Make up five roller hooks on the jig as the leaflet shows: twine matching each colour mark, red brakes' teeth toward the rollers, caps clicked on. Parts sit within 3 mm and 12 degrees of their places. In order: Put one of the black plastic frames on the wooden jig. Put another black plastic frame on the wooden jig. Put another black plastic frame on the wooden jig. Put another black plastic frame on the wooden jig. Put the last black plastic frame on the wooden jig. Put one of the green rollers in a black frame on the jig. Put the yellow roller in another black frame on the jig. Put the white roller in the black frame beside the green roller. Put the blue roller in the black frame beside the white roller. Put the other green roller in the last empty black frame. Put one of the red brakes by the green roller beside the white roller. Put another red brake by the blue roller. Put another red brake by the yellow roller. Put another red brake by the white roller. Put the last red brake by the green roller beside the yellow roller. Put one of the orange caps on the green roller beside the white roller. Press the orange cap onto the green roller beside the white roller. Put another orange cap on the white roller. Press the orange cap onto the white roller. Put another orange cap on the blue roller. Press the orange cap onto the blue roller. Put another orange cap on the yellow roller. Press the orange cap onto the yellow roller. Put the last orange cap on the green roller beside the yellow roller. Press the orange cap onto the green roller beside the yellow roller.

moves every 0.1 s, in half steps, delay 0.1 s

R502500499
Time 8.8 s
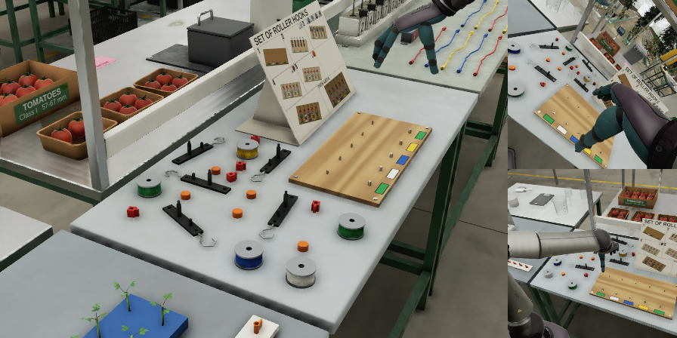C530 R582618563500600500405500532096t515488623i521606624m504606625r487607622l472604602e652529490

B505500496
B517500486
B533499474
B547498464
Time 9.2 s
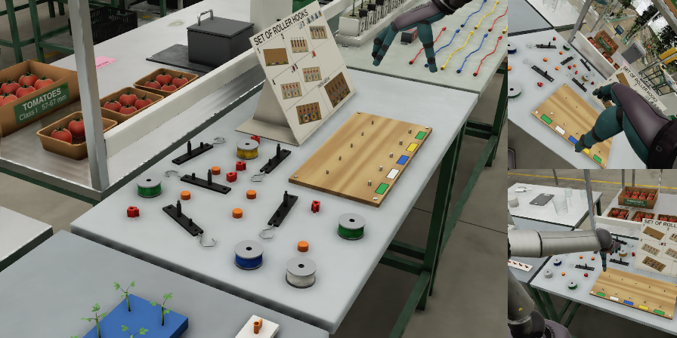C530 R581618566500600500406500535096t515488623i521606624m504606625r487607622l472604602e649529491

B553498460
R498500504 B552498460
B543499466
B530499476
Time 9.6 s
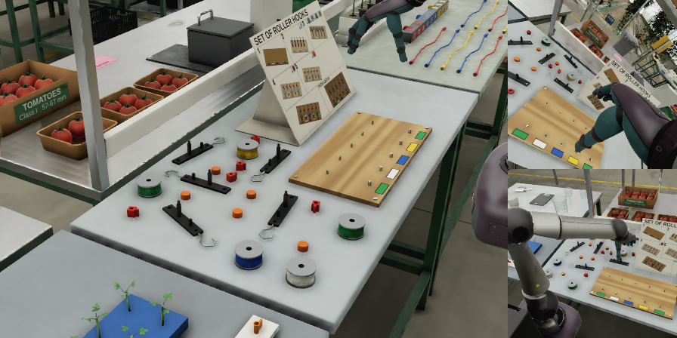C530 R569618586500600500411500546096t515488623i521606624m504606625r487607622l472604602e631529502

B514499489
hold
hold
hold
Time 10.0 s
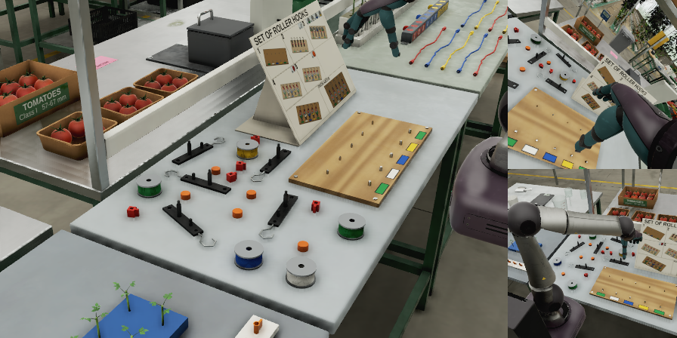C530 R569618591500600500413500549096t515488623i521606624m504606625r487607622l472604602e624529506

hold
hold
hold
hold
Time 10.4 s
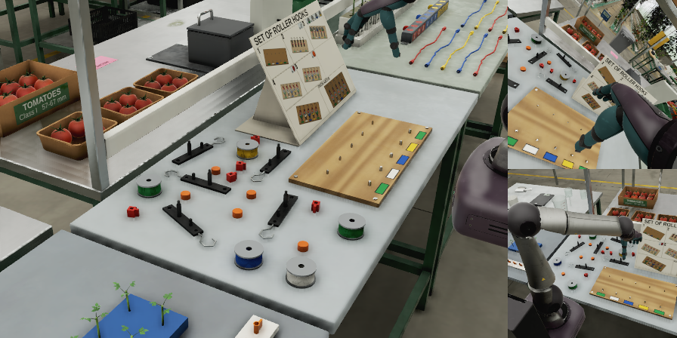C530 R568618591500600500413500548096t515488623i521606624m504606625r487607622l472604602e624529506

hold
Ri499500500m500496500
Ri497500500m500476497r500484501l500495502
Ri496500500m501449480r500456492l502471507
Ri495500500m502445456r502438465l506442491
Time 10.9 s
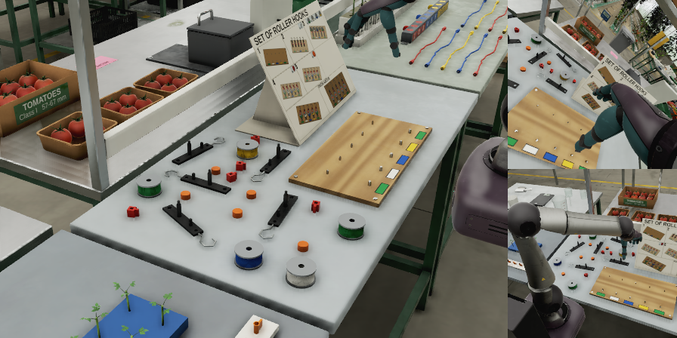C530 R568618591500600500413500548096t515488623i520606624m504599625r487603622l472603603e624529506

Rm502465456r503452448l507441463
Rm501488473r502478457l505467455
Rm501497492l501493466
Rm500499495r500500495l500500489
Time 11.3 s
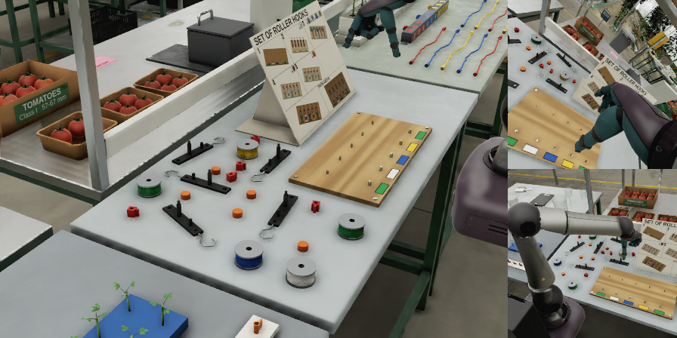C530 R568618591500600500413500548072t515488623i515605624m506545579r490540574l479538574e624529506

Rr500500498l501500496
Rr500500498l500500498
Rl500500498
Rr500500498l500500499
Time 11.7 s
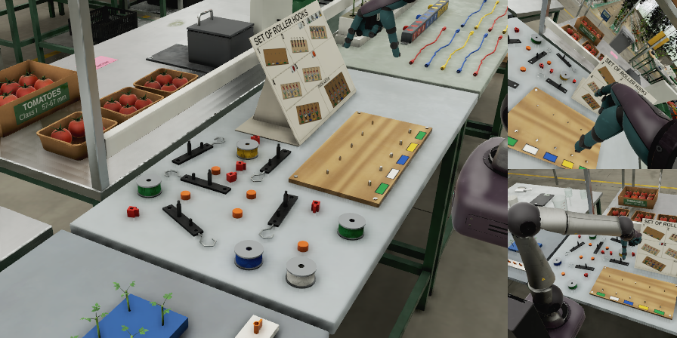C530 R568618591500600500413500548072t515488623i515605624m506544574r490539568l478539560e624529506

Rr500501499
Rr500501499
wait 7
R485492494t500508502i500490502
R464490488t500512502
R431510477t500511501i500491501
R403538469t500504500i500495500
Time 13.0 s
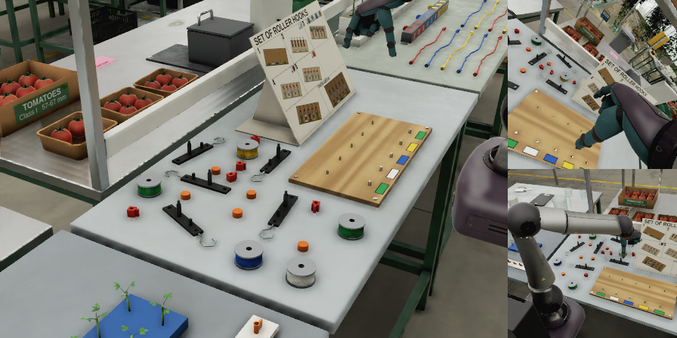C530 R566617590500600500413500549061t515494625i515598625m506544574r490540566l479539560e624529506

R383562462t500502500i500496500
R374574459t500501500i500499500
R372578459t500505500i500496500m500500499r500500499l500501499
R373578457t500503500i500498500m501500500
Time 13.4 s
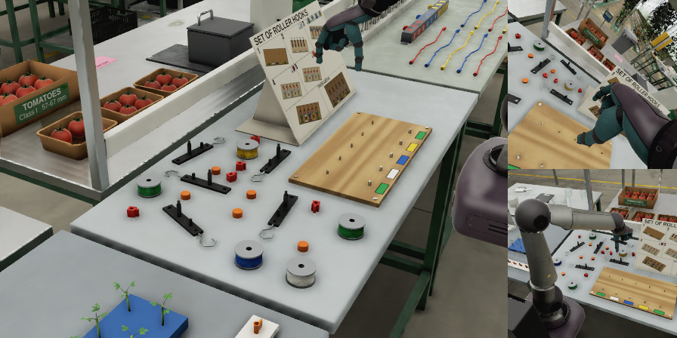C530 R546626584501600500413501548053t515500625i515592626m506544574r490540566l479539560e618530513

R372578456i500497500m501500500
R373580457t500506500i500492500m500500498r500500498l501500499
R373580457t500500499i500501500m499500500r500500501l501500501
R373580457r500500501
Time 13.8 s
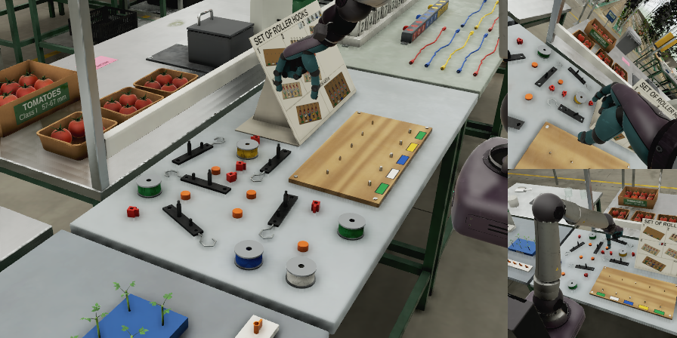C530 R523641577501600500412501548047t515504625i515588626m507544574r490540565l479540559e602535521

R373578457t500497500
R374578459m500500501
R374578459
R377578459
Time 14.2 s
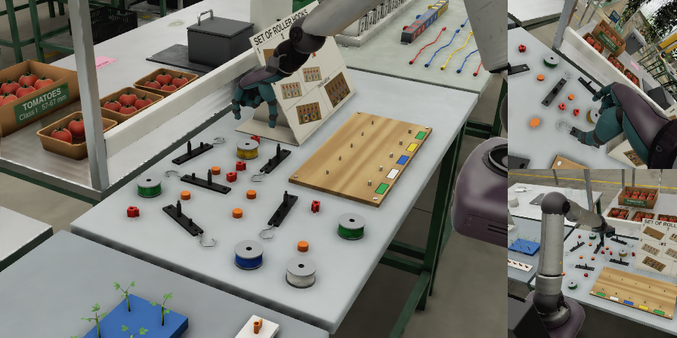C530 R500655569501600500413501548049t515503624i515591626m506543574r490540566l479539560e581545522

R384576461
R398570465
R425560476
R454546486
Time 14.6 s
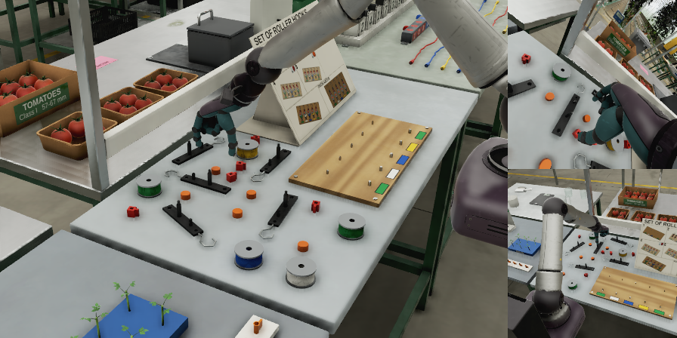C530 R479669562501600500412501548049t515503625i515591625m506543574r490540566l479539560e562560516

R479526494
R493510498
hold
hold
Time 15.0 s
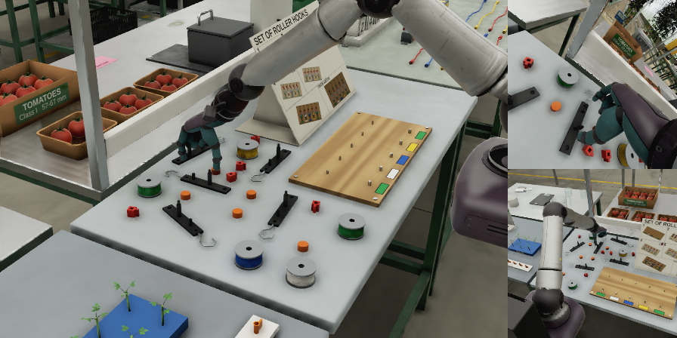C530 R472675560500600500412500548049t515503625i515591625m506543574r490540566l479539560e556567515

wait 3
R507498502
R507496502
hold
hold
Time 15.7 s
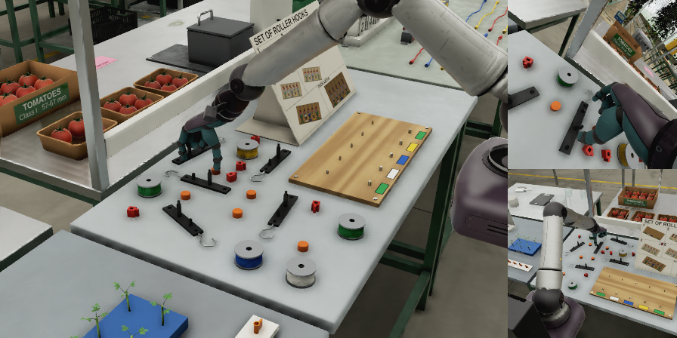C530 R472675560500600500413500549049t515503625i515591625m506543574r490540566l479539560e556566515

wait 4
R504518499t500504500i500495500
R506538498500498500500
R506554498
R503550500t500503500i500495500
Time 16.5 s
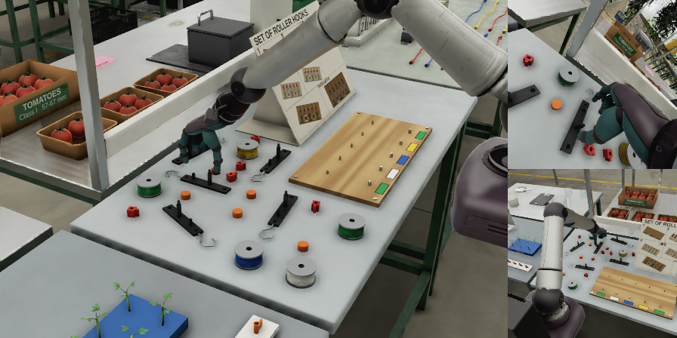C530 R473678560500600500412500548045t515506625i515587625m506543574r490540566l479539560e556568516

R504534502t500503500
Rt500503500i500495500
R504504502t500503500i500495500
R503500500t500503500i500495500
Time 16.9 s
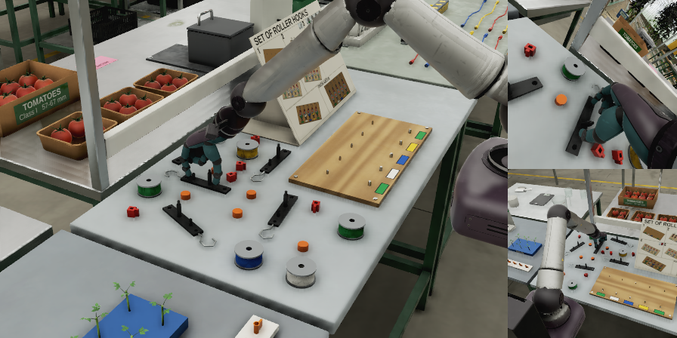C530 R473685560500600500412500548039t515509625i515582626m506543574r490540566l479539560e554571518

Rt500503500i500495500
Rt500503500i500495500
Rt500504500i500495500
Rt500501500i500498500
Rt500506499i500494499m500500498r500500498l500500499
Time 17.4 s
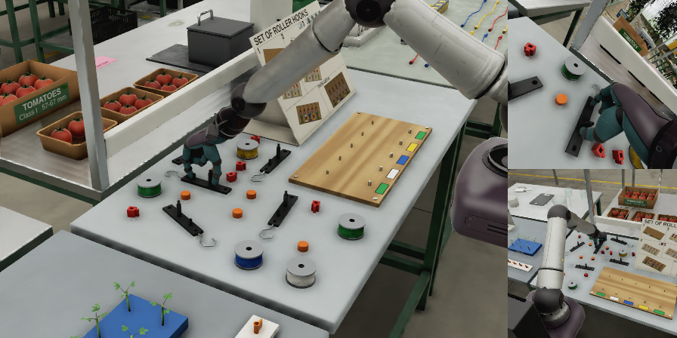C530 R473685560500600500412500548033t515512625i515576626m506543574r490540566l479539560e554572518

Rt501510499i501490498m500500497r500500497l500500497
Rt501512499i501489498m500500497
R503494500t500513499i501488498m500500497r500500497l501500497
R507474502m500500497r500500497
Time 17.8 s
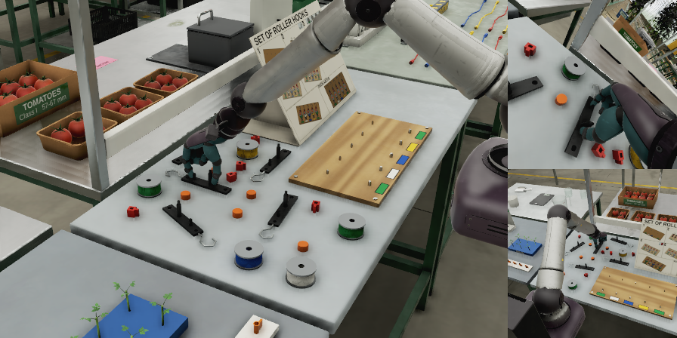C530 R473685560500600500412500548031t515513624i515575625m506544571r490540564l479540557e554572518

R518452500m500500497l501501498
R555442504m500500497r500500497l500500498
R596446506
R631464508m500500497r500501497l500500498
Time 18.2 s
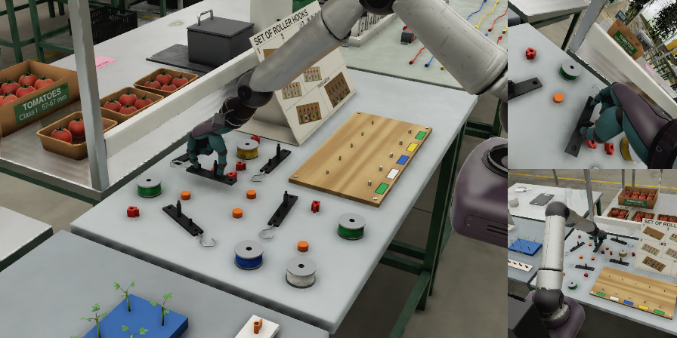C530 R478678560500600500412500548031t515513624i515575625m506544568r490540560l479540554e557566518

R648480509
R655492508m500500497r500501498l500501498
R657496507
R657498507m500501498r500501498
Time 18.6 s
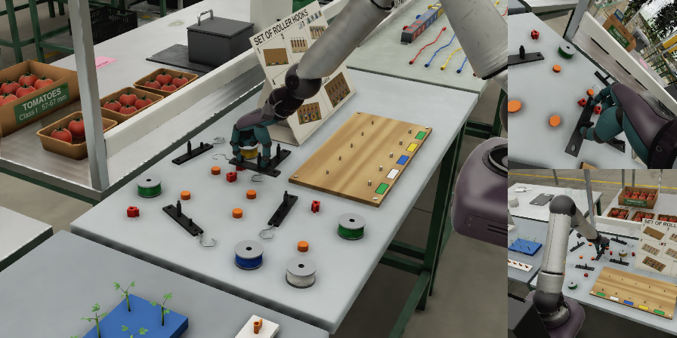C530 R504675562500600500412500548031t515513624i515575625m506544564r490541558l479541552e573552527

R657498507
R655500508l500501499
R654500507r499501499
R646504506e615486553
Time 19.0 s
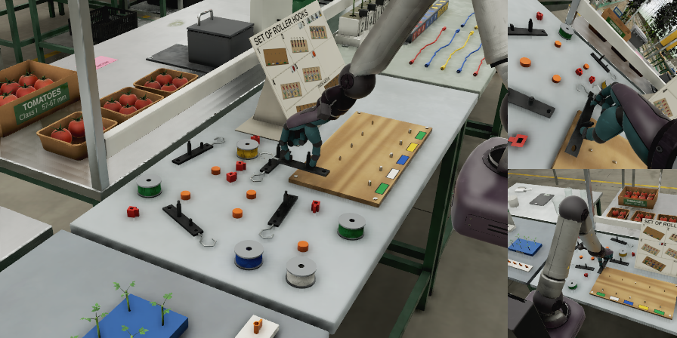C530 R532674563500600501412500548032t515513624i515575625m506545563r490542556l478541551e593545538

R629508505e604494546
R595518504e571506542
R561522504e538512533
R530518501e514512523
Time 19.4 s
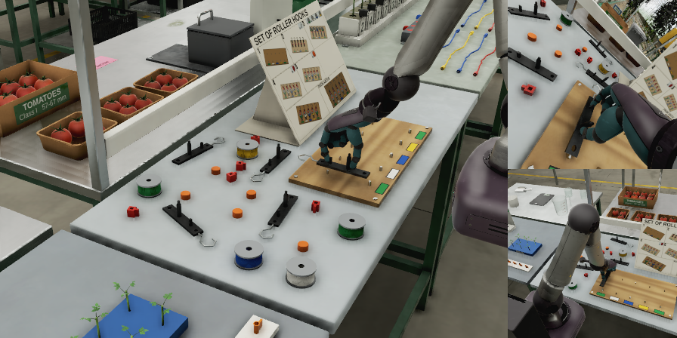C530 R553676564500600500412500548032t515513624i515575625m506545563r490542556l478542551e611543547

Re503506510
R504502499
hold
hold
hold
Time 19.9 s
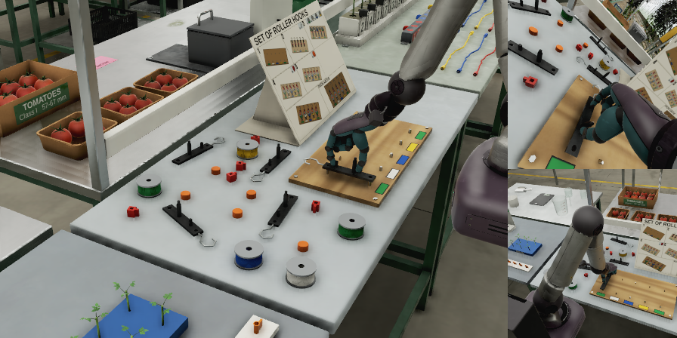C530 R555678564500600500412500548032t515513624i515575625m506545563r490542556l478542551e613545549

hold
hold
R502500499
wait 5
R502500499
R499502498500498500500
R499506498
R500510500
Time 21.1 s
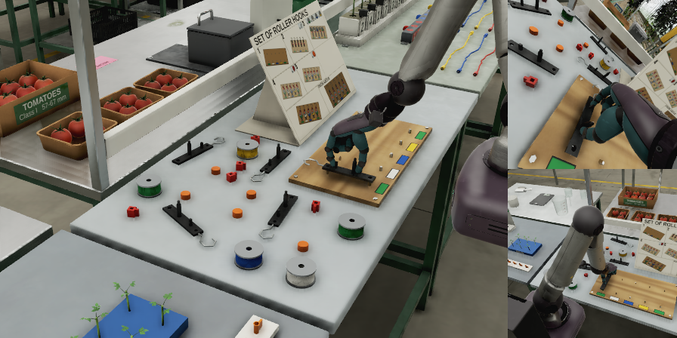C530 R555679564500600500412500547032t515513624i515575625m506545563r490542556l478542551e612545550

R502512499
R502512499
R502512499
R502512499
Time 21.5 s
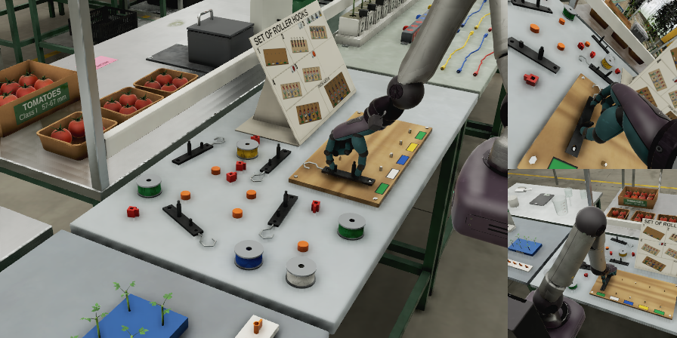C530 R555681564500600500412500547032t515513624i515575625m506545563r490542556l478542551e611547552

R503510500
hold
hold
hold
R502500499t501506499i501494499
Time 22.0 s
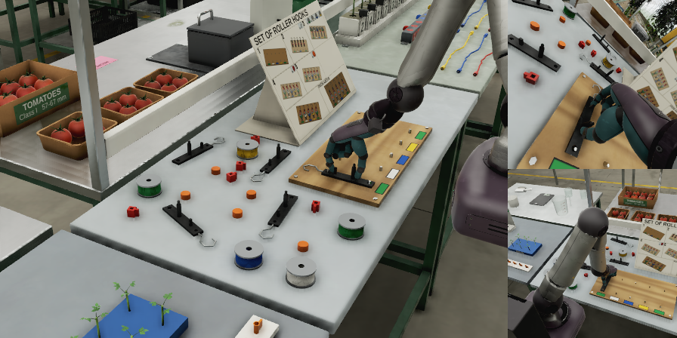C530 R555683564500600500412500547032t515512624i515575625m506545563r490542556l478542551e610548553

R502498499t500499500i500499500
Rt500498500i500502500
Rt500496500i500504500
R502496499t500491500i500513500m500499503r500499502l500499501
R502492499t500489500i500515500m500500506r500498506l500500503
R502472499t500494500i500511500m500498507r500499505l500499504
R497452503500496503500t500499500i500511500m500500506l501497504
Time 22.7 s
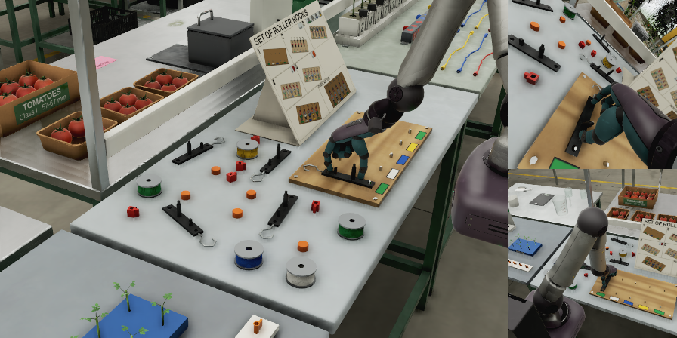C530 R555682564501600500412501547044t515504624i515582626m506544566r490541558l478541552e610548553

R479436509498476501500i500506500m500500505r500500502l501498505
R461436519500454500500i500501500r500500502
R442450533500432500500i500498500m500500502r500500502
R431470542500420500500m500500501r500500502l500500502
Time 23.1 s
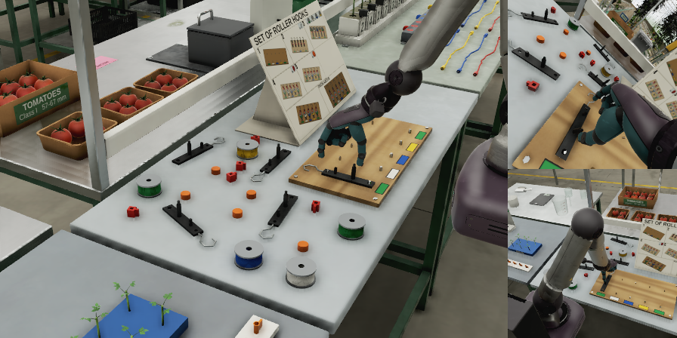C530 R551673565500600499406500535051t515502624i515593626m506544573r490541562l478539558e620544550

R424484550501414502500m500500501r500500502
R422492550500412503500r500500502
R422496547500412503500l501500500
R422498544500412503500
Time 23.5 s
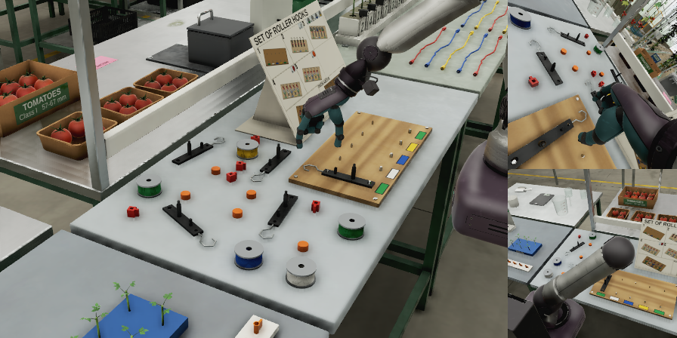C530 R538669573501600500401501485050t515502624i515591626m506544574r490541565l478539560e635565572

R421500543500410500500
R422502541500412500500
R427506537500416500500
R438514531500426500500
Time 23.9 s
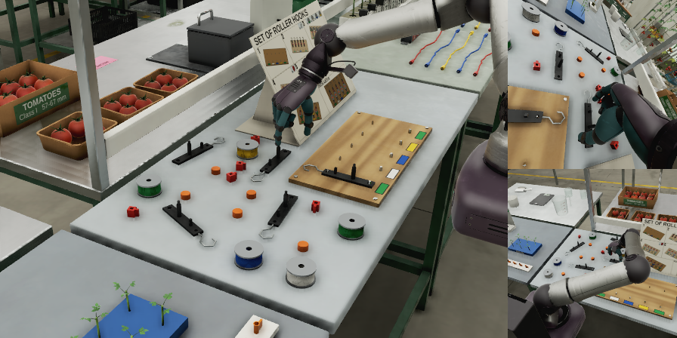C530 R524669581500600500424500435050t515502624i515591626m506544574r490541565l479539560e625591585

R457526520500448500500
R479536509500472500500
R495530504
hold
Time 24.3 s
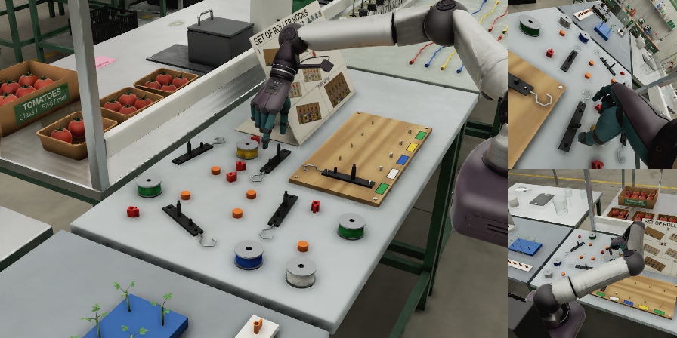C530 R515673586500600500451500413050t515502624i515591626m506544574r490541565l479539560e607603586

hold
hold
hold
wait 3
R502516496t500504500i500496500
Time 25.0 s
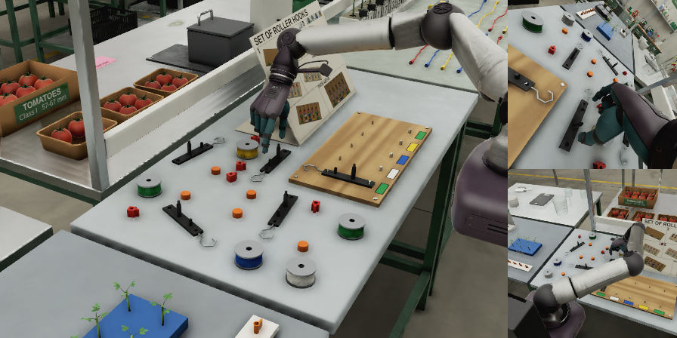C530 R515676586500600500452500412050t515502624i515591626m506544574r490541565l479539560e607604586

R503536495
R503550495t500504500i500496500
R503550497t500504500i500496500
R503532497t500504500i500496500
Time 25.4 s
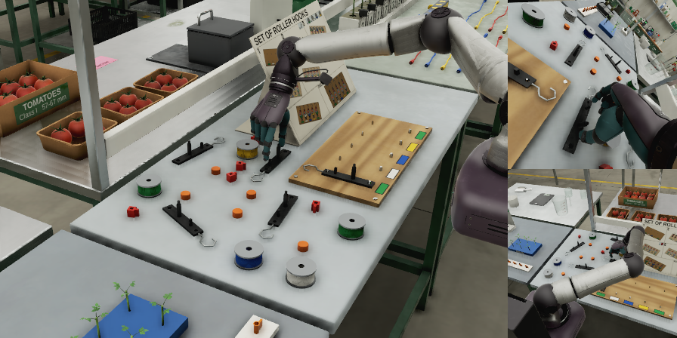C530 R515682586500600500452500412044t515506624i515587626m506544574r490541565l479539560e606606586

Rt500504500i500496500
R500502497t500504500i500496500
Rt500504500i500495500
Ri500495500
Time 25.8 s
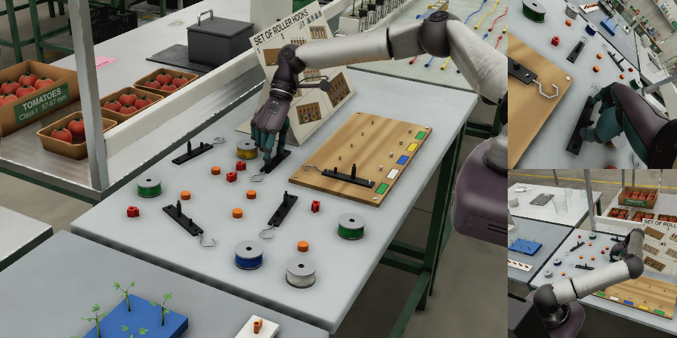C530 R515685585500600500452500412036t515511624i515581626m506544574r490541565l479539560e606609586

Rt500503500i500495500
R502498499t500503500i500495500
Rt501500500i500499500
Rt501504499i501495499m500500499
Rt501509499i501491499m500500497r500500497l500500498
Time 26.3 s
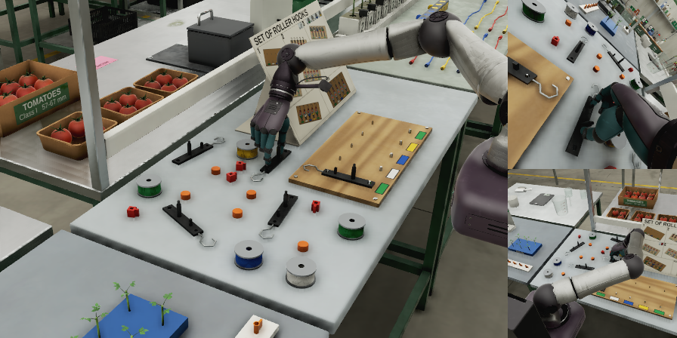C530 R515685585500600500452500412032t515513625i515577626m506544574r490541565l479539560e606609586

Rt500512499i501489498l501500497
R502494499m500500497r500500497
R504474499500502500500t500513499i501488498m500500497r500500497l501501497
R512452498500508500500m500500497e525476502
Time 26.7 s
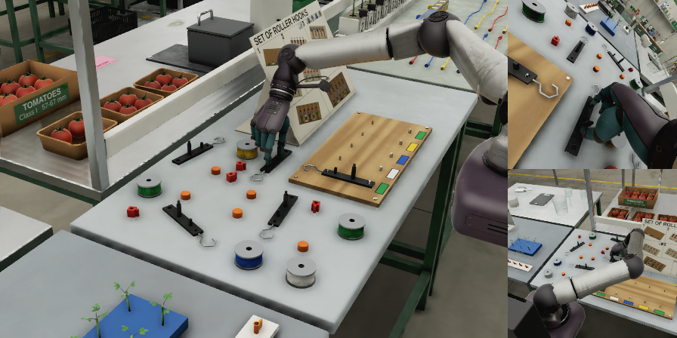C530 R515685586500600500452500412031t515514624i515576625m506544571r490541563l479539557e606609586

R535444495501530502500m500500497r500500497l500500498
R562450493500554500500m500500497r500501497l500500498
R582464492500572500500
R590478490500580500500m500500497r500501497l500501498
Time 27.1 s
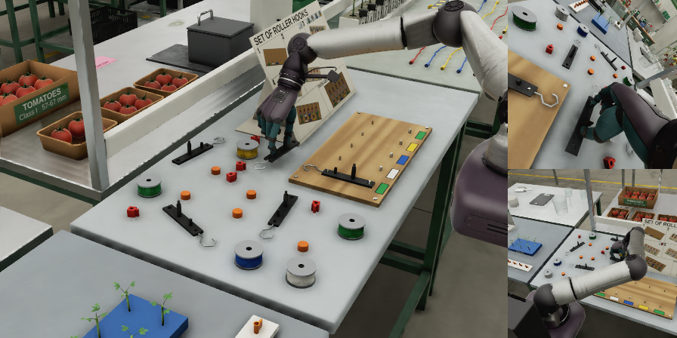C530 R520677585500600500439500421030t515514624i515576625m506544567r490541559l479540554e616601587

R592490488500584500500
R592496488498584501500
R592498488498584501500m500501498r500501499l500501499
R593500490498584501500
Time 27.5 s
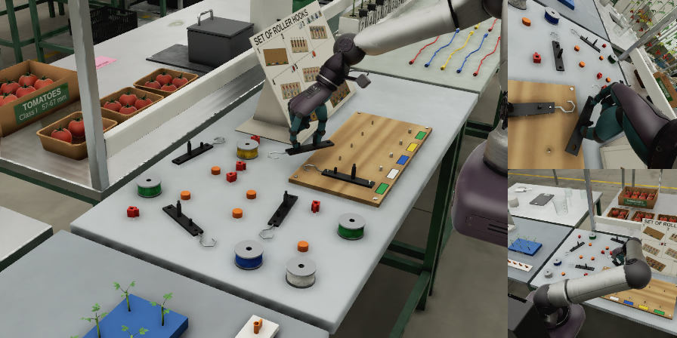C530 R536674584500600500408500461030t515514624i515576625m506544564r490542557l478540552e638584582

R592500488500584500500
R590502490500582500500
R585504489500578500500
R576508491500570500500
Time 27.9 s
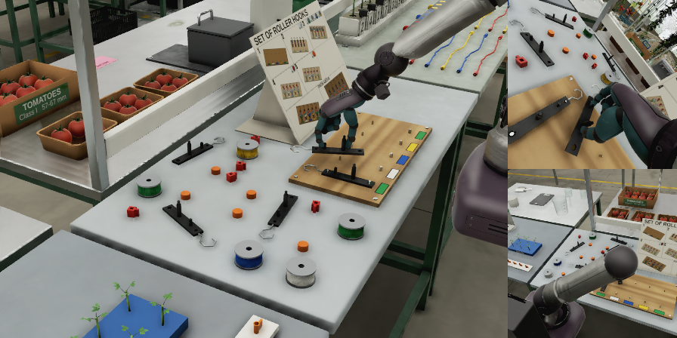C530 R552675582500600500401500512031t515514624i515576625m506545563r490542556l478541552e641561567

R557514497502552499500
R538518499502534499500
R518516500
R507508499502506499500
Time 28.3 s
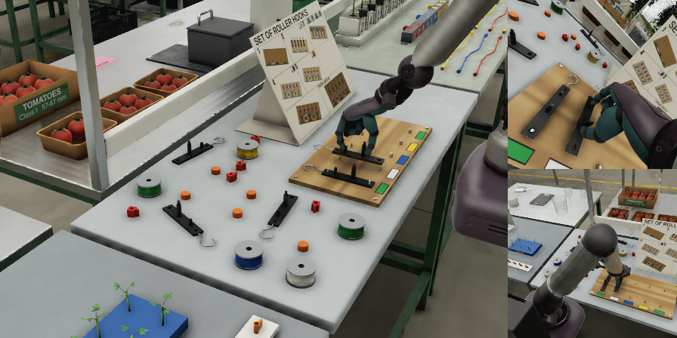C530 R563677581500600500411500545031t515514624i515576625m506545563r490542556l478541552e631549557

hold
hold
R502498499500500500500
hold
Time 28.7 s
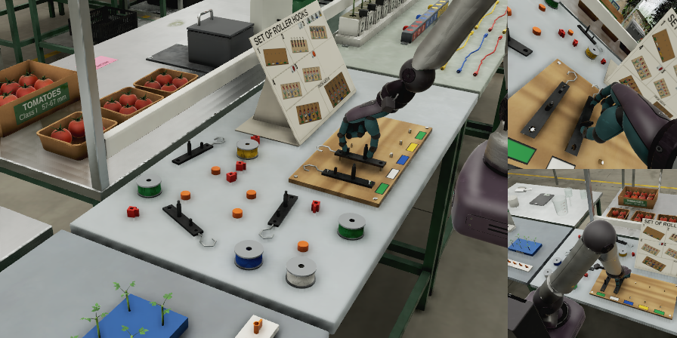C530 R564678581500600500412500548031t515514624i515576625m506545563r490542556l478541552e628548556

hold
hold
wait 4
R499500496
hold
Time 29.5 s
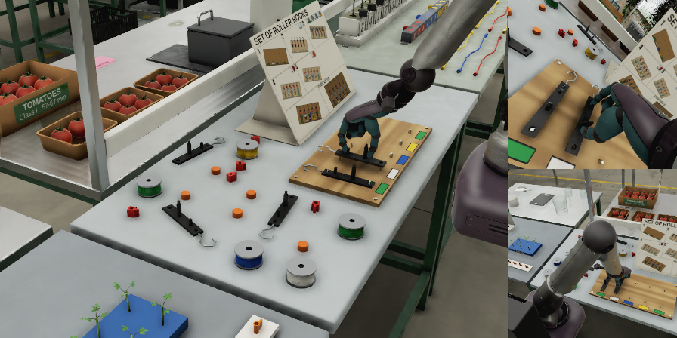C530 R564678581500600500412500548031t515514624i515576625m506545563r490542556l478541552e629548556

hold
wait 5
R503500500
R504500502
R506504501500498500500
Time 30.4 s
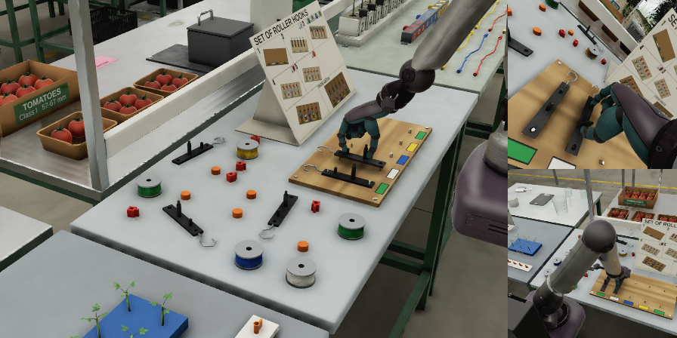C530 R564678581500600500412500548031t515514624i515576625m506545563r490542556l478541552e628548557

R504508499
R502512499
R500512500
R502512499
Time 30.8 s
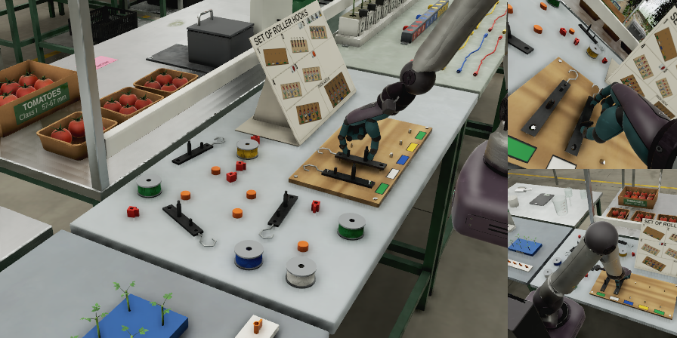C530 R565680581500600500412500547031t515514624i515576625m506545563r490542556l478541552e629550558

R502512499
R502510499
hold
hold
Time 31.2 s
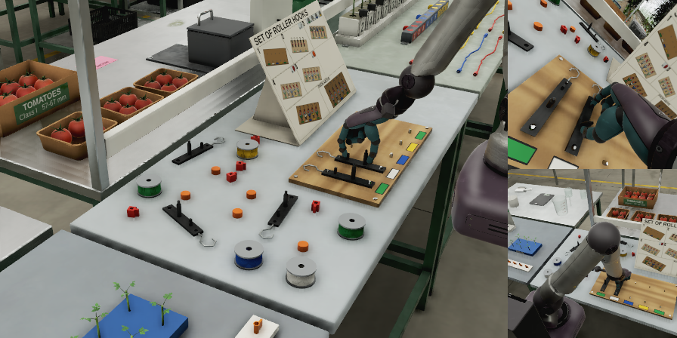C530 R565682581500600500412500547031t515514624i515576625m506545563r490542556l478541552e627551560

hold
Rt500506499i500494499
R502498499t500499500i500499500
Rt500498500i500502500
R502496499t500496500i500504500
Rt500491500i500512500m500499503r500499502l500500501
R502492499t500489500i500513500m500500506r500497503l500499504
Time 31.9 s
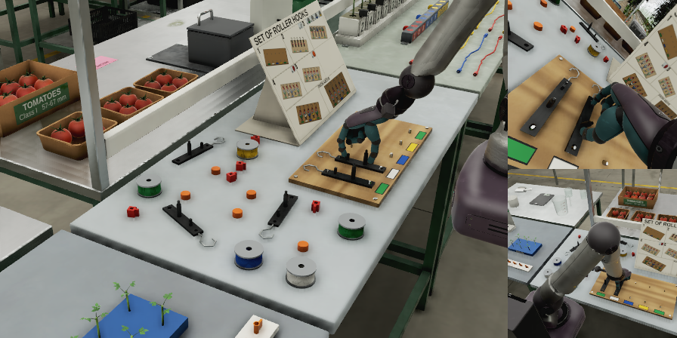C530 R565682581500600500412500547036t515511624i515579625m506545563r490542556l478541552e627551560

R500476497t500493500m500500506r500498506l500499503
R495456494501496502500i500507500m500500506r500499504l501497504
R479442475500478500500m500499505r500500503l501499503
R460436452500456500500m500499504r500500502l501499504
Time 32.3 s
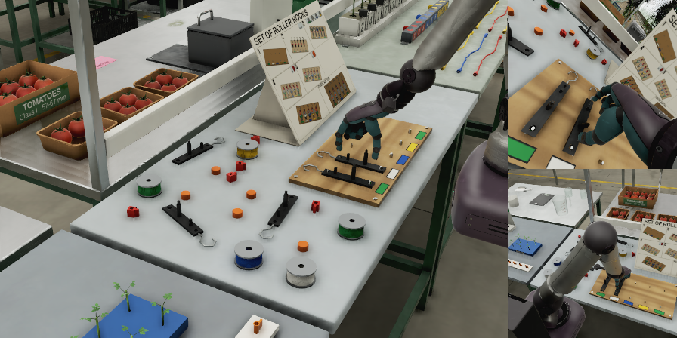C530 R564677580500600500411500546050t515502624i515591625m506544571r490540562l478539556e629549557

R441450432500438500500i500499500m500500503r500500502
R430466423500428500500r500500502
R424484415498422501500r500500502l500500501
R421492415498418501500r500500502
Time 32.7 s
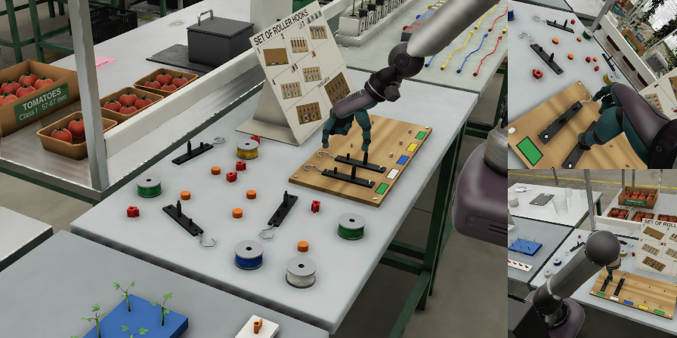C530 R553669569501600500400501510050t515502624i515591625m506544574r490540564l479539559e639551558

R423498413498418501500
R423500413500418503500
R421500412498420501500
R421500412498420501500
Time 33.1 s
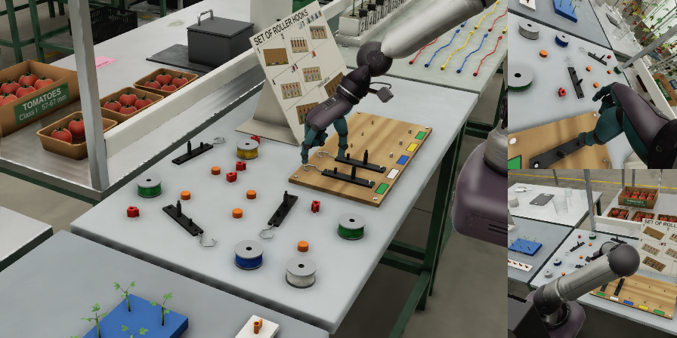C530 R539669554500600500408500460050t515502624i515591625m506544574r490540566l479539559e638566572

R421500412500420500500
R424504412500420500500
R429510418500426500500
R440518428498436501500
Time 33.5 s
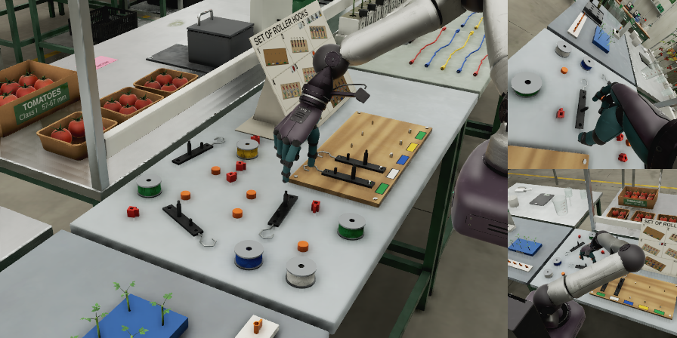C530 R525669538500600500439500421050t515502624i515591625m506544574r490540566l479539559e621582582

R459528451498456501500
R478532471500476500500
R494524490500490500500
R500512497
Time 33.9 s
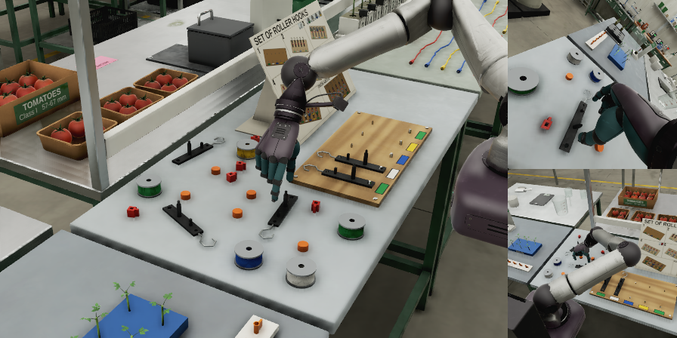C530 R518674530500600500461500408050t515502624i515591625m506544574r490540566l479539559e605592583

hold
R502500499
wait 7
R503498500
Re503506503
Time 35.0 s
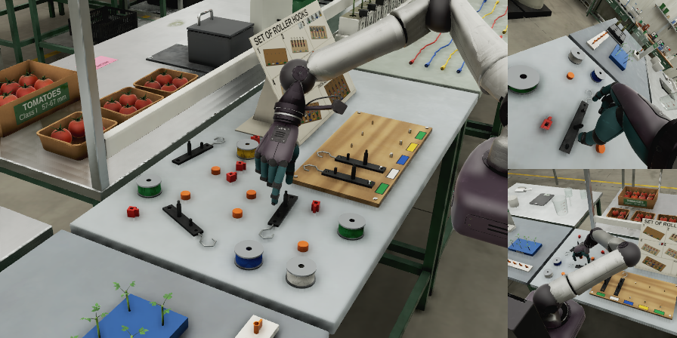C530 R518675530500600500462500408050t515502624i515591625m506544574r490540566l479539559e604594583

hold
hold
hold
R501518502501500502500t500505500i500495500
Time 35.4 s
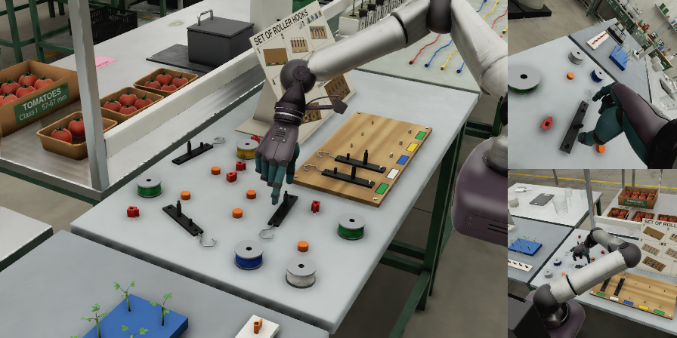C530 R518675530500600500462500408050t515502624i515591625m506544574r490540566l479539559e604594583

R503538503
R503552503i500495500
R501550502t500504500i500495500
R502534499t500504500i500495500
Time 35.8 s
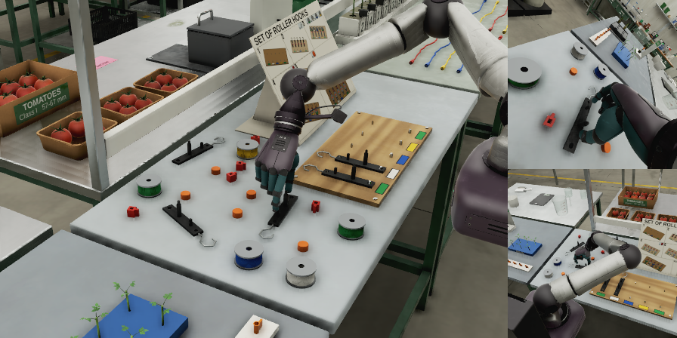C530 R518682531500600500462500408043t515507624i515585625m506544574r490540566l479539559e603597584

R502516499t500504500i500495500
Rt500504500i500495500
Rt500504500i500495500
Ri500495500
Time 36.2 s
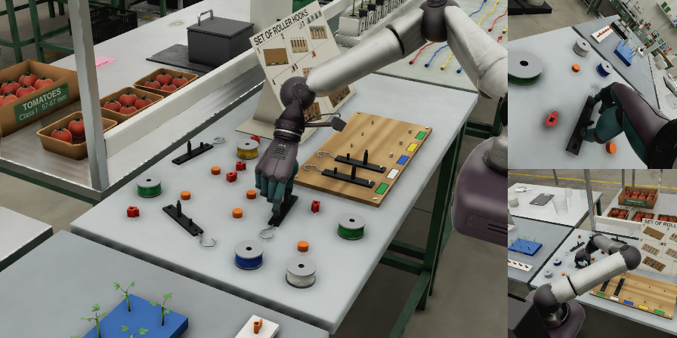C530 R518685531500600500462500408035t514512624i515579625m506544574r490540566l479539559e602599584

Rt501504500i500495500
Rt501502500i500498500
Rt501506499i501494499m500500498r500501499l500500499
Rt500511499i501490498m500500497r500500497l501500497
Rt500511499i501489498m500500497
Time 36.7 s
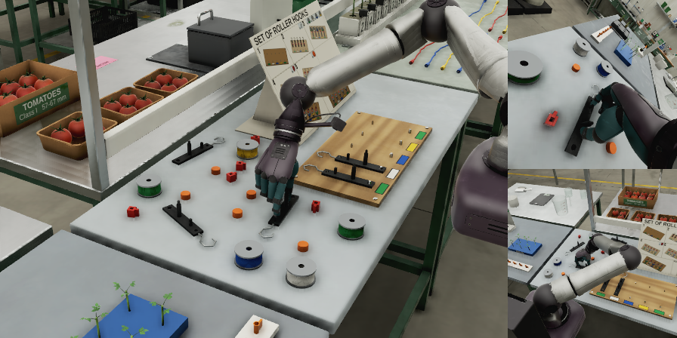C530 R518685531500600500462500408032t515513624i515577625m506544574r490540566l479539559e602599584

Rt500513499i501488499m500500497r500500497l501501497
R502494499m500500497r500500497l501500497
R502472499i501488498m500500497r500500497
R505446503500502500500m500500497r500500497l500500498
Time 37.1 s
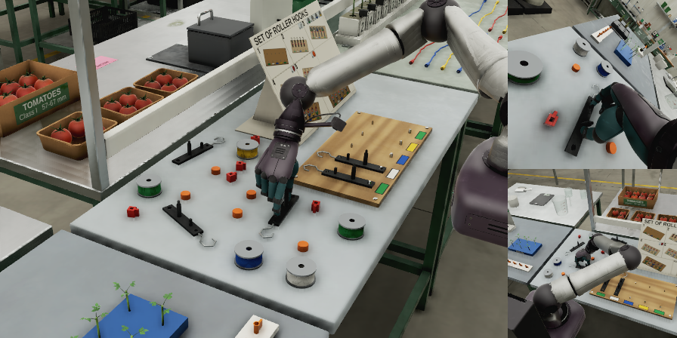C530 R518685531500600500462500408031t515514624i515576626m506544570r490540562l479539556e602599584

R522420523500516500500e548450499
R543408548500534500500m500500497r500501497l500501498e590430498
R568426579500556500500e628424495
R586452600500572500500m500500497l500501498e648422484
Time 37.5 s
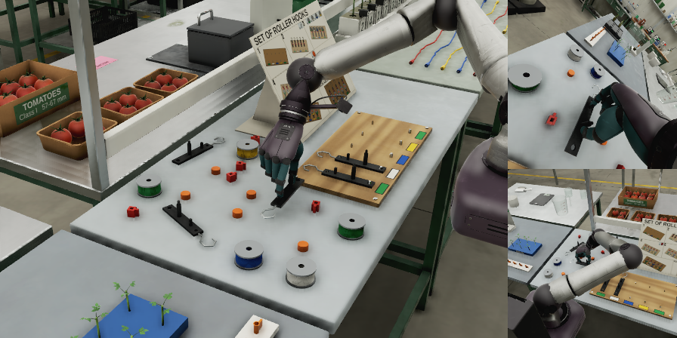C530 R521673534500600500454500411031t515514624i515575625m506544567r491540559l479540553e610591584

R598478614500582500500r499501499
R600492620500584500500
R600498620500586500500m500501499r499501499l500501499
R600500620500586500500
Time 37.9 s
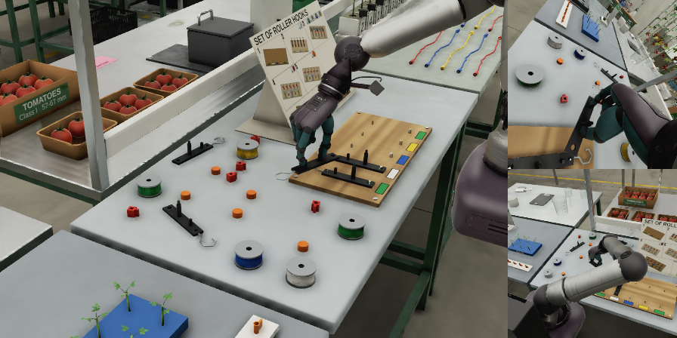C530 R537667554500600501418500442031t515514624i515575625m506544564r490541557l479541551e637577579

R601500618500586500500
R603500620500586500500r500502499
R603502620500586500500
R599508618500584500500
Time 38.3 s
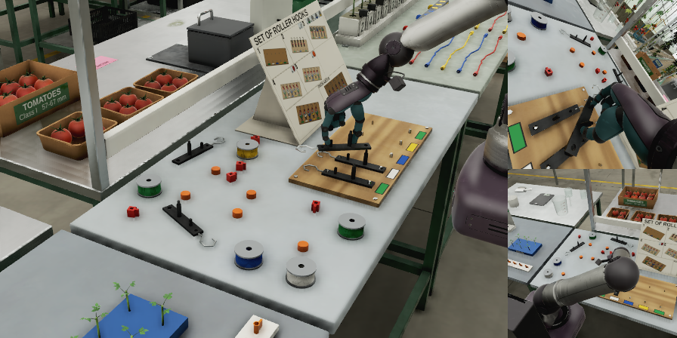C530 R555667575500600500400500492031t515514624i515575625m506545563r490542556l478541551e653564567

R588524606502576499500
R574540589502562499500
R547552557502540499500
R523552528
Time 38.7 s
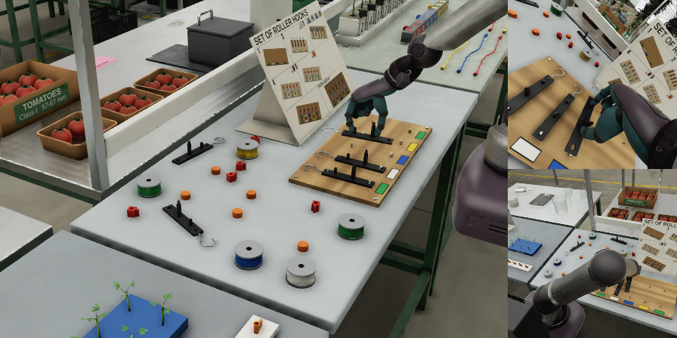C530 R571671595500600500408500539031t515514624i515575625m506545563r490543556l478541551e652556559

R507536505
hold
hold
hold
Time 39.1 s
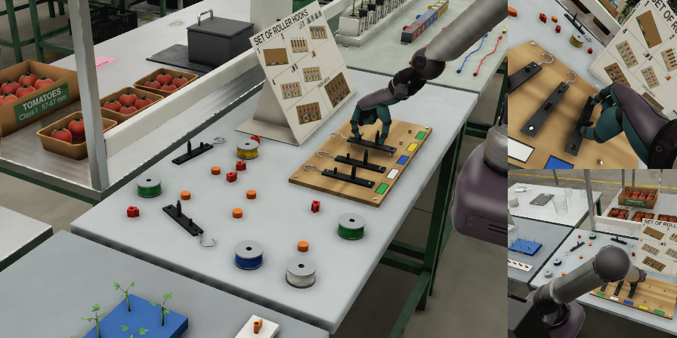C530 R574678599500600500412500547031t515514624i515575625m506545563r490543556l478541551e648557562

hold
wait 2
R499500498
hold
Rt499512498
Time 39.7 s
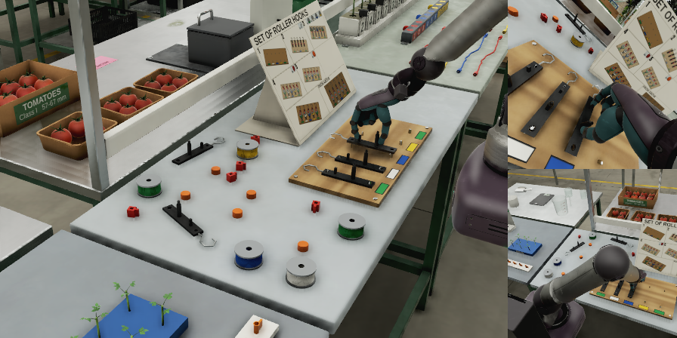C530 R574678598500600500411500546031t515514624i515575625m506545563r490543556l478541551e648557562

hold
R500498497
hold
hold
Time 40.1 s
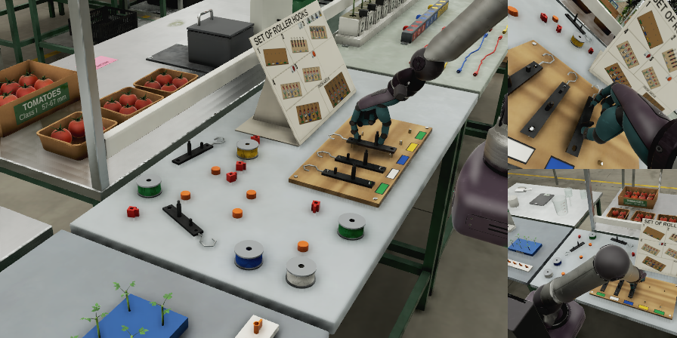C530 R574678598500600500411500547031t513514624i515575625m506545563r490543556l478541551e648557562

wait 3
R502500499500502500500
R503502497500504500500
R503506497500506500500
R500508497t502513499
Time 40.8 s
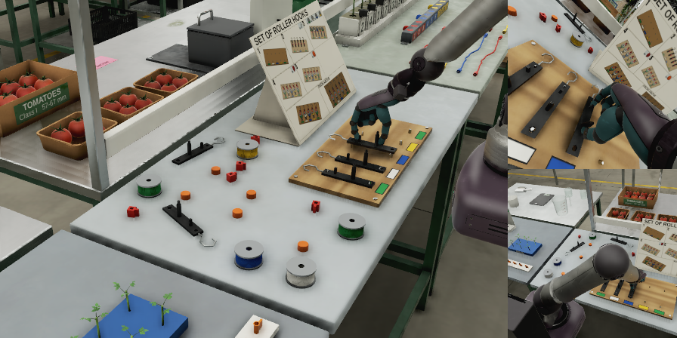C530 R574679598500600500412500548031t513514624i515575625m506545563r490543556l478541551e647557562

R500510497
R502512499
R502512499
R500512497
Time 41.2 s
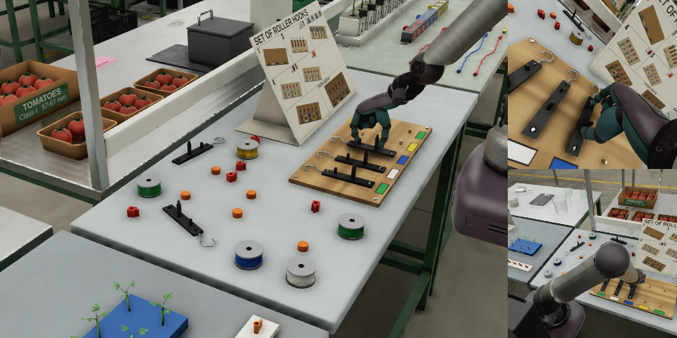C530 R574681598500600500413500549031t514514624i515575625m506545563r490543556l478541551e645557563

R500510497
hold
hold
hold
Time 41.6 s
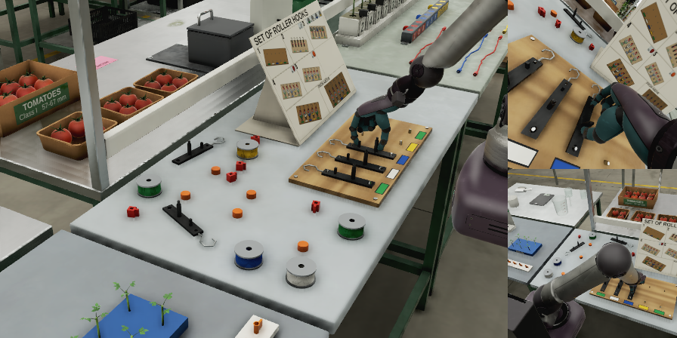C530 R574682598500600500413500549032t514513624i515576625m506545563r490543556l478541551e645558564

Rt501506499i501494499
Rt500499500i500499500
Rt500498500i500502500
R502498499t500496500i500504500
R500496500t501491500i500512500m500499503r500499502l500499501
R500490500t501489500i500514500m500499506r500496504l500498505
R499472498t501493500i500510500r500499505l500499504
R492454494t501498500i500509500m500500506r500499503l500499503
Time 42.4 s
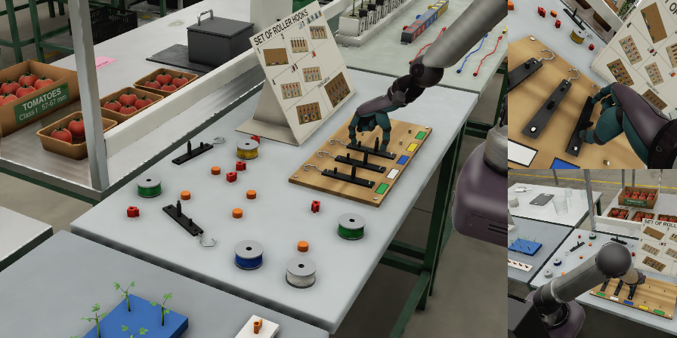C530 R574682598500600500413500549044t514505624i515583626m506544566r490542558l478540552e645558564

R467440473500504500500i500502500m500500505r500501504l501499504
R436436452500506500500m500500505l501499504
R410450432500508500500i500499500r500501503l501500504
R402470426500510500500r500500502
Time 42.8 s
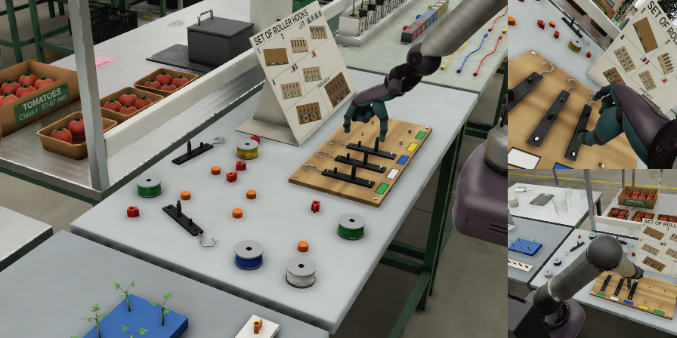C530 R569673595500600500414500551050t515502624i515592625m506544573r490541563l479539558e640550557

R400486424500512500500
R404492429500512500500r500499501
R405496430500510500500r500499501
R408496431501510502500
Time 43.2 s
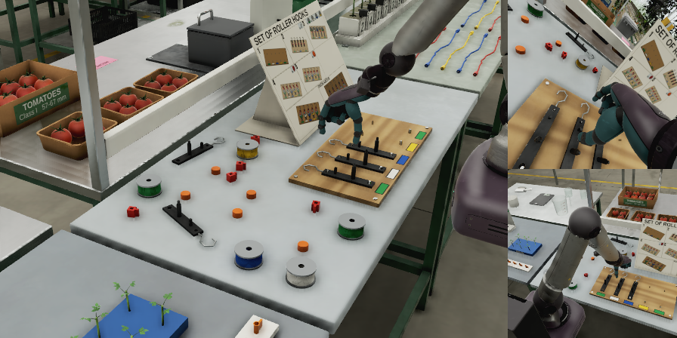C530 R551669582500600500417500556050t515503624i515591625m506544574r490541565l479539560e615542545

R408496431501510502500
R408498431500510500500r500500501
R405498430502508499500
R404500429502508499500
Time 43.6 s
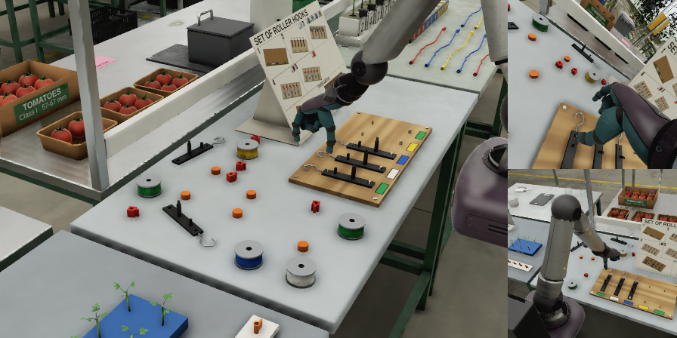C530 R535669570500600500421500562050t515503624i515591625m506544574r490540566l479539560e595541531

R403500427500510500500
R400498424500510500500
R396498422501510502500
R388498416501510502500
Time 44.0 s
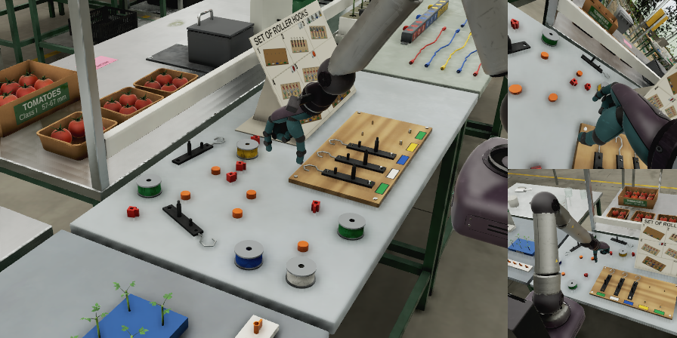C530 R517669558500600499426501567050t515503624i515591625m506544574r490540566l479539560e578544510

R382498411501512502500
R378496407501512502500
R375496406503512500500
R376498408501512502500
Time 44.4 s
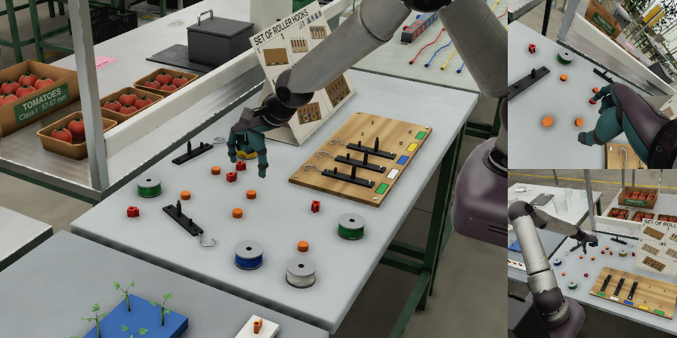C530 R496669543500600499431500572050t515503624i515591625m506544574r490540566l479539560e566558481

R380502410500512500500
R391510419500512500500
R408520431500510500500
R440530453501508502500
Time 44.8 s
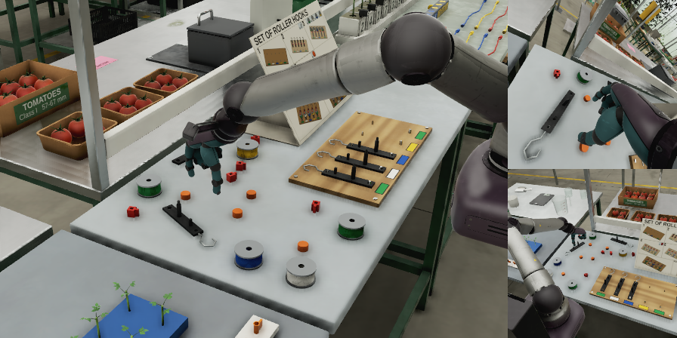C530 R474669527500600500436500577050t515503624i515591625m506544574r490540566l479539560e559578462

R470532476e483556486
R491522492e489532493
Re496516495
R501502502
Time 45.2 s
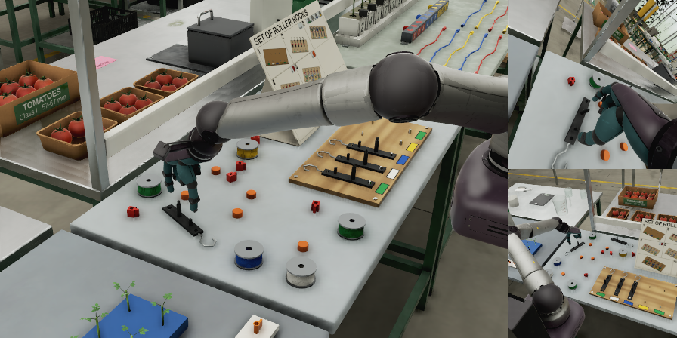C530 R466675520500600500439500579050t515503624i515591625m506544574r490540566l479539560e556589459

hold
hold
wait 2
R505496503
hold
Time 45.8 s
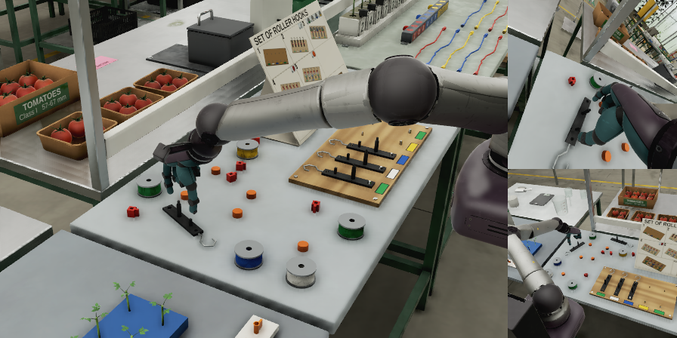C530 R466675520500600500439500579050t515503624i515591625m506544574r490540566l479539560e556589459

hold
hold
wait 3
R506518501499500498500t500506500i500495500
R508536501
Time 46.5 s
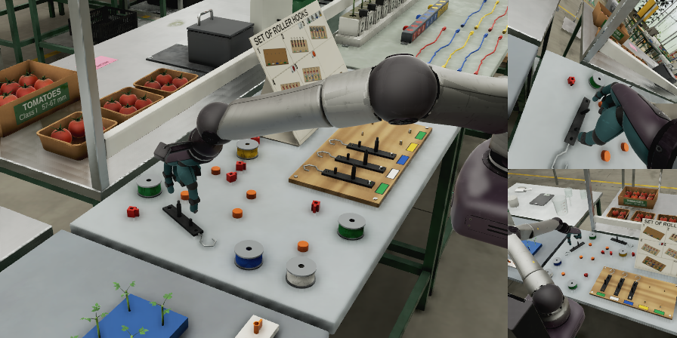C530 R466675521500600500439500579050t515503624i515591625m506544574r490540566l479539560e556589459

R508552501
R506550501498498501500t500505500i500495500
R504536499t500505500
Ri500495500
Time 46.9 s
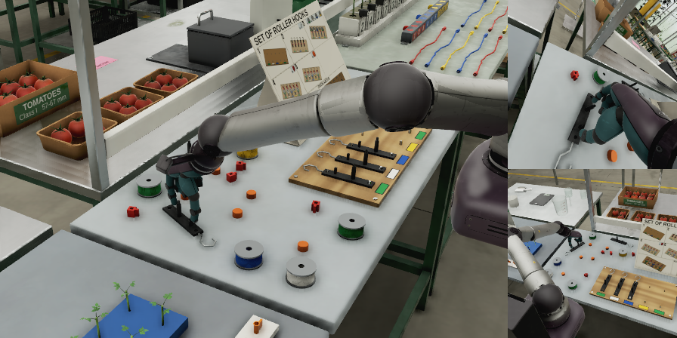C530 R467683521501600500439501579041t515509624i515585625m506544574r490540566l479539560e554592459

R503502500500500500500t500504500i500495500
Rt500503500i500495500
R503498500t500503500i500495500
Rt500499500i500499500
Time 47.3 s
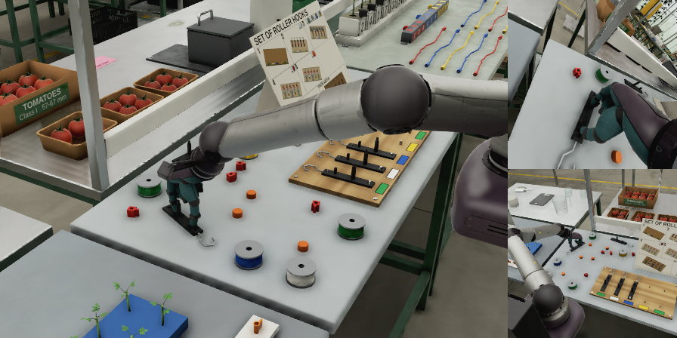C530 R467685521500600500438501579032t515514624i515578626m506544574r490540566l479539560e554593459

Rt500503500i500496500r500500499
Rt501508499i501492499m500500497r500500497l500500498
Rt501512499i501489499
Rm500500497r500500497l501500497
Rt501513498i501488498m500500497r500500497
R503494500m500500497r500500497l501501497
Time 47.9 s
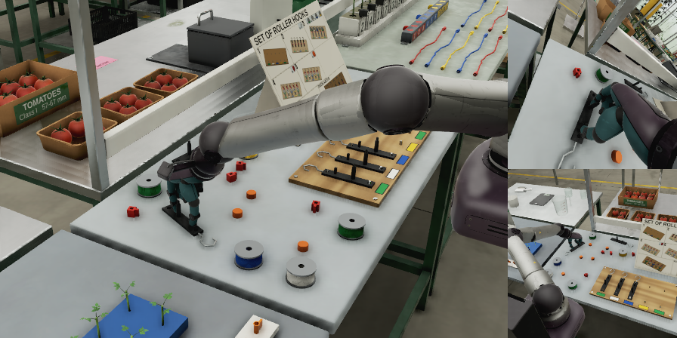C530 R467685521500600500438501579031t515515624i515577626m506544571r490540563l479539558e554593459

R503474500m500500497r500500497
R505448503500502500500t500512499m500500497r500500497l500500498
R523420518500514500500m500500497l500500498
R544408537500528500500m500500497r500501497l500500498
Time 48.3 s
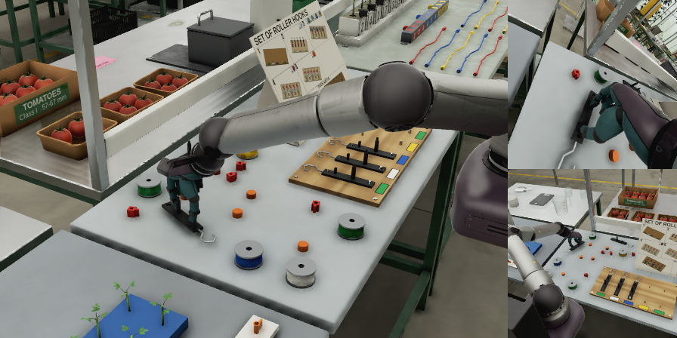C530 R467681520500600499439501579030t515515624i515577625m506544568r490540560l479540554e555591459

R574422561500548500500
R599448579500564500500t501513498m500501497l500501498e515504474
R614474590500576500500e505524478
R618490594500580500500r499501499
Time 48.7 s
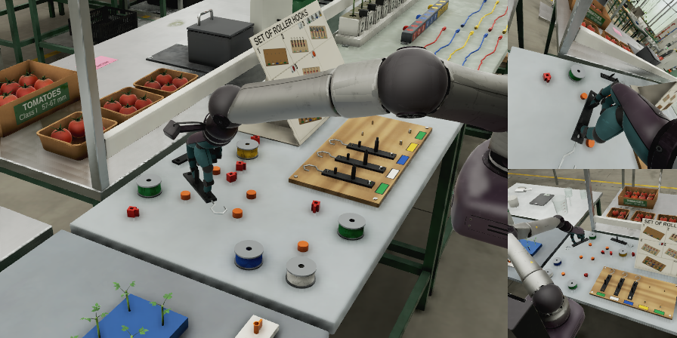C530 R478668530500600499461501592030t515515624i515577625m506544564r490541557l479540552e559586456

R619496596500580500500
R620500597502580499500
R620500597502580499500
R622500596500580497500
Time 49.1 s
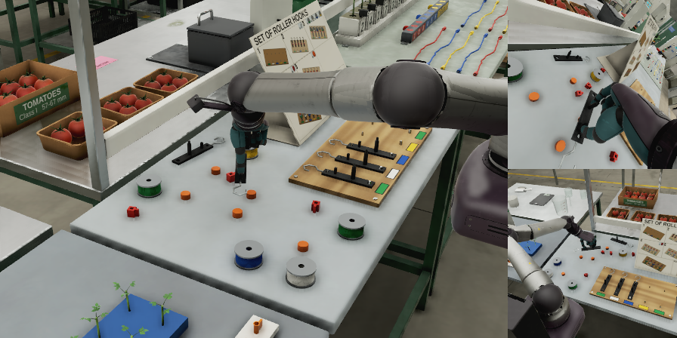C530 R499667546499600499509501600031t515515624i515577625m506545563r490542556l478541551e557590456

R620498597499580498500e463526552
R622498596500580500500
R619498596500578500500
R621500595500578500500
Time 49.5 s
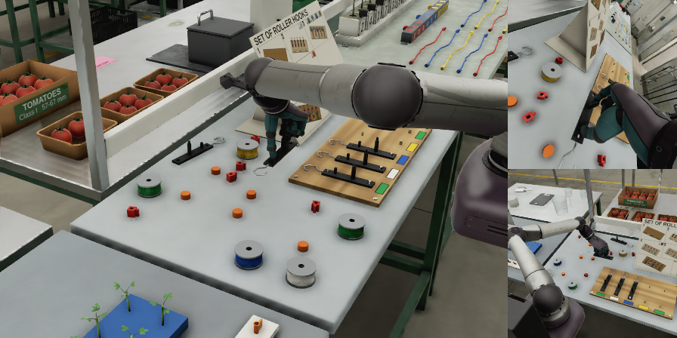C530 R520667563499600499555501583031t515515624i515577625m506545563r490542556l478541551e551594465

R619500596499578498500e460522601
R621500595499580498500
R619498596499580498500
R619498596500580500500
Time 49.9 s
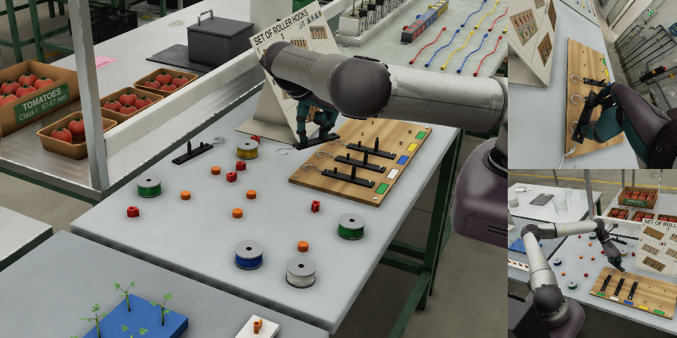C530 R541667580499600499588501548031t515515624i515577625m506545563r490542556l478541551e544597482

R621498595500578500500e487520646
R621500595500578500500
R621504595500578500500
R617510593500578500500
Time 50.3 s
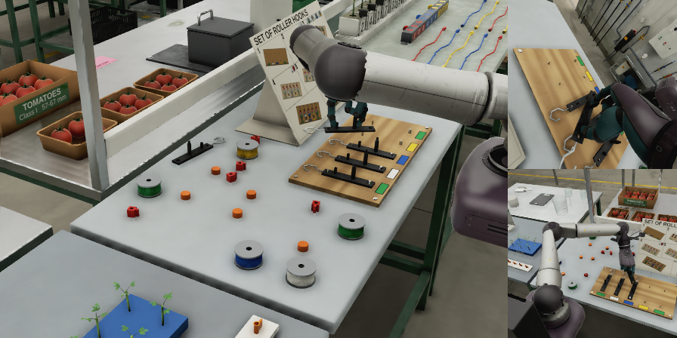C530 R562667597499600500600501500031t515515624i515577625m506545563r490542556l478541551e541600508

R605528582500568500500
R586544566500556500500e537542623
R555552540500534500500e527540579
R527548519e514534538
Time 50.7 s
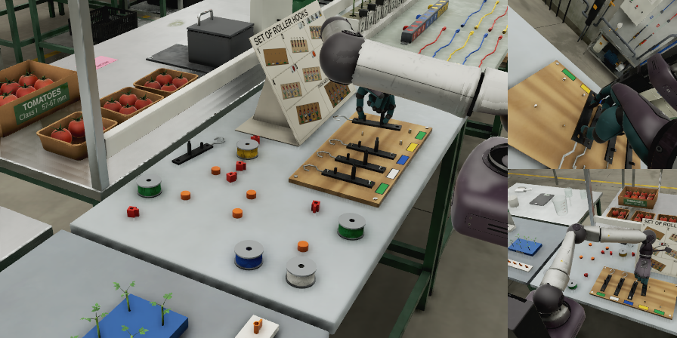C530 R579670611499600500592501462031t515515624i515577625m506545563r490542556l478541551e547605535

R507532505
hold
hold
hold
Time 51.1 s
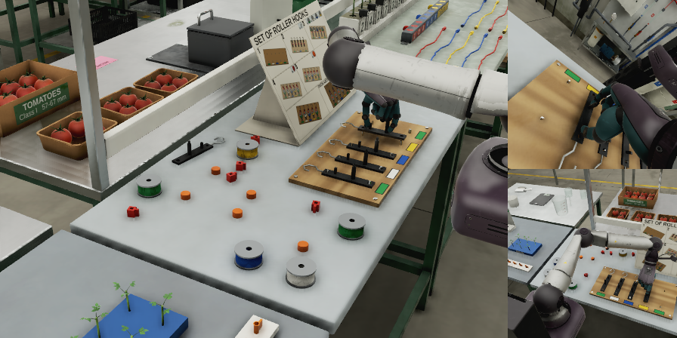C530 R584678615500600500588500452031t515515624i515577625m506545563r490542556l478541551e548609540

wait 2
R500498497t502512498r500501499l500501500
hold
R500500497
hold
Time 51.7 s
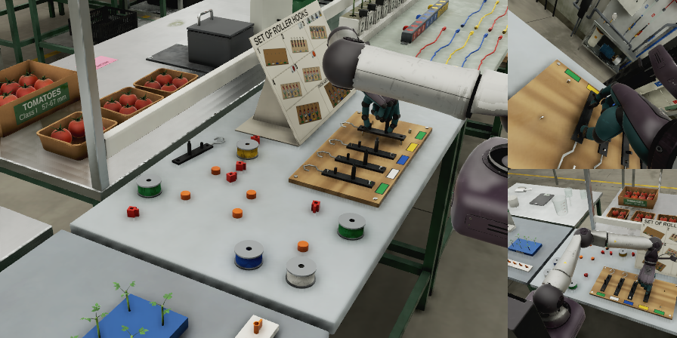C530 R583678615500600500588500452031t516515624i515577625m506545563r490543556l478542551e548609540

hold
R502498499500502500500
hold
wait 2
R503500497
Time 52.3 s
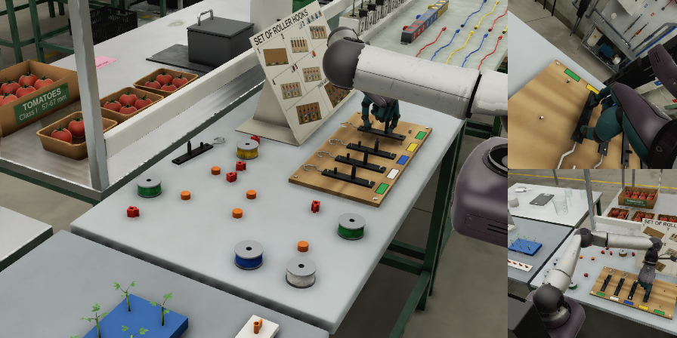C530 R583678615500600500587500451031t516515624i515577625m506545563r490543556l478542551e548609540

hold
R505504496
R503508497
R503512497
R502512499
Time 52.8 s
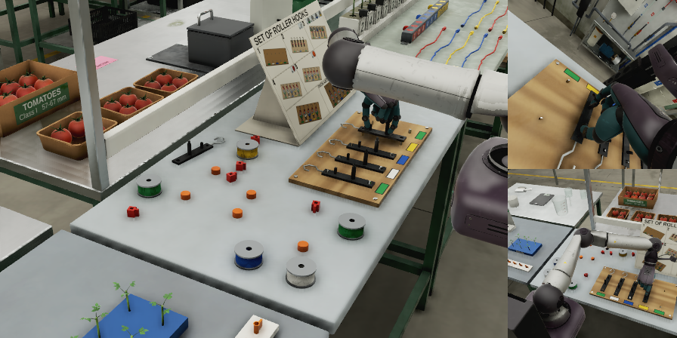C530 R584679614500600500587500451031t516515624i515577625m506545563r490543556l478542551e548609539

R502512499500502500500
R502512499
R502510499
Rt500512499
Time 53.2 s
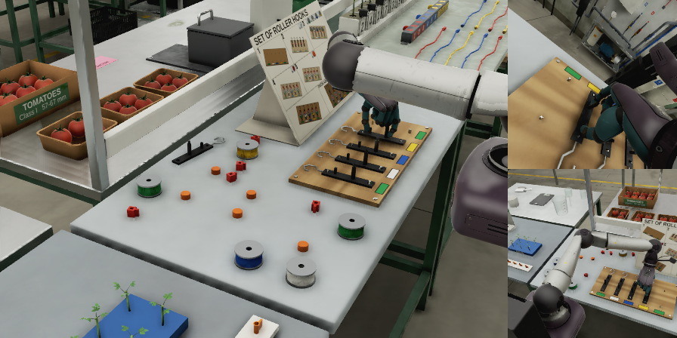C530 R584681614500600500587500451031t516515624i515577625m506545563r490543556l478542551e548610540

hold
hold
Rt500509499i501491499
R502496499t500503500i500497500
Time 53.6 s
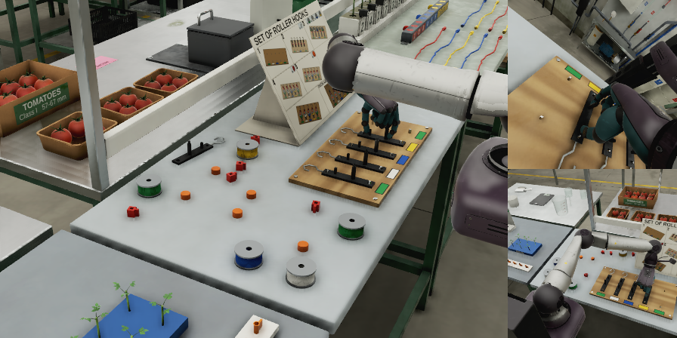C530 R584682614500600500587500451031t515515624i515577625m506545563r490543556l478542551e548611540

Rt500499500i500501500
Rt500497500i500503500
R503496500t500495500i500505500
R502492499t500487500i500514500m500499505r500500503l501498503
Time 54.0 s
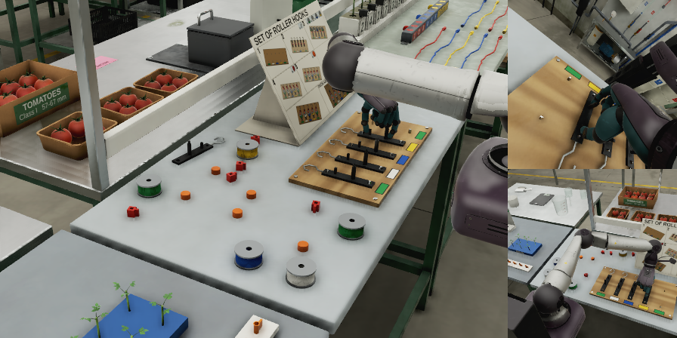C530 R584682614500600500587500451034t515513624i515579625m506545563r490543556l478542551e548611540

R500476500t500490500i500511500m500499506r500499504l500499503
R493456498502496499500t500494500m500500506r500498507l501498505
R462440492504486499500m500500506r500499504l500499503
R425438485509472498500m500500505r500501504e476478437
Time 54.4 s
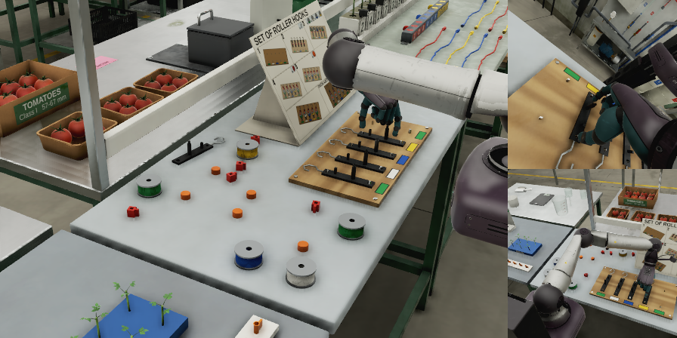C530 R583678614500600500587500451050t515502624i515591626m506544568r490541560l478540554e548609539

R389452476512460495500r500500502l500500502e468492412
R368472472513454494500m500500502r500500502
R355486470515450496500
R354494471516448497500r500500501l501500502
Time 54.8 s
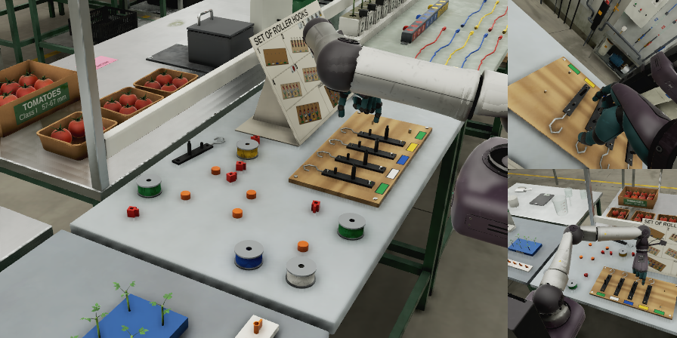C530 R566669611501600506596500470050t515502624i515591626m506544573r490541564l478540557e543606526

R354498471517448499500r500499501e485516416
R356500471518448500500e487524428
R356500471517448502500r500499501
R356500471515448503500
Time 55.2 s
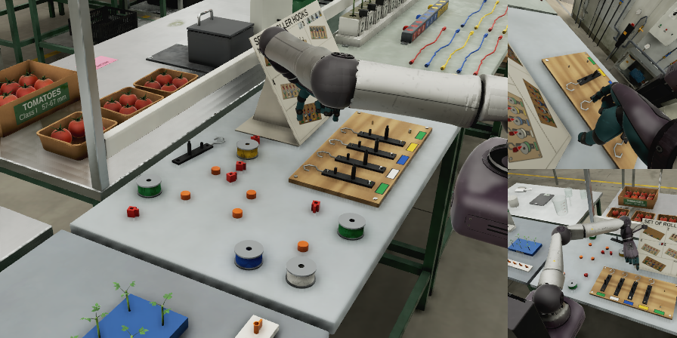C530 R540669607500599517600500502050t515502624i515591626m506544574r490541565l479540559e540608511

R356500471517448504500
R358500473516448507500
R358500473516448507500e498520470
R359500474515448508500e499520480
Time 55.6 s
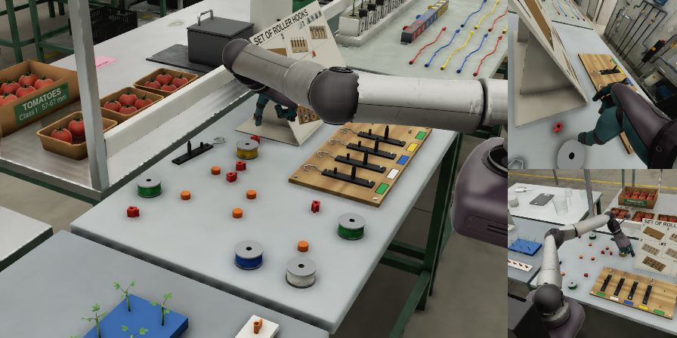C530 R513669602491596525594500534050t515502624i515591626m506544574r490540566l479540559e539611502

R359500474513448510500e501522486
R362502475513448510500
R371510477512452511500
R387518480509458511500
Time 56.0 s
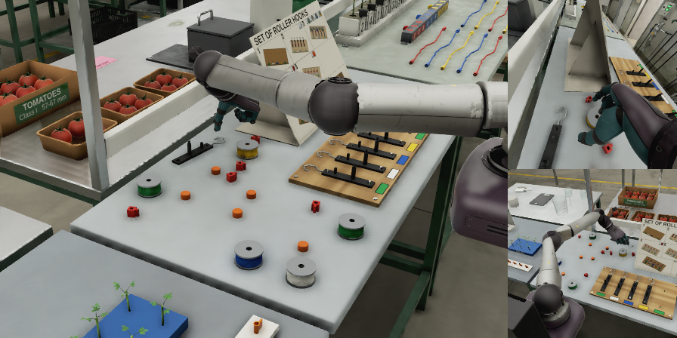C530 R487669597478593528579500562050t515502624i515591626m506544574r490540566l479540559e539615500

R424530488506472508500
R459534495504484505500
R487526500
hold
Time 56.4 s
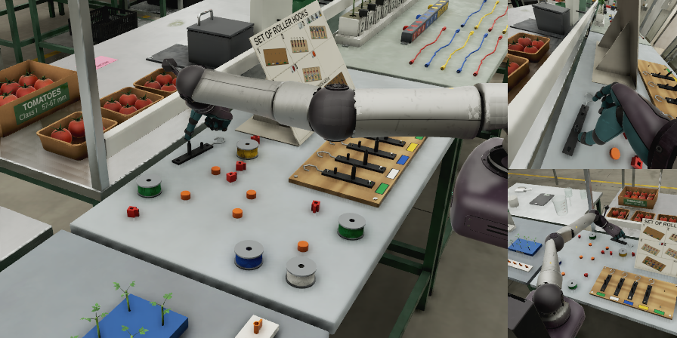C530 R470674594469591527565499576050t515502624i515591626m506544574r490540566l479540559e539619502

hold
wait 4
R504496502
hold
hold
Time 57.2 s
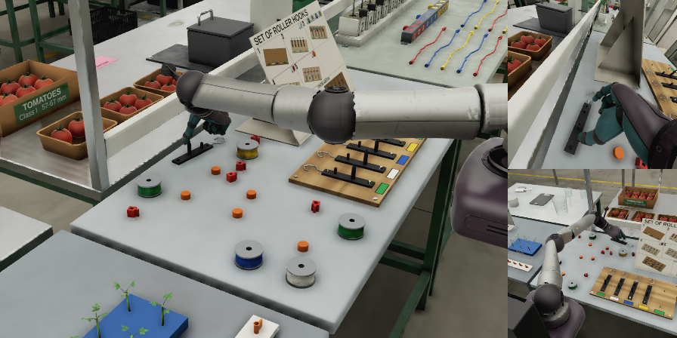C530 R469675595468591527564500577050t515502624i515591626m506544574r490540566l479540559e539619502

hold
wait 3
R498518504501498502500t500505500i500496500
R494538508
R489552512i500496500
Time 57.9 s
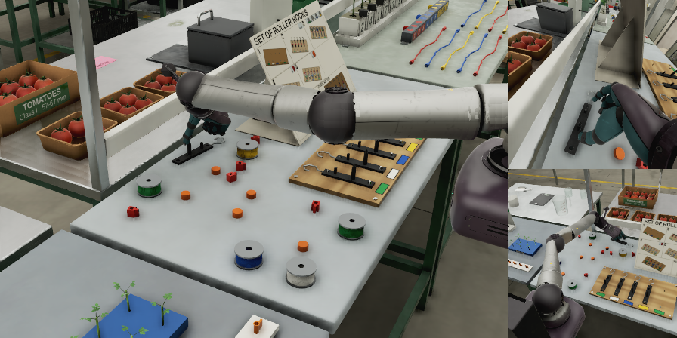C530 R469677595467590527564500577047t515505624i515589626m506544574r490540566l479540559e539620503

R486550514t500504500i500496500
R491534511t500504500i500496500
R498516507498500501500t500504500i500496500
Rt500504500i500495500
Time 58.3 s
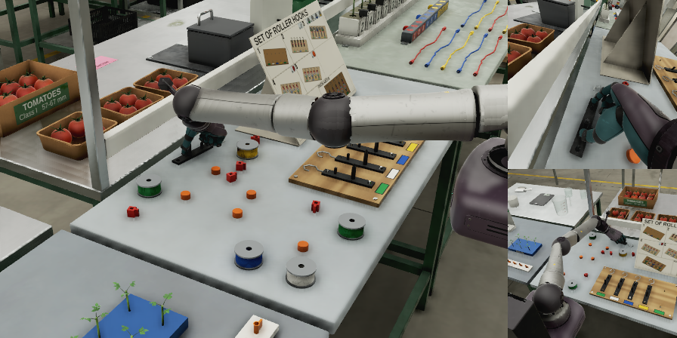C530 R467685597467590528563499577039t515509624i515584625m506544574r490540566l479540559e540625509

Rt500504500i500495500
Ri500495500
Rt500503500i500495500
Rt500503500i500495500
Rt500502500i500498500
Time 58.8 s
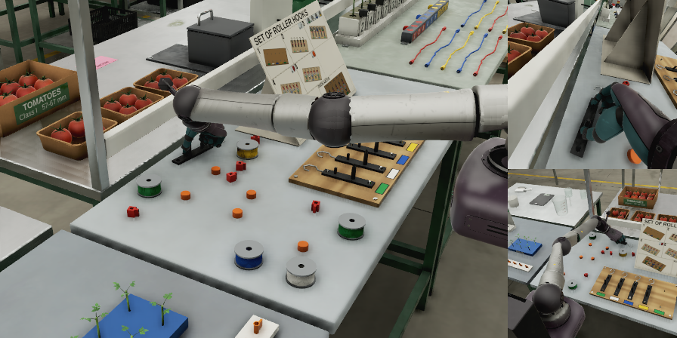C530 R467685597467590527564500577032t515513624i515578626m506544574r490540566l479540559e540625510

Rt501506499i501494499m500500499r500500499l500500499
Rt501511499i501490499m500500497r500500497l500500497
Rt501511499i501489499
R504496499t501513499i501488498m500500497r500500497
R513478494503500500500i501487498m500500497r500500497l501501498
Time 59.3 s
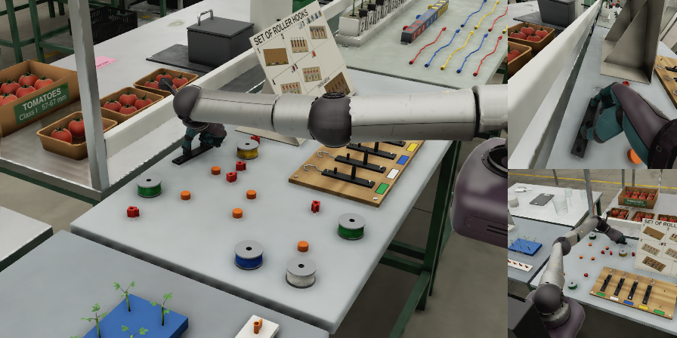C530 R467685597467590527564500577031t515514624i515577626m506544572r490540563l479540557e540625510

R527456488507500499500m500500497l501501498
R550440479514502498500i501488498m500500497r500500497l501501498e499484402
R572436468520504499500m500500497r500500497l500500498e506490376
R589436463524504498500e515502365
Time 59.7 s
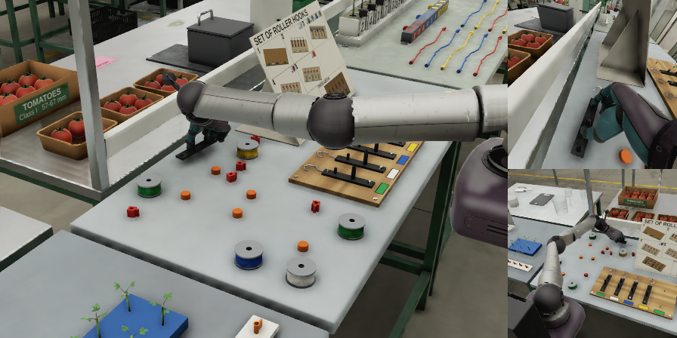C530 R470679595467589531564497577030t515514625i515576625m506544568r490540560l479541555e539622500

R594440460527504498500m500500497r500501498l500500498e526504366
R600446464527502498500e534512375
R604452468526498499500
R608454480521490500500m500501498r500501499l500501499
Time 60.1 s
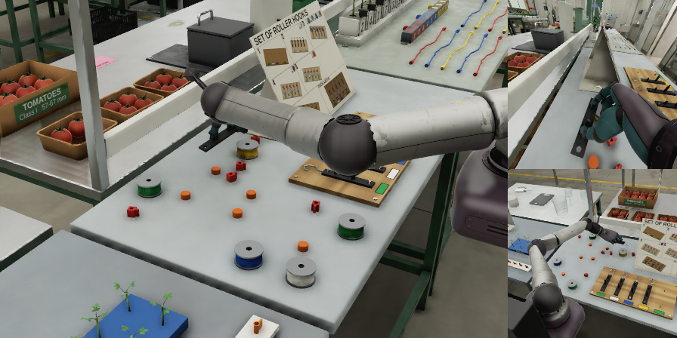C530 R486669589468584544565485575030t515514625i515576625m506544565r490541558l479541552e543623476

R613460492517482502500
R614462506511472504500
R613466517505466506500r499501499
R599474525501466504500
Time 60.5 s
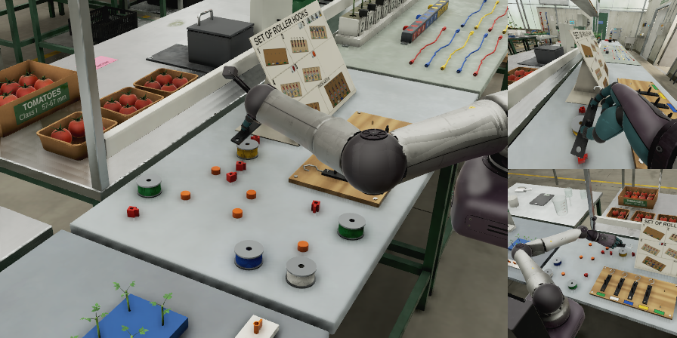C530 R505661587462578550557477579031t515514625i515576625m506545563r490541557l478542552e550618460

R580484527498470501500
R567488527498472501500
R561488527496472501500
R563486531494468502500e563296682
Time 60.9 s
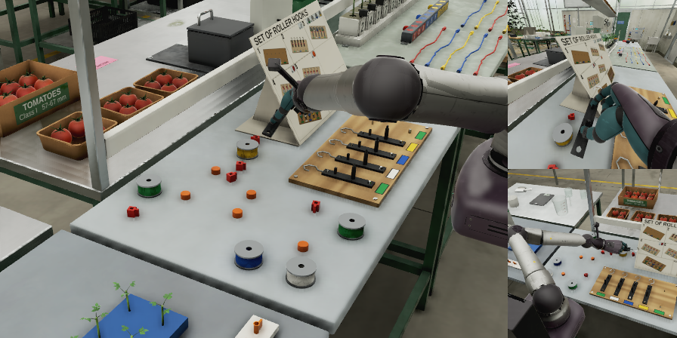C530 R520658591452578540541479589031t515514625i515576625m506545563r490542556l478542552e552587467

R562484537493462504500e583326699
R562482540491458505500e596366693
R563484541490456503500e598406671
R564488543487456500500e600434654
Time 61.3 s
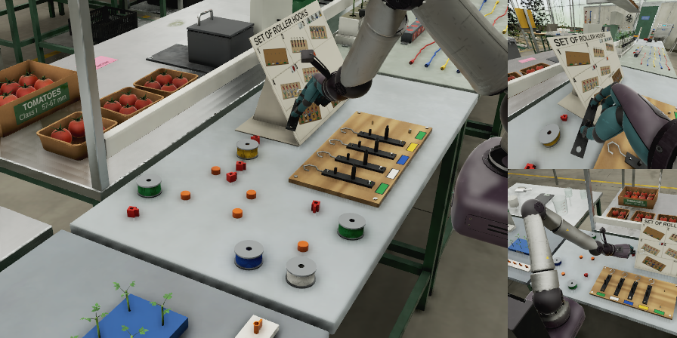C530 R530656597444579526521483596031t515514625i515576625m506545563r490542556l478542552e564555500

R570494546489454499500e601454643
R576498551489452496500e601472634
R582500554489450496500e595488624
R588506559491448492500e583504615
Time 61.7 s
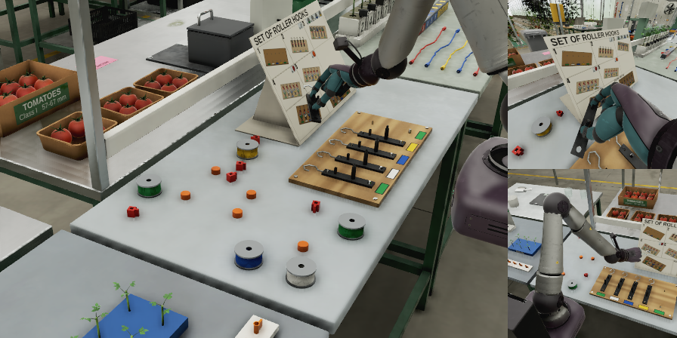C530 R541655603440580504493489599031t515514625i515576625m506545563r490542556l478542552e582545526

R595514561491444489500e568522610
R601524564493444488500
R602530560495444488500
R600536557500446487500
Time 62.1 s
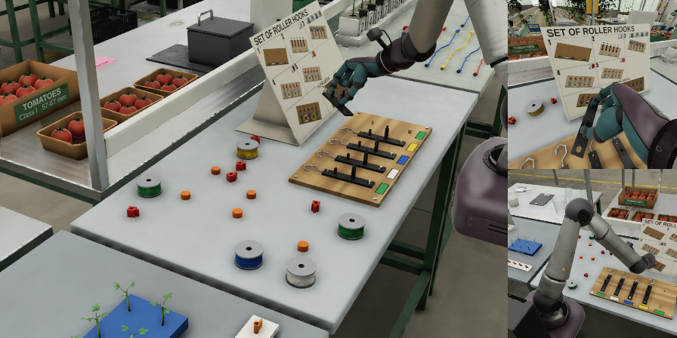C530 R557657613447582481460495592031t515514625i515576625m506545563r490542556l478542552e595548545

R599540553503448487500
R595546551505452488500
R591550549507452489500
R587552548508454491500
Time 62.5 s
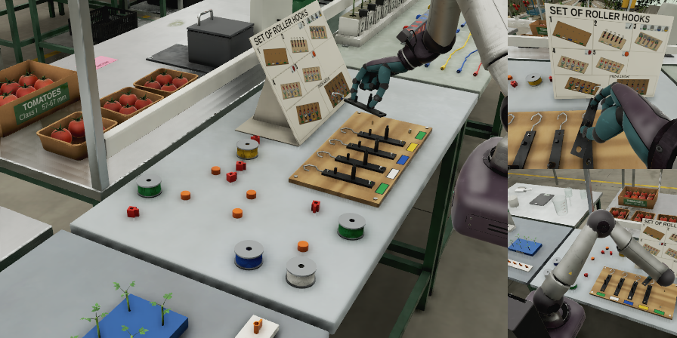C530 R575664623462586467433499574031t515514625i515576625m506545563r490542556l478542552e599559562

R581556544508456491500
R566554536508466494500
R546548524505476496500
R526532512503486497500
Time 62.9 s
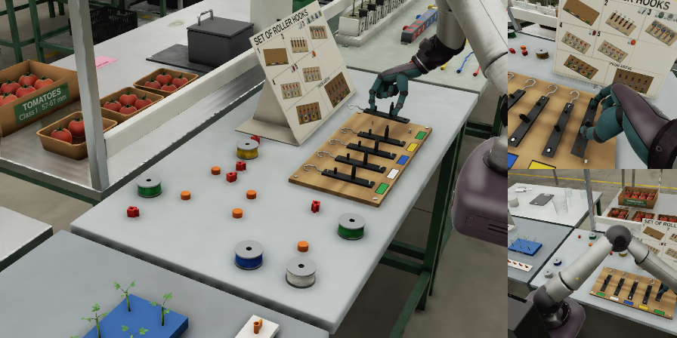C530 R590674631476590462416500554031t515514625i515576625m506545563r490542556l478542552e605573574

R511516504
hold
hold
hold
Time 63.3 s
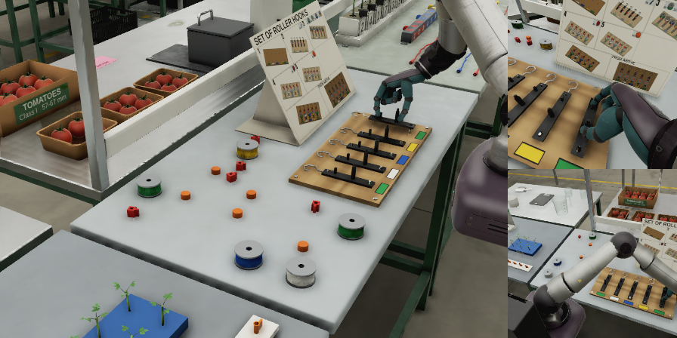C530 R593678633480590462412500548031t515514625i515576625m506545563r490542556l478542552e606578578

hold
hold
R499498496
R498498494
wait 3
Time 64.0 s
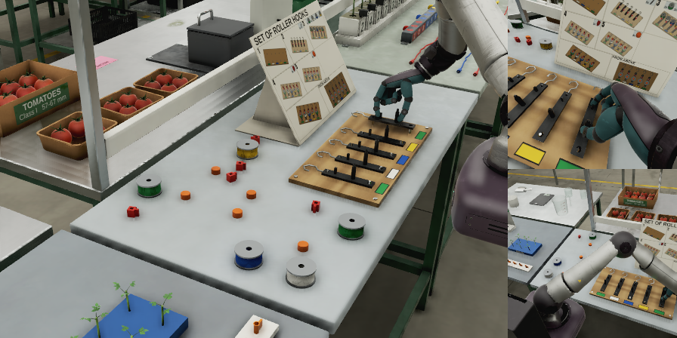C530 R593678633480590462412500548031t515514625i515576625m506545563r490542556l478542552e606578577

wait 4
R501500494
R499504493
R501508494
R499510496
R500512497
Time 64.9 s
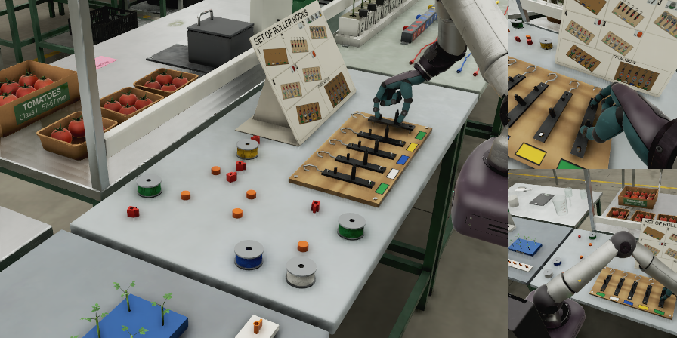C530 R593679632480590462412500548031t515514625i515576625m506545563r490542556l478542552e606578577

R500512497
R500512497
R502508499
hold
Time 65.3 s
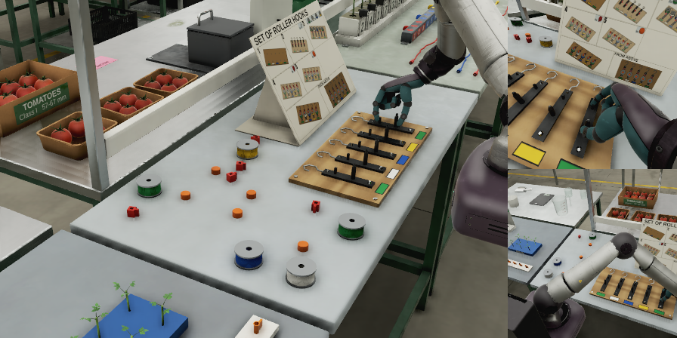C530 R593682632480590462412500548031t515514625i515576625m506545563r490542556l478542552e606580578

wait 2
Rt500510499i501491499
R500498497t500503500i500497500
Rt500499500i500501500
Rt500497500i500503500
R500496497t500495500i500505500
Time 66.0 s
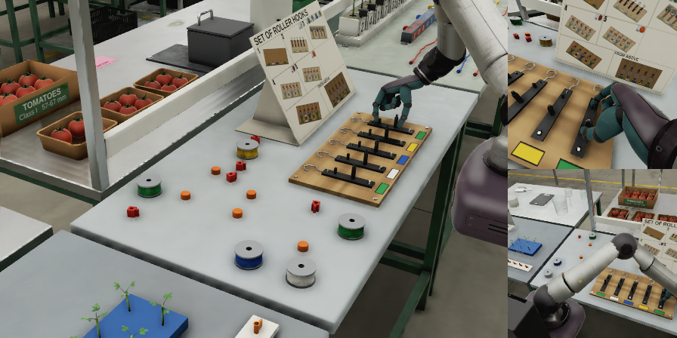C530 R593682632480590462412500548033t515513625i515578626m506545563r490542556l478542552e606580578

R500490497t500485499i500517499m500499505r500500503l500500502
R502472496t500488500i500514500m500499506r500499504l501498505
R499454490t500493500m500500506r500498507l500499503
R488436463504498499500m500500506l501497504
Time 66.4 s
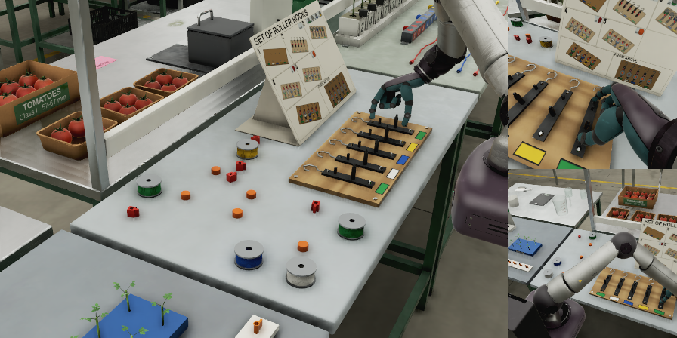C530 R593680632480590462412500548053t515500624i515593625m506544568r490541560l478540555e606579578

R477432428507494496500m500500505r500499505l501498503
R466442393509490495500i500499500m500499504r500500502e472402422
R458462371512488495500r500500502l500500502
R453482359513488494500m500500501
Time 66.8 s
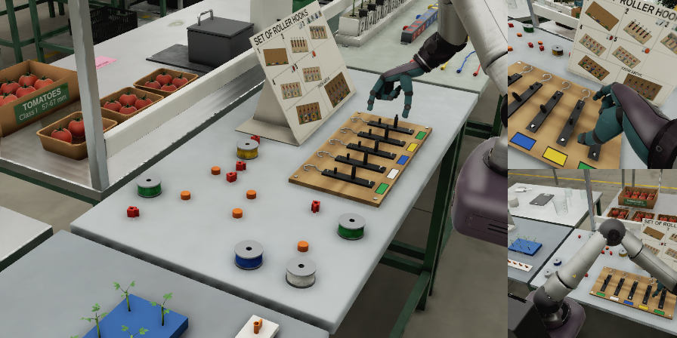C530 R588669619483592466411500545053t515501625i515593626m506543573r490540565l479538558e602566568

R452492355513486494500
R454496354513486494500
R454498354513486494500
R454498354513486494500
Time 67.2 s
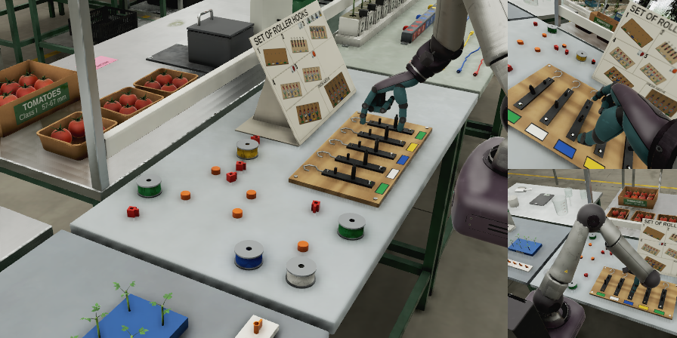C530 R580668594488596473407499538052t515501625i515593626m506544574r490540566l478539559e598551552

R454498354513486494500
R454498354513486494500
R454498354513488494500
R455498355515488496500
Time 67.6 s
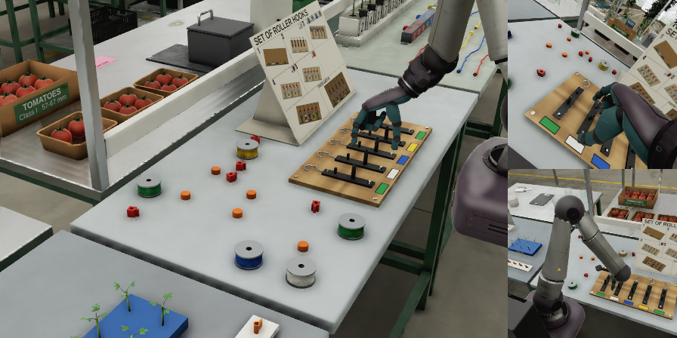C530 R571668569494598481405500530052t515501625i515593626m506544574r490540566l478539559e598541536

R455498355513486497500
R455498355513486497500
R455500355513486497500
R457504358514488498500
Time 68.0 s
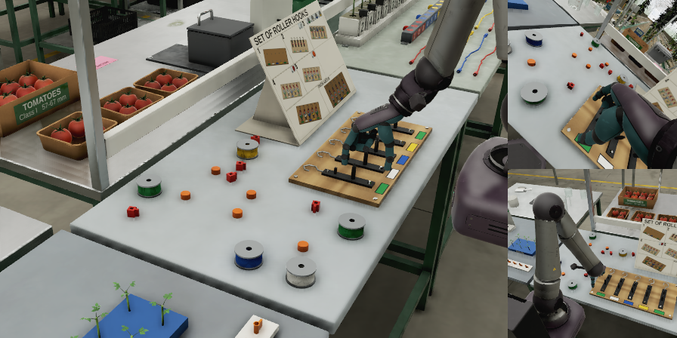C530 R562668543497599489403500522052t515501625i515593626m506544574r490540566l478539559e602535520

R458508363514488498500
R462522376512490498500
R468536393510490497500
R481546430507494499500
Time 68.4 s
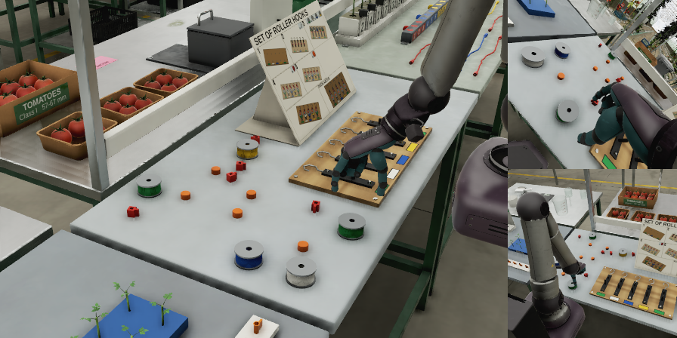C530 R555670520500600498401500515052t515501625i515593626m506544574r490540566l478539559e601533508

R492546468
R499534493
hold
R501504502
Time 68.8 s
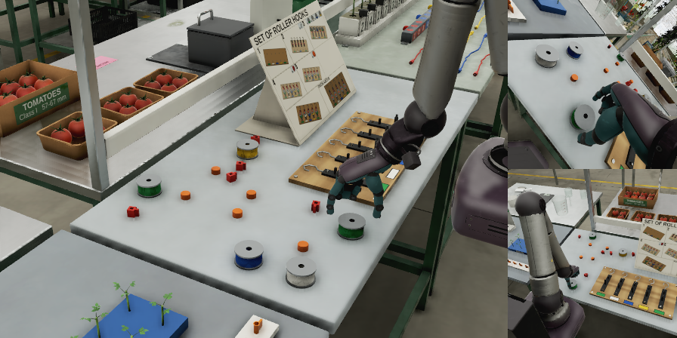C530 R553678513500600500401500513052t515501625i515593626m506544574r490540566l478539559e587539503

hold
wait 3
R503500503
hold
hold
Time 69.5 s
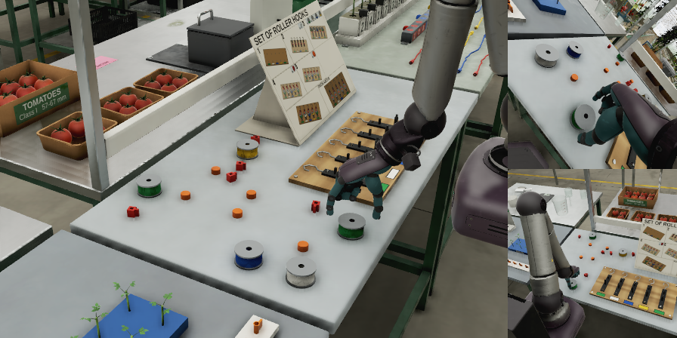C530 R553678513500600500401500513052t515501625i515593626m506544574r490540566l478539559e585539503

hold
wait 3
R501508502t500504500i500496500
R500518503
R500526503t500504500i500496500
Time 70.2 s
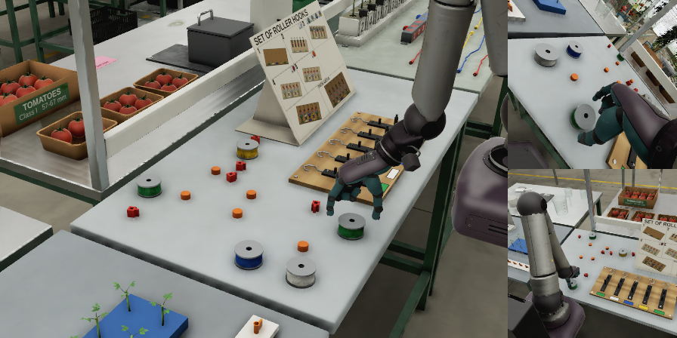C530 R553679514500600500401500513050t515502625i515591626m506544574r490540566l478539559e585540503

R501528502t500504500i500496500
R504520502t500504500i500496500
Rt500504500i500496500
Rt500504500i500496500
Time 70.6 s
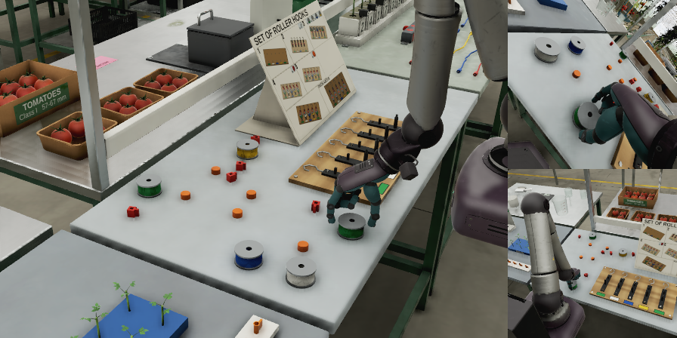C530 R553683514500600500401500513043t515507625i515586626m506544574r490540566l478539559e577545503

Ri500496500
Rt500503500i500496500
Rt500503500i500495500
Rt500503500i500495500
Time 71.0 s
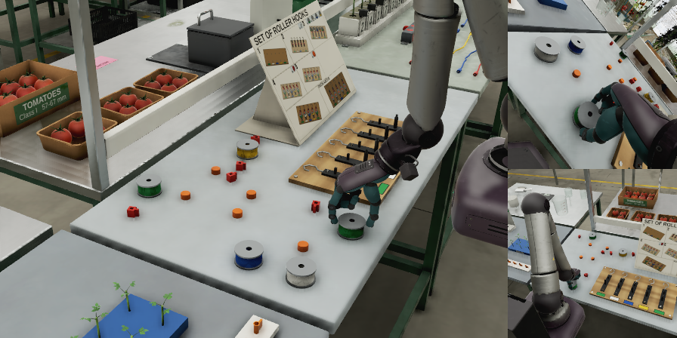C530 R553683514500600500401500513036t515511625i515581626m506544574r490540566l478539559e576545504

Rt500503500i500495500
Rt500501500i500498500
Rt501505499i501495499m500500499r500501499
Rt501510499i501490499m500500497r500500497l501501498
Rt501512499i501489498l501501497
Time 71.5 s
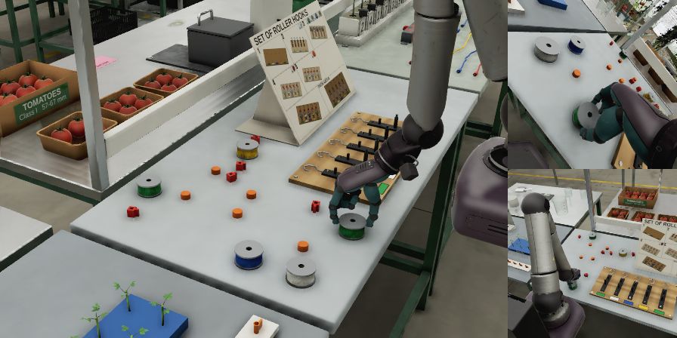C530 R553683514500600500401500513034t515512624i515578625m506544573r490540565l478539559e576545504

Rt501513499i501488498m500500497r500500497
R501494502i501488498m500500497r500500497l501500498
R501472502t500513499m500500497r500500497l501500498
R501446504m500500497r500500497l500500498
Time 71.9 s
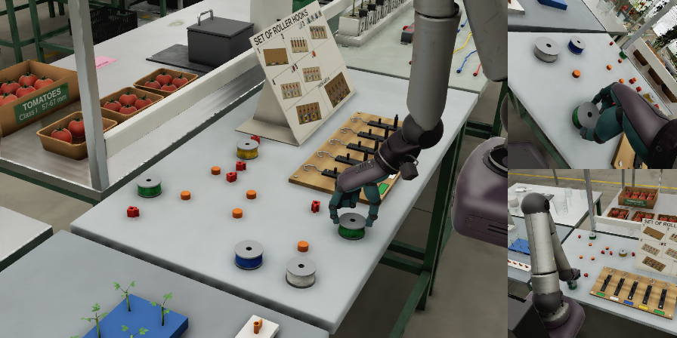C530 R553683514500600500401500513033t515513624i515577625m506544569r490540562l479539556e577545504

R506418523
R511406551500498500500m500500497r500501497l500500498
R515420589
R516444617m500500497r500501498l500501498
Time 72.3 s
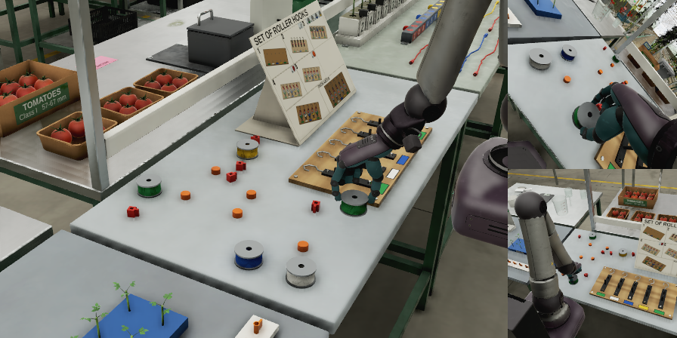C530 R553669519499600500401500512033t515513624i515577625m506544566r490540559l479540553e597534506

R519470635502498499500e532496541
R522488645e493508548
R525500643m500501499r500501499l500501499
R525508633499496498500
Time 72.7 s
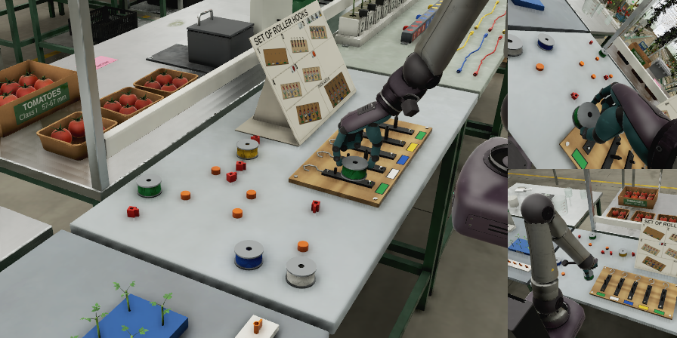C530 R556664543499600500401499512033t515513624i515577625m506544564r490541557l478540552e607532513

R521516603
R515522568t501513499r499501499
R508520535
hold
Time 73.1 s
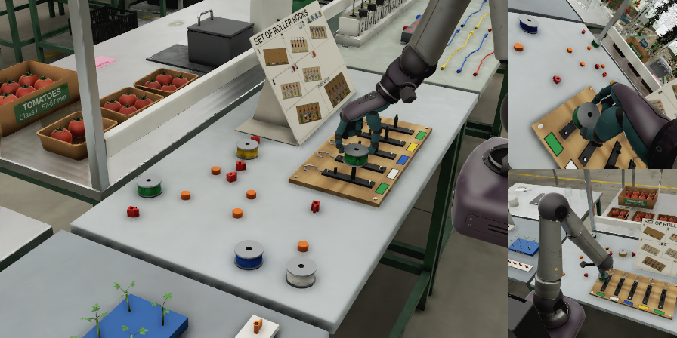C530 R560667560500600499400500510033t515513624i515577625m506545563r490542556l478541551e601536524

R503504503
hold
hold
R502498499
hold
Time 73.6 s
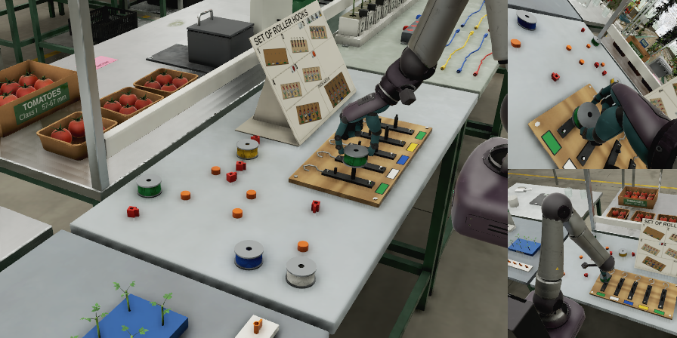C530 R560668561500600500401500510033t515513624i515577625m506545563r490542556l478541551e599537526

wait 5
R502502499
R502506499
R502510499
R502510499
R502512499
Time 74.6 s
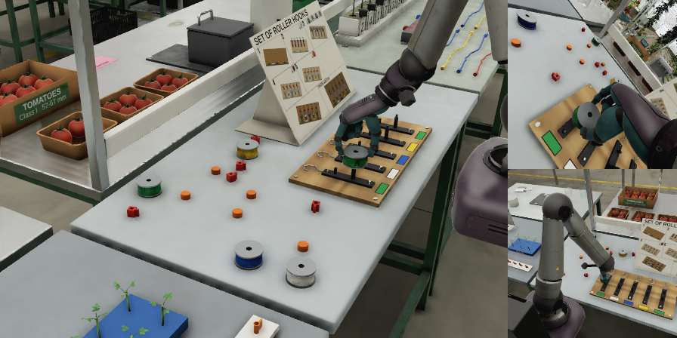C530 R560669561500600500401500510033t515513624i515577625m506545563r490542556l478541551e598538527

R502512499
R503512500
R503512500
R503512500
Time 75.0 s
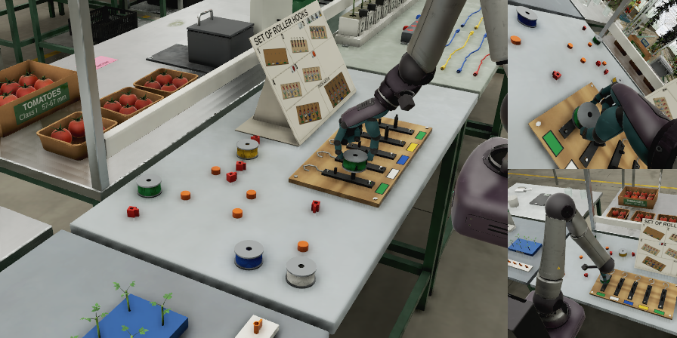C530 R560671561500600500401500510033t515513624i515577625m506545563r490542556l478541551e597539529

R502512499
R502512499
R502512499
R503512500
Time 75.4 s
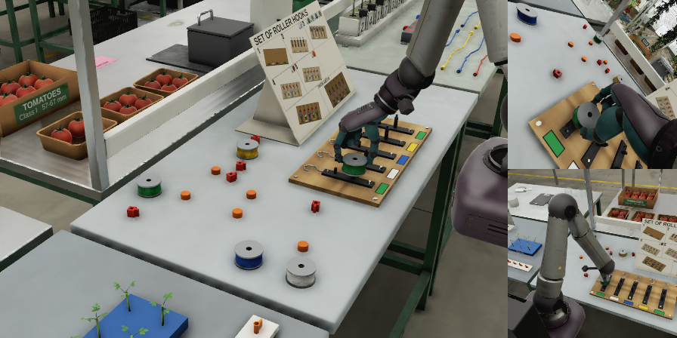C530 R559674561500600500401500510033t515513624i515577625m506545563r490542556l478541551e595540530

R503512500
R503512500
R502512499
R502512499
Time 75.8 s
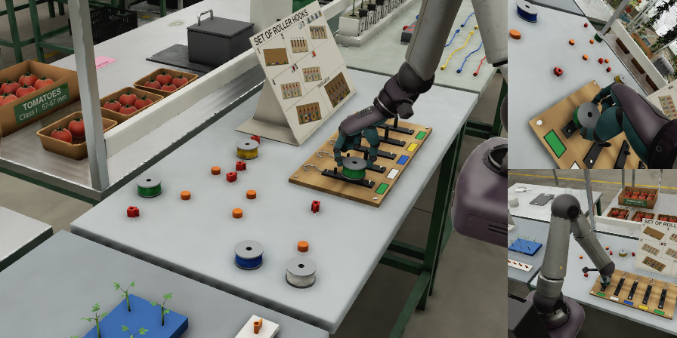C530 R560676561500600500401500510033t515513624i515577625m506545563r490542556l478541551e593542532

R502512499
R503512500
R503510500
hold
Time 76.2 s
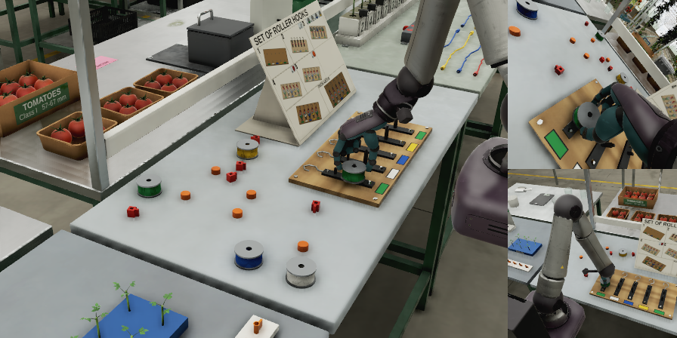C530 R560678561500600500401500510033t515513624i515577625m506545563r490542556l478541551e591544534

hold
R502498499
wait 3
R503500500
hold
Rt501508499i500492499
R503498500t500502500i500498500
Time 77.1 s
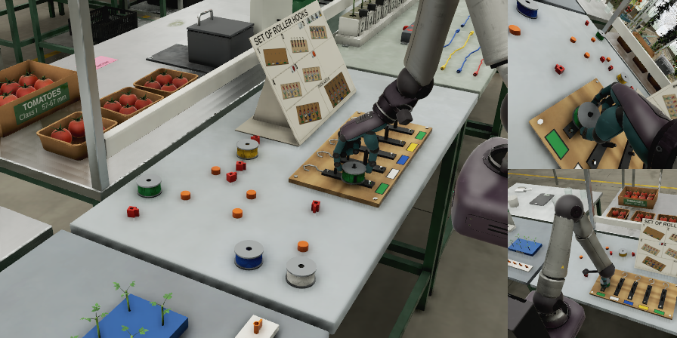C530 R560679561500600500401500510033t515513624i515577625m506545563r490542556l478541551e591544535

Rt500498500i500501500
Rt500496500i501504500
R502496499t500494500i500508500m500500501r500500501l500500501
Rt500487500i500515500m500499505r500500503l500500503
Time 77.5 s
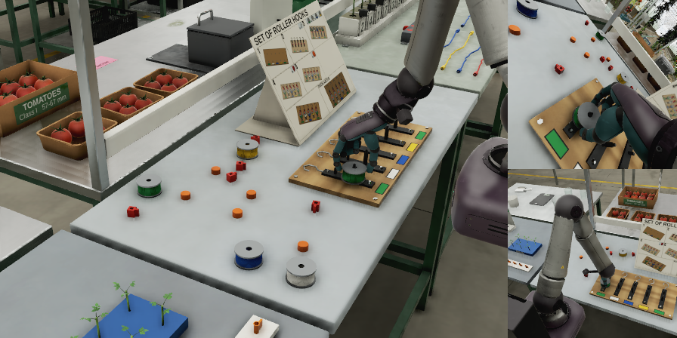C530 R560679561500600500401500510038t515510624i515580625m506545563r490542556l478541551e591544535

R500488500t500491500i500512500m500498507r500499503l500499503
R494472505t500495500i500506500m500499507r500498507l501498505
R476458515i500501500m500500506l501499503
R440456537t500501500r500500504l500500503
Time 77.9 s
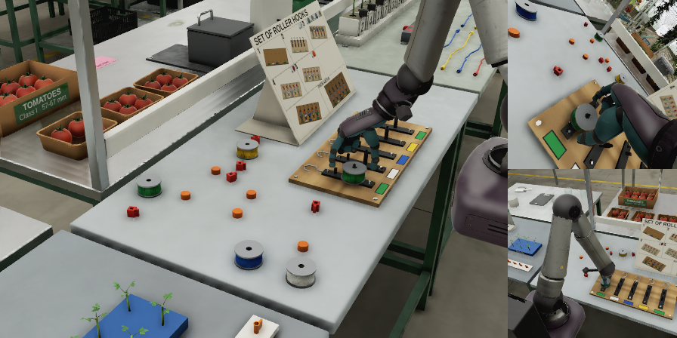C530 R559676562500600500401500510053t515500625i515593625m506543571r490541562l478540556e592543533

R404464557500502500500r500500502l500500502
R377478571m500500501r500500502
R365488579m500500501l501500501
R364496580501502502500l501500501
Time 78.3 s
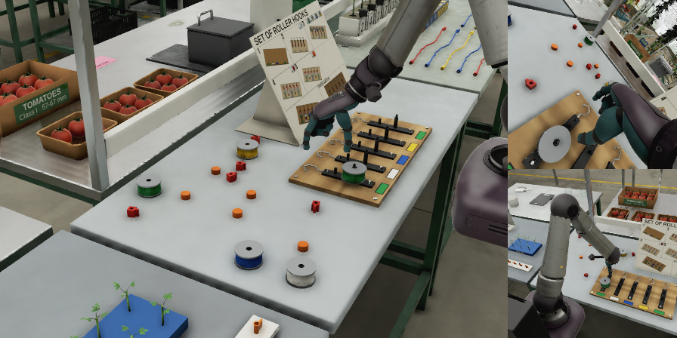C530 R542670572500600499401500511052t515501625i515593625m506543574r490540565l478540558e591543531

R363498583
R365500582501502502500
R368504579501502502500l500499501
R376514573
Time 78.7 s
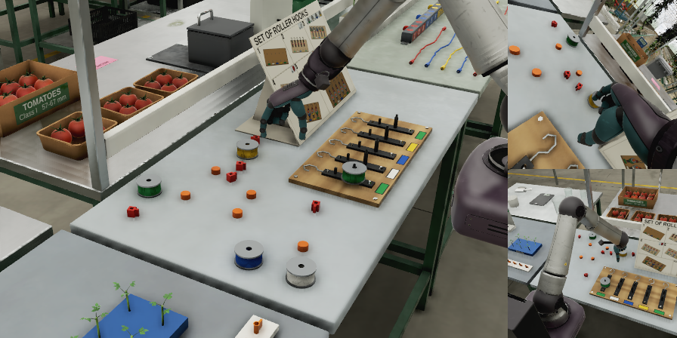C530 R517670587500600500401501511052t515501625i515593625m506543574r490540566l479540559e578552536

R395526562501502502500
R432538541
R467540523
R491528508
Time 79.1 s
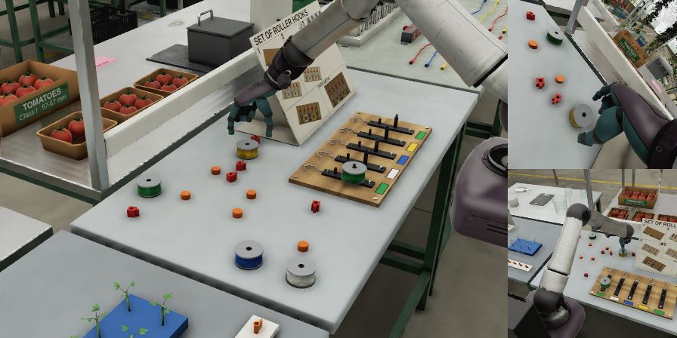C530 R500675597501600500401501512052t515501625i515593625m506543574r490540566l478539560e566567539

R500512503
hold
hold
hold
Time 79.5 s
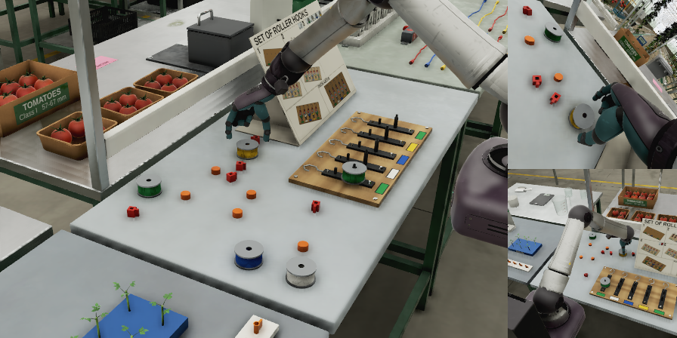C530 R499678597500600500401500512052t515501625i515593625m506543574r490540566l478539560e564570541

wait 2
R500508497t500504500i500495500
R499518496500502500500
R500528497t500504500i500495500
R502528499t500504500i500495500
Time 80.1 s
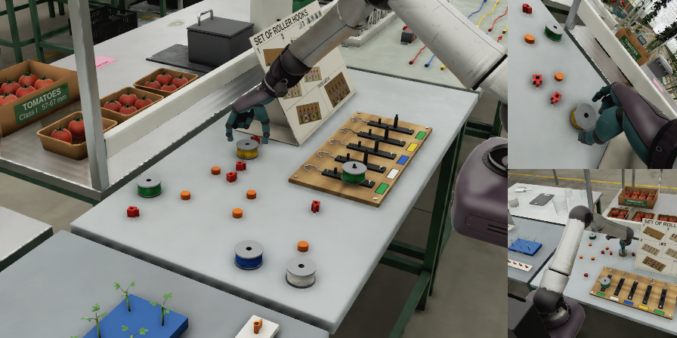C530 R499680597500600500401500513047t515504625i515588625m506543574r490540566l478539560e564570541

R503520500t500504500i500495500
Rt500504500i500495500
R502500499t500503500i500495500
Rt500503500i500495500
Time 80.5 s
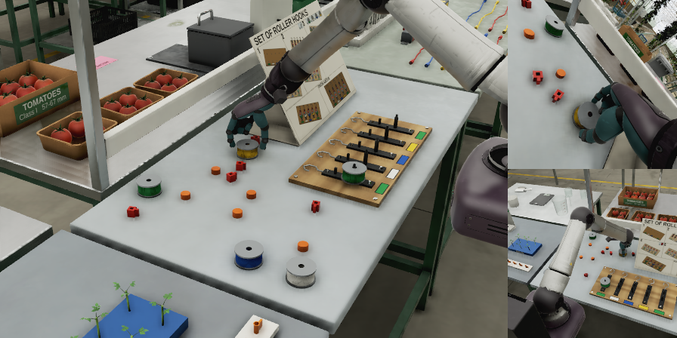C530 R499683597500600500401500513040t515508625i515583625m506543574r490540566l478539560e563572542

Rt500503500i500495500
Rt500503500i500495500
Rt500499500i500499500
Rt500504500i500496500m500500499l501501499
Rt501509499i501492499m500500497r500500497l501501498
Rt501512499i501489498l501501497
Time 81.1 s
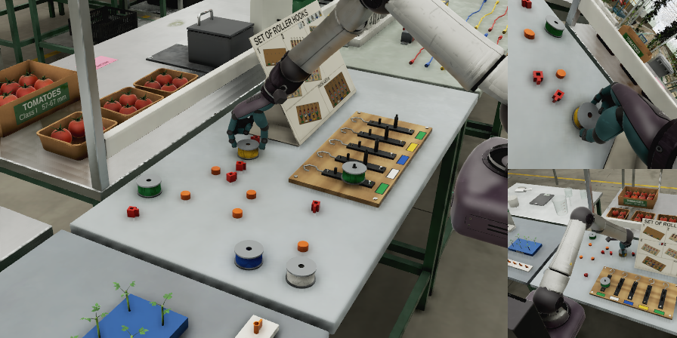C530 R499683597500600500401500513035t515510625i515578626m506543574r490540566l479539559e563572542

Rm500500497r500500497
Rt501513499i501488498m500500497r500500497l501500498
Rm500500497l500500498
R503494500m500500497r500500497l500500498
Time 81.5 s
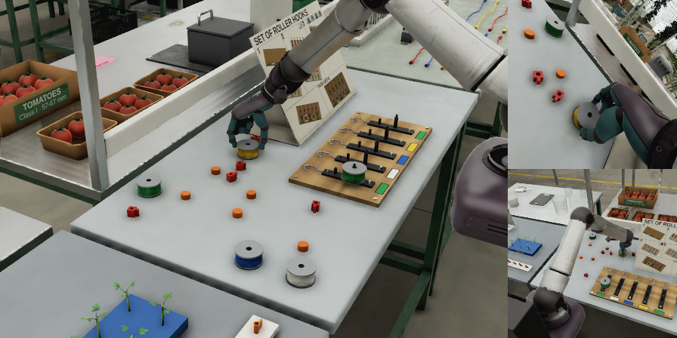C530 R499683597500600500401500513034t515511624i515577625m506544570r490540562l479540556e563572542

R503474500m500500497l500500498
R504450499m500500497r500501497l500501498
R514418501e522454479
R532400504m500500497r500501497l500501498
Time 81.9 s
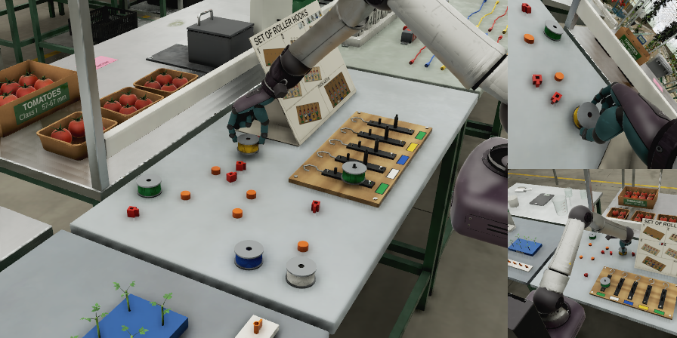C530 R499678597500600500401500513034t515512624i515577625m506544566r490541559l478540553e564570541

R567402512
R603422518500498500500
R629450523m500501499r500501499l500501499
R640472524
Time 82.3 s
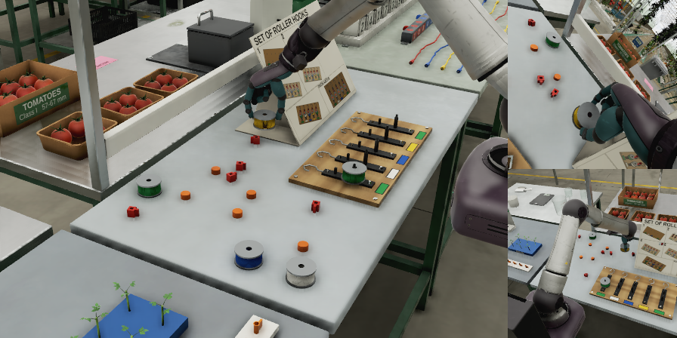C530 R511662599500600501401500513034t515512624i515577625m506544563r490541557l478541552e572559537

R644490526
R644496526499498498500
R645500524
R644500523e557482528
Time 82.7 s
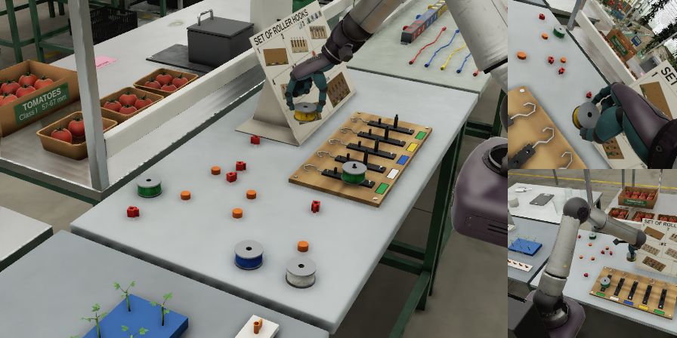C530 R537660604500600500401500512034t515512624i515577625m506545563r490542556l478542551e583551540

R645498524500498500500
R645498524
R645502524
R641506523
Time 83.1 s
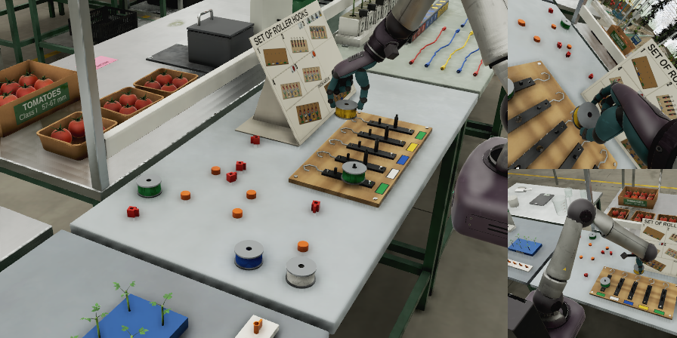C530 R563660608500600501401500511034t515512624i515577625m506545563r490542556l478542551e593548545

R630514522499498498500
R612524519
R576534510
R541536505500500500500
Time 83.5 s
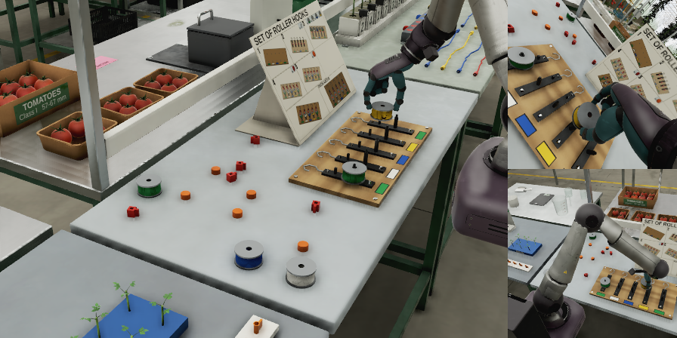C530 R585663612500600500401500510034t515512624i515577625m506545563r490542556l478542551e600549551

R516526500
R504512499
hold
hold
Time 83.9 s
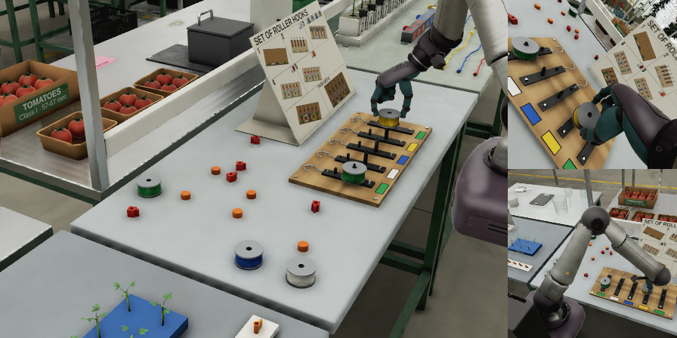C530 R588668613500600500401500510034t515512624i515577625m506545563r490542556l478542551e601552555

hold
hold
hold
R499498496
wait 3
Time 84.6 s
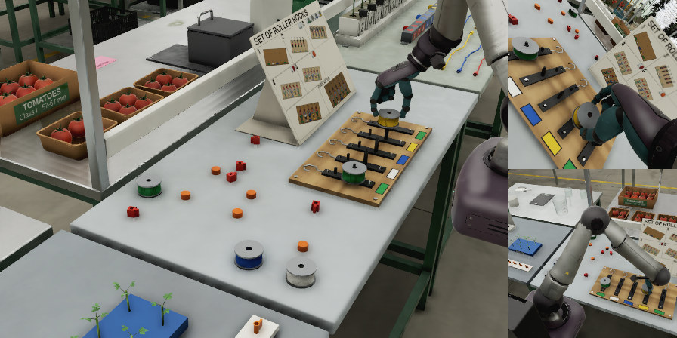C530 R588668612500600500401500510034t515512624i515577625m506545563r490542556l478542551e601552555

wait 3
R502500499
R502502499
R503506500
R502508499
R502510499
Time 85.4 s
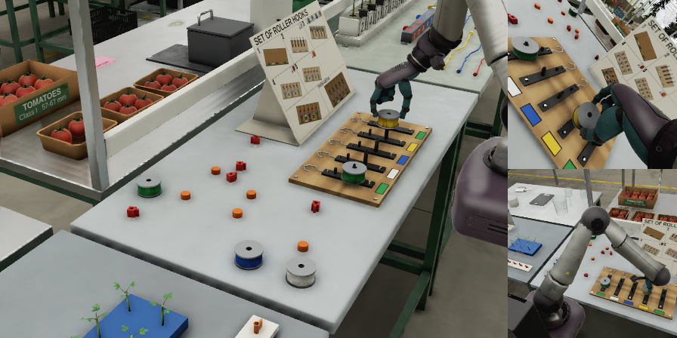C530 R588668612500600500401500510034t515512624i515577625m506545563r490542556l478542551e601553555

R502510499
R503512497
R503512497
R500512497
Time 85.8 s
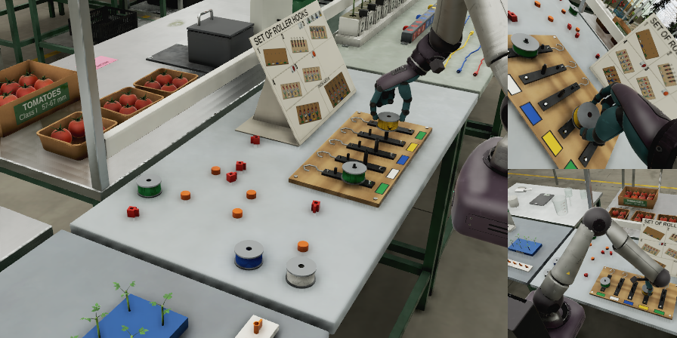C530 R588671613500600500401500510034t515512624i515577625m506545563r490542556l478542551e601554557

R500512497
R500512497
R502512499
R502512499
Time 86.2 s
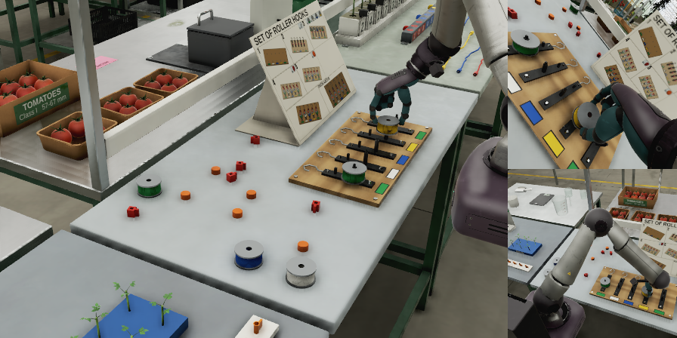C530 R588673612500600500401500510034t515512624i515577625m506545563r490542556l478542551e601555558

R502512499
R502512499
R502510499
R502510499t500513499r500501500
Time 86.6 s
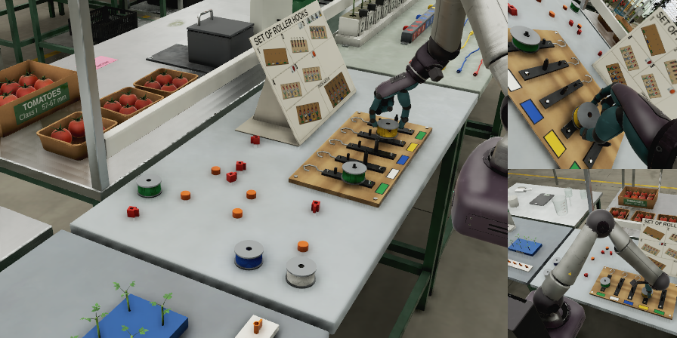C530 R588676612500600500401500510034t515512624i515577625m506545563r490542556l478542551e600556560

R500510497
R500512497
R500512497
R502510499
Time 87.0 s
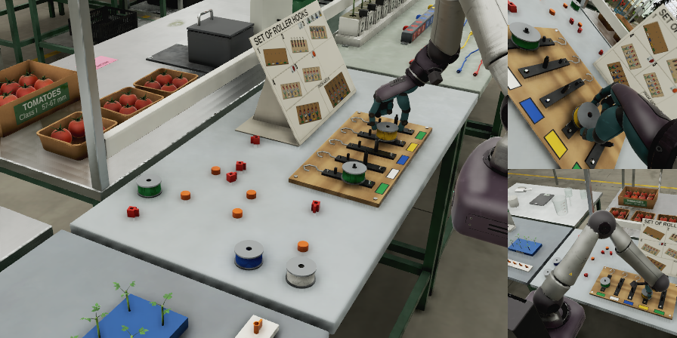C530 R588678613500600500401500510034t514512624i515577625m506545563r490543556l478542551e600558561

hold
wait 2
Rt500506500i500494500
R502498499t499500500i500500501
Rt500498500i500502500
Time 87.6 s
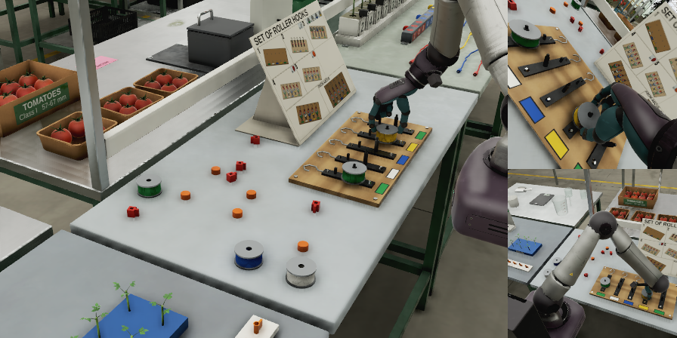C530 R588679613500600500401500510035t514511624i515577625m506545563r490543556l478542551e600558561

Rt500496500i500504500
R500496497t500490500i500512500m500499503r500499502l500499501
R502492496t501489500i500514500m500500506r500498504l501498505
R498476491t501494500i500510500m500500506r500499503l500499503
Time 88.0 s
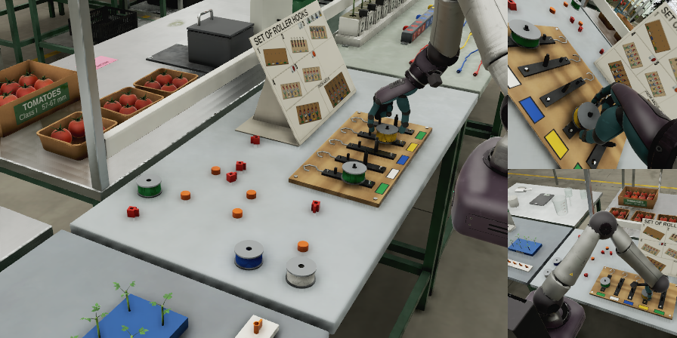C530 R588679613500600500401500510046t514504625i515586626m506544564r490542557l478541552e600558561

R492460478m500500506r500499506l501499505
R475454442m500500505l501499504
R459460407m500499504r500499505
R444474377m500500503r500500502l500499502e500440419
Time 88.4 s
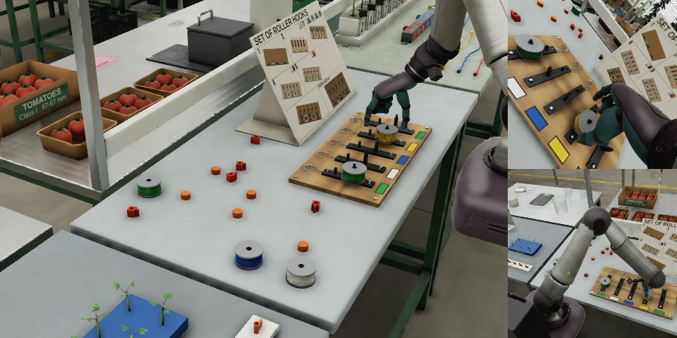C530 R585673607500600500401500510053t515501625i515593626m506544572r490541564l479539558e600554556

R438486364r500500502
R438494357l500500501
R438498357
R438498357500502500500
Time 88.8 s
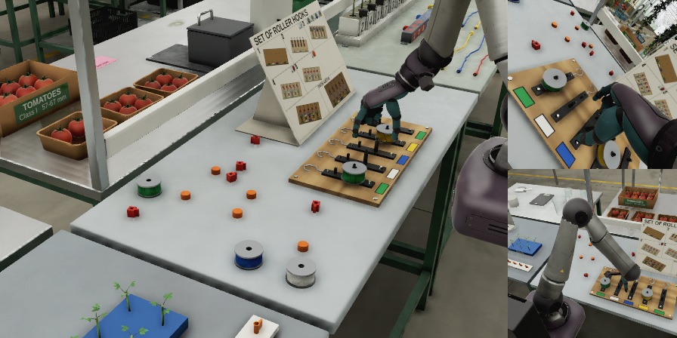C530 R574670583500600500401500510053t515501625i515593626m506544574r490541566l478539559e600543542

R438498357
R439500358
R439500358
R437500359
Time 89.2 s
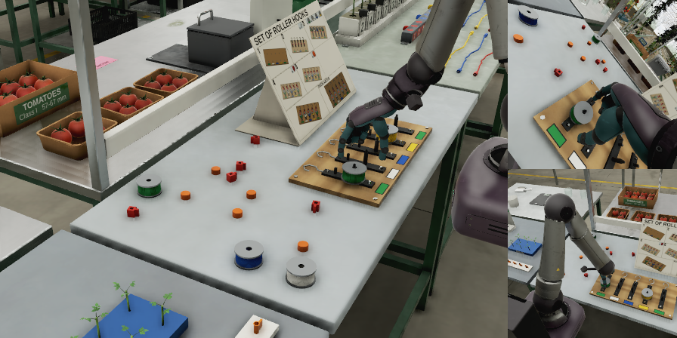C530 R562670558500600501401500511053t515501625i515593626m506544574r490541566l479539559e600537528

R439498358
R437498359
R439500358498502501500
R437500359
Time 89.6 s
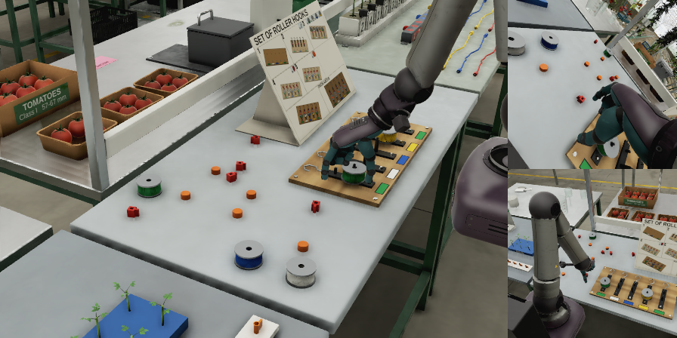C530 R550670533500600501401500511053t515501625i515593626m506544574r490541566l479539559e599535517

R439500358
R436498358
R438498357
R436500358e488518377
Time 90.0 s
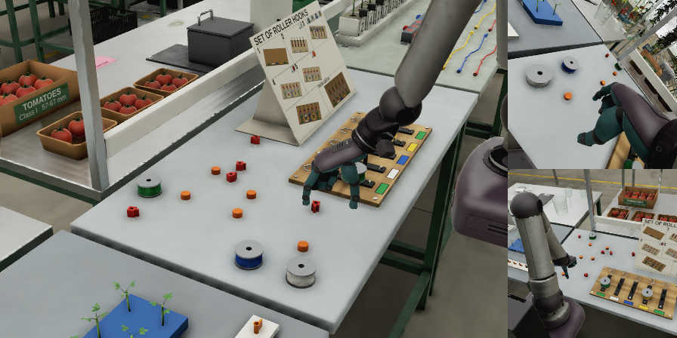C530 R539670508500600500401500512053t515501625i515593626m506544574r490541566l479539559e594535501

R439504358e492526369
R442512368
R451522385
R467534420
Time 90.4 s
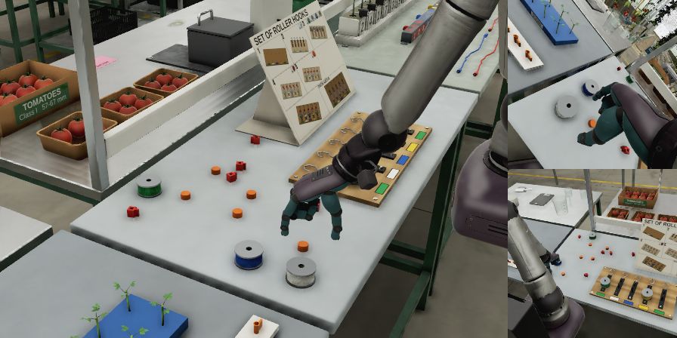C530 R528672483500600500401500512053t515501625i515593626m506544574r490541566l479539559e592539479

R483538457500502500500
R496528485
R500514497
R503504500498500501500
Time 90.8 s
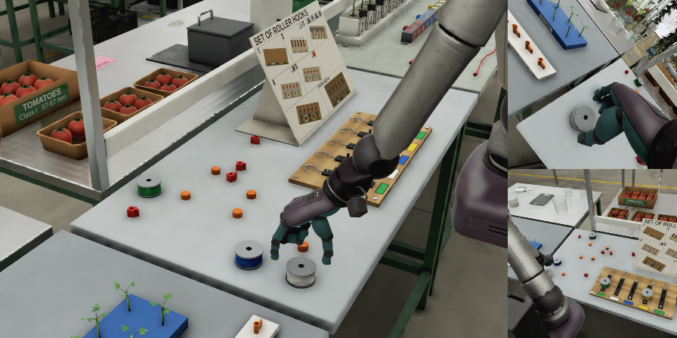C530 R524678475500600501401500513053t515501625i515593626m506544574r490541566l479539559e588546468

hold
hold
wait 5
R503498503
hold
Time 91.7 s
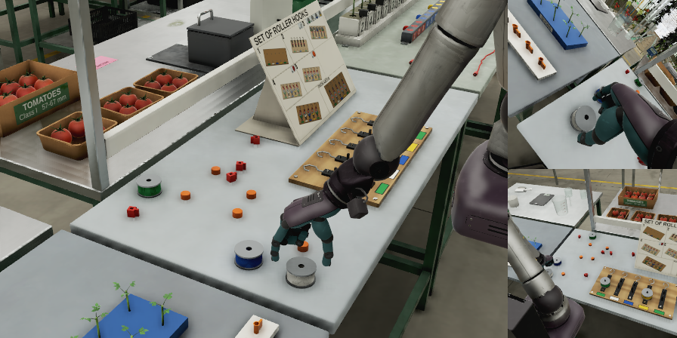C530 R524678475500600500401500513053t515501625i515593626m506544574r490541566l479539559e587546468

R503498503
hold
hold
R504510505t500504500i500497500
R504520507
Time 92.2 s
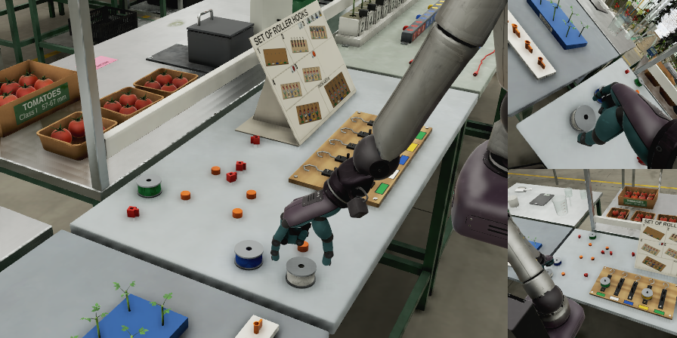C530 R524678476500600500401500513052t515501625i515593626m506544574r490541566l479539559e587546469

R504528507t500504500i500497500
R504528505t500504500i500497500
R504518502t500504500i500497500
Rt500504500i500497500
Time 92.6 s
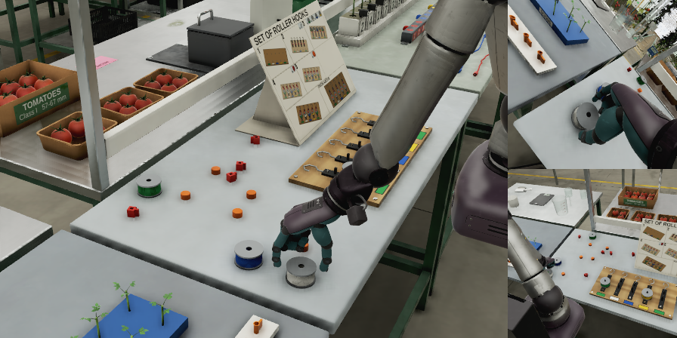C530 R525683476500600500401500513045t515506625i515589626m506544574r490541566l479539559e583548469

Rt500504500i500497500
Rt500504500i500497500
Ri500496500
Rt500503500
Rt500503500i500496500
Rt500503500i500496500
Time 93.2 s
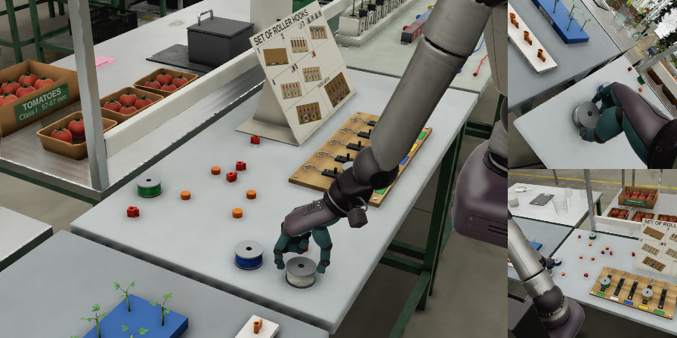C530 R525683477500600500401500513036t515512625i515582626m506544574r490541566l479539559e582549469

Rt500503500i500496500
Rt500503500i500499500
Rt500502500i500497500
Rt501507499i501493499m500500498r500500498l500500498
Rt501511499i501488499m500500497r500500497l501500497
R501496502m500500497
R501476502t501512498i501487498m500500497r500500497l501501497
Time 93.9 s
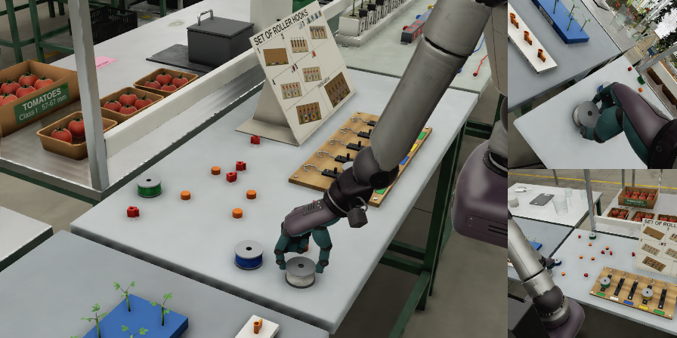C530 R525683477500600500401500513032t515514624i515579626m506544573r490541564l479539558e582549469

R504448505m500500497r500500497
R511420522m500500497l500500498
R522406545i501489499m500500497r500500497l500500498
R535418580500498500500
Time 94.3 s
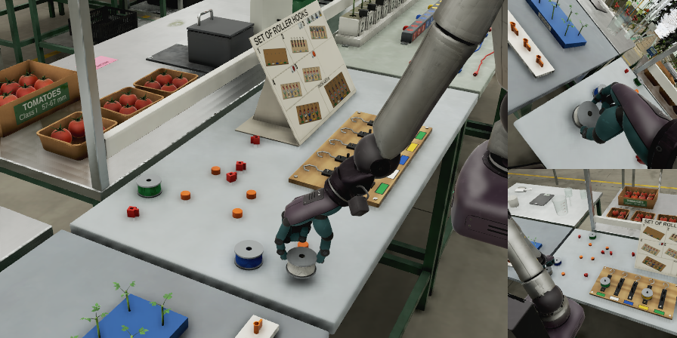C530 R525676478500600500401500513032t515514624i515578625m506544569r490541561l479540555e589544471

R548442608m500500497r500501497l500501498
R558468629e540464613
R560484635t500512499m500500497r499501498l500501498e531476599
R562494633e523486580
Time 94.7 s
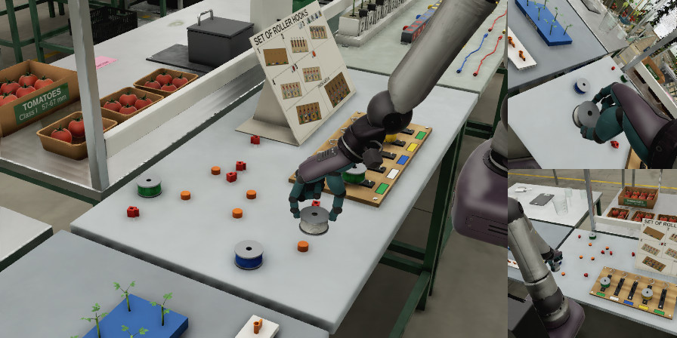C530 R532664495500600500401500512032t515515624i515579626m506544565r491541558l479541553e600534489

R561498632e519492570
R562500633502498499500t501512499i501488498m500501499r500501499l500501499e517496567
R563500635e514498564
R564500636e507502559
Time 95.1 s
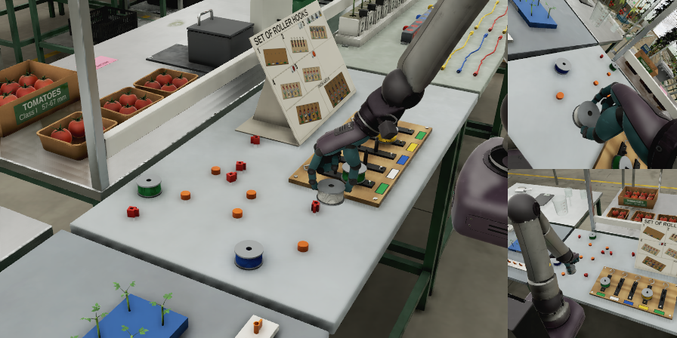C530 R543664518500600500401500512032t515515624i515579626m506544563r490542557l478541551e604532503

R564500636
R563500638
R564500636500498500500
R564500636
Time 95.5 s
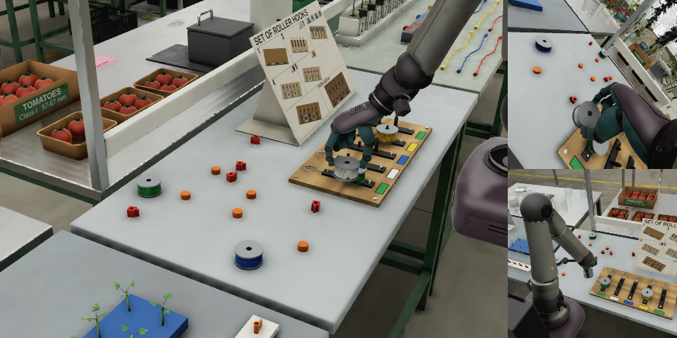C530 R553664543500600500401500512032t515514624i516579625m506545563r490542556l478542551e604533513

R564502636
R559504627502498499500
R554508614
R541516583
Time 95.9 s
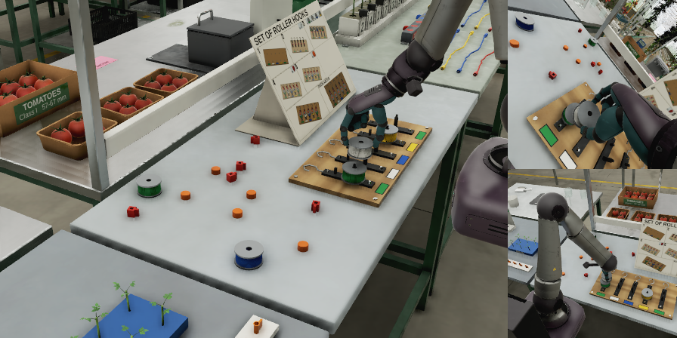C530 R564664567499600500401499511032t515514624i516579625m506545563r490542556l478542551e600537525

R526522554
R512518524
hold
R503502500
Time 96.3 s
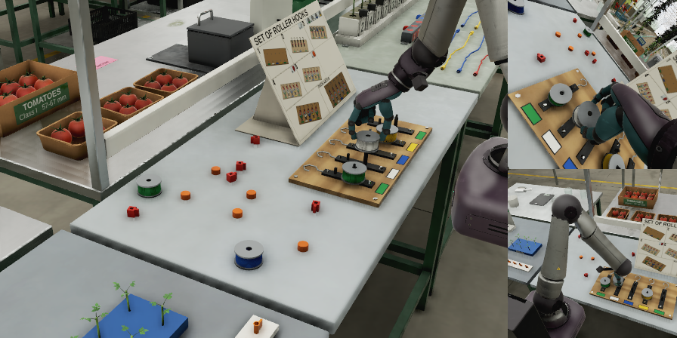C530 R570667579500600500401500510032t515514624i516579625m506545563r490542556l478542551e596541534

R502498499500500500500
hold
hold
hold
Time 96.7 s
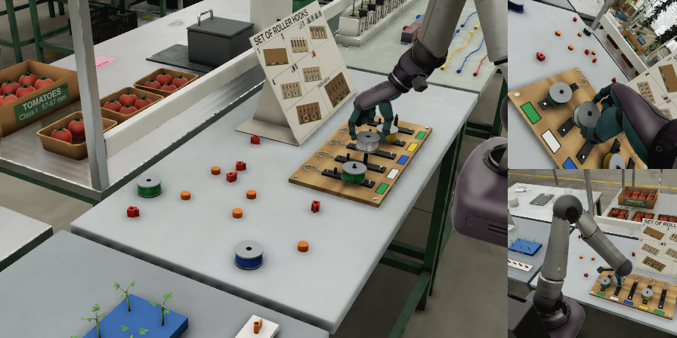C530 R570668579500600500401500510032t515514624i516579625m506545563r490542556l478542551e596541534

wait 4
R503500497
hold
hold
hold
R502498499
hold
hold
R502500499
R502502499
R502506499
R502508499
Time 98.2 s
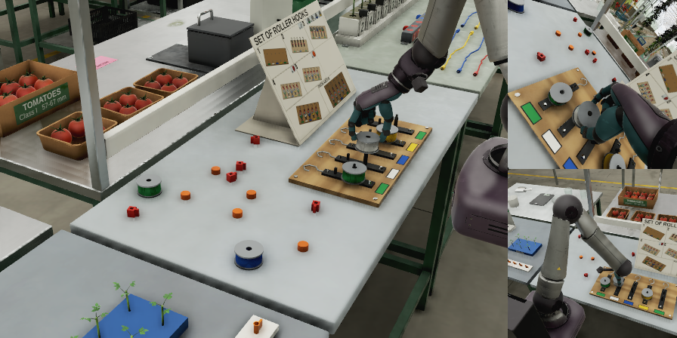C530 R570668579500600500401500510032t515514624i516579625m506545563r490542556l478542551e596541534

R502510499t502513499i500489499r500501500
R502512499
R502512499
R502512499
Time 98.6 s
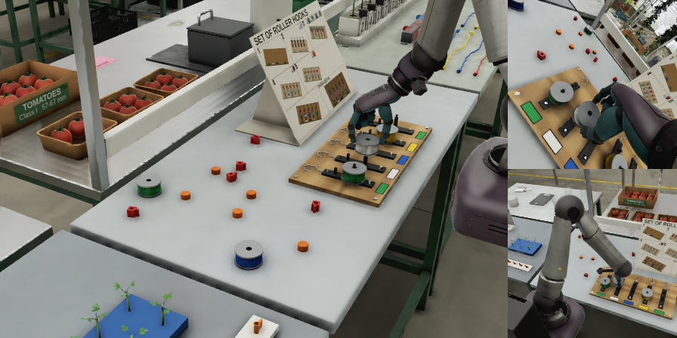C530 R570670579500600500401500510032t516515625i515579625m506545563r490543556l478542551e595542535

R502512499
R502512499
R502512499
R502512499
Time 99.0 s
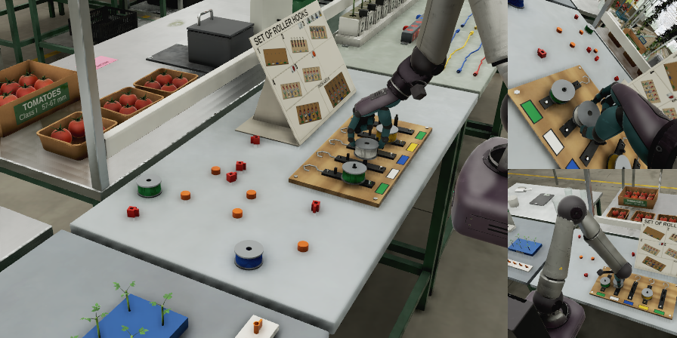C530 R569672578500600500401500510032t516515625i514579625m506545563r490543556l478542551e594544537

R503512500t500512498i502487498
R503512500
R502512499
R502512499
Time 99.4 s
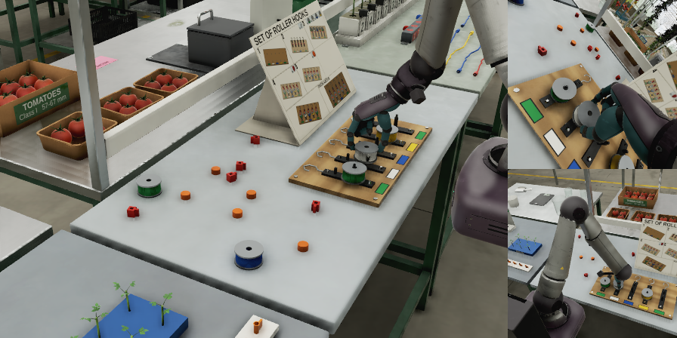C530 R570675579500600500401500510032t516515625i515579625m506545563r490543556l478542551e593545539

R502512499
R502512499
R502512499
R502512499
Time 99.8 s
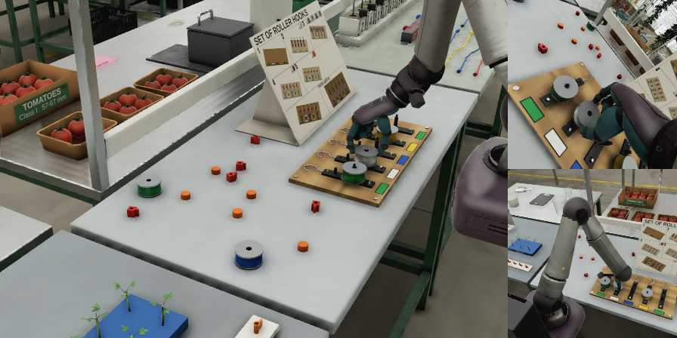C530 R569677579500600500401500510032t516515624i515579625m506545563r490543556l478542551e592547541

R502508499
R502504499
hold
hold
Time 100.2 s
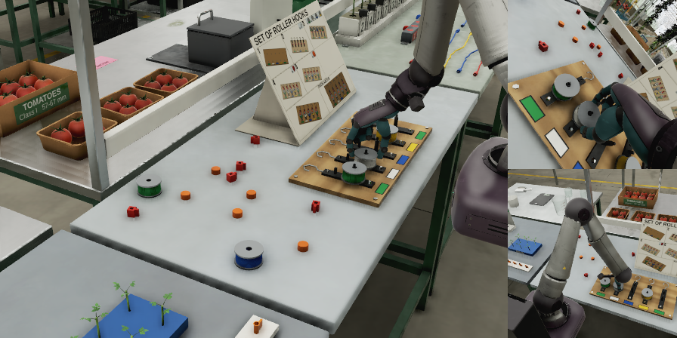C530 R569679579500600500401500510032t516515624i515579625m506545563r490543556l478542551e591548543

Rt500506500i501494500
R502498499t500499500i500499500
Rt500498500i500502500
Rt500496500i500504500
R503496500t500490500i500510500m500499503r500499502l500499501
R502492499t500487500i500512500m500499506r500500504l501497503
R496476493t500491500r500499504l500499504
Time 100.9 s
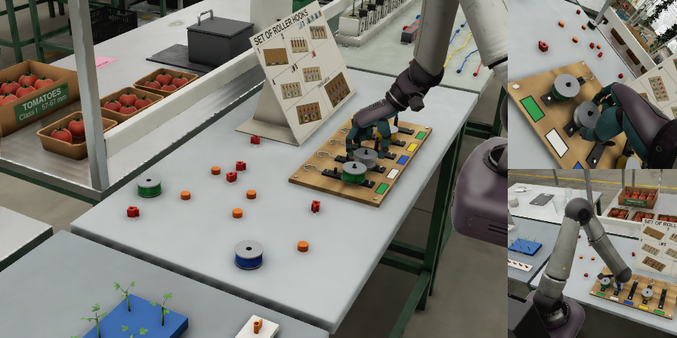C530 R569679578500600500401500510040t515509625i515584625m506545564r490543556l478542551e591548542

R488460479m500500506r500497504l500499503
R462454448m500500505r500497504l500499506
R437460415m500500505r500498504
R415476389r500500502
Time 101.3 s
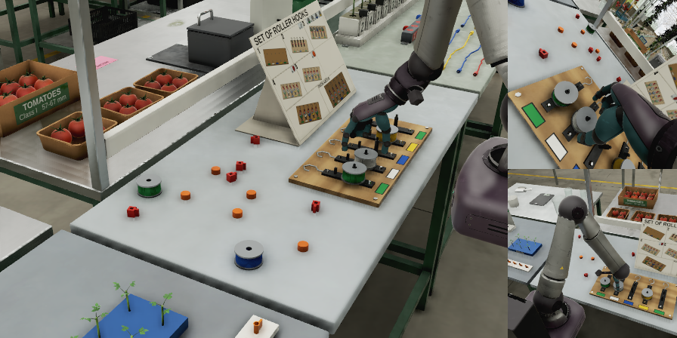C530 R567673575500600500401500510053t515500625i515593625m506544571r490540562l478539556e593543536

R407488377r500500502
R406496372500502500500
R406498372r500500502
R406498372r500501501
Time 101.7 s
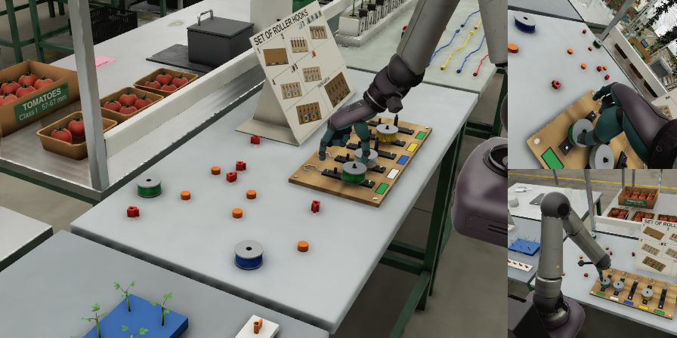C530 R550670555500600500401500511053t515500625i515593625m506544574r490539565l478539559e594538523

R405498371e472500429
R405498371e466506422
R404498372498502501500e464510416
R405498374
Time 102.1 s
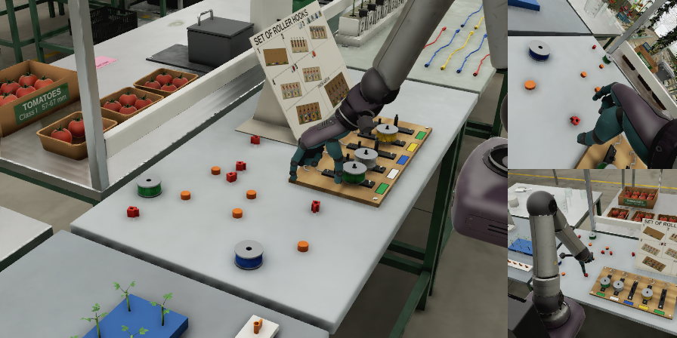C530 R533670532500600501401500511053t515500625i515593625m506544574r490540566l478539559e589538511

R405498374
R405500374
R406502375
R411512381
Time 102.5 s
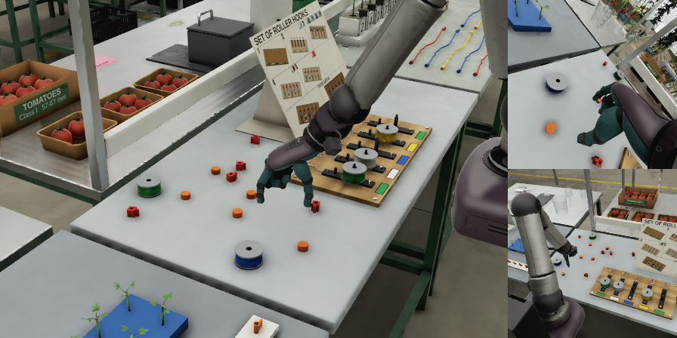C530 R515670509500600500401500512053t515500625i515593625m506544574r490540566l478539559e583541495

R423522395
R448534429
R474538462501502502500
R493528488
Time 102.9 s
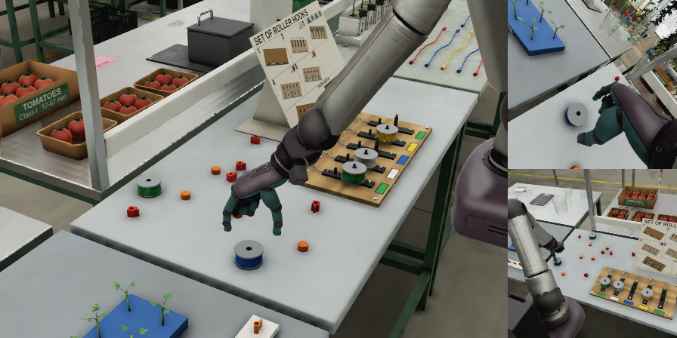C530 R501674490500600500401500512053t515500625i515593625m506544574r490540566l478539559e576548481

R500514497
hold
hold
hold
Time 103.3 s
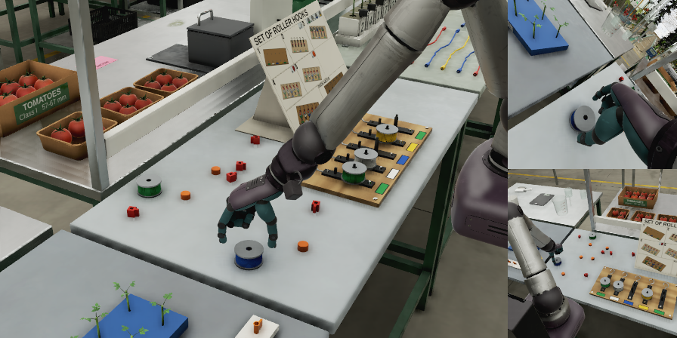C530 R500678488500600500401500513053t515500625i515593625m506544574r490540566l478539559e574552476

hold
hold
R503498503
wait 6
R504508502t500504500i500495500
R507518502497500500500
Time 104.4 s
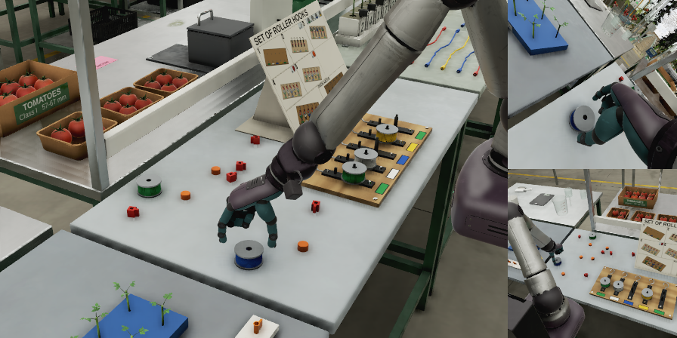C530 R500678489500600501401500513053t515500625i515593625m506544574r490540566l478539559e574552477

R507526502t500504500i500495500
R506526501t500504500i500495500
R504518499t500504500i500495500
Rt500504500i500495500
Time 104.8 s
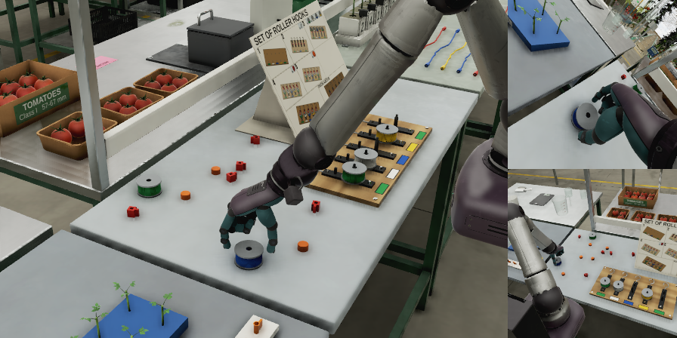C530 R500682489500600499401500513045t516505625i515587625m506544574r490540566l478539559e571554476

Rt500504500i500495500
Rt500504500i500495500
Ri500495500
Rt499504500i499495500
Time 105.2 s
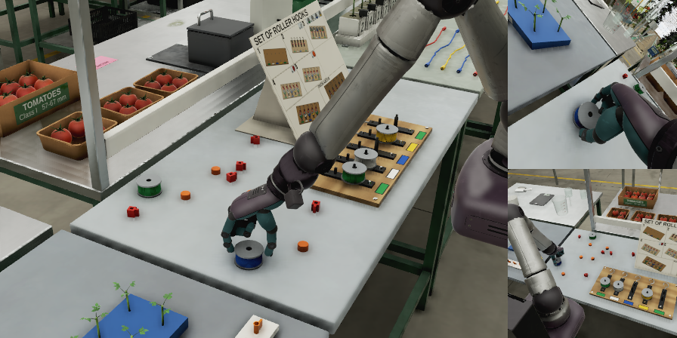C530 R500683489500600499401500513038t516509625i515581625m506544574r490540566l478539559e570555476

Ri500499500
Rt500502500i500498500
Rt501506499i501493499m500500498r500500498l501501499
Rt501510499i501488498m500500497r500500497l501501497
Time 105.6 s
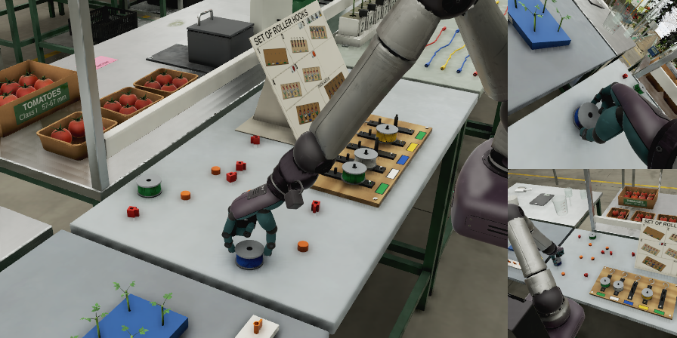C530 R500683489500600499401500513035t515511625i515578625m506544574r490540566l478539559e570555476

Rt501511499m500500497
Rt501513499i501488498m500500497r500500497l501500497
Ri501488499m500500497r500500497l500500498
R501494502m500500497l500500498
R501472502m500500497r500500497l500500498
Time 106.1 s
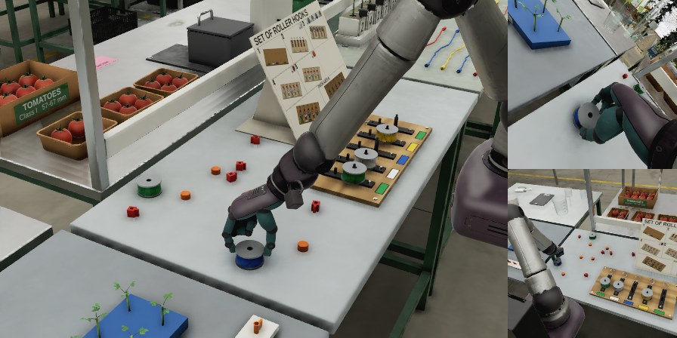C530 R500683489500600499401500513033t515512624i515577625m506544570r490540562l479540555e570555476

R504446505
R519418523t500512499m500500497r500501497l500501498
R536404546
R558418579500498500500m500500497l500501498
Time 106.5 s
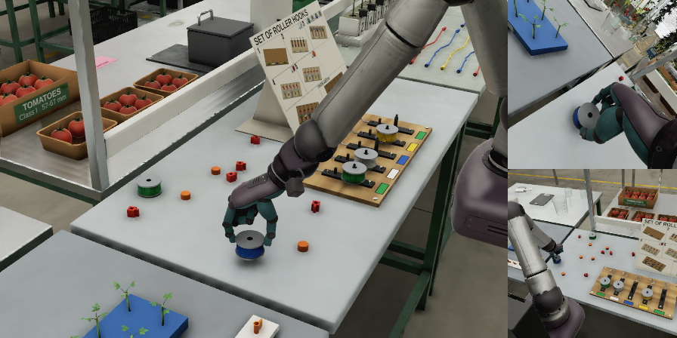C530 R501676490500600499401500513033t515512624i515577626m506544567r491540559l479540553e575549480

R579442604r499501498
R590470620
R593486623m500501499r499501499l500501499e553470601
R591496622e551480595
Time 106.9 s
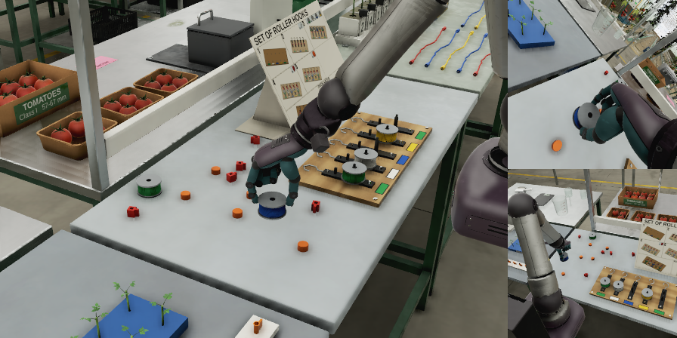C530 R513664506500600499401500512033t515512624i515577626m506544564r490542556l478541551e588538498

R590498620e549486584
R591500622
R594500625500498500500
R595500626
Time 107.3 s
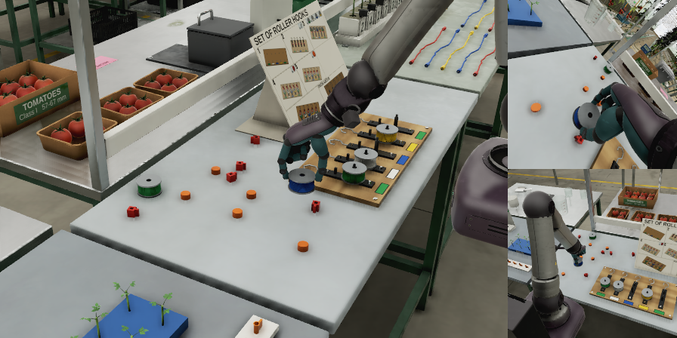C530 R529664528500600499401500512034t515512624i515577626m506545563r490542556l478542551e597535513

R596500628
R598500627
R597500625
R597500625
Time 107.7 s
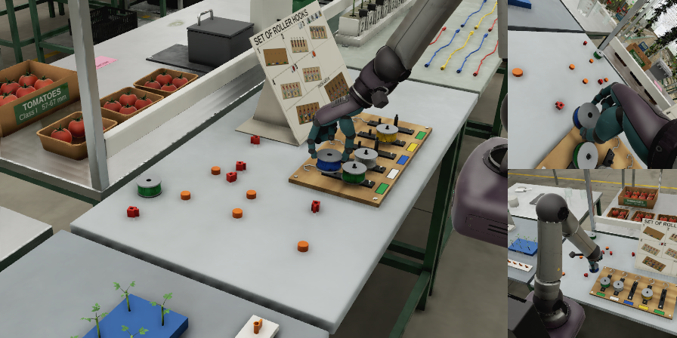C530 R545664551499600499401499511034t515512624i515577626m506545563r490542556l478542551e605535524

R595500626
R595500626502498499500
R594500625
R589504616
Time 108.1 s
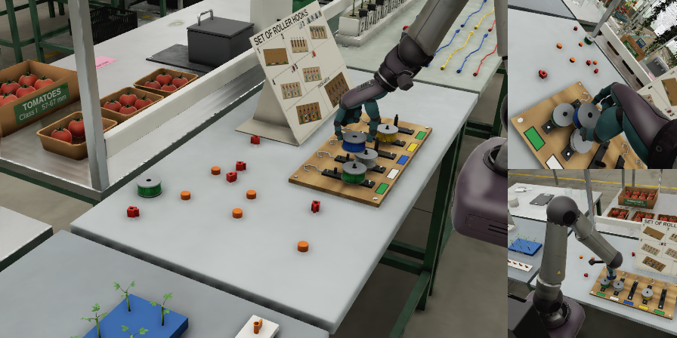C530 R562664573499600499401500511034t515512624i515577626m506545563r490542556l478542551e607537532

R580508605
R560516578
R539522550
R519518523
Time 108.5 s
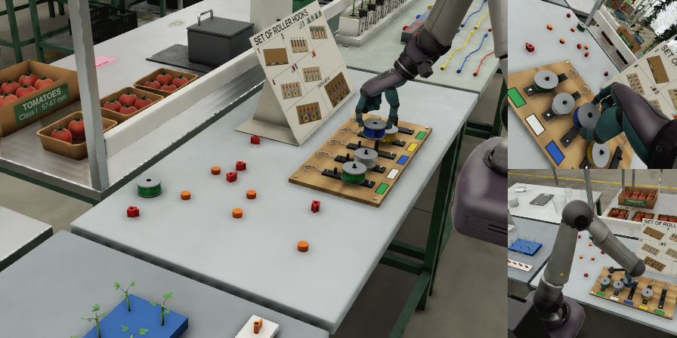C530 R576665592500600500401500510034t515512624i515577626m506545563r490542556l478542551e608542543

R508510509
hold
hold
hold
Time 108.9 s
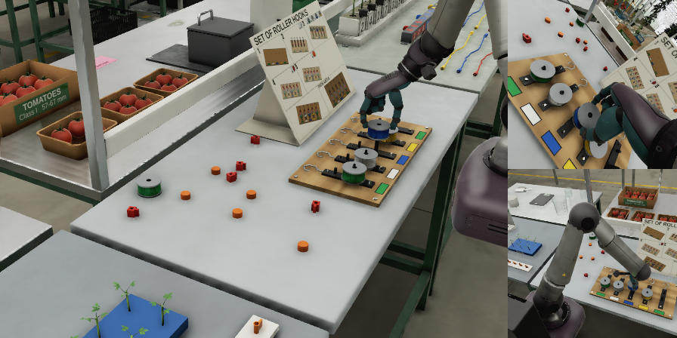C530 R578668596500600500401500510034t515512624i515577626m506545563r490542556l478542551e607544547

hold
hold
R499498496
hold
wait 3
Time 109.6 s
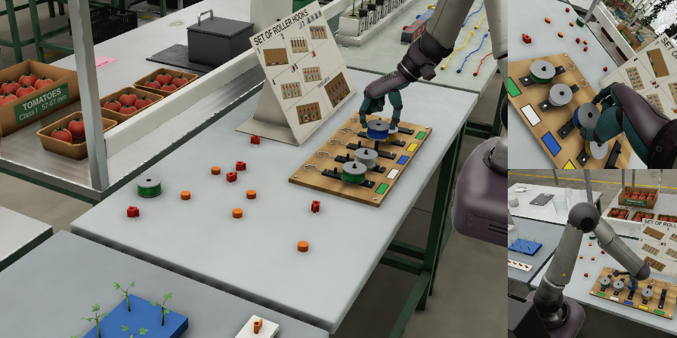C530 R578668595500600500401500510034t515512624i515577626m506545563r490542556l478542551e607544546

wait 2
R502500496
R502502496
R502504496
R503508497
R503510497
R503512497
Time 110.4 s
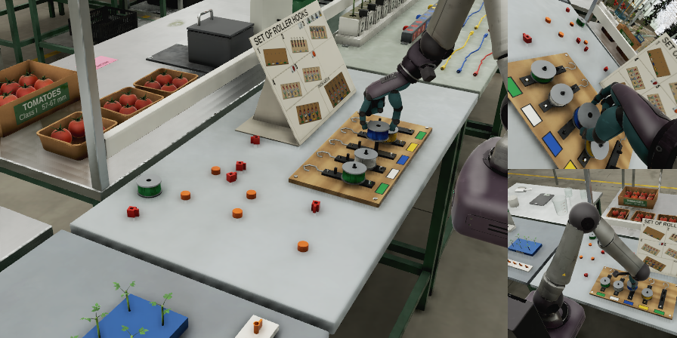C530 R578669595500600500401500510034t515512624i515577626m506545563r490542556l478542551e607544547

R502512499
R502512499
R502512499
R502512499
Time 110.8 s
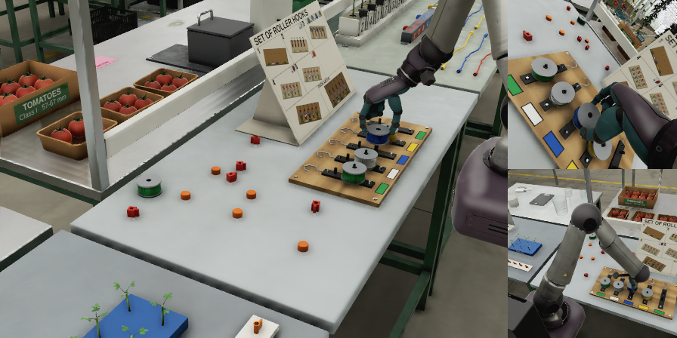C530 R578671595500600500401500510034t515512624i515577626m506545563r490542556l478542551e607545549

R502512499
R502512499
R502512499
R502512499
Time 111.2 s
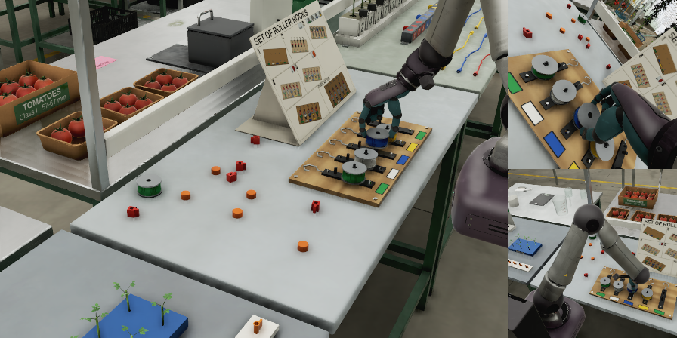C530 R578674595500600500401500510034t515512624i515577626m506545563r490542556l478542551e607547550

R502512499
R502512499
R502512499
R500512497
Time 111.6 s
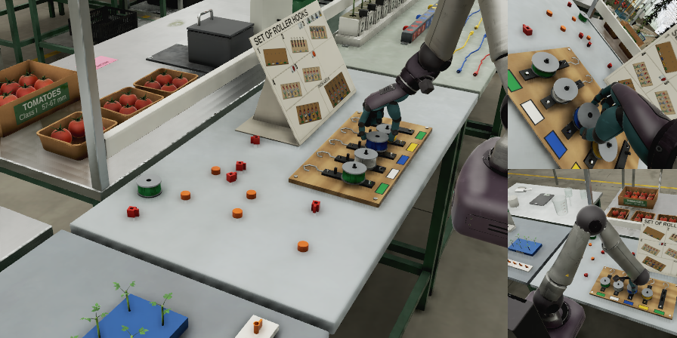C530 R578676595500600500401500510034t515512624i515577626m506545563r490542556l478542551e606548552

R500512497
R502510499
R503508497
hold
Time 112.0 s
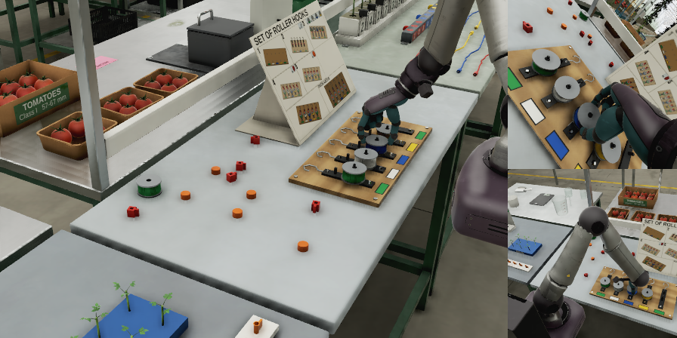C530 R578678595500600500401500510034t515512624i515577626m506545563r490542556l478542551e606550554

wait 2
R502500499t500506499i501494499
Rt501500500i500499500
R502498499t500498500i500502500
Rt500496500i500504500
R502496499t500490500i500513500m500499503r500499502l500499501
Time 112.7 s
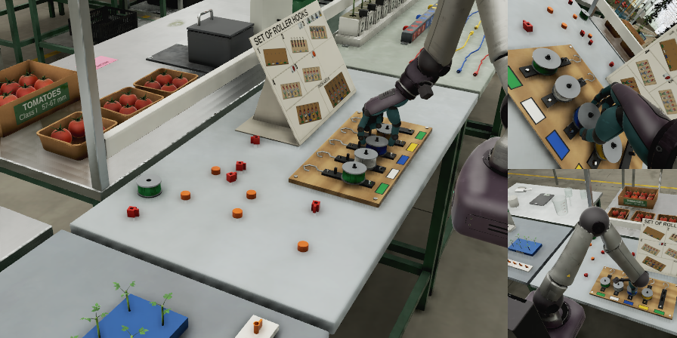C530 R578679595500600500401500510036t515510624i515578626m506545563r490542556l478542551e606550554

R499492498t500488500i500515500m500499506r501497503l501497503
R493476495t500493500i500511500r500499506l500499504
R480460491t500498500m500500506l500499503
R441454479t500501500m500500505r500499503l500501504
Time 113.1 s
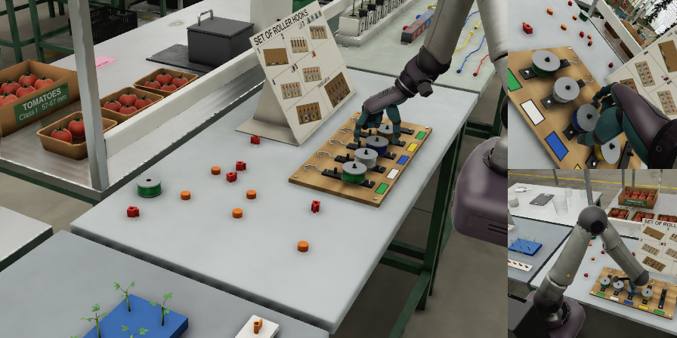C530 R577677595500600500401500510054t515500624i515593626m506544569r490540561l478540554e606549553

R401460465m500500505r500500502l501499504
R369474453i500499500r500500502l501499504
R357486450r500500502
R351494450r500500502
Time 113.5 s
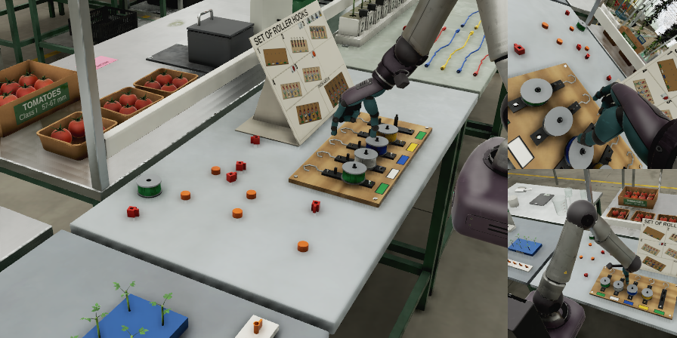C530 R560670589500600500401500510053t515500624i515593626m506544574r490540564l479539559e601545545

R350498448r500500502
R350498448500502500500
R350498448
R350498448e437524477
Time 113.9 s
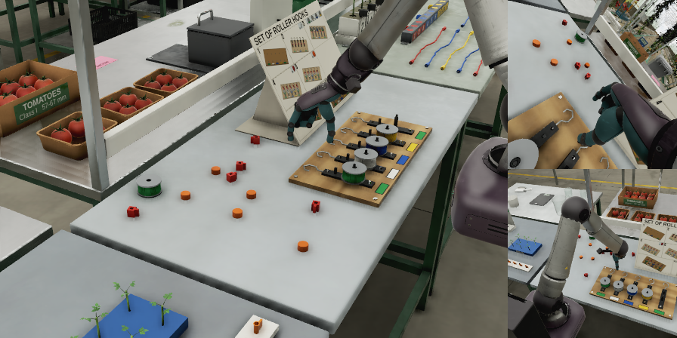C530 R532670580501600500401501511053t515500624i515592626m506544574r490540566l479539559e591546540

R350498448e433530473
R351496450e425534463
R350496448500502503500
R350498448
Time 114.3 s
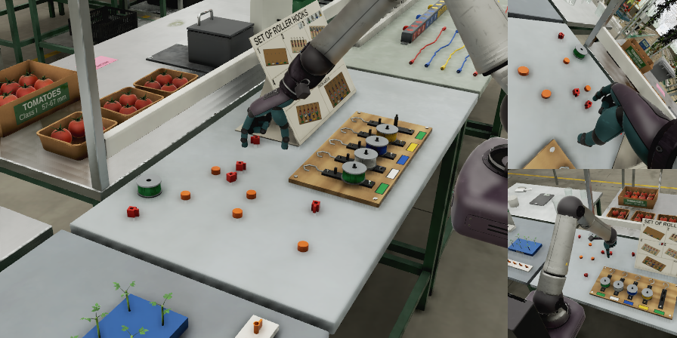C530 R505670571501600499401501511053t515500624i515592626m506544574r490540566l479539559e579551534

R350498448
R351498450
R351496450
R351498450501502502500
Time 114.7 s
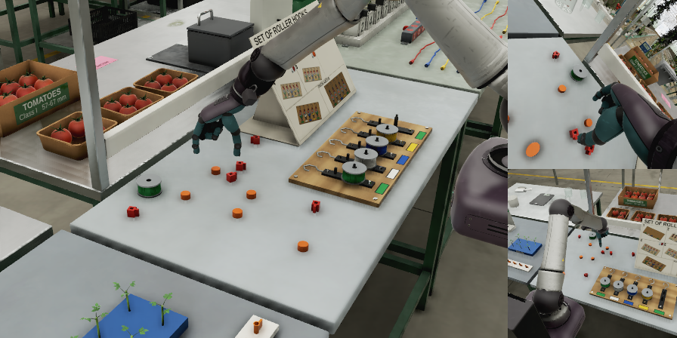C530 R478670562501600499401501512053t515500624i515592626m506544574r490540566l479539559e563561523

R352502451
R362512453
R380522459e445616481
R419534471e462594498
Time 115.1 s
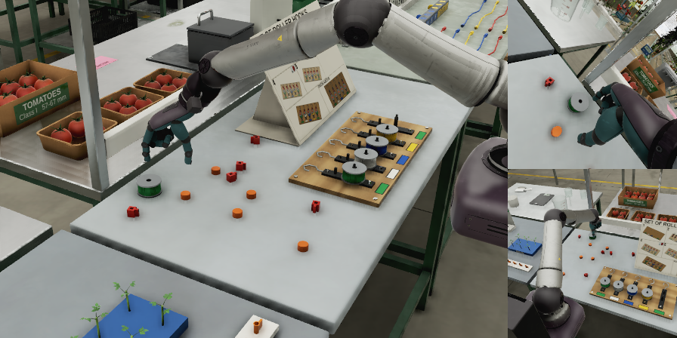C530 R452671554501600500401501512053t515500624i515592626m506544574r490540566l479539559e549579512

R457540486
R487528497
R500514503
hold
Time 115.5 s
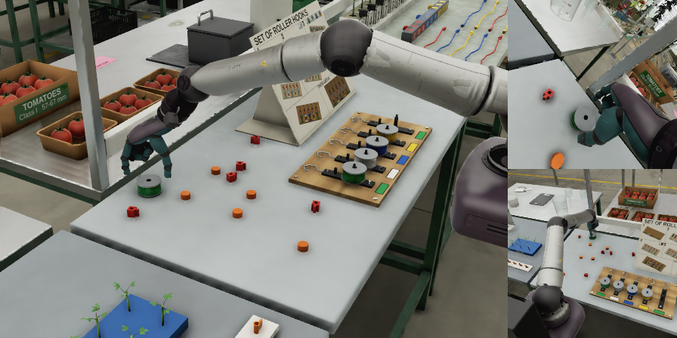C530 R443678550500600500401501512053t515500624i515592626m506544574r490540566l479539559e543592512

hold
hold
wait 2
R504496505
hold
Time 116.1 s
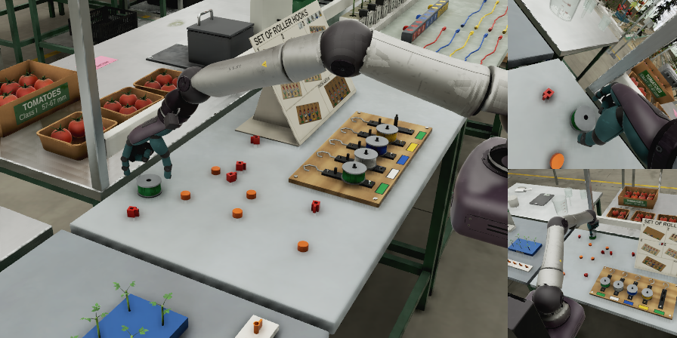C530 R443678551500600500401500513053t515500624i515592626m506544574r490540566l479539559e543592512

hold
hold
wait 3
R506508501t500505500i500496500
R507520502
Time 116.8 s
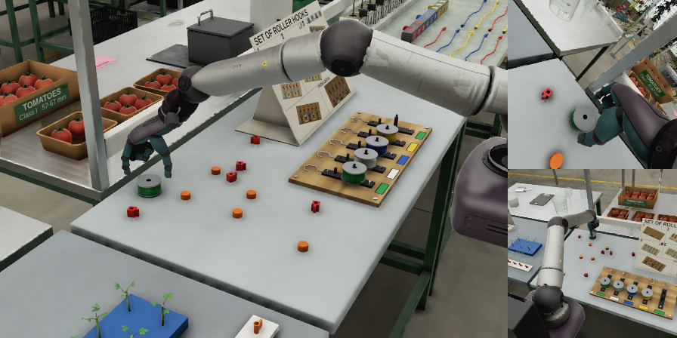C530 R443678551500600500401500513052t515500624i515592626m506544574r490540566l479539559e543592512

R507530502t500505500i500496500
R504528502t500505500i500496500
R504520499t500505500i500496500
Rt500505500i500496500
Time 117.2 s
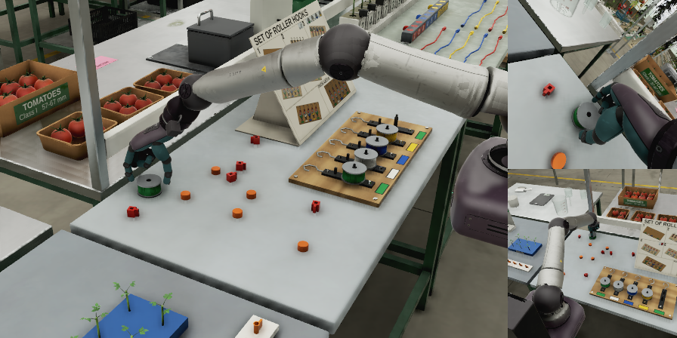C530 R444683551500600500401500513043t515507624i515587626m506544574r490540566l479539559e543594513

Rt500504500i500496500
Rt500504500i500496500
Rt500504500i500496500
Ri500496500
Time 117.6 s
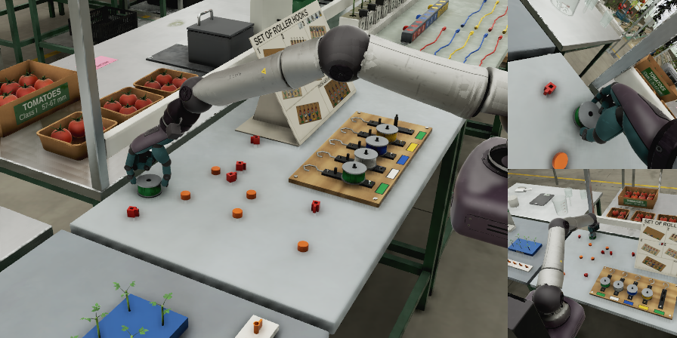C530 R444683551500600500401500513035t515512624i515581626m506544574r490540566l479539559e543595513

Rt500503500i500495500
Rt500501500i500498500
Rt501506499i501494499m500500498r500501499l500500499
Rt501511499i501490499m500500497r500500497l501500497
Ri501490499m500500497
Rt501513499i501488499m500500497r500500497
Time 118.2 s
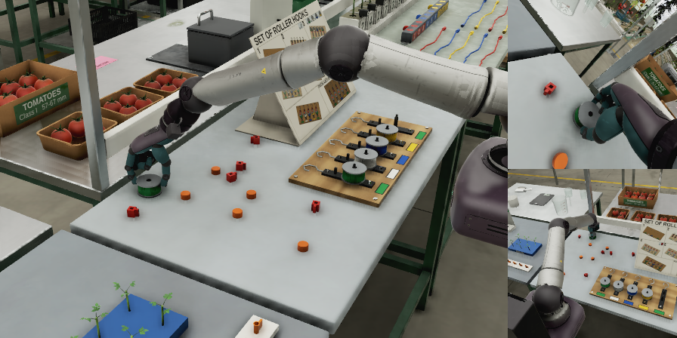C530 R444683551500600500401500513032t515514624i515579625m506544572r490540564l479539558e543595513

Rm500500497r500500497l501500497
R501492502m500500497
R501472502i501487498m500500497r500500497
R505446503m500500497r500501497l500500498
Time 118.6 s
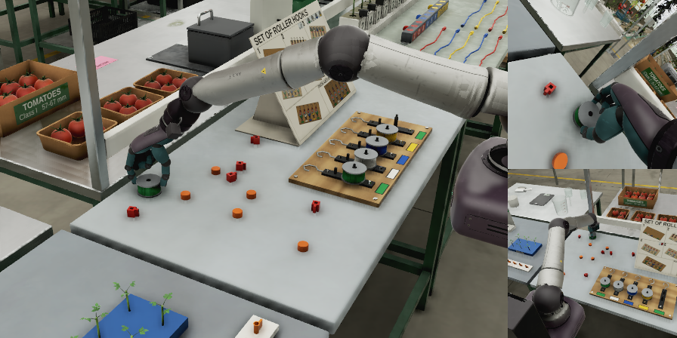C530 R444683551500600500401500513032t515515624i515579626m506544568r490540561l480539555e543595513

R526418512
R553404526m500500497r500501498l500501498e533412499
R587416545e548392514
R616440557i501488499m500501497r500501498l500501499e558392529
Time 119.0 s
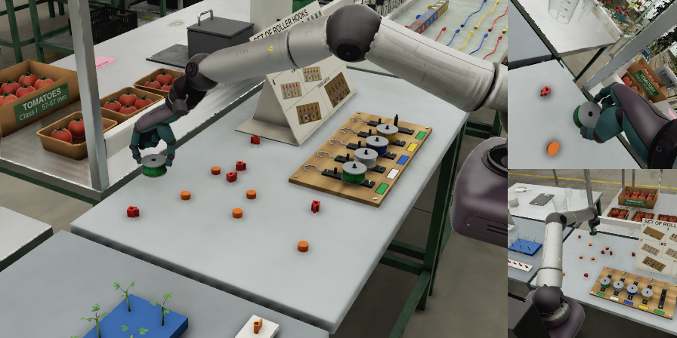C530 R449669554500600500401500513032t515514624i515578625m506544565r490541558l479540552e546585512

R633470566e564402543
R639486569e566416551
R640496571i501488498r499501499l500501499e567430559
R640498571502498499500e568440560
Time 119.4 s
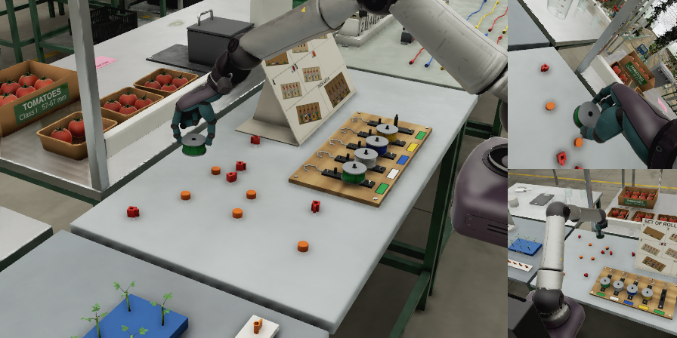C530 R472664566499600500401499513032t515514624i515579626m506545563r490541557l479540552e557566518

R641500570
R641498570
R640498571
R640498571
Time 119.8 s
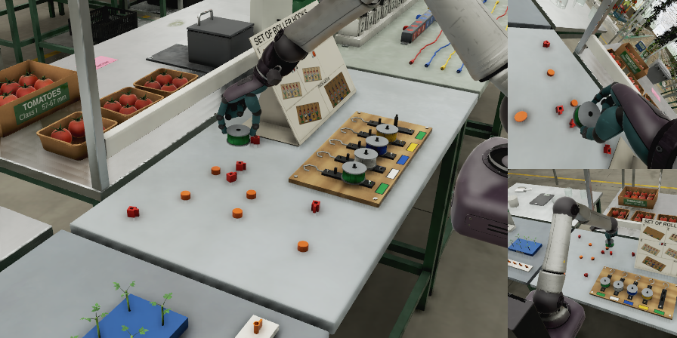C530 R497664578500600501401499512032t515514624i515579625m506545563r490542556l478541551e570556529

R640500571e565476550
R640500568
R640500571
R640498571500498500500
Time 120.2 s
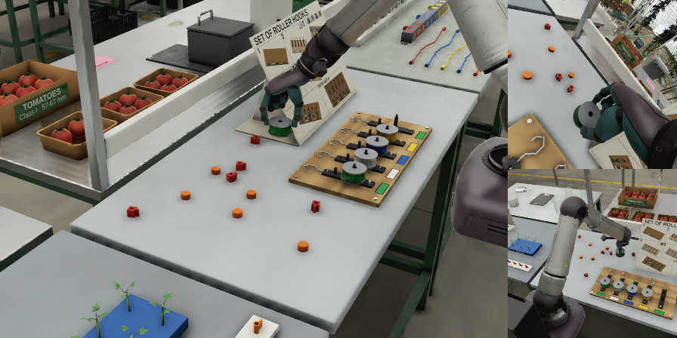C530 R521664591500600501401500512032t515514624i515579625m506545563r490542556l478541551e582550537

R640498571
R639498569
R639498569
R639500569e547508547
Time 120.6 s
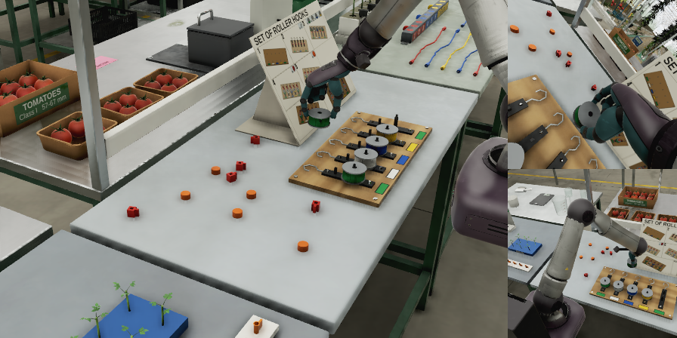C530 R546664604499600501401499511032t515514624i515579625m506545563r490542556l478541551e591549544

R639500569e548512548
R640500571499498498500e548516551
R640500568
R637500568
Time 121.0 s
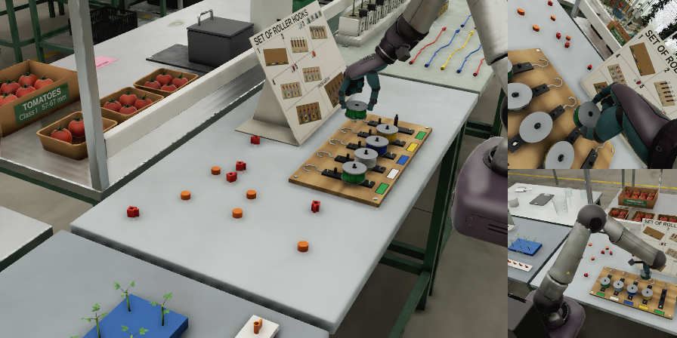C530 R571664616500600500401500511032t515514624i515579625m506545563r490542556l478541551e600551553

R631504563
R614508556
R586516540
R553522526
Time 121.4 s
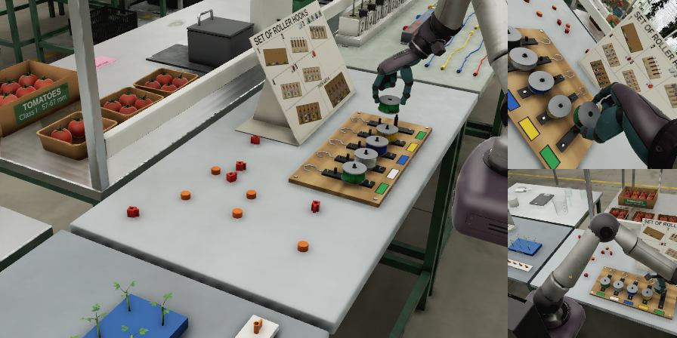C530 R593665627500600500401500510032t515514624i515579625m506545563r490542556l478541551e607556562

R525518511
R510508502
hold
hold
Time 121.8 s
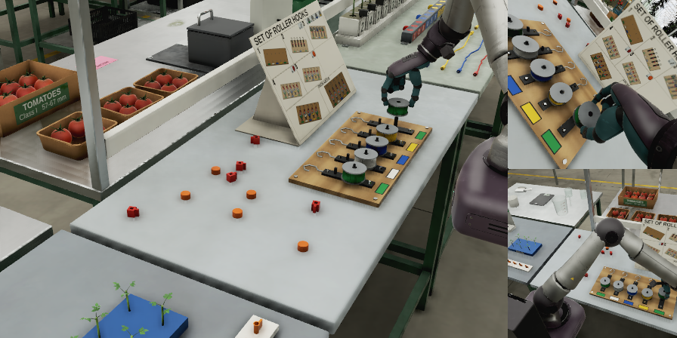C530 R598668630500600500401500510032t515514624i515579625m506545563r490542556l478541551e610559566

hold
hold
R499498496
R499498493
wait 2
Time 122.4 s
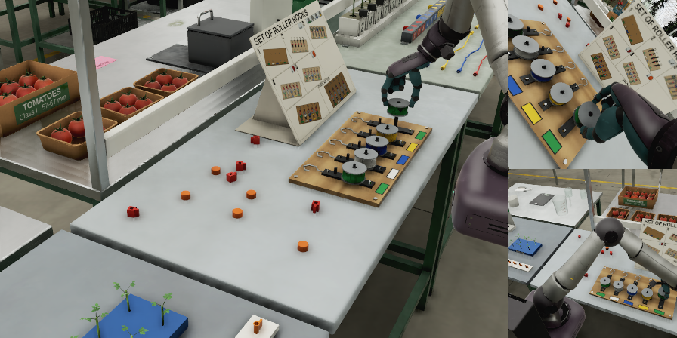C530 R598668630500600500401500510032t515514624i515579625m506545563r490542556l478541551e610559566

R500498497
hold
Rt500513499r500501500l500501500
hold
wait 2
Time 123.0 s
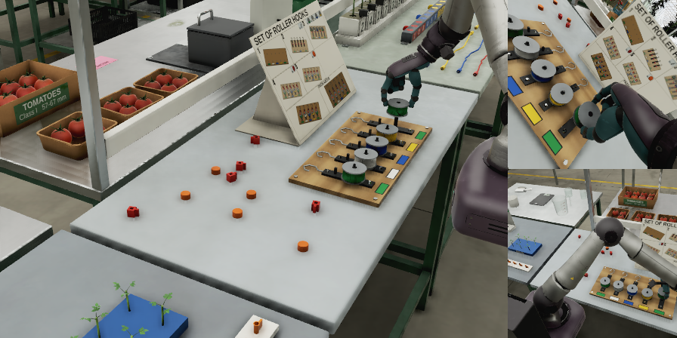C530 R597668629500600500401500510032t515514625i515579625m506545563r490543556l478542551e610559566

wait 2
R502500499
R502502499
R502506499
R500508497
R500510497
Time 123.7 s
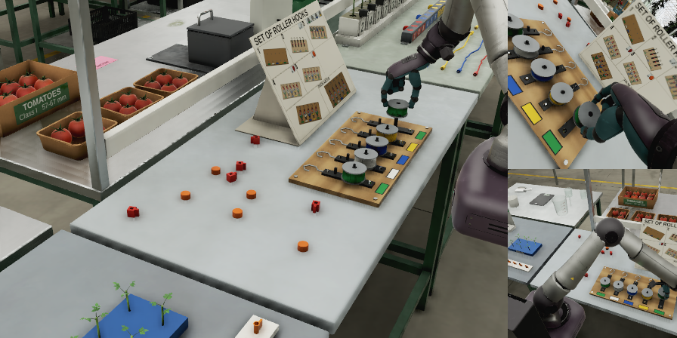C530 R597669630500600500401500510032t515514625i515579625m506545563r490543556l478542551e610560566

R500512497
R500512497
R500510497
R500510497
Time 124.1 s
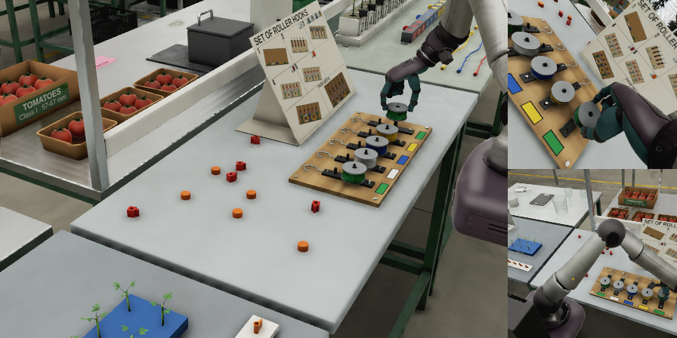C530 R597671630500600500401500510032t515514625i515579625m506545563r490543556l478542551e610561567

R503510497
R503512497
R502512499
R500512497
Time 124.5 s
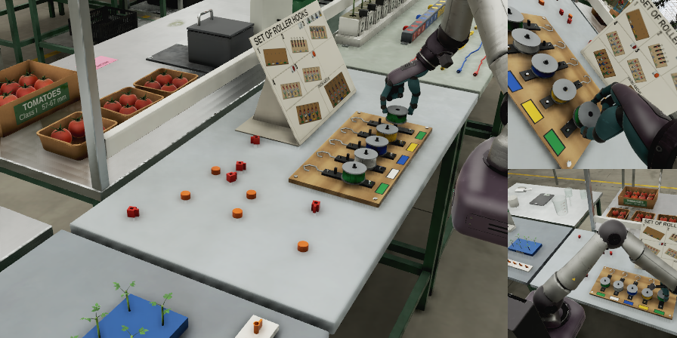C530 R598674630500600500401500510032t514514625i515579625m506545563r490543556l478542551e610562568

R500512497
R500510497
R500510497
R500510497
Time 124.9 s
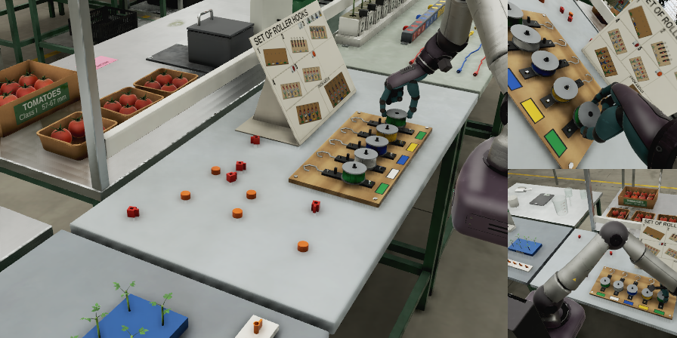C530 R597676630500600500401500510032t515514625i515579625m506545563r490543556l478542551e610563569

R500512497
R500512497
R502512499e509506505
R502508499e509504505
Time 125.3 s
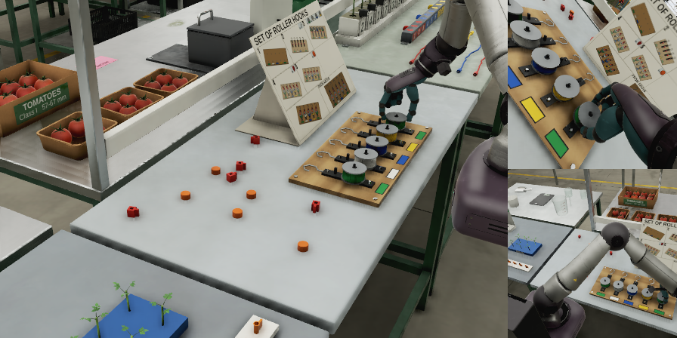C530 R597679630500600500401500510032t514514625i515579625m506545563r490543556l478542551e610565570

Re507502502
R500498497
hold
hold
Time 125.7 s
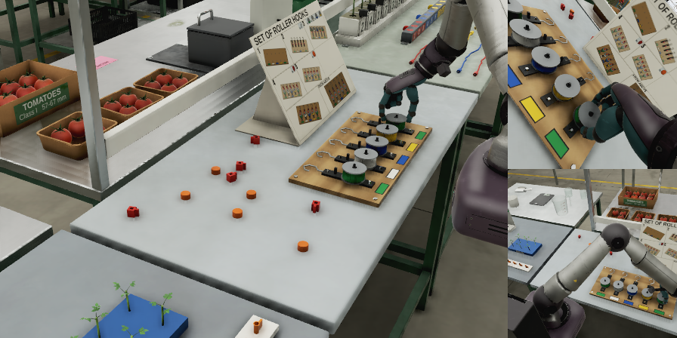C530 R597679630500600500401500510032t515514625i515578625m506545563r490543556l478542551e611565570

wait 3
R503498497t501509499i500492499
R503496497t500503500i500498500
Rt500499500i500501500
Rt500496500i501503500
R500496497t500495500i500505500m500500501
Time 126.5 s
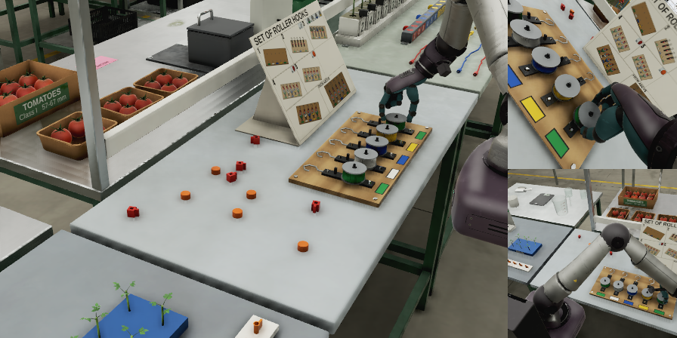C530 R597679630500600500401500510034t514513625i515580625m506545563r490543556l478542551e611565570

R499490496t500493500i500507500m500499505r500500503l500500503
R497474490t501495500i500505500m500498507r500499504l501498505
R488458476t501498500m500498508r500498507l501497506
R465454443501504502500m500500506l500499503
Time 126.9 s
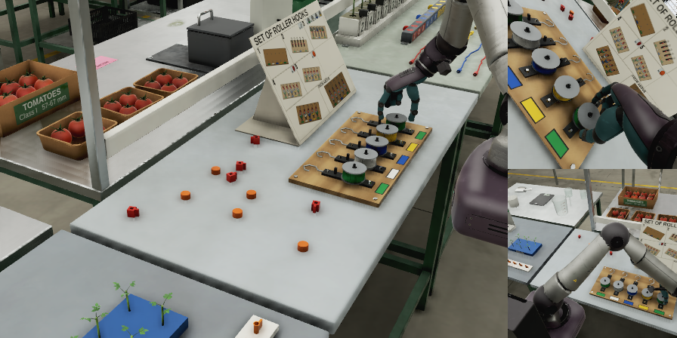C530 R597677629500600500401500510043t515507625i515587625m506544567r490542559l478542553e611564569

R442462408500506500500m500501504r500500503l500500502
R426476380500508500500r500500502l500500502
R417486366500508500500r500500502
R416494362500508500500m500500501
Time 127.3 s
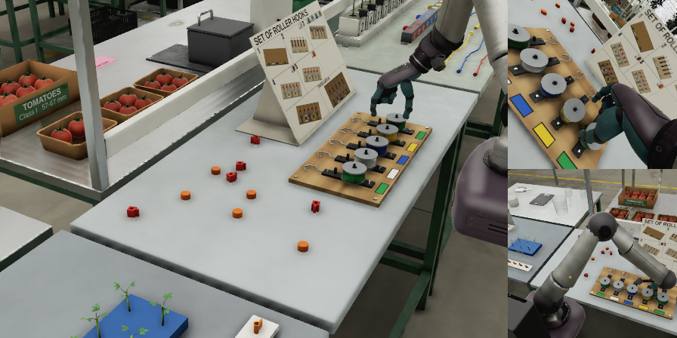C530 R588671616500600500401500513044t515507625i515587625m506544573r490541564l478540557e607553558

R415496360500508500500l501500501
R416498362500508500500r500499501
R416498362498508501500l501499501e496462430
R416500362498508501500e497468434
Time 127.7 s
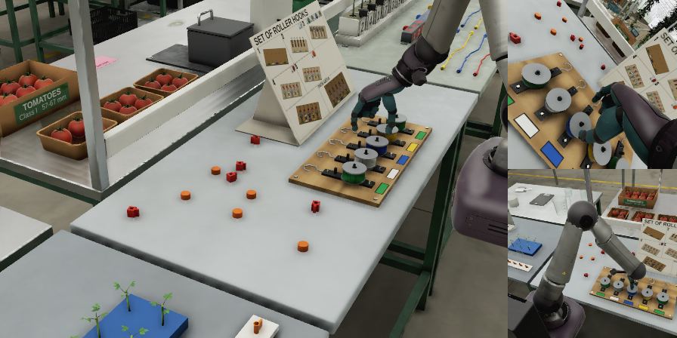C530 R573670592500600501402500519044t515507625i515587625m506544574r490541565l479540559e603544544

R414500363500508500500e493472438
R414498363500508500500
R416498362500508500500
R417502363498508501500
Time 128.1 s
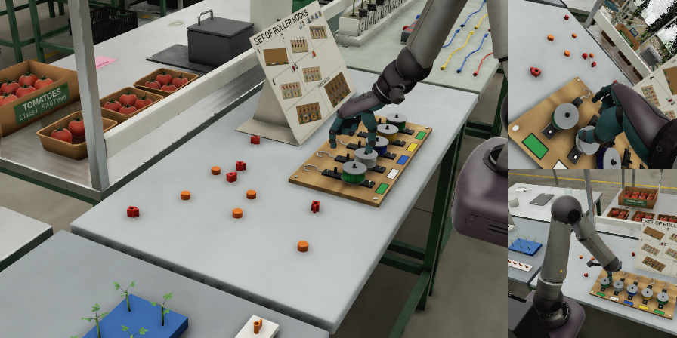C530 R557670567500600501403500524044t515507625i515587625m506544574r490540566l479539560e602538532

R418508365498508501500
R425522375500508500500
R434538393500506500500e409526419
R458550431500504500500
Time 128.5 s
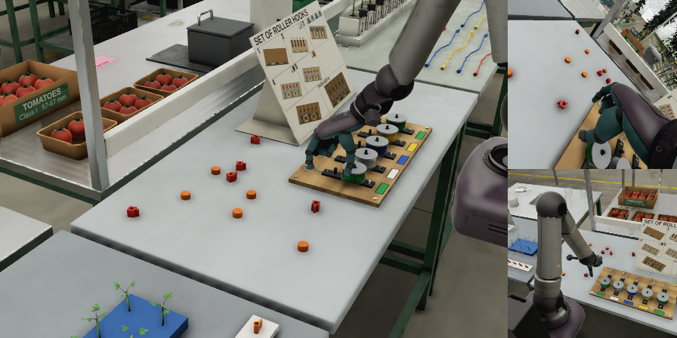C530 R542671543500600500404500528044t515507625i515587625m506544574r490540566l479539560e593538519

R480550467
R495534491
hold
hold
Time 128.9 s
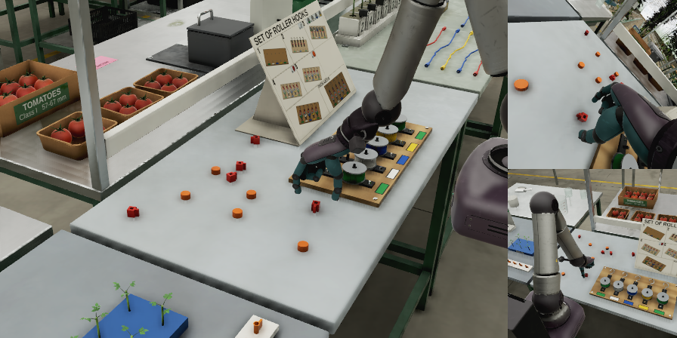C530 R536680534500600500405500530044t515507625i515587625m506544574r490540566l479539560e580544512

hold
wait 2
R503500503
hold
hold
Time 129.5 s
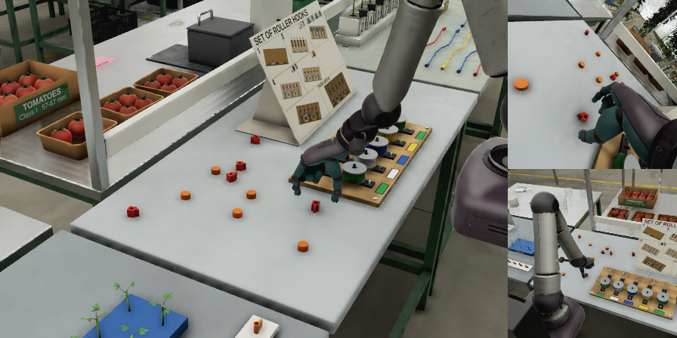C530 R536680534500600500404500530044t515507625i515587625m506544574r490540566l479539560e579544513

hold
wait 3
R504510502t500503500i500495500
R504522502
R504532502498502501500i500495500
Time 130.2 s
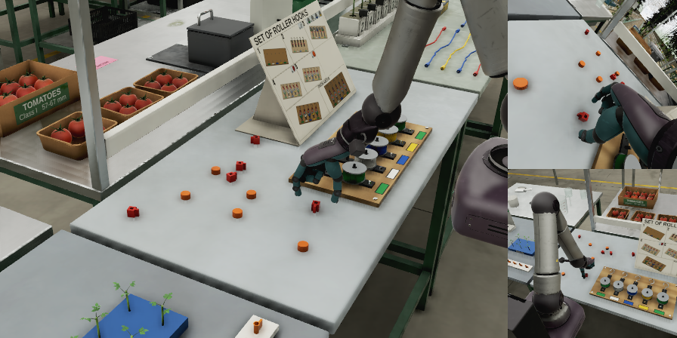C530 R536681535500600500404500530041t515508625i515585625m506544574r490540566l479539560e579544513

R503532500t500503500i500495500
R503522500i500495500
R503510500500500500500i500495500
Rt500503500i500495500
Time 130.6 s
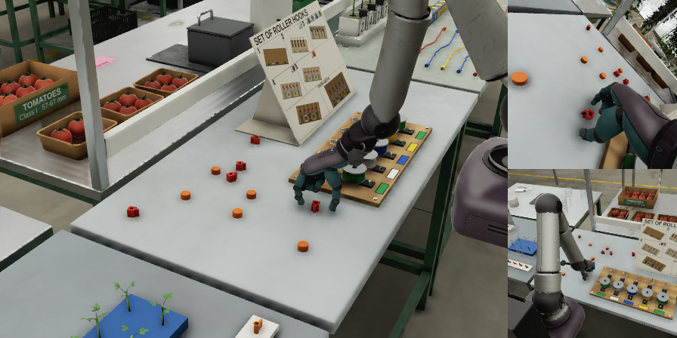C530 R537687535500600500405500530035t515511625i515578625m506544574r490540566l479539560e573549514

Rt500503500i500495500
Rt500504500i500495500
Rt500504500i500495500
Rt500505500i500495500
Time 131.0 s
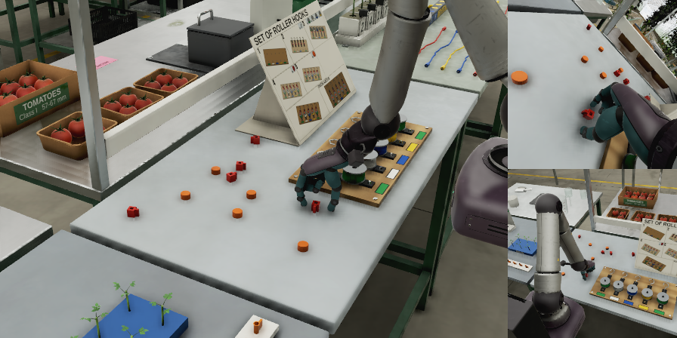C530 R537687535500600500405500530029t515514625i515573625m506544574r490540566l479539560e572549514

Rt500505500i500495500
Rt500505500i500495500
Rt500505500i500495500
Rt500506500i500495500
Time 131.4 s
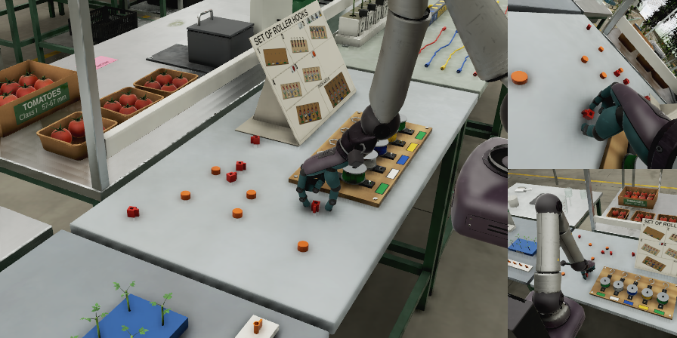C530 R537687535500600500405500530020t515520625i516567625m506544574r490540566l479539560e572549514

Rt500506500i500495500
Rt499506500i500495500
Rt499506500i500495500
Rt500506500i501495500
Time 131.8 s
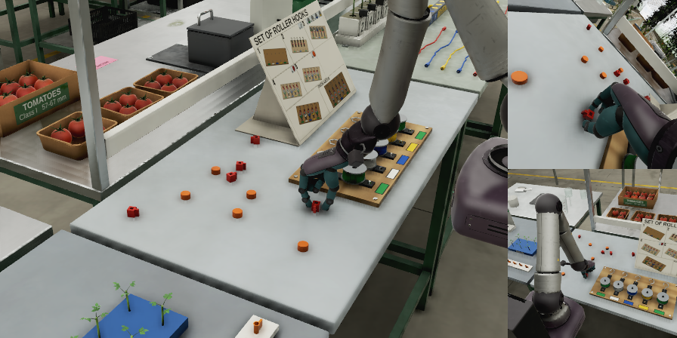C530 R537687535500600500405500530010t515527625i516561626m506544574r490540566l479539560e572549514

Rt500506500i500495500
Rt500502499i500498499
Rt501506498i501494498m500500499r500500499l500500499
Rt501510496i502490496m500500497r500500497l500500498
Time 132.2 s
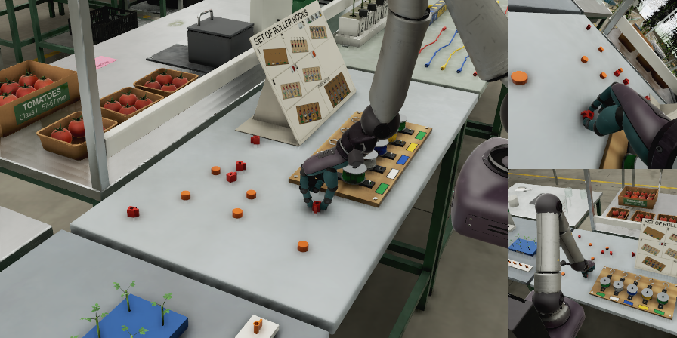C530 R537687535500600500405500530006t515530625i516558626m506544574r490540566l479539560e572549514

Rt501513496i502488496l501500497
Rm500500497r500500497
R503494500m500500497r500500497l501501497
R501472502500498500500m500500497r500500497
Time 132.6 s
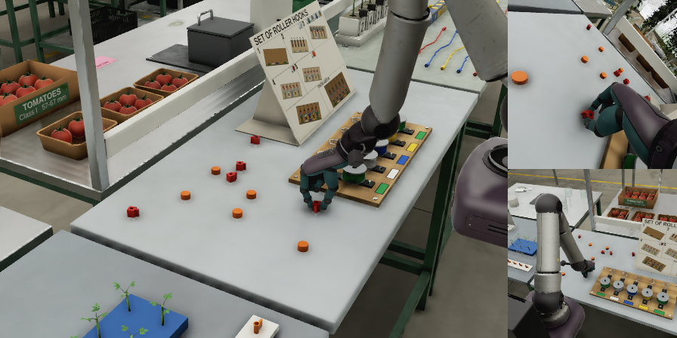C530 R537687535500600500405500530004t515531624i516557625m506544571r490540563l479539557e572549514

R504448505500494500500m500500497r500500497l500500498
R508442516500478500500m500500497r500500497l500500498
R514448530500464500500
R518456540500452500500m500500497r500501498l500501498
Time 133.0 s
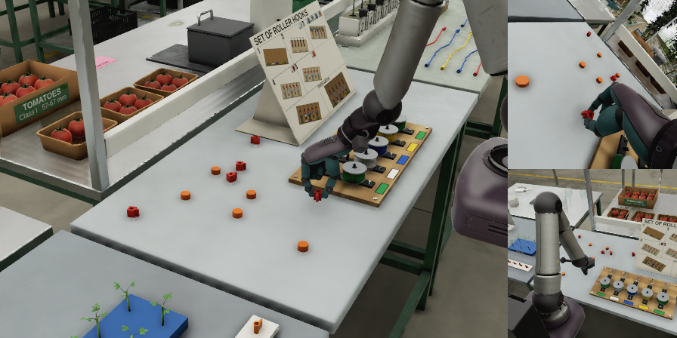C530 R537679536500600500403500523004t515531624i516557625m506544567r490540559l479539554e581544516

R519466544500448500500
R520478546500444500500
R520488546500442500500m500501498r500501499l500501499e524508550
R522494552500432500500e490516532
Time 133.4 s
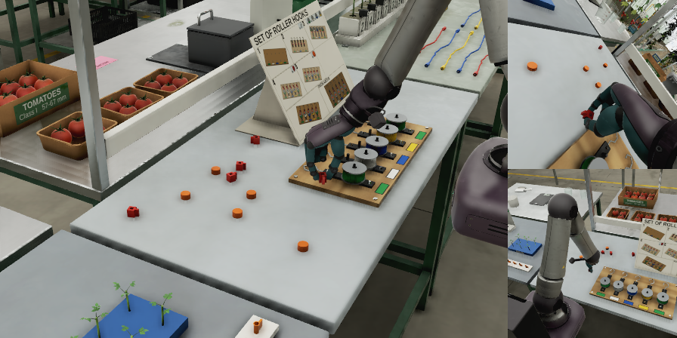C530 R540673544500600500400500491004t515531624i516557625m507544565r490541558l479540552e594540530

R527498558500422500500e473526530
R534500566499414498500m500500499r499501499l500501499
R536504569500410497500
R535506567500414497500
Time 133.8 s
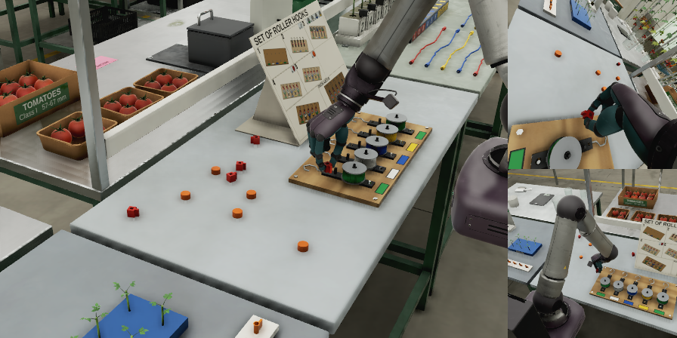C530 R544673555499600500416499446005t515531624i516557625m507545563r490542557l478542551e592544536

R532510560500420497500
R524516548499438498500
R517522533500458500500
R508518516500478500500
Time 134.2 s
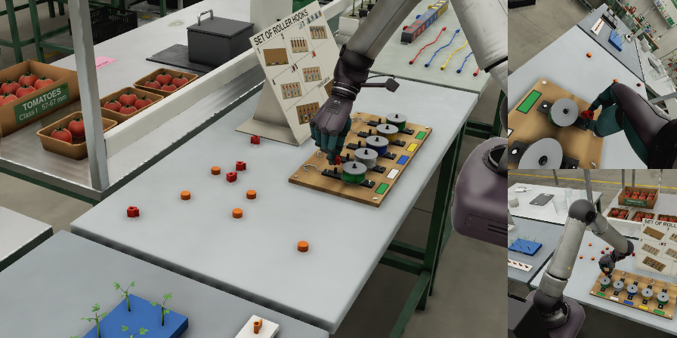C530 R549675565500600500448500415005t515531624i516557625m507545563r490542556l478542551e586552545

hold
R503502500
hold
hold
hold
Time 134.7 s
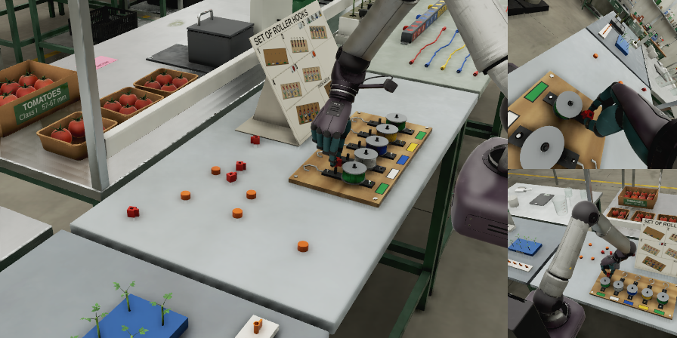C530 R549677566500600500453500412005t515531624i516557625m507545563r490542556l478542551e585555547

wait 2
R502500496500502500500
R503504495500506500500
R505506493500508500500
R505510496
R503512497t502511497r500501499
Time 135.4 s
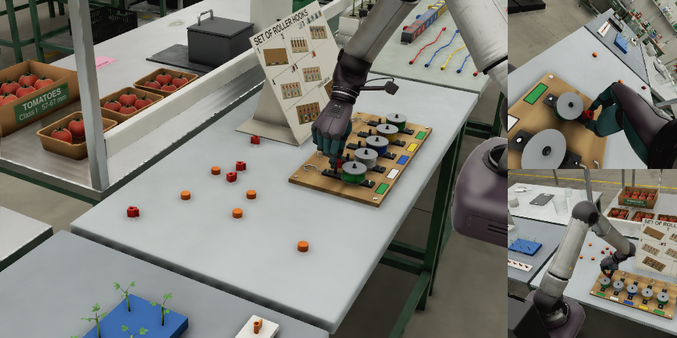C530 R550678566501600500450500413005t515531624i516557625m507545563r490542556l478542551e585555547

R502512499
R503512500
R503512500
R503514500
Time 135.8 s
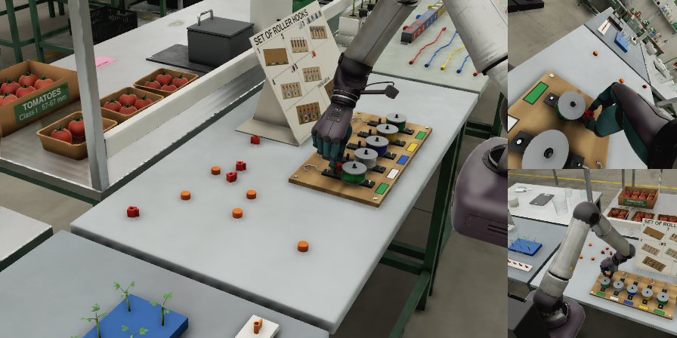C530 R550680566500600500450500413005t515531624i516557625m507545563r490543556l478542551e584556548

R502514499
R502510499
hold
hold
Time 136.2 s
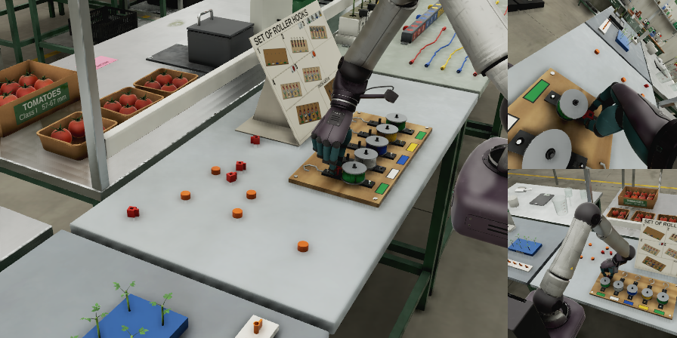C530 R550682566500600500450500413005t515531624i516557625m507545563r490543556l478542551e583557549

Rt501509498i501491497
R502498499t500503499i500497499
Rt500499500i500501500
Rt500497500i500503500
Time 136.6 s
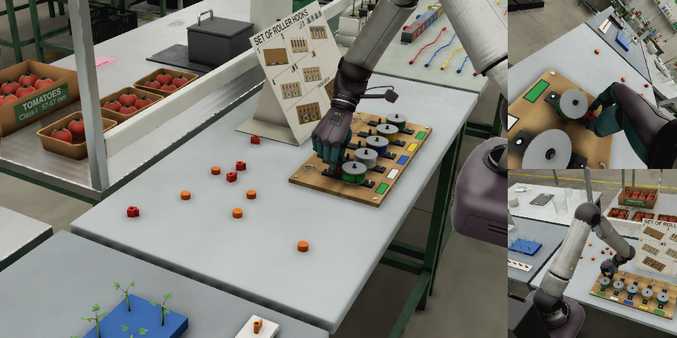C530 R550682565500600500450500413006t515530624i516557625m507545563r490543556l478542551e583557549

R502496499t500495500i499505500
R500492500t500487500i499516500m500498503r500499504l500498504
R494474499500506500500t500491500i499514500m500499503l500499503
R484458500500516500500t500496500i500509500m500499508r500498507l501498506
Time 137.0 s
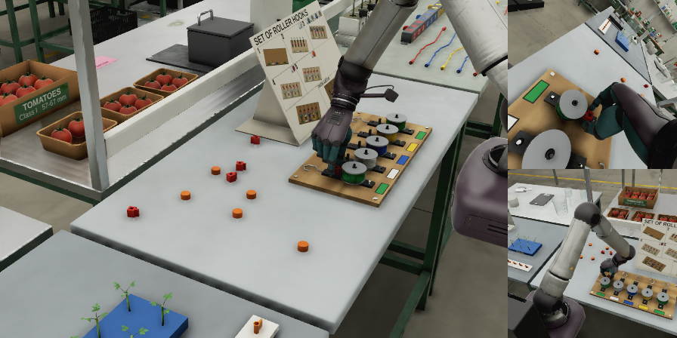C530 R550682565501600500450500414019t515522624i515568626m507544564r490542558l478541553e584557549

R460454499501540502500m500501507r500500504l501500503e518468475
R438464497501562502500m500500506r500500504l500500503e514472473
R419476497500578500500m500500504r500500502l500500502e504478471
R411486499500586500500r500500502
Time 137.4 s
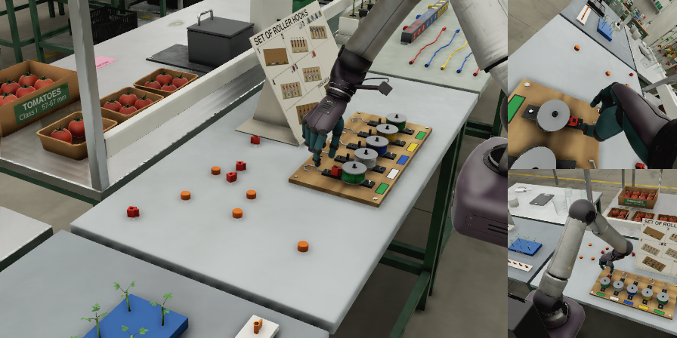C530 R542675565500600500429500430023t515520624i515573626m507544572r490541563l478540557e586552545

R407494497498588501500
R407496497500590503500r500500501l501500501
R407498497501590502500r500499501
R408498499503590500500
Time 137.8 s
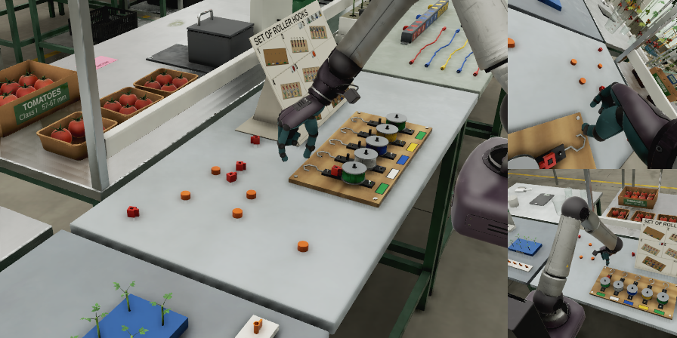C530 R525674565500600499403500477023t515520624i515573626m507544574r490541565l479540559e584550539

R408498499501590502500r500499501l500499501
R408498499501590502500
R409502498500590500500
R408504496502588499500
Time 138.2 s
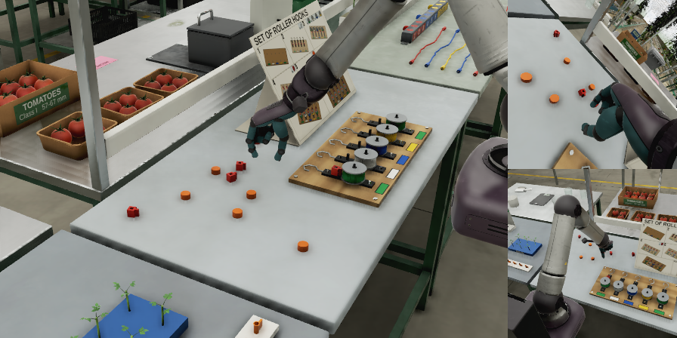C530 R508674565499600500405500532023t515520624i515573626m507544574r490540566l478539560e579550532

R414508496502584499500
R422514497503576500500
R443528498501556502500
R465536498501532502500
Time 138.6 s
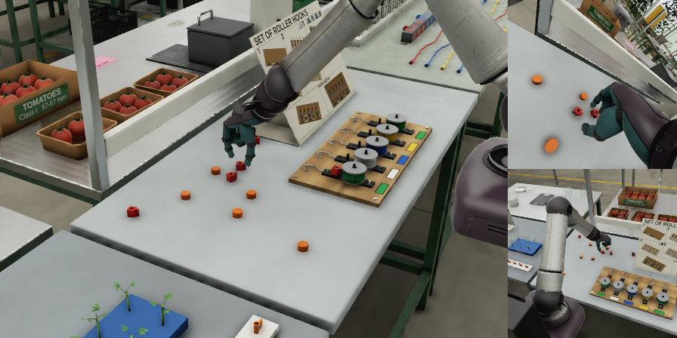C530 R493676565500600500432500573023t515520624i515573626m507544574r490540566l478539560e567556522

R486528502500514500500
hold
hold
hold
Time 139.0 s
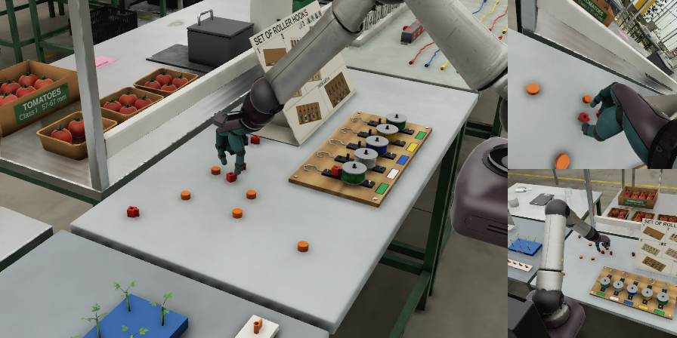C530 R489680565500600500439500580023t515520624i515573626m507544574r490540566l478539560e561562519

hold
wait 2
R503512500501500502500t500505500i500495500
R502524499
R503534497t500505500i500494500
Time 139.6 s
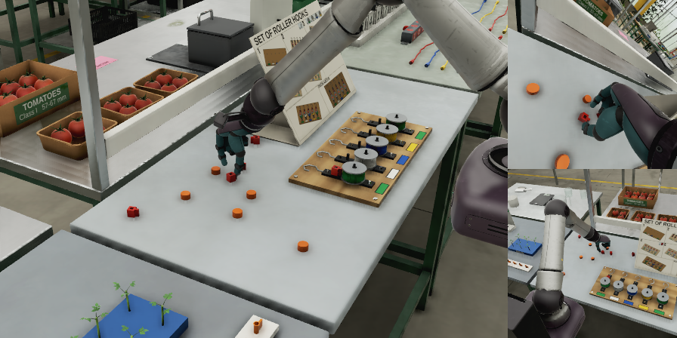C530 R489681565500600500439500579020t515523624i515571626m507544574r490540566l478539560e560562518

R502532499t500504500i500494500
R503522500t500504500i500494500
Rt500504500i500494500
Rt500504500i500494500
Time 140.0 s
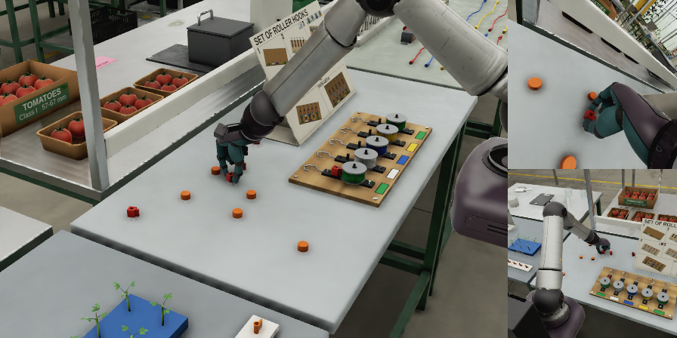C530 R489687564499600500439500579011t515528624i515564626m507544574r490540566l478539560e557566515

Rt500504500i501494500
Rt500504500i501494500
Rt500501499i500498499
Rt500505499i501494498r500500499l500500499
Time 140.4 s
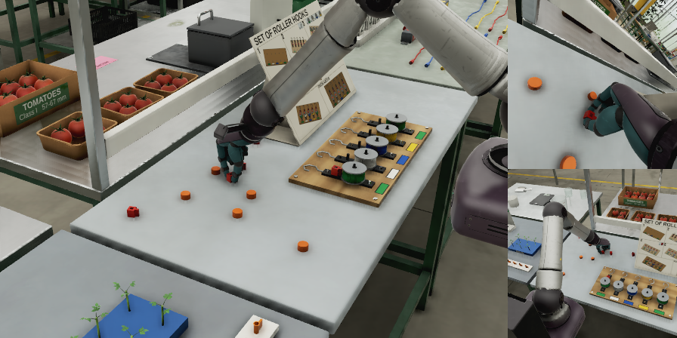C530 R489687564499600500439499579005t515531625i516559626m507544574r490540566l478539560e556566515

Rt501510497i502490496m500500497r500500497l501500497
Rt501512497i502489496
Rm500500497r500500497l501501497
Rt501512496i501489496m500500497r500500497l501501497
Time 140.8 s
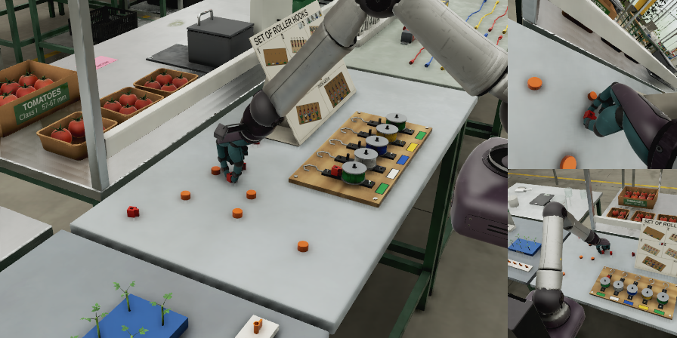C530 R489687564499600500439500579004t515531624i516557625m507544571r490540563l479539557e556566515

R504496502m500500497
R504476502m500500497r500500497l500500498
R509452505500502500500t501512497m500500497r500500497l500500498
R534434516500514500500e545450520
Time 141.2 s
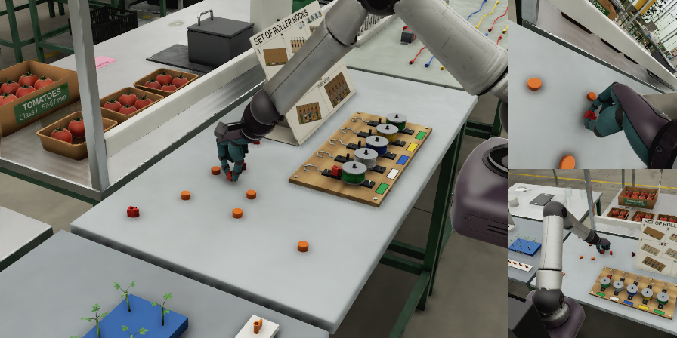C530 R490685565500600500439500580004t515531624i516557625m507544568r490540560l479540554e557566515

R566430529500526500500m500500497r500501498l500501498e553442510
R600446544500540500500e547448497
R620466553500550500500m500500497r500501498e536460491
R631486560500556500500
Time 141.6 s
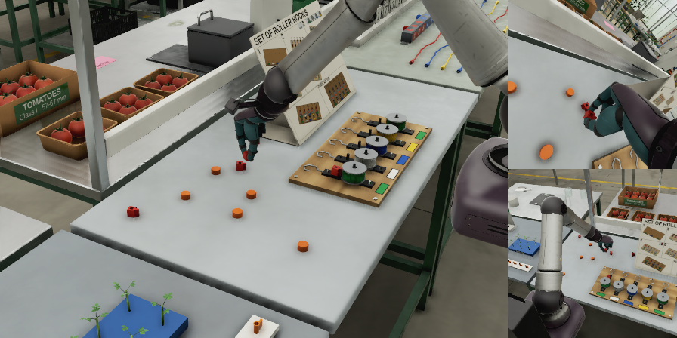C530 R502674570499600501454499589004t515531624i516557625m507544565r490540558l479541552e565556517

R635494562500556500500m500501498r499501499l500501499
R636498563499556498500
R635498562499558498500
R636500563499558498500t502512497r500502499
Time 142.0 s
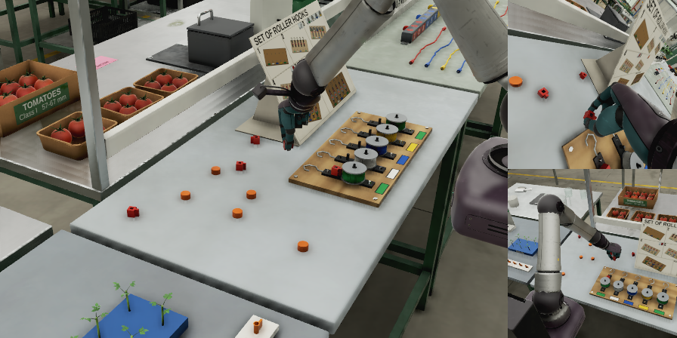C530 R525673581499600500487500599005t515531624i516557625m507545563r490541556l478542551e570552515

R635500562502558499500
R635500562502556499500e516496531
R634500560500556500500
R626504557500552500500
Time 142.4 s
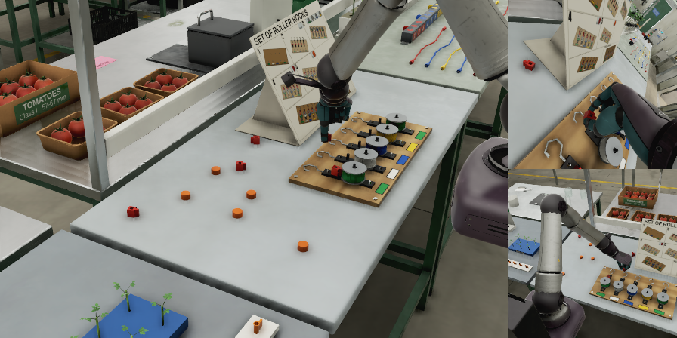C530 R549673592500600501523500597005t516531624i516557625m507545563r490543556l478542551e572550519

R609510550500546500500
R579518536499534498500
R549522521499520498500
R525516511500510500500
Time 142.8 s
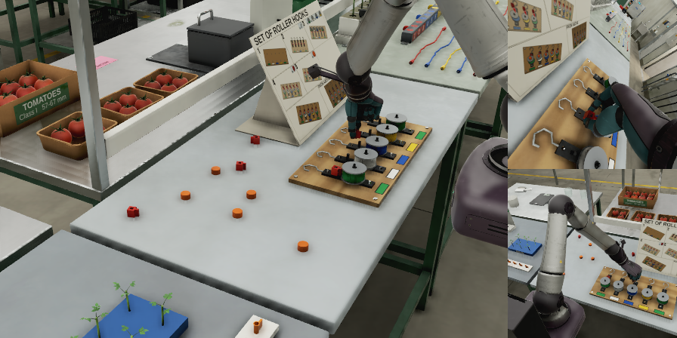C530 R567675600500600500547500588005t516531624i516557625m507545563r490543556l478542551e574551526

R510508502502504499500
R503502500
hold
hold
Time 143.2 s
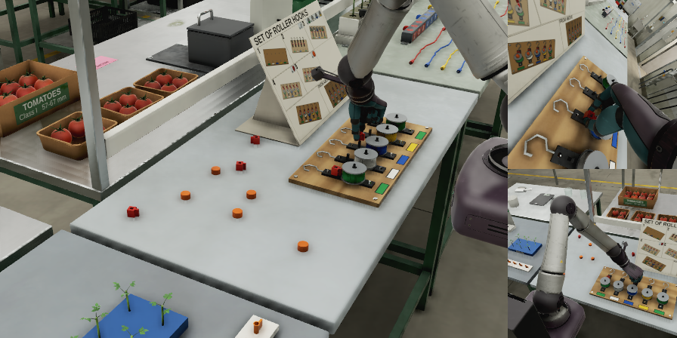C530 R569677601500600500550499587005t516531624i516557625m507545563r490543556l478542551e572553527

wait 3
R504500499
R507502496
R507506496
R506510498
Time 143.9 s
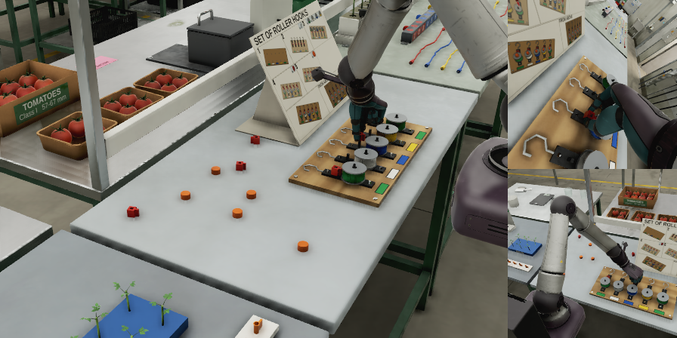C530 R569677601500600500550499587005t516531624i516557625m507545563r490543556l478542551e572553527

R504512499
R503512500
R502512499
R502512499
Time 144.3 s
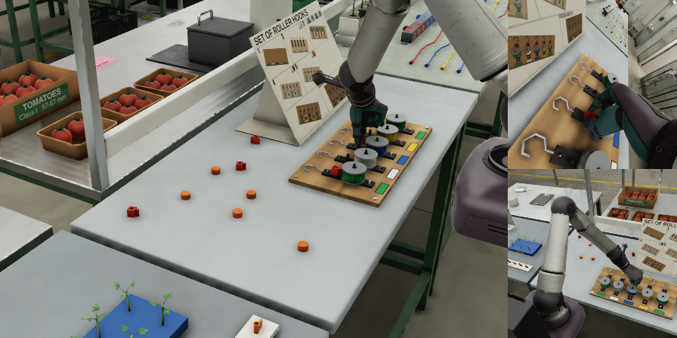C530 R569680601501600500550499587005t516531624i516557625m507545563r490543556l478542551e571555527

R503512500
R503512500
R503510500
R502506499
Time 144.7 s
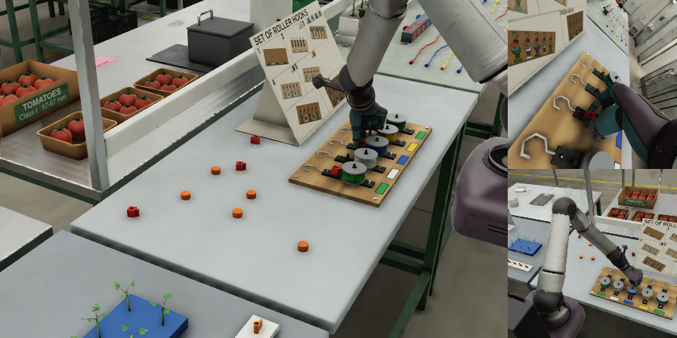C530 R569682601501600500550499587005t516531624i516557625m507545563r490543556l478542551e569557528

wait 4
R502502499
hold
hold
R502500499t501506498i501495498
Rt500499500i500499500
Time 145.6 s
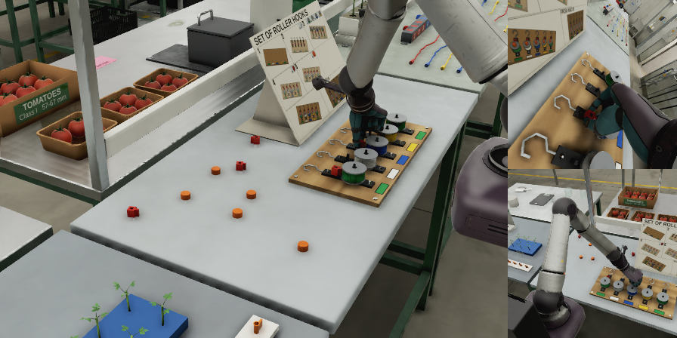C530 R569682601500600500550499587004t516532624i516558625m507545563r490543556l478542551e568557528

R502498499t500498500i500502500
Rt500496500i499504500
Rt500490500i499512500m500500502r500499502l500499501
R500494500t500489500i499514500m500497504r500497503l501497503
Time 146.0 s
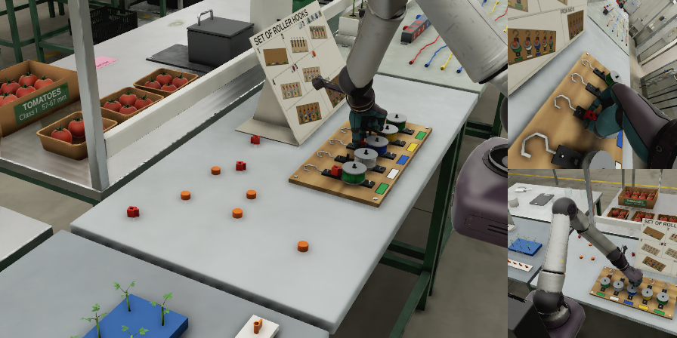C530 R569682601501600500550499587009t515529624i515561625m507545563r490543556l478542551e568557528

R493480498t500493500i500510500m499500505r500498506l500499504
R479470494500496500500t500498500m499500506r500499504l500499503
R446470482500490500500m500500506l500500502
R410480471500484500500m500500505r500500502l500500503e502490483
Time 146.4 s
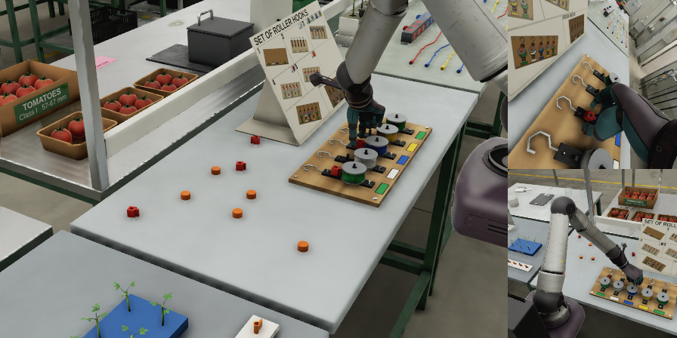C530 R567679600501600500549499587023t515520624i515573625m506544569r490540561l478540555e570555527

R380490462498480501500m500499503
R369496458498478501500m500500502r500500502l500500503
R365498457500478500500m500500502r500500502l501500502
R362498456501478502500r500500502
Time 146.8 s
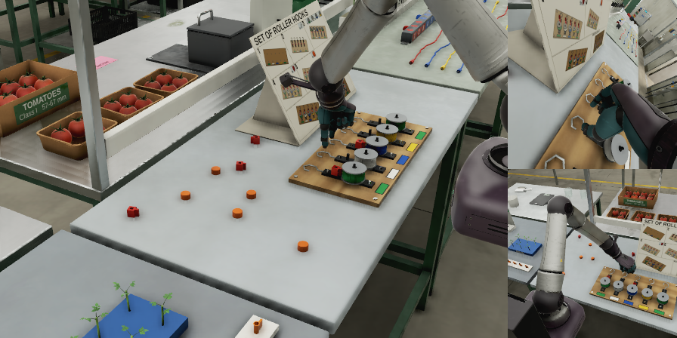C530 R546677594500600500538500593023t515520624i515573625m506543573r490540563l478540558e569555524

R362498456501478502500r500500502
R362498456498476501500l500499501
R363500458498476501500r500500501
R365500457498476501500
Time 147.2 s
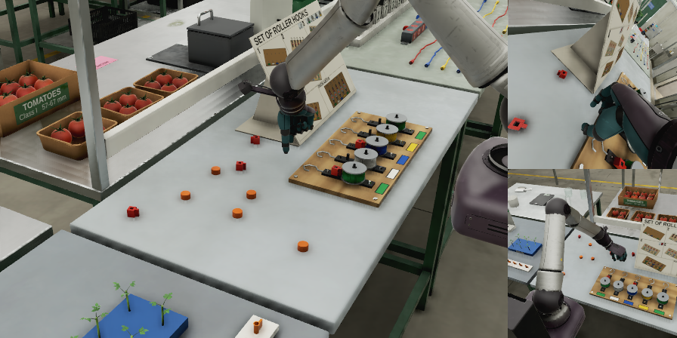C530 R521677586500600500524500597023t515520624i515573625m506543574r490540565l478539559e563559520

R374502459501480502500e466544500
R390504464501482502500e470544502
R423512476501486502500e473540502
R456520487
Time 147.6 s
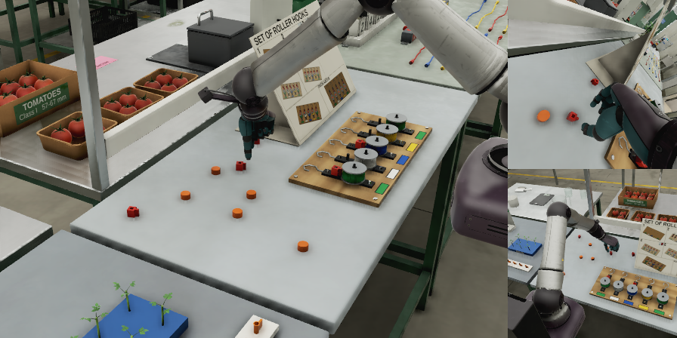C530 R498678579500600500512499599023t515520624i515573625m506543574r490540566l478539560e557566519

R482516494498496501500
hold
hold
R504500502
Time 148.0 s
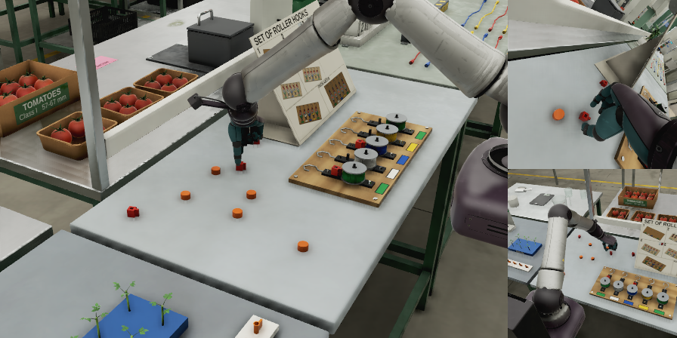C530 R494680578500600500509500600023t515520624i515573625m506543574r490540566l478539560e555570520

hold
hold
hold
R504498502
R504496502
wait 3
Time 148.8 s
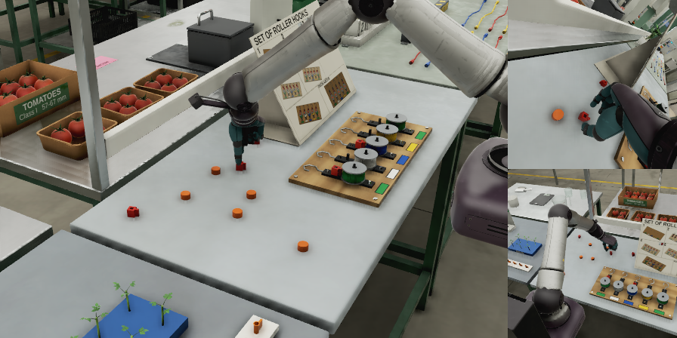C530 R495680578500600500509500600023t515520624i515573625m506543574r490540566l478539560e555570520

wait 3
R501512502t500505500i500495500
R500524503
R500534503t500505500i500495500
R501532502t500504500i500495500
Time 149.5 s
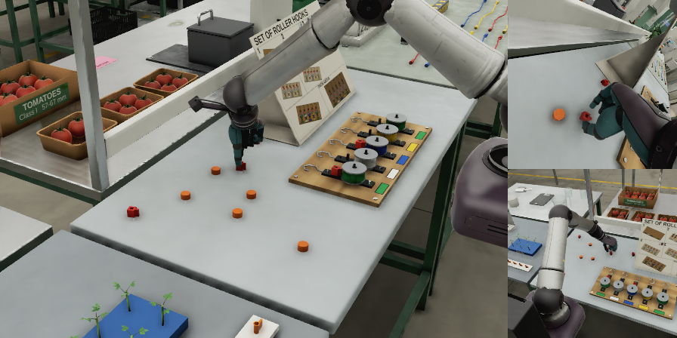C530 R494683578500600500509500600017t515524624i515569626m506543574r490540566l478539560e554572520

R503522500t500504500i500495500
Rt500504500i500495500
R501500502t499504500i500494500
Rt499504500i500494500
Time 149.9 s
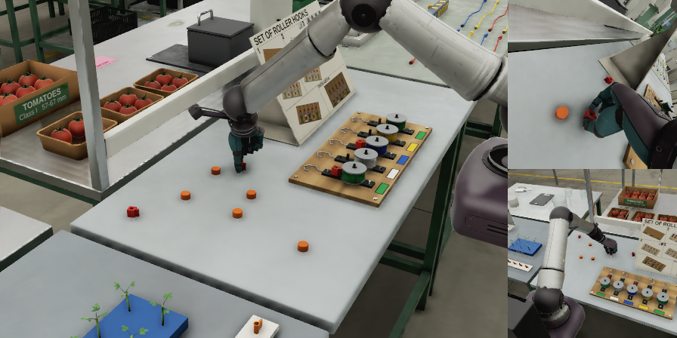C530 R494687578500600500509500600010t516529624i515564626m506543574r490540566l478539560e552575520

Rt500504500i501494500
Rt500505500i501494500
Rt500503499i500496499
Rt501507498i501492497m500500498r500500498l501501498
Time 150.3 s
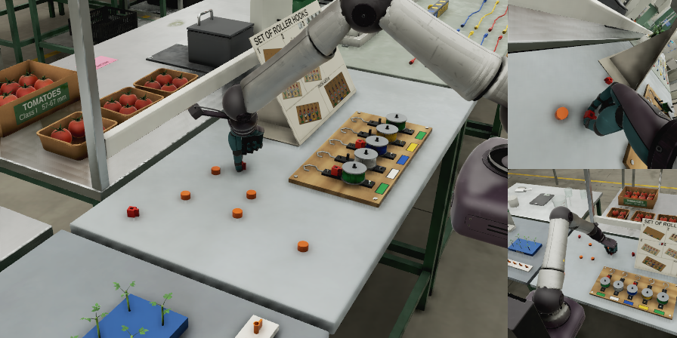C530 R494687578500600500509500600005t515531625i516559627m506544574r490540566l478539560e552575520

Rt501512496i502488495m500500497r500500497
Ri502489496l501501497
Rt501513496i502488496m500500497r500500497
R504494502m500500497r500500497l501500498
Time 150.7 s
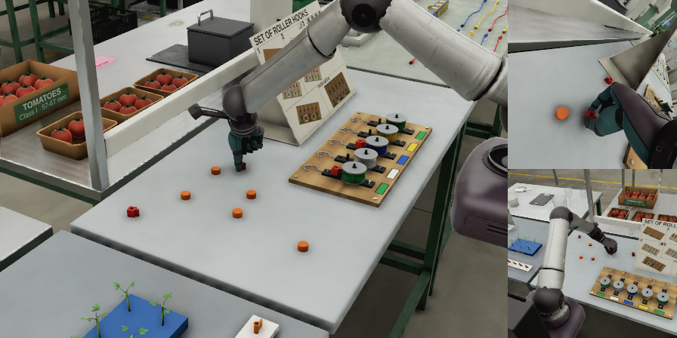C530 R494687578500600500509500600004t515532624i516558625m506544572r490540563l479540557e552575520

R504474502m500500497l500500498
R511450504500502500500m500500497r500500497l500500498
R541434518500506500500
R576432535500512500500m500500497r500501497l500501498
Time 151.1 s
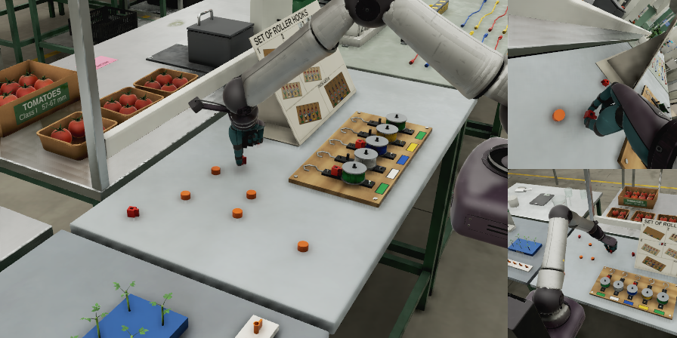C530 R495682579500600500510500600003t515533624i516558626m506544568r490540560l479540555e554572520

R609448552500516500500
R628468563500518500500t502512497m500500497r500501498l500501498
R638488565500520500500e543458524
R642494567500520500500m500501497r499501499l500501498
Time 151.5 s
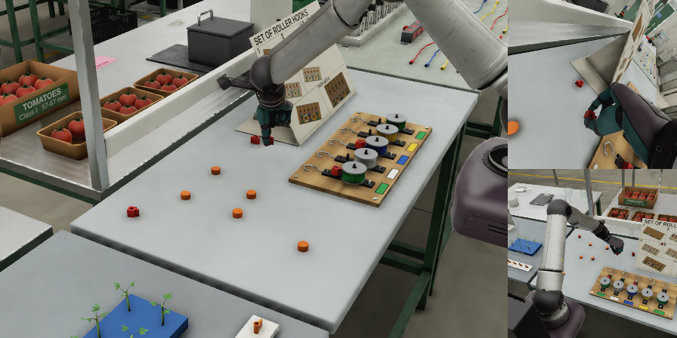C530 R514673588500600500519500598004t515532624i516558626m507544565r490541557l478541552e562561521

R642498567500520500500
R642498567500520500500
R640500565500520500500r500501499
R640500565500520500500
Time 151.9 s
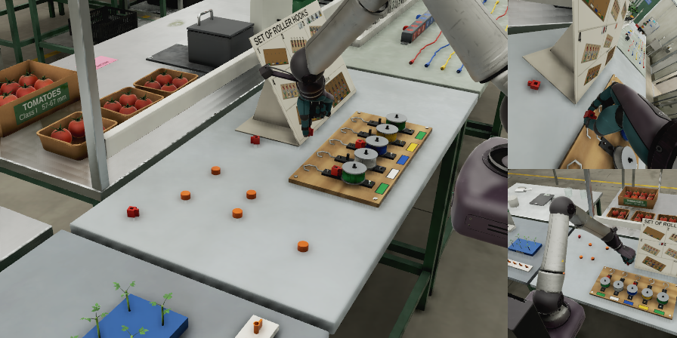C530 R539673600499600500531500595004t515532625i516558626m507545563r490542557l478542551e569556526

R640500565502520499500e532490541
R639500566500520497500e533492546
R632504562499520498500
R616508554500518500500
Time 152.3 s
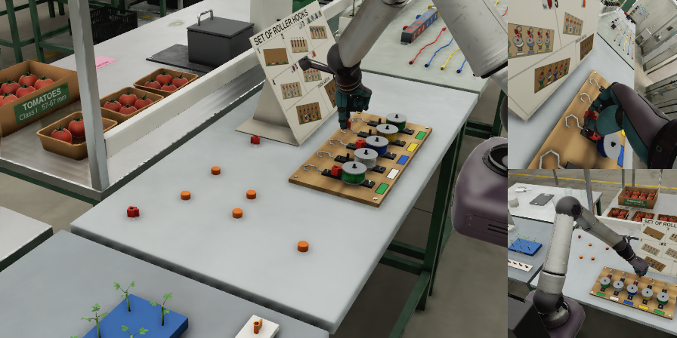C530 R563673611500600500543500590004t515532625i516558626m507545563r490543556l478542551e575553532

R586516538500514500500
R555522525
R526518512
hold
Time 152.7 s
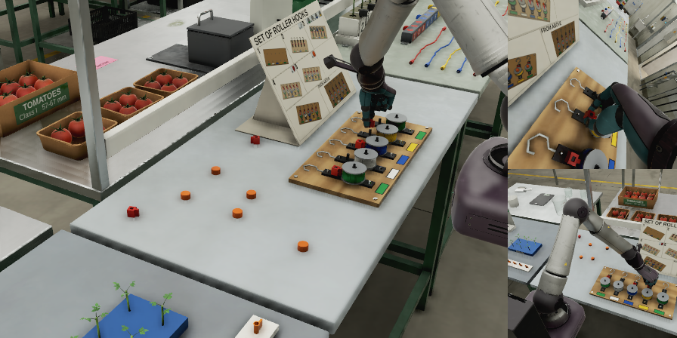C530 R578676618500600500550500587004t515532625i516558626m507545563r490543556l478542551e577555539

hold
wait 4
R500498497
hold
hold
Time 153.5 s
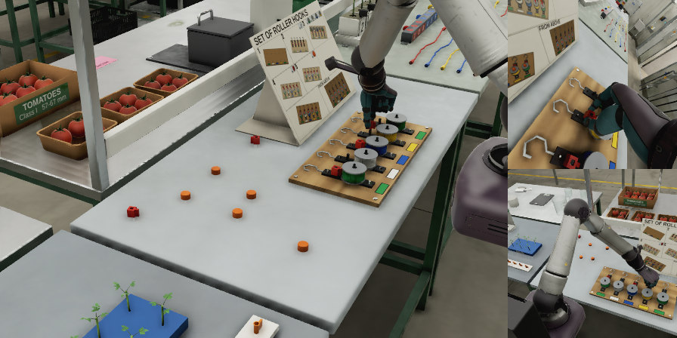C530 R578677619500600500550500587004t515532625i516558626m507545563r490543556l478542551e577556540

hold
R502500499
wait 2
R503500497500502500500
R506502495500504500500
R506506495
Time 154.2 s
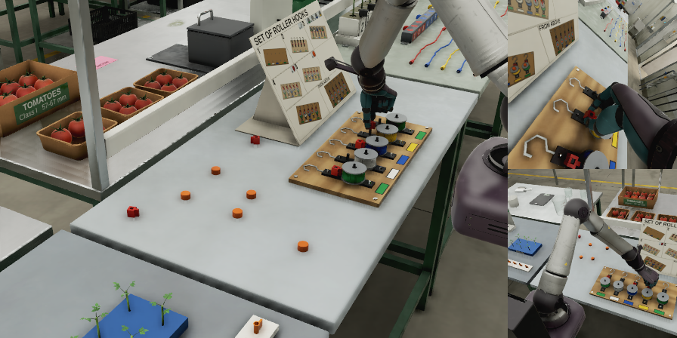C530 R578677618500600500550500587004t515532625i516558626m507545563r490543556l478542551e576556539

R505510496
R503512497
R503512500
R503512500
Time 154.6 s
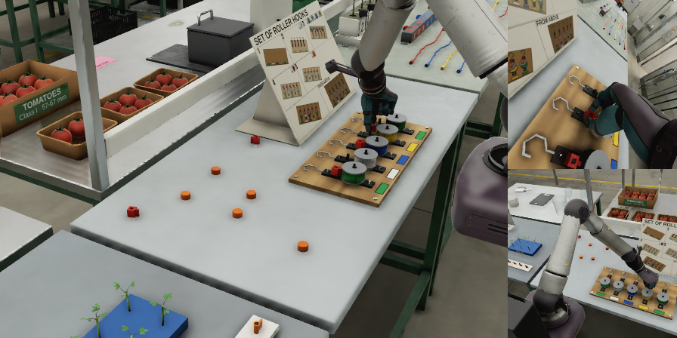C530 R579679618500600500551500586004t515532625i516558626m507545563r490543556l478542551e575557540

R502512499
R502514499
R502512499
R502510499
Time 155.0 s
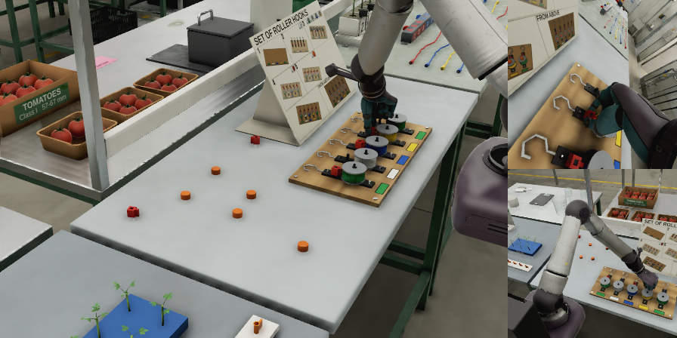C530 R579682618500600500551500586004t515532625i516558626m507545563r490543556l478542551e574559540

hold
R502502499
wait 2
R502500499t501506498i501494498
Rt501500500i500499500
Rt500498500i500502500
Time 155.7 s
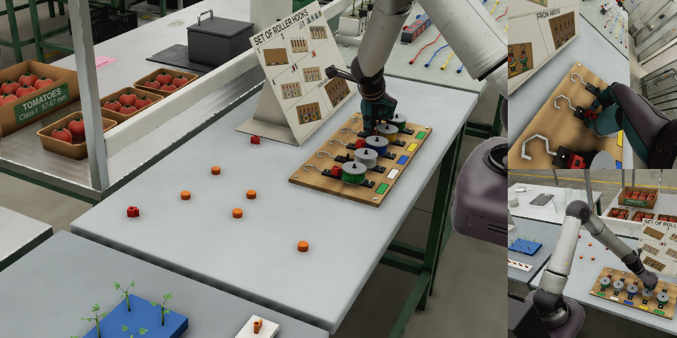C530 R579682618500600500551500586005t515532624i516559626m507545563r490543556l478542551e573560540

R502498499t500496500i500504500
Rt500490500i499512500m500500502r500499502l500499501
R502492499t500488499i499514499m500497504r500497503l501497503
R491478495t500493500i499510500m500500505r500498506l500499504
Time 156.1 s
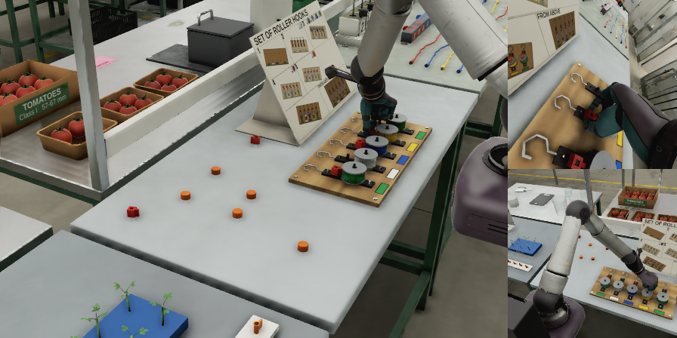C530 R579682618500600500551500586015t515525625i515567626m507545564r490542557l478541551e573559540

R474464491502498499500m500500506r500499504l500499503
R443460482503496497500m500500506r500500503l500501504e503480472
R419466474505494496500m500500505r500500502l501499504e490490466
R399478467505492493500m500500504r500500502l501499504e475502461
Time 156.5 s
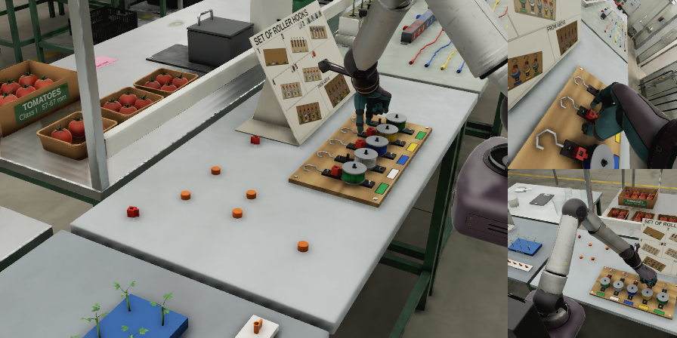C530 R572677616501600501550499587023t515520625i515574626m507544571r490540562l478540556e574556537

R393488462505490491500r500500502e464512460
R390494456507486489500r500500502e457520458
R393496453510484487500r500500502e454524455
R395500449510480484500r500500502
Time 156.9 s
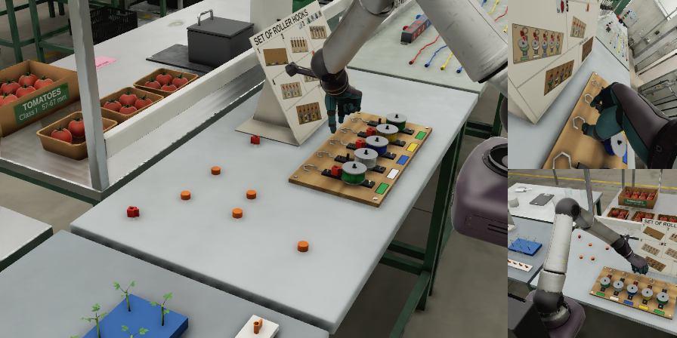C530 R553675609507600505543493590023t515520625i515574626m507544574r490540565l479539559e569558530

R395502447510478484500
R395504447512478483500
R395506449512476483500
R393506459510474481500
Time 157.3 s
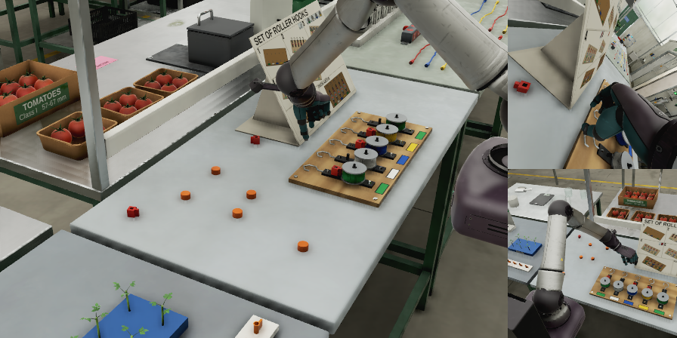C530 R534675600516598513530482594023t515520625i515574626m507544574r490540566l479539559e560563522

R393506475507470481500
R397504508502470483500
R407504541493472485500
R424506571485476489500
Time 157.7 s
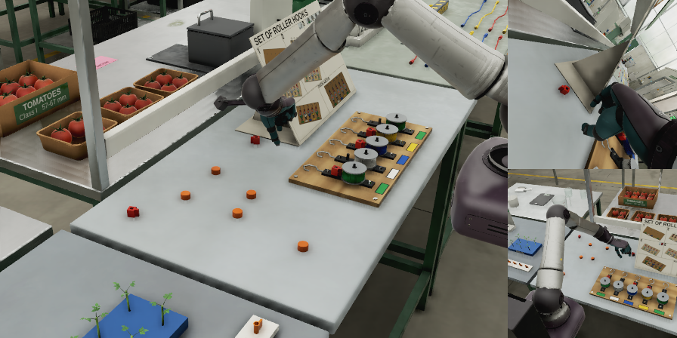C530 R515676598525595520511477597023t515520625i515574626m507544574r490540566l479539559e553572517

R441510586481478490500
R459516573484484493500
R475520552489490496500
R491516526494494499500
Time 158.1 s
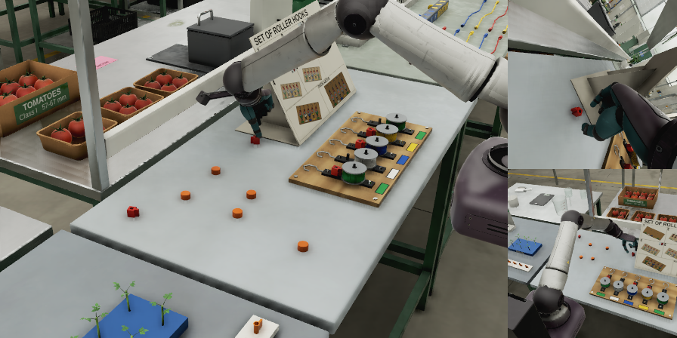C530 R505678611529595514498487599023t515520625i515574626m507544574r490540566l479539559e552581530

hold
hold
hold
hold
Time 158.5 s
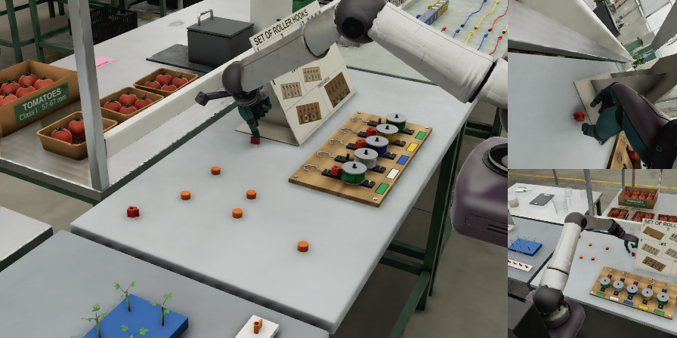C530 R504680613529595513496488599023t515520625i515574626m507544574r490540566l479539559e552584534

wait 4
R501512502500496500500t500506500i500493500e501510510
R501524502500494500500
R503534500i500493500
R502532499500496500500t500505500i501493500
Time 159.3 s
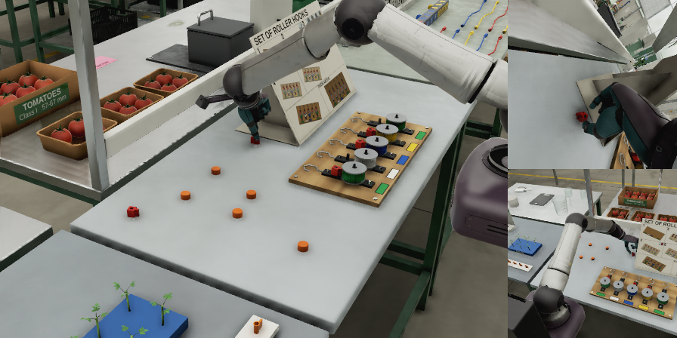C530 R504683613529595513494488599016t515525625i515568626m507544574r490540566l479539559e552585535

R502524499t500505500i501493500
Rt500505500i501493500
R503502500500500500500t500505500i501493500
R503498500t500505500i500493500
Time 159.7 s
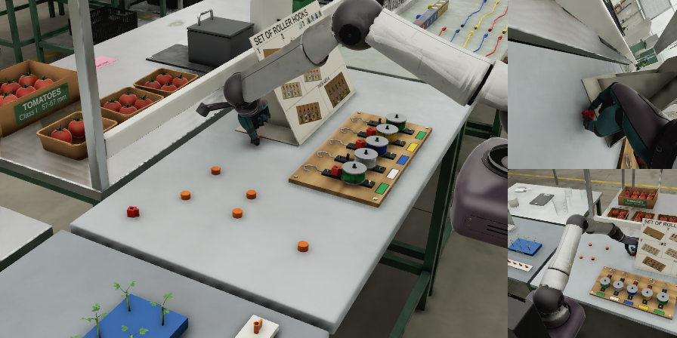C530 R504687613529595514492488599007t515530625i516560626m507544574r490540566l479539559e551588535

Rt500502499i500496499
Rt501506498i501493497m500500499r500500499l500500499
Rt501511496i502489495m500500497r500500497l501500497
Rt501513496i502488495
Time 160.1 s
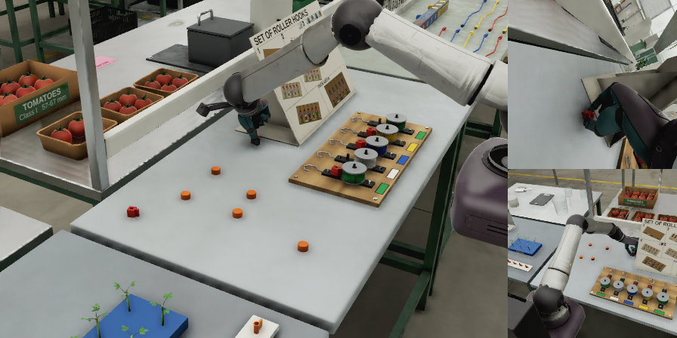C530 R504687613529595513492488599005t515531625i516558626m507544574r490540566l479539559e551588535

Rt501513496m500500497r500500497
Rm500500497r500500497l501500497
Rt501512497m500500497
R503496500500498500500m500500497r500500497
R503480495500486500500m500500497r500500497l500500498
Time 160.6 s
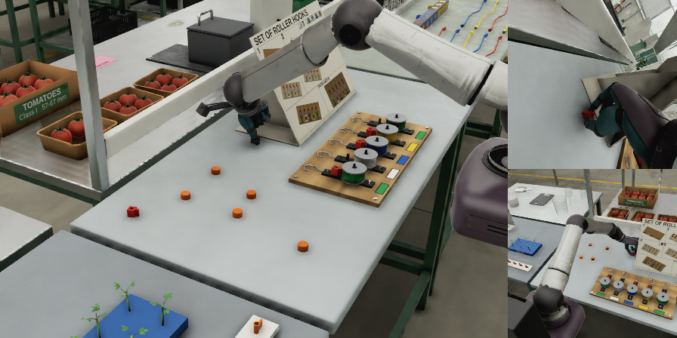C530 R504687613529595514492488599004t515532624i516557625m507544569r490540561l479539555e551588535

R507466489500470500500
R507464481497448500500m500500497r500501498l500501498
R509476474497432500500
R511488470496420498500m500500497r500501498
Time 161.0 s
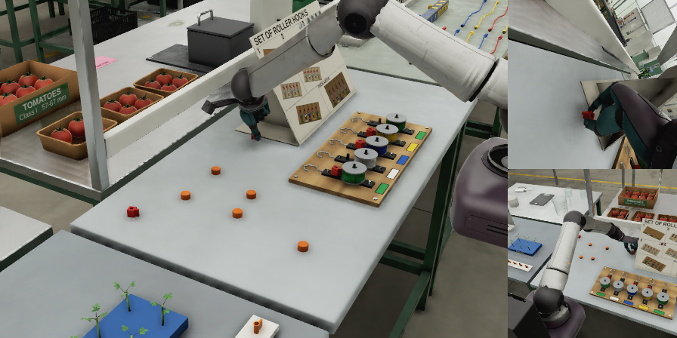C530 R504682612527595518476488596004t515531624i516557625m507544566r490540558l479539553e554580533

R514498467496418498500
R517502470496424498500m500501498r499501499l500501499
R521504472494432499500
R525502471494436499500e454534408
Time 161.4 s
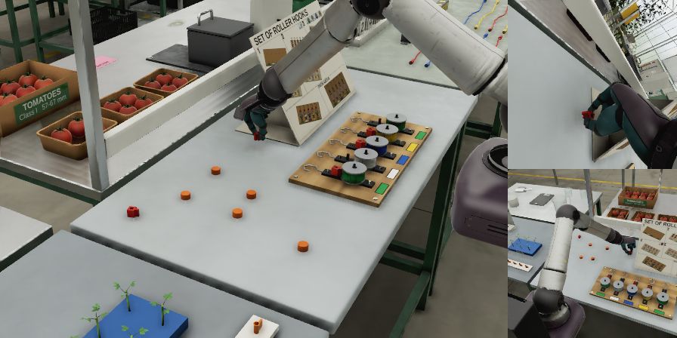C530 R506681607517595527434491574004t515531624i516557625m507545563r490541557l479540552e557570526

R535496471494432499500r500502499l500501500
R547486469497424503500
R568478469497418503500
R587474469497416503500
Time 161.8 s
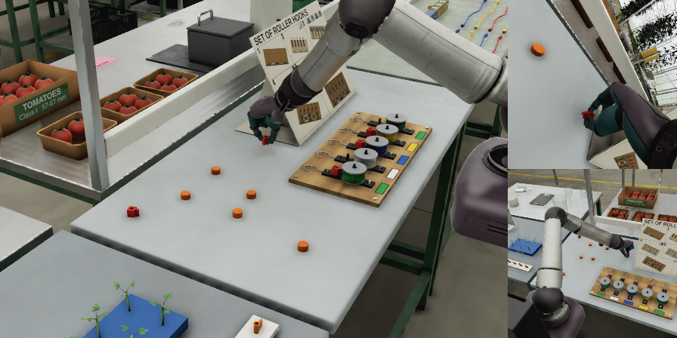C530 R511681602506596529409494541005t515531624i516557625m507545563r490542556l478542551e551575514

R601472468495414504500e527476561
R610474466495414504500e529480569
R611478465495414504500e529488572
R611480465498414504500e529496575
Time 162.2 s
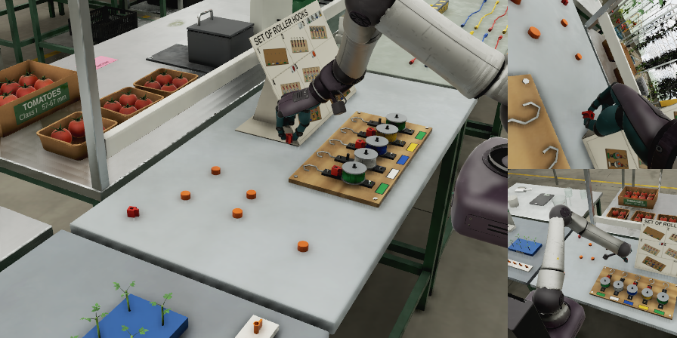C530 R526677596490596527401493490005t515531624i516557625m507545563r490543556l478542551e554571522

R608484464498414504500
R607488466498414504500
R602496467498414504500
R595504470498420504500
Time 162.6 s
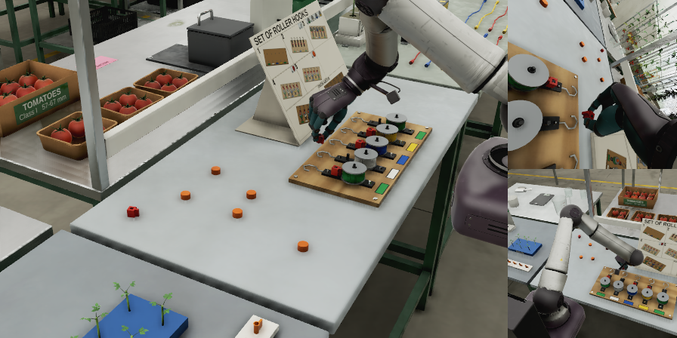C530 R545674589476595518420491441005t515531624i516557625m507545563r490543556l478542551e559571533

R575516477498438504500
R550522485498458504500
R525520492498478501500
R510510497
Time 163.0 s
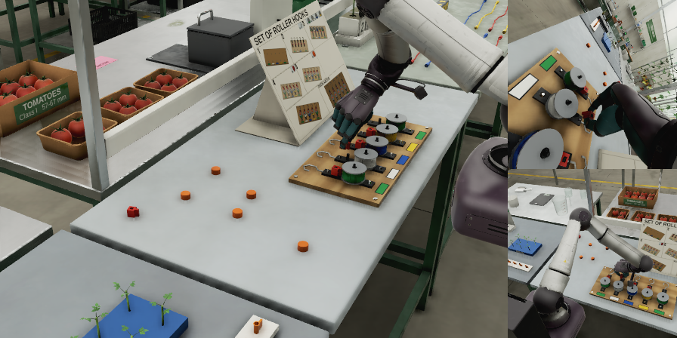C530 R558676584468595506449489415005t515531624i516557625m507545563r490543556l478542551e561575542

hold
hold
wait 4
R503500497t502513496i502490497
R506502495500502500500
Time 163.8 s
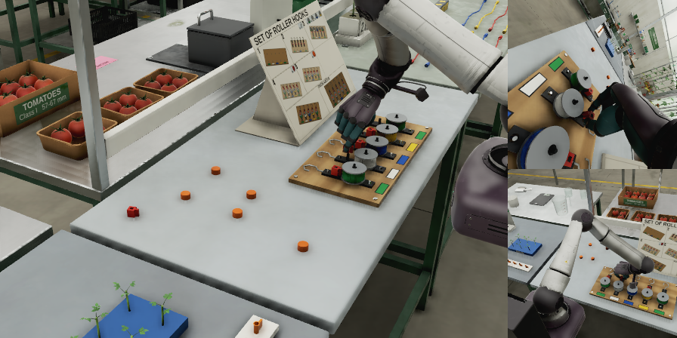C530 R559677583468595505453488413005t515531624i516557625m507545563r490543556l478542551e561576543

R508504494500504500500
R506508495
R505510496
R502512499i501488496
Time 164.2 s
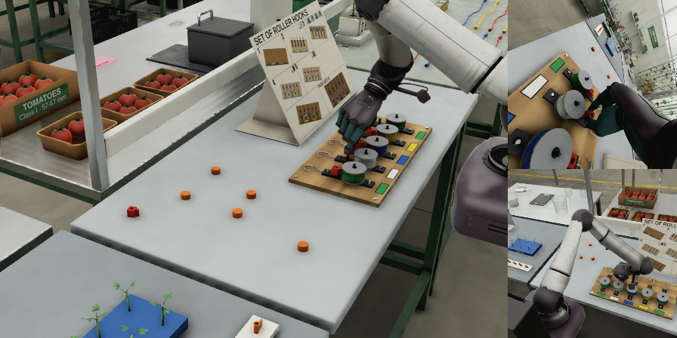C530 R560678583468595505451488413004t515532624i516558626m507545563r490543556l478542551e561576543

R502512499
R502514499
R503514500
R503514500
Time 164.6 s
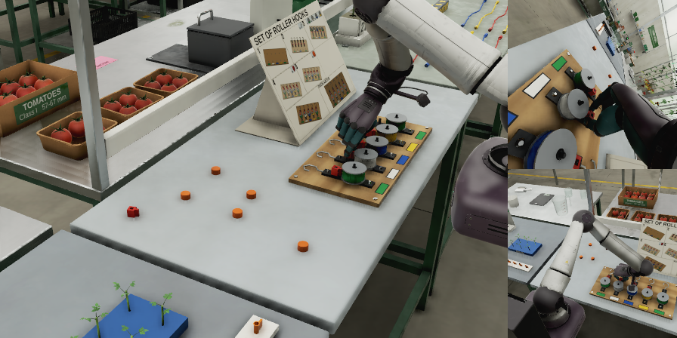C530 R560680582468595505451488414004t515532624i516558626m507545563r490543556l478542551e561578544

R503510500
R502506499
hold
hold
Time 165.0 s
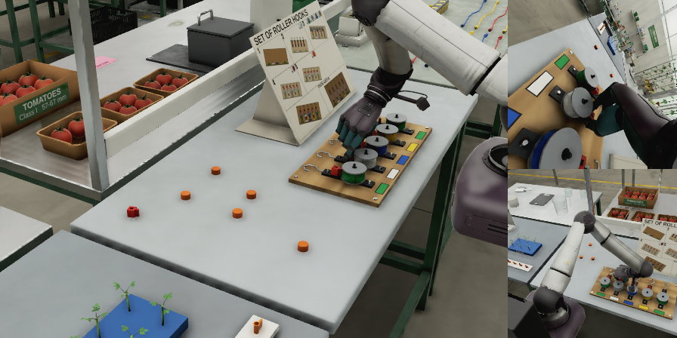C530 R560682583468595505451488414004t515532624i516558626m507545563r490543556l478542551e560579545

R502498499t501507498i501493498
Rt500501500i500499500
Rt500498500i500502500
Rt500496500i500504500
R502496499t500492500i499510499m500500502r500499501l500499501
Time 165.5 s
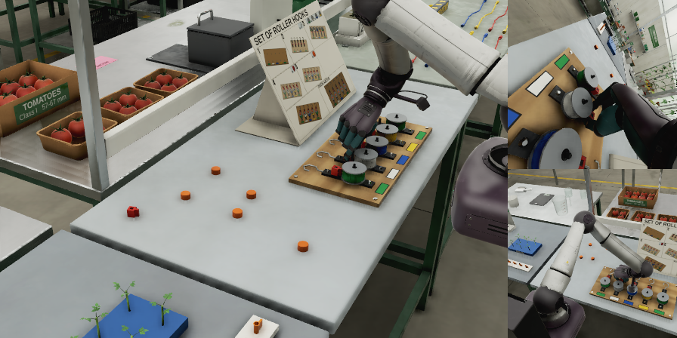C530 R560682583469595505451488414006t515531624i516560626m507545563r490543556l478542551e560579545

R502490499t500487500i499514499r500497503l500500503
R502474499t500492500i499510499m500499507r500498506l500499503
R502454499t500497500i500505500m499498508r500499504l501497504e503476482
R502428499m499499508r500500503l501498505e508460472
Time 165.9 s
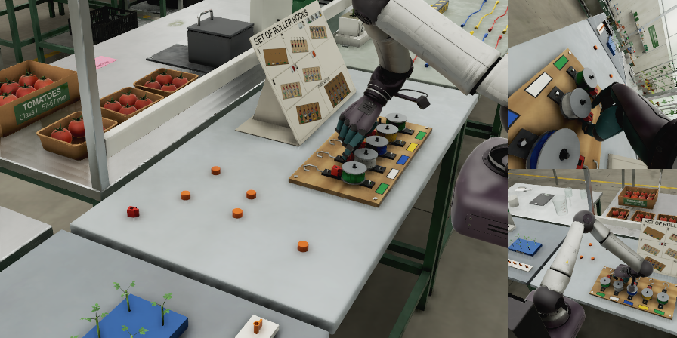C530 R560681582468595505451488414023t515520624i515572625m507545565r490540559l478541554e561578544

R502410499r500500502l500500503e513448466
R503414500r500500502l500501503
R502432499m500500501r500500502l500500502
R502460499m500500501r500500502
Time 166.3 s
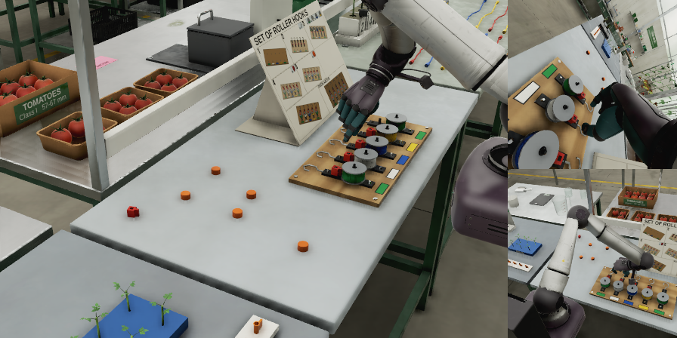C530 R560667582468595505451489414023t515521624i515574625m506544573r490540563l478540558e563570539

Rr500500502
Rr500500502
hold
hold
B500504500
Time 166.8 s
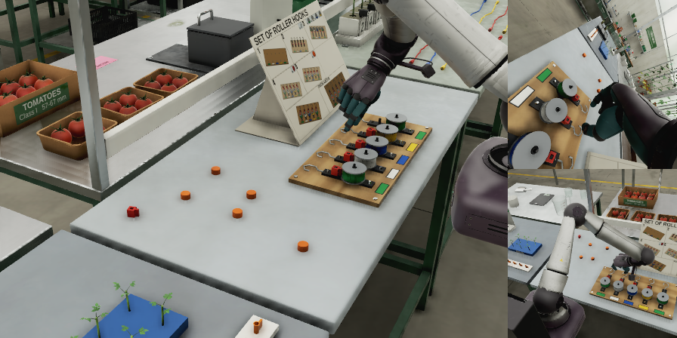C530 R560662582469595505451489414023t515521624i515574625m506543574r490540566l478539559e564567537

B500517500
R500498497 B499533500
B499544500
B499545500
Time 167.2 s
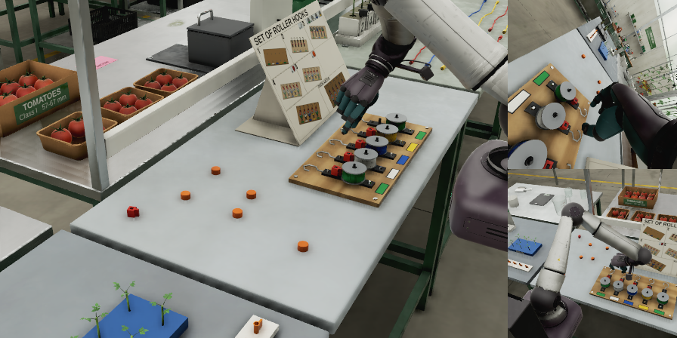C530 R558662577468595505451488414023t515521624i515574625m506543574r490540566l478539559e561567531

B499537500
B499521500
hold
hold
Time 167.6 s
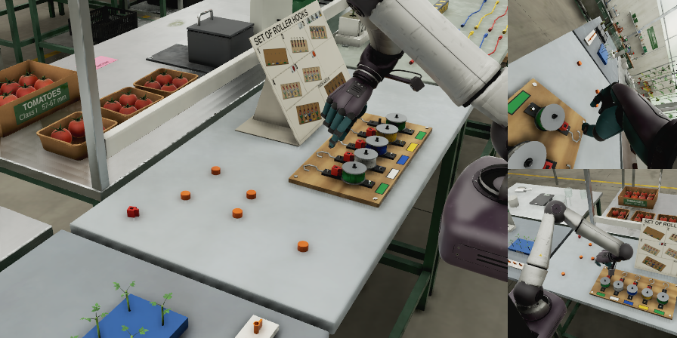C530 R549662561469595506451489413023t515521624i515574625m506543574r490540566l478539559e553567516

hold
hold
hold
hold
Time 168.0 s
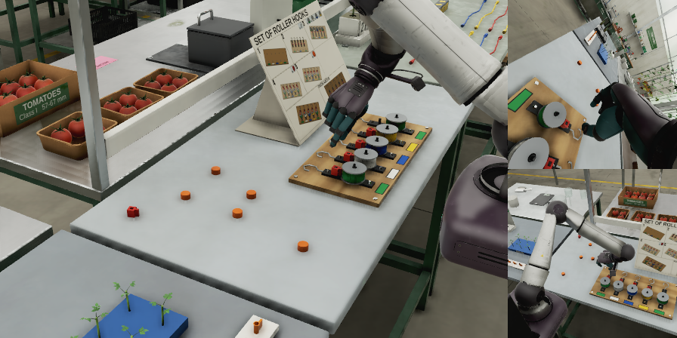C530 R550662563468595505451488414023t515521624i515574625m506543574r490540566l478539559e554567517

hold
hold
Re512488505
Re537466513
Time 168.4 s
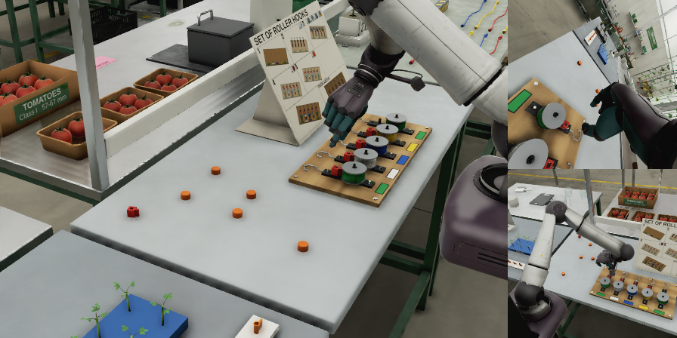C530 R550662563469595505451488414023t515521624i515574625m506543574r490540566l478539559e554567517

Re559450521
Re571446526
Re574450527
Re573456528
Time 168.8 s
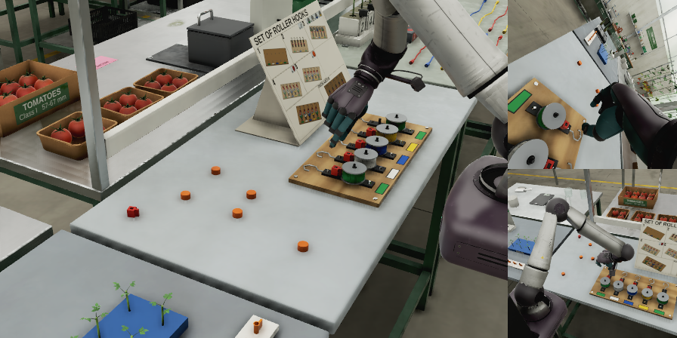C530 R550662562468595505451488414023t515521624i515574625m506543574r490540566l478539559e562559520

Re573464528
Re571468526
Re571474526
Re570478525
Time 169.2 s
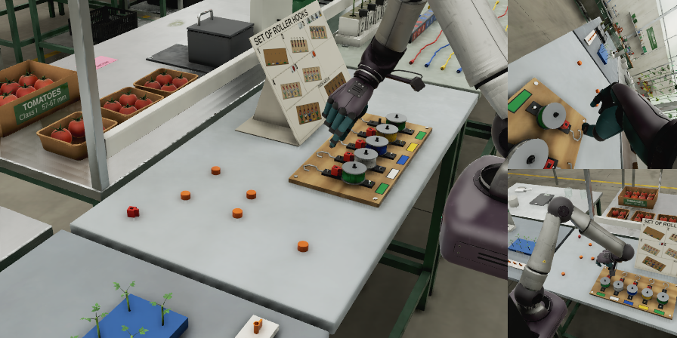C530 R550662562469595505451488414023t515521624i515574625m506543574r490540566l478539559e575552525

Re569484526
Re569486526
Re569490526
R495498497500504500500e558492519
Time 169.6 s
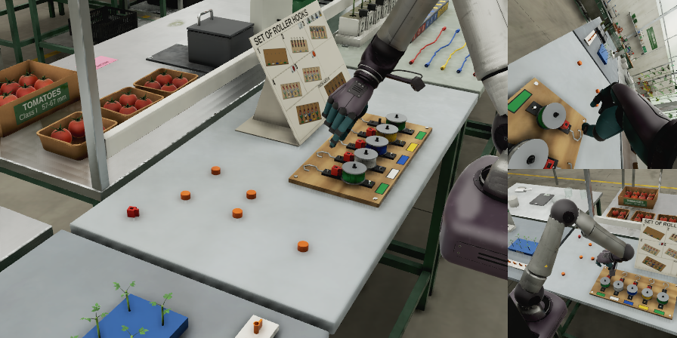C530 R550662563469595505451489414023t515521624i515574625m506543574r490540566l478539559e588549529

R480498491497516497500e534492503
R456498482498532494500
R427498472495552491500
R405496464493566488500
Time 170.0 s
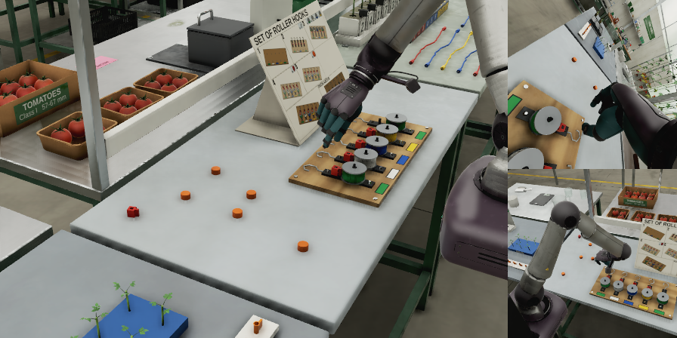C530 R545662561472596508440489420023t515521624i515574625m506543574r490540566l478539559e595547531

R394498461490576488500
R387496459487582487500
R386498460485584489500
R386496460485584492500
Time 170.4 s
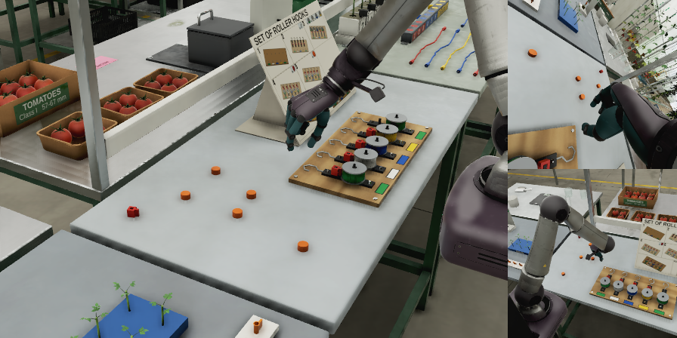C530 R526662555485598511410491457023t515521624i515574625m506543574r490540566l478539559e589544522

R386498460485584494500e462496461
R386498460483584496500
R384498461483584498500
R390498464483580501500e455516483
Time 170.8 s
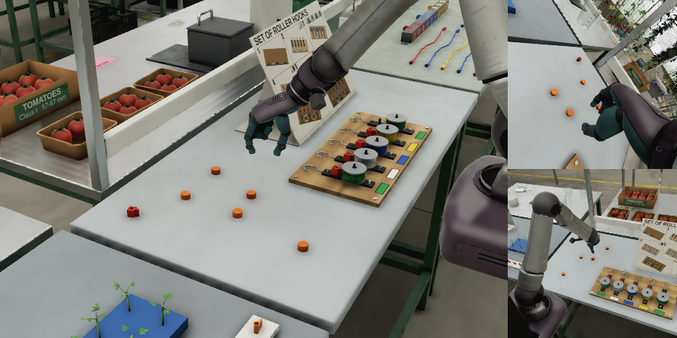C530 R506662548494600506400493507023t515521624i515574625m506543574r490540566l478539559e582543514

R406496469487570503500e471520512
R423494476488558505500e476520515
R434494480490550503500e470520504
R427496478488556505500e447524477
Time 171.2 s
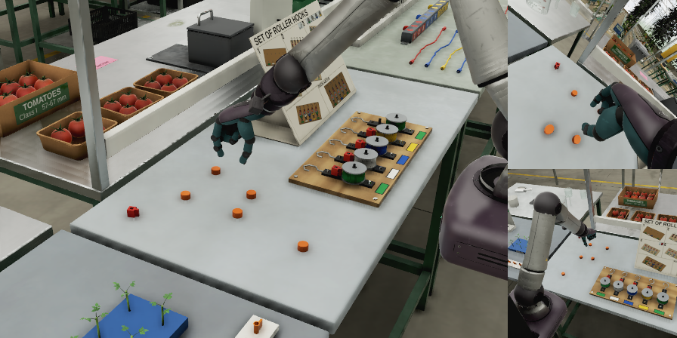C530 R490662542494600500412495548023t515521624i515574625m506543574r490540566l478539559e576546514

R410498471488566507500e430532462
R397498464488576510500e417542457
R391498460487582513500
R391498460489584515500
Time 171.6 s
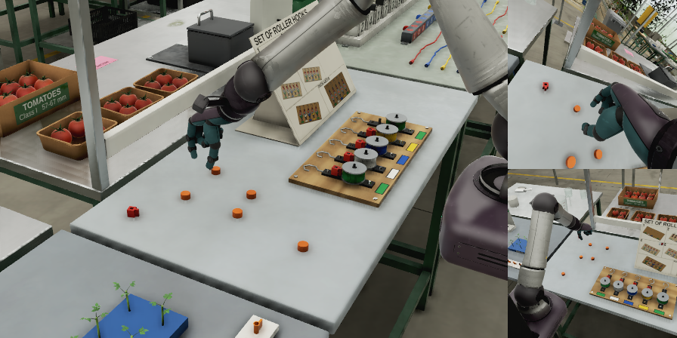C530 R473662537488599495439497579023t515521624i515574625m506543574r490540566l478539559e565551510

R391500460490584516500
R393510459493582516500
R394524461496580517500
R410548463497570515500
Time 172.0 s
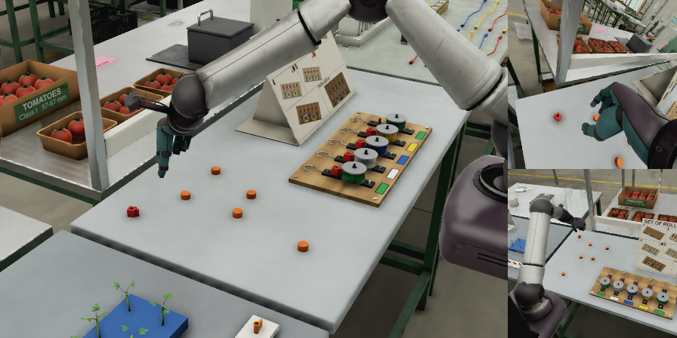C530 R452663530477597498487499599023t515521624i515574625m506543574r490540566l478539559e549564501

R434576474499554511500
R462586485499532508500
R483574496499516506500e470584492
R497548500e484548503
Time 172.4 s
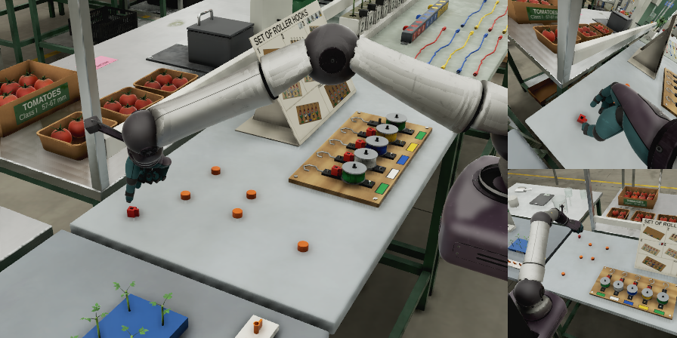C530 R440676526472596505518500598023t515521624i515574625m506543574r490540566l478539559e534588493

R502524499
hold
R503500500
hold
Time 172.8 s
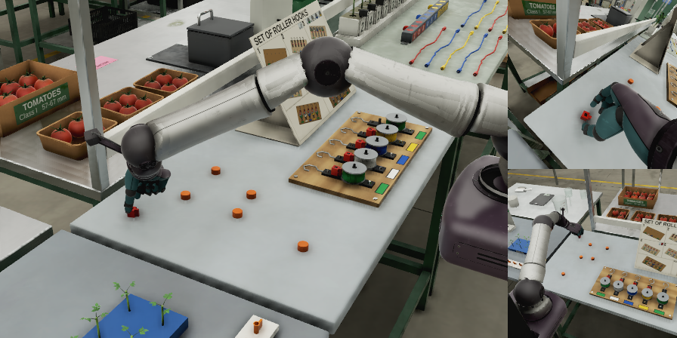C530 R440681525471595505519500598023t515521624i515574625m506543574r490540566l478539559e533594493

hold
hold
hold
R504496502
R505496503
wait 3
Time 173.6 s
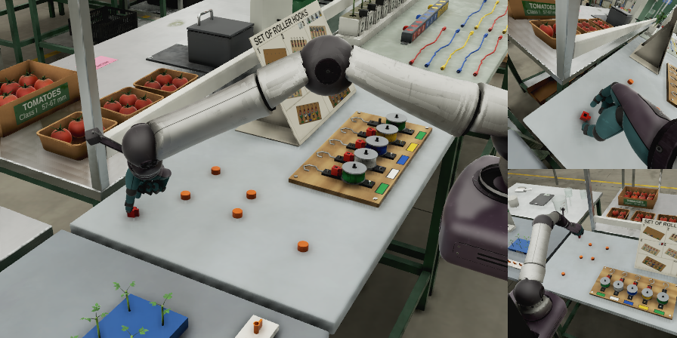C530 R440680526471595505519500598023t515521624i515574625m506543574r490540566l478539559e533593493

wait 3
R500510503500502500500t500505500i500495500
R497524505502504499500
R494534505t500505500i500495500
R493532504t500504500i500495500
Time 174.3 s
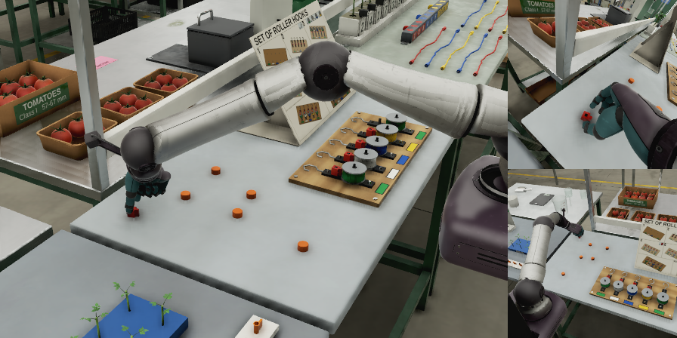C530 R440683526471596506520500598017t515525624i515570625m506543574r490540566l478539559e532595493

R497520503t500504500i500495500
Rt500504500i500495500
Rt500504500i500495500
Rt500504500i500495500
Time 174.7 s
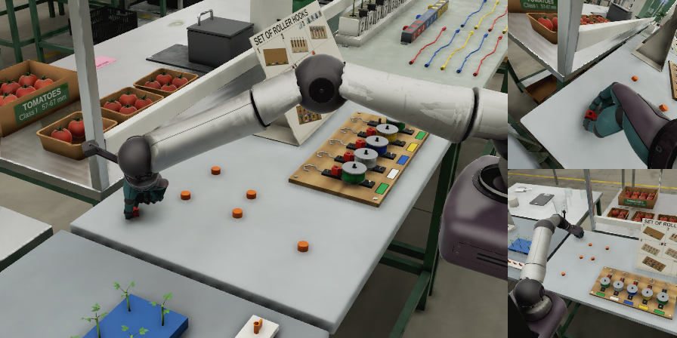C530 R439687527471596507521499598009t515529624i515565626m506543574r490540566l478539559e531601493

Rt500504500i500494500
Rt500504500i501494500
Rt500501499i500498499
Rt500506498i501494498m500500499r500500499l501500499
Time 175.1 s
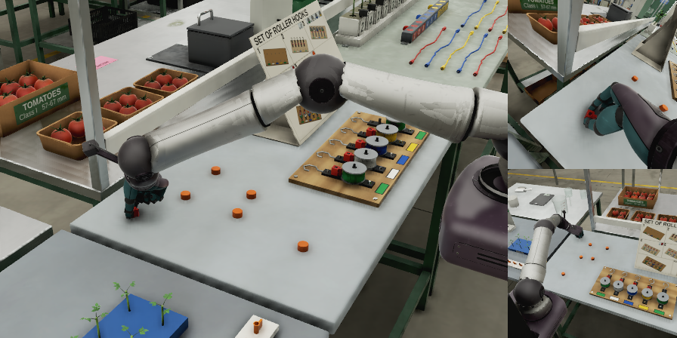C530 R439687527471596507520499598005t515532625i516560626m506544574r490540566l478539559e531601493

Rt501510496i502491496m500500497r500500497l501500497
Rt501512496i502489496
Rt501511497m500500497r500500497
R503494500m500500497r500500497l501500498
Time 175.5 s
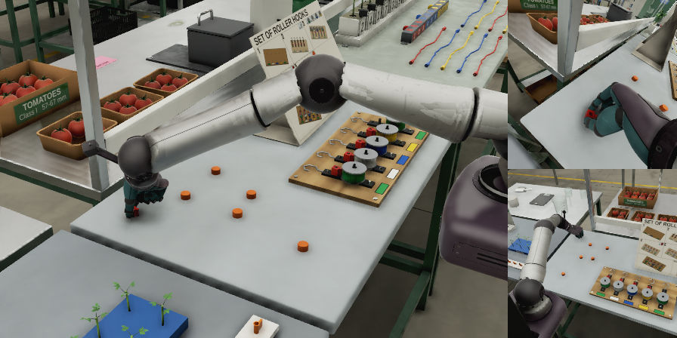C530 R439687527471596507520499598003t515533624i516559625m506544571r490540563l479539557e531601493

R504472502m500500497l501501498
R512446508m500500497r500500497l500500498
R540430529498502501500m500500497r500500497l500500498
R573430553498504501500
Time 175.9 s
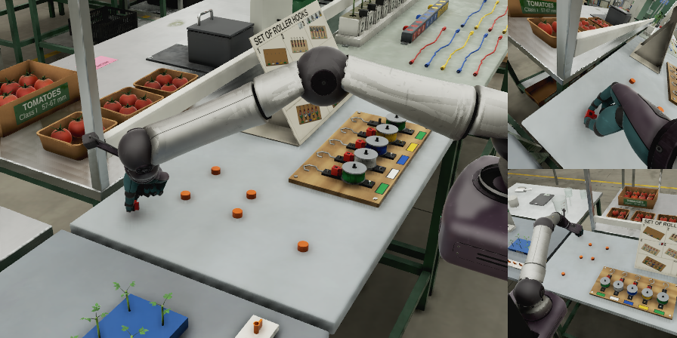C530 R440681527471596507520499598003t515533624i516559625m506544568r490540560l479540555e532597493

R605448576500506500500m500500497r500501497l500501498
R623470588500508500500e557396543
R629488593500508500500m500500497l500501498e557414546
R632496593499508498500
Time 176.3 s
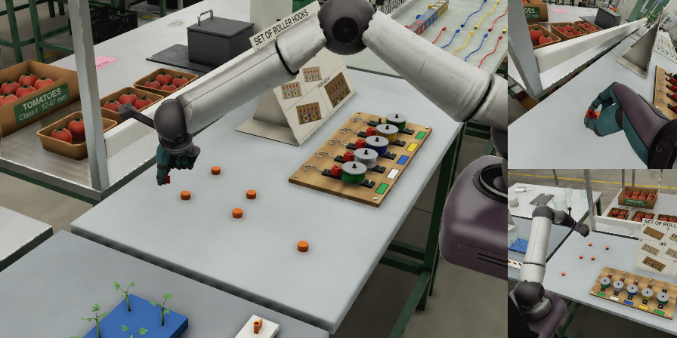C530 R457673541471595508524500597003t515533624i516559625m506544565r490541557l479540552e540577499

R632498593499508498500m500501498r499501499l500501499
R633498594500508500500
R633498594500508500500e550452531
R633498594500508500500r500502499e549458534
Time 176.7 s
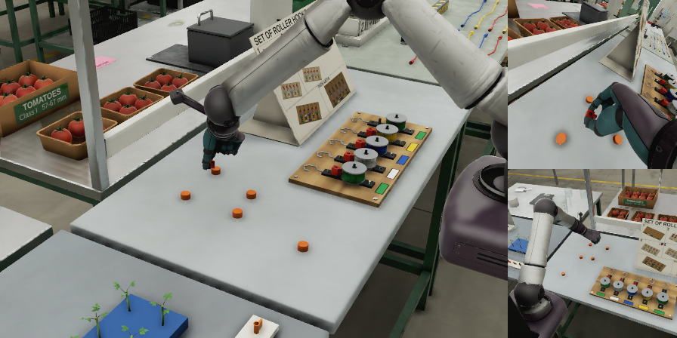C530 R481673557471595509529500596004t515533624i516559625m506545562r490541556l478541551e550565505

R631498594499508498500e547466534
R631500594499508498500e544470531
R631500594502508499500e541476531
R632498593500508500500
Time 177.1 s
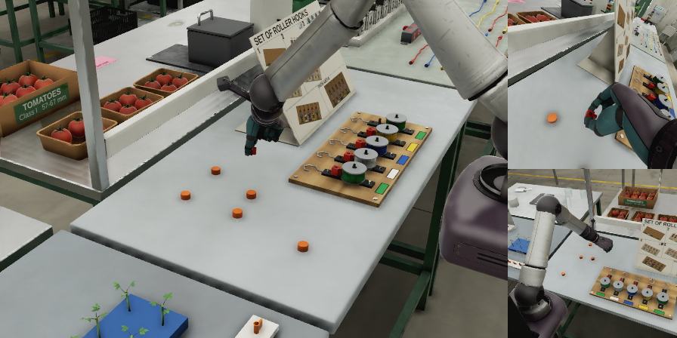C530 R504673574472596509533500594004t515533624i516559625m506545562r490543556l478541551e559558511

R632498593500508500500
R632498593500508500500
R631500594502508499500
R631500594502508499500e535498541
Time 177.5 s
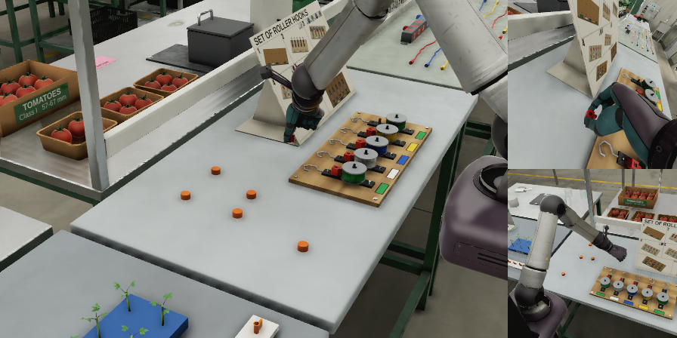C530 R527673591473596511538500593004t515533624i516559625m506545562r490543556l478541551e566554516

R631500594500508500500
R632498593500508500500t502511497i501490497
R632498593500508500500
R631498591500508500500
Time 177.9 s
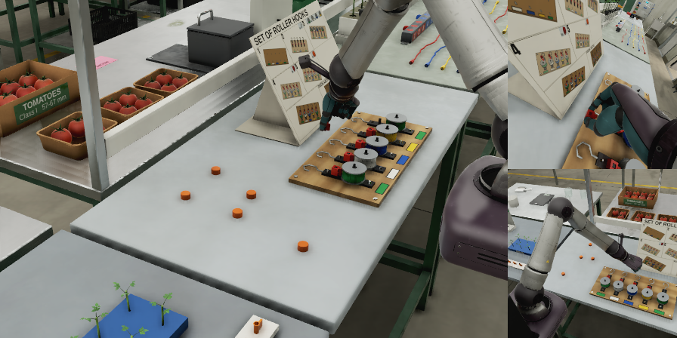C530 R550673608473596512542500591004t515533624i516559625m506545562r490543556l478541551e572554524

R631500591500508500500
R629500593500508500500e569514567
R623504588500508500500e578518568
R611506580503506500500e579520564
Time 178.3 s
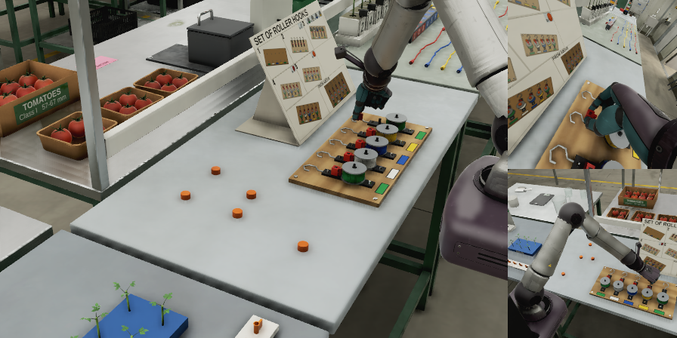C530 R573674625474596513546500589004t516534624i516560625m506545562r490543556l478541551e581556535

R581514557503504500500e551524549
R552520535e520526533
R524516516500502500500e498520517
R509508505e492510506
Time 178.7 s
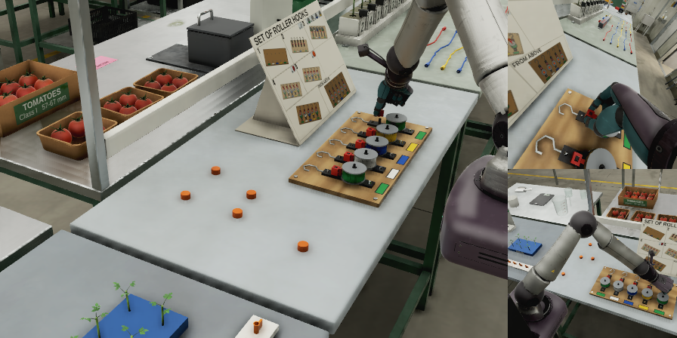C530 R587677635474596514548500588004t516534624i516560625m506545562r490543556l478541551e592560544

Re493502501
hold
hold
hold
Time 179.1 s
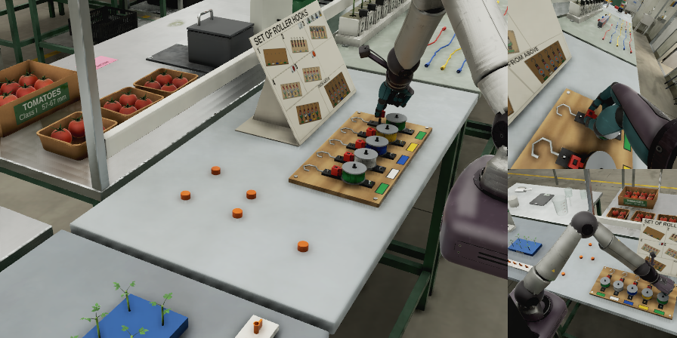C530 R588677635475596514549500587004t516534624i516560625m506545562r490543556l478541551e591561545

hold
R500498497
R499498496
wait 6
R502500496
R505502493500498500500
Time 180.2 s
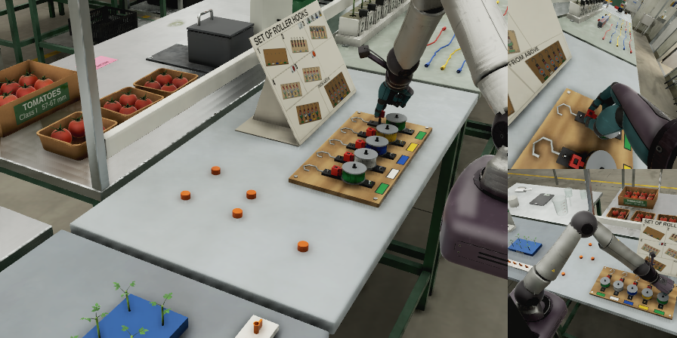C530 R587677635475596514549500587004t516534624i516560625m506545562r490543556l478541551e591561545

R506506492500496500500
R505510493
R503512495
R502512496
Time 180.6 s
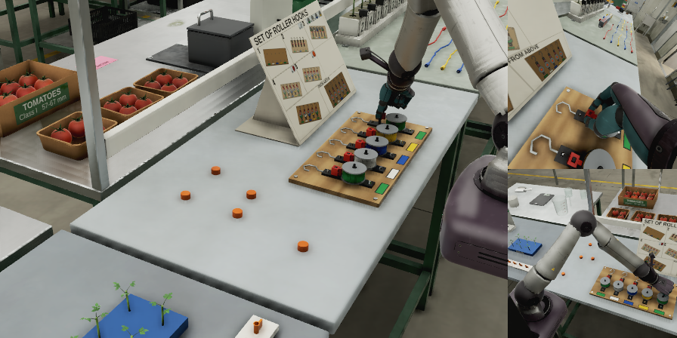C530 R588678634474596514547500588004t516534624i516560625m506545562r490543556l478541551e586563544

R500512497
R500512497t500509497i502488496
R502512499
R502512499
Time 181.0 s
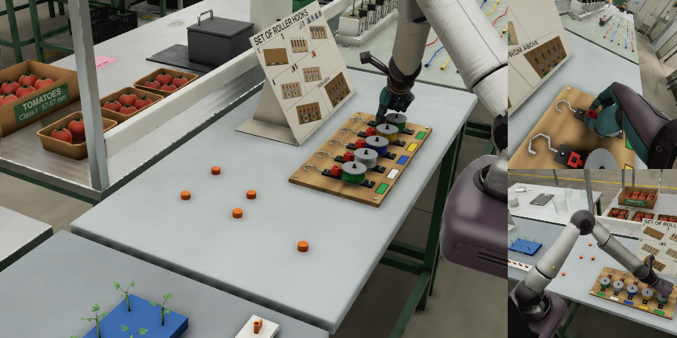C530 R588681634474596514547500588004t516534624i516560625m506545562r490543556l478541551e580566544

R502508499
R500504497
hold
hold
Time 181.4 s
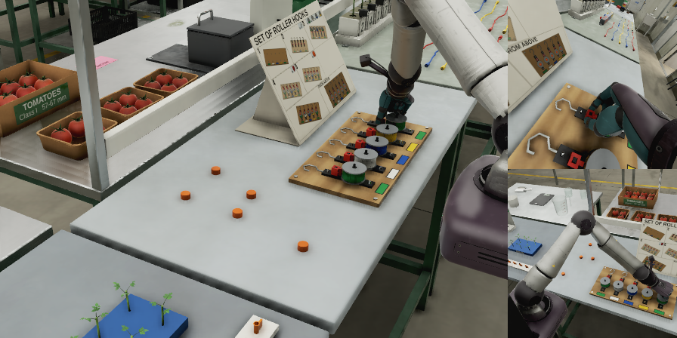C530 R588683634474596514547500588004t515533624i516559625m506545562r490543556l478541551e577569544

hold
Rt501505499i501494499
R500498497t500499500i500499500
Rt500498500i500502500
Rt500496500i500504500
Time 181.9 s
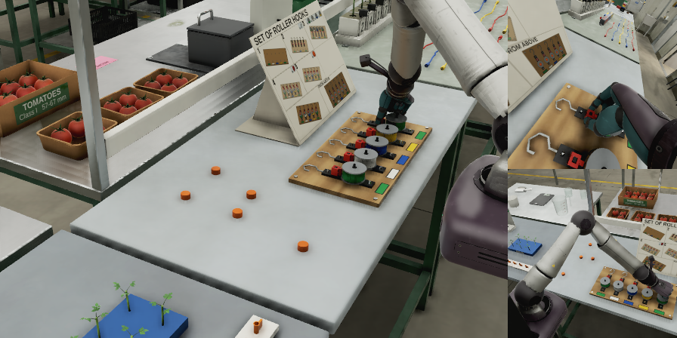C530 R588682634474596514547500588005t515532624i516560626m506545562r490543556l478541551e577569544

R502496499t500489500i500511499m500500502r500499502l500499501
R500492497t500487500i499515499m500497504r500496503l501497503
R496476493i500511500m500500505r500499505l501498505
R486460483t500495500i500505500m500500506r500499504l500499503
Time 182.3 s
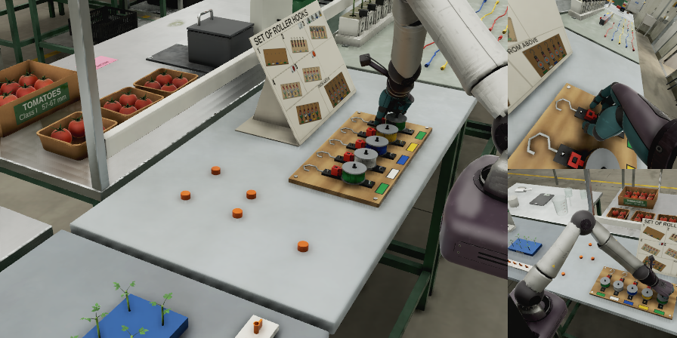C530 R588682634474596514547500588022t515521624i515573625m506543565r490540558l478539553e578568544

R460454455499502496500m500500506r500500506l500500502
R431458427498502494500m500500506l500501503
R405474402495502491500m500500504r500500504e488450439
R393486391495502491500r500500502l500500503e474462438
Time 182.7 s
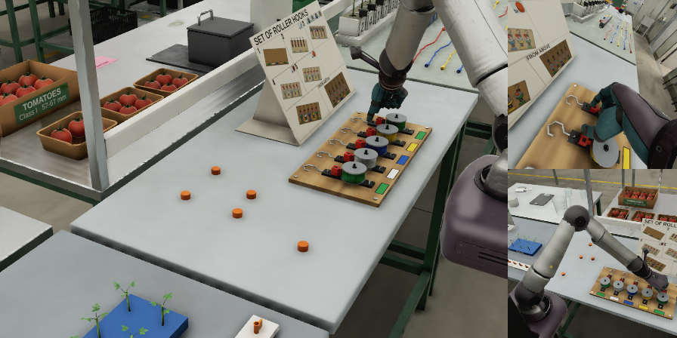C530 R580675626477596513548500588026t515518624i515575625m506544573r490540564l478539557e583559539

R391494388494502490500
R392498387495502491500
R392498387492502491500l501500501
R391500388492502491500
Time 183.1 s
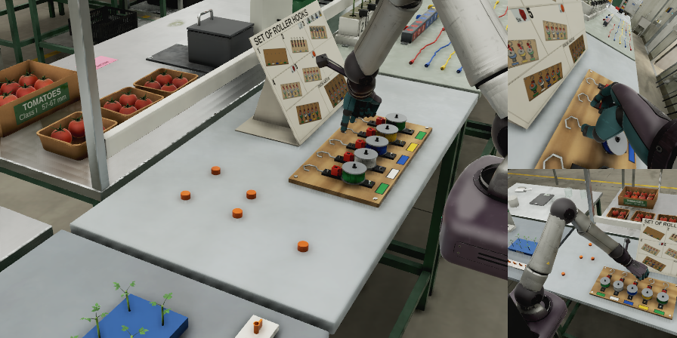C530 R563674609482598511549499587026t515518624i515575625m506544574r490540566l478539559e577553527

R391498388492502491500e470494460
R391500388495502491500e466500463
R392500389495502491500
R392500389495502491500
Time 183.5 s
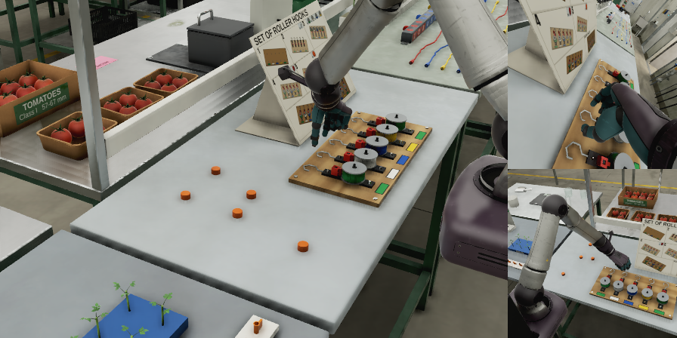C530 R541674586488599507551499586026t515518624i515575625m506544574r490540566l479539560e571551519

R391500388492502491500
R391500388492502491500
R392500389492502491500e451530473
R393504391494502492500e448536475
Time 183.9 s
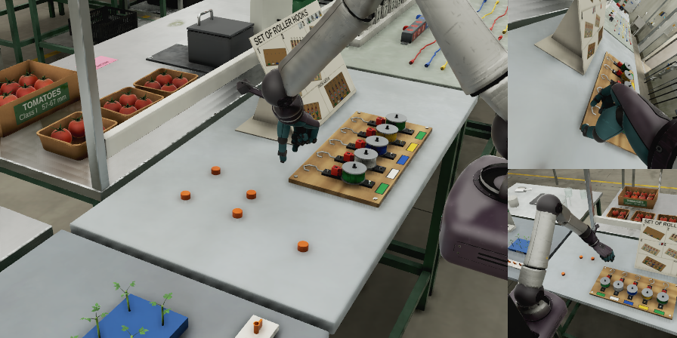C530 R521674566494600504552500585026t515518624i515575625m506544574r490540566l479539560e563554512

R403514399494502492500e445544478
R416524411495502494500e445550478
R443536441496500495500e453548487
R469540469e466540494
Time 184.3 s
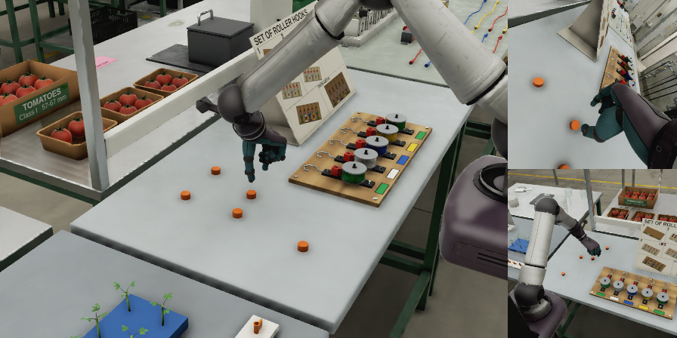C530 R504677549499600501553500585026t515518624i515575625m506544574r490540566l479539560e554561508

R491530489
R499514498500500500500
R503502500
hold
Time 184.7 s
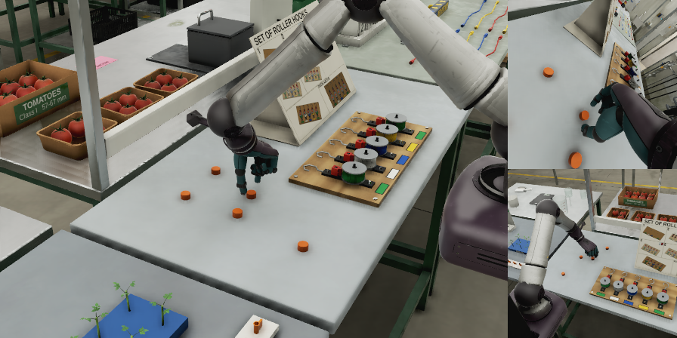C530 R501682546500600500553500585026t515518624i515575625m506544574r490540566l479539560e549566507

hold
hold
hold
R504498505
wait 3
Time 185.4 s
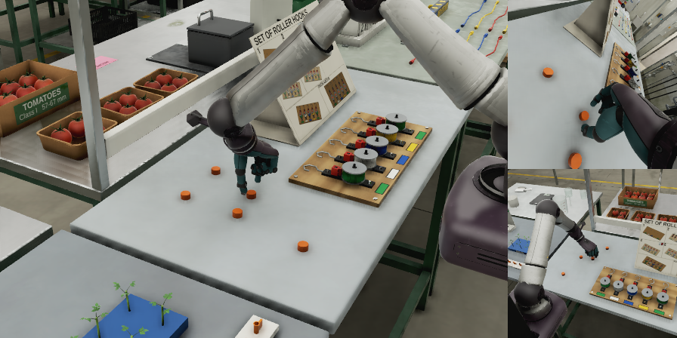C530 R501682546500600500553500585026t515518624i515575625m506544574r490540566l479539560e549566507

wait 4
R501510502t500504500i500496500
R503520503
R503528503t500504500
R501526502t500504500i500497500
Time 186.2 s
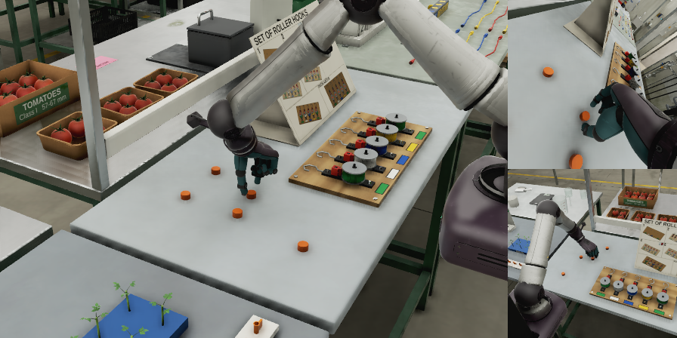C530 R501683547500600500553500585022t515521624i516573625m506544574r490540566l479539560e548568507

R501518502i500497500
Rt500503500i500496500
Rt499503500i499497500
Rt499503500i499496500
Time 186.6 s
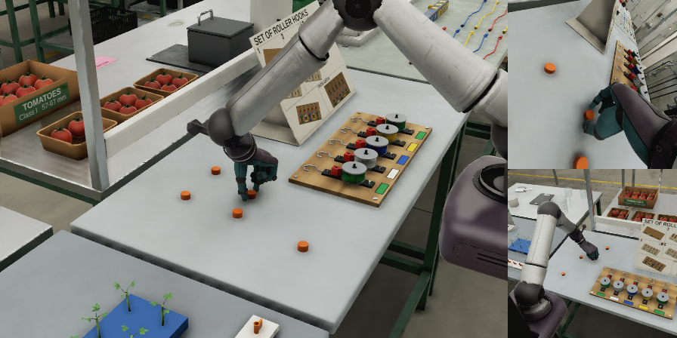C530 R501687547500600500553500585017t515524624i516569625m506544574r490540566l479539560e547570508

Rt500503500i500496500
Rt500504500i500496500
Ri500496500
Rt500504500i500496500
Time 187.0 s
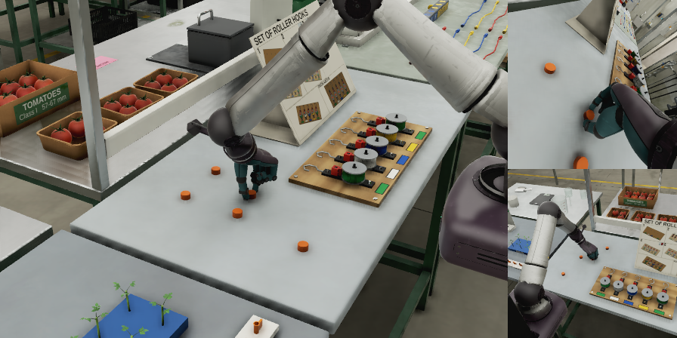C530 R501687547500600500553500585011t515528624i515565625m506544574r490540566l479539560e547570508

Rt500499500i500499500
Rt501504499i501496499l500500499
R503500500t501508497i501492497m500500497r500500497l500500497
Rt501512497i501490497
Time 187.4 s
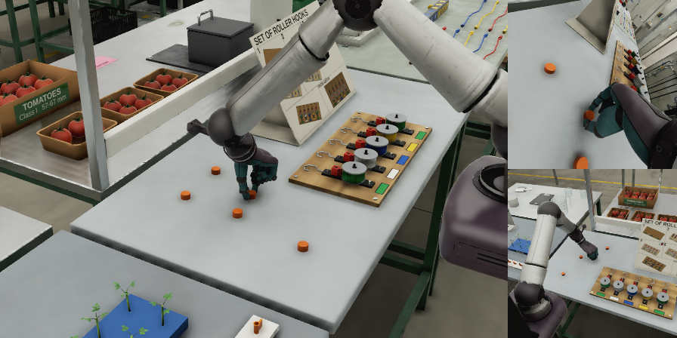C530 R501687547500600500553500585009t515529624i516563625m506544574r490540566l479539559e547570508

Rt501510497m500500497r500500497
R503484500t501510497m500500497r500500497l501501498
R503460500i502490497m500500497l501501498
R515432503t501510498m500500497r500500497l501501498
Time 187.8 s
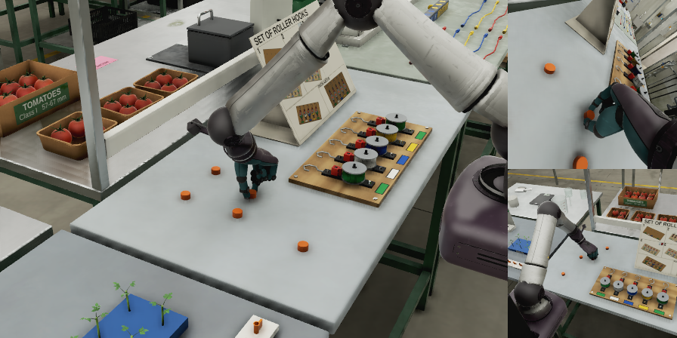C530 R501686547500600500553500585007t515531624i515562625m506544570r490540562l479540556e547570508

R538410508m500500497r500500497l500500498e554432499
R572408518
R607428528i501490497m500500497r500501497l500500498
R632456533500498500500
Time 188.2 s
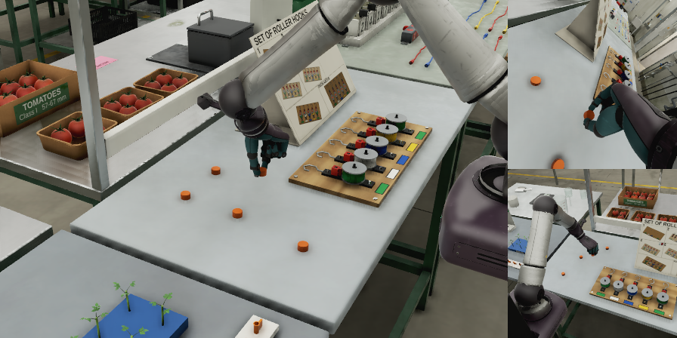C530 R509671549500600500553500585008t515531624i516562625m507544566r490540559l479540553e556559507

R646478534m500500497l500501498
R650492536500498500500
R652498535m500501498r499501499e571456504
R646502534499498498500
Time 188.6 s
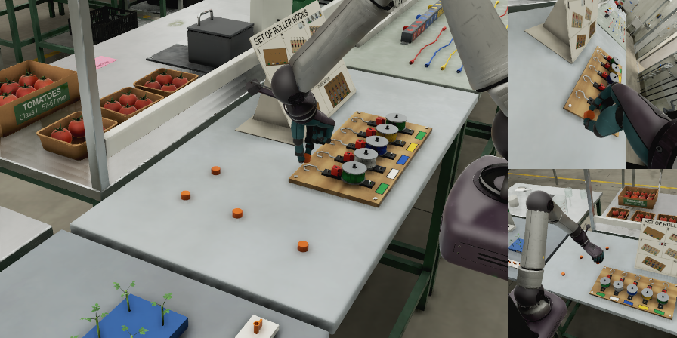C530 R534667555499600500552500586008t515531624i516562625m507544563r490541557l478541551e570547506

R636506532499498498500
R609514524r500502499
R574520517
R542520509
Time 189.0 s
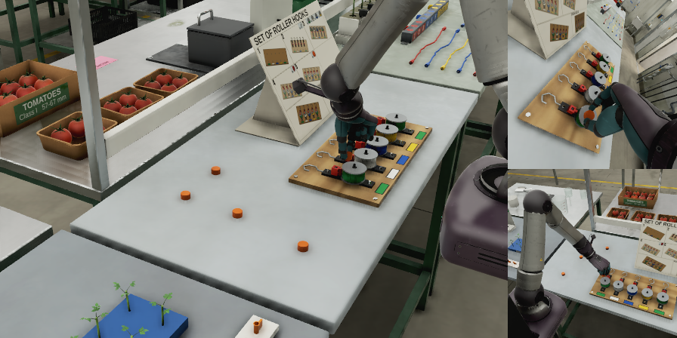C530 R557669560500600500551500586008t515531624i516562625m507545562r490543556l478541551e579541507

hold
R508506501
hold
R502500499
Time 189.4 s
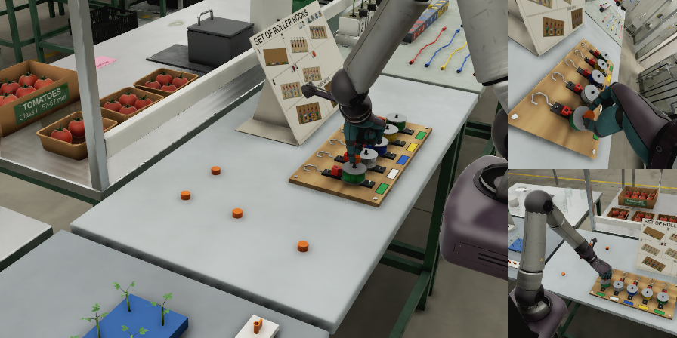C530 R560671561500600500551500586008t515531624i516562625m507545562r490543556l478541551e579542508

hold
hold
hold
hold
R502500499
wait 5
R500500500
R501502502
R501504502
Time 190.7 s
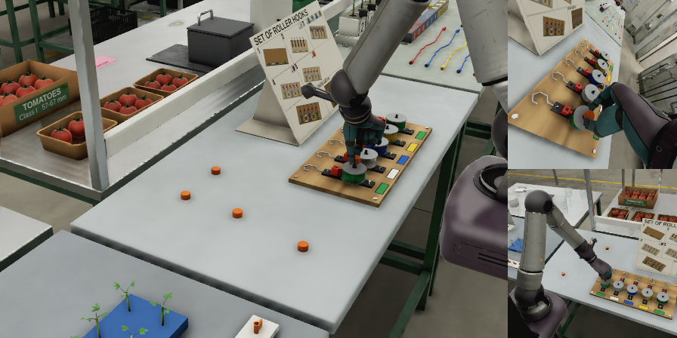C530 R560671561500600500551500586008t515531624i516562625m507545562r490543556l478541551e579542508

R501506502
R500508500
R502510499
R503510500
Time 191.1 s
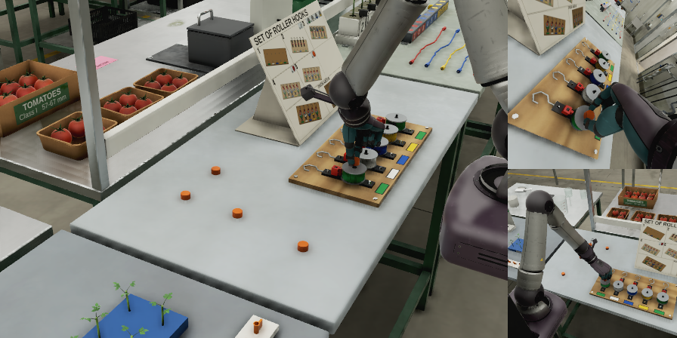C530 R560673561500600500551500586008t515531624i516562625m507545562r490543556l478541551e578543508

R503510500
R503508500
hold
hold
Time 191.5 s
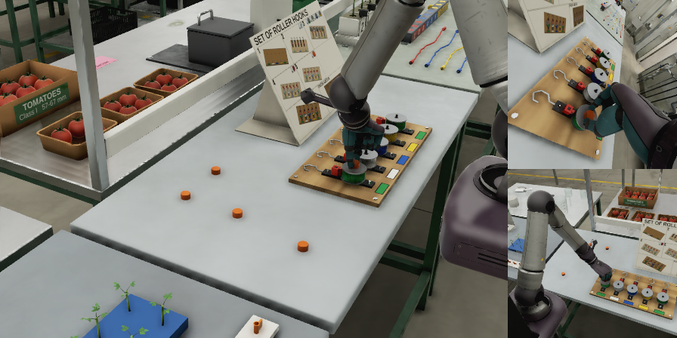C530 R560675561500600500551500586008t515531624i516562625m507545562r490543556l478541551e576544509

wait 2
Rt501508498i501493498
R502498499t500503499i500498499
Rt500499500i500501500
Rt500497500i500503500
R503496500t500495500i500505500
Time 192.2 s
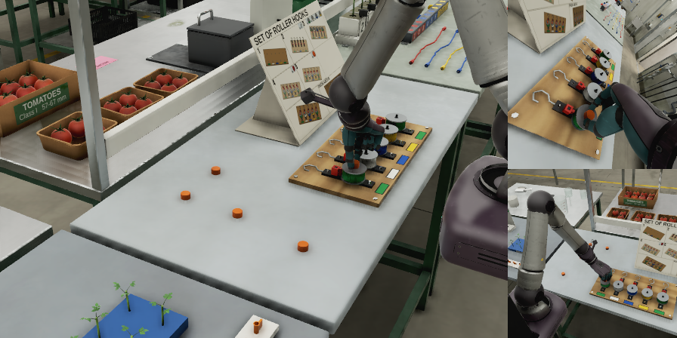C530 R560674561500600500551500586010t515529624i515564625m507545562r490543556l478541551e576544509

R503492500t500492500i500508500m500499505r500498504l500500503
R504480502500504500500t500494500i500506500m500498507l500499503
R506470501500510500500t500497500i500503500m500499508r500498507l501498506
R514472504500526500500m500500506r500500504
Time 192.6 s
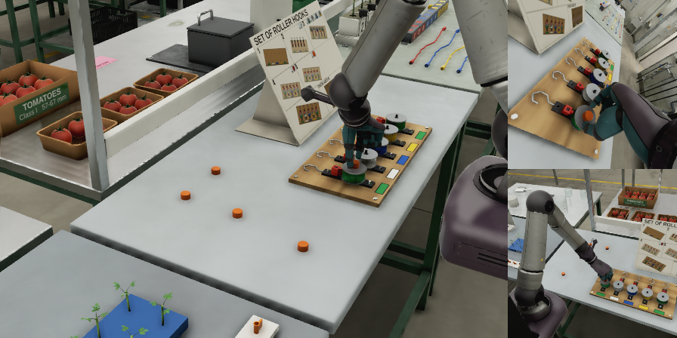C530 R560672561500600500552500585020t515522624i515571625m507544568r490541559l478541554e577543508

R521484506501544502500m500500505r500500504l500500503
R526494509500556500500r500500502l500500502
R527500511500560500500r500500502l500500502e492514528
R526504509500554500500r500500502e492516530
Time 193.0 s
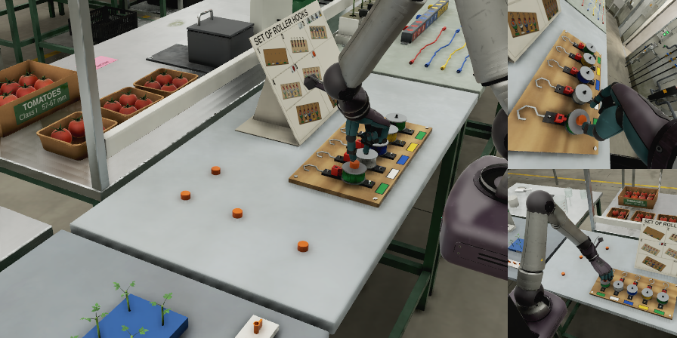C530 R563670562500600500573500569020t515522624i515571625m507543574r490541564l478539558e578542509

R521510506500544500500
R514514504500528500500r500499501
R507516502
R503518500
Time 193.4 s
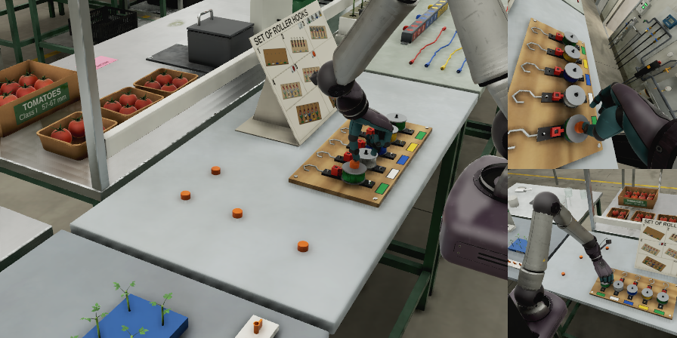C530 R566672564500600500587500549020t515522624i515571625m507543574r490541566l478539559e577545513

R502518499
hold
R503516500
R504516499t501499501
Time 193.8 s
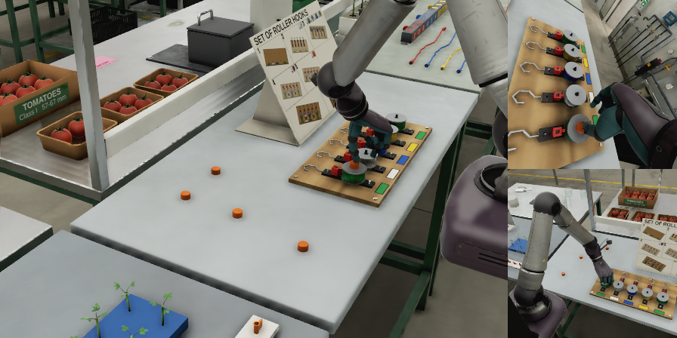C530 R566672564499600500588501548020t514523624i515571625m507543574r490540566l479539559e576546514

hold
hold
Rt502499501
R503510500t502494501i500504500
R503498500t502493502
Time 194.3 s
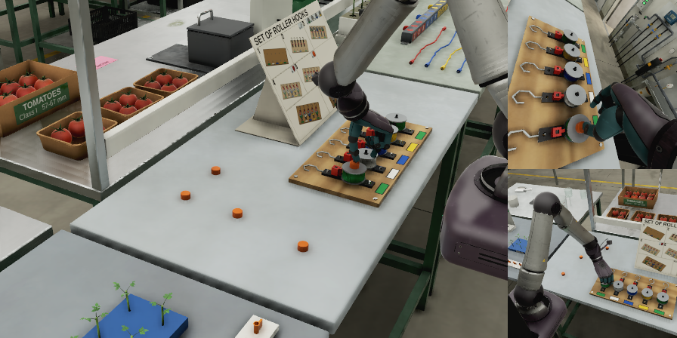C530 R566672564498600500588502548020t514522624i515572625m507543574r490540566l479539559e576546514

R499486493500498497500t502493502
R489470481500494497500t502493501
R474462454500486497500t500499500
R456468422502476499500t499502499
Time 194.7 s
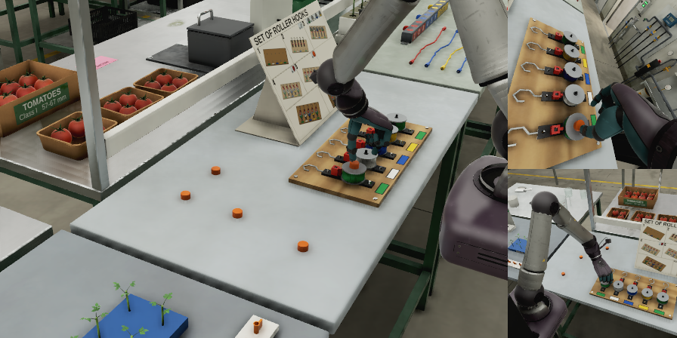C530 R565669562500600500587500550029t516515625i515575625m507543574r490540566l479539559e577544512

R440482394500466500500
R429490377500462500500e499486449
R425496370500460500500
R425498370500460500500
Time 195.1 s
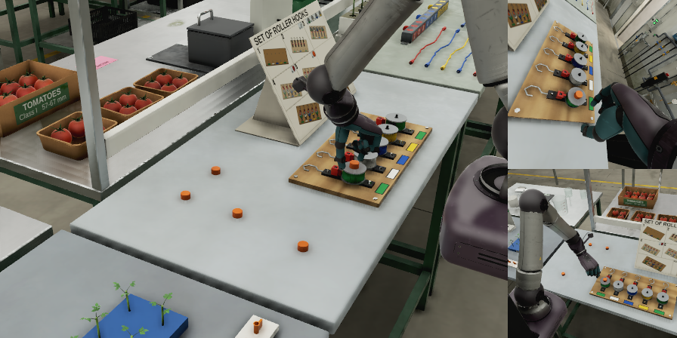C530 R554666543500600500575500566027t516518625i515575625m507543574r490540566l479539559e578541503

R424500368500458500500
R424500368498458501500
R425506370498458501500e468510462
R426516371498460501500e458520465
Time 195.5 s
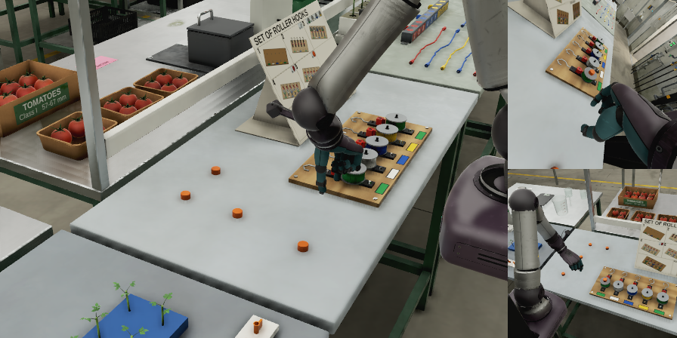C530 R540666520500600501556500583027t516518625i515575625m507543574r490540566l479539559e575540494

R434536386500464500500
R450560409500472500500
R467572442498482501500
R486568470498490501500
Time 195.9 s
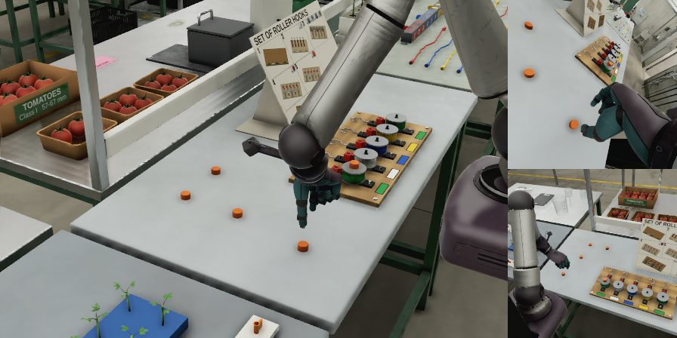C530 R528673500500600501538499593027t516518625i515575625m507543574r490540566l479539559e566545488

R498548491
hold
hold
hold
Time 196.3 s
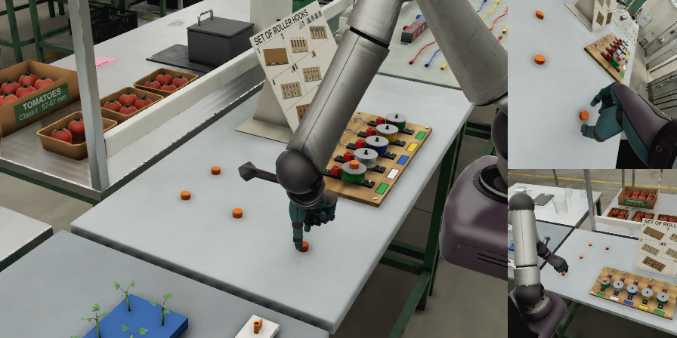C530 R527681498500600500535500594027t516518625i515575625m507543574r490540566l479539559e558551485

hold
R501500502
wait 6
R504498502
hold
hold
hold
R504510505t500505500i500496500
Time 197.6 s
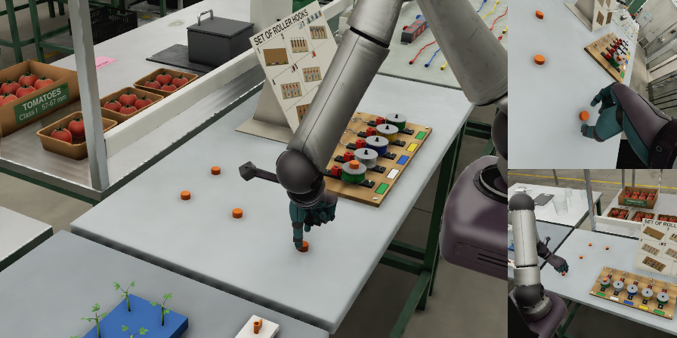C530 R527681498500600500535500594027t516518625i515575625m507543574r490540566l479539559e558552485

R504520507499502498500
R504528505i500496500
R503528503t500505500i500496500
R503520500t499504500
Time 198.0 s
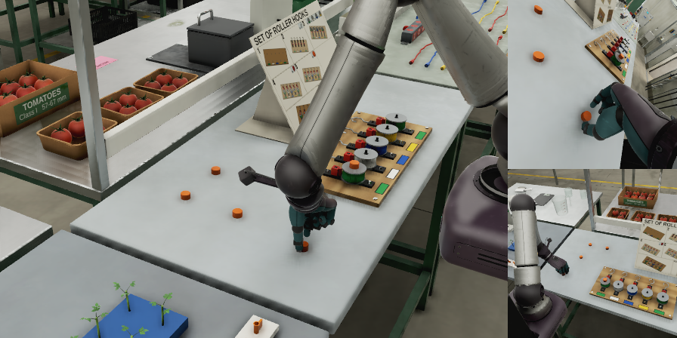C530 R527685499501600500536500593020t516522625i515571625m507543574r490540566l479539559e556553486

Rt499504500i499496500
Rt500505500i500496500
Rt500505500i500496500
Rt500505500i500496500
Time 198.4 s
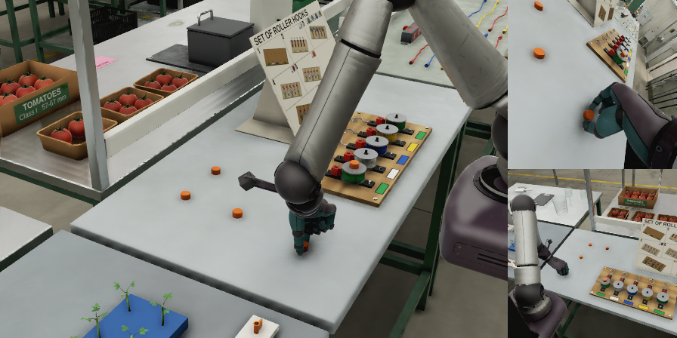C530 R527687499500600500536500593012t515528625i515567625m507543574r490540566l479539559e554555485

Rt500505500i500496500
Rt500505500i500496500
Rt500504499
Rt500508497i501493498m500500498r500500498l500500498
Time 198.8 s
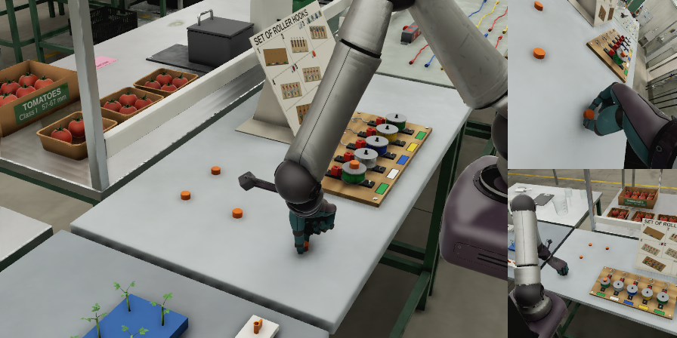C530 R527687499500600500536500593008t515531625i515565626m507543574r490540566l479539559e554555485

Rt501511496i502489496m500500497r500500497l501500497
Rm500500497
R503494500t502512497i502488497m500500497r500500497l501501497
R503474500t501512497m500500497r500500497e518484509
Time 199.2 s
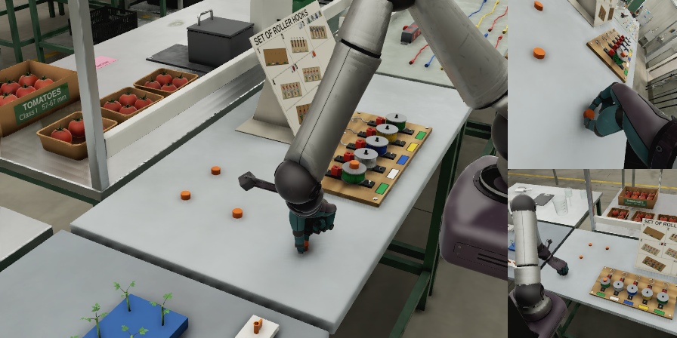C530 R527687499501600500536500593007t515532624i516564625m507544571r490540563l479539557e554555485

R504446505m500500497l500500498e537466513
R515418524m500500497r500500497l500500498e565444519
R528404549e586432522
R546418584500498500500m500500497r500501497l500501498e590438529
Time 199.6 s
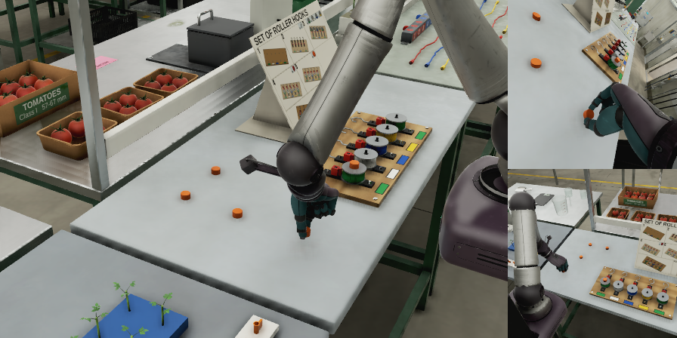C530 R528677501500600500536500593007t515532624i516564626m507544567r490540560l479540554e560550487

R561442611e582450533
R571470629t502512497m500500497l500501498e566466536
R573488634m500501498r499501499
R574496636500498500500
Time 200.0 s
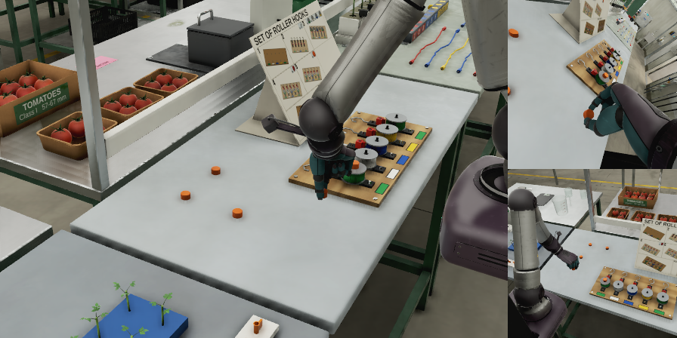C530 R539668521500600500535500594007t515532624i516564626m507544564r490541557l478541552e575540493

R576498637
R577498636m500501499r500501499
R577498636501498502500
R577500636
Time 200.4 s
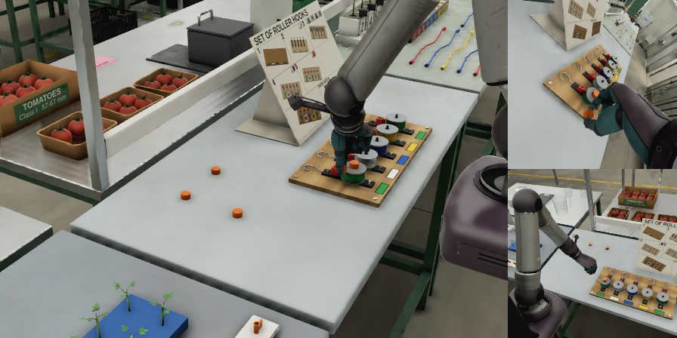C530 R552667545500600499534501594007t515532625i516564626m507545563r490542556l478541551e582538499

R576502635e515506550
R569504627e511512554
R561508613
R546516584
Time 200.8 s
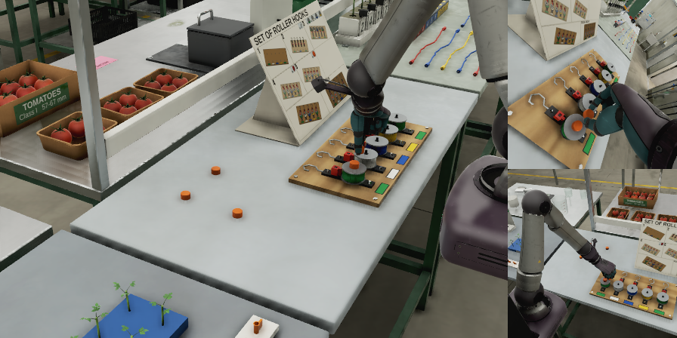C530 R564668569500600499533501594007t515532625i516564626m507545562r490542556l478541551e585539507

R531522552503498500500
R515516524
R506508508
R503500500500500500500
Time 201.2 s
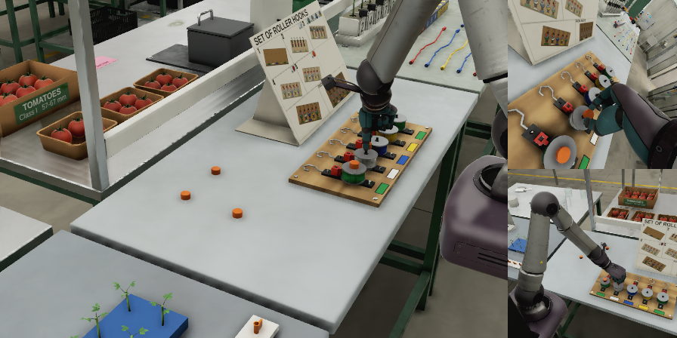C530 R569671578500600500532500595007t515532625i516564626m507545562r490542556l478541551e583542513

R502500499
hold
hold
hold
hold
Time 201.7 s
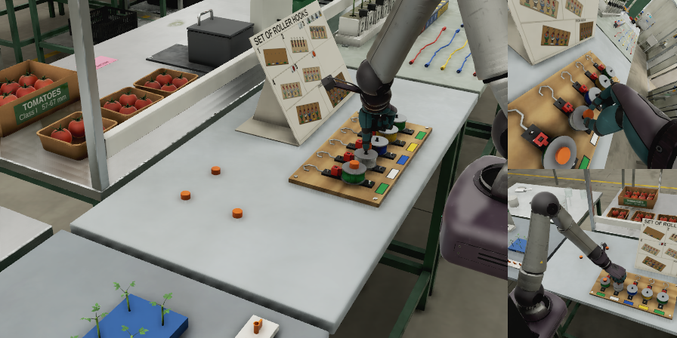C530 R569672578500600500532500595007t515532625i516564626m507545562r490542556l478541551e583542514

hold
R500498497
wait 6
R503500500
R504502499
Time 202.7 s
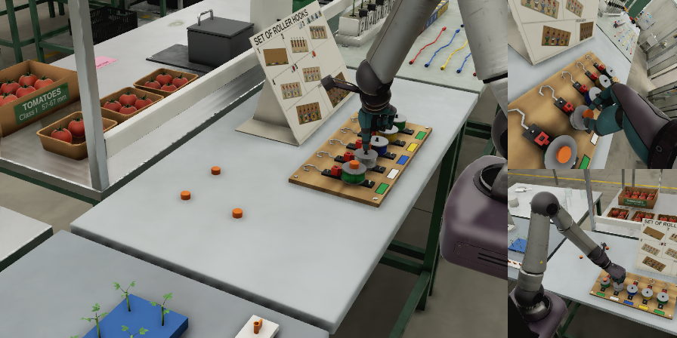C530 R569671578500600500532500595007t515532625i516564626m507545562r490542556l478541551e583542513

R504506499
R503508497
R502510499
R503510500
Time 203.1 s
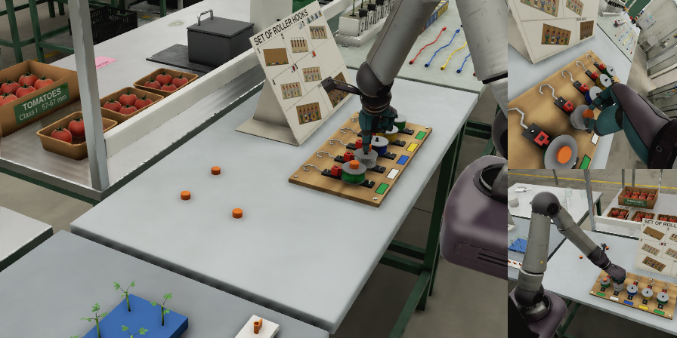C530 R569673578500600499532500595007t515532625i516564626m507545562r490542556l478541551e582543514

R503510500
R503510500
R502508499
hold
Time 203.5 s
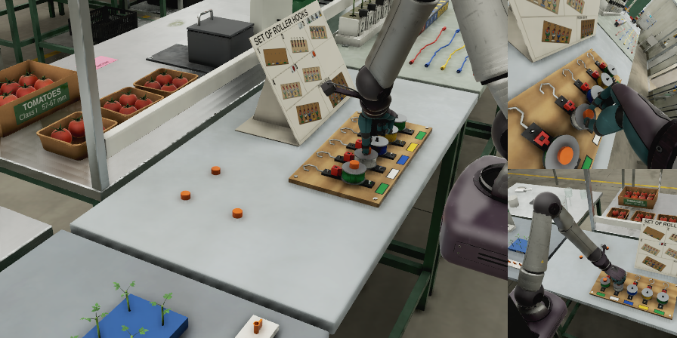C530 R570675578500600500532500595007t515532625i516564626m507545562r490542556l478541551e580544515

hold
R502500499
R503498500
hold
hold
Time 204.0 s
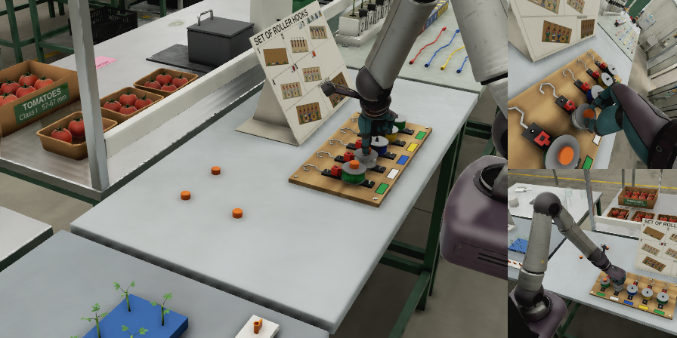C530 R570675578500600500532500595007t515532625i516564626m507545562r490542556l478541551e580544515

hold
R502500499
Rt501510497i501490497r500501500
Rt500504499i500496499
R503498500t500499500i500501500r500499500
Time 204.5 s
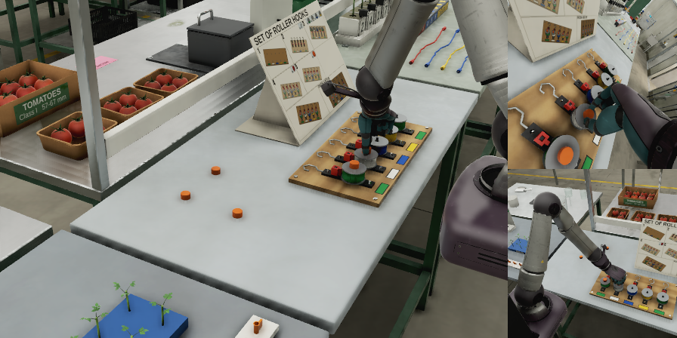C530 R570675578500600500532500595007t515532625i516564626m507545562r490542556l478541551e580544515

Rt500497500i500503500r500499500
Rt500495500i500505500
R502496499t500490500i500508500m500499504r500500503l500500502
R502494499t500492500i500505500m500498507r500499504l500499503
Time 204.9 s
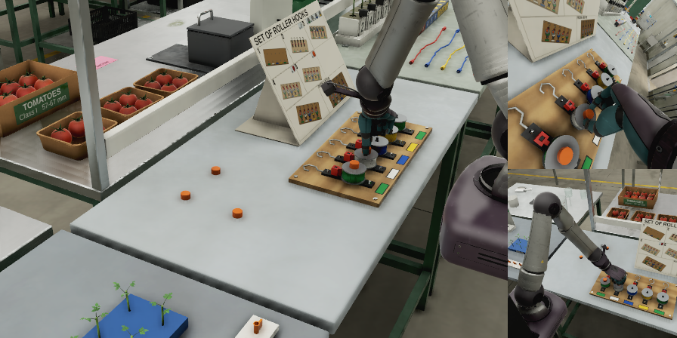C530 R570674578500600500532500595012t515529625i515567626m507545562r490542556l478541551e580544515

R501482502500496500500t500496500m499499508r500497504l500498506
R502470509500488500500m499499507r500499506
R501470520501470502500l500500503
R501482533501452502500m500500502l501500502
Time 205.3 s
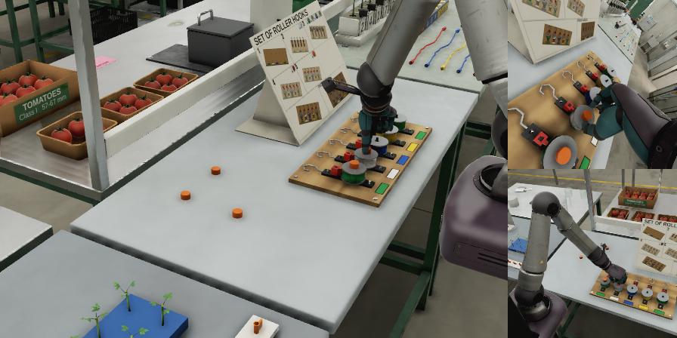C530 R570672578500600500530500595021t515522625i515572626m506544571r490539562l478539556e582542514

R501498536500446500500m500500502r500500502
R502508530500450500500
R503514519500466500500r500500501l500500501
R502516509
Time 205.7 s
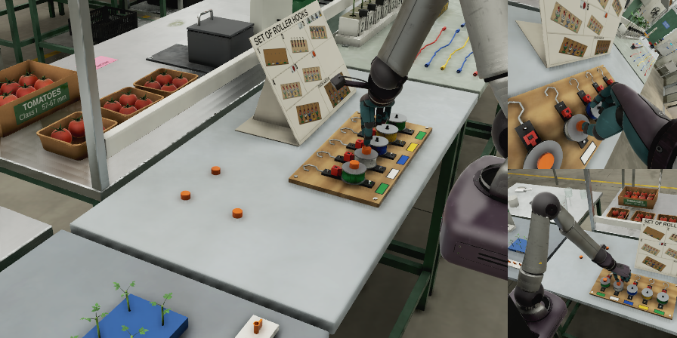C530 R569670584500600500501500600020t515522625i515572626m506543574r490540565l479539558e586542516

R500516503
R499518498
R499520498
hold
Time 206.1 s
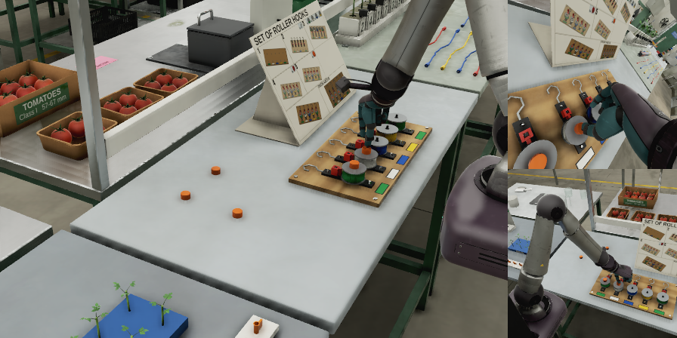C530 R570672586500600500493500600021t515521624i515572626m506543574r490540566l478539559e589542520

Rt500502500
hold
hold
R502506499t500498500i500503500
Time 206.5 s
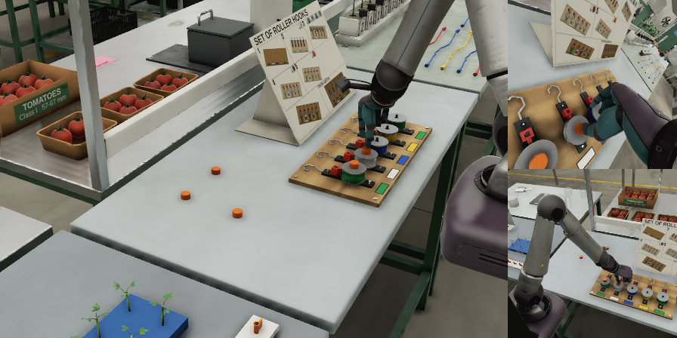C530 R569672585499600499493501600022t515521624i515572626m506543574r490540566l478539559e589543520

R499494498
R486478496t500497501
R471466493t500497501
R451464491e434498433
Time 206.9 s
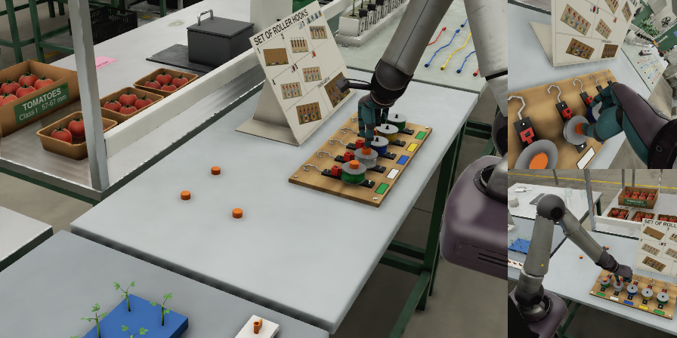C530 R569671585500600499493501600025t515519624i515575626m506543574r490540566l478539559e588542518

R434476490e437506446
R424484490
R412490488
R389492483
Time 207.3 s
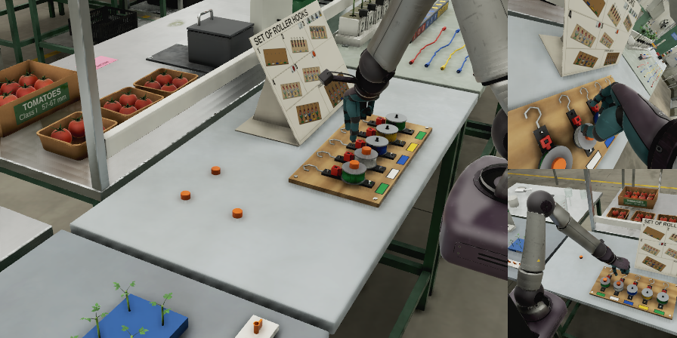C530 R558667584500600500493500600026t515517625i515575626m506543574r490540566l478539559e579542509

R366496479500502500500
R353498477
R349500475
R349498475
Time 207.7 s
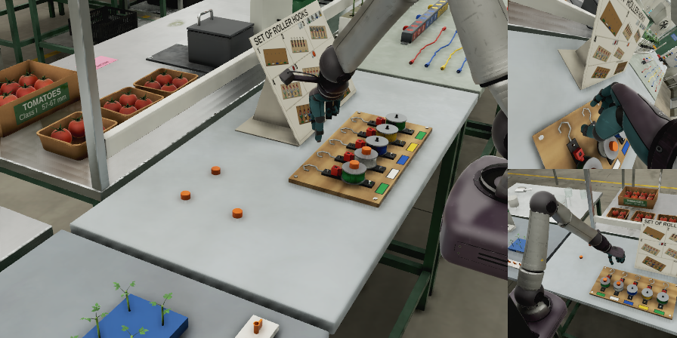C530 R536666581500600500494500600026t515517625i515575626m506543574r490540566l478539559e575545511

R350498477500502503500
R350500477
R351504478
R351514478500502500500
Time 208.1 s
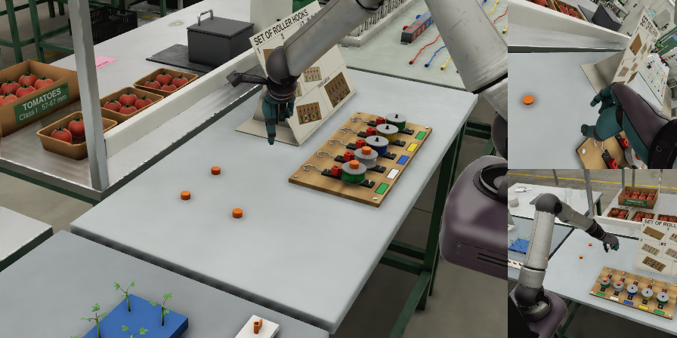C530 R509666577500600500495500600026t515517625i515575626m506543574r490540566l478539559e565553513

R366532479e426584515
R392558483e431590514
R430572491e444582511
R465568495e460562505
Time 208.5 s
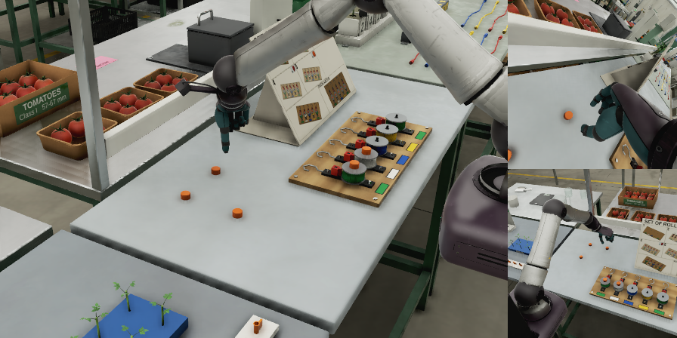C530 R484671573501600500496500600026t515517625i515575626m506543574r490540566l478539559e553567515

R489550499e477540504
R500526500
hold
hold
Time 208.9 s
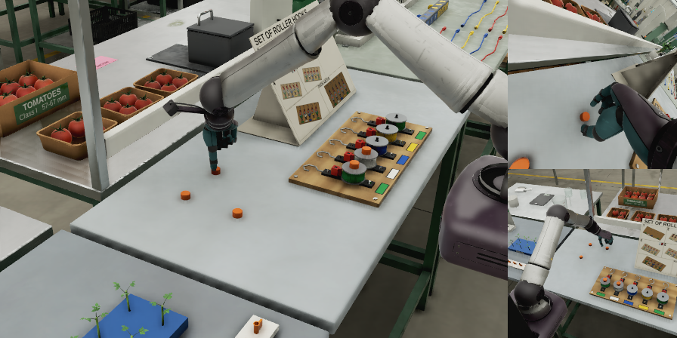C530 R479681573500600500496500600026t515517625i515575626m506543574r490540566l478539559e547575516

hold
hold
hold
R504498502
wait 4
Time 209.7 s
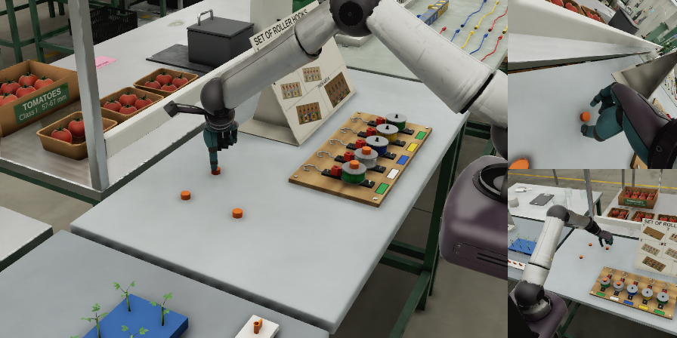C530 R480682573500600500496500600026t515517625i515575626m506543574r490540566l478539559e547575516

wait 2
R504508502t500507500i500494500
R507520502
R507528502t500507500i500494500
R504528502t500506500i500494500
R503518500t500506500i500494500
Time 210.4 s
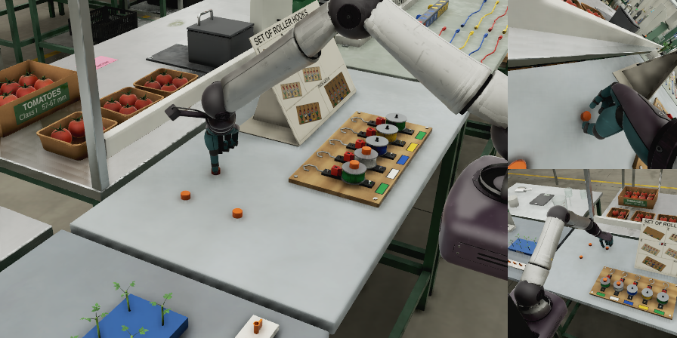C530 R480684573500600500496500600017t515524625i516570626m506543574r490540566l478539559e546577516

Rt500506500i500494500
Rt500506500i500494500
hold
Rt500505498i500494498
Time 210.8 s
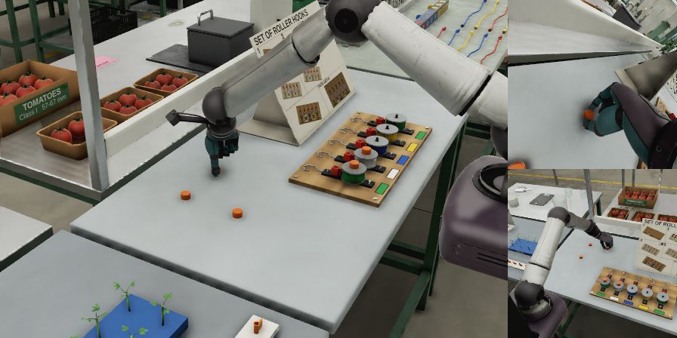C530 R480687573500600500496500600009t515530625i515564626m506543574r490540566l478539559e546578516

Rt500509497i501490497m500500497r500500498l501500498
Rt501513496i502487496r500500497
Ri502489496m500500497l501500497
Rt501514496i502488496m500500497r500500497
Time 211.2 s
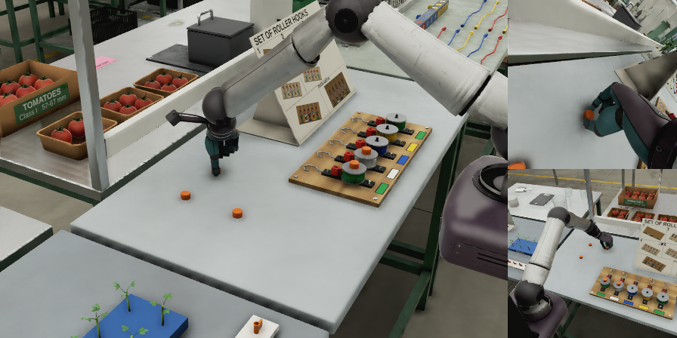C530 R480687573500600500496500600007t515530625i515562626m506543572r490540564l479539558e546578516

Rm500500497r500500497l500500498
Rt501513496m500500497l500500498
R503494500m500500497r500500497l500500498
R501474502
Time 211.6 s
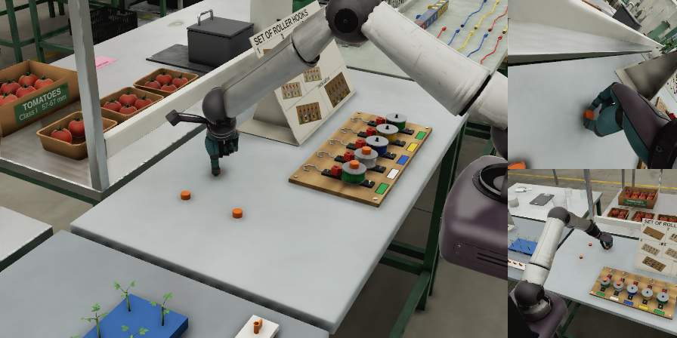C530 R480687573500600500496500600007t515531625i515562625m506543569r490540561l479540555e546578516

R506448501m500500497r500501497l500501498
R525418505
R551404512m500500497l500501498
R590414521m500501498r499501499
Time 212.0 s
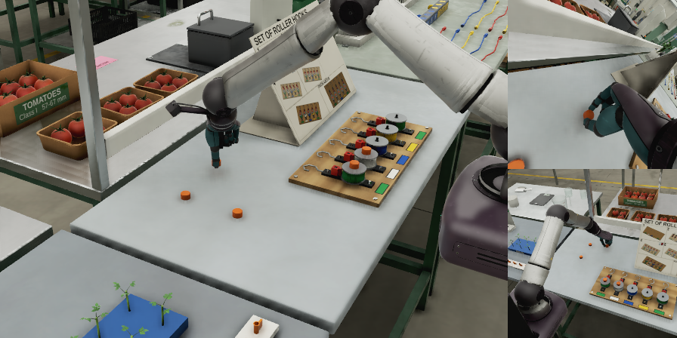C530 R481680573500600500496500600007t515531624i515562625m506544565r490541558l479540553e548573515

R621440527500498500500e576416504
R641468531
R649486535m500501499r500501499l500501499
R652496535
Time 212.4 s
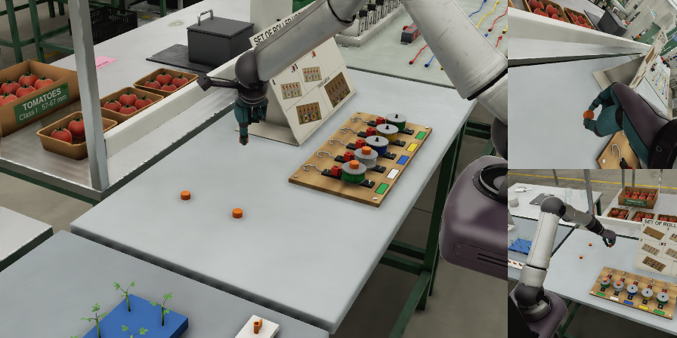C530 R500668578500600500495500600007t515531624i515562625m506544563r490541557l478541551e561557515

R652498532
R652500532
R650500533500498500500
R650500533
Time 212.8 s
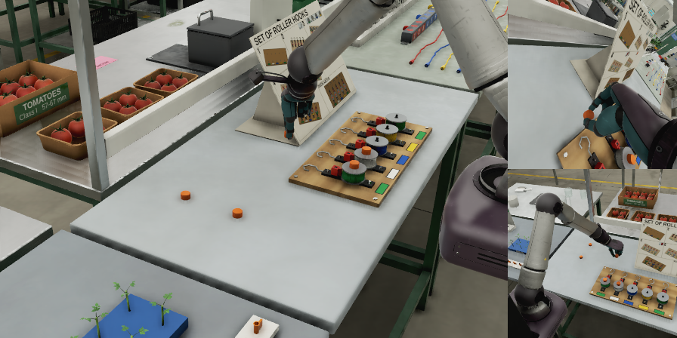C530 R527667584500600500495500600008t515531624i515562625m506545563r490542556l478542551e571549514

R648498530e538478502
R632500528499500498500e528484503
R616500523e510494499
R603504521e473510486
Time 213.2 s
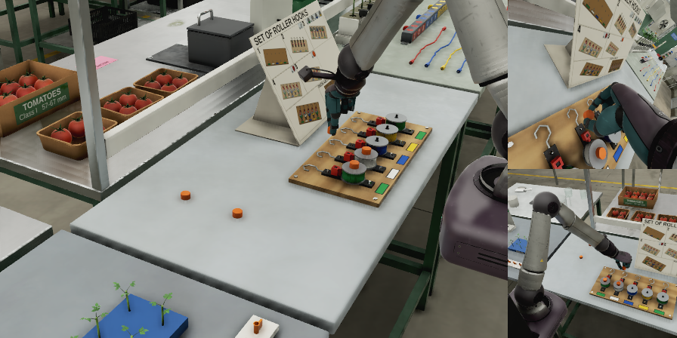C530 R552667590500600500494500600008t515531624i515562625m506545563r490542556l478542551e578545514

R603506521e438528479
R607508522500498500500e429540489
R588512521e437544503
R562518516
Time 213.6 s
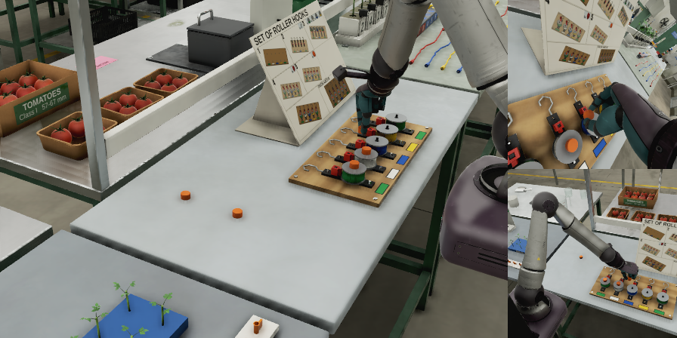C530 R571669593500600499493501600008t515531624i515562625m506545563r490542556l478542551e570548511

R532516507
hold
hold
hold
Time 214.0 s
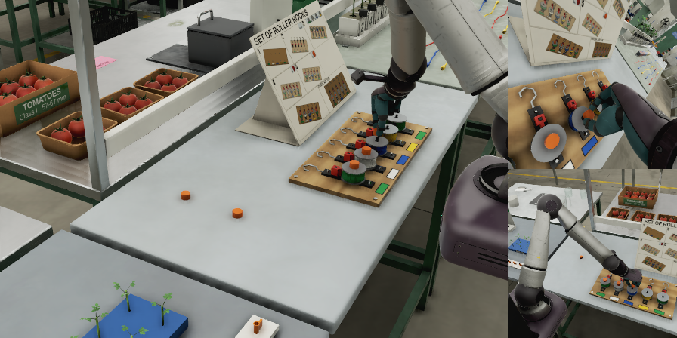C530 R579671596500600500493500600008t515531624i515562625m506545563r490542556l478542551e564554513

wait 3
R502500499
R500500497
hold
hold
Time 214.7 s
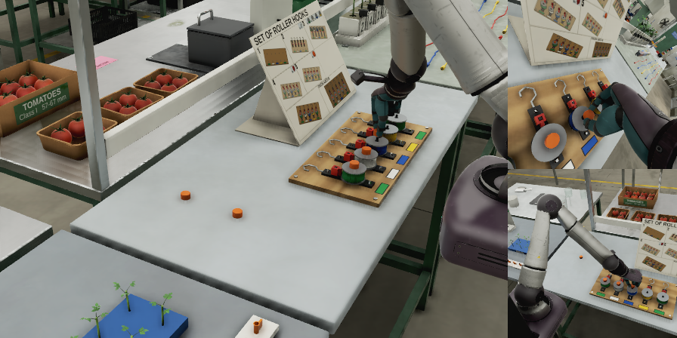C530 R579671595500600500493500600008t515531624i515562625m506545563r490542556l478542551e564554513

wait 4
R502500499
R502502499
R502506499
R502508499
R502510499
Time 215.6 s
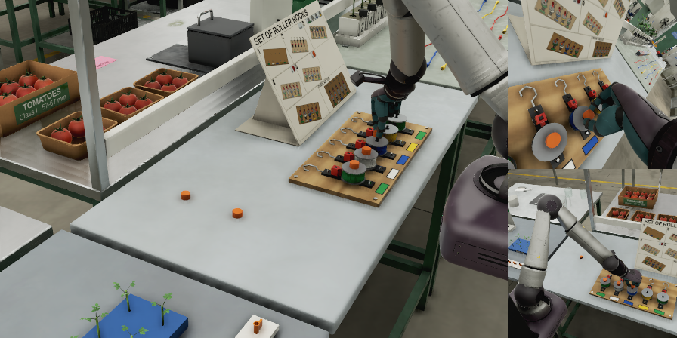C530 R579672595500600500493500600008t515531624i515562625m506545563r490542556l478542551e563554513

R502510499
R502510499
R502510499
R503508500
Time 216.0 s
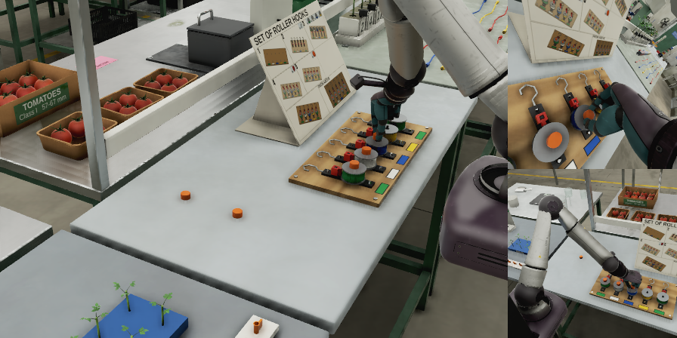C530 R579674595500600500493500600008t515531624i515562625m506545563r490542556l478542551e561556514

hold
hold
R502500499
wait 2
Rt500507498i501494498
R502498499t500499500i500499500
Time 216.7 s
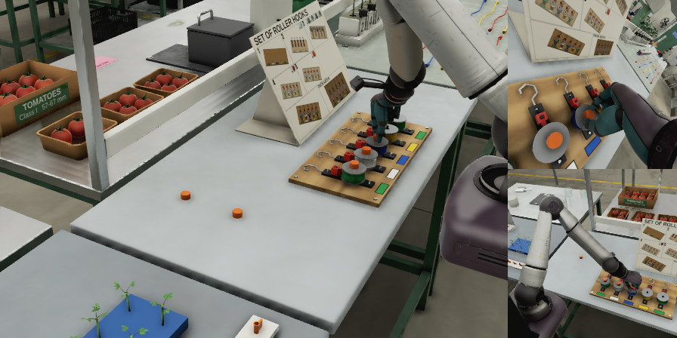C530 R579675595500600500493500600009t515530624i515563625m506545563r490542556l478542551e560558514

Rt500498500i500502500
Rt500496500i500504500
R503496500t500492500i500508500m500500502r500499502l500499501
R503492500m500498506r500497503l501497503
R502482499t500496500m500498507r500499506l500499504
R501474502m500499508r500499504l500499503
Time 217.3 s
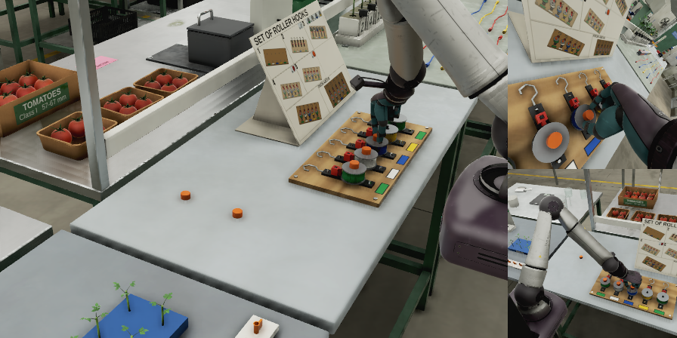C530 R579674595500600500493500600019t515523625i515570626m506545565r490541558l478540552e561557514

R501474517m500500506r500500503l501500506
R503482534m500500502r500500502
R502494540m500500502r500500502
R503506534r500500502
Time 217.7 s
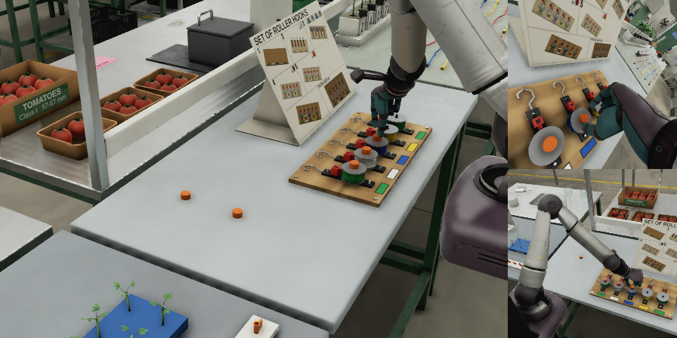C530 R579670598500600500493500600020t515522625i515572626m506543573r490540563l479539558e567553515

R501512520r500500502e484522516
R501516507r500500502e475526508
R501516502e474524503
R502518499e478522505
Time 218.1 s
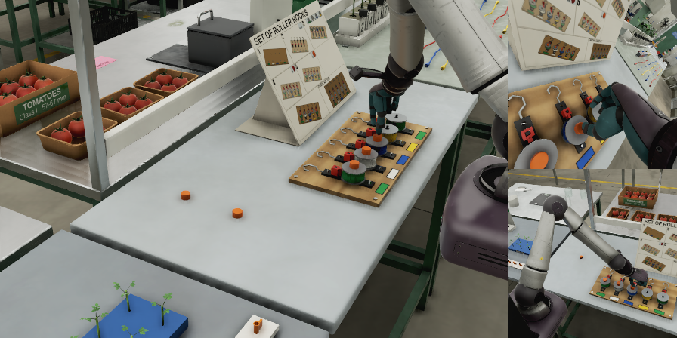C530 R579672603500600500493500600021t515522624i515572626m506543574r490540565l479539559e567555519

R502518499e480520504
Re480518501
hold
hold
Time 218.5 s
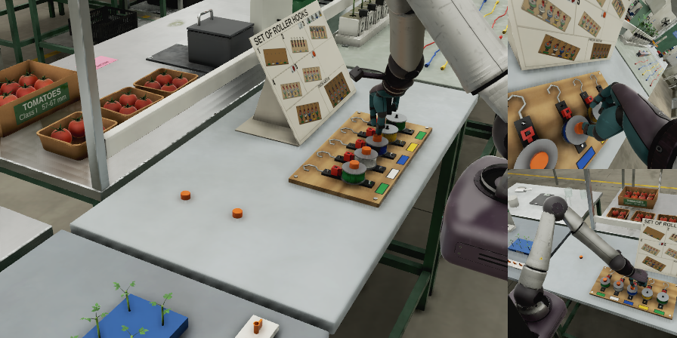C530 R579672602500600499493501600020t515522624i515572626m506543574r490540566l479540559e566555519

R499506498t500496501i500504500
R497494497t500495501
R489478491t500494501
R478466477t500494500
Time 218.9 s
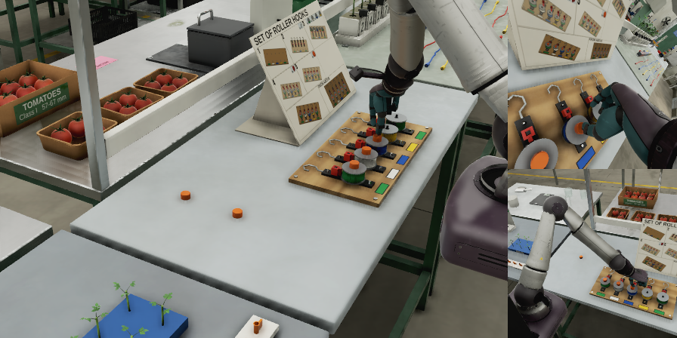C530 R579672602500600499493501600023t515521624i515575626m506543574r490540566l479540559e567555519

R452464454t500498500
R427472431t500501500e533452446
R403484415t500502500e541452453
R395490405501502502500e535462458
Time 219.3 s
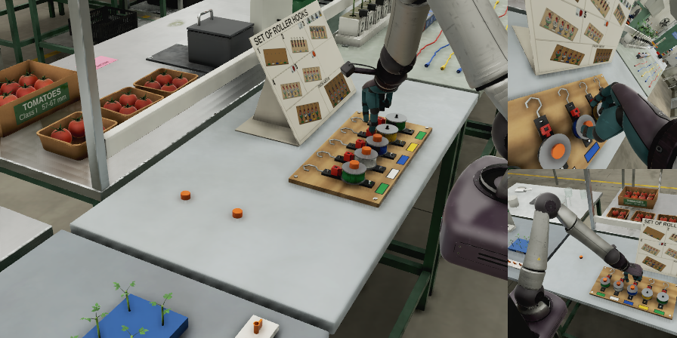C530 R571667595500600499493501600028t515516625i515576626m506543574r490540566l479540559e572548512

R393496399500502500500e519474461
R391498398e502486459
R391500398e494492461
R393500399500502500500
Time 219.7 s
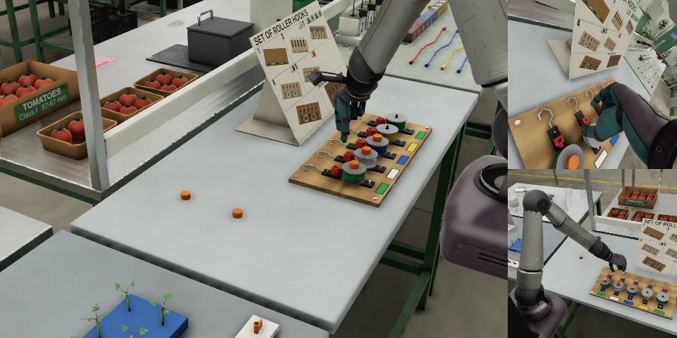C530 R552666579500600500494500600027t515518625i515576626m506543574r490540566l479540559e576542504

R391500401
R391500401
R391500401
R391500401
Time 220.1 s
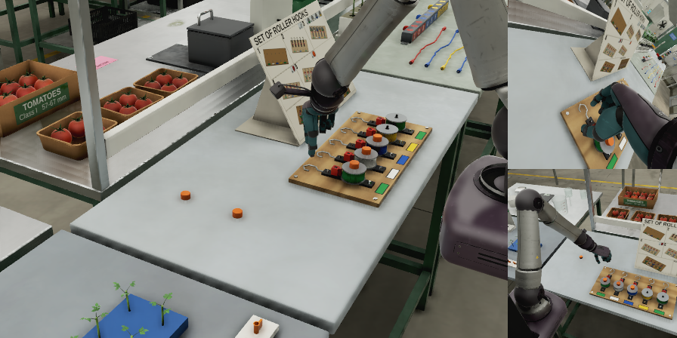C530 R532666561500600501495499600027t515518625i515576626m506543574r490540566l479540559e573542497

R391500401498500501500e465520477
R392504402e459524479
R394512404498502501500e451534479
R398526406e440544475
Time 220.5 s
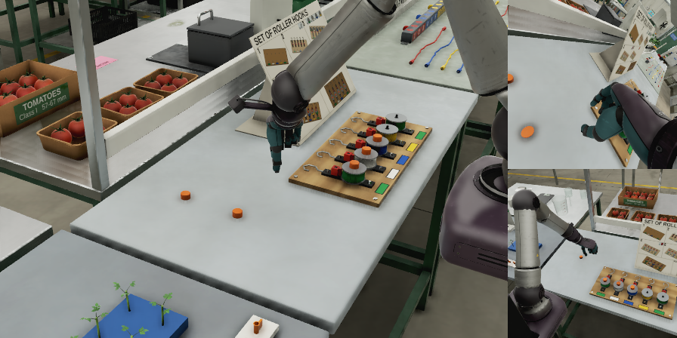C530 R512666543500600501495499600027t515518625i515576626m506543574r490540566l479540559e567545492

R417548423e434554477
R441568445e433558483
R470570470
R488558489
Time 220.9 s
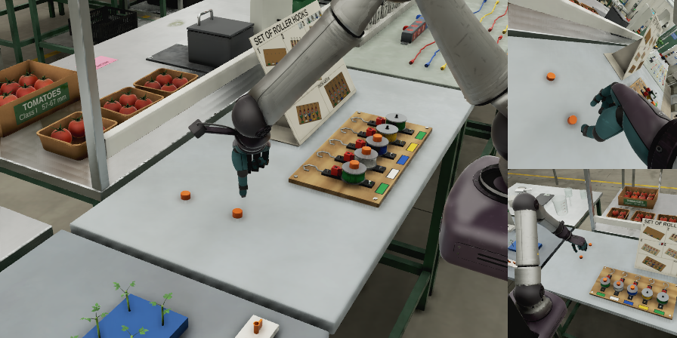C530 R496674529500600500496500600027t515518625i515576626m506543574r490540566l479540559e555554488

R499534498
hold
hold
R504500502500500500500
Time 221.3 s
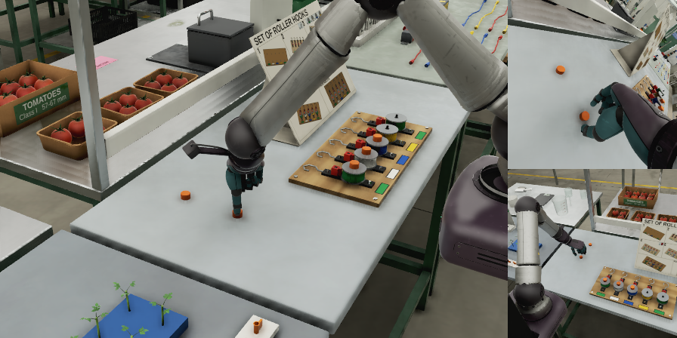C530 R494681527500600500496500600027t515518625i515576626m506543574r490540566l479540559e550559487

hold
hold
R503498500
R503496500
R504496502
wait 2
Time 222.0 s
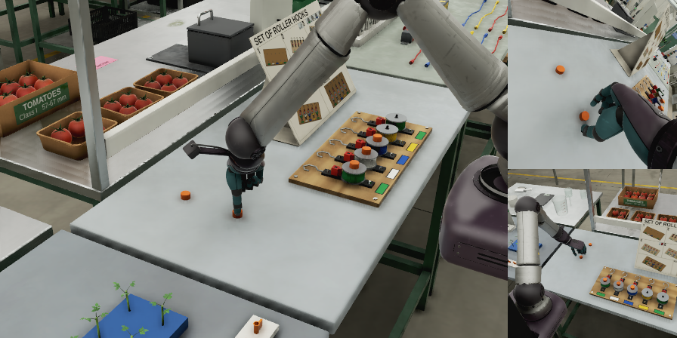C530 R494681527500600500496500600027t515518625i515576626m506543574r490540566l479540559e550559487

hold
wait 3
R501510502t500506500i500494500
R500520503
R500528503i500494500
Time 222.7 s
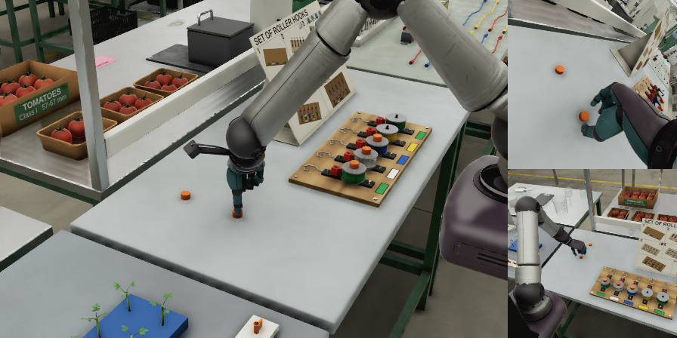C530 R494682527500600500496500600025t515519625i515575626m506543574r490540566l479540559e550559487

R501528502t500505500i500494500
R504518502t500505500i500494500
R504508502t500505500i500494500
Rt500506500i500494500
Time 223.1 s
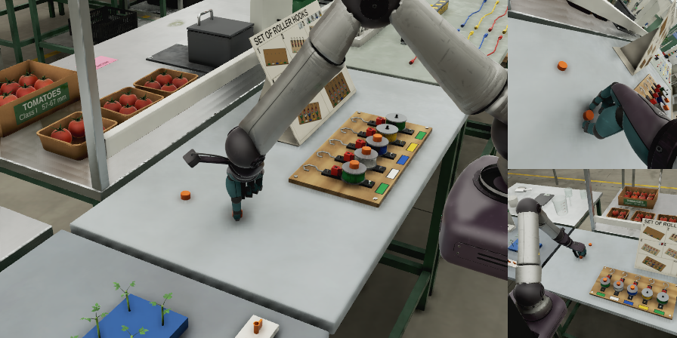C530 R494687528500600500496500600014t515526625i515567626m506543574r490540566l479540559e547563487

R503500500t500505500i500493500
Rt500501499i500497499
Rt500505498i501494498
Rt501510497i502490497m500500497r500500498l500500498
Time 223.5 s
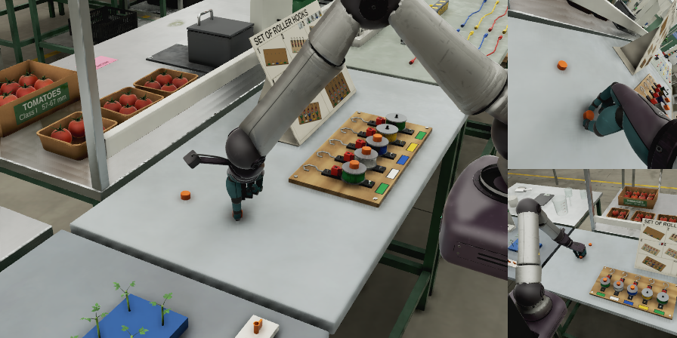C530 R494687528500600500496500600009t515529625i515562626m506543574r490540566l479540559e547563487

Rt501514496i502489496r500500497
Rt501513497m500500497l500500497
Ri501488496m500500497r500500497
Rm500500497r500500497l501501498
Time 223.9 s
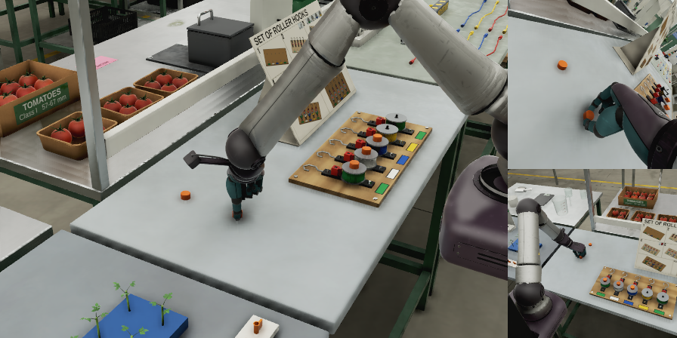C530 R494687528500600500496500600008t515529624i516561625m507543571r490540563l479540557e547563487

R503494500m500500497l501501498
R501474502m500500497r500500497l500501498
R505448503
R520420517m500500497r500501497l500500498
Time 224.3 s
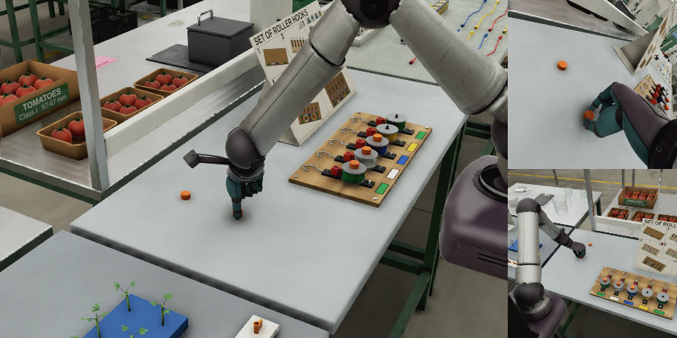C530 R494686528500600500496500600008t515530624i515561625m507544568r490540560l479541555e548562487

R539404535
R566416560m500500497l500501498e574434529
R591440581
R608468595m500501498r499501499l500501498
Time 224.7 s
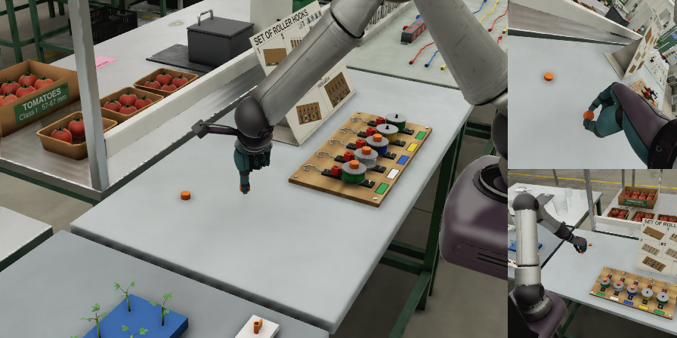C530 R500671533500600500496500600008t515530624i515561625m507544565r490541557l479541552e558551489

R613484601
R615494600500498500500
R615498600r500502499
R615500600
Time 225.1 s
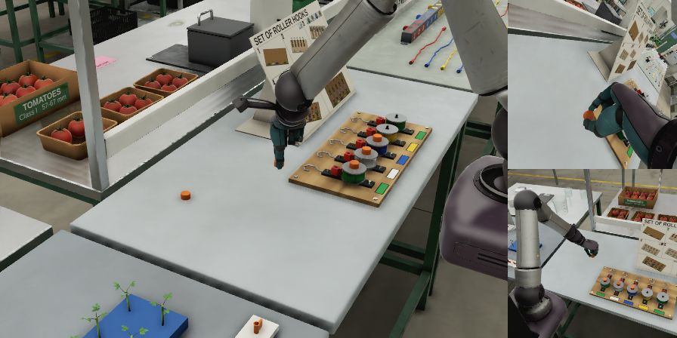C530 R519667550500600500495500600008t515530624i515561625m507545563r490542556l478542551e568545495

R614500603e526492538
R614500603e525496542
R614500603
R615498600500498500500
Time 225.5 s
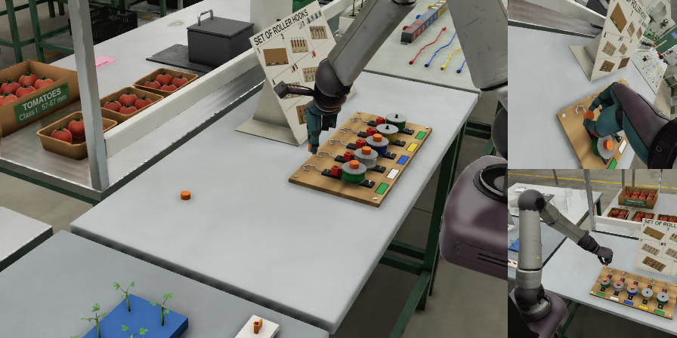C530 R539667569500600500495500600008t515530624i515561625m507545563r490543556l478542551e573543501

R615498600
R615498600
R613500601e489524549
R613498601e478534552
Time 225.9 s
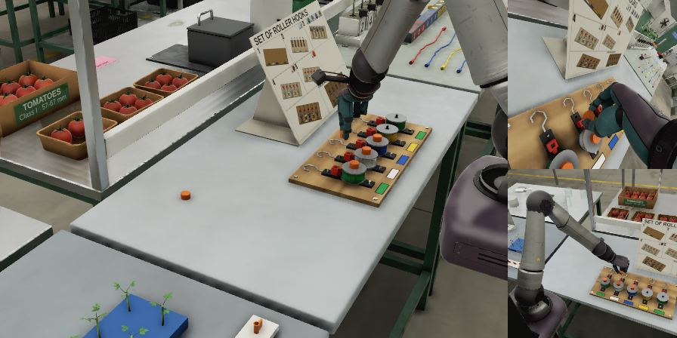C530 R559667586500600499494500600008t515530624i515561625m507545563r490543556l478542551e576544509

R613500598e485538560
R604502593
R593508584502498499500e501540567
R568514560e496538555
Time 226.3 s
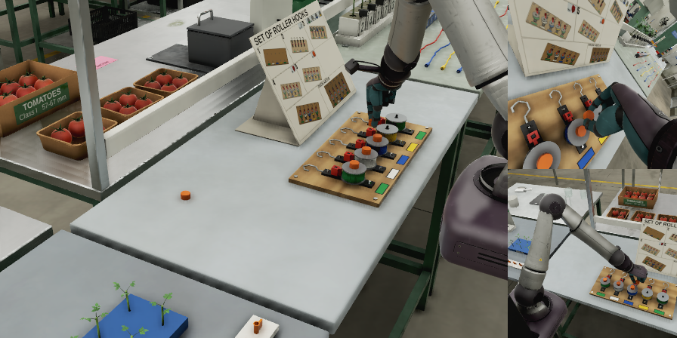C530 R579668604500600499494501600008t515530624i515561625m507545563r490543556l478542551e574550520

R544520537e492534540
R520516517501500502500
hold
hold
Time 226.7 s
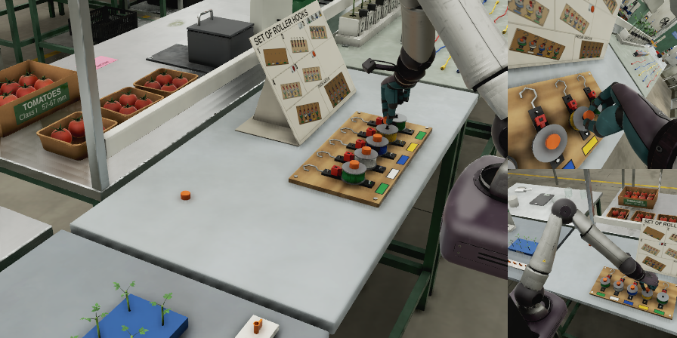C530 R588671613500600500493500600008t515530624i515561625m507545563r490543556l478542551e573556528

hold
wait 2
R500498497
R499498496
hold
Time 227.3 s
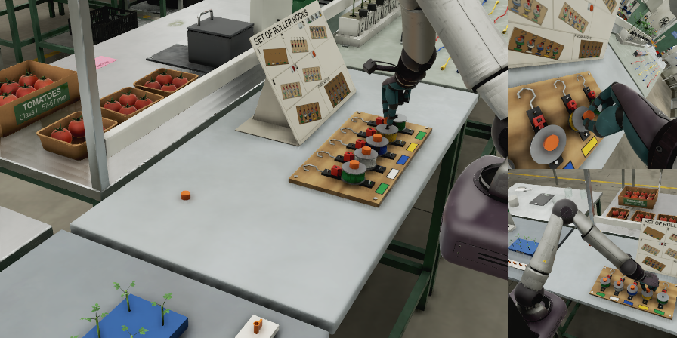C530 R588671613500600500493500600008t515530624i515561625m507545563r490543556l478542551e573556528

hold
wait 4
R503500497
R503504497
R503506497
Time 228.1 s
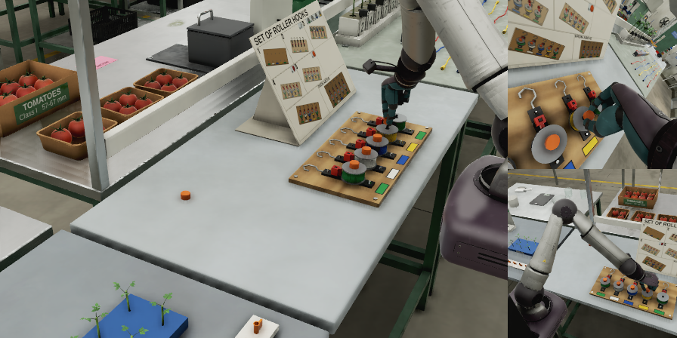C530 R588671613500600500493500600008t515530624i515561625m507545563r490543556l478542551e573556528

R503508497
R502508499
R502510499
R502510499
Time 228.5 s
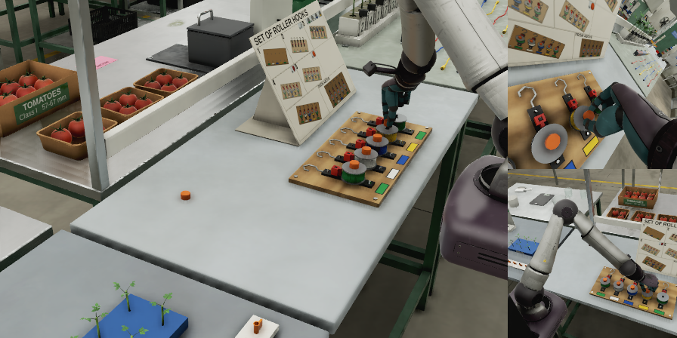C530 R588673613500600500493500600008t515530624i515561625m507545563r490543556l478542551e572557529

R502510499
R502508499
hold
hold
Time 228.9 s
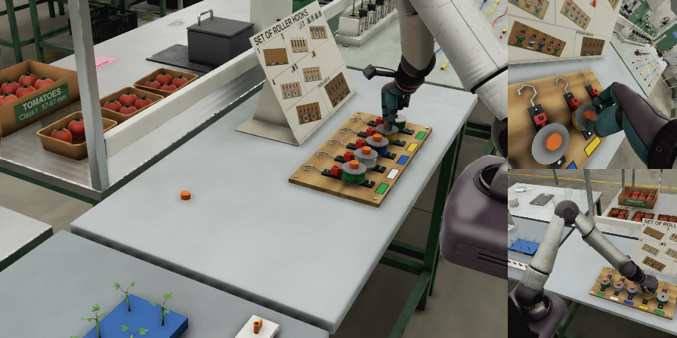C530 R588675613500600500493500600008t515530624i515561625m507545563r490543556l478542551e571559530

hold
Rt500506499i501494499
R502498499t500499500i500499500
Rt500498500i500502500
Rt500496500i500504500
R502498499t500492500i500510500m500500502r500499502l500499501
R502492499t500493500m500497504r500496503l501498505
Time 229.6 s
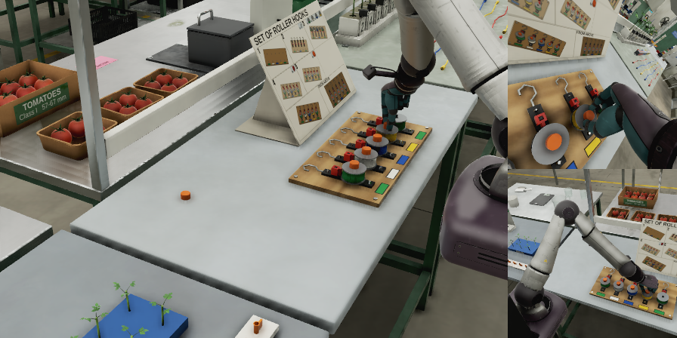C530 R588675613500600500493500600012t515527625i515564626m507545563r490543556l478542551e571559530

R502482499t500497500i500505500m500498508r500499505l500499504
R501474502m500499507r500499503l501498504
R502474514m499501506r500501505l500499504
R502480530m499501504l501499504
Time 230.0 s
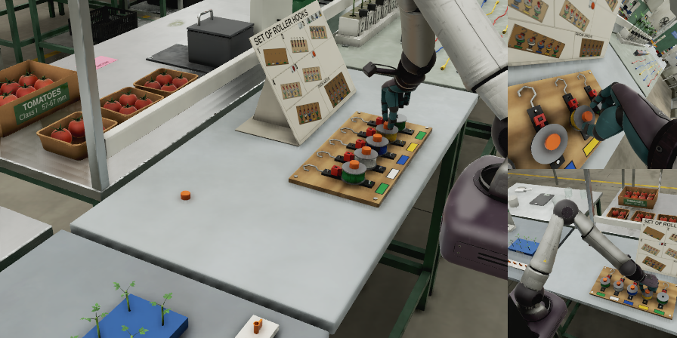C530 R588672613500600500493500600020t515521625i515572626m507542570r490541560l478540555e573557529

R501492536r500501503
R500506531r500500502
R500512518l500500501
R501516507
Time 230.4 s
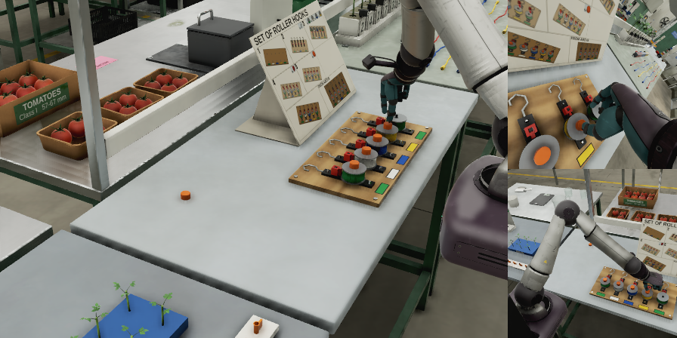C530 R588671618500600500493500600021t515522625i515572626m506543574r490541564l479539559e574558531

R503516500r500499501
R502518499
R502520499t500501500
Rt499501500
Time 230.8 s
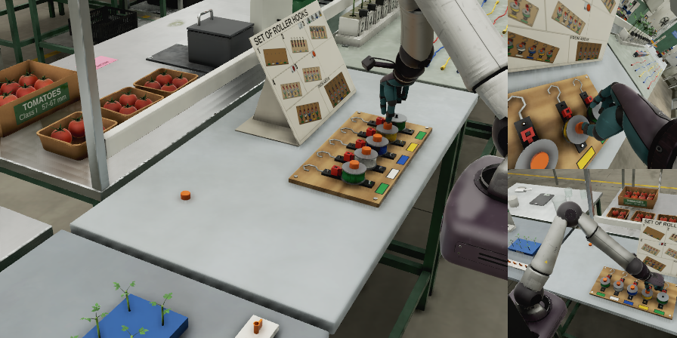C530 R588672619499600500493500600021t516522624i515572626m506543574r490540566l479539559e574559532

hold
hold
hold
Rt498500501e508502509
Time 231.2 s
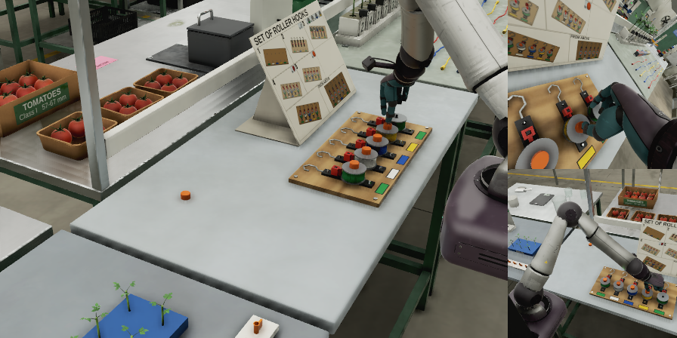C530 R588672619499600499493501600020t516522624i515572626m506543574r490540566l479539560e575559533

Re534490516
Rt497500501e559480521
Re572480524
Re575484524
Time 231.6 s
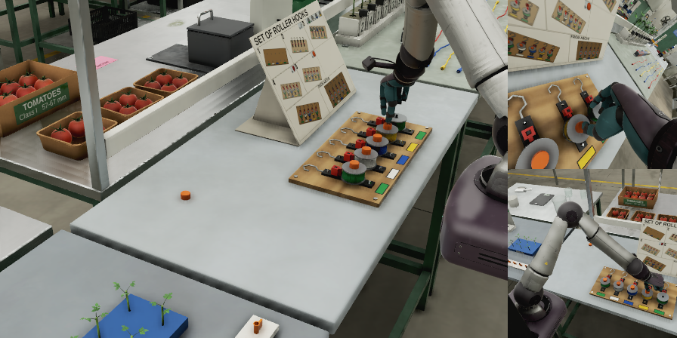C530 R588672619499600499493501600020t516523624i515572626m506543574r490540566l479539560e580556534

Re575490524
Rt496497501e567496525
Re548502520
Rt495493502
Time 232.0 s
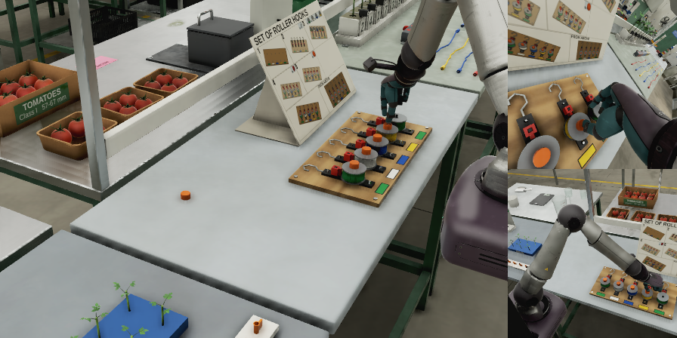C530 R589672618499600500493500600015t517527623i515572626m506543574r490540566l479539560e595552537

Rt495492502
Rt495490503
Rt495489503
Rt495487503
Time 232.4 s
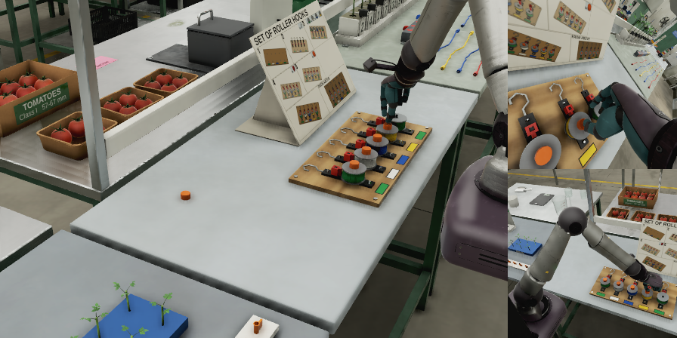C530 R588672617498600500493500600014t516528623i515572626m506543574r490540566l479539560e599551537

Rt495486503
Rt495485502
R499510514t495479502i500504500
R499498514t495477501
R492484509t495476501e509492495
R480470498t495476500e506484482
R454460479t496481500e469478463
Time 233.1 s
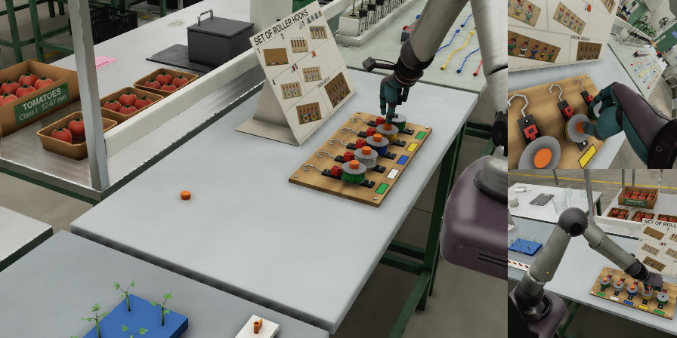C530 R588672618499600500493500600025t514520625i515575626m506543574r490540566l479539560e602551537

R416462450t501503500e424474441
R387478427t503513500e400480433
R377490421t504514500
R371496420500502500500t503509499
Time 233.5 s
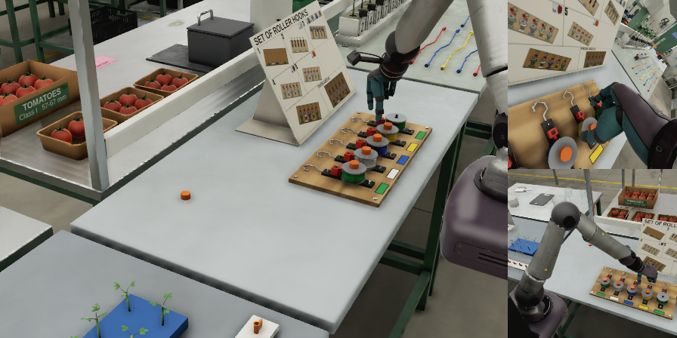C530 R576666612500600500493500600036t512509625i515576626m506543574r490540566l479539560e593547529

R370498419
R370500419
R371500417
R371500417e443510441
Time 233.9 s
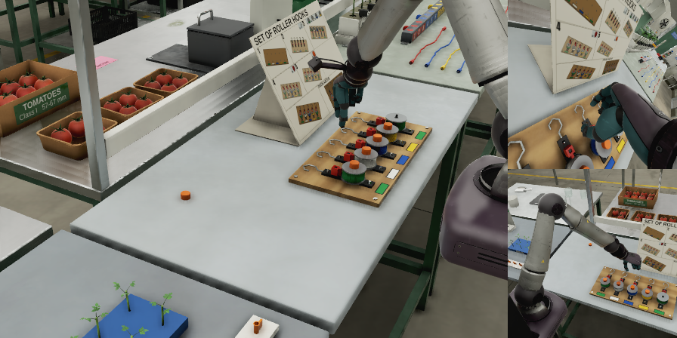C530 R553666598500600500494500600027t515518624i515576626m506543574r490540566l479539560e576547516

R370500419e452512449
R370500419500502500500e456516456
R370500419
R371500420
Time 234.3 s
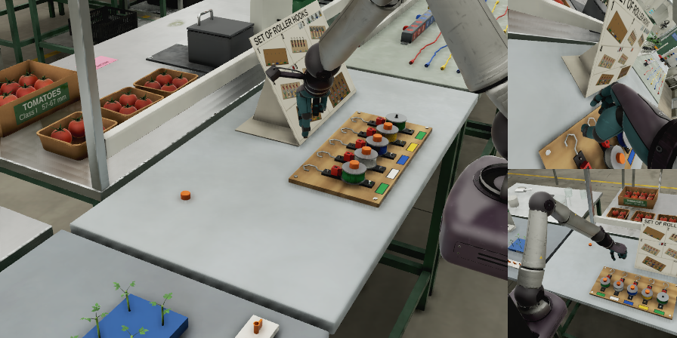C530 R529666584500600500495500600026t515518624i515576626m506543574r490540566l479539560e567549506

R372500419
R372500419
R372500419500500500500
R372500422
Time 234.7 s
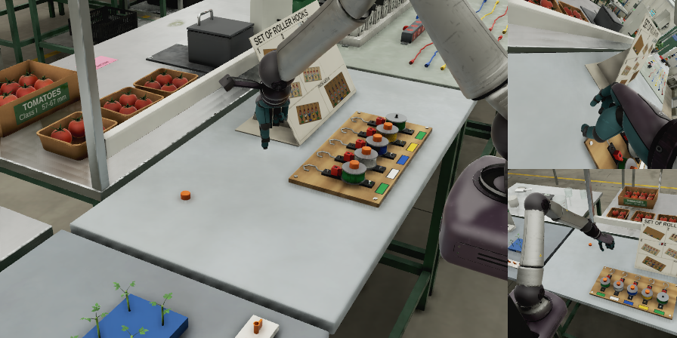C530 R506666570500600500495500600026t515518624i515576626m506543574r490540566l479539560e559553500

R372500422e451548481
R372506422e447556484
R375516422e442570483
R391538432500502500500e439582483
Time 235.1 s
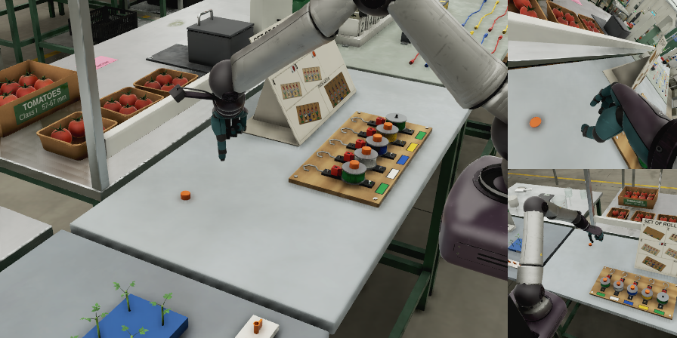C530 R482666555500600500495500600026t515518624i515576626m506543574r490540566l479539560e550561495

R415562446e442588483
R449572467e453578484
R477566485
R495544497
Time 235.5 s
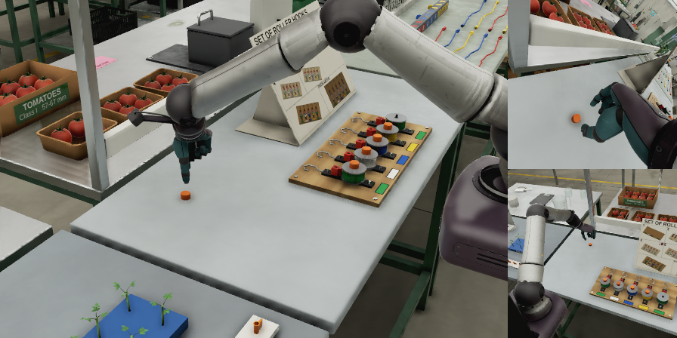C530 R465676545501600500496500600026t515518624i515576626m506543574r490540566l479539560e540576492

R501522502
hold
R503500500
hold
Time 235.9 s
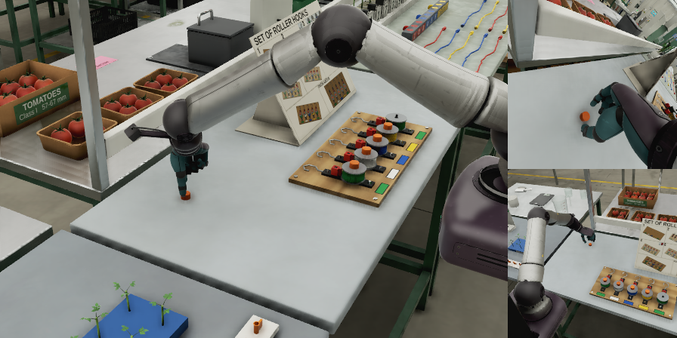C530 R464682544500600500496500600026t515518624i515576626m506543574r490540566l479539560e537580492

hold
hold
hold
R505498503
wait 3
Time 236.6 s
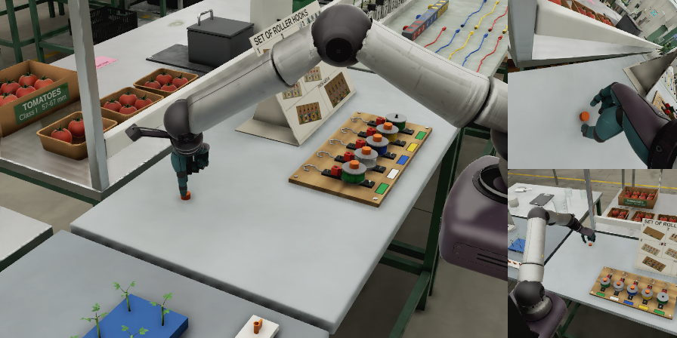C530 R465682545500600500496500600026t515518624i515576626m506543574r490540566l479539560e538580492

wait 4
R503508503t500503500i500493499
R503520503
R503528503498500501500
R503528503t500503500i500496500
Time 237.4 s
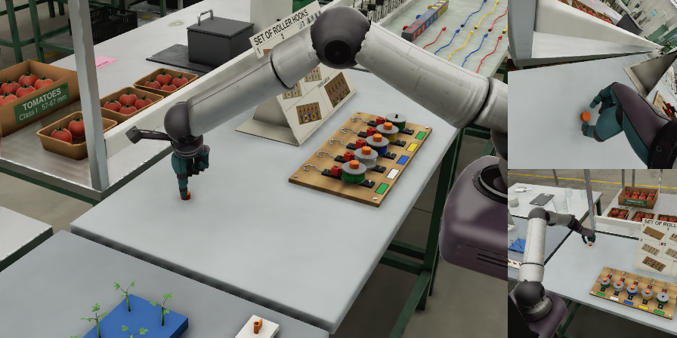C530 R465684545500600500496500600021t515520624i516570625m506543574r490540566l479539560e537581492

R503518500t499503500i499497500
Rt499503500i499497500
R503500500t500504500i500496500
Rt500504500i500496500
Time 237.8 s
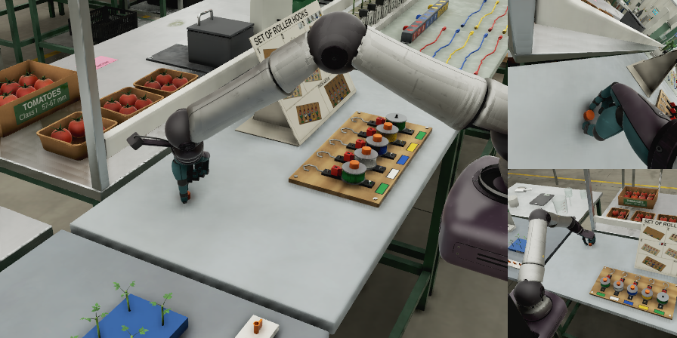C530 R465687545500600499496500600017t515523624i515567625m506543574r490540566l479539560e536583492

Rt500504500i500496500
Rt500504500i500496500
Rt500504500i500496500
Rt500504500i500495500
Rt500502499i500497499
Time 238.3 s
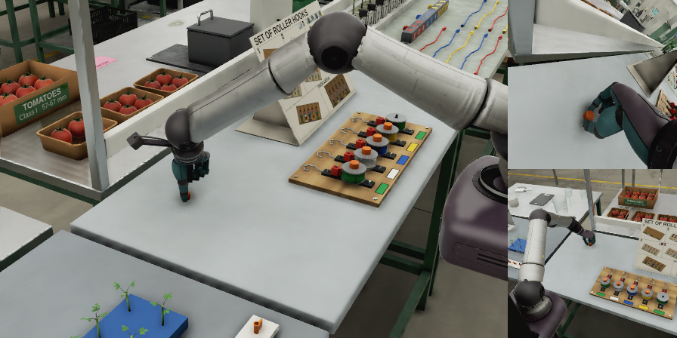C530 R465687545500600500496500600010t515528624i515562626m506543574r490540566l479539560e536583492

Rt501506499i501493498m500500498r500500498l500500498
Rt501509497i502491496m500500497r500500497l501500497
R503494500t501510497
R503474500t501512497i502490497m500500497r500500497l501501497
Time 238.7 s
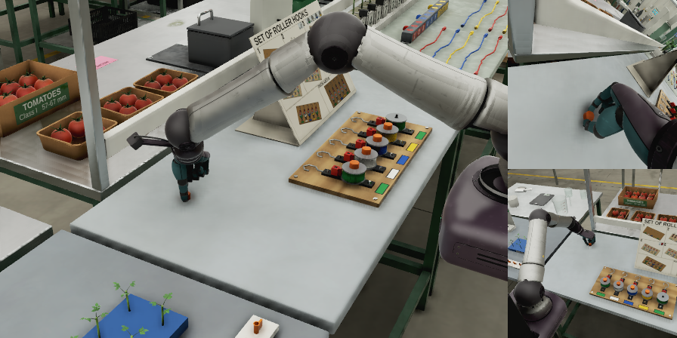C530 R465687545500600500496500600008t515528624i516560625m506544572r490540564l479539557e536583492

R507446502m500500497r500500497
R522418513m500500497l500500498
R544402528i501489497m500500497r500500497l500500498
R579416551m500500497l500500498
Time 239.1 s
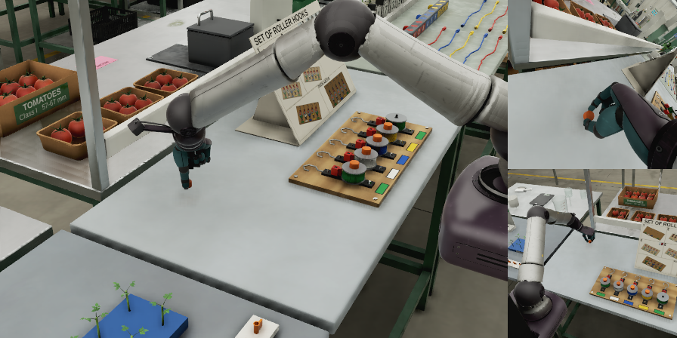C530 R466677546500600500496500600008t515530624i516561625m506544568r490540560l479540555e539578492

R606440568500498500500m500500497r500501497l500501498
R626468580
R630486581m500500497l500501498
R633494584m500501498r499501499e548452533
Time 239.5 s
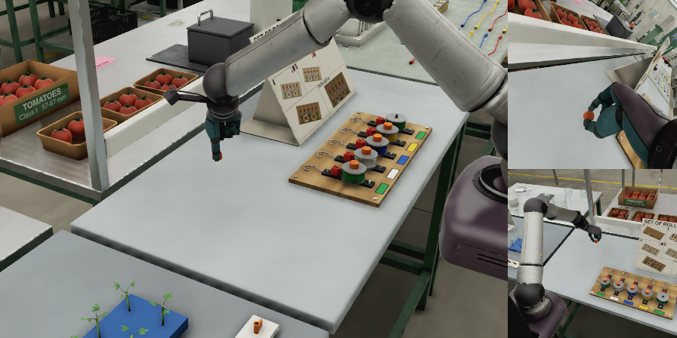C530 R485667558500600500495500600008t515529624i516561625m506544565r490541557l479540552e549563494

R632498583e548458536
R633498584e546464537
R632500583m500501499r500501499l500501500e544472537
R632500583500498500500e543476539
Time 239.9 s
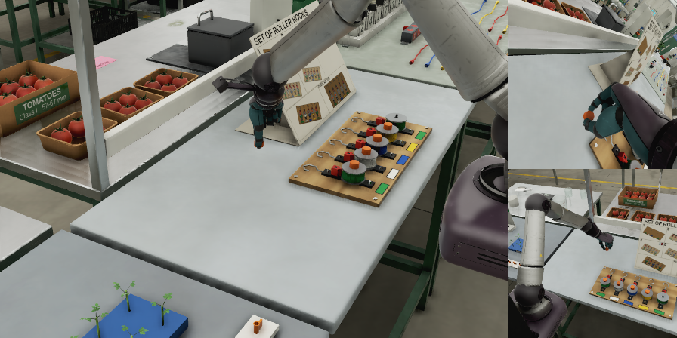C530 R508667573500600500495500600008t515529624i516561625m506545563r490542557l478541551e557554500

R632498583e542480544
R632498583e543482548
R632498583e546486552
R632500583e553488560
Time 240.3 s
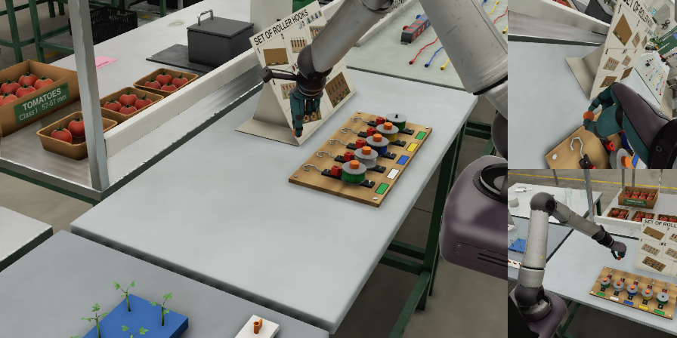C530 R528667586500600500494500600009t515529624i516561625m506545562r490542556l478542551e565550508

R633500582e559492565
R632498583e568494569
R632498583e579496572
R630498581e591498575
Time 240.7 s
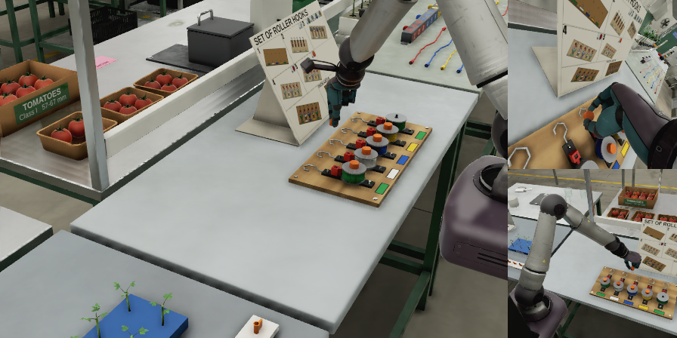C530 R555667603500600499494501600009t515529624i516561625m506545562r490542556l478542551e576549519

R630498581501498502500
R632500583
R630500581
R624504576
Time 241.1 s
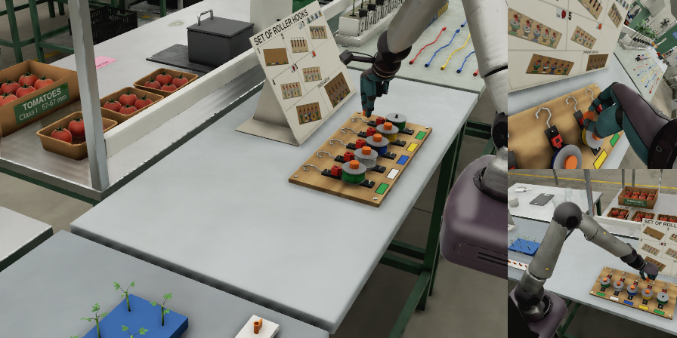C530 R577667618499600500493500600009t515529624i516561625m506545562r490542556l478542551e594549532

R610506567
R582516549
R554520530
R526516512502500499500
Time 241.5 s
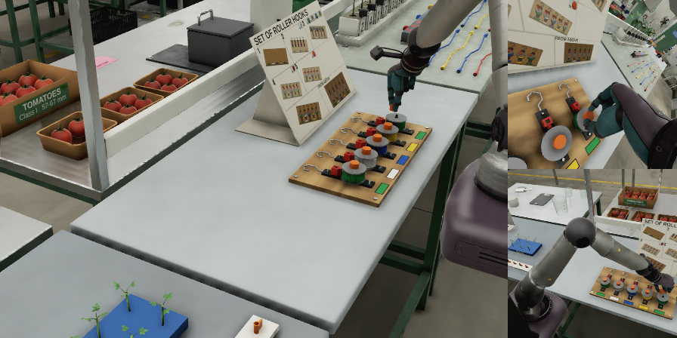C530 R595669629499600500493500600009t515529624i516561625m506545562r490542556l478542551e614553542

hold
R502500499
hold
Rt502511497r500501500
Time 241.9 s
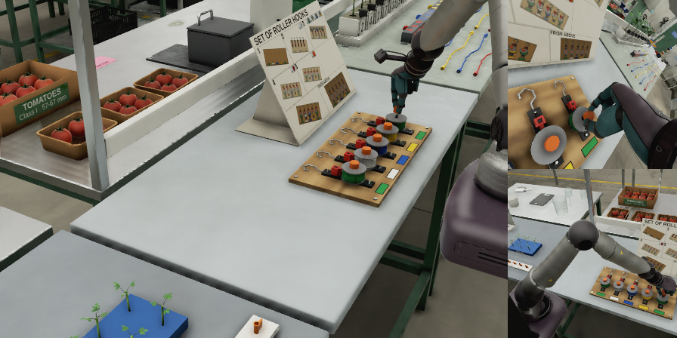C530 R597671630500600500493500600009t515529624i516561625m506545562r490542556l478542551e616555544

hold
hold
hold
R499498496
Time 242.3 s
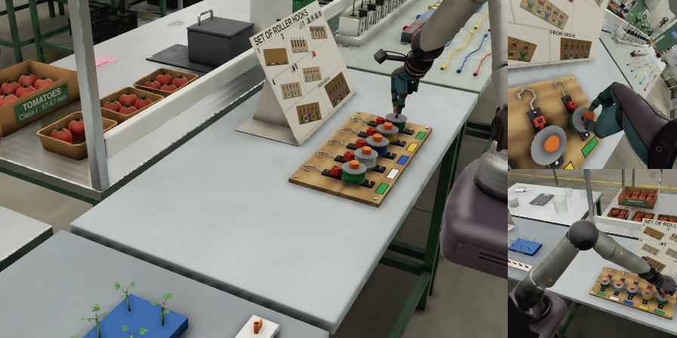C530 R597671630500600500493500600009t516529624i516561625m506545562r490543556l478542551e615555544

hold
hold
hold
R502498496
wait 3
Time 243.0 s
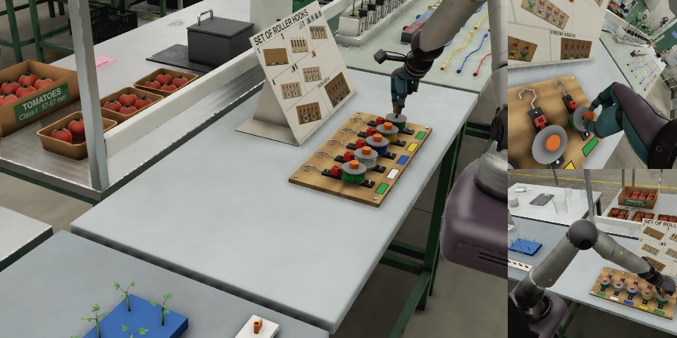C530 R597671630500600500493500600009t516529624i516561625m506545562r490543556l478542551e615555544

hold
R500500497
R502504496
R502508496
R500508497
R500508497
R500510497
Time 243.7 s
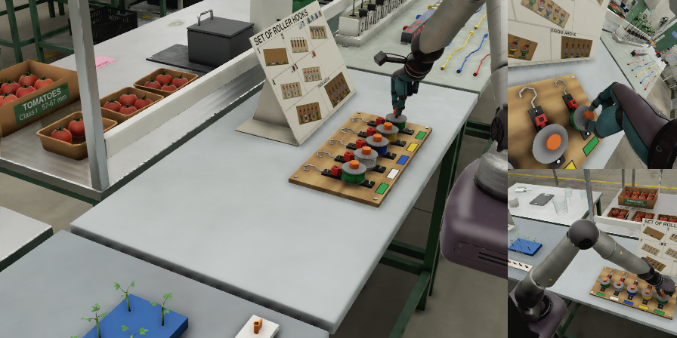C530 R597672630500600500493500600009t516529624i516561625m506545562r490543556l478542551e614555544

R500510497
R500508497
hold
hold
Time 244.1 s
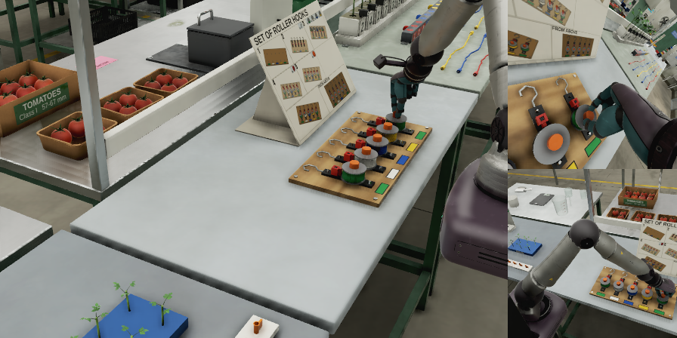C530 R597674630500600500493500600009t516529624i516561625m506545562r490543556l478542551e612556545

Rt501508498i501491497
R502498499t500503499i500497499
Rt500499500i500501500
R502496499t500497500i500503500
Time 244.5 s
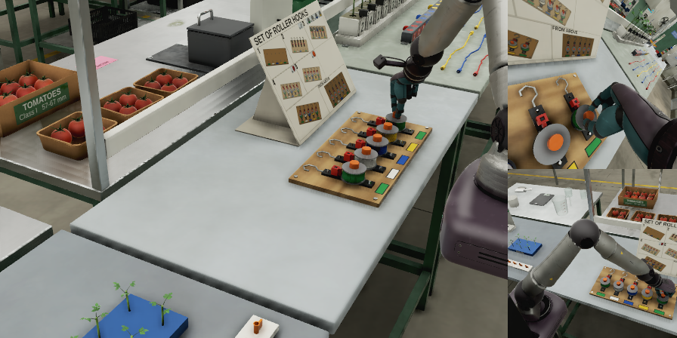C530 R597675630500600500493500600009t516529624i516561625m506545562r490543556l478542551e612556545

R500494497t500495500i500505500
R500492497t500492500i500511500m500499505r500498503l501498502
R500482497t500496500i500508500m500498507r500497504l500499503
R502474499m500500506r500498507l501498506
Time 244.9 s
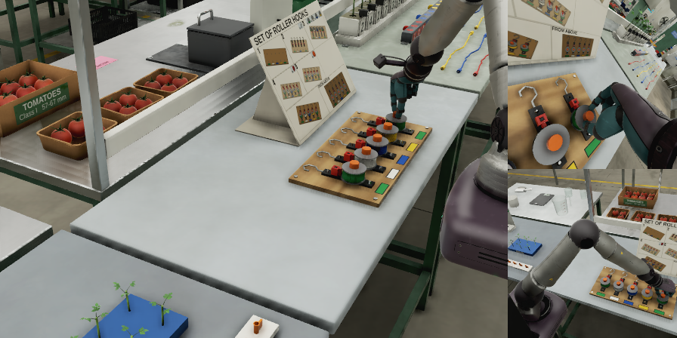C530 R597674630500600500493500600017t515524624i516567626m506545563r490543557l478541552e613556545

R502474514m500500506
R503482531m500500505r500500504l500500503
R502494537i499500500m500499504r500500502l500500502
R502506530m500500502r500500502l500500502
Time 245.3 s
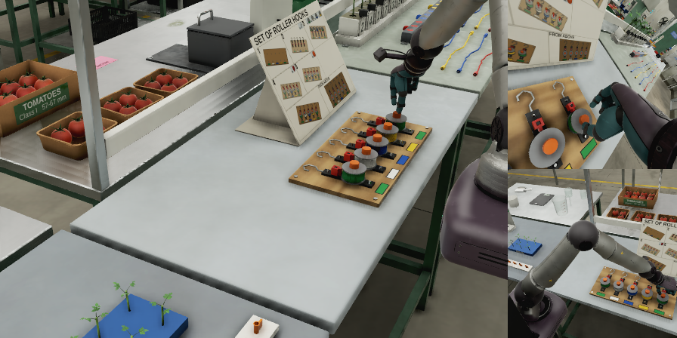C530 R597670632500600500493500600021t515522624i516572625m506544572r490540564l479540557e617555545

R501512517m500500501
R499516506
R500514500
R500516497
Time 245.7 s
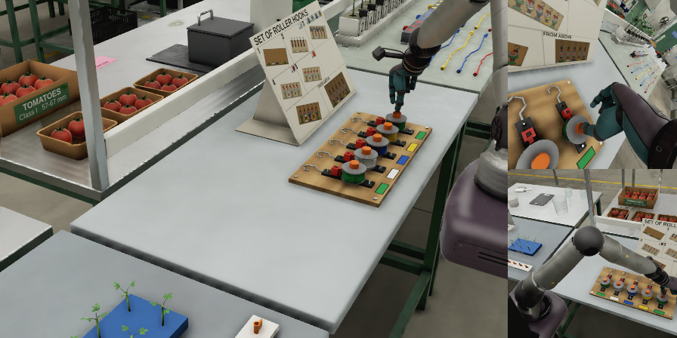C530 R597672637500600500493500600021t515521624i515572625m506544574r490540566l478540559e619559548

R502518496
Rt500501501
hold
hold
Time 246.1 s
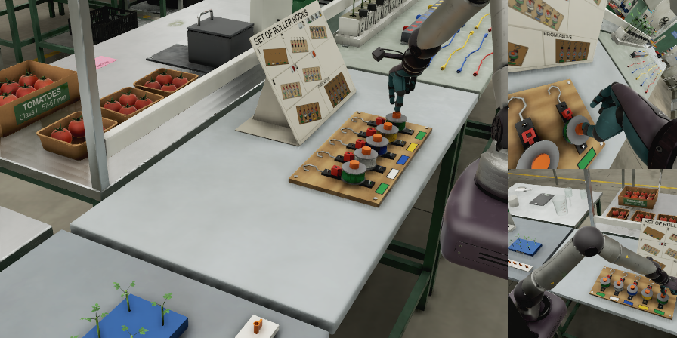C530 R597672637500600500493500600021t515521624i515572625m506544574r490540566l478540559e619559548

R502504496t500487501i500512500
R502492496t500477500i500519500
R502470496t500473499i500516500e517486486
R503446495502496499500t499479498e536478478
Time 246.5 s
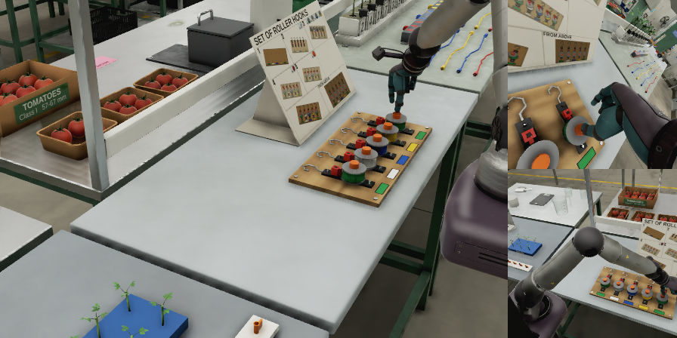C530 R597672637500600499493501600034t515514625i515582626m506544574r490540566l478540559e619559548

R512418490500482500500t500497499e583476465
R524406482500466500500t500505501e626484457
R539414472500448500500t500507501e665506454
R547428466501434502500
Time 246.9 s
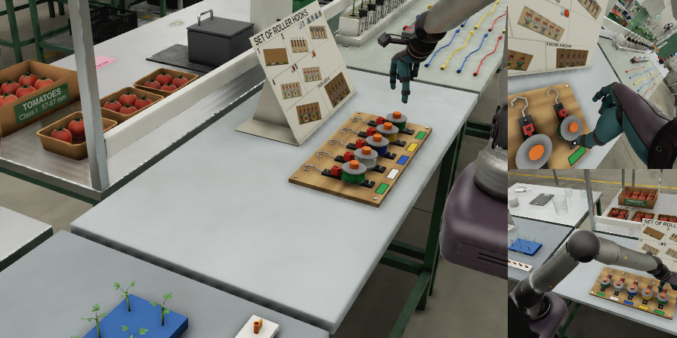C530 R599661635500600499484501599053t515498624i515590626m506544574r490540566l478540559e631555542

R550444463501426502500t500502500
R550450463501424502500
R549456465501428502500
R546464467500434503500
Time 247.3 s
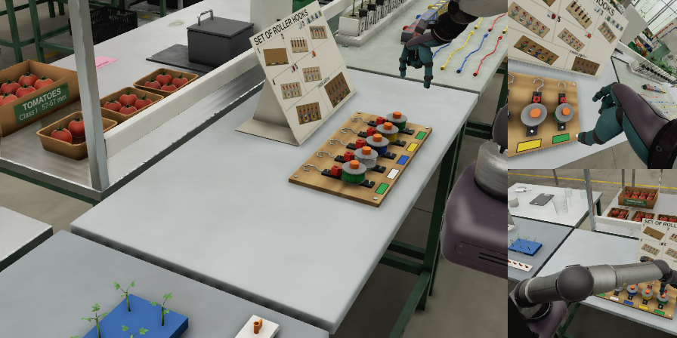C530 R607650629501600500445501584049t515503625i515590626m506544574r490540566l478540559e661564535

R535472473500446503500
R525480479500460503500
R513488487498476501500
hold
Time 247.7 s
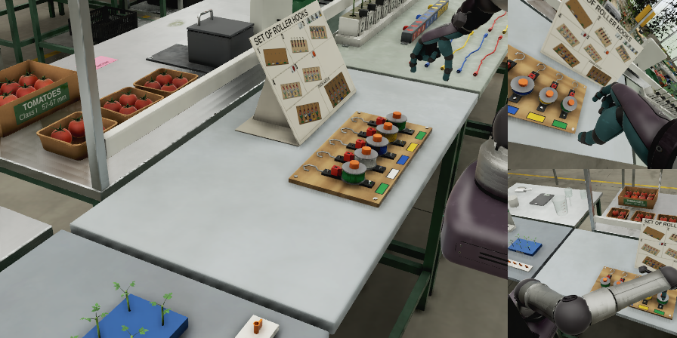C530 R614644625500600500420500560049t515503625i515590626m506544574r490540566l478540559e675575532

hold
R499500498500500500500
hold
hold
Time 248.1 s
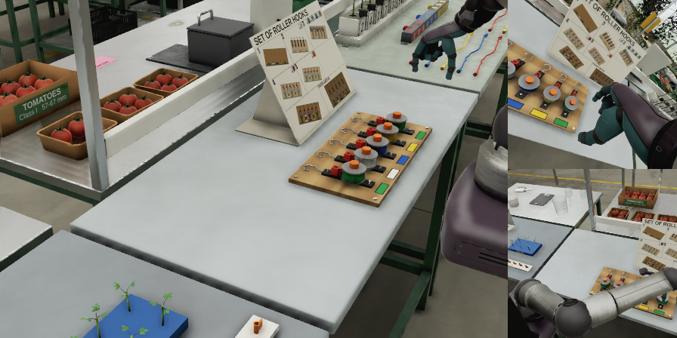C530 R614644624500600500417500556049t515503625i515590626m506544574r490540566l478540559e675577532

hold
hold
hold
hold
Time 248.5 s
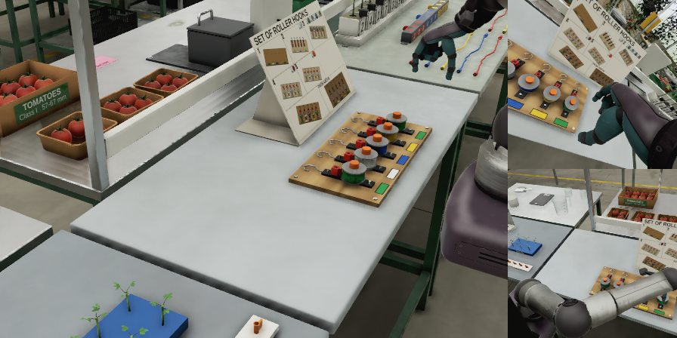C530 R614644624500600500417500556049t515503625i515590626m506544574r490540566l478540559e675577532

hold
hold
hold
hold
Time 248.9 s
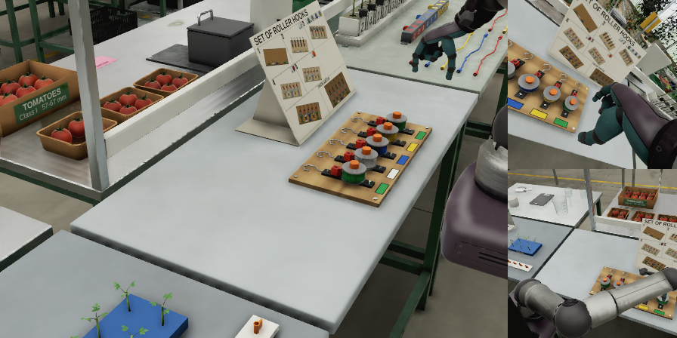C530 R614644624500600500417500556049t515503625i515590626m506544574r490540566l478540559e675577532

done
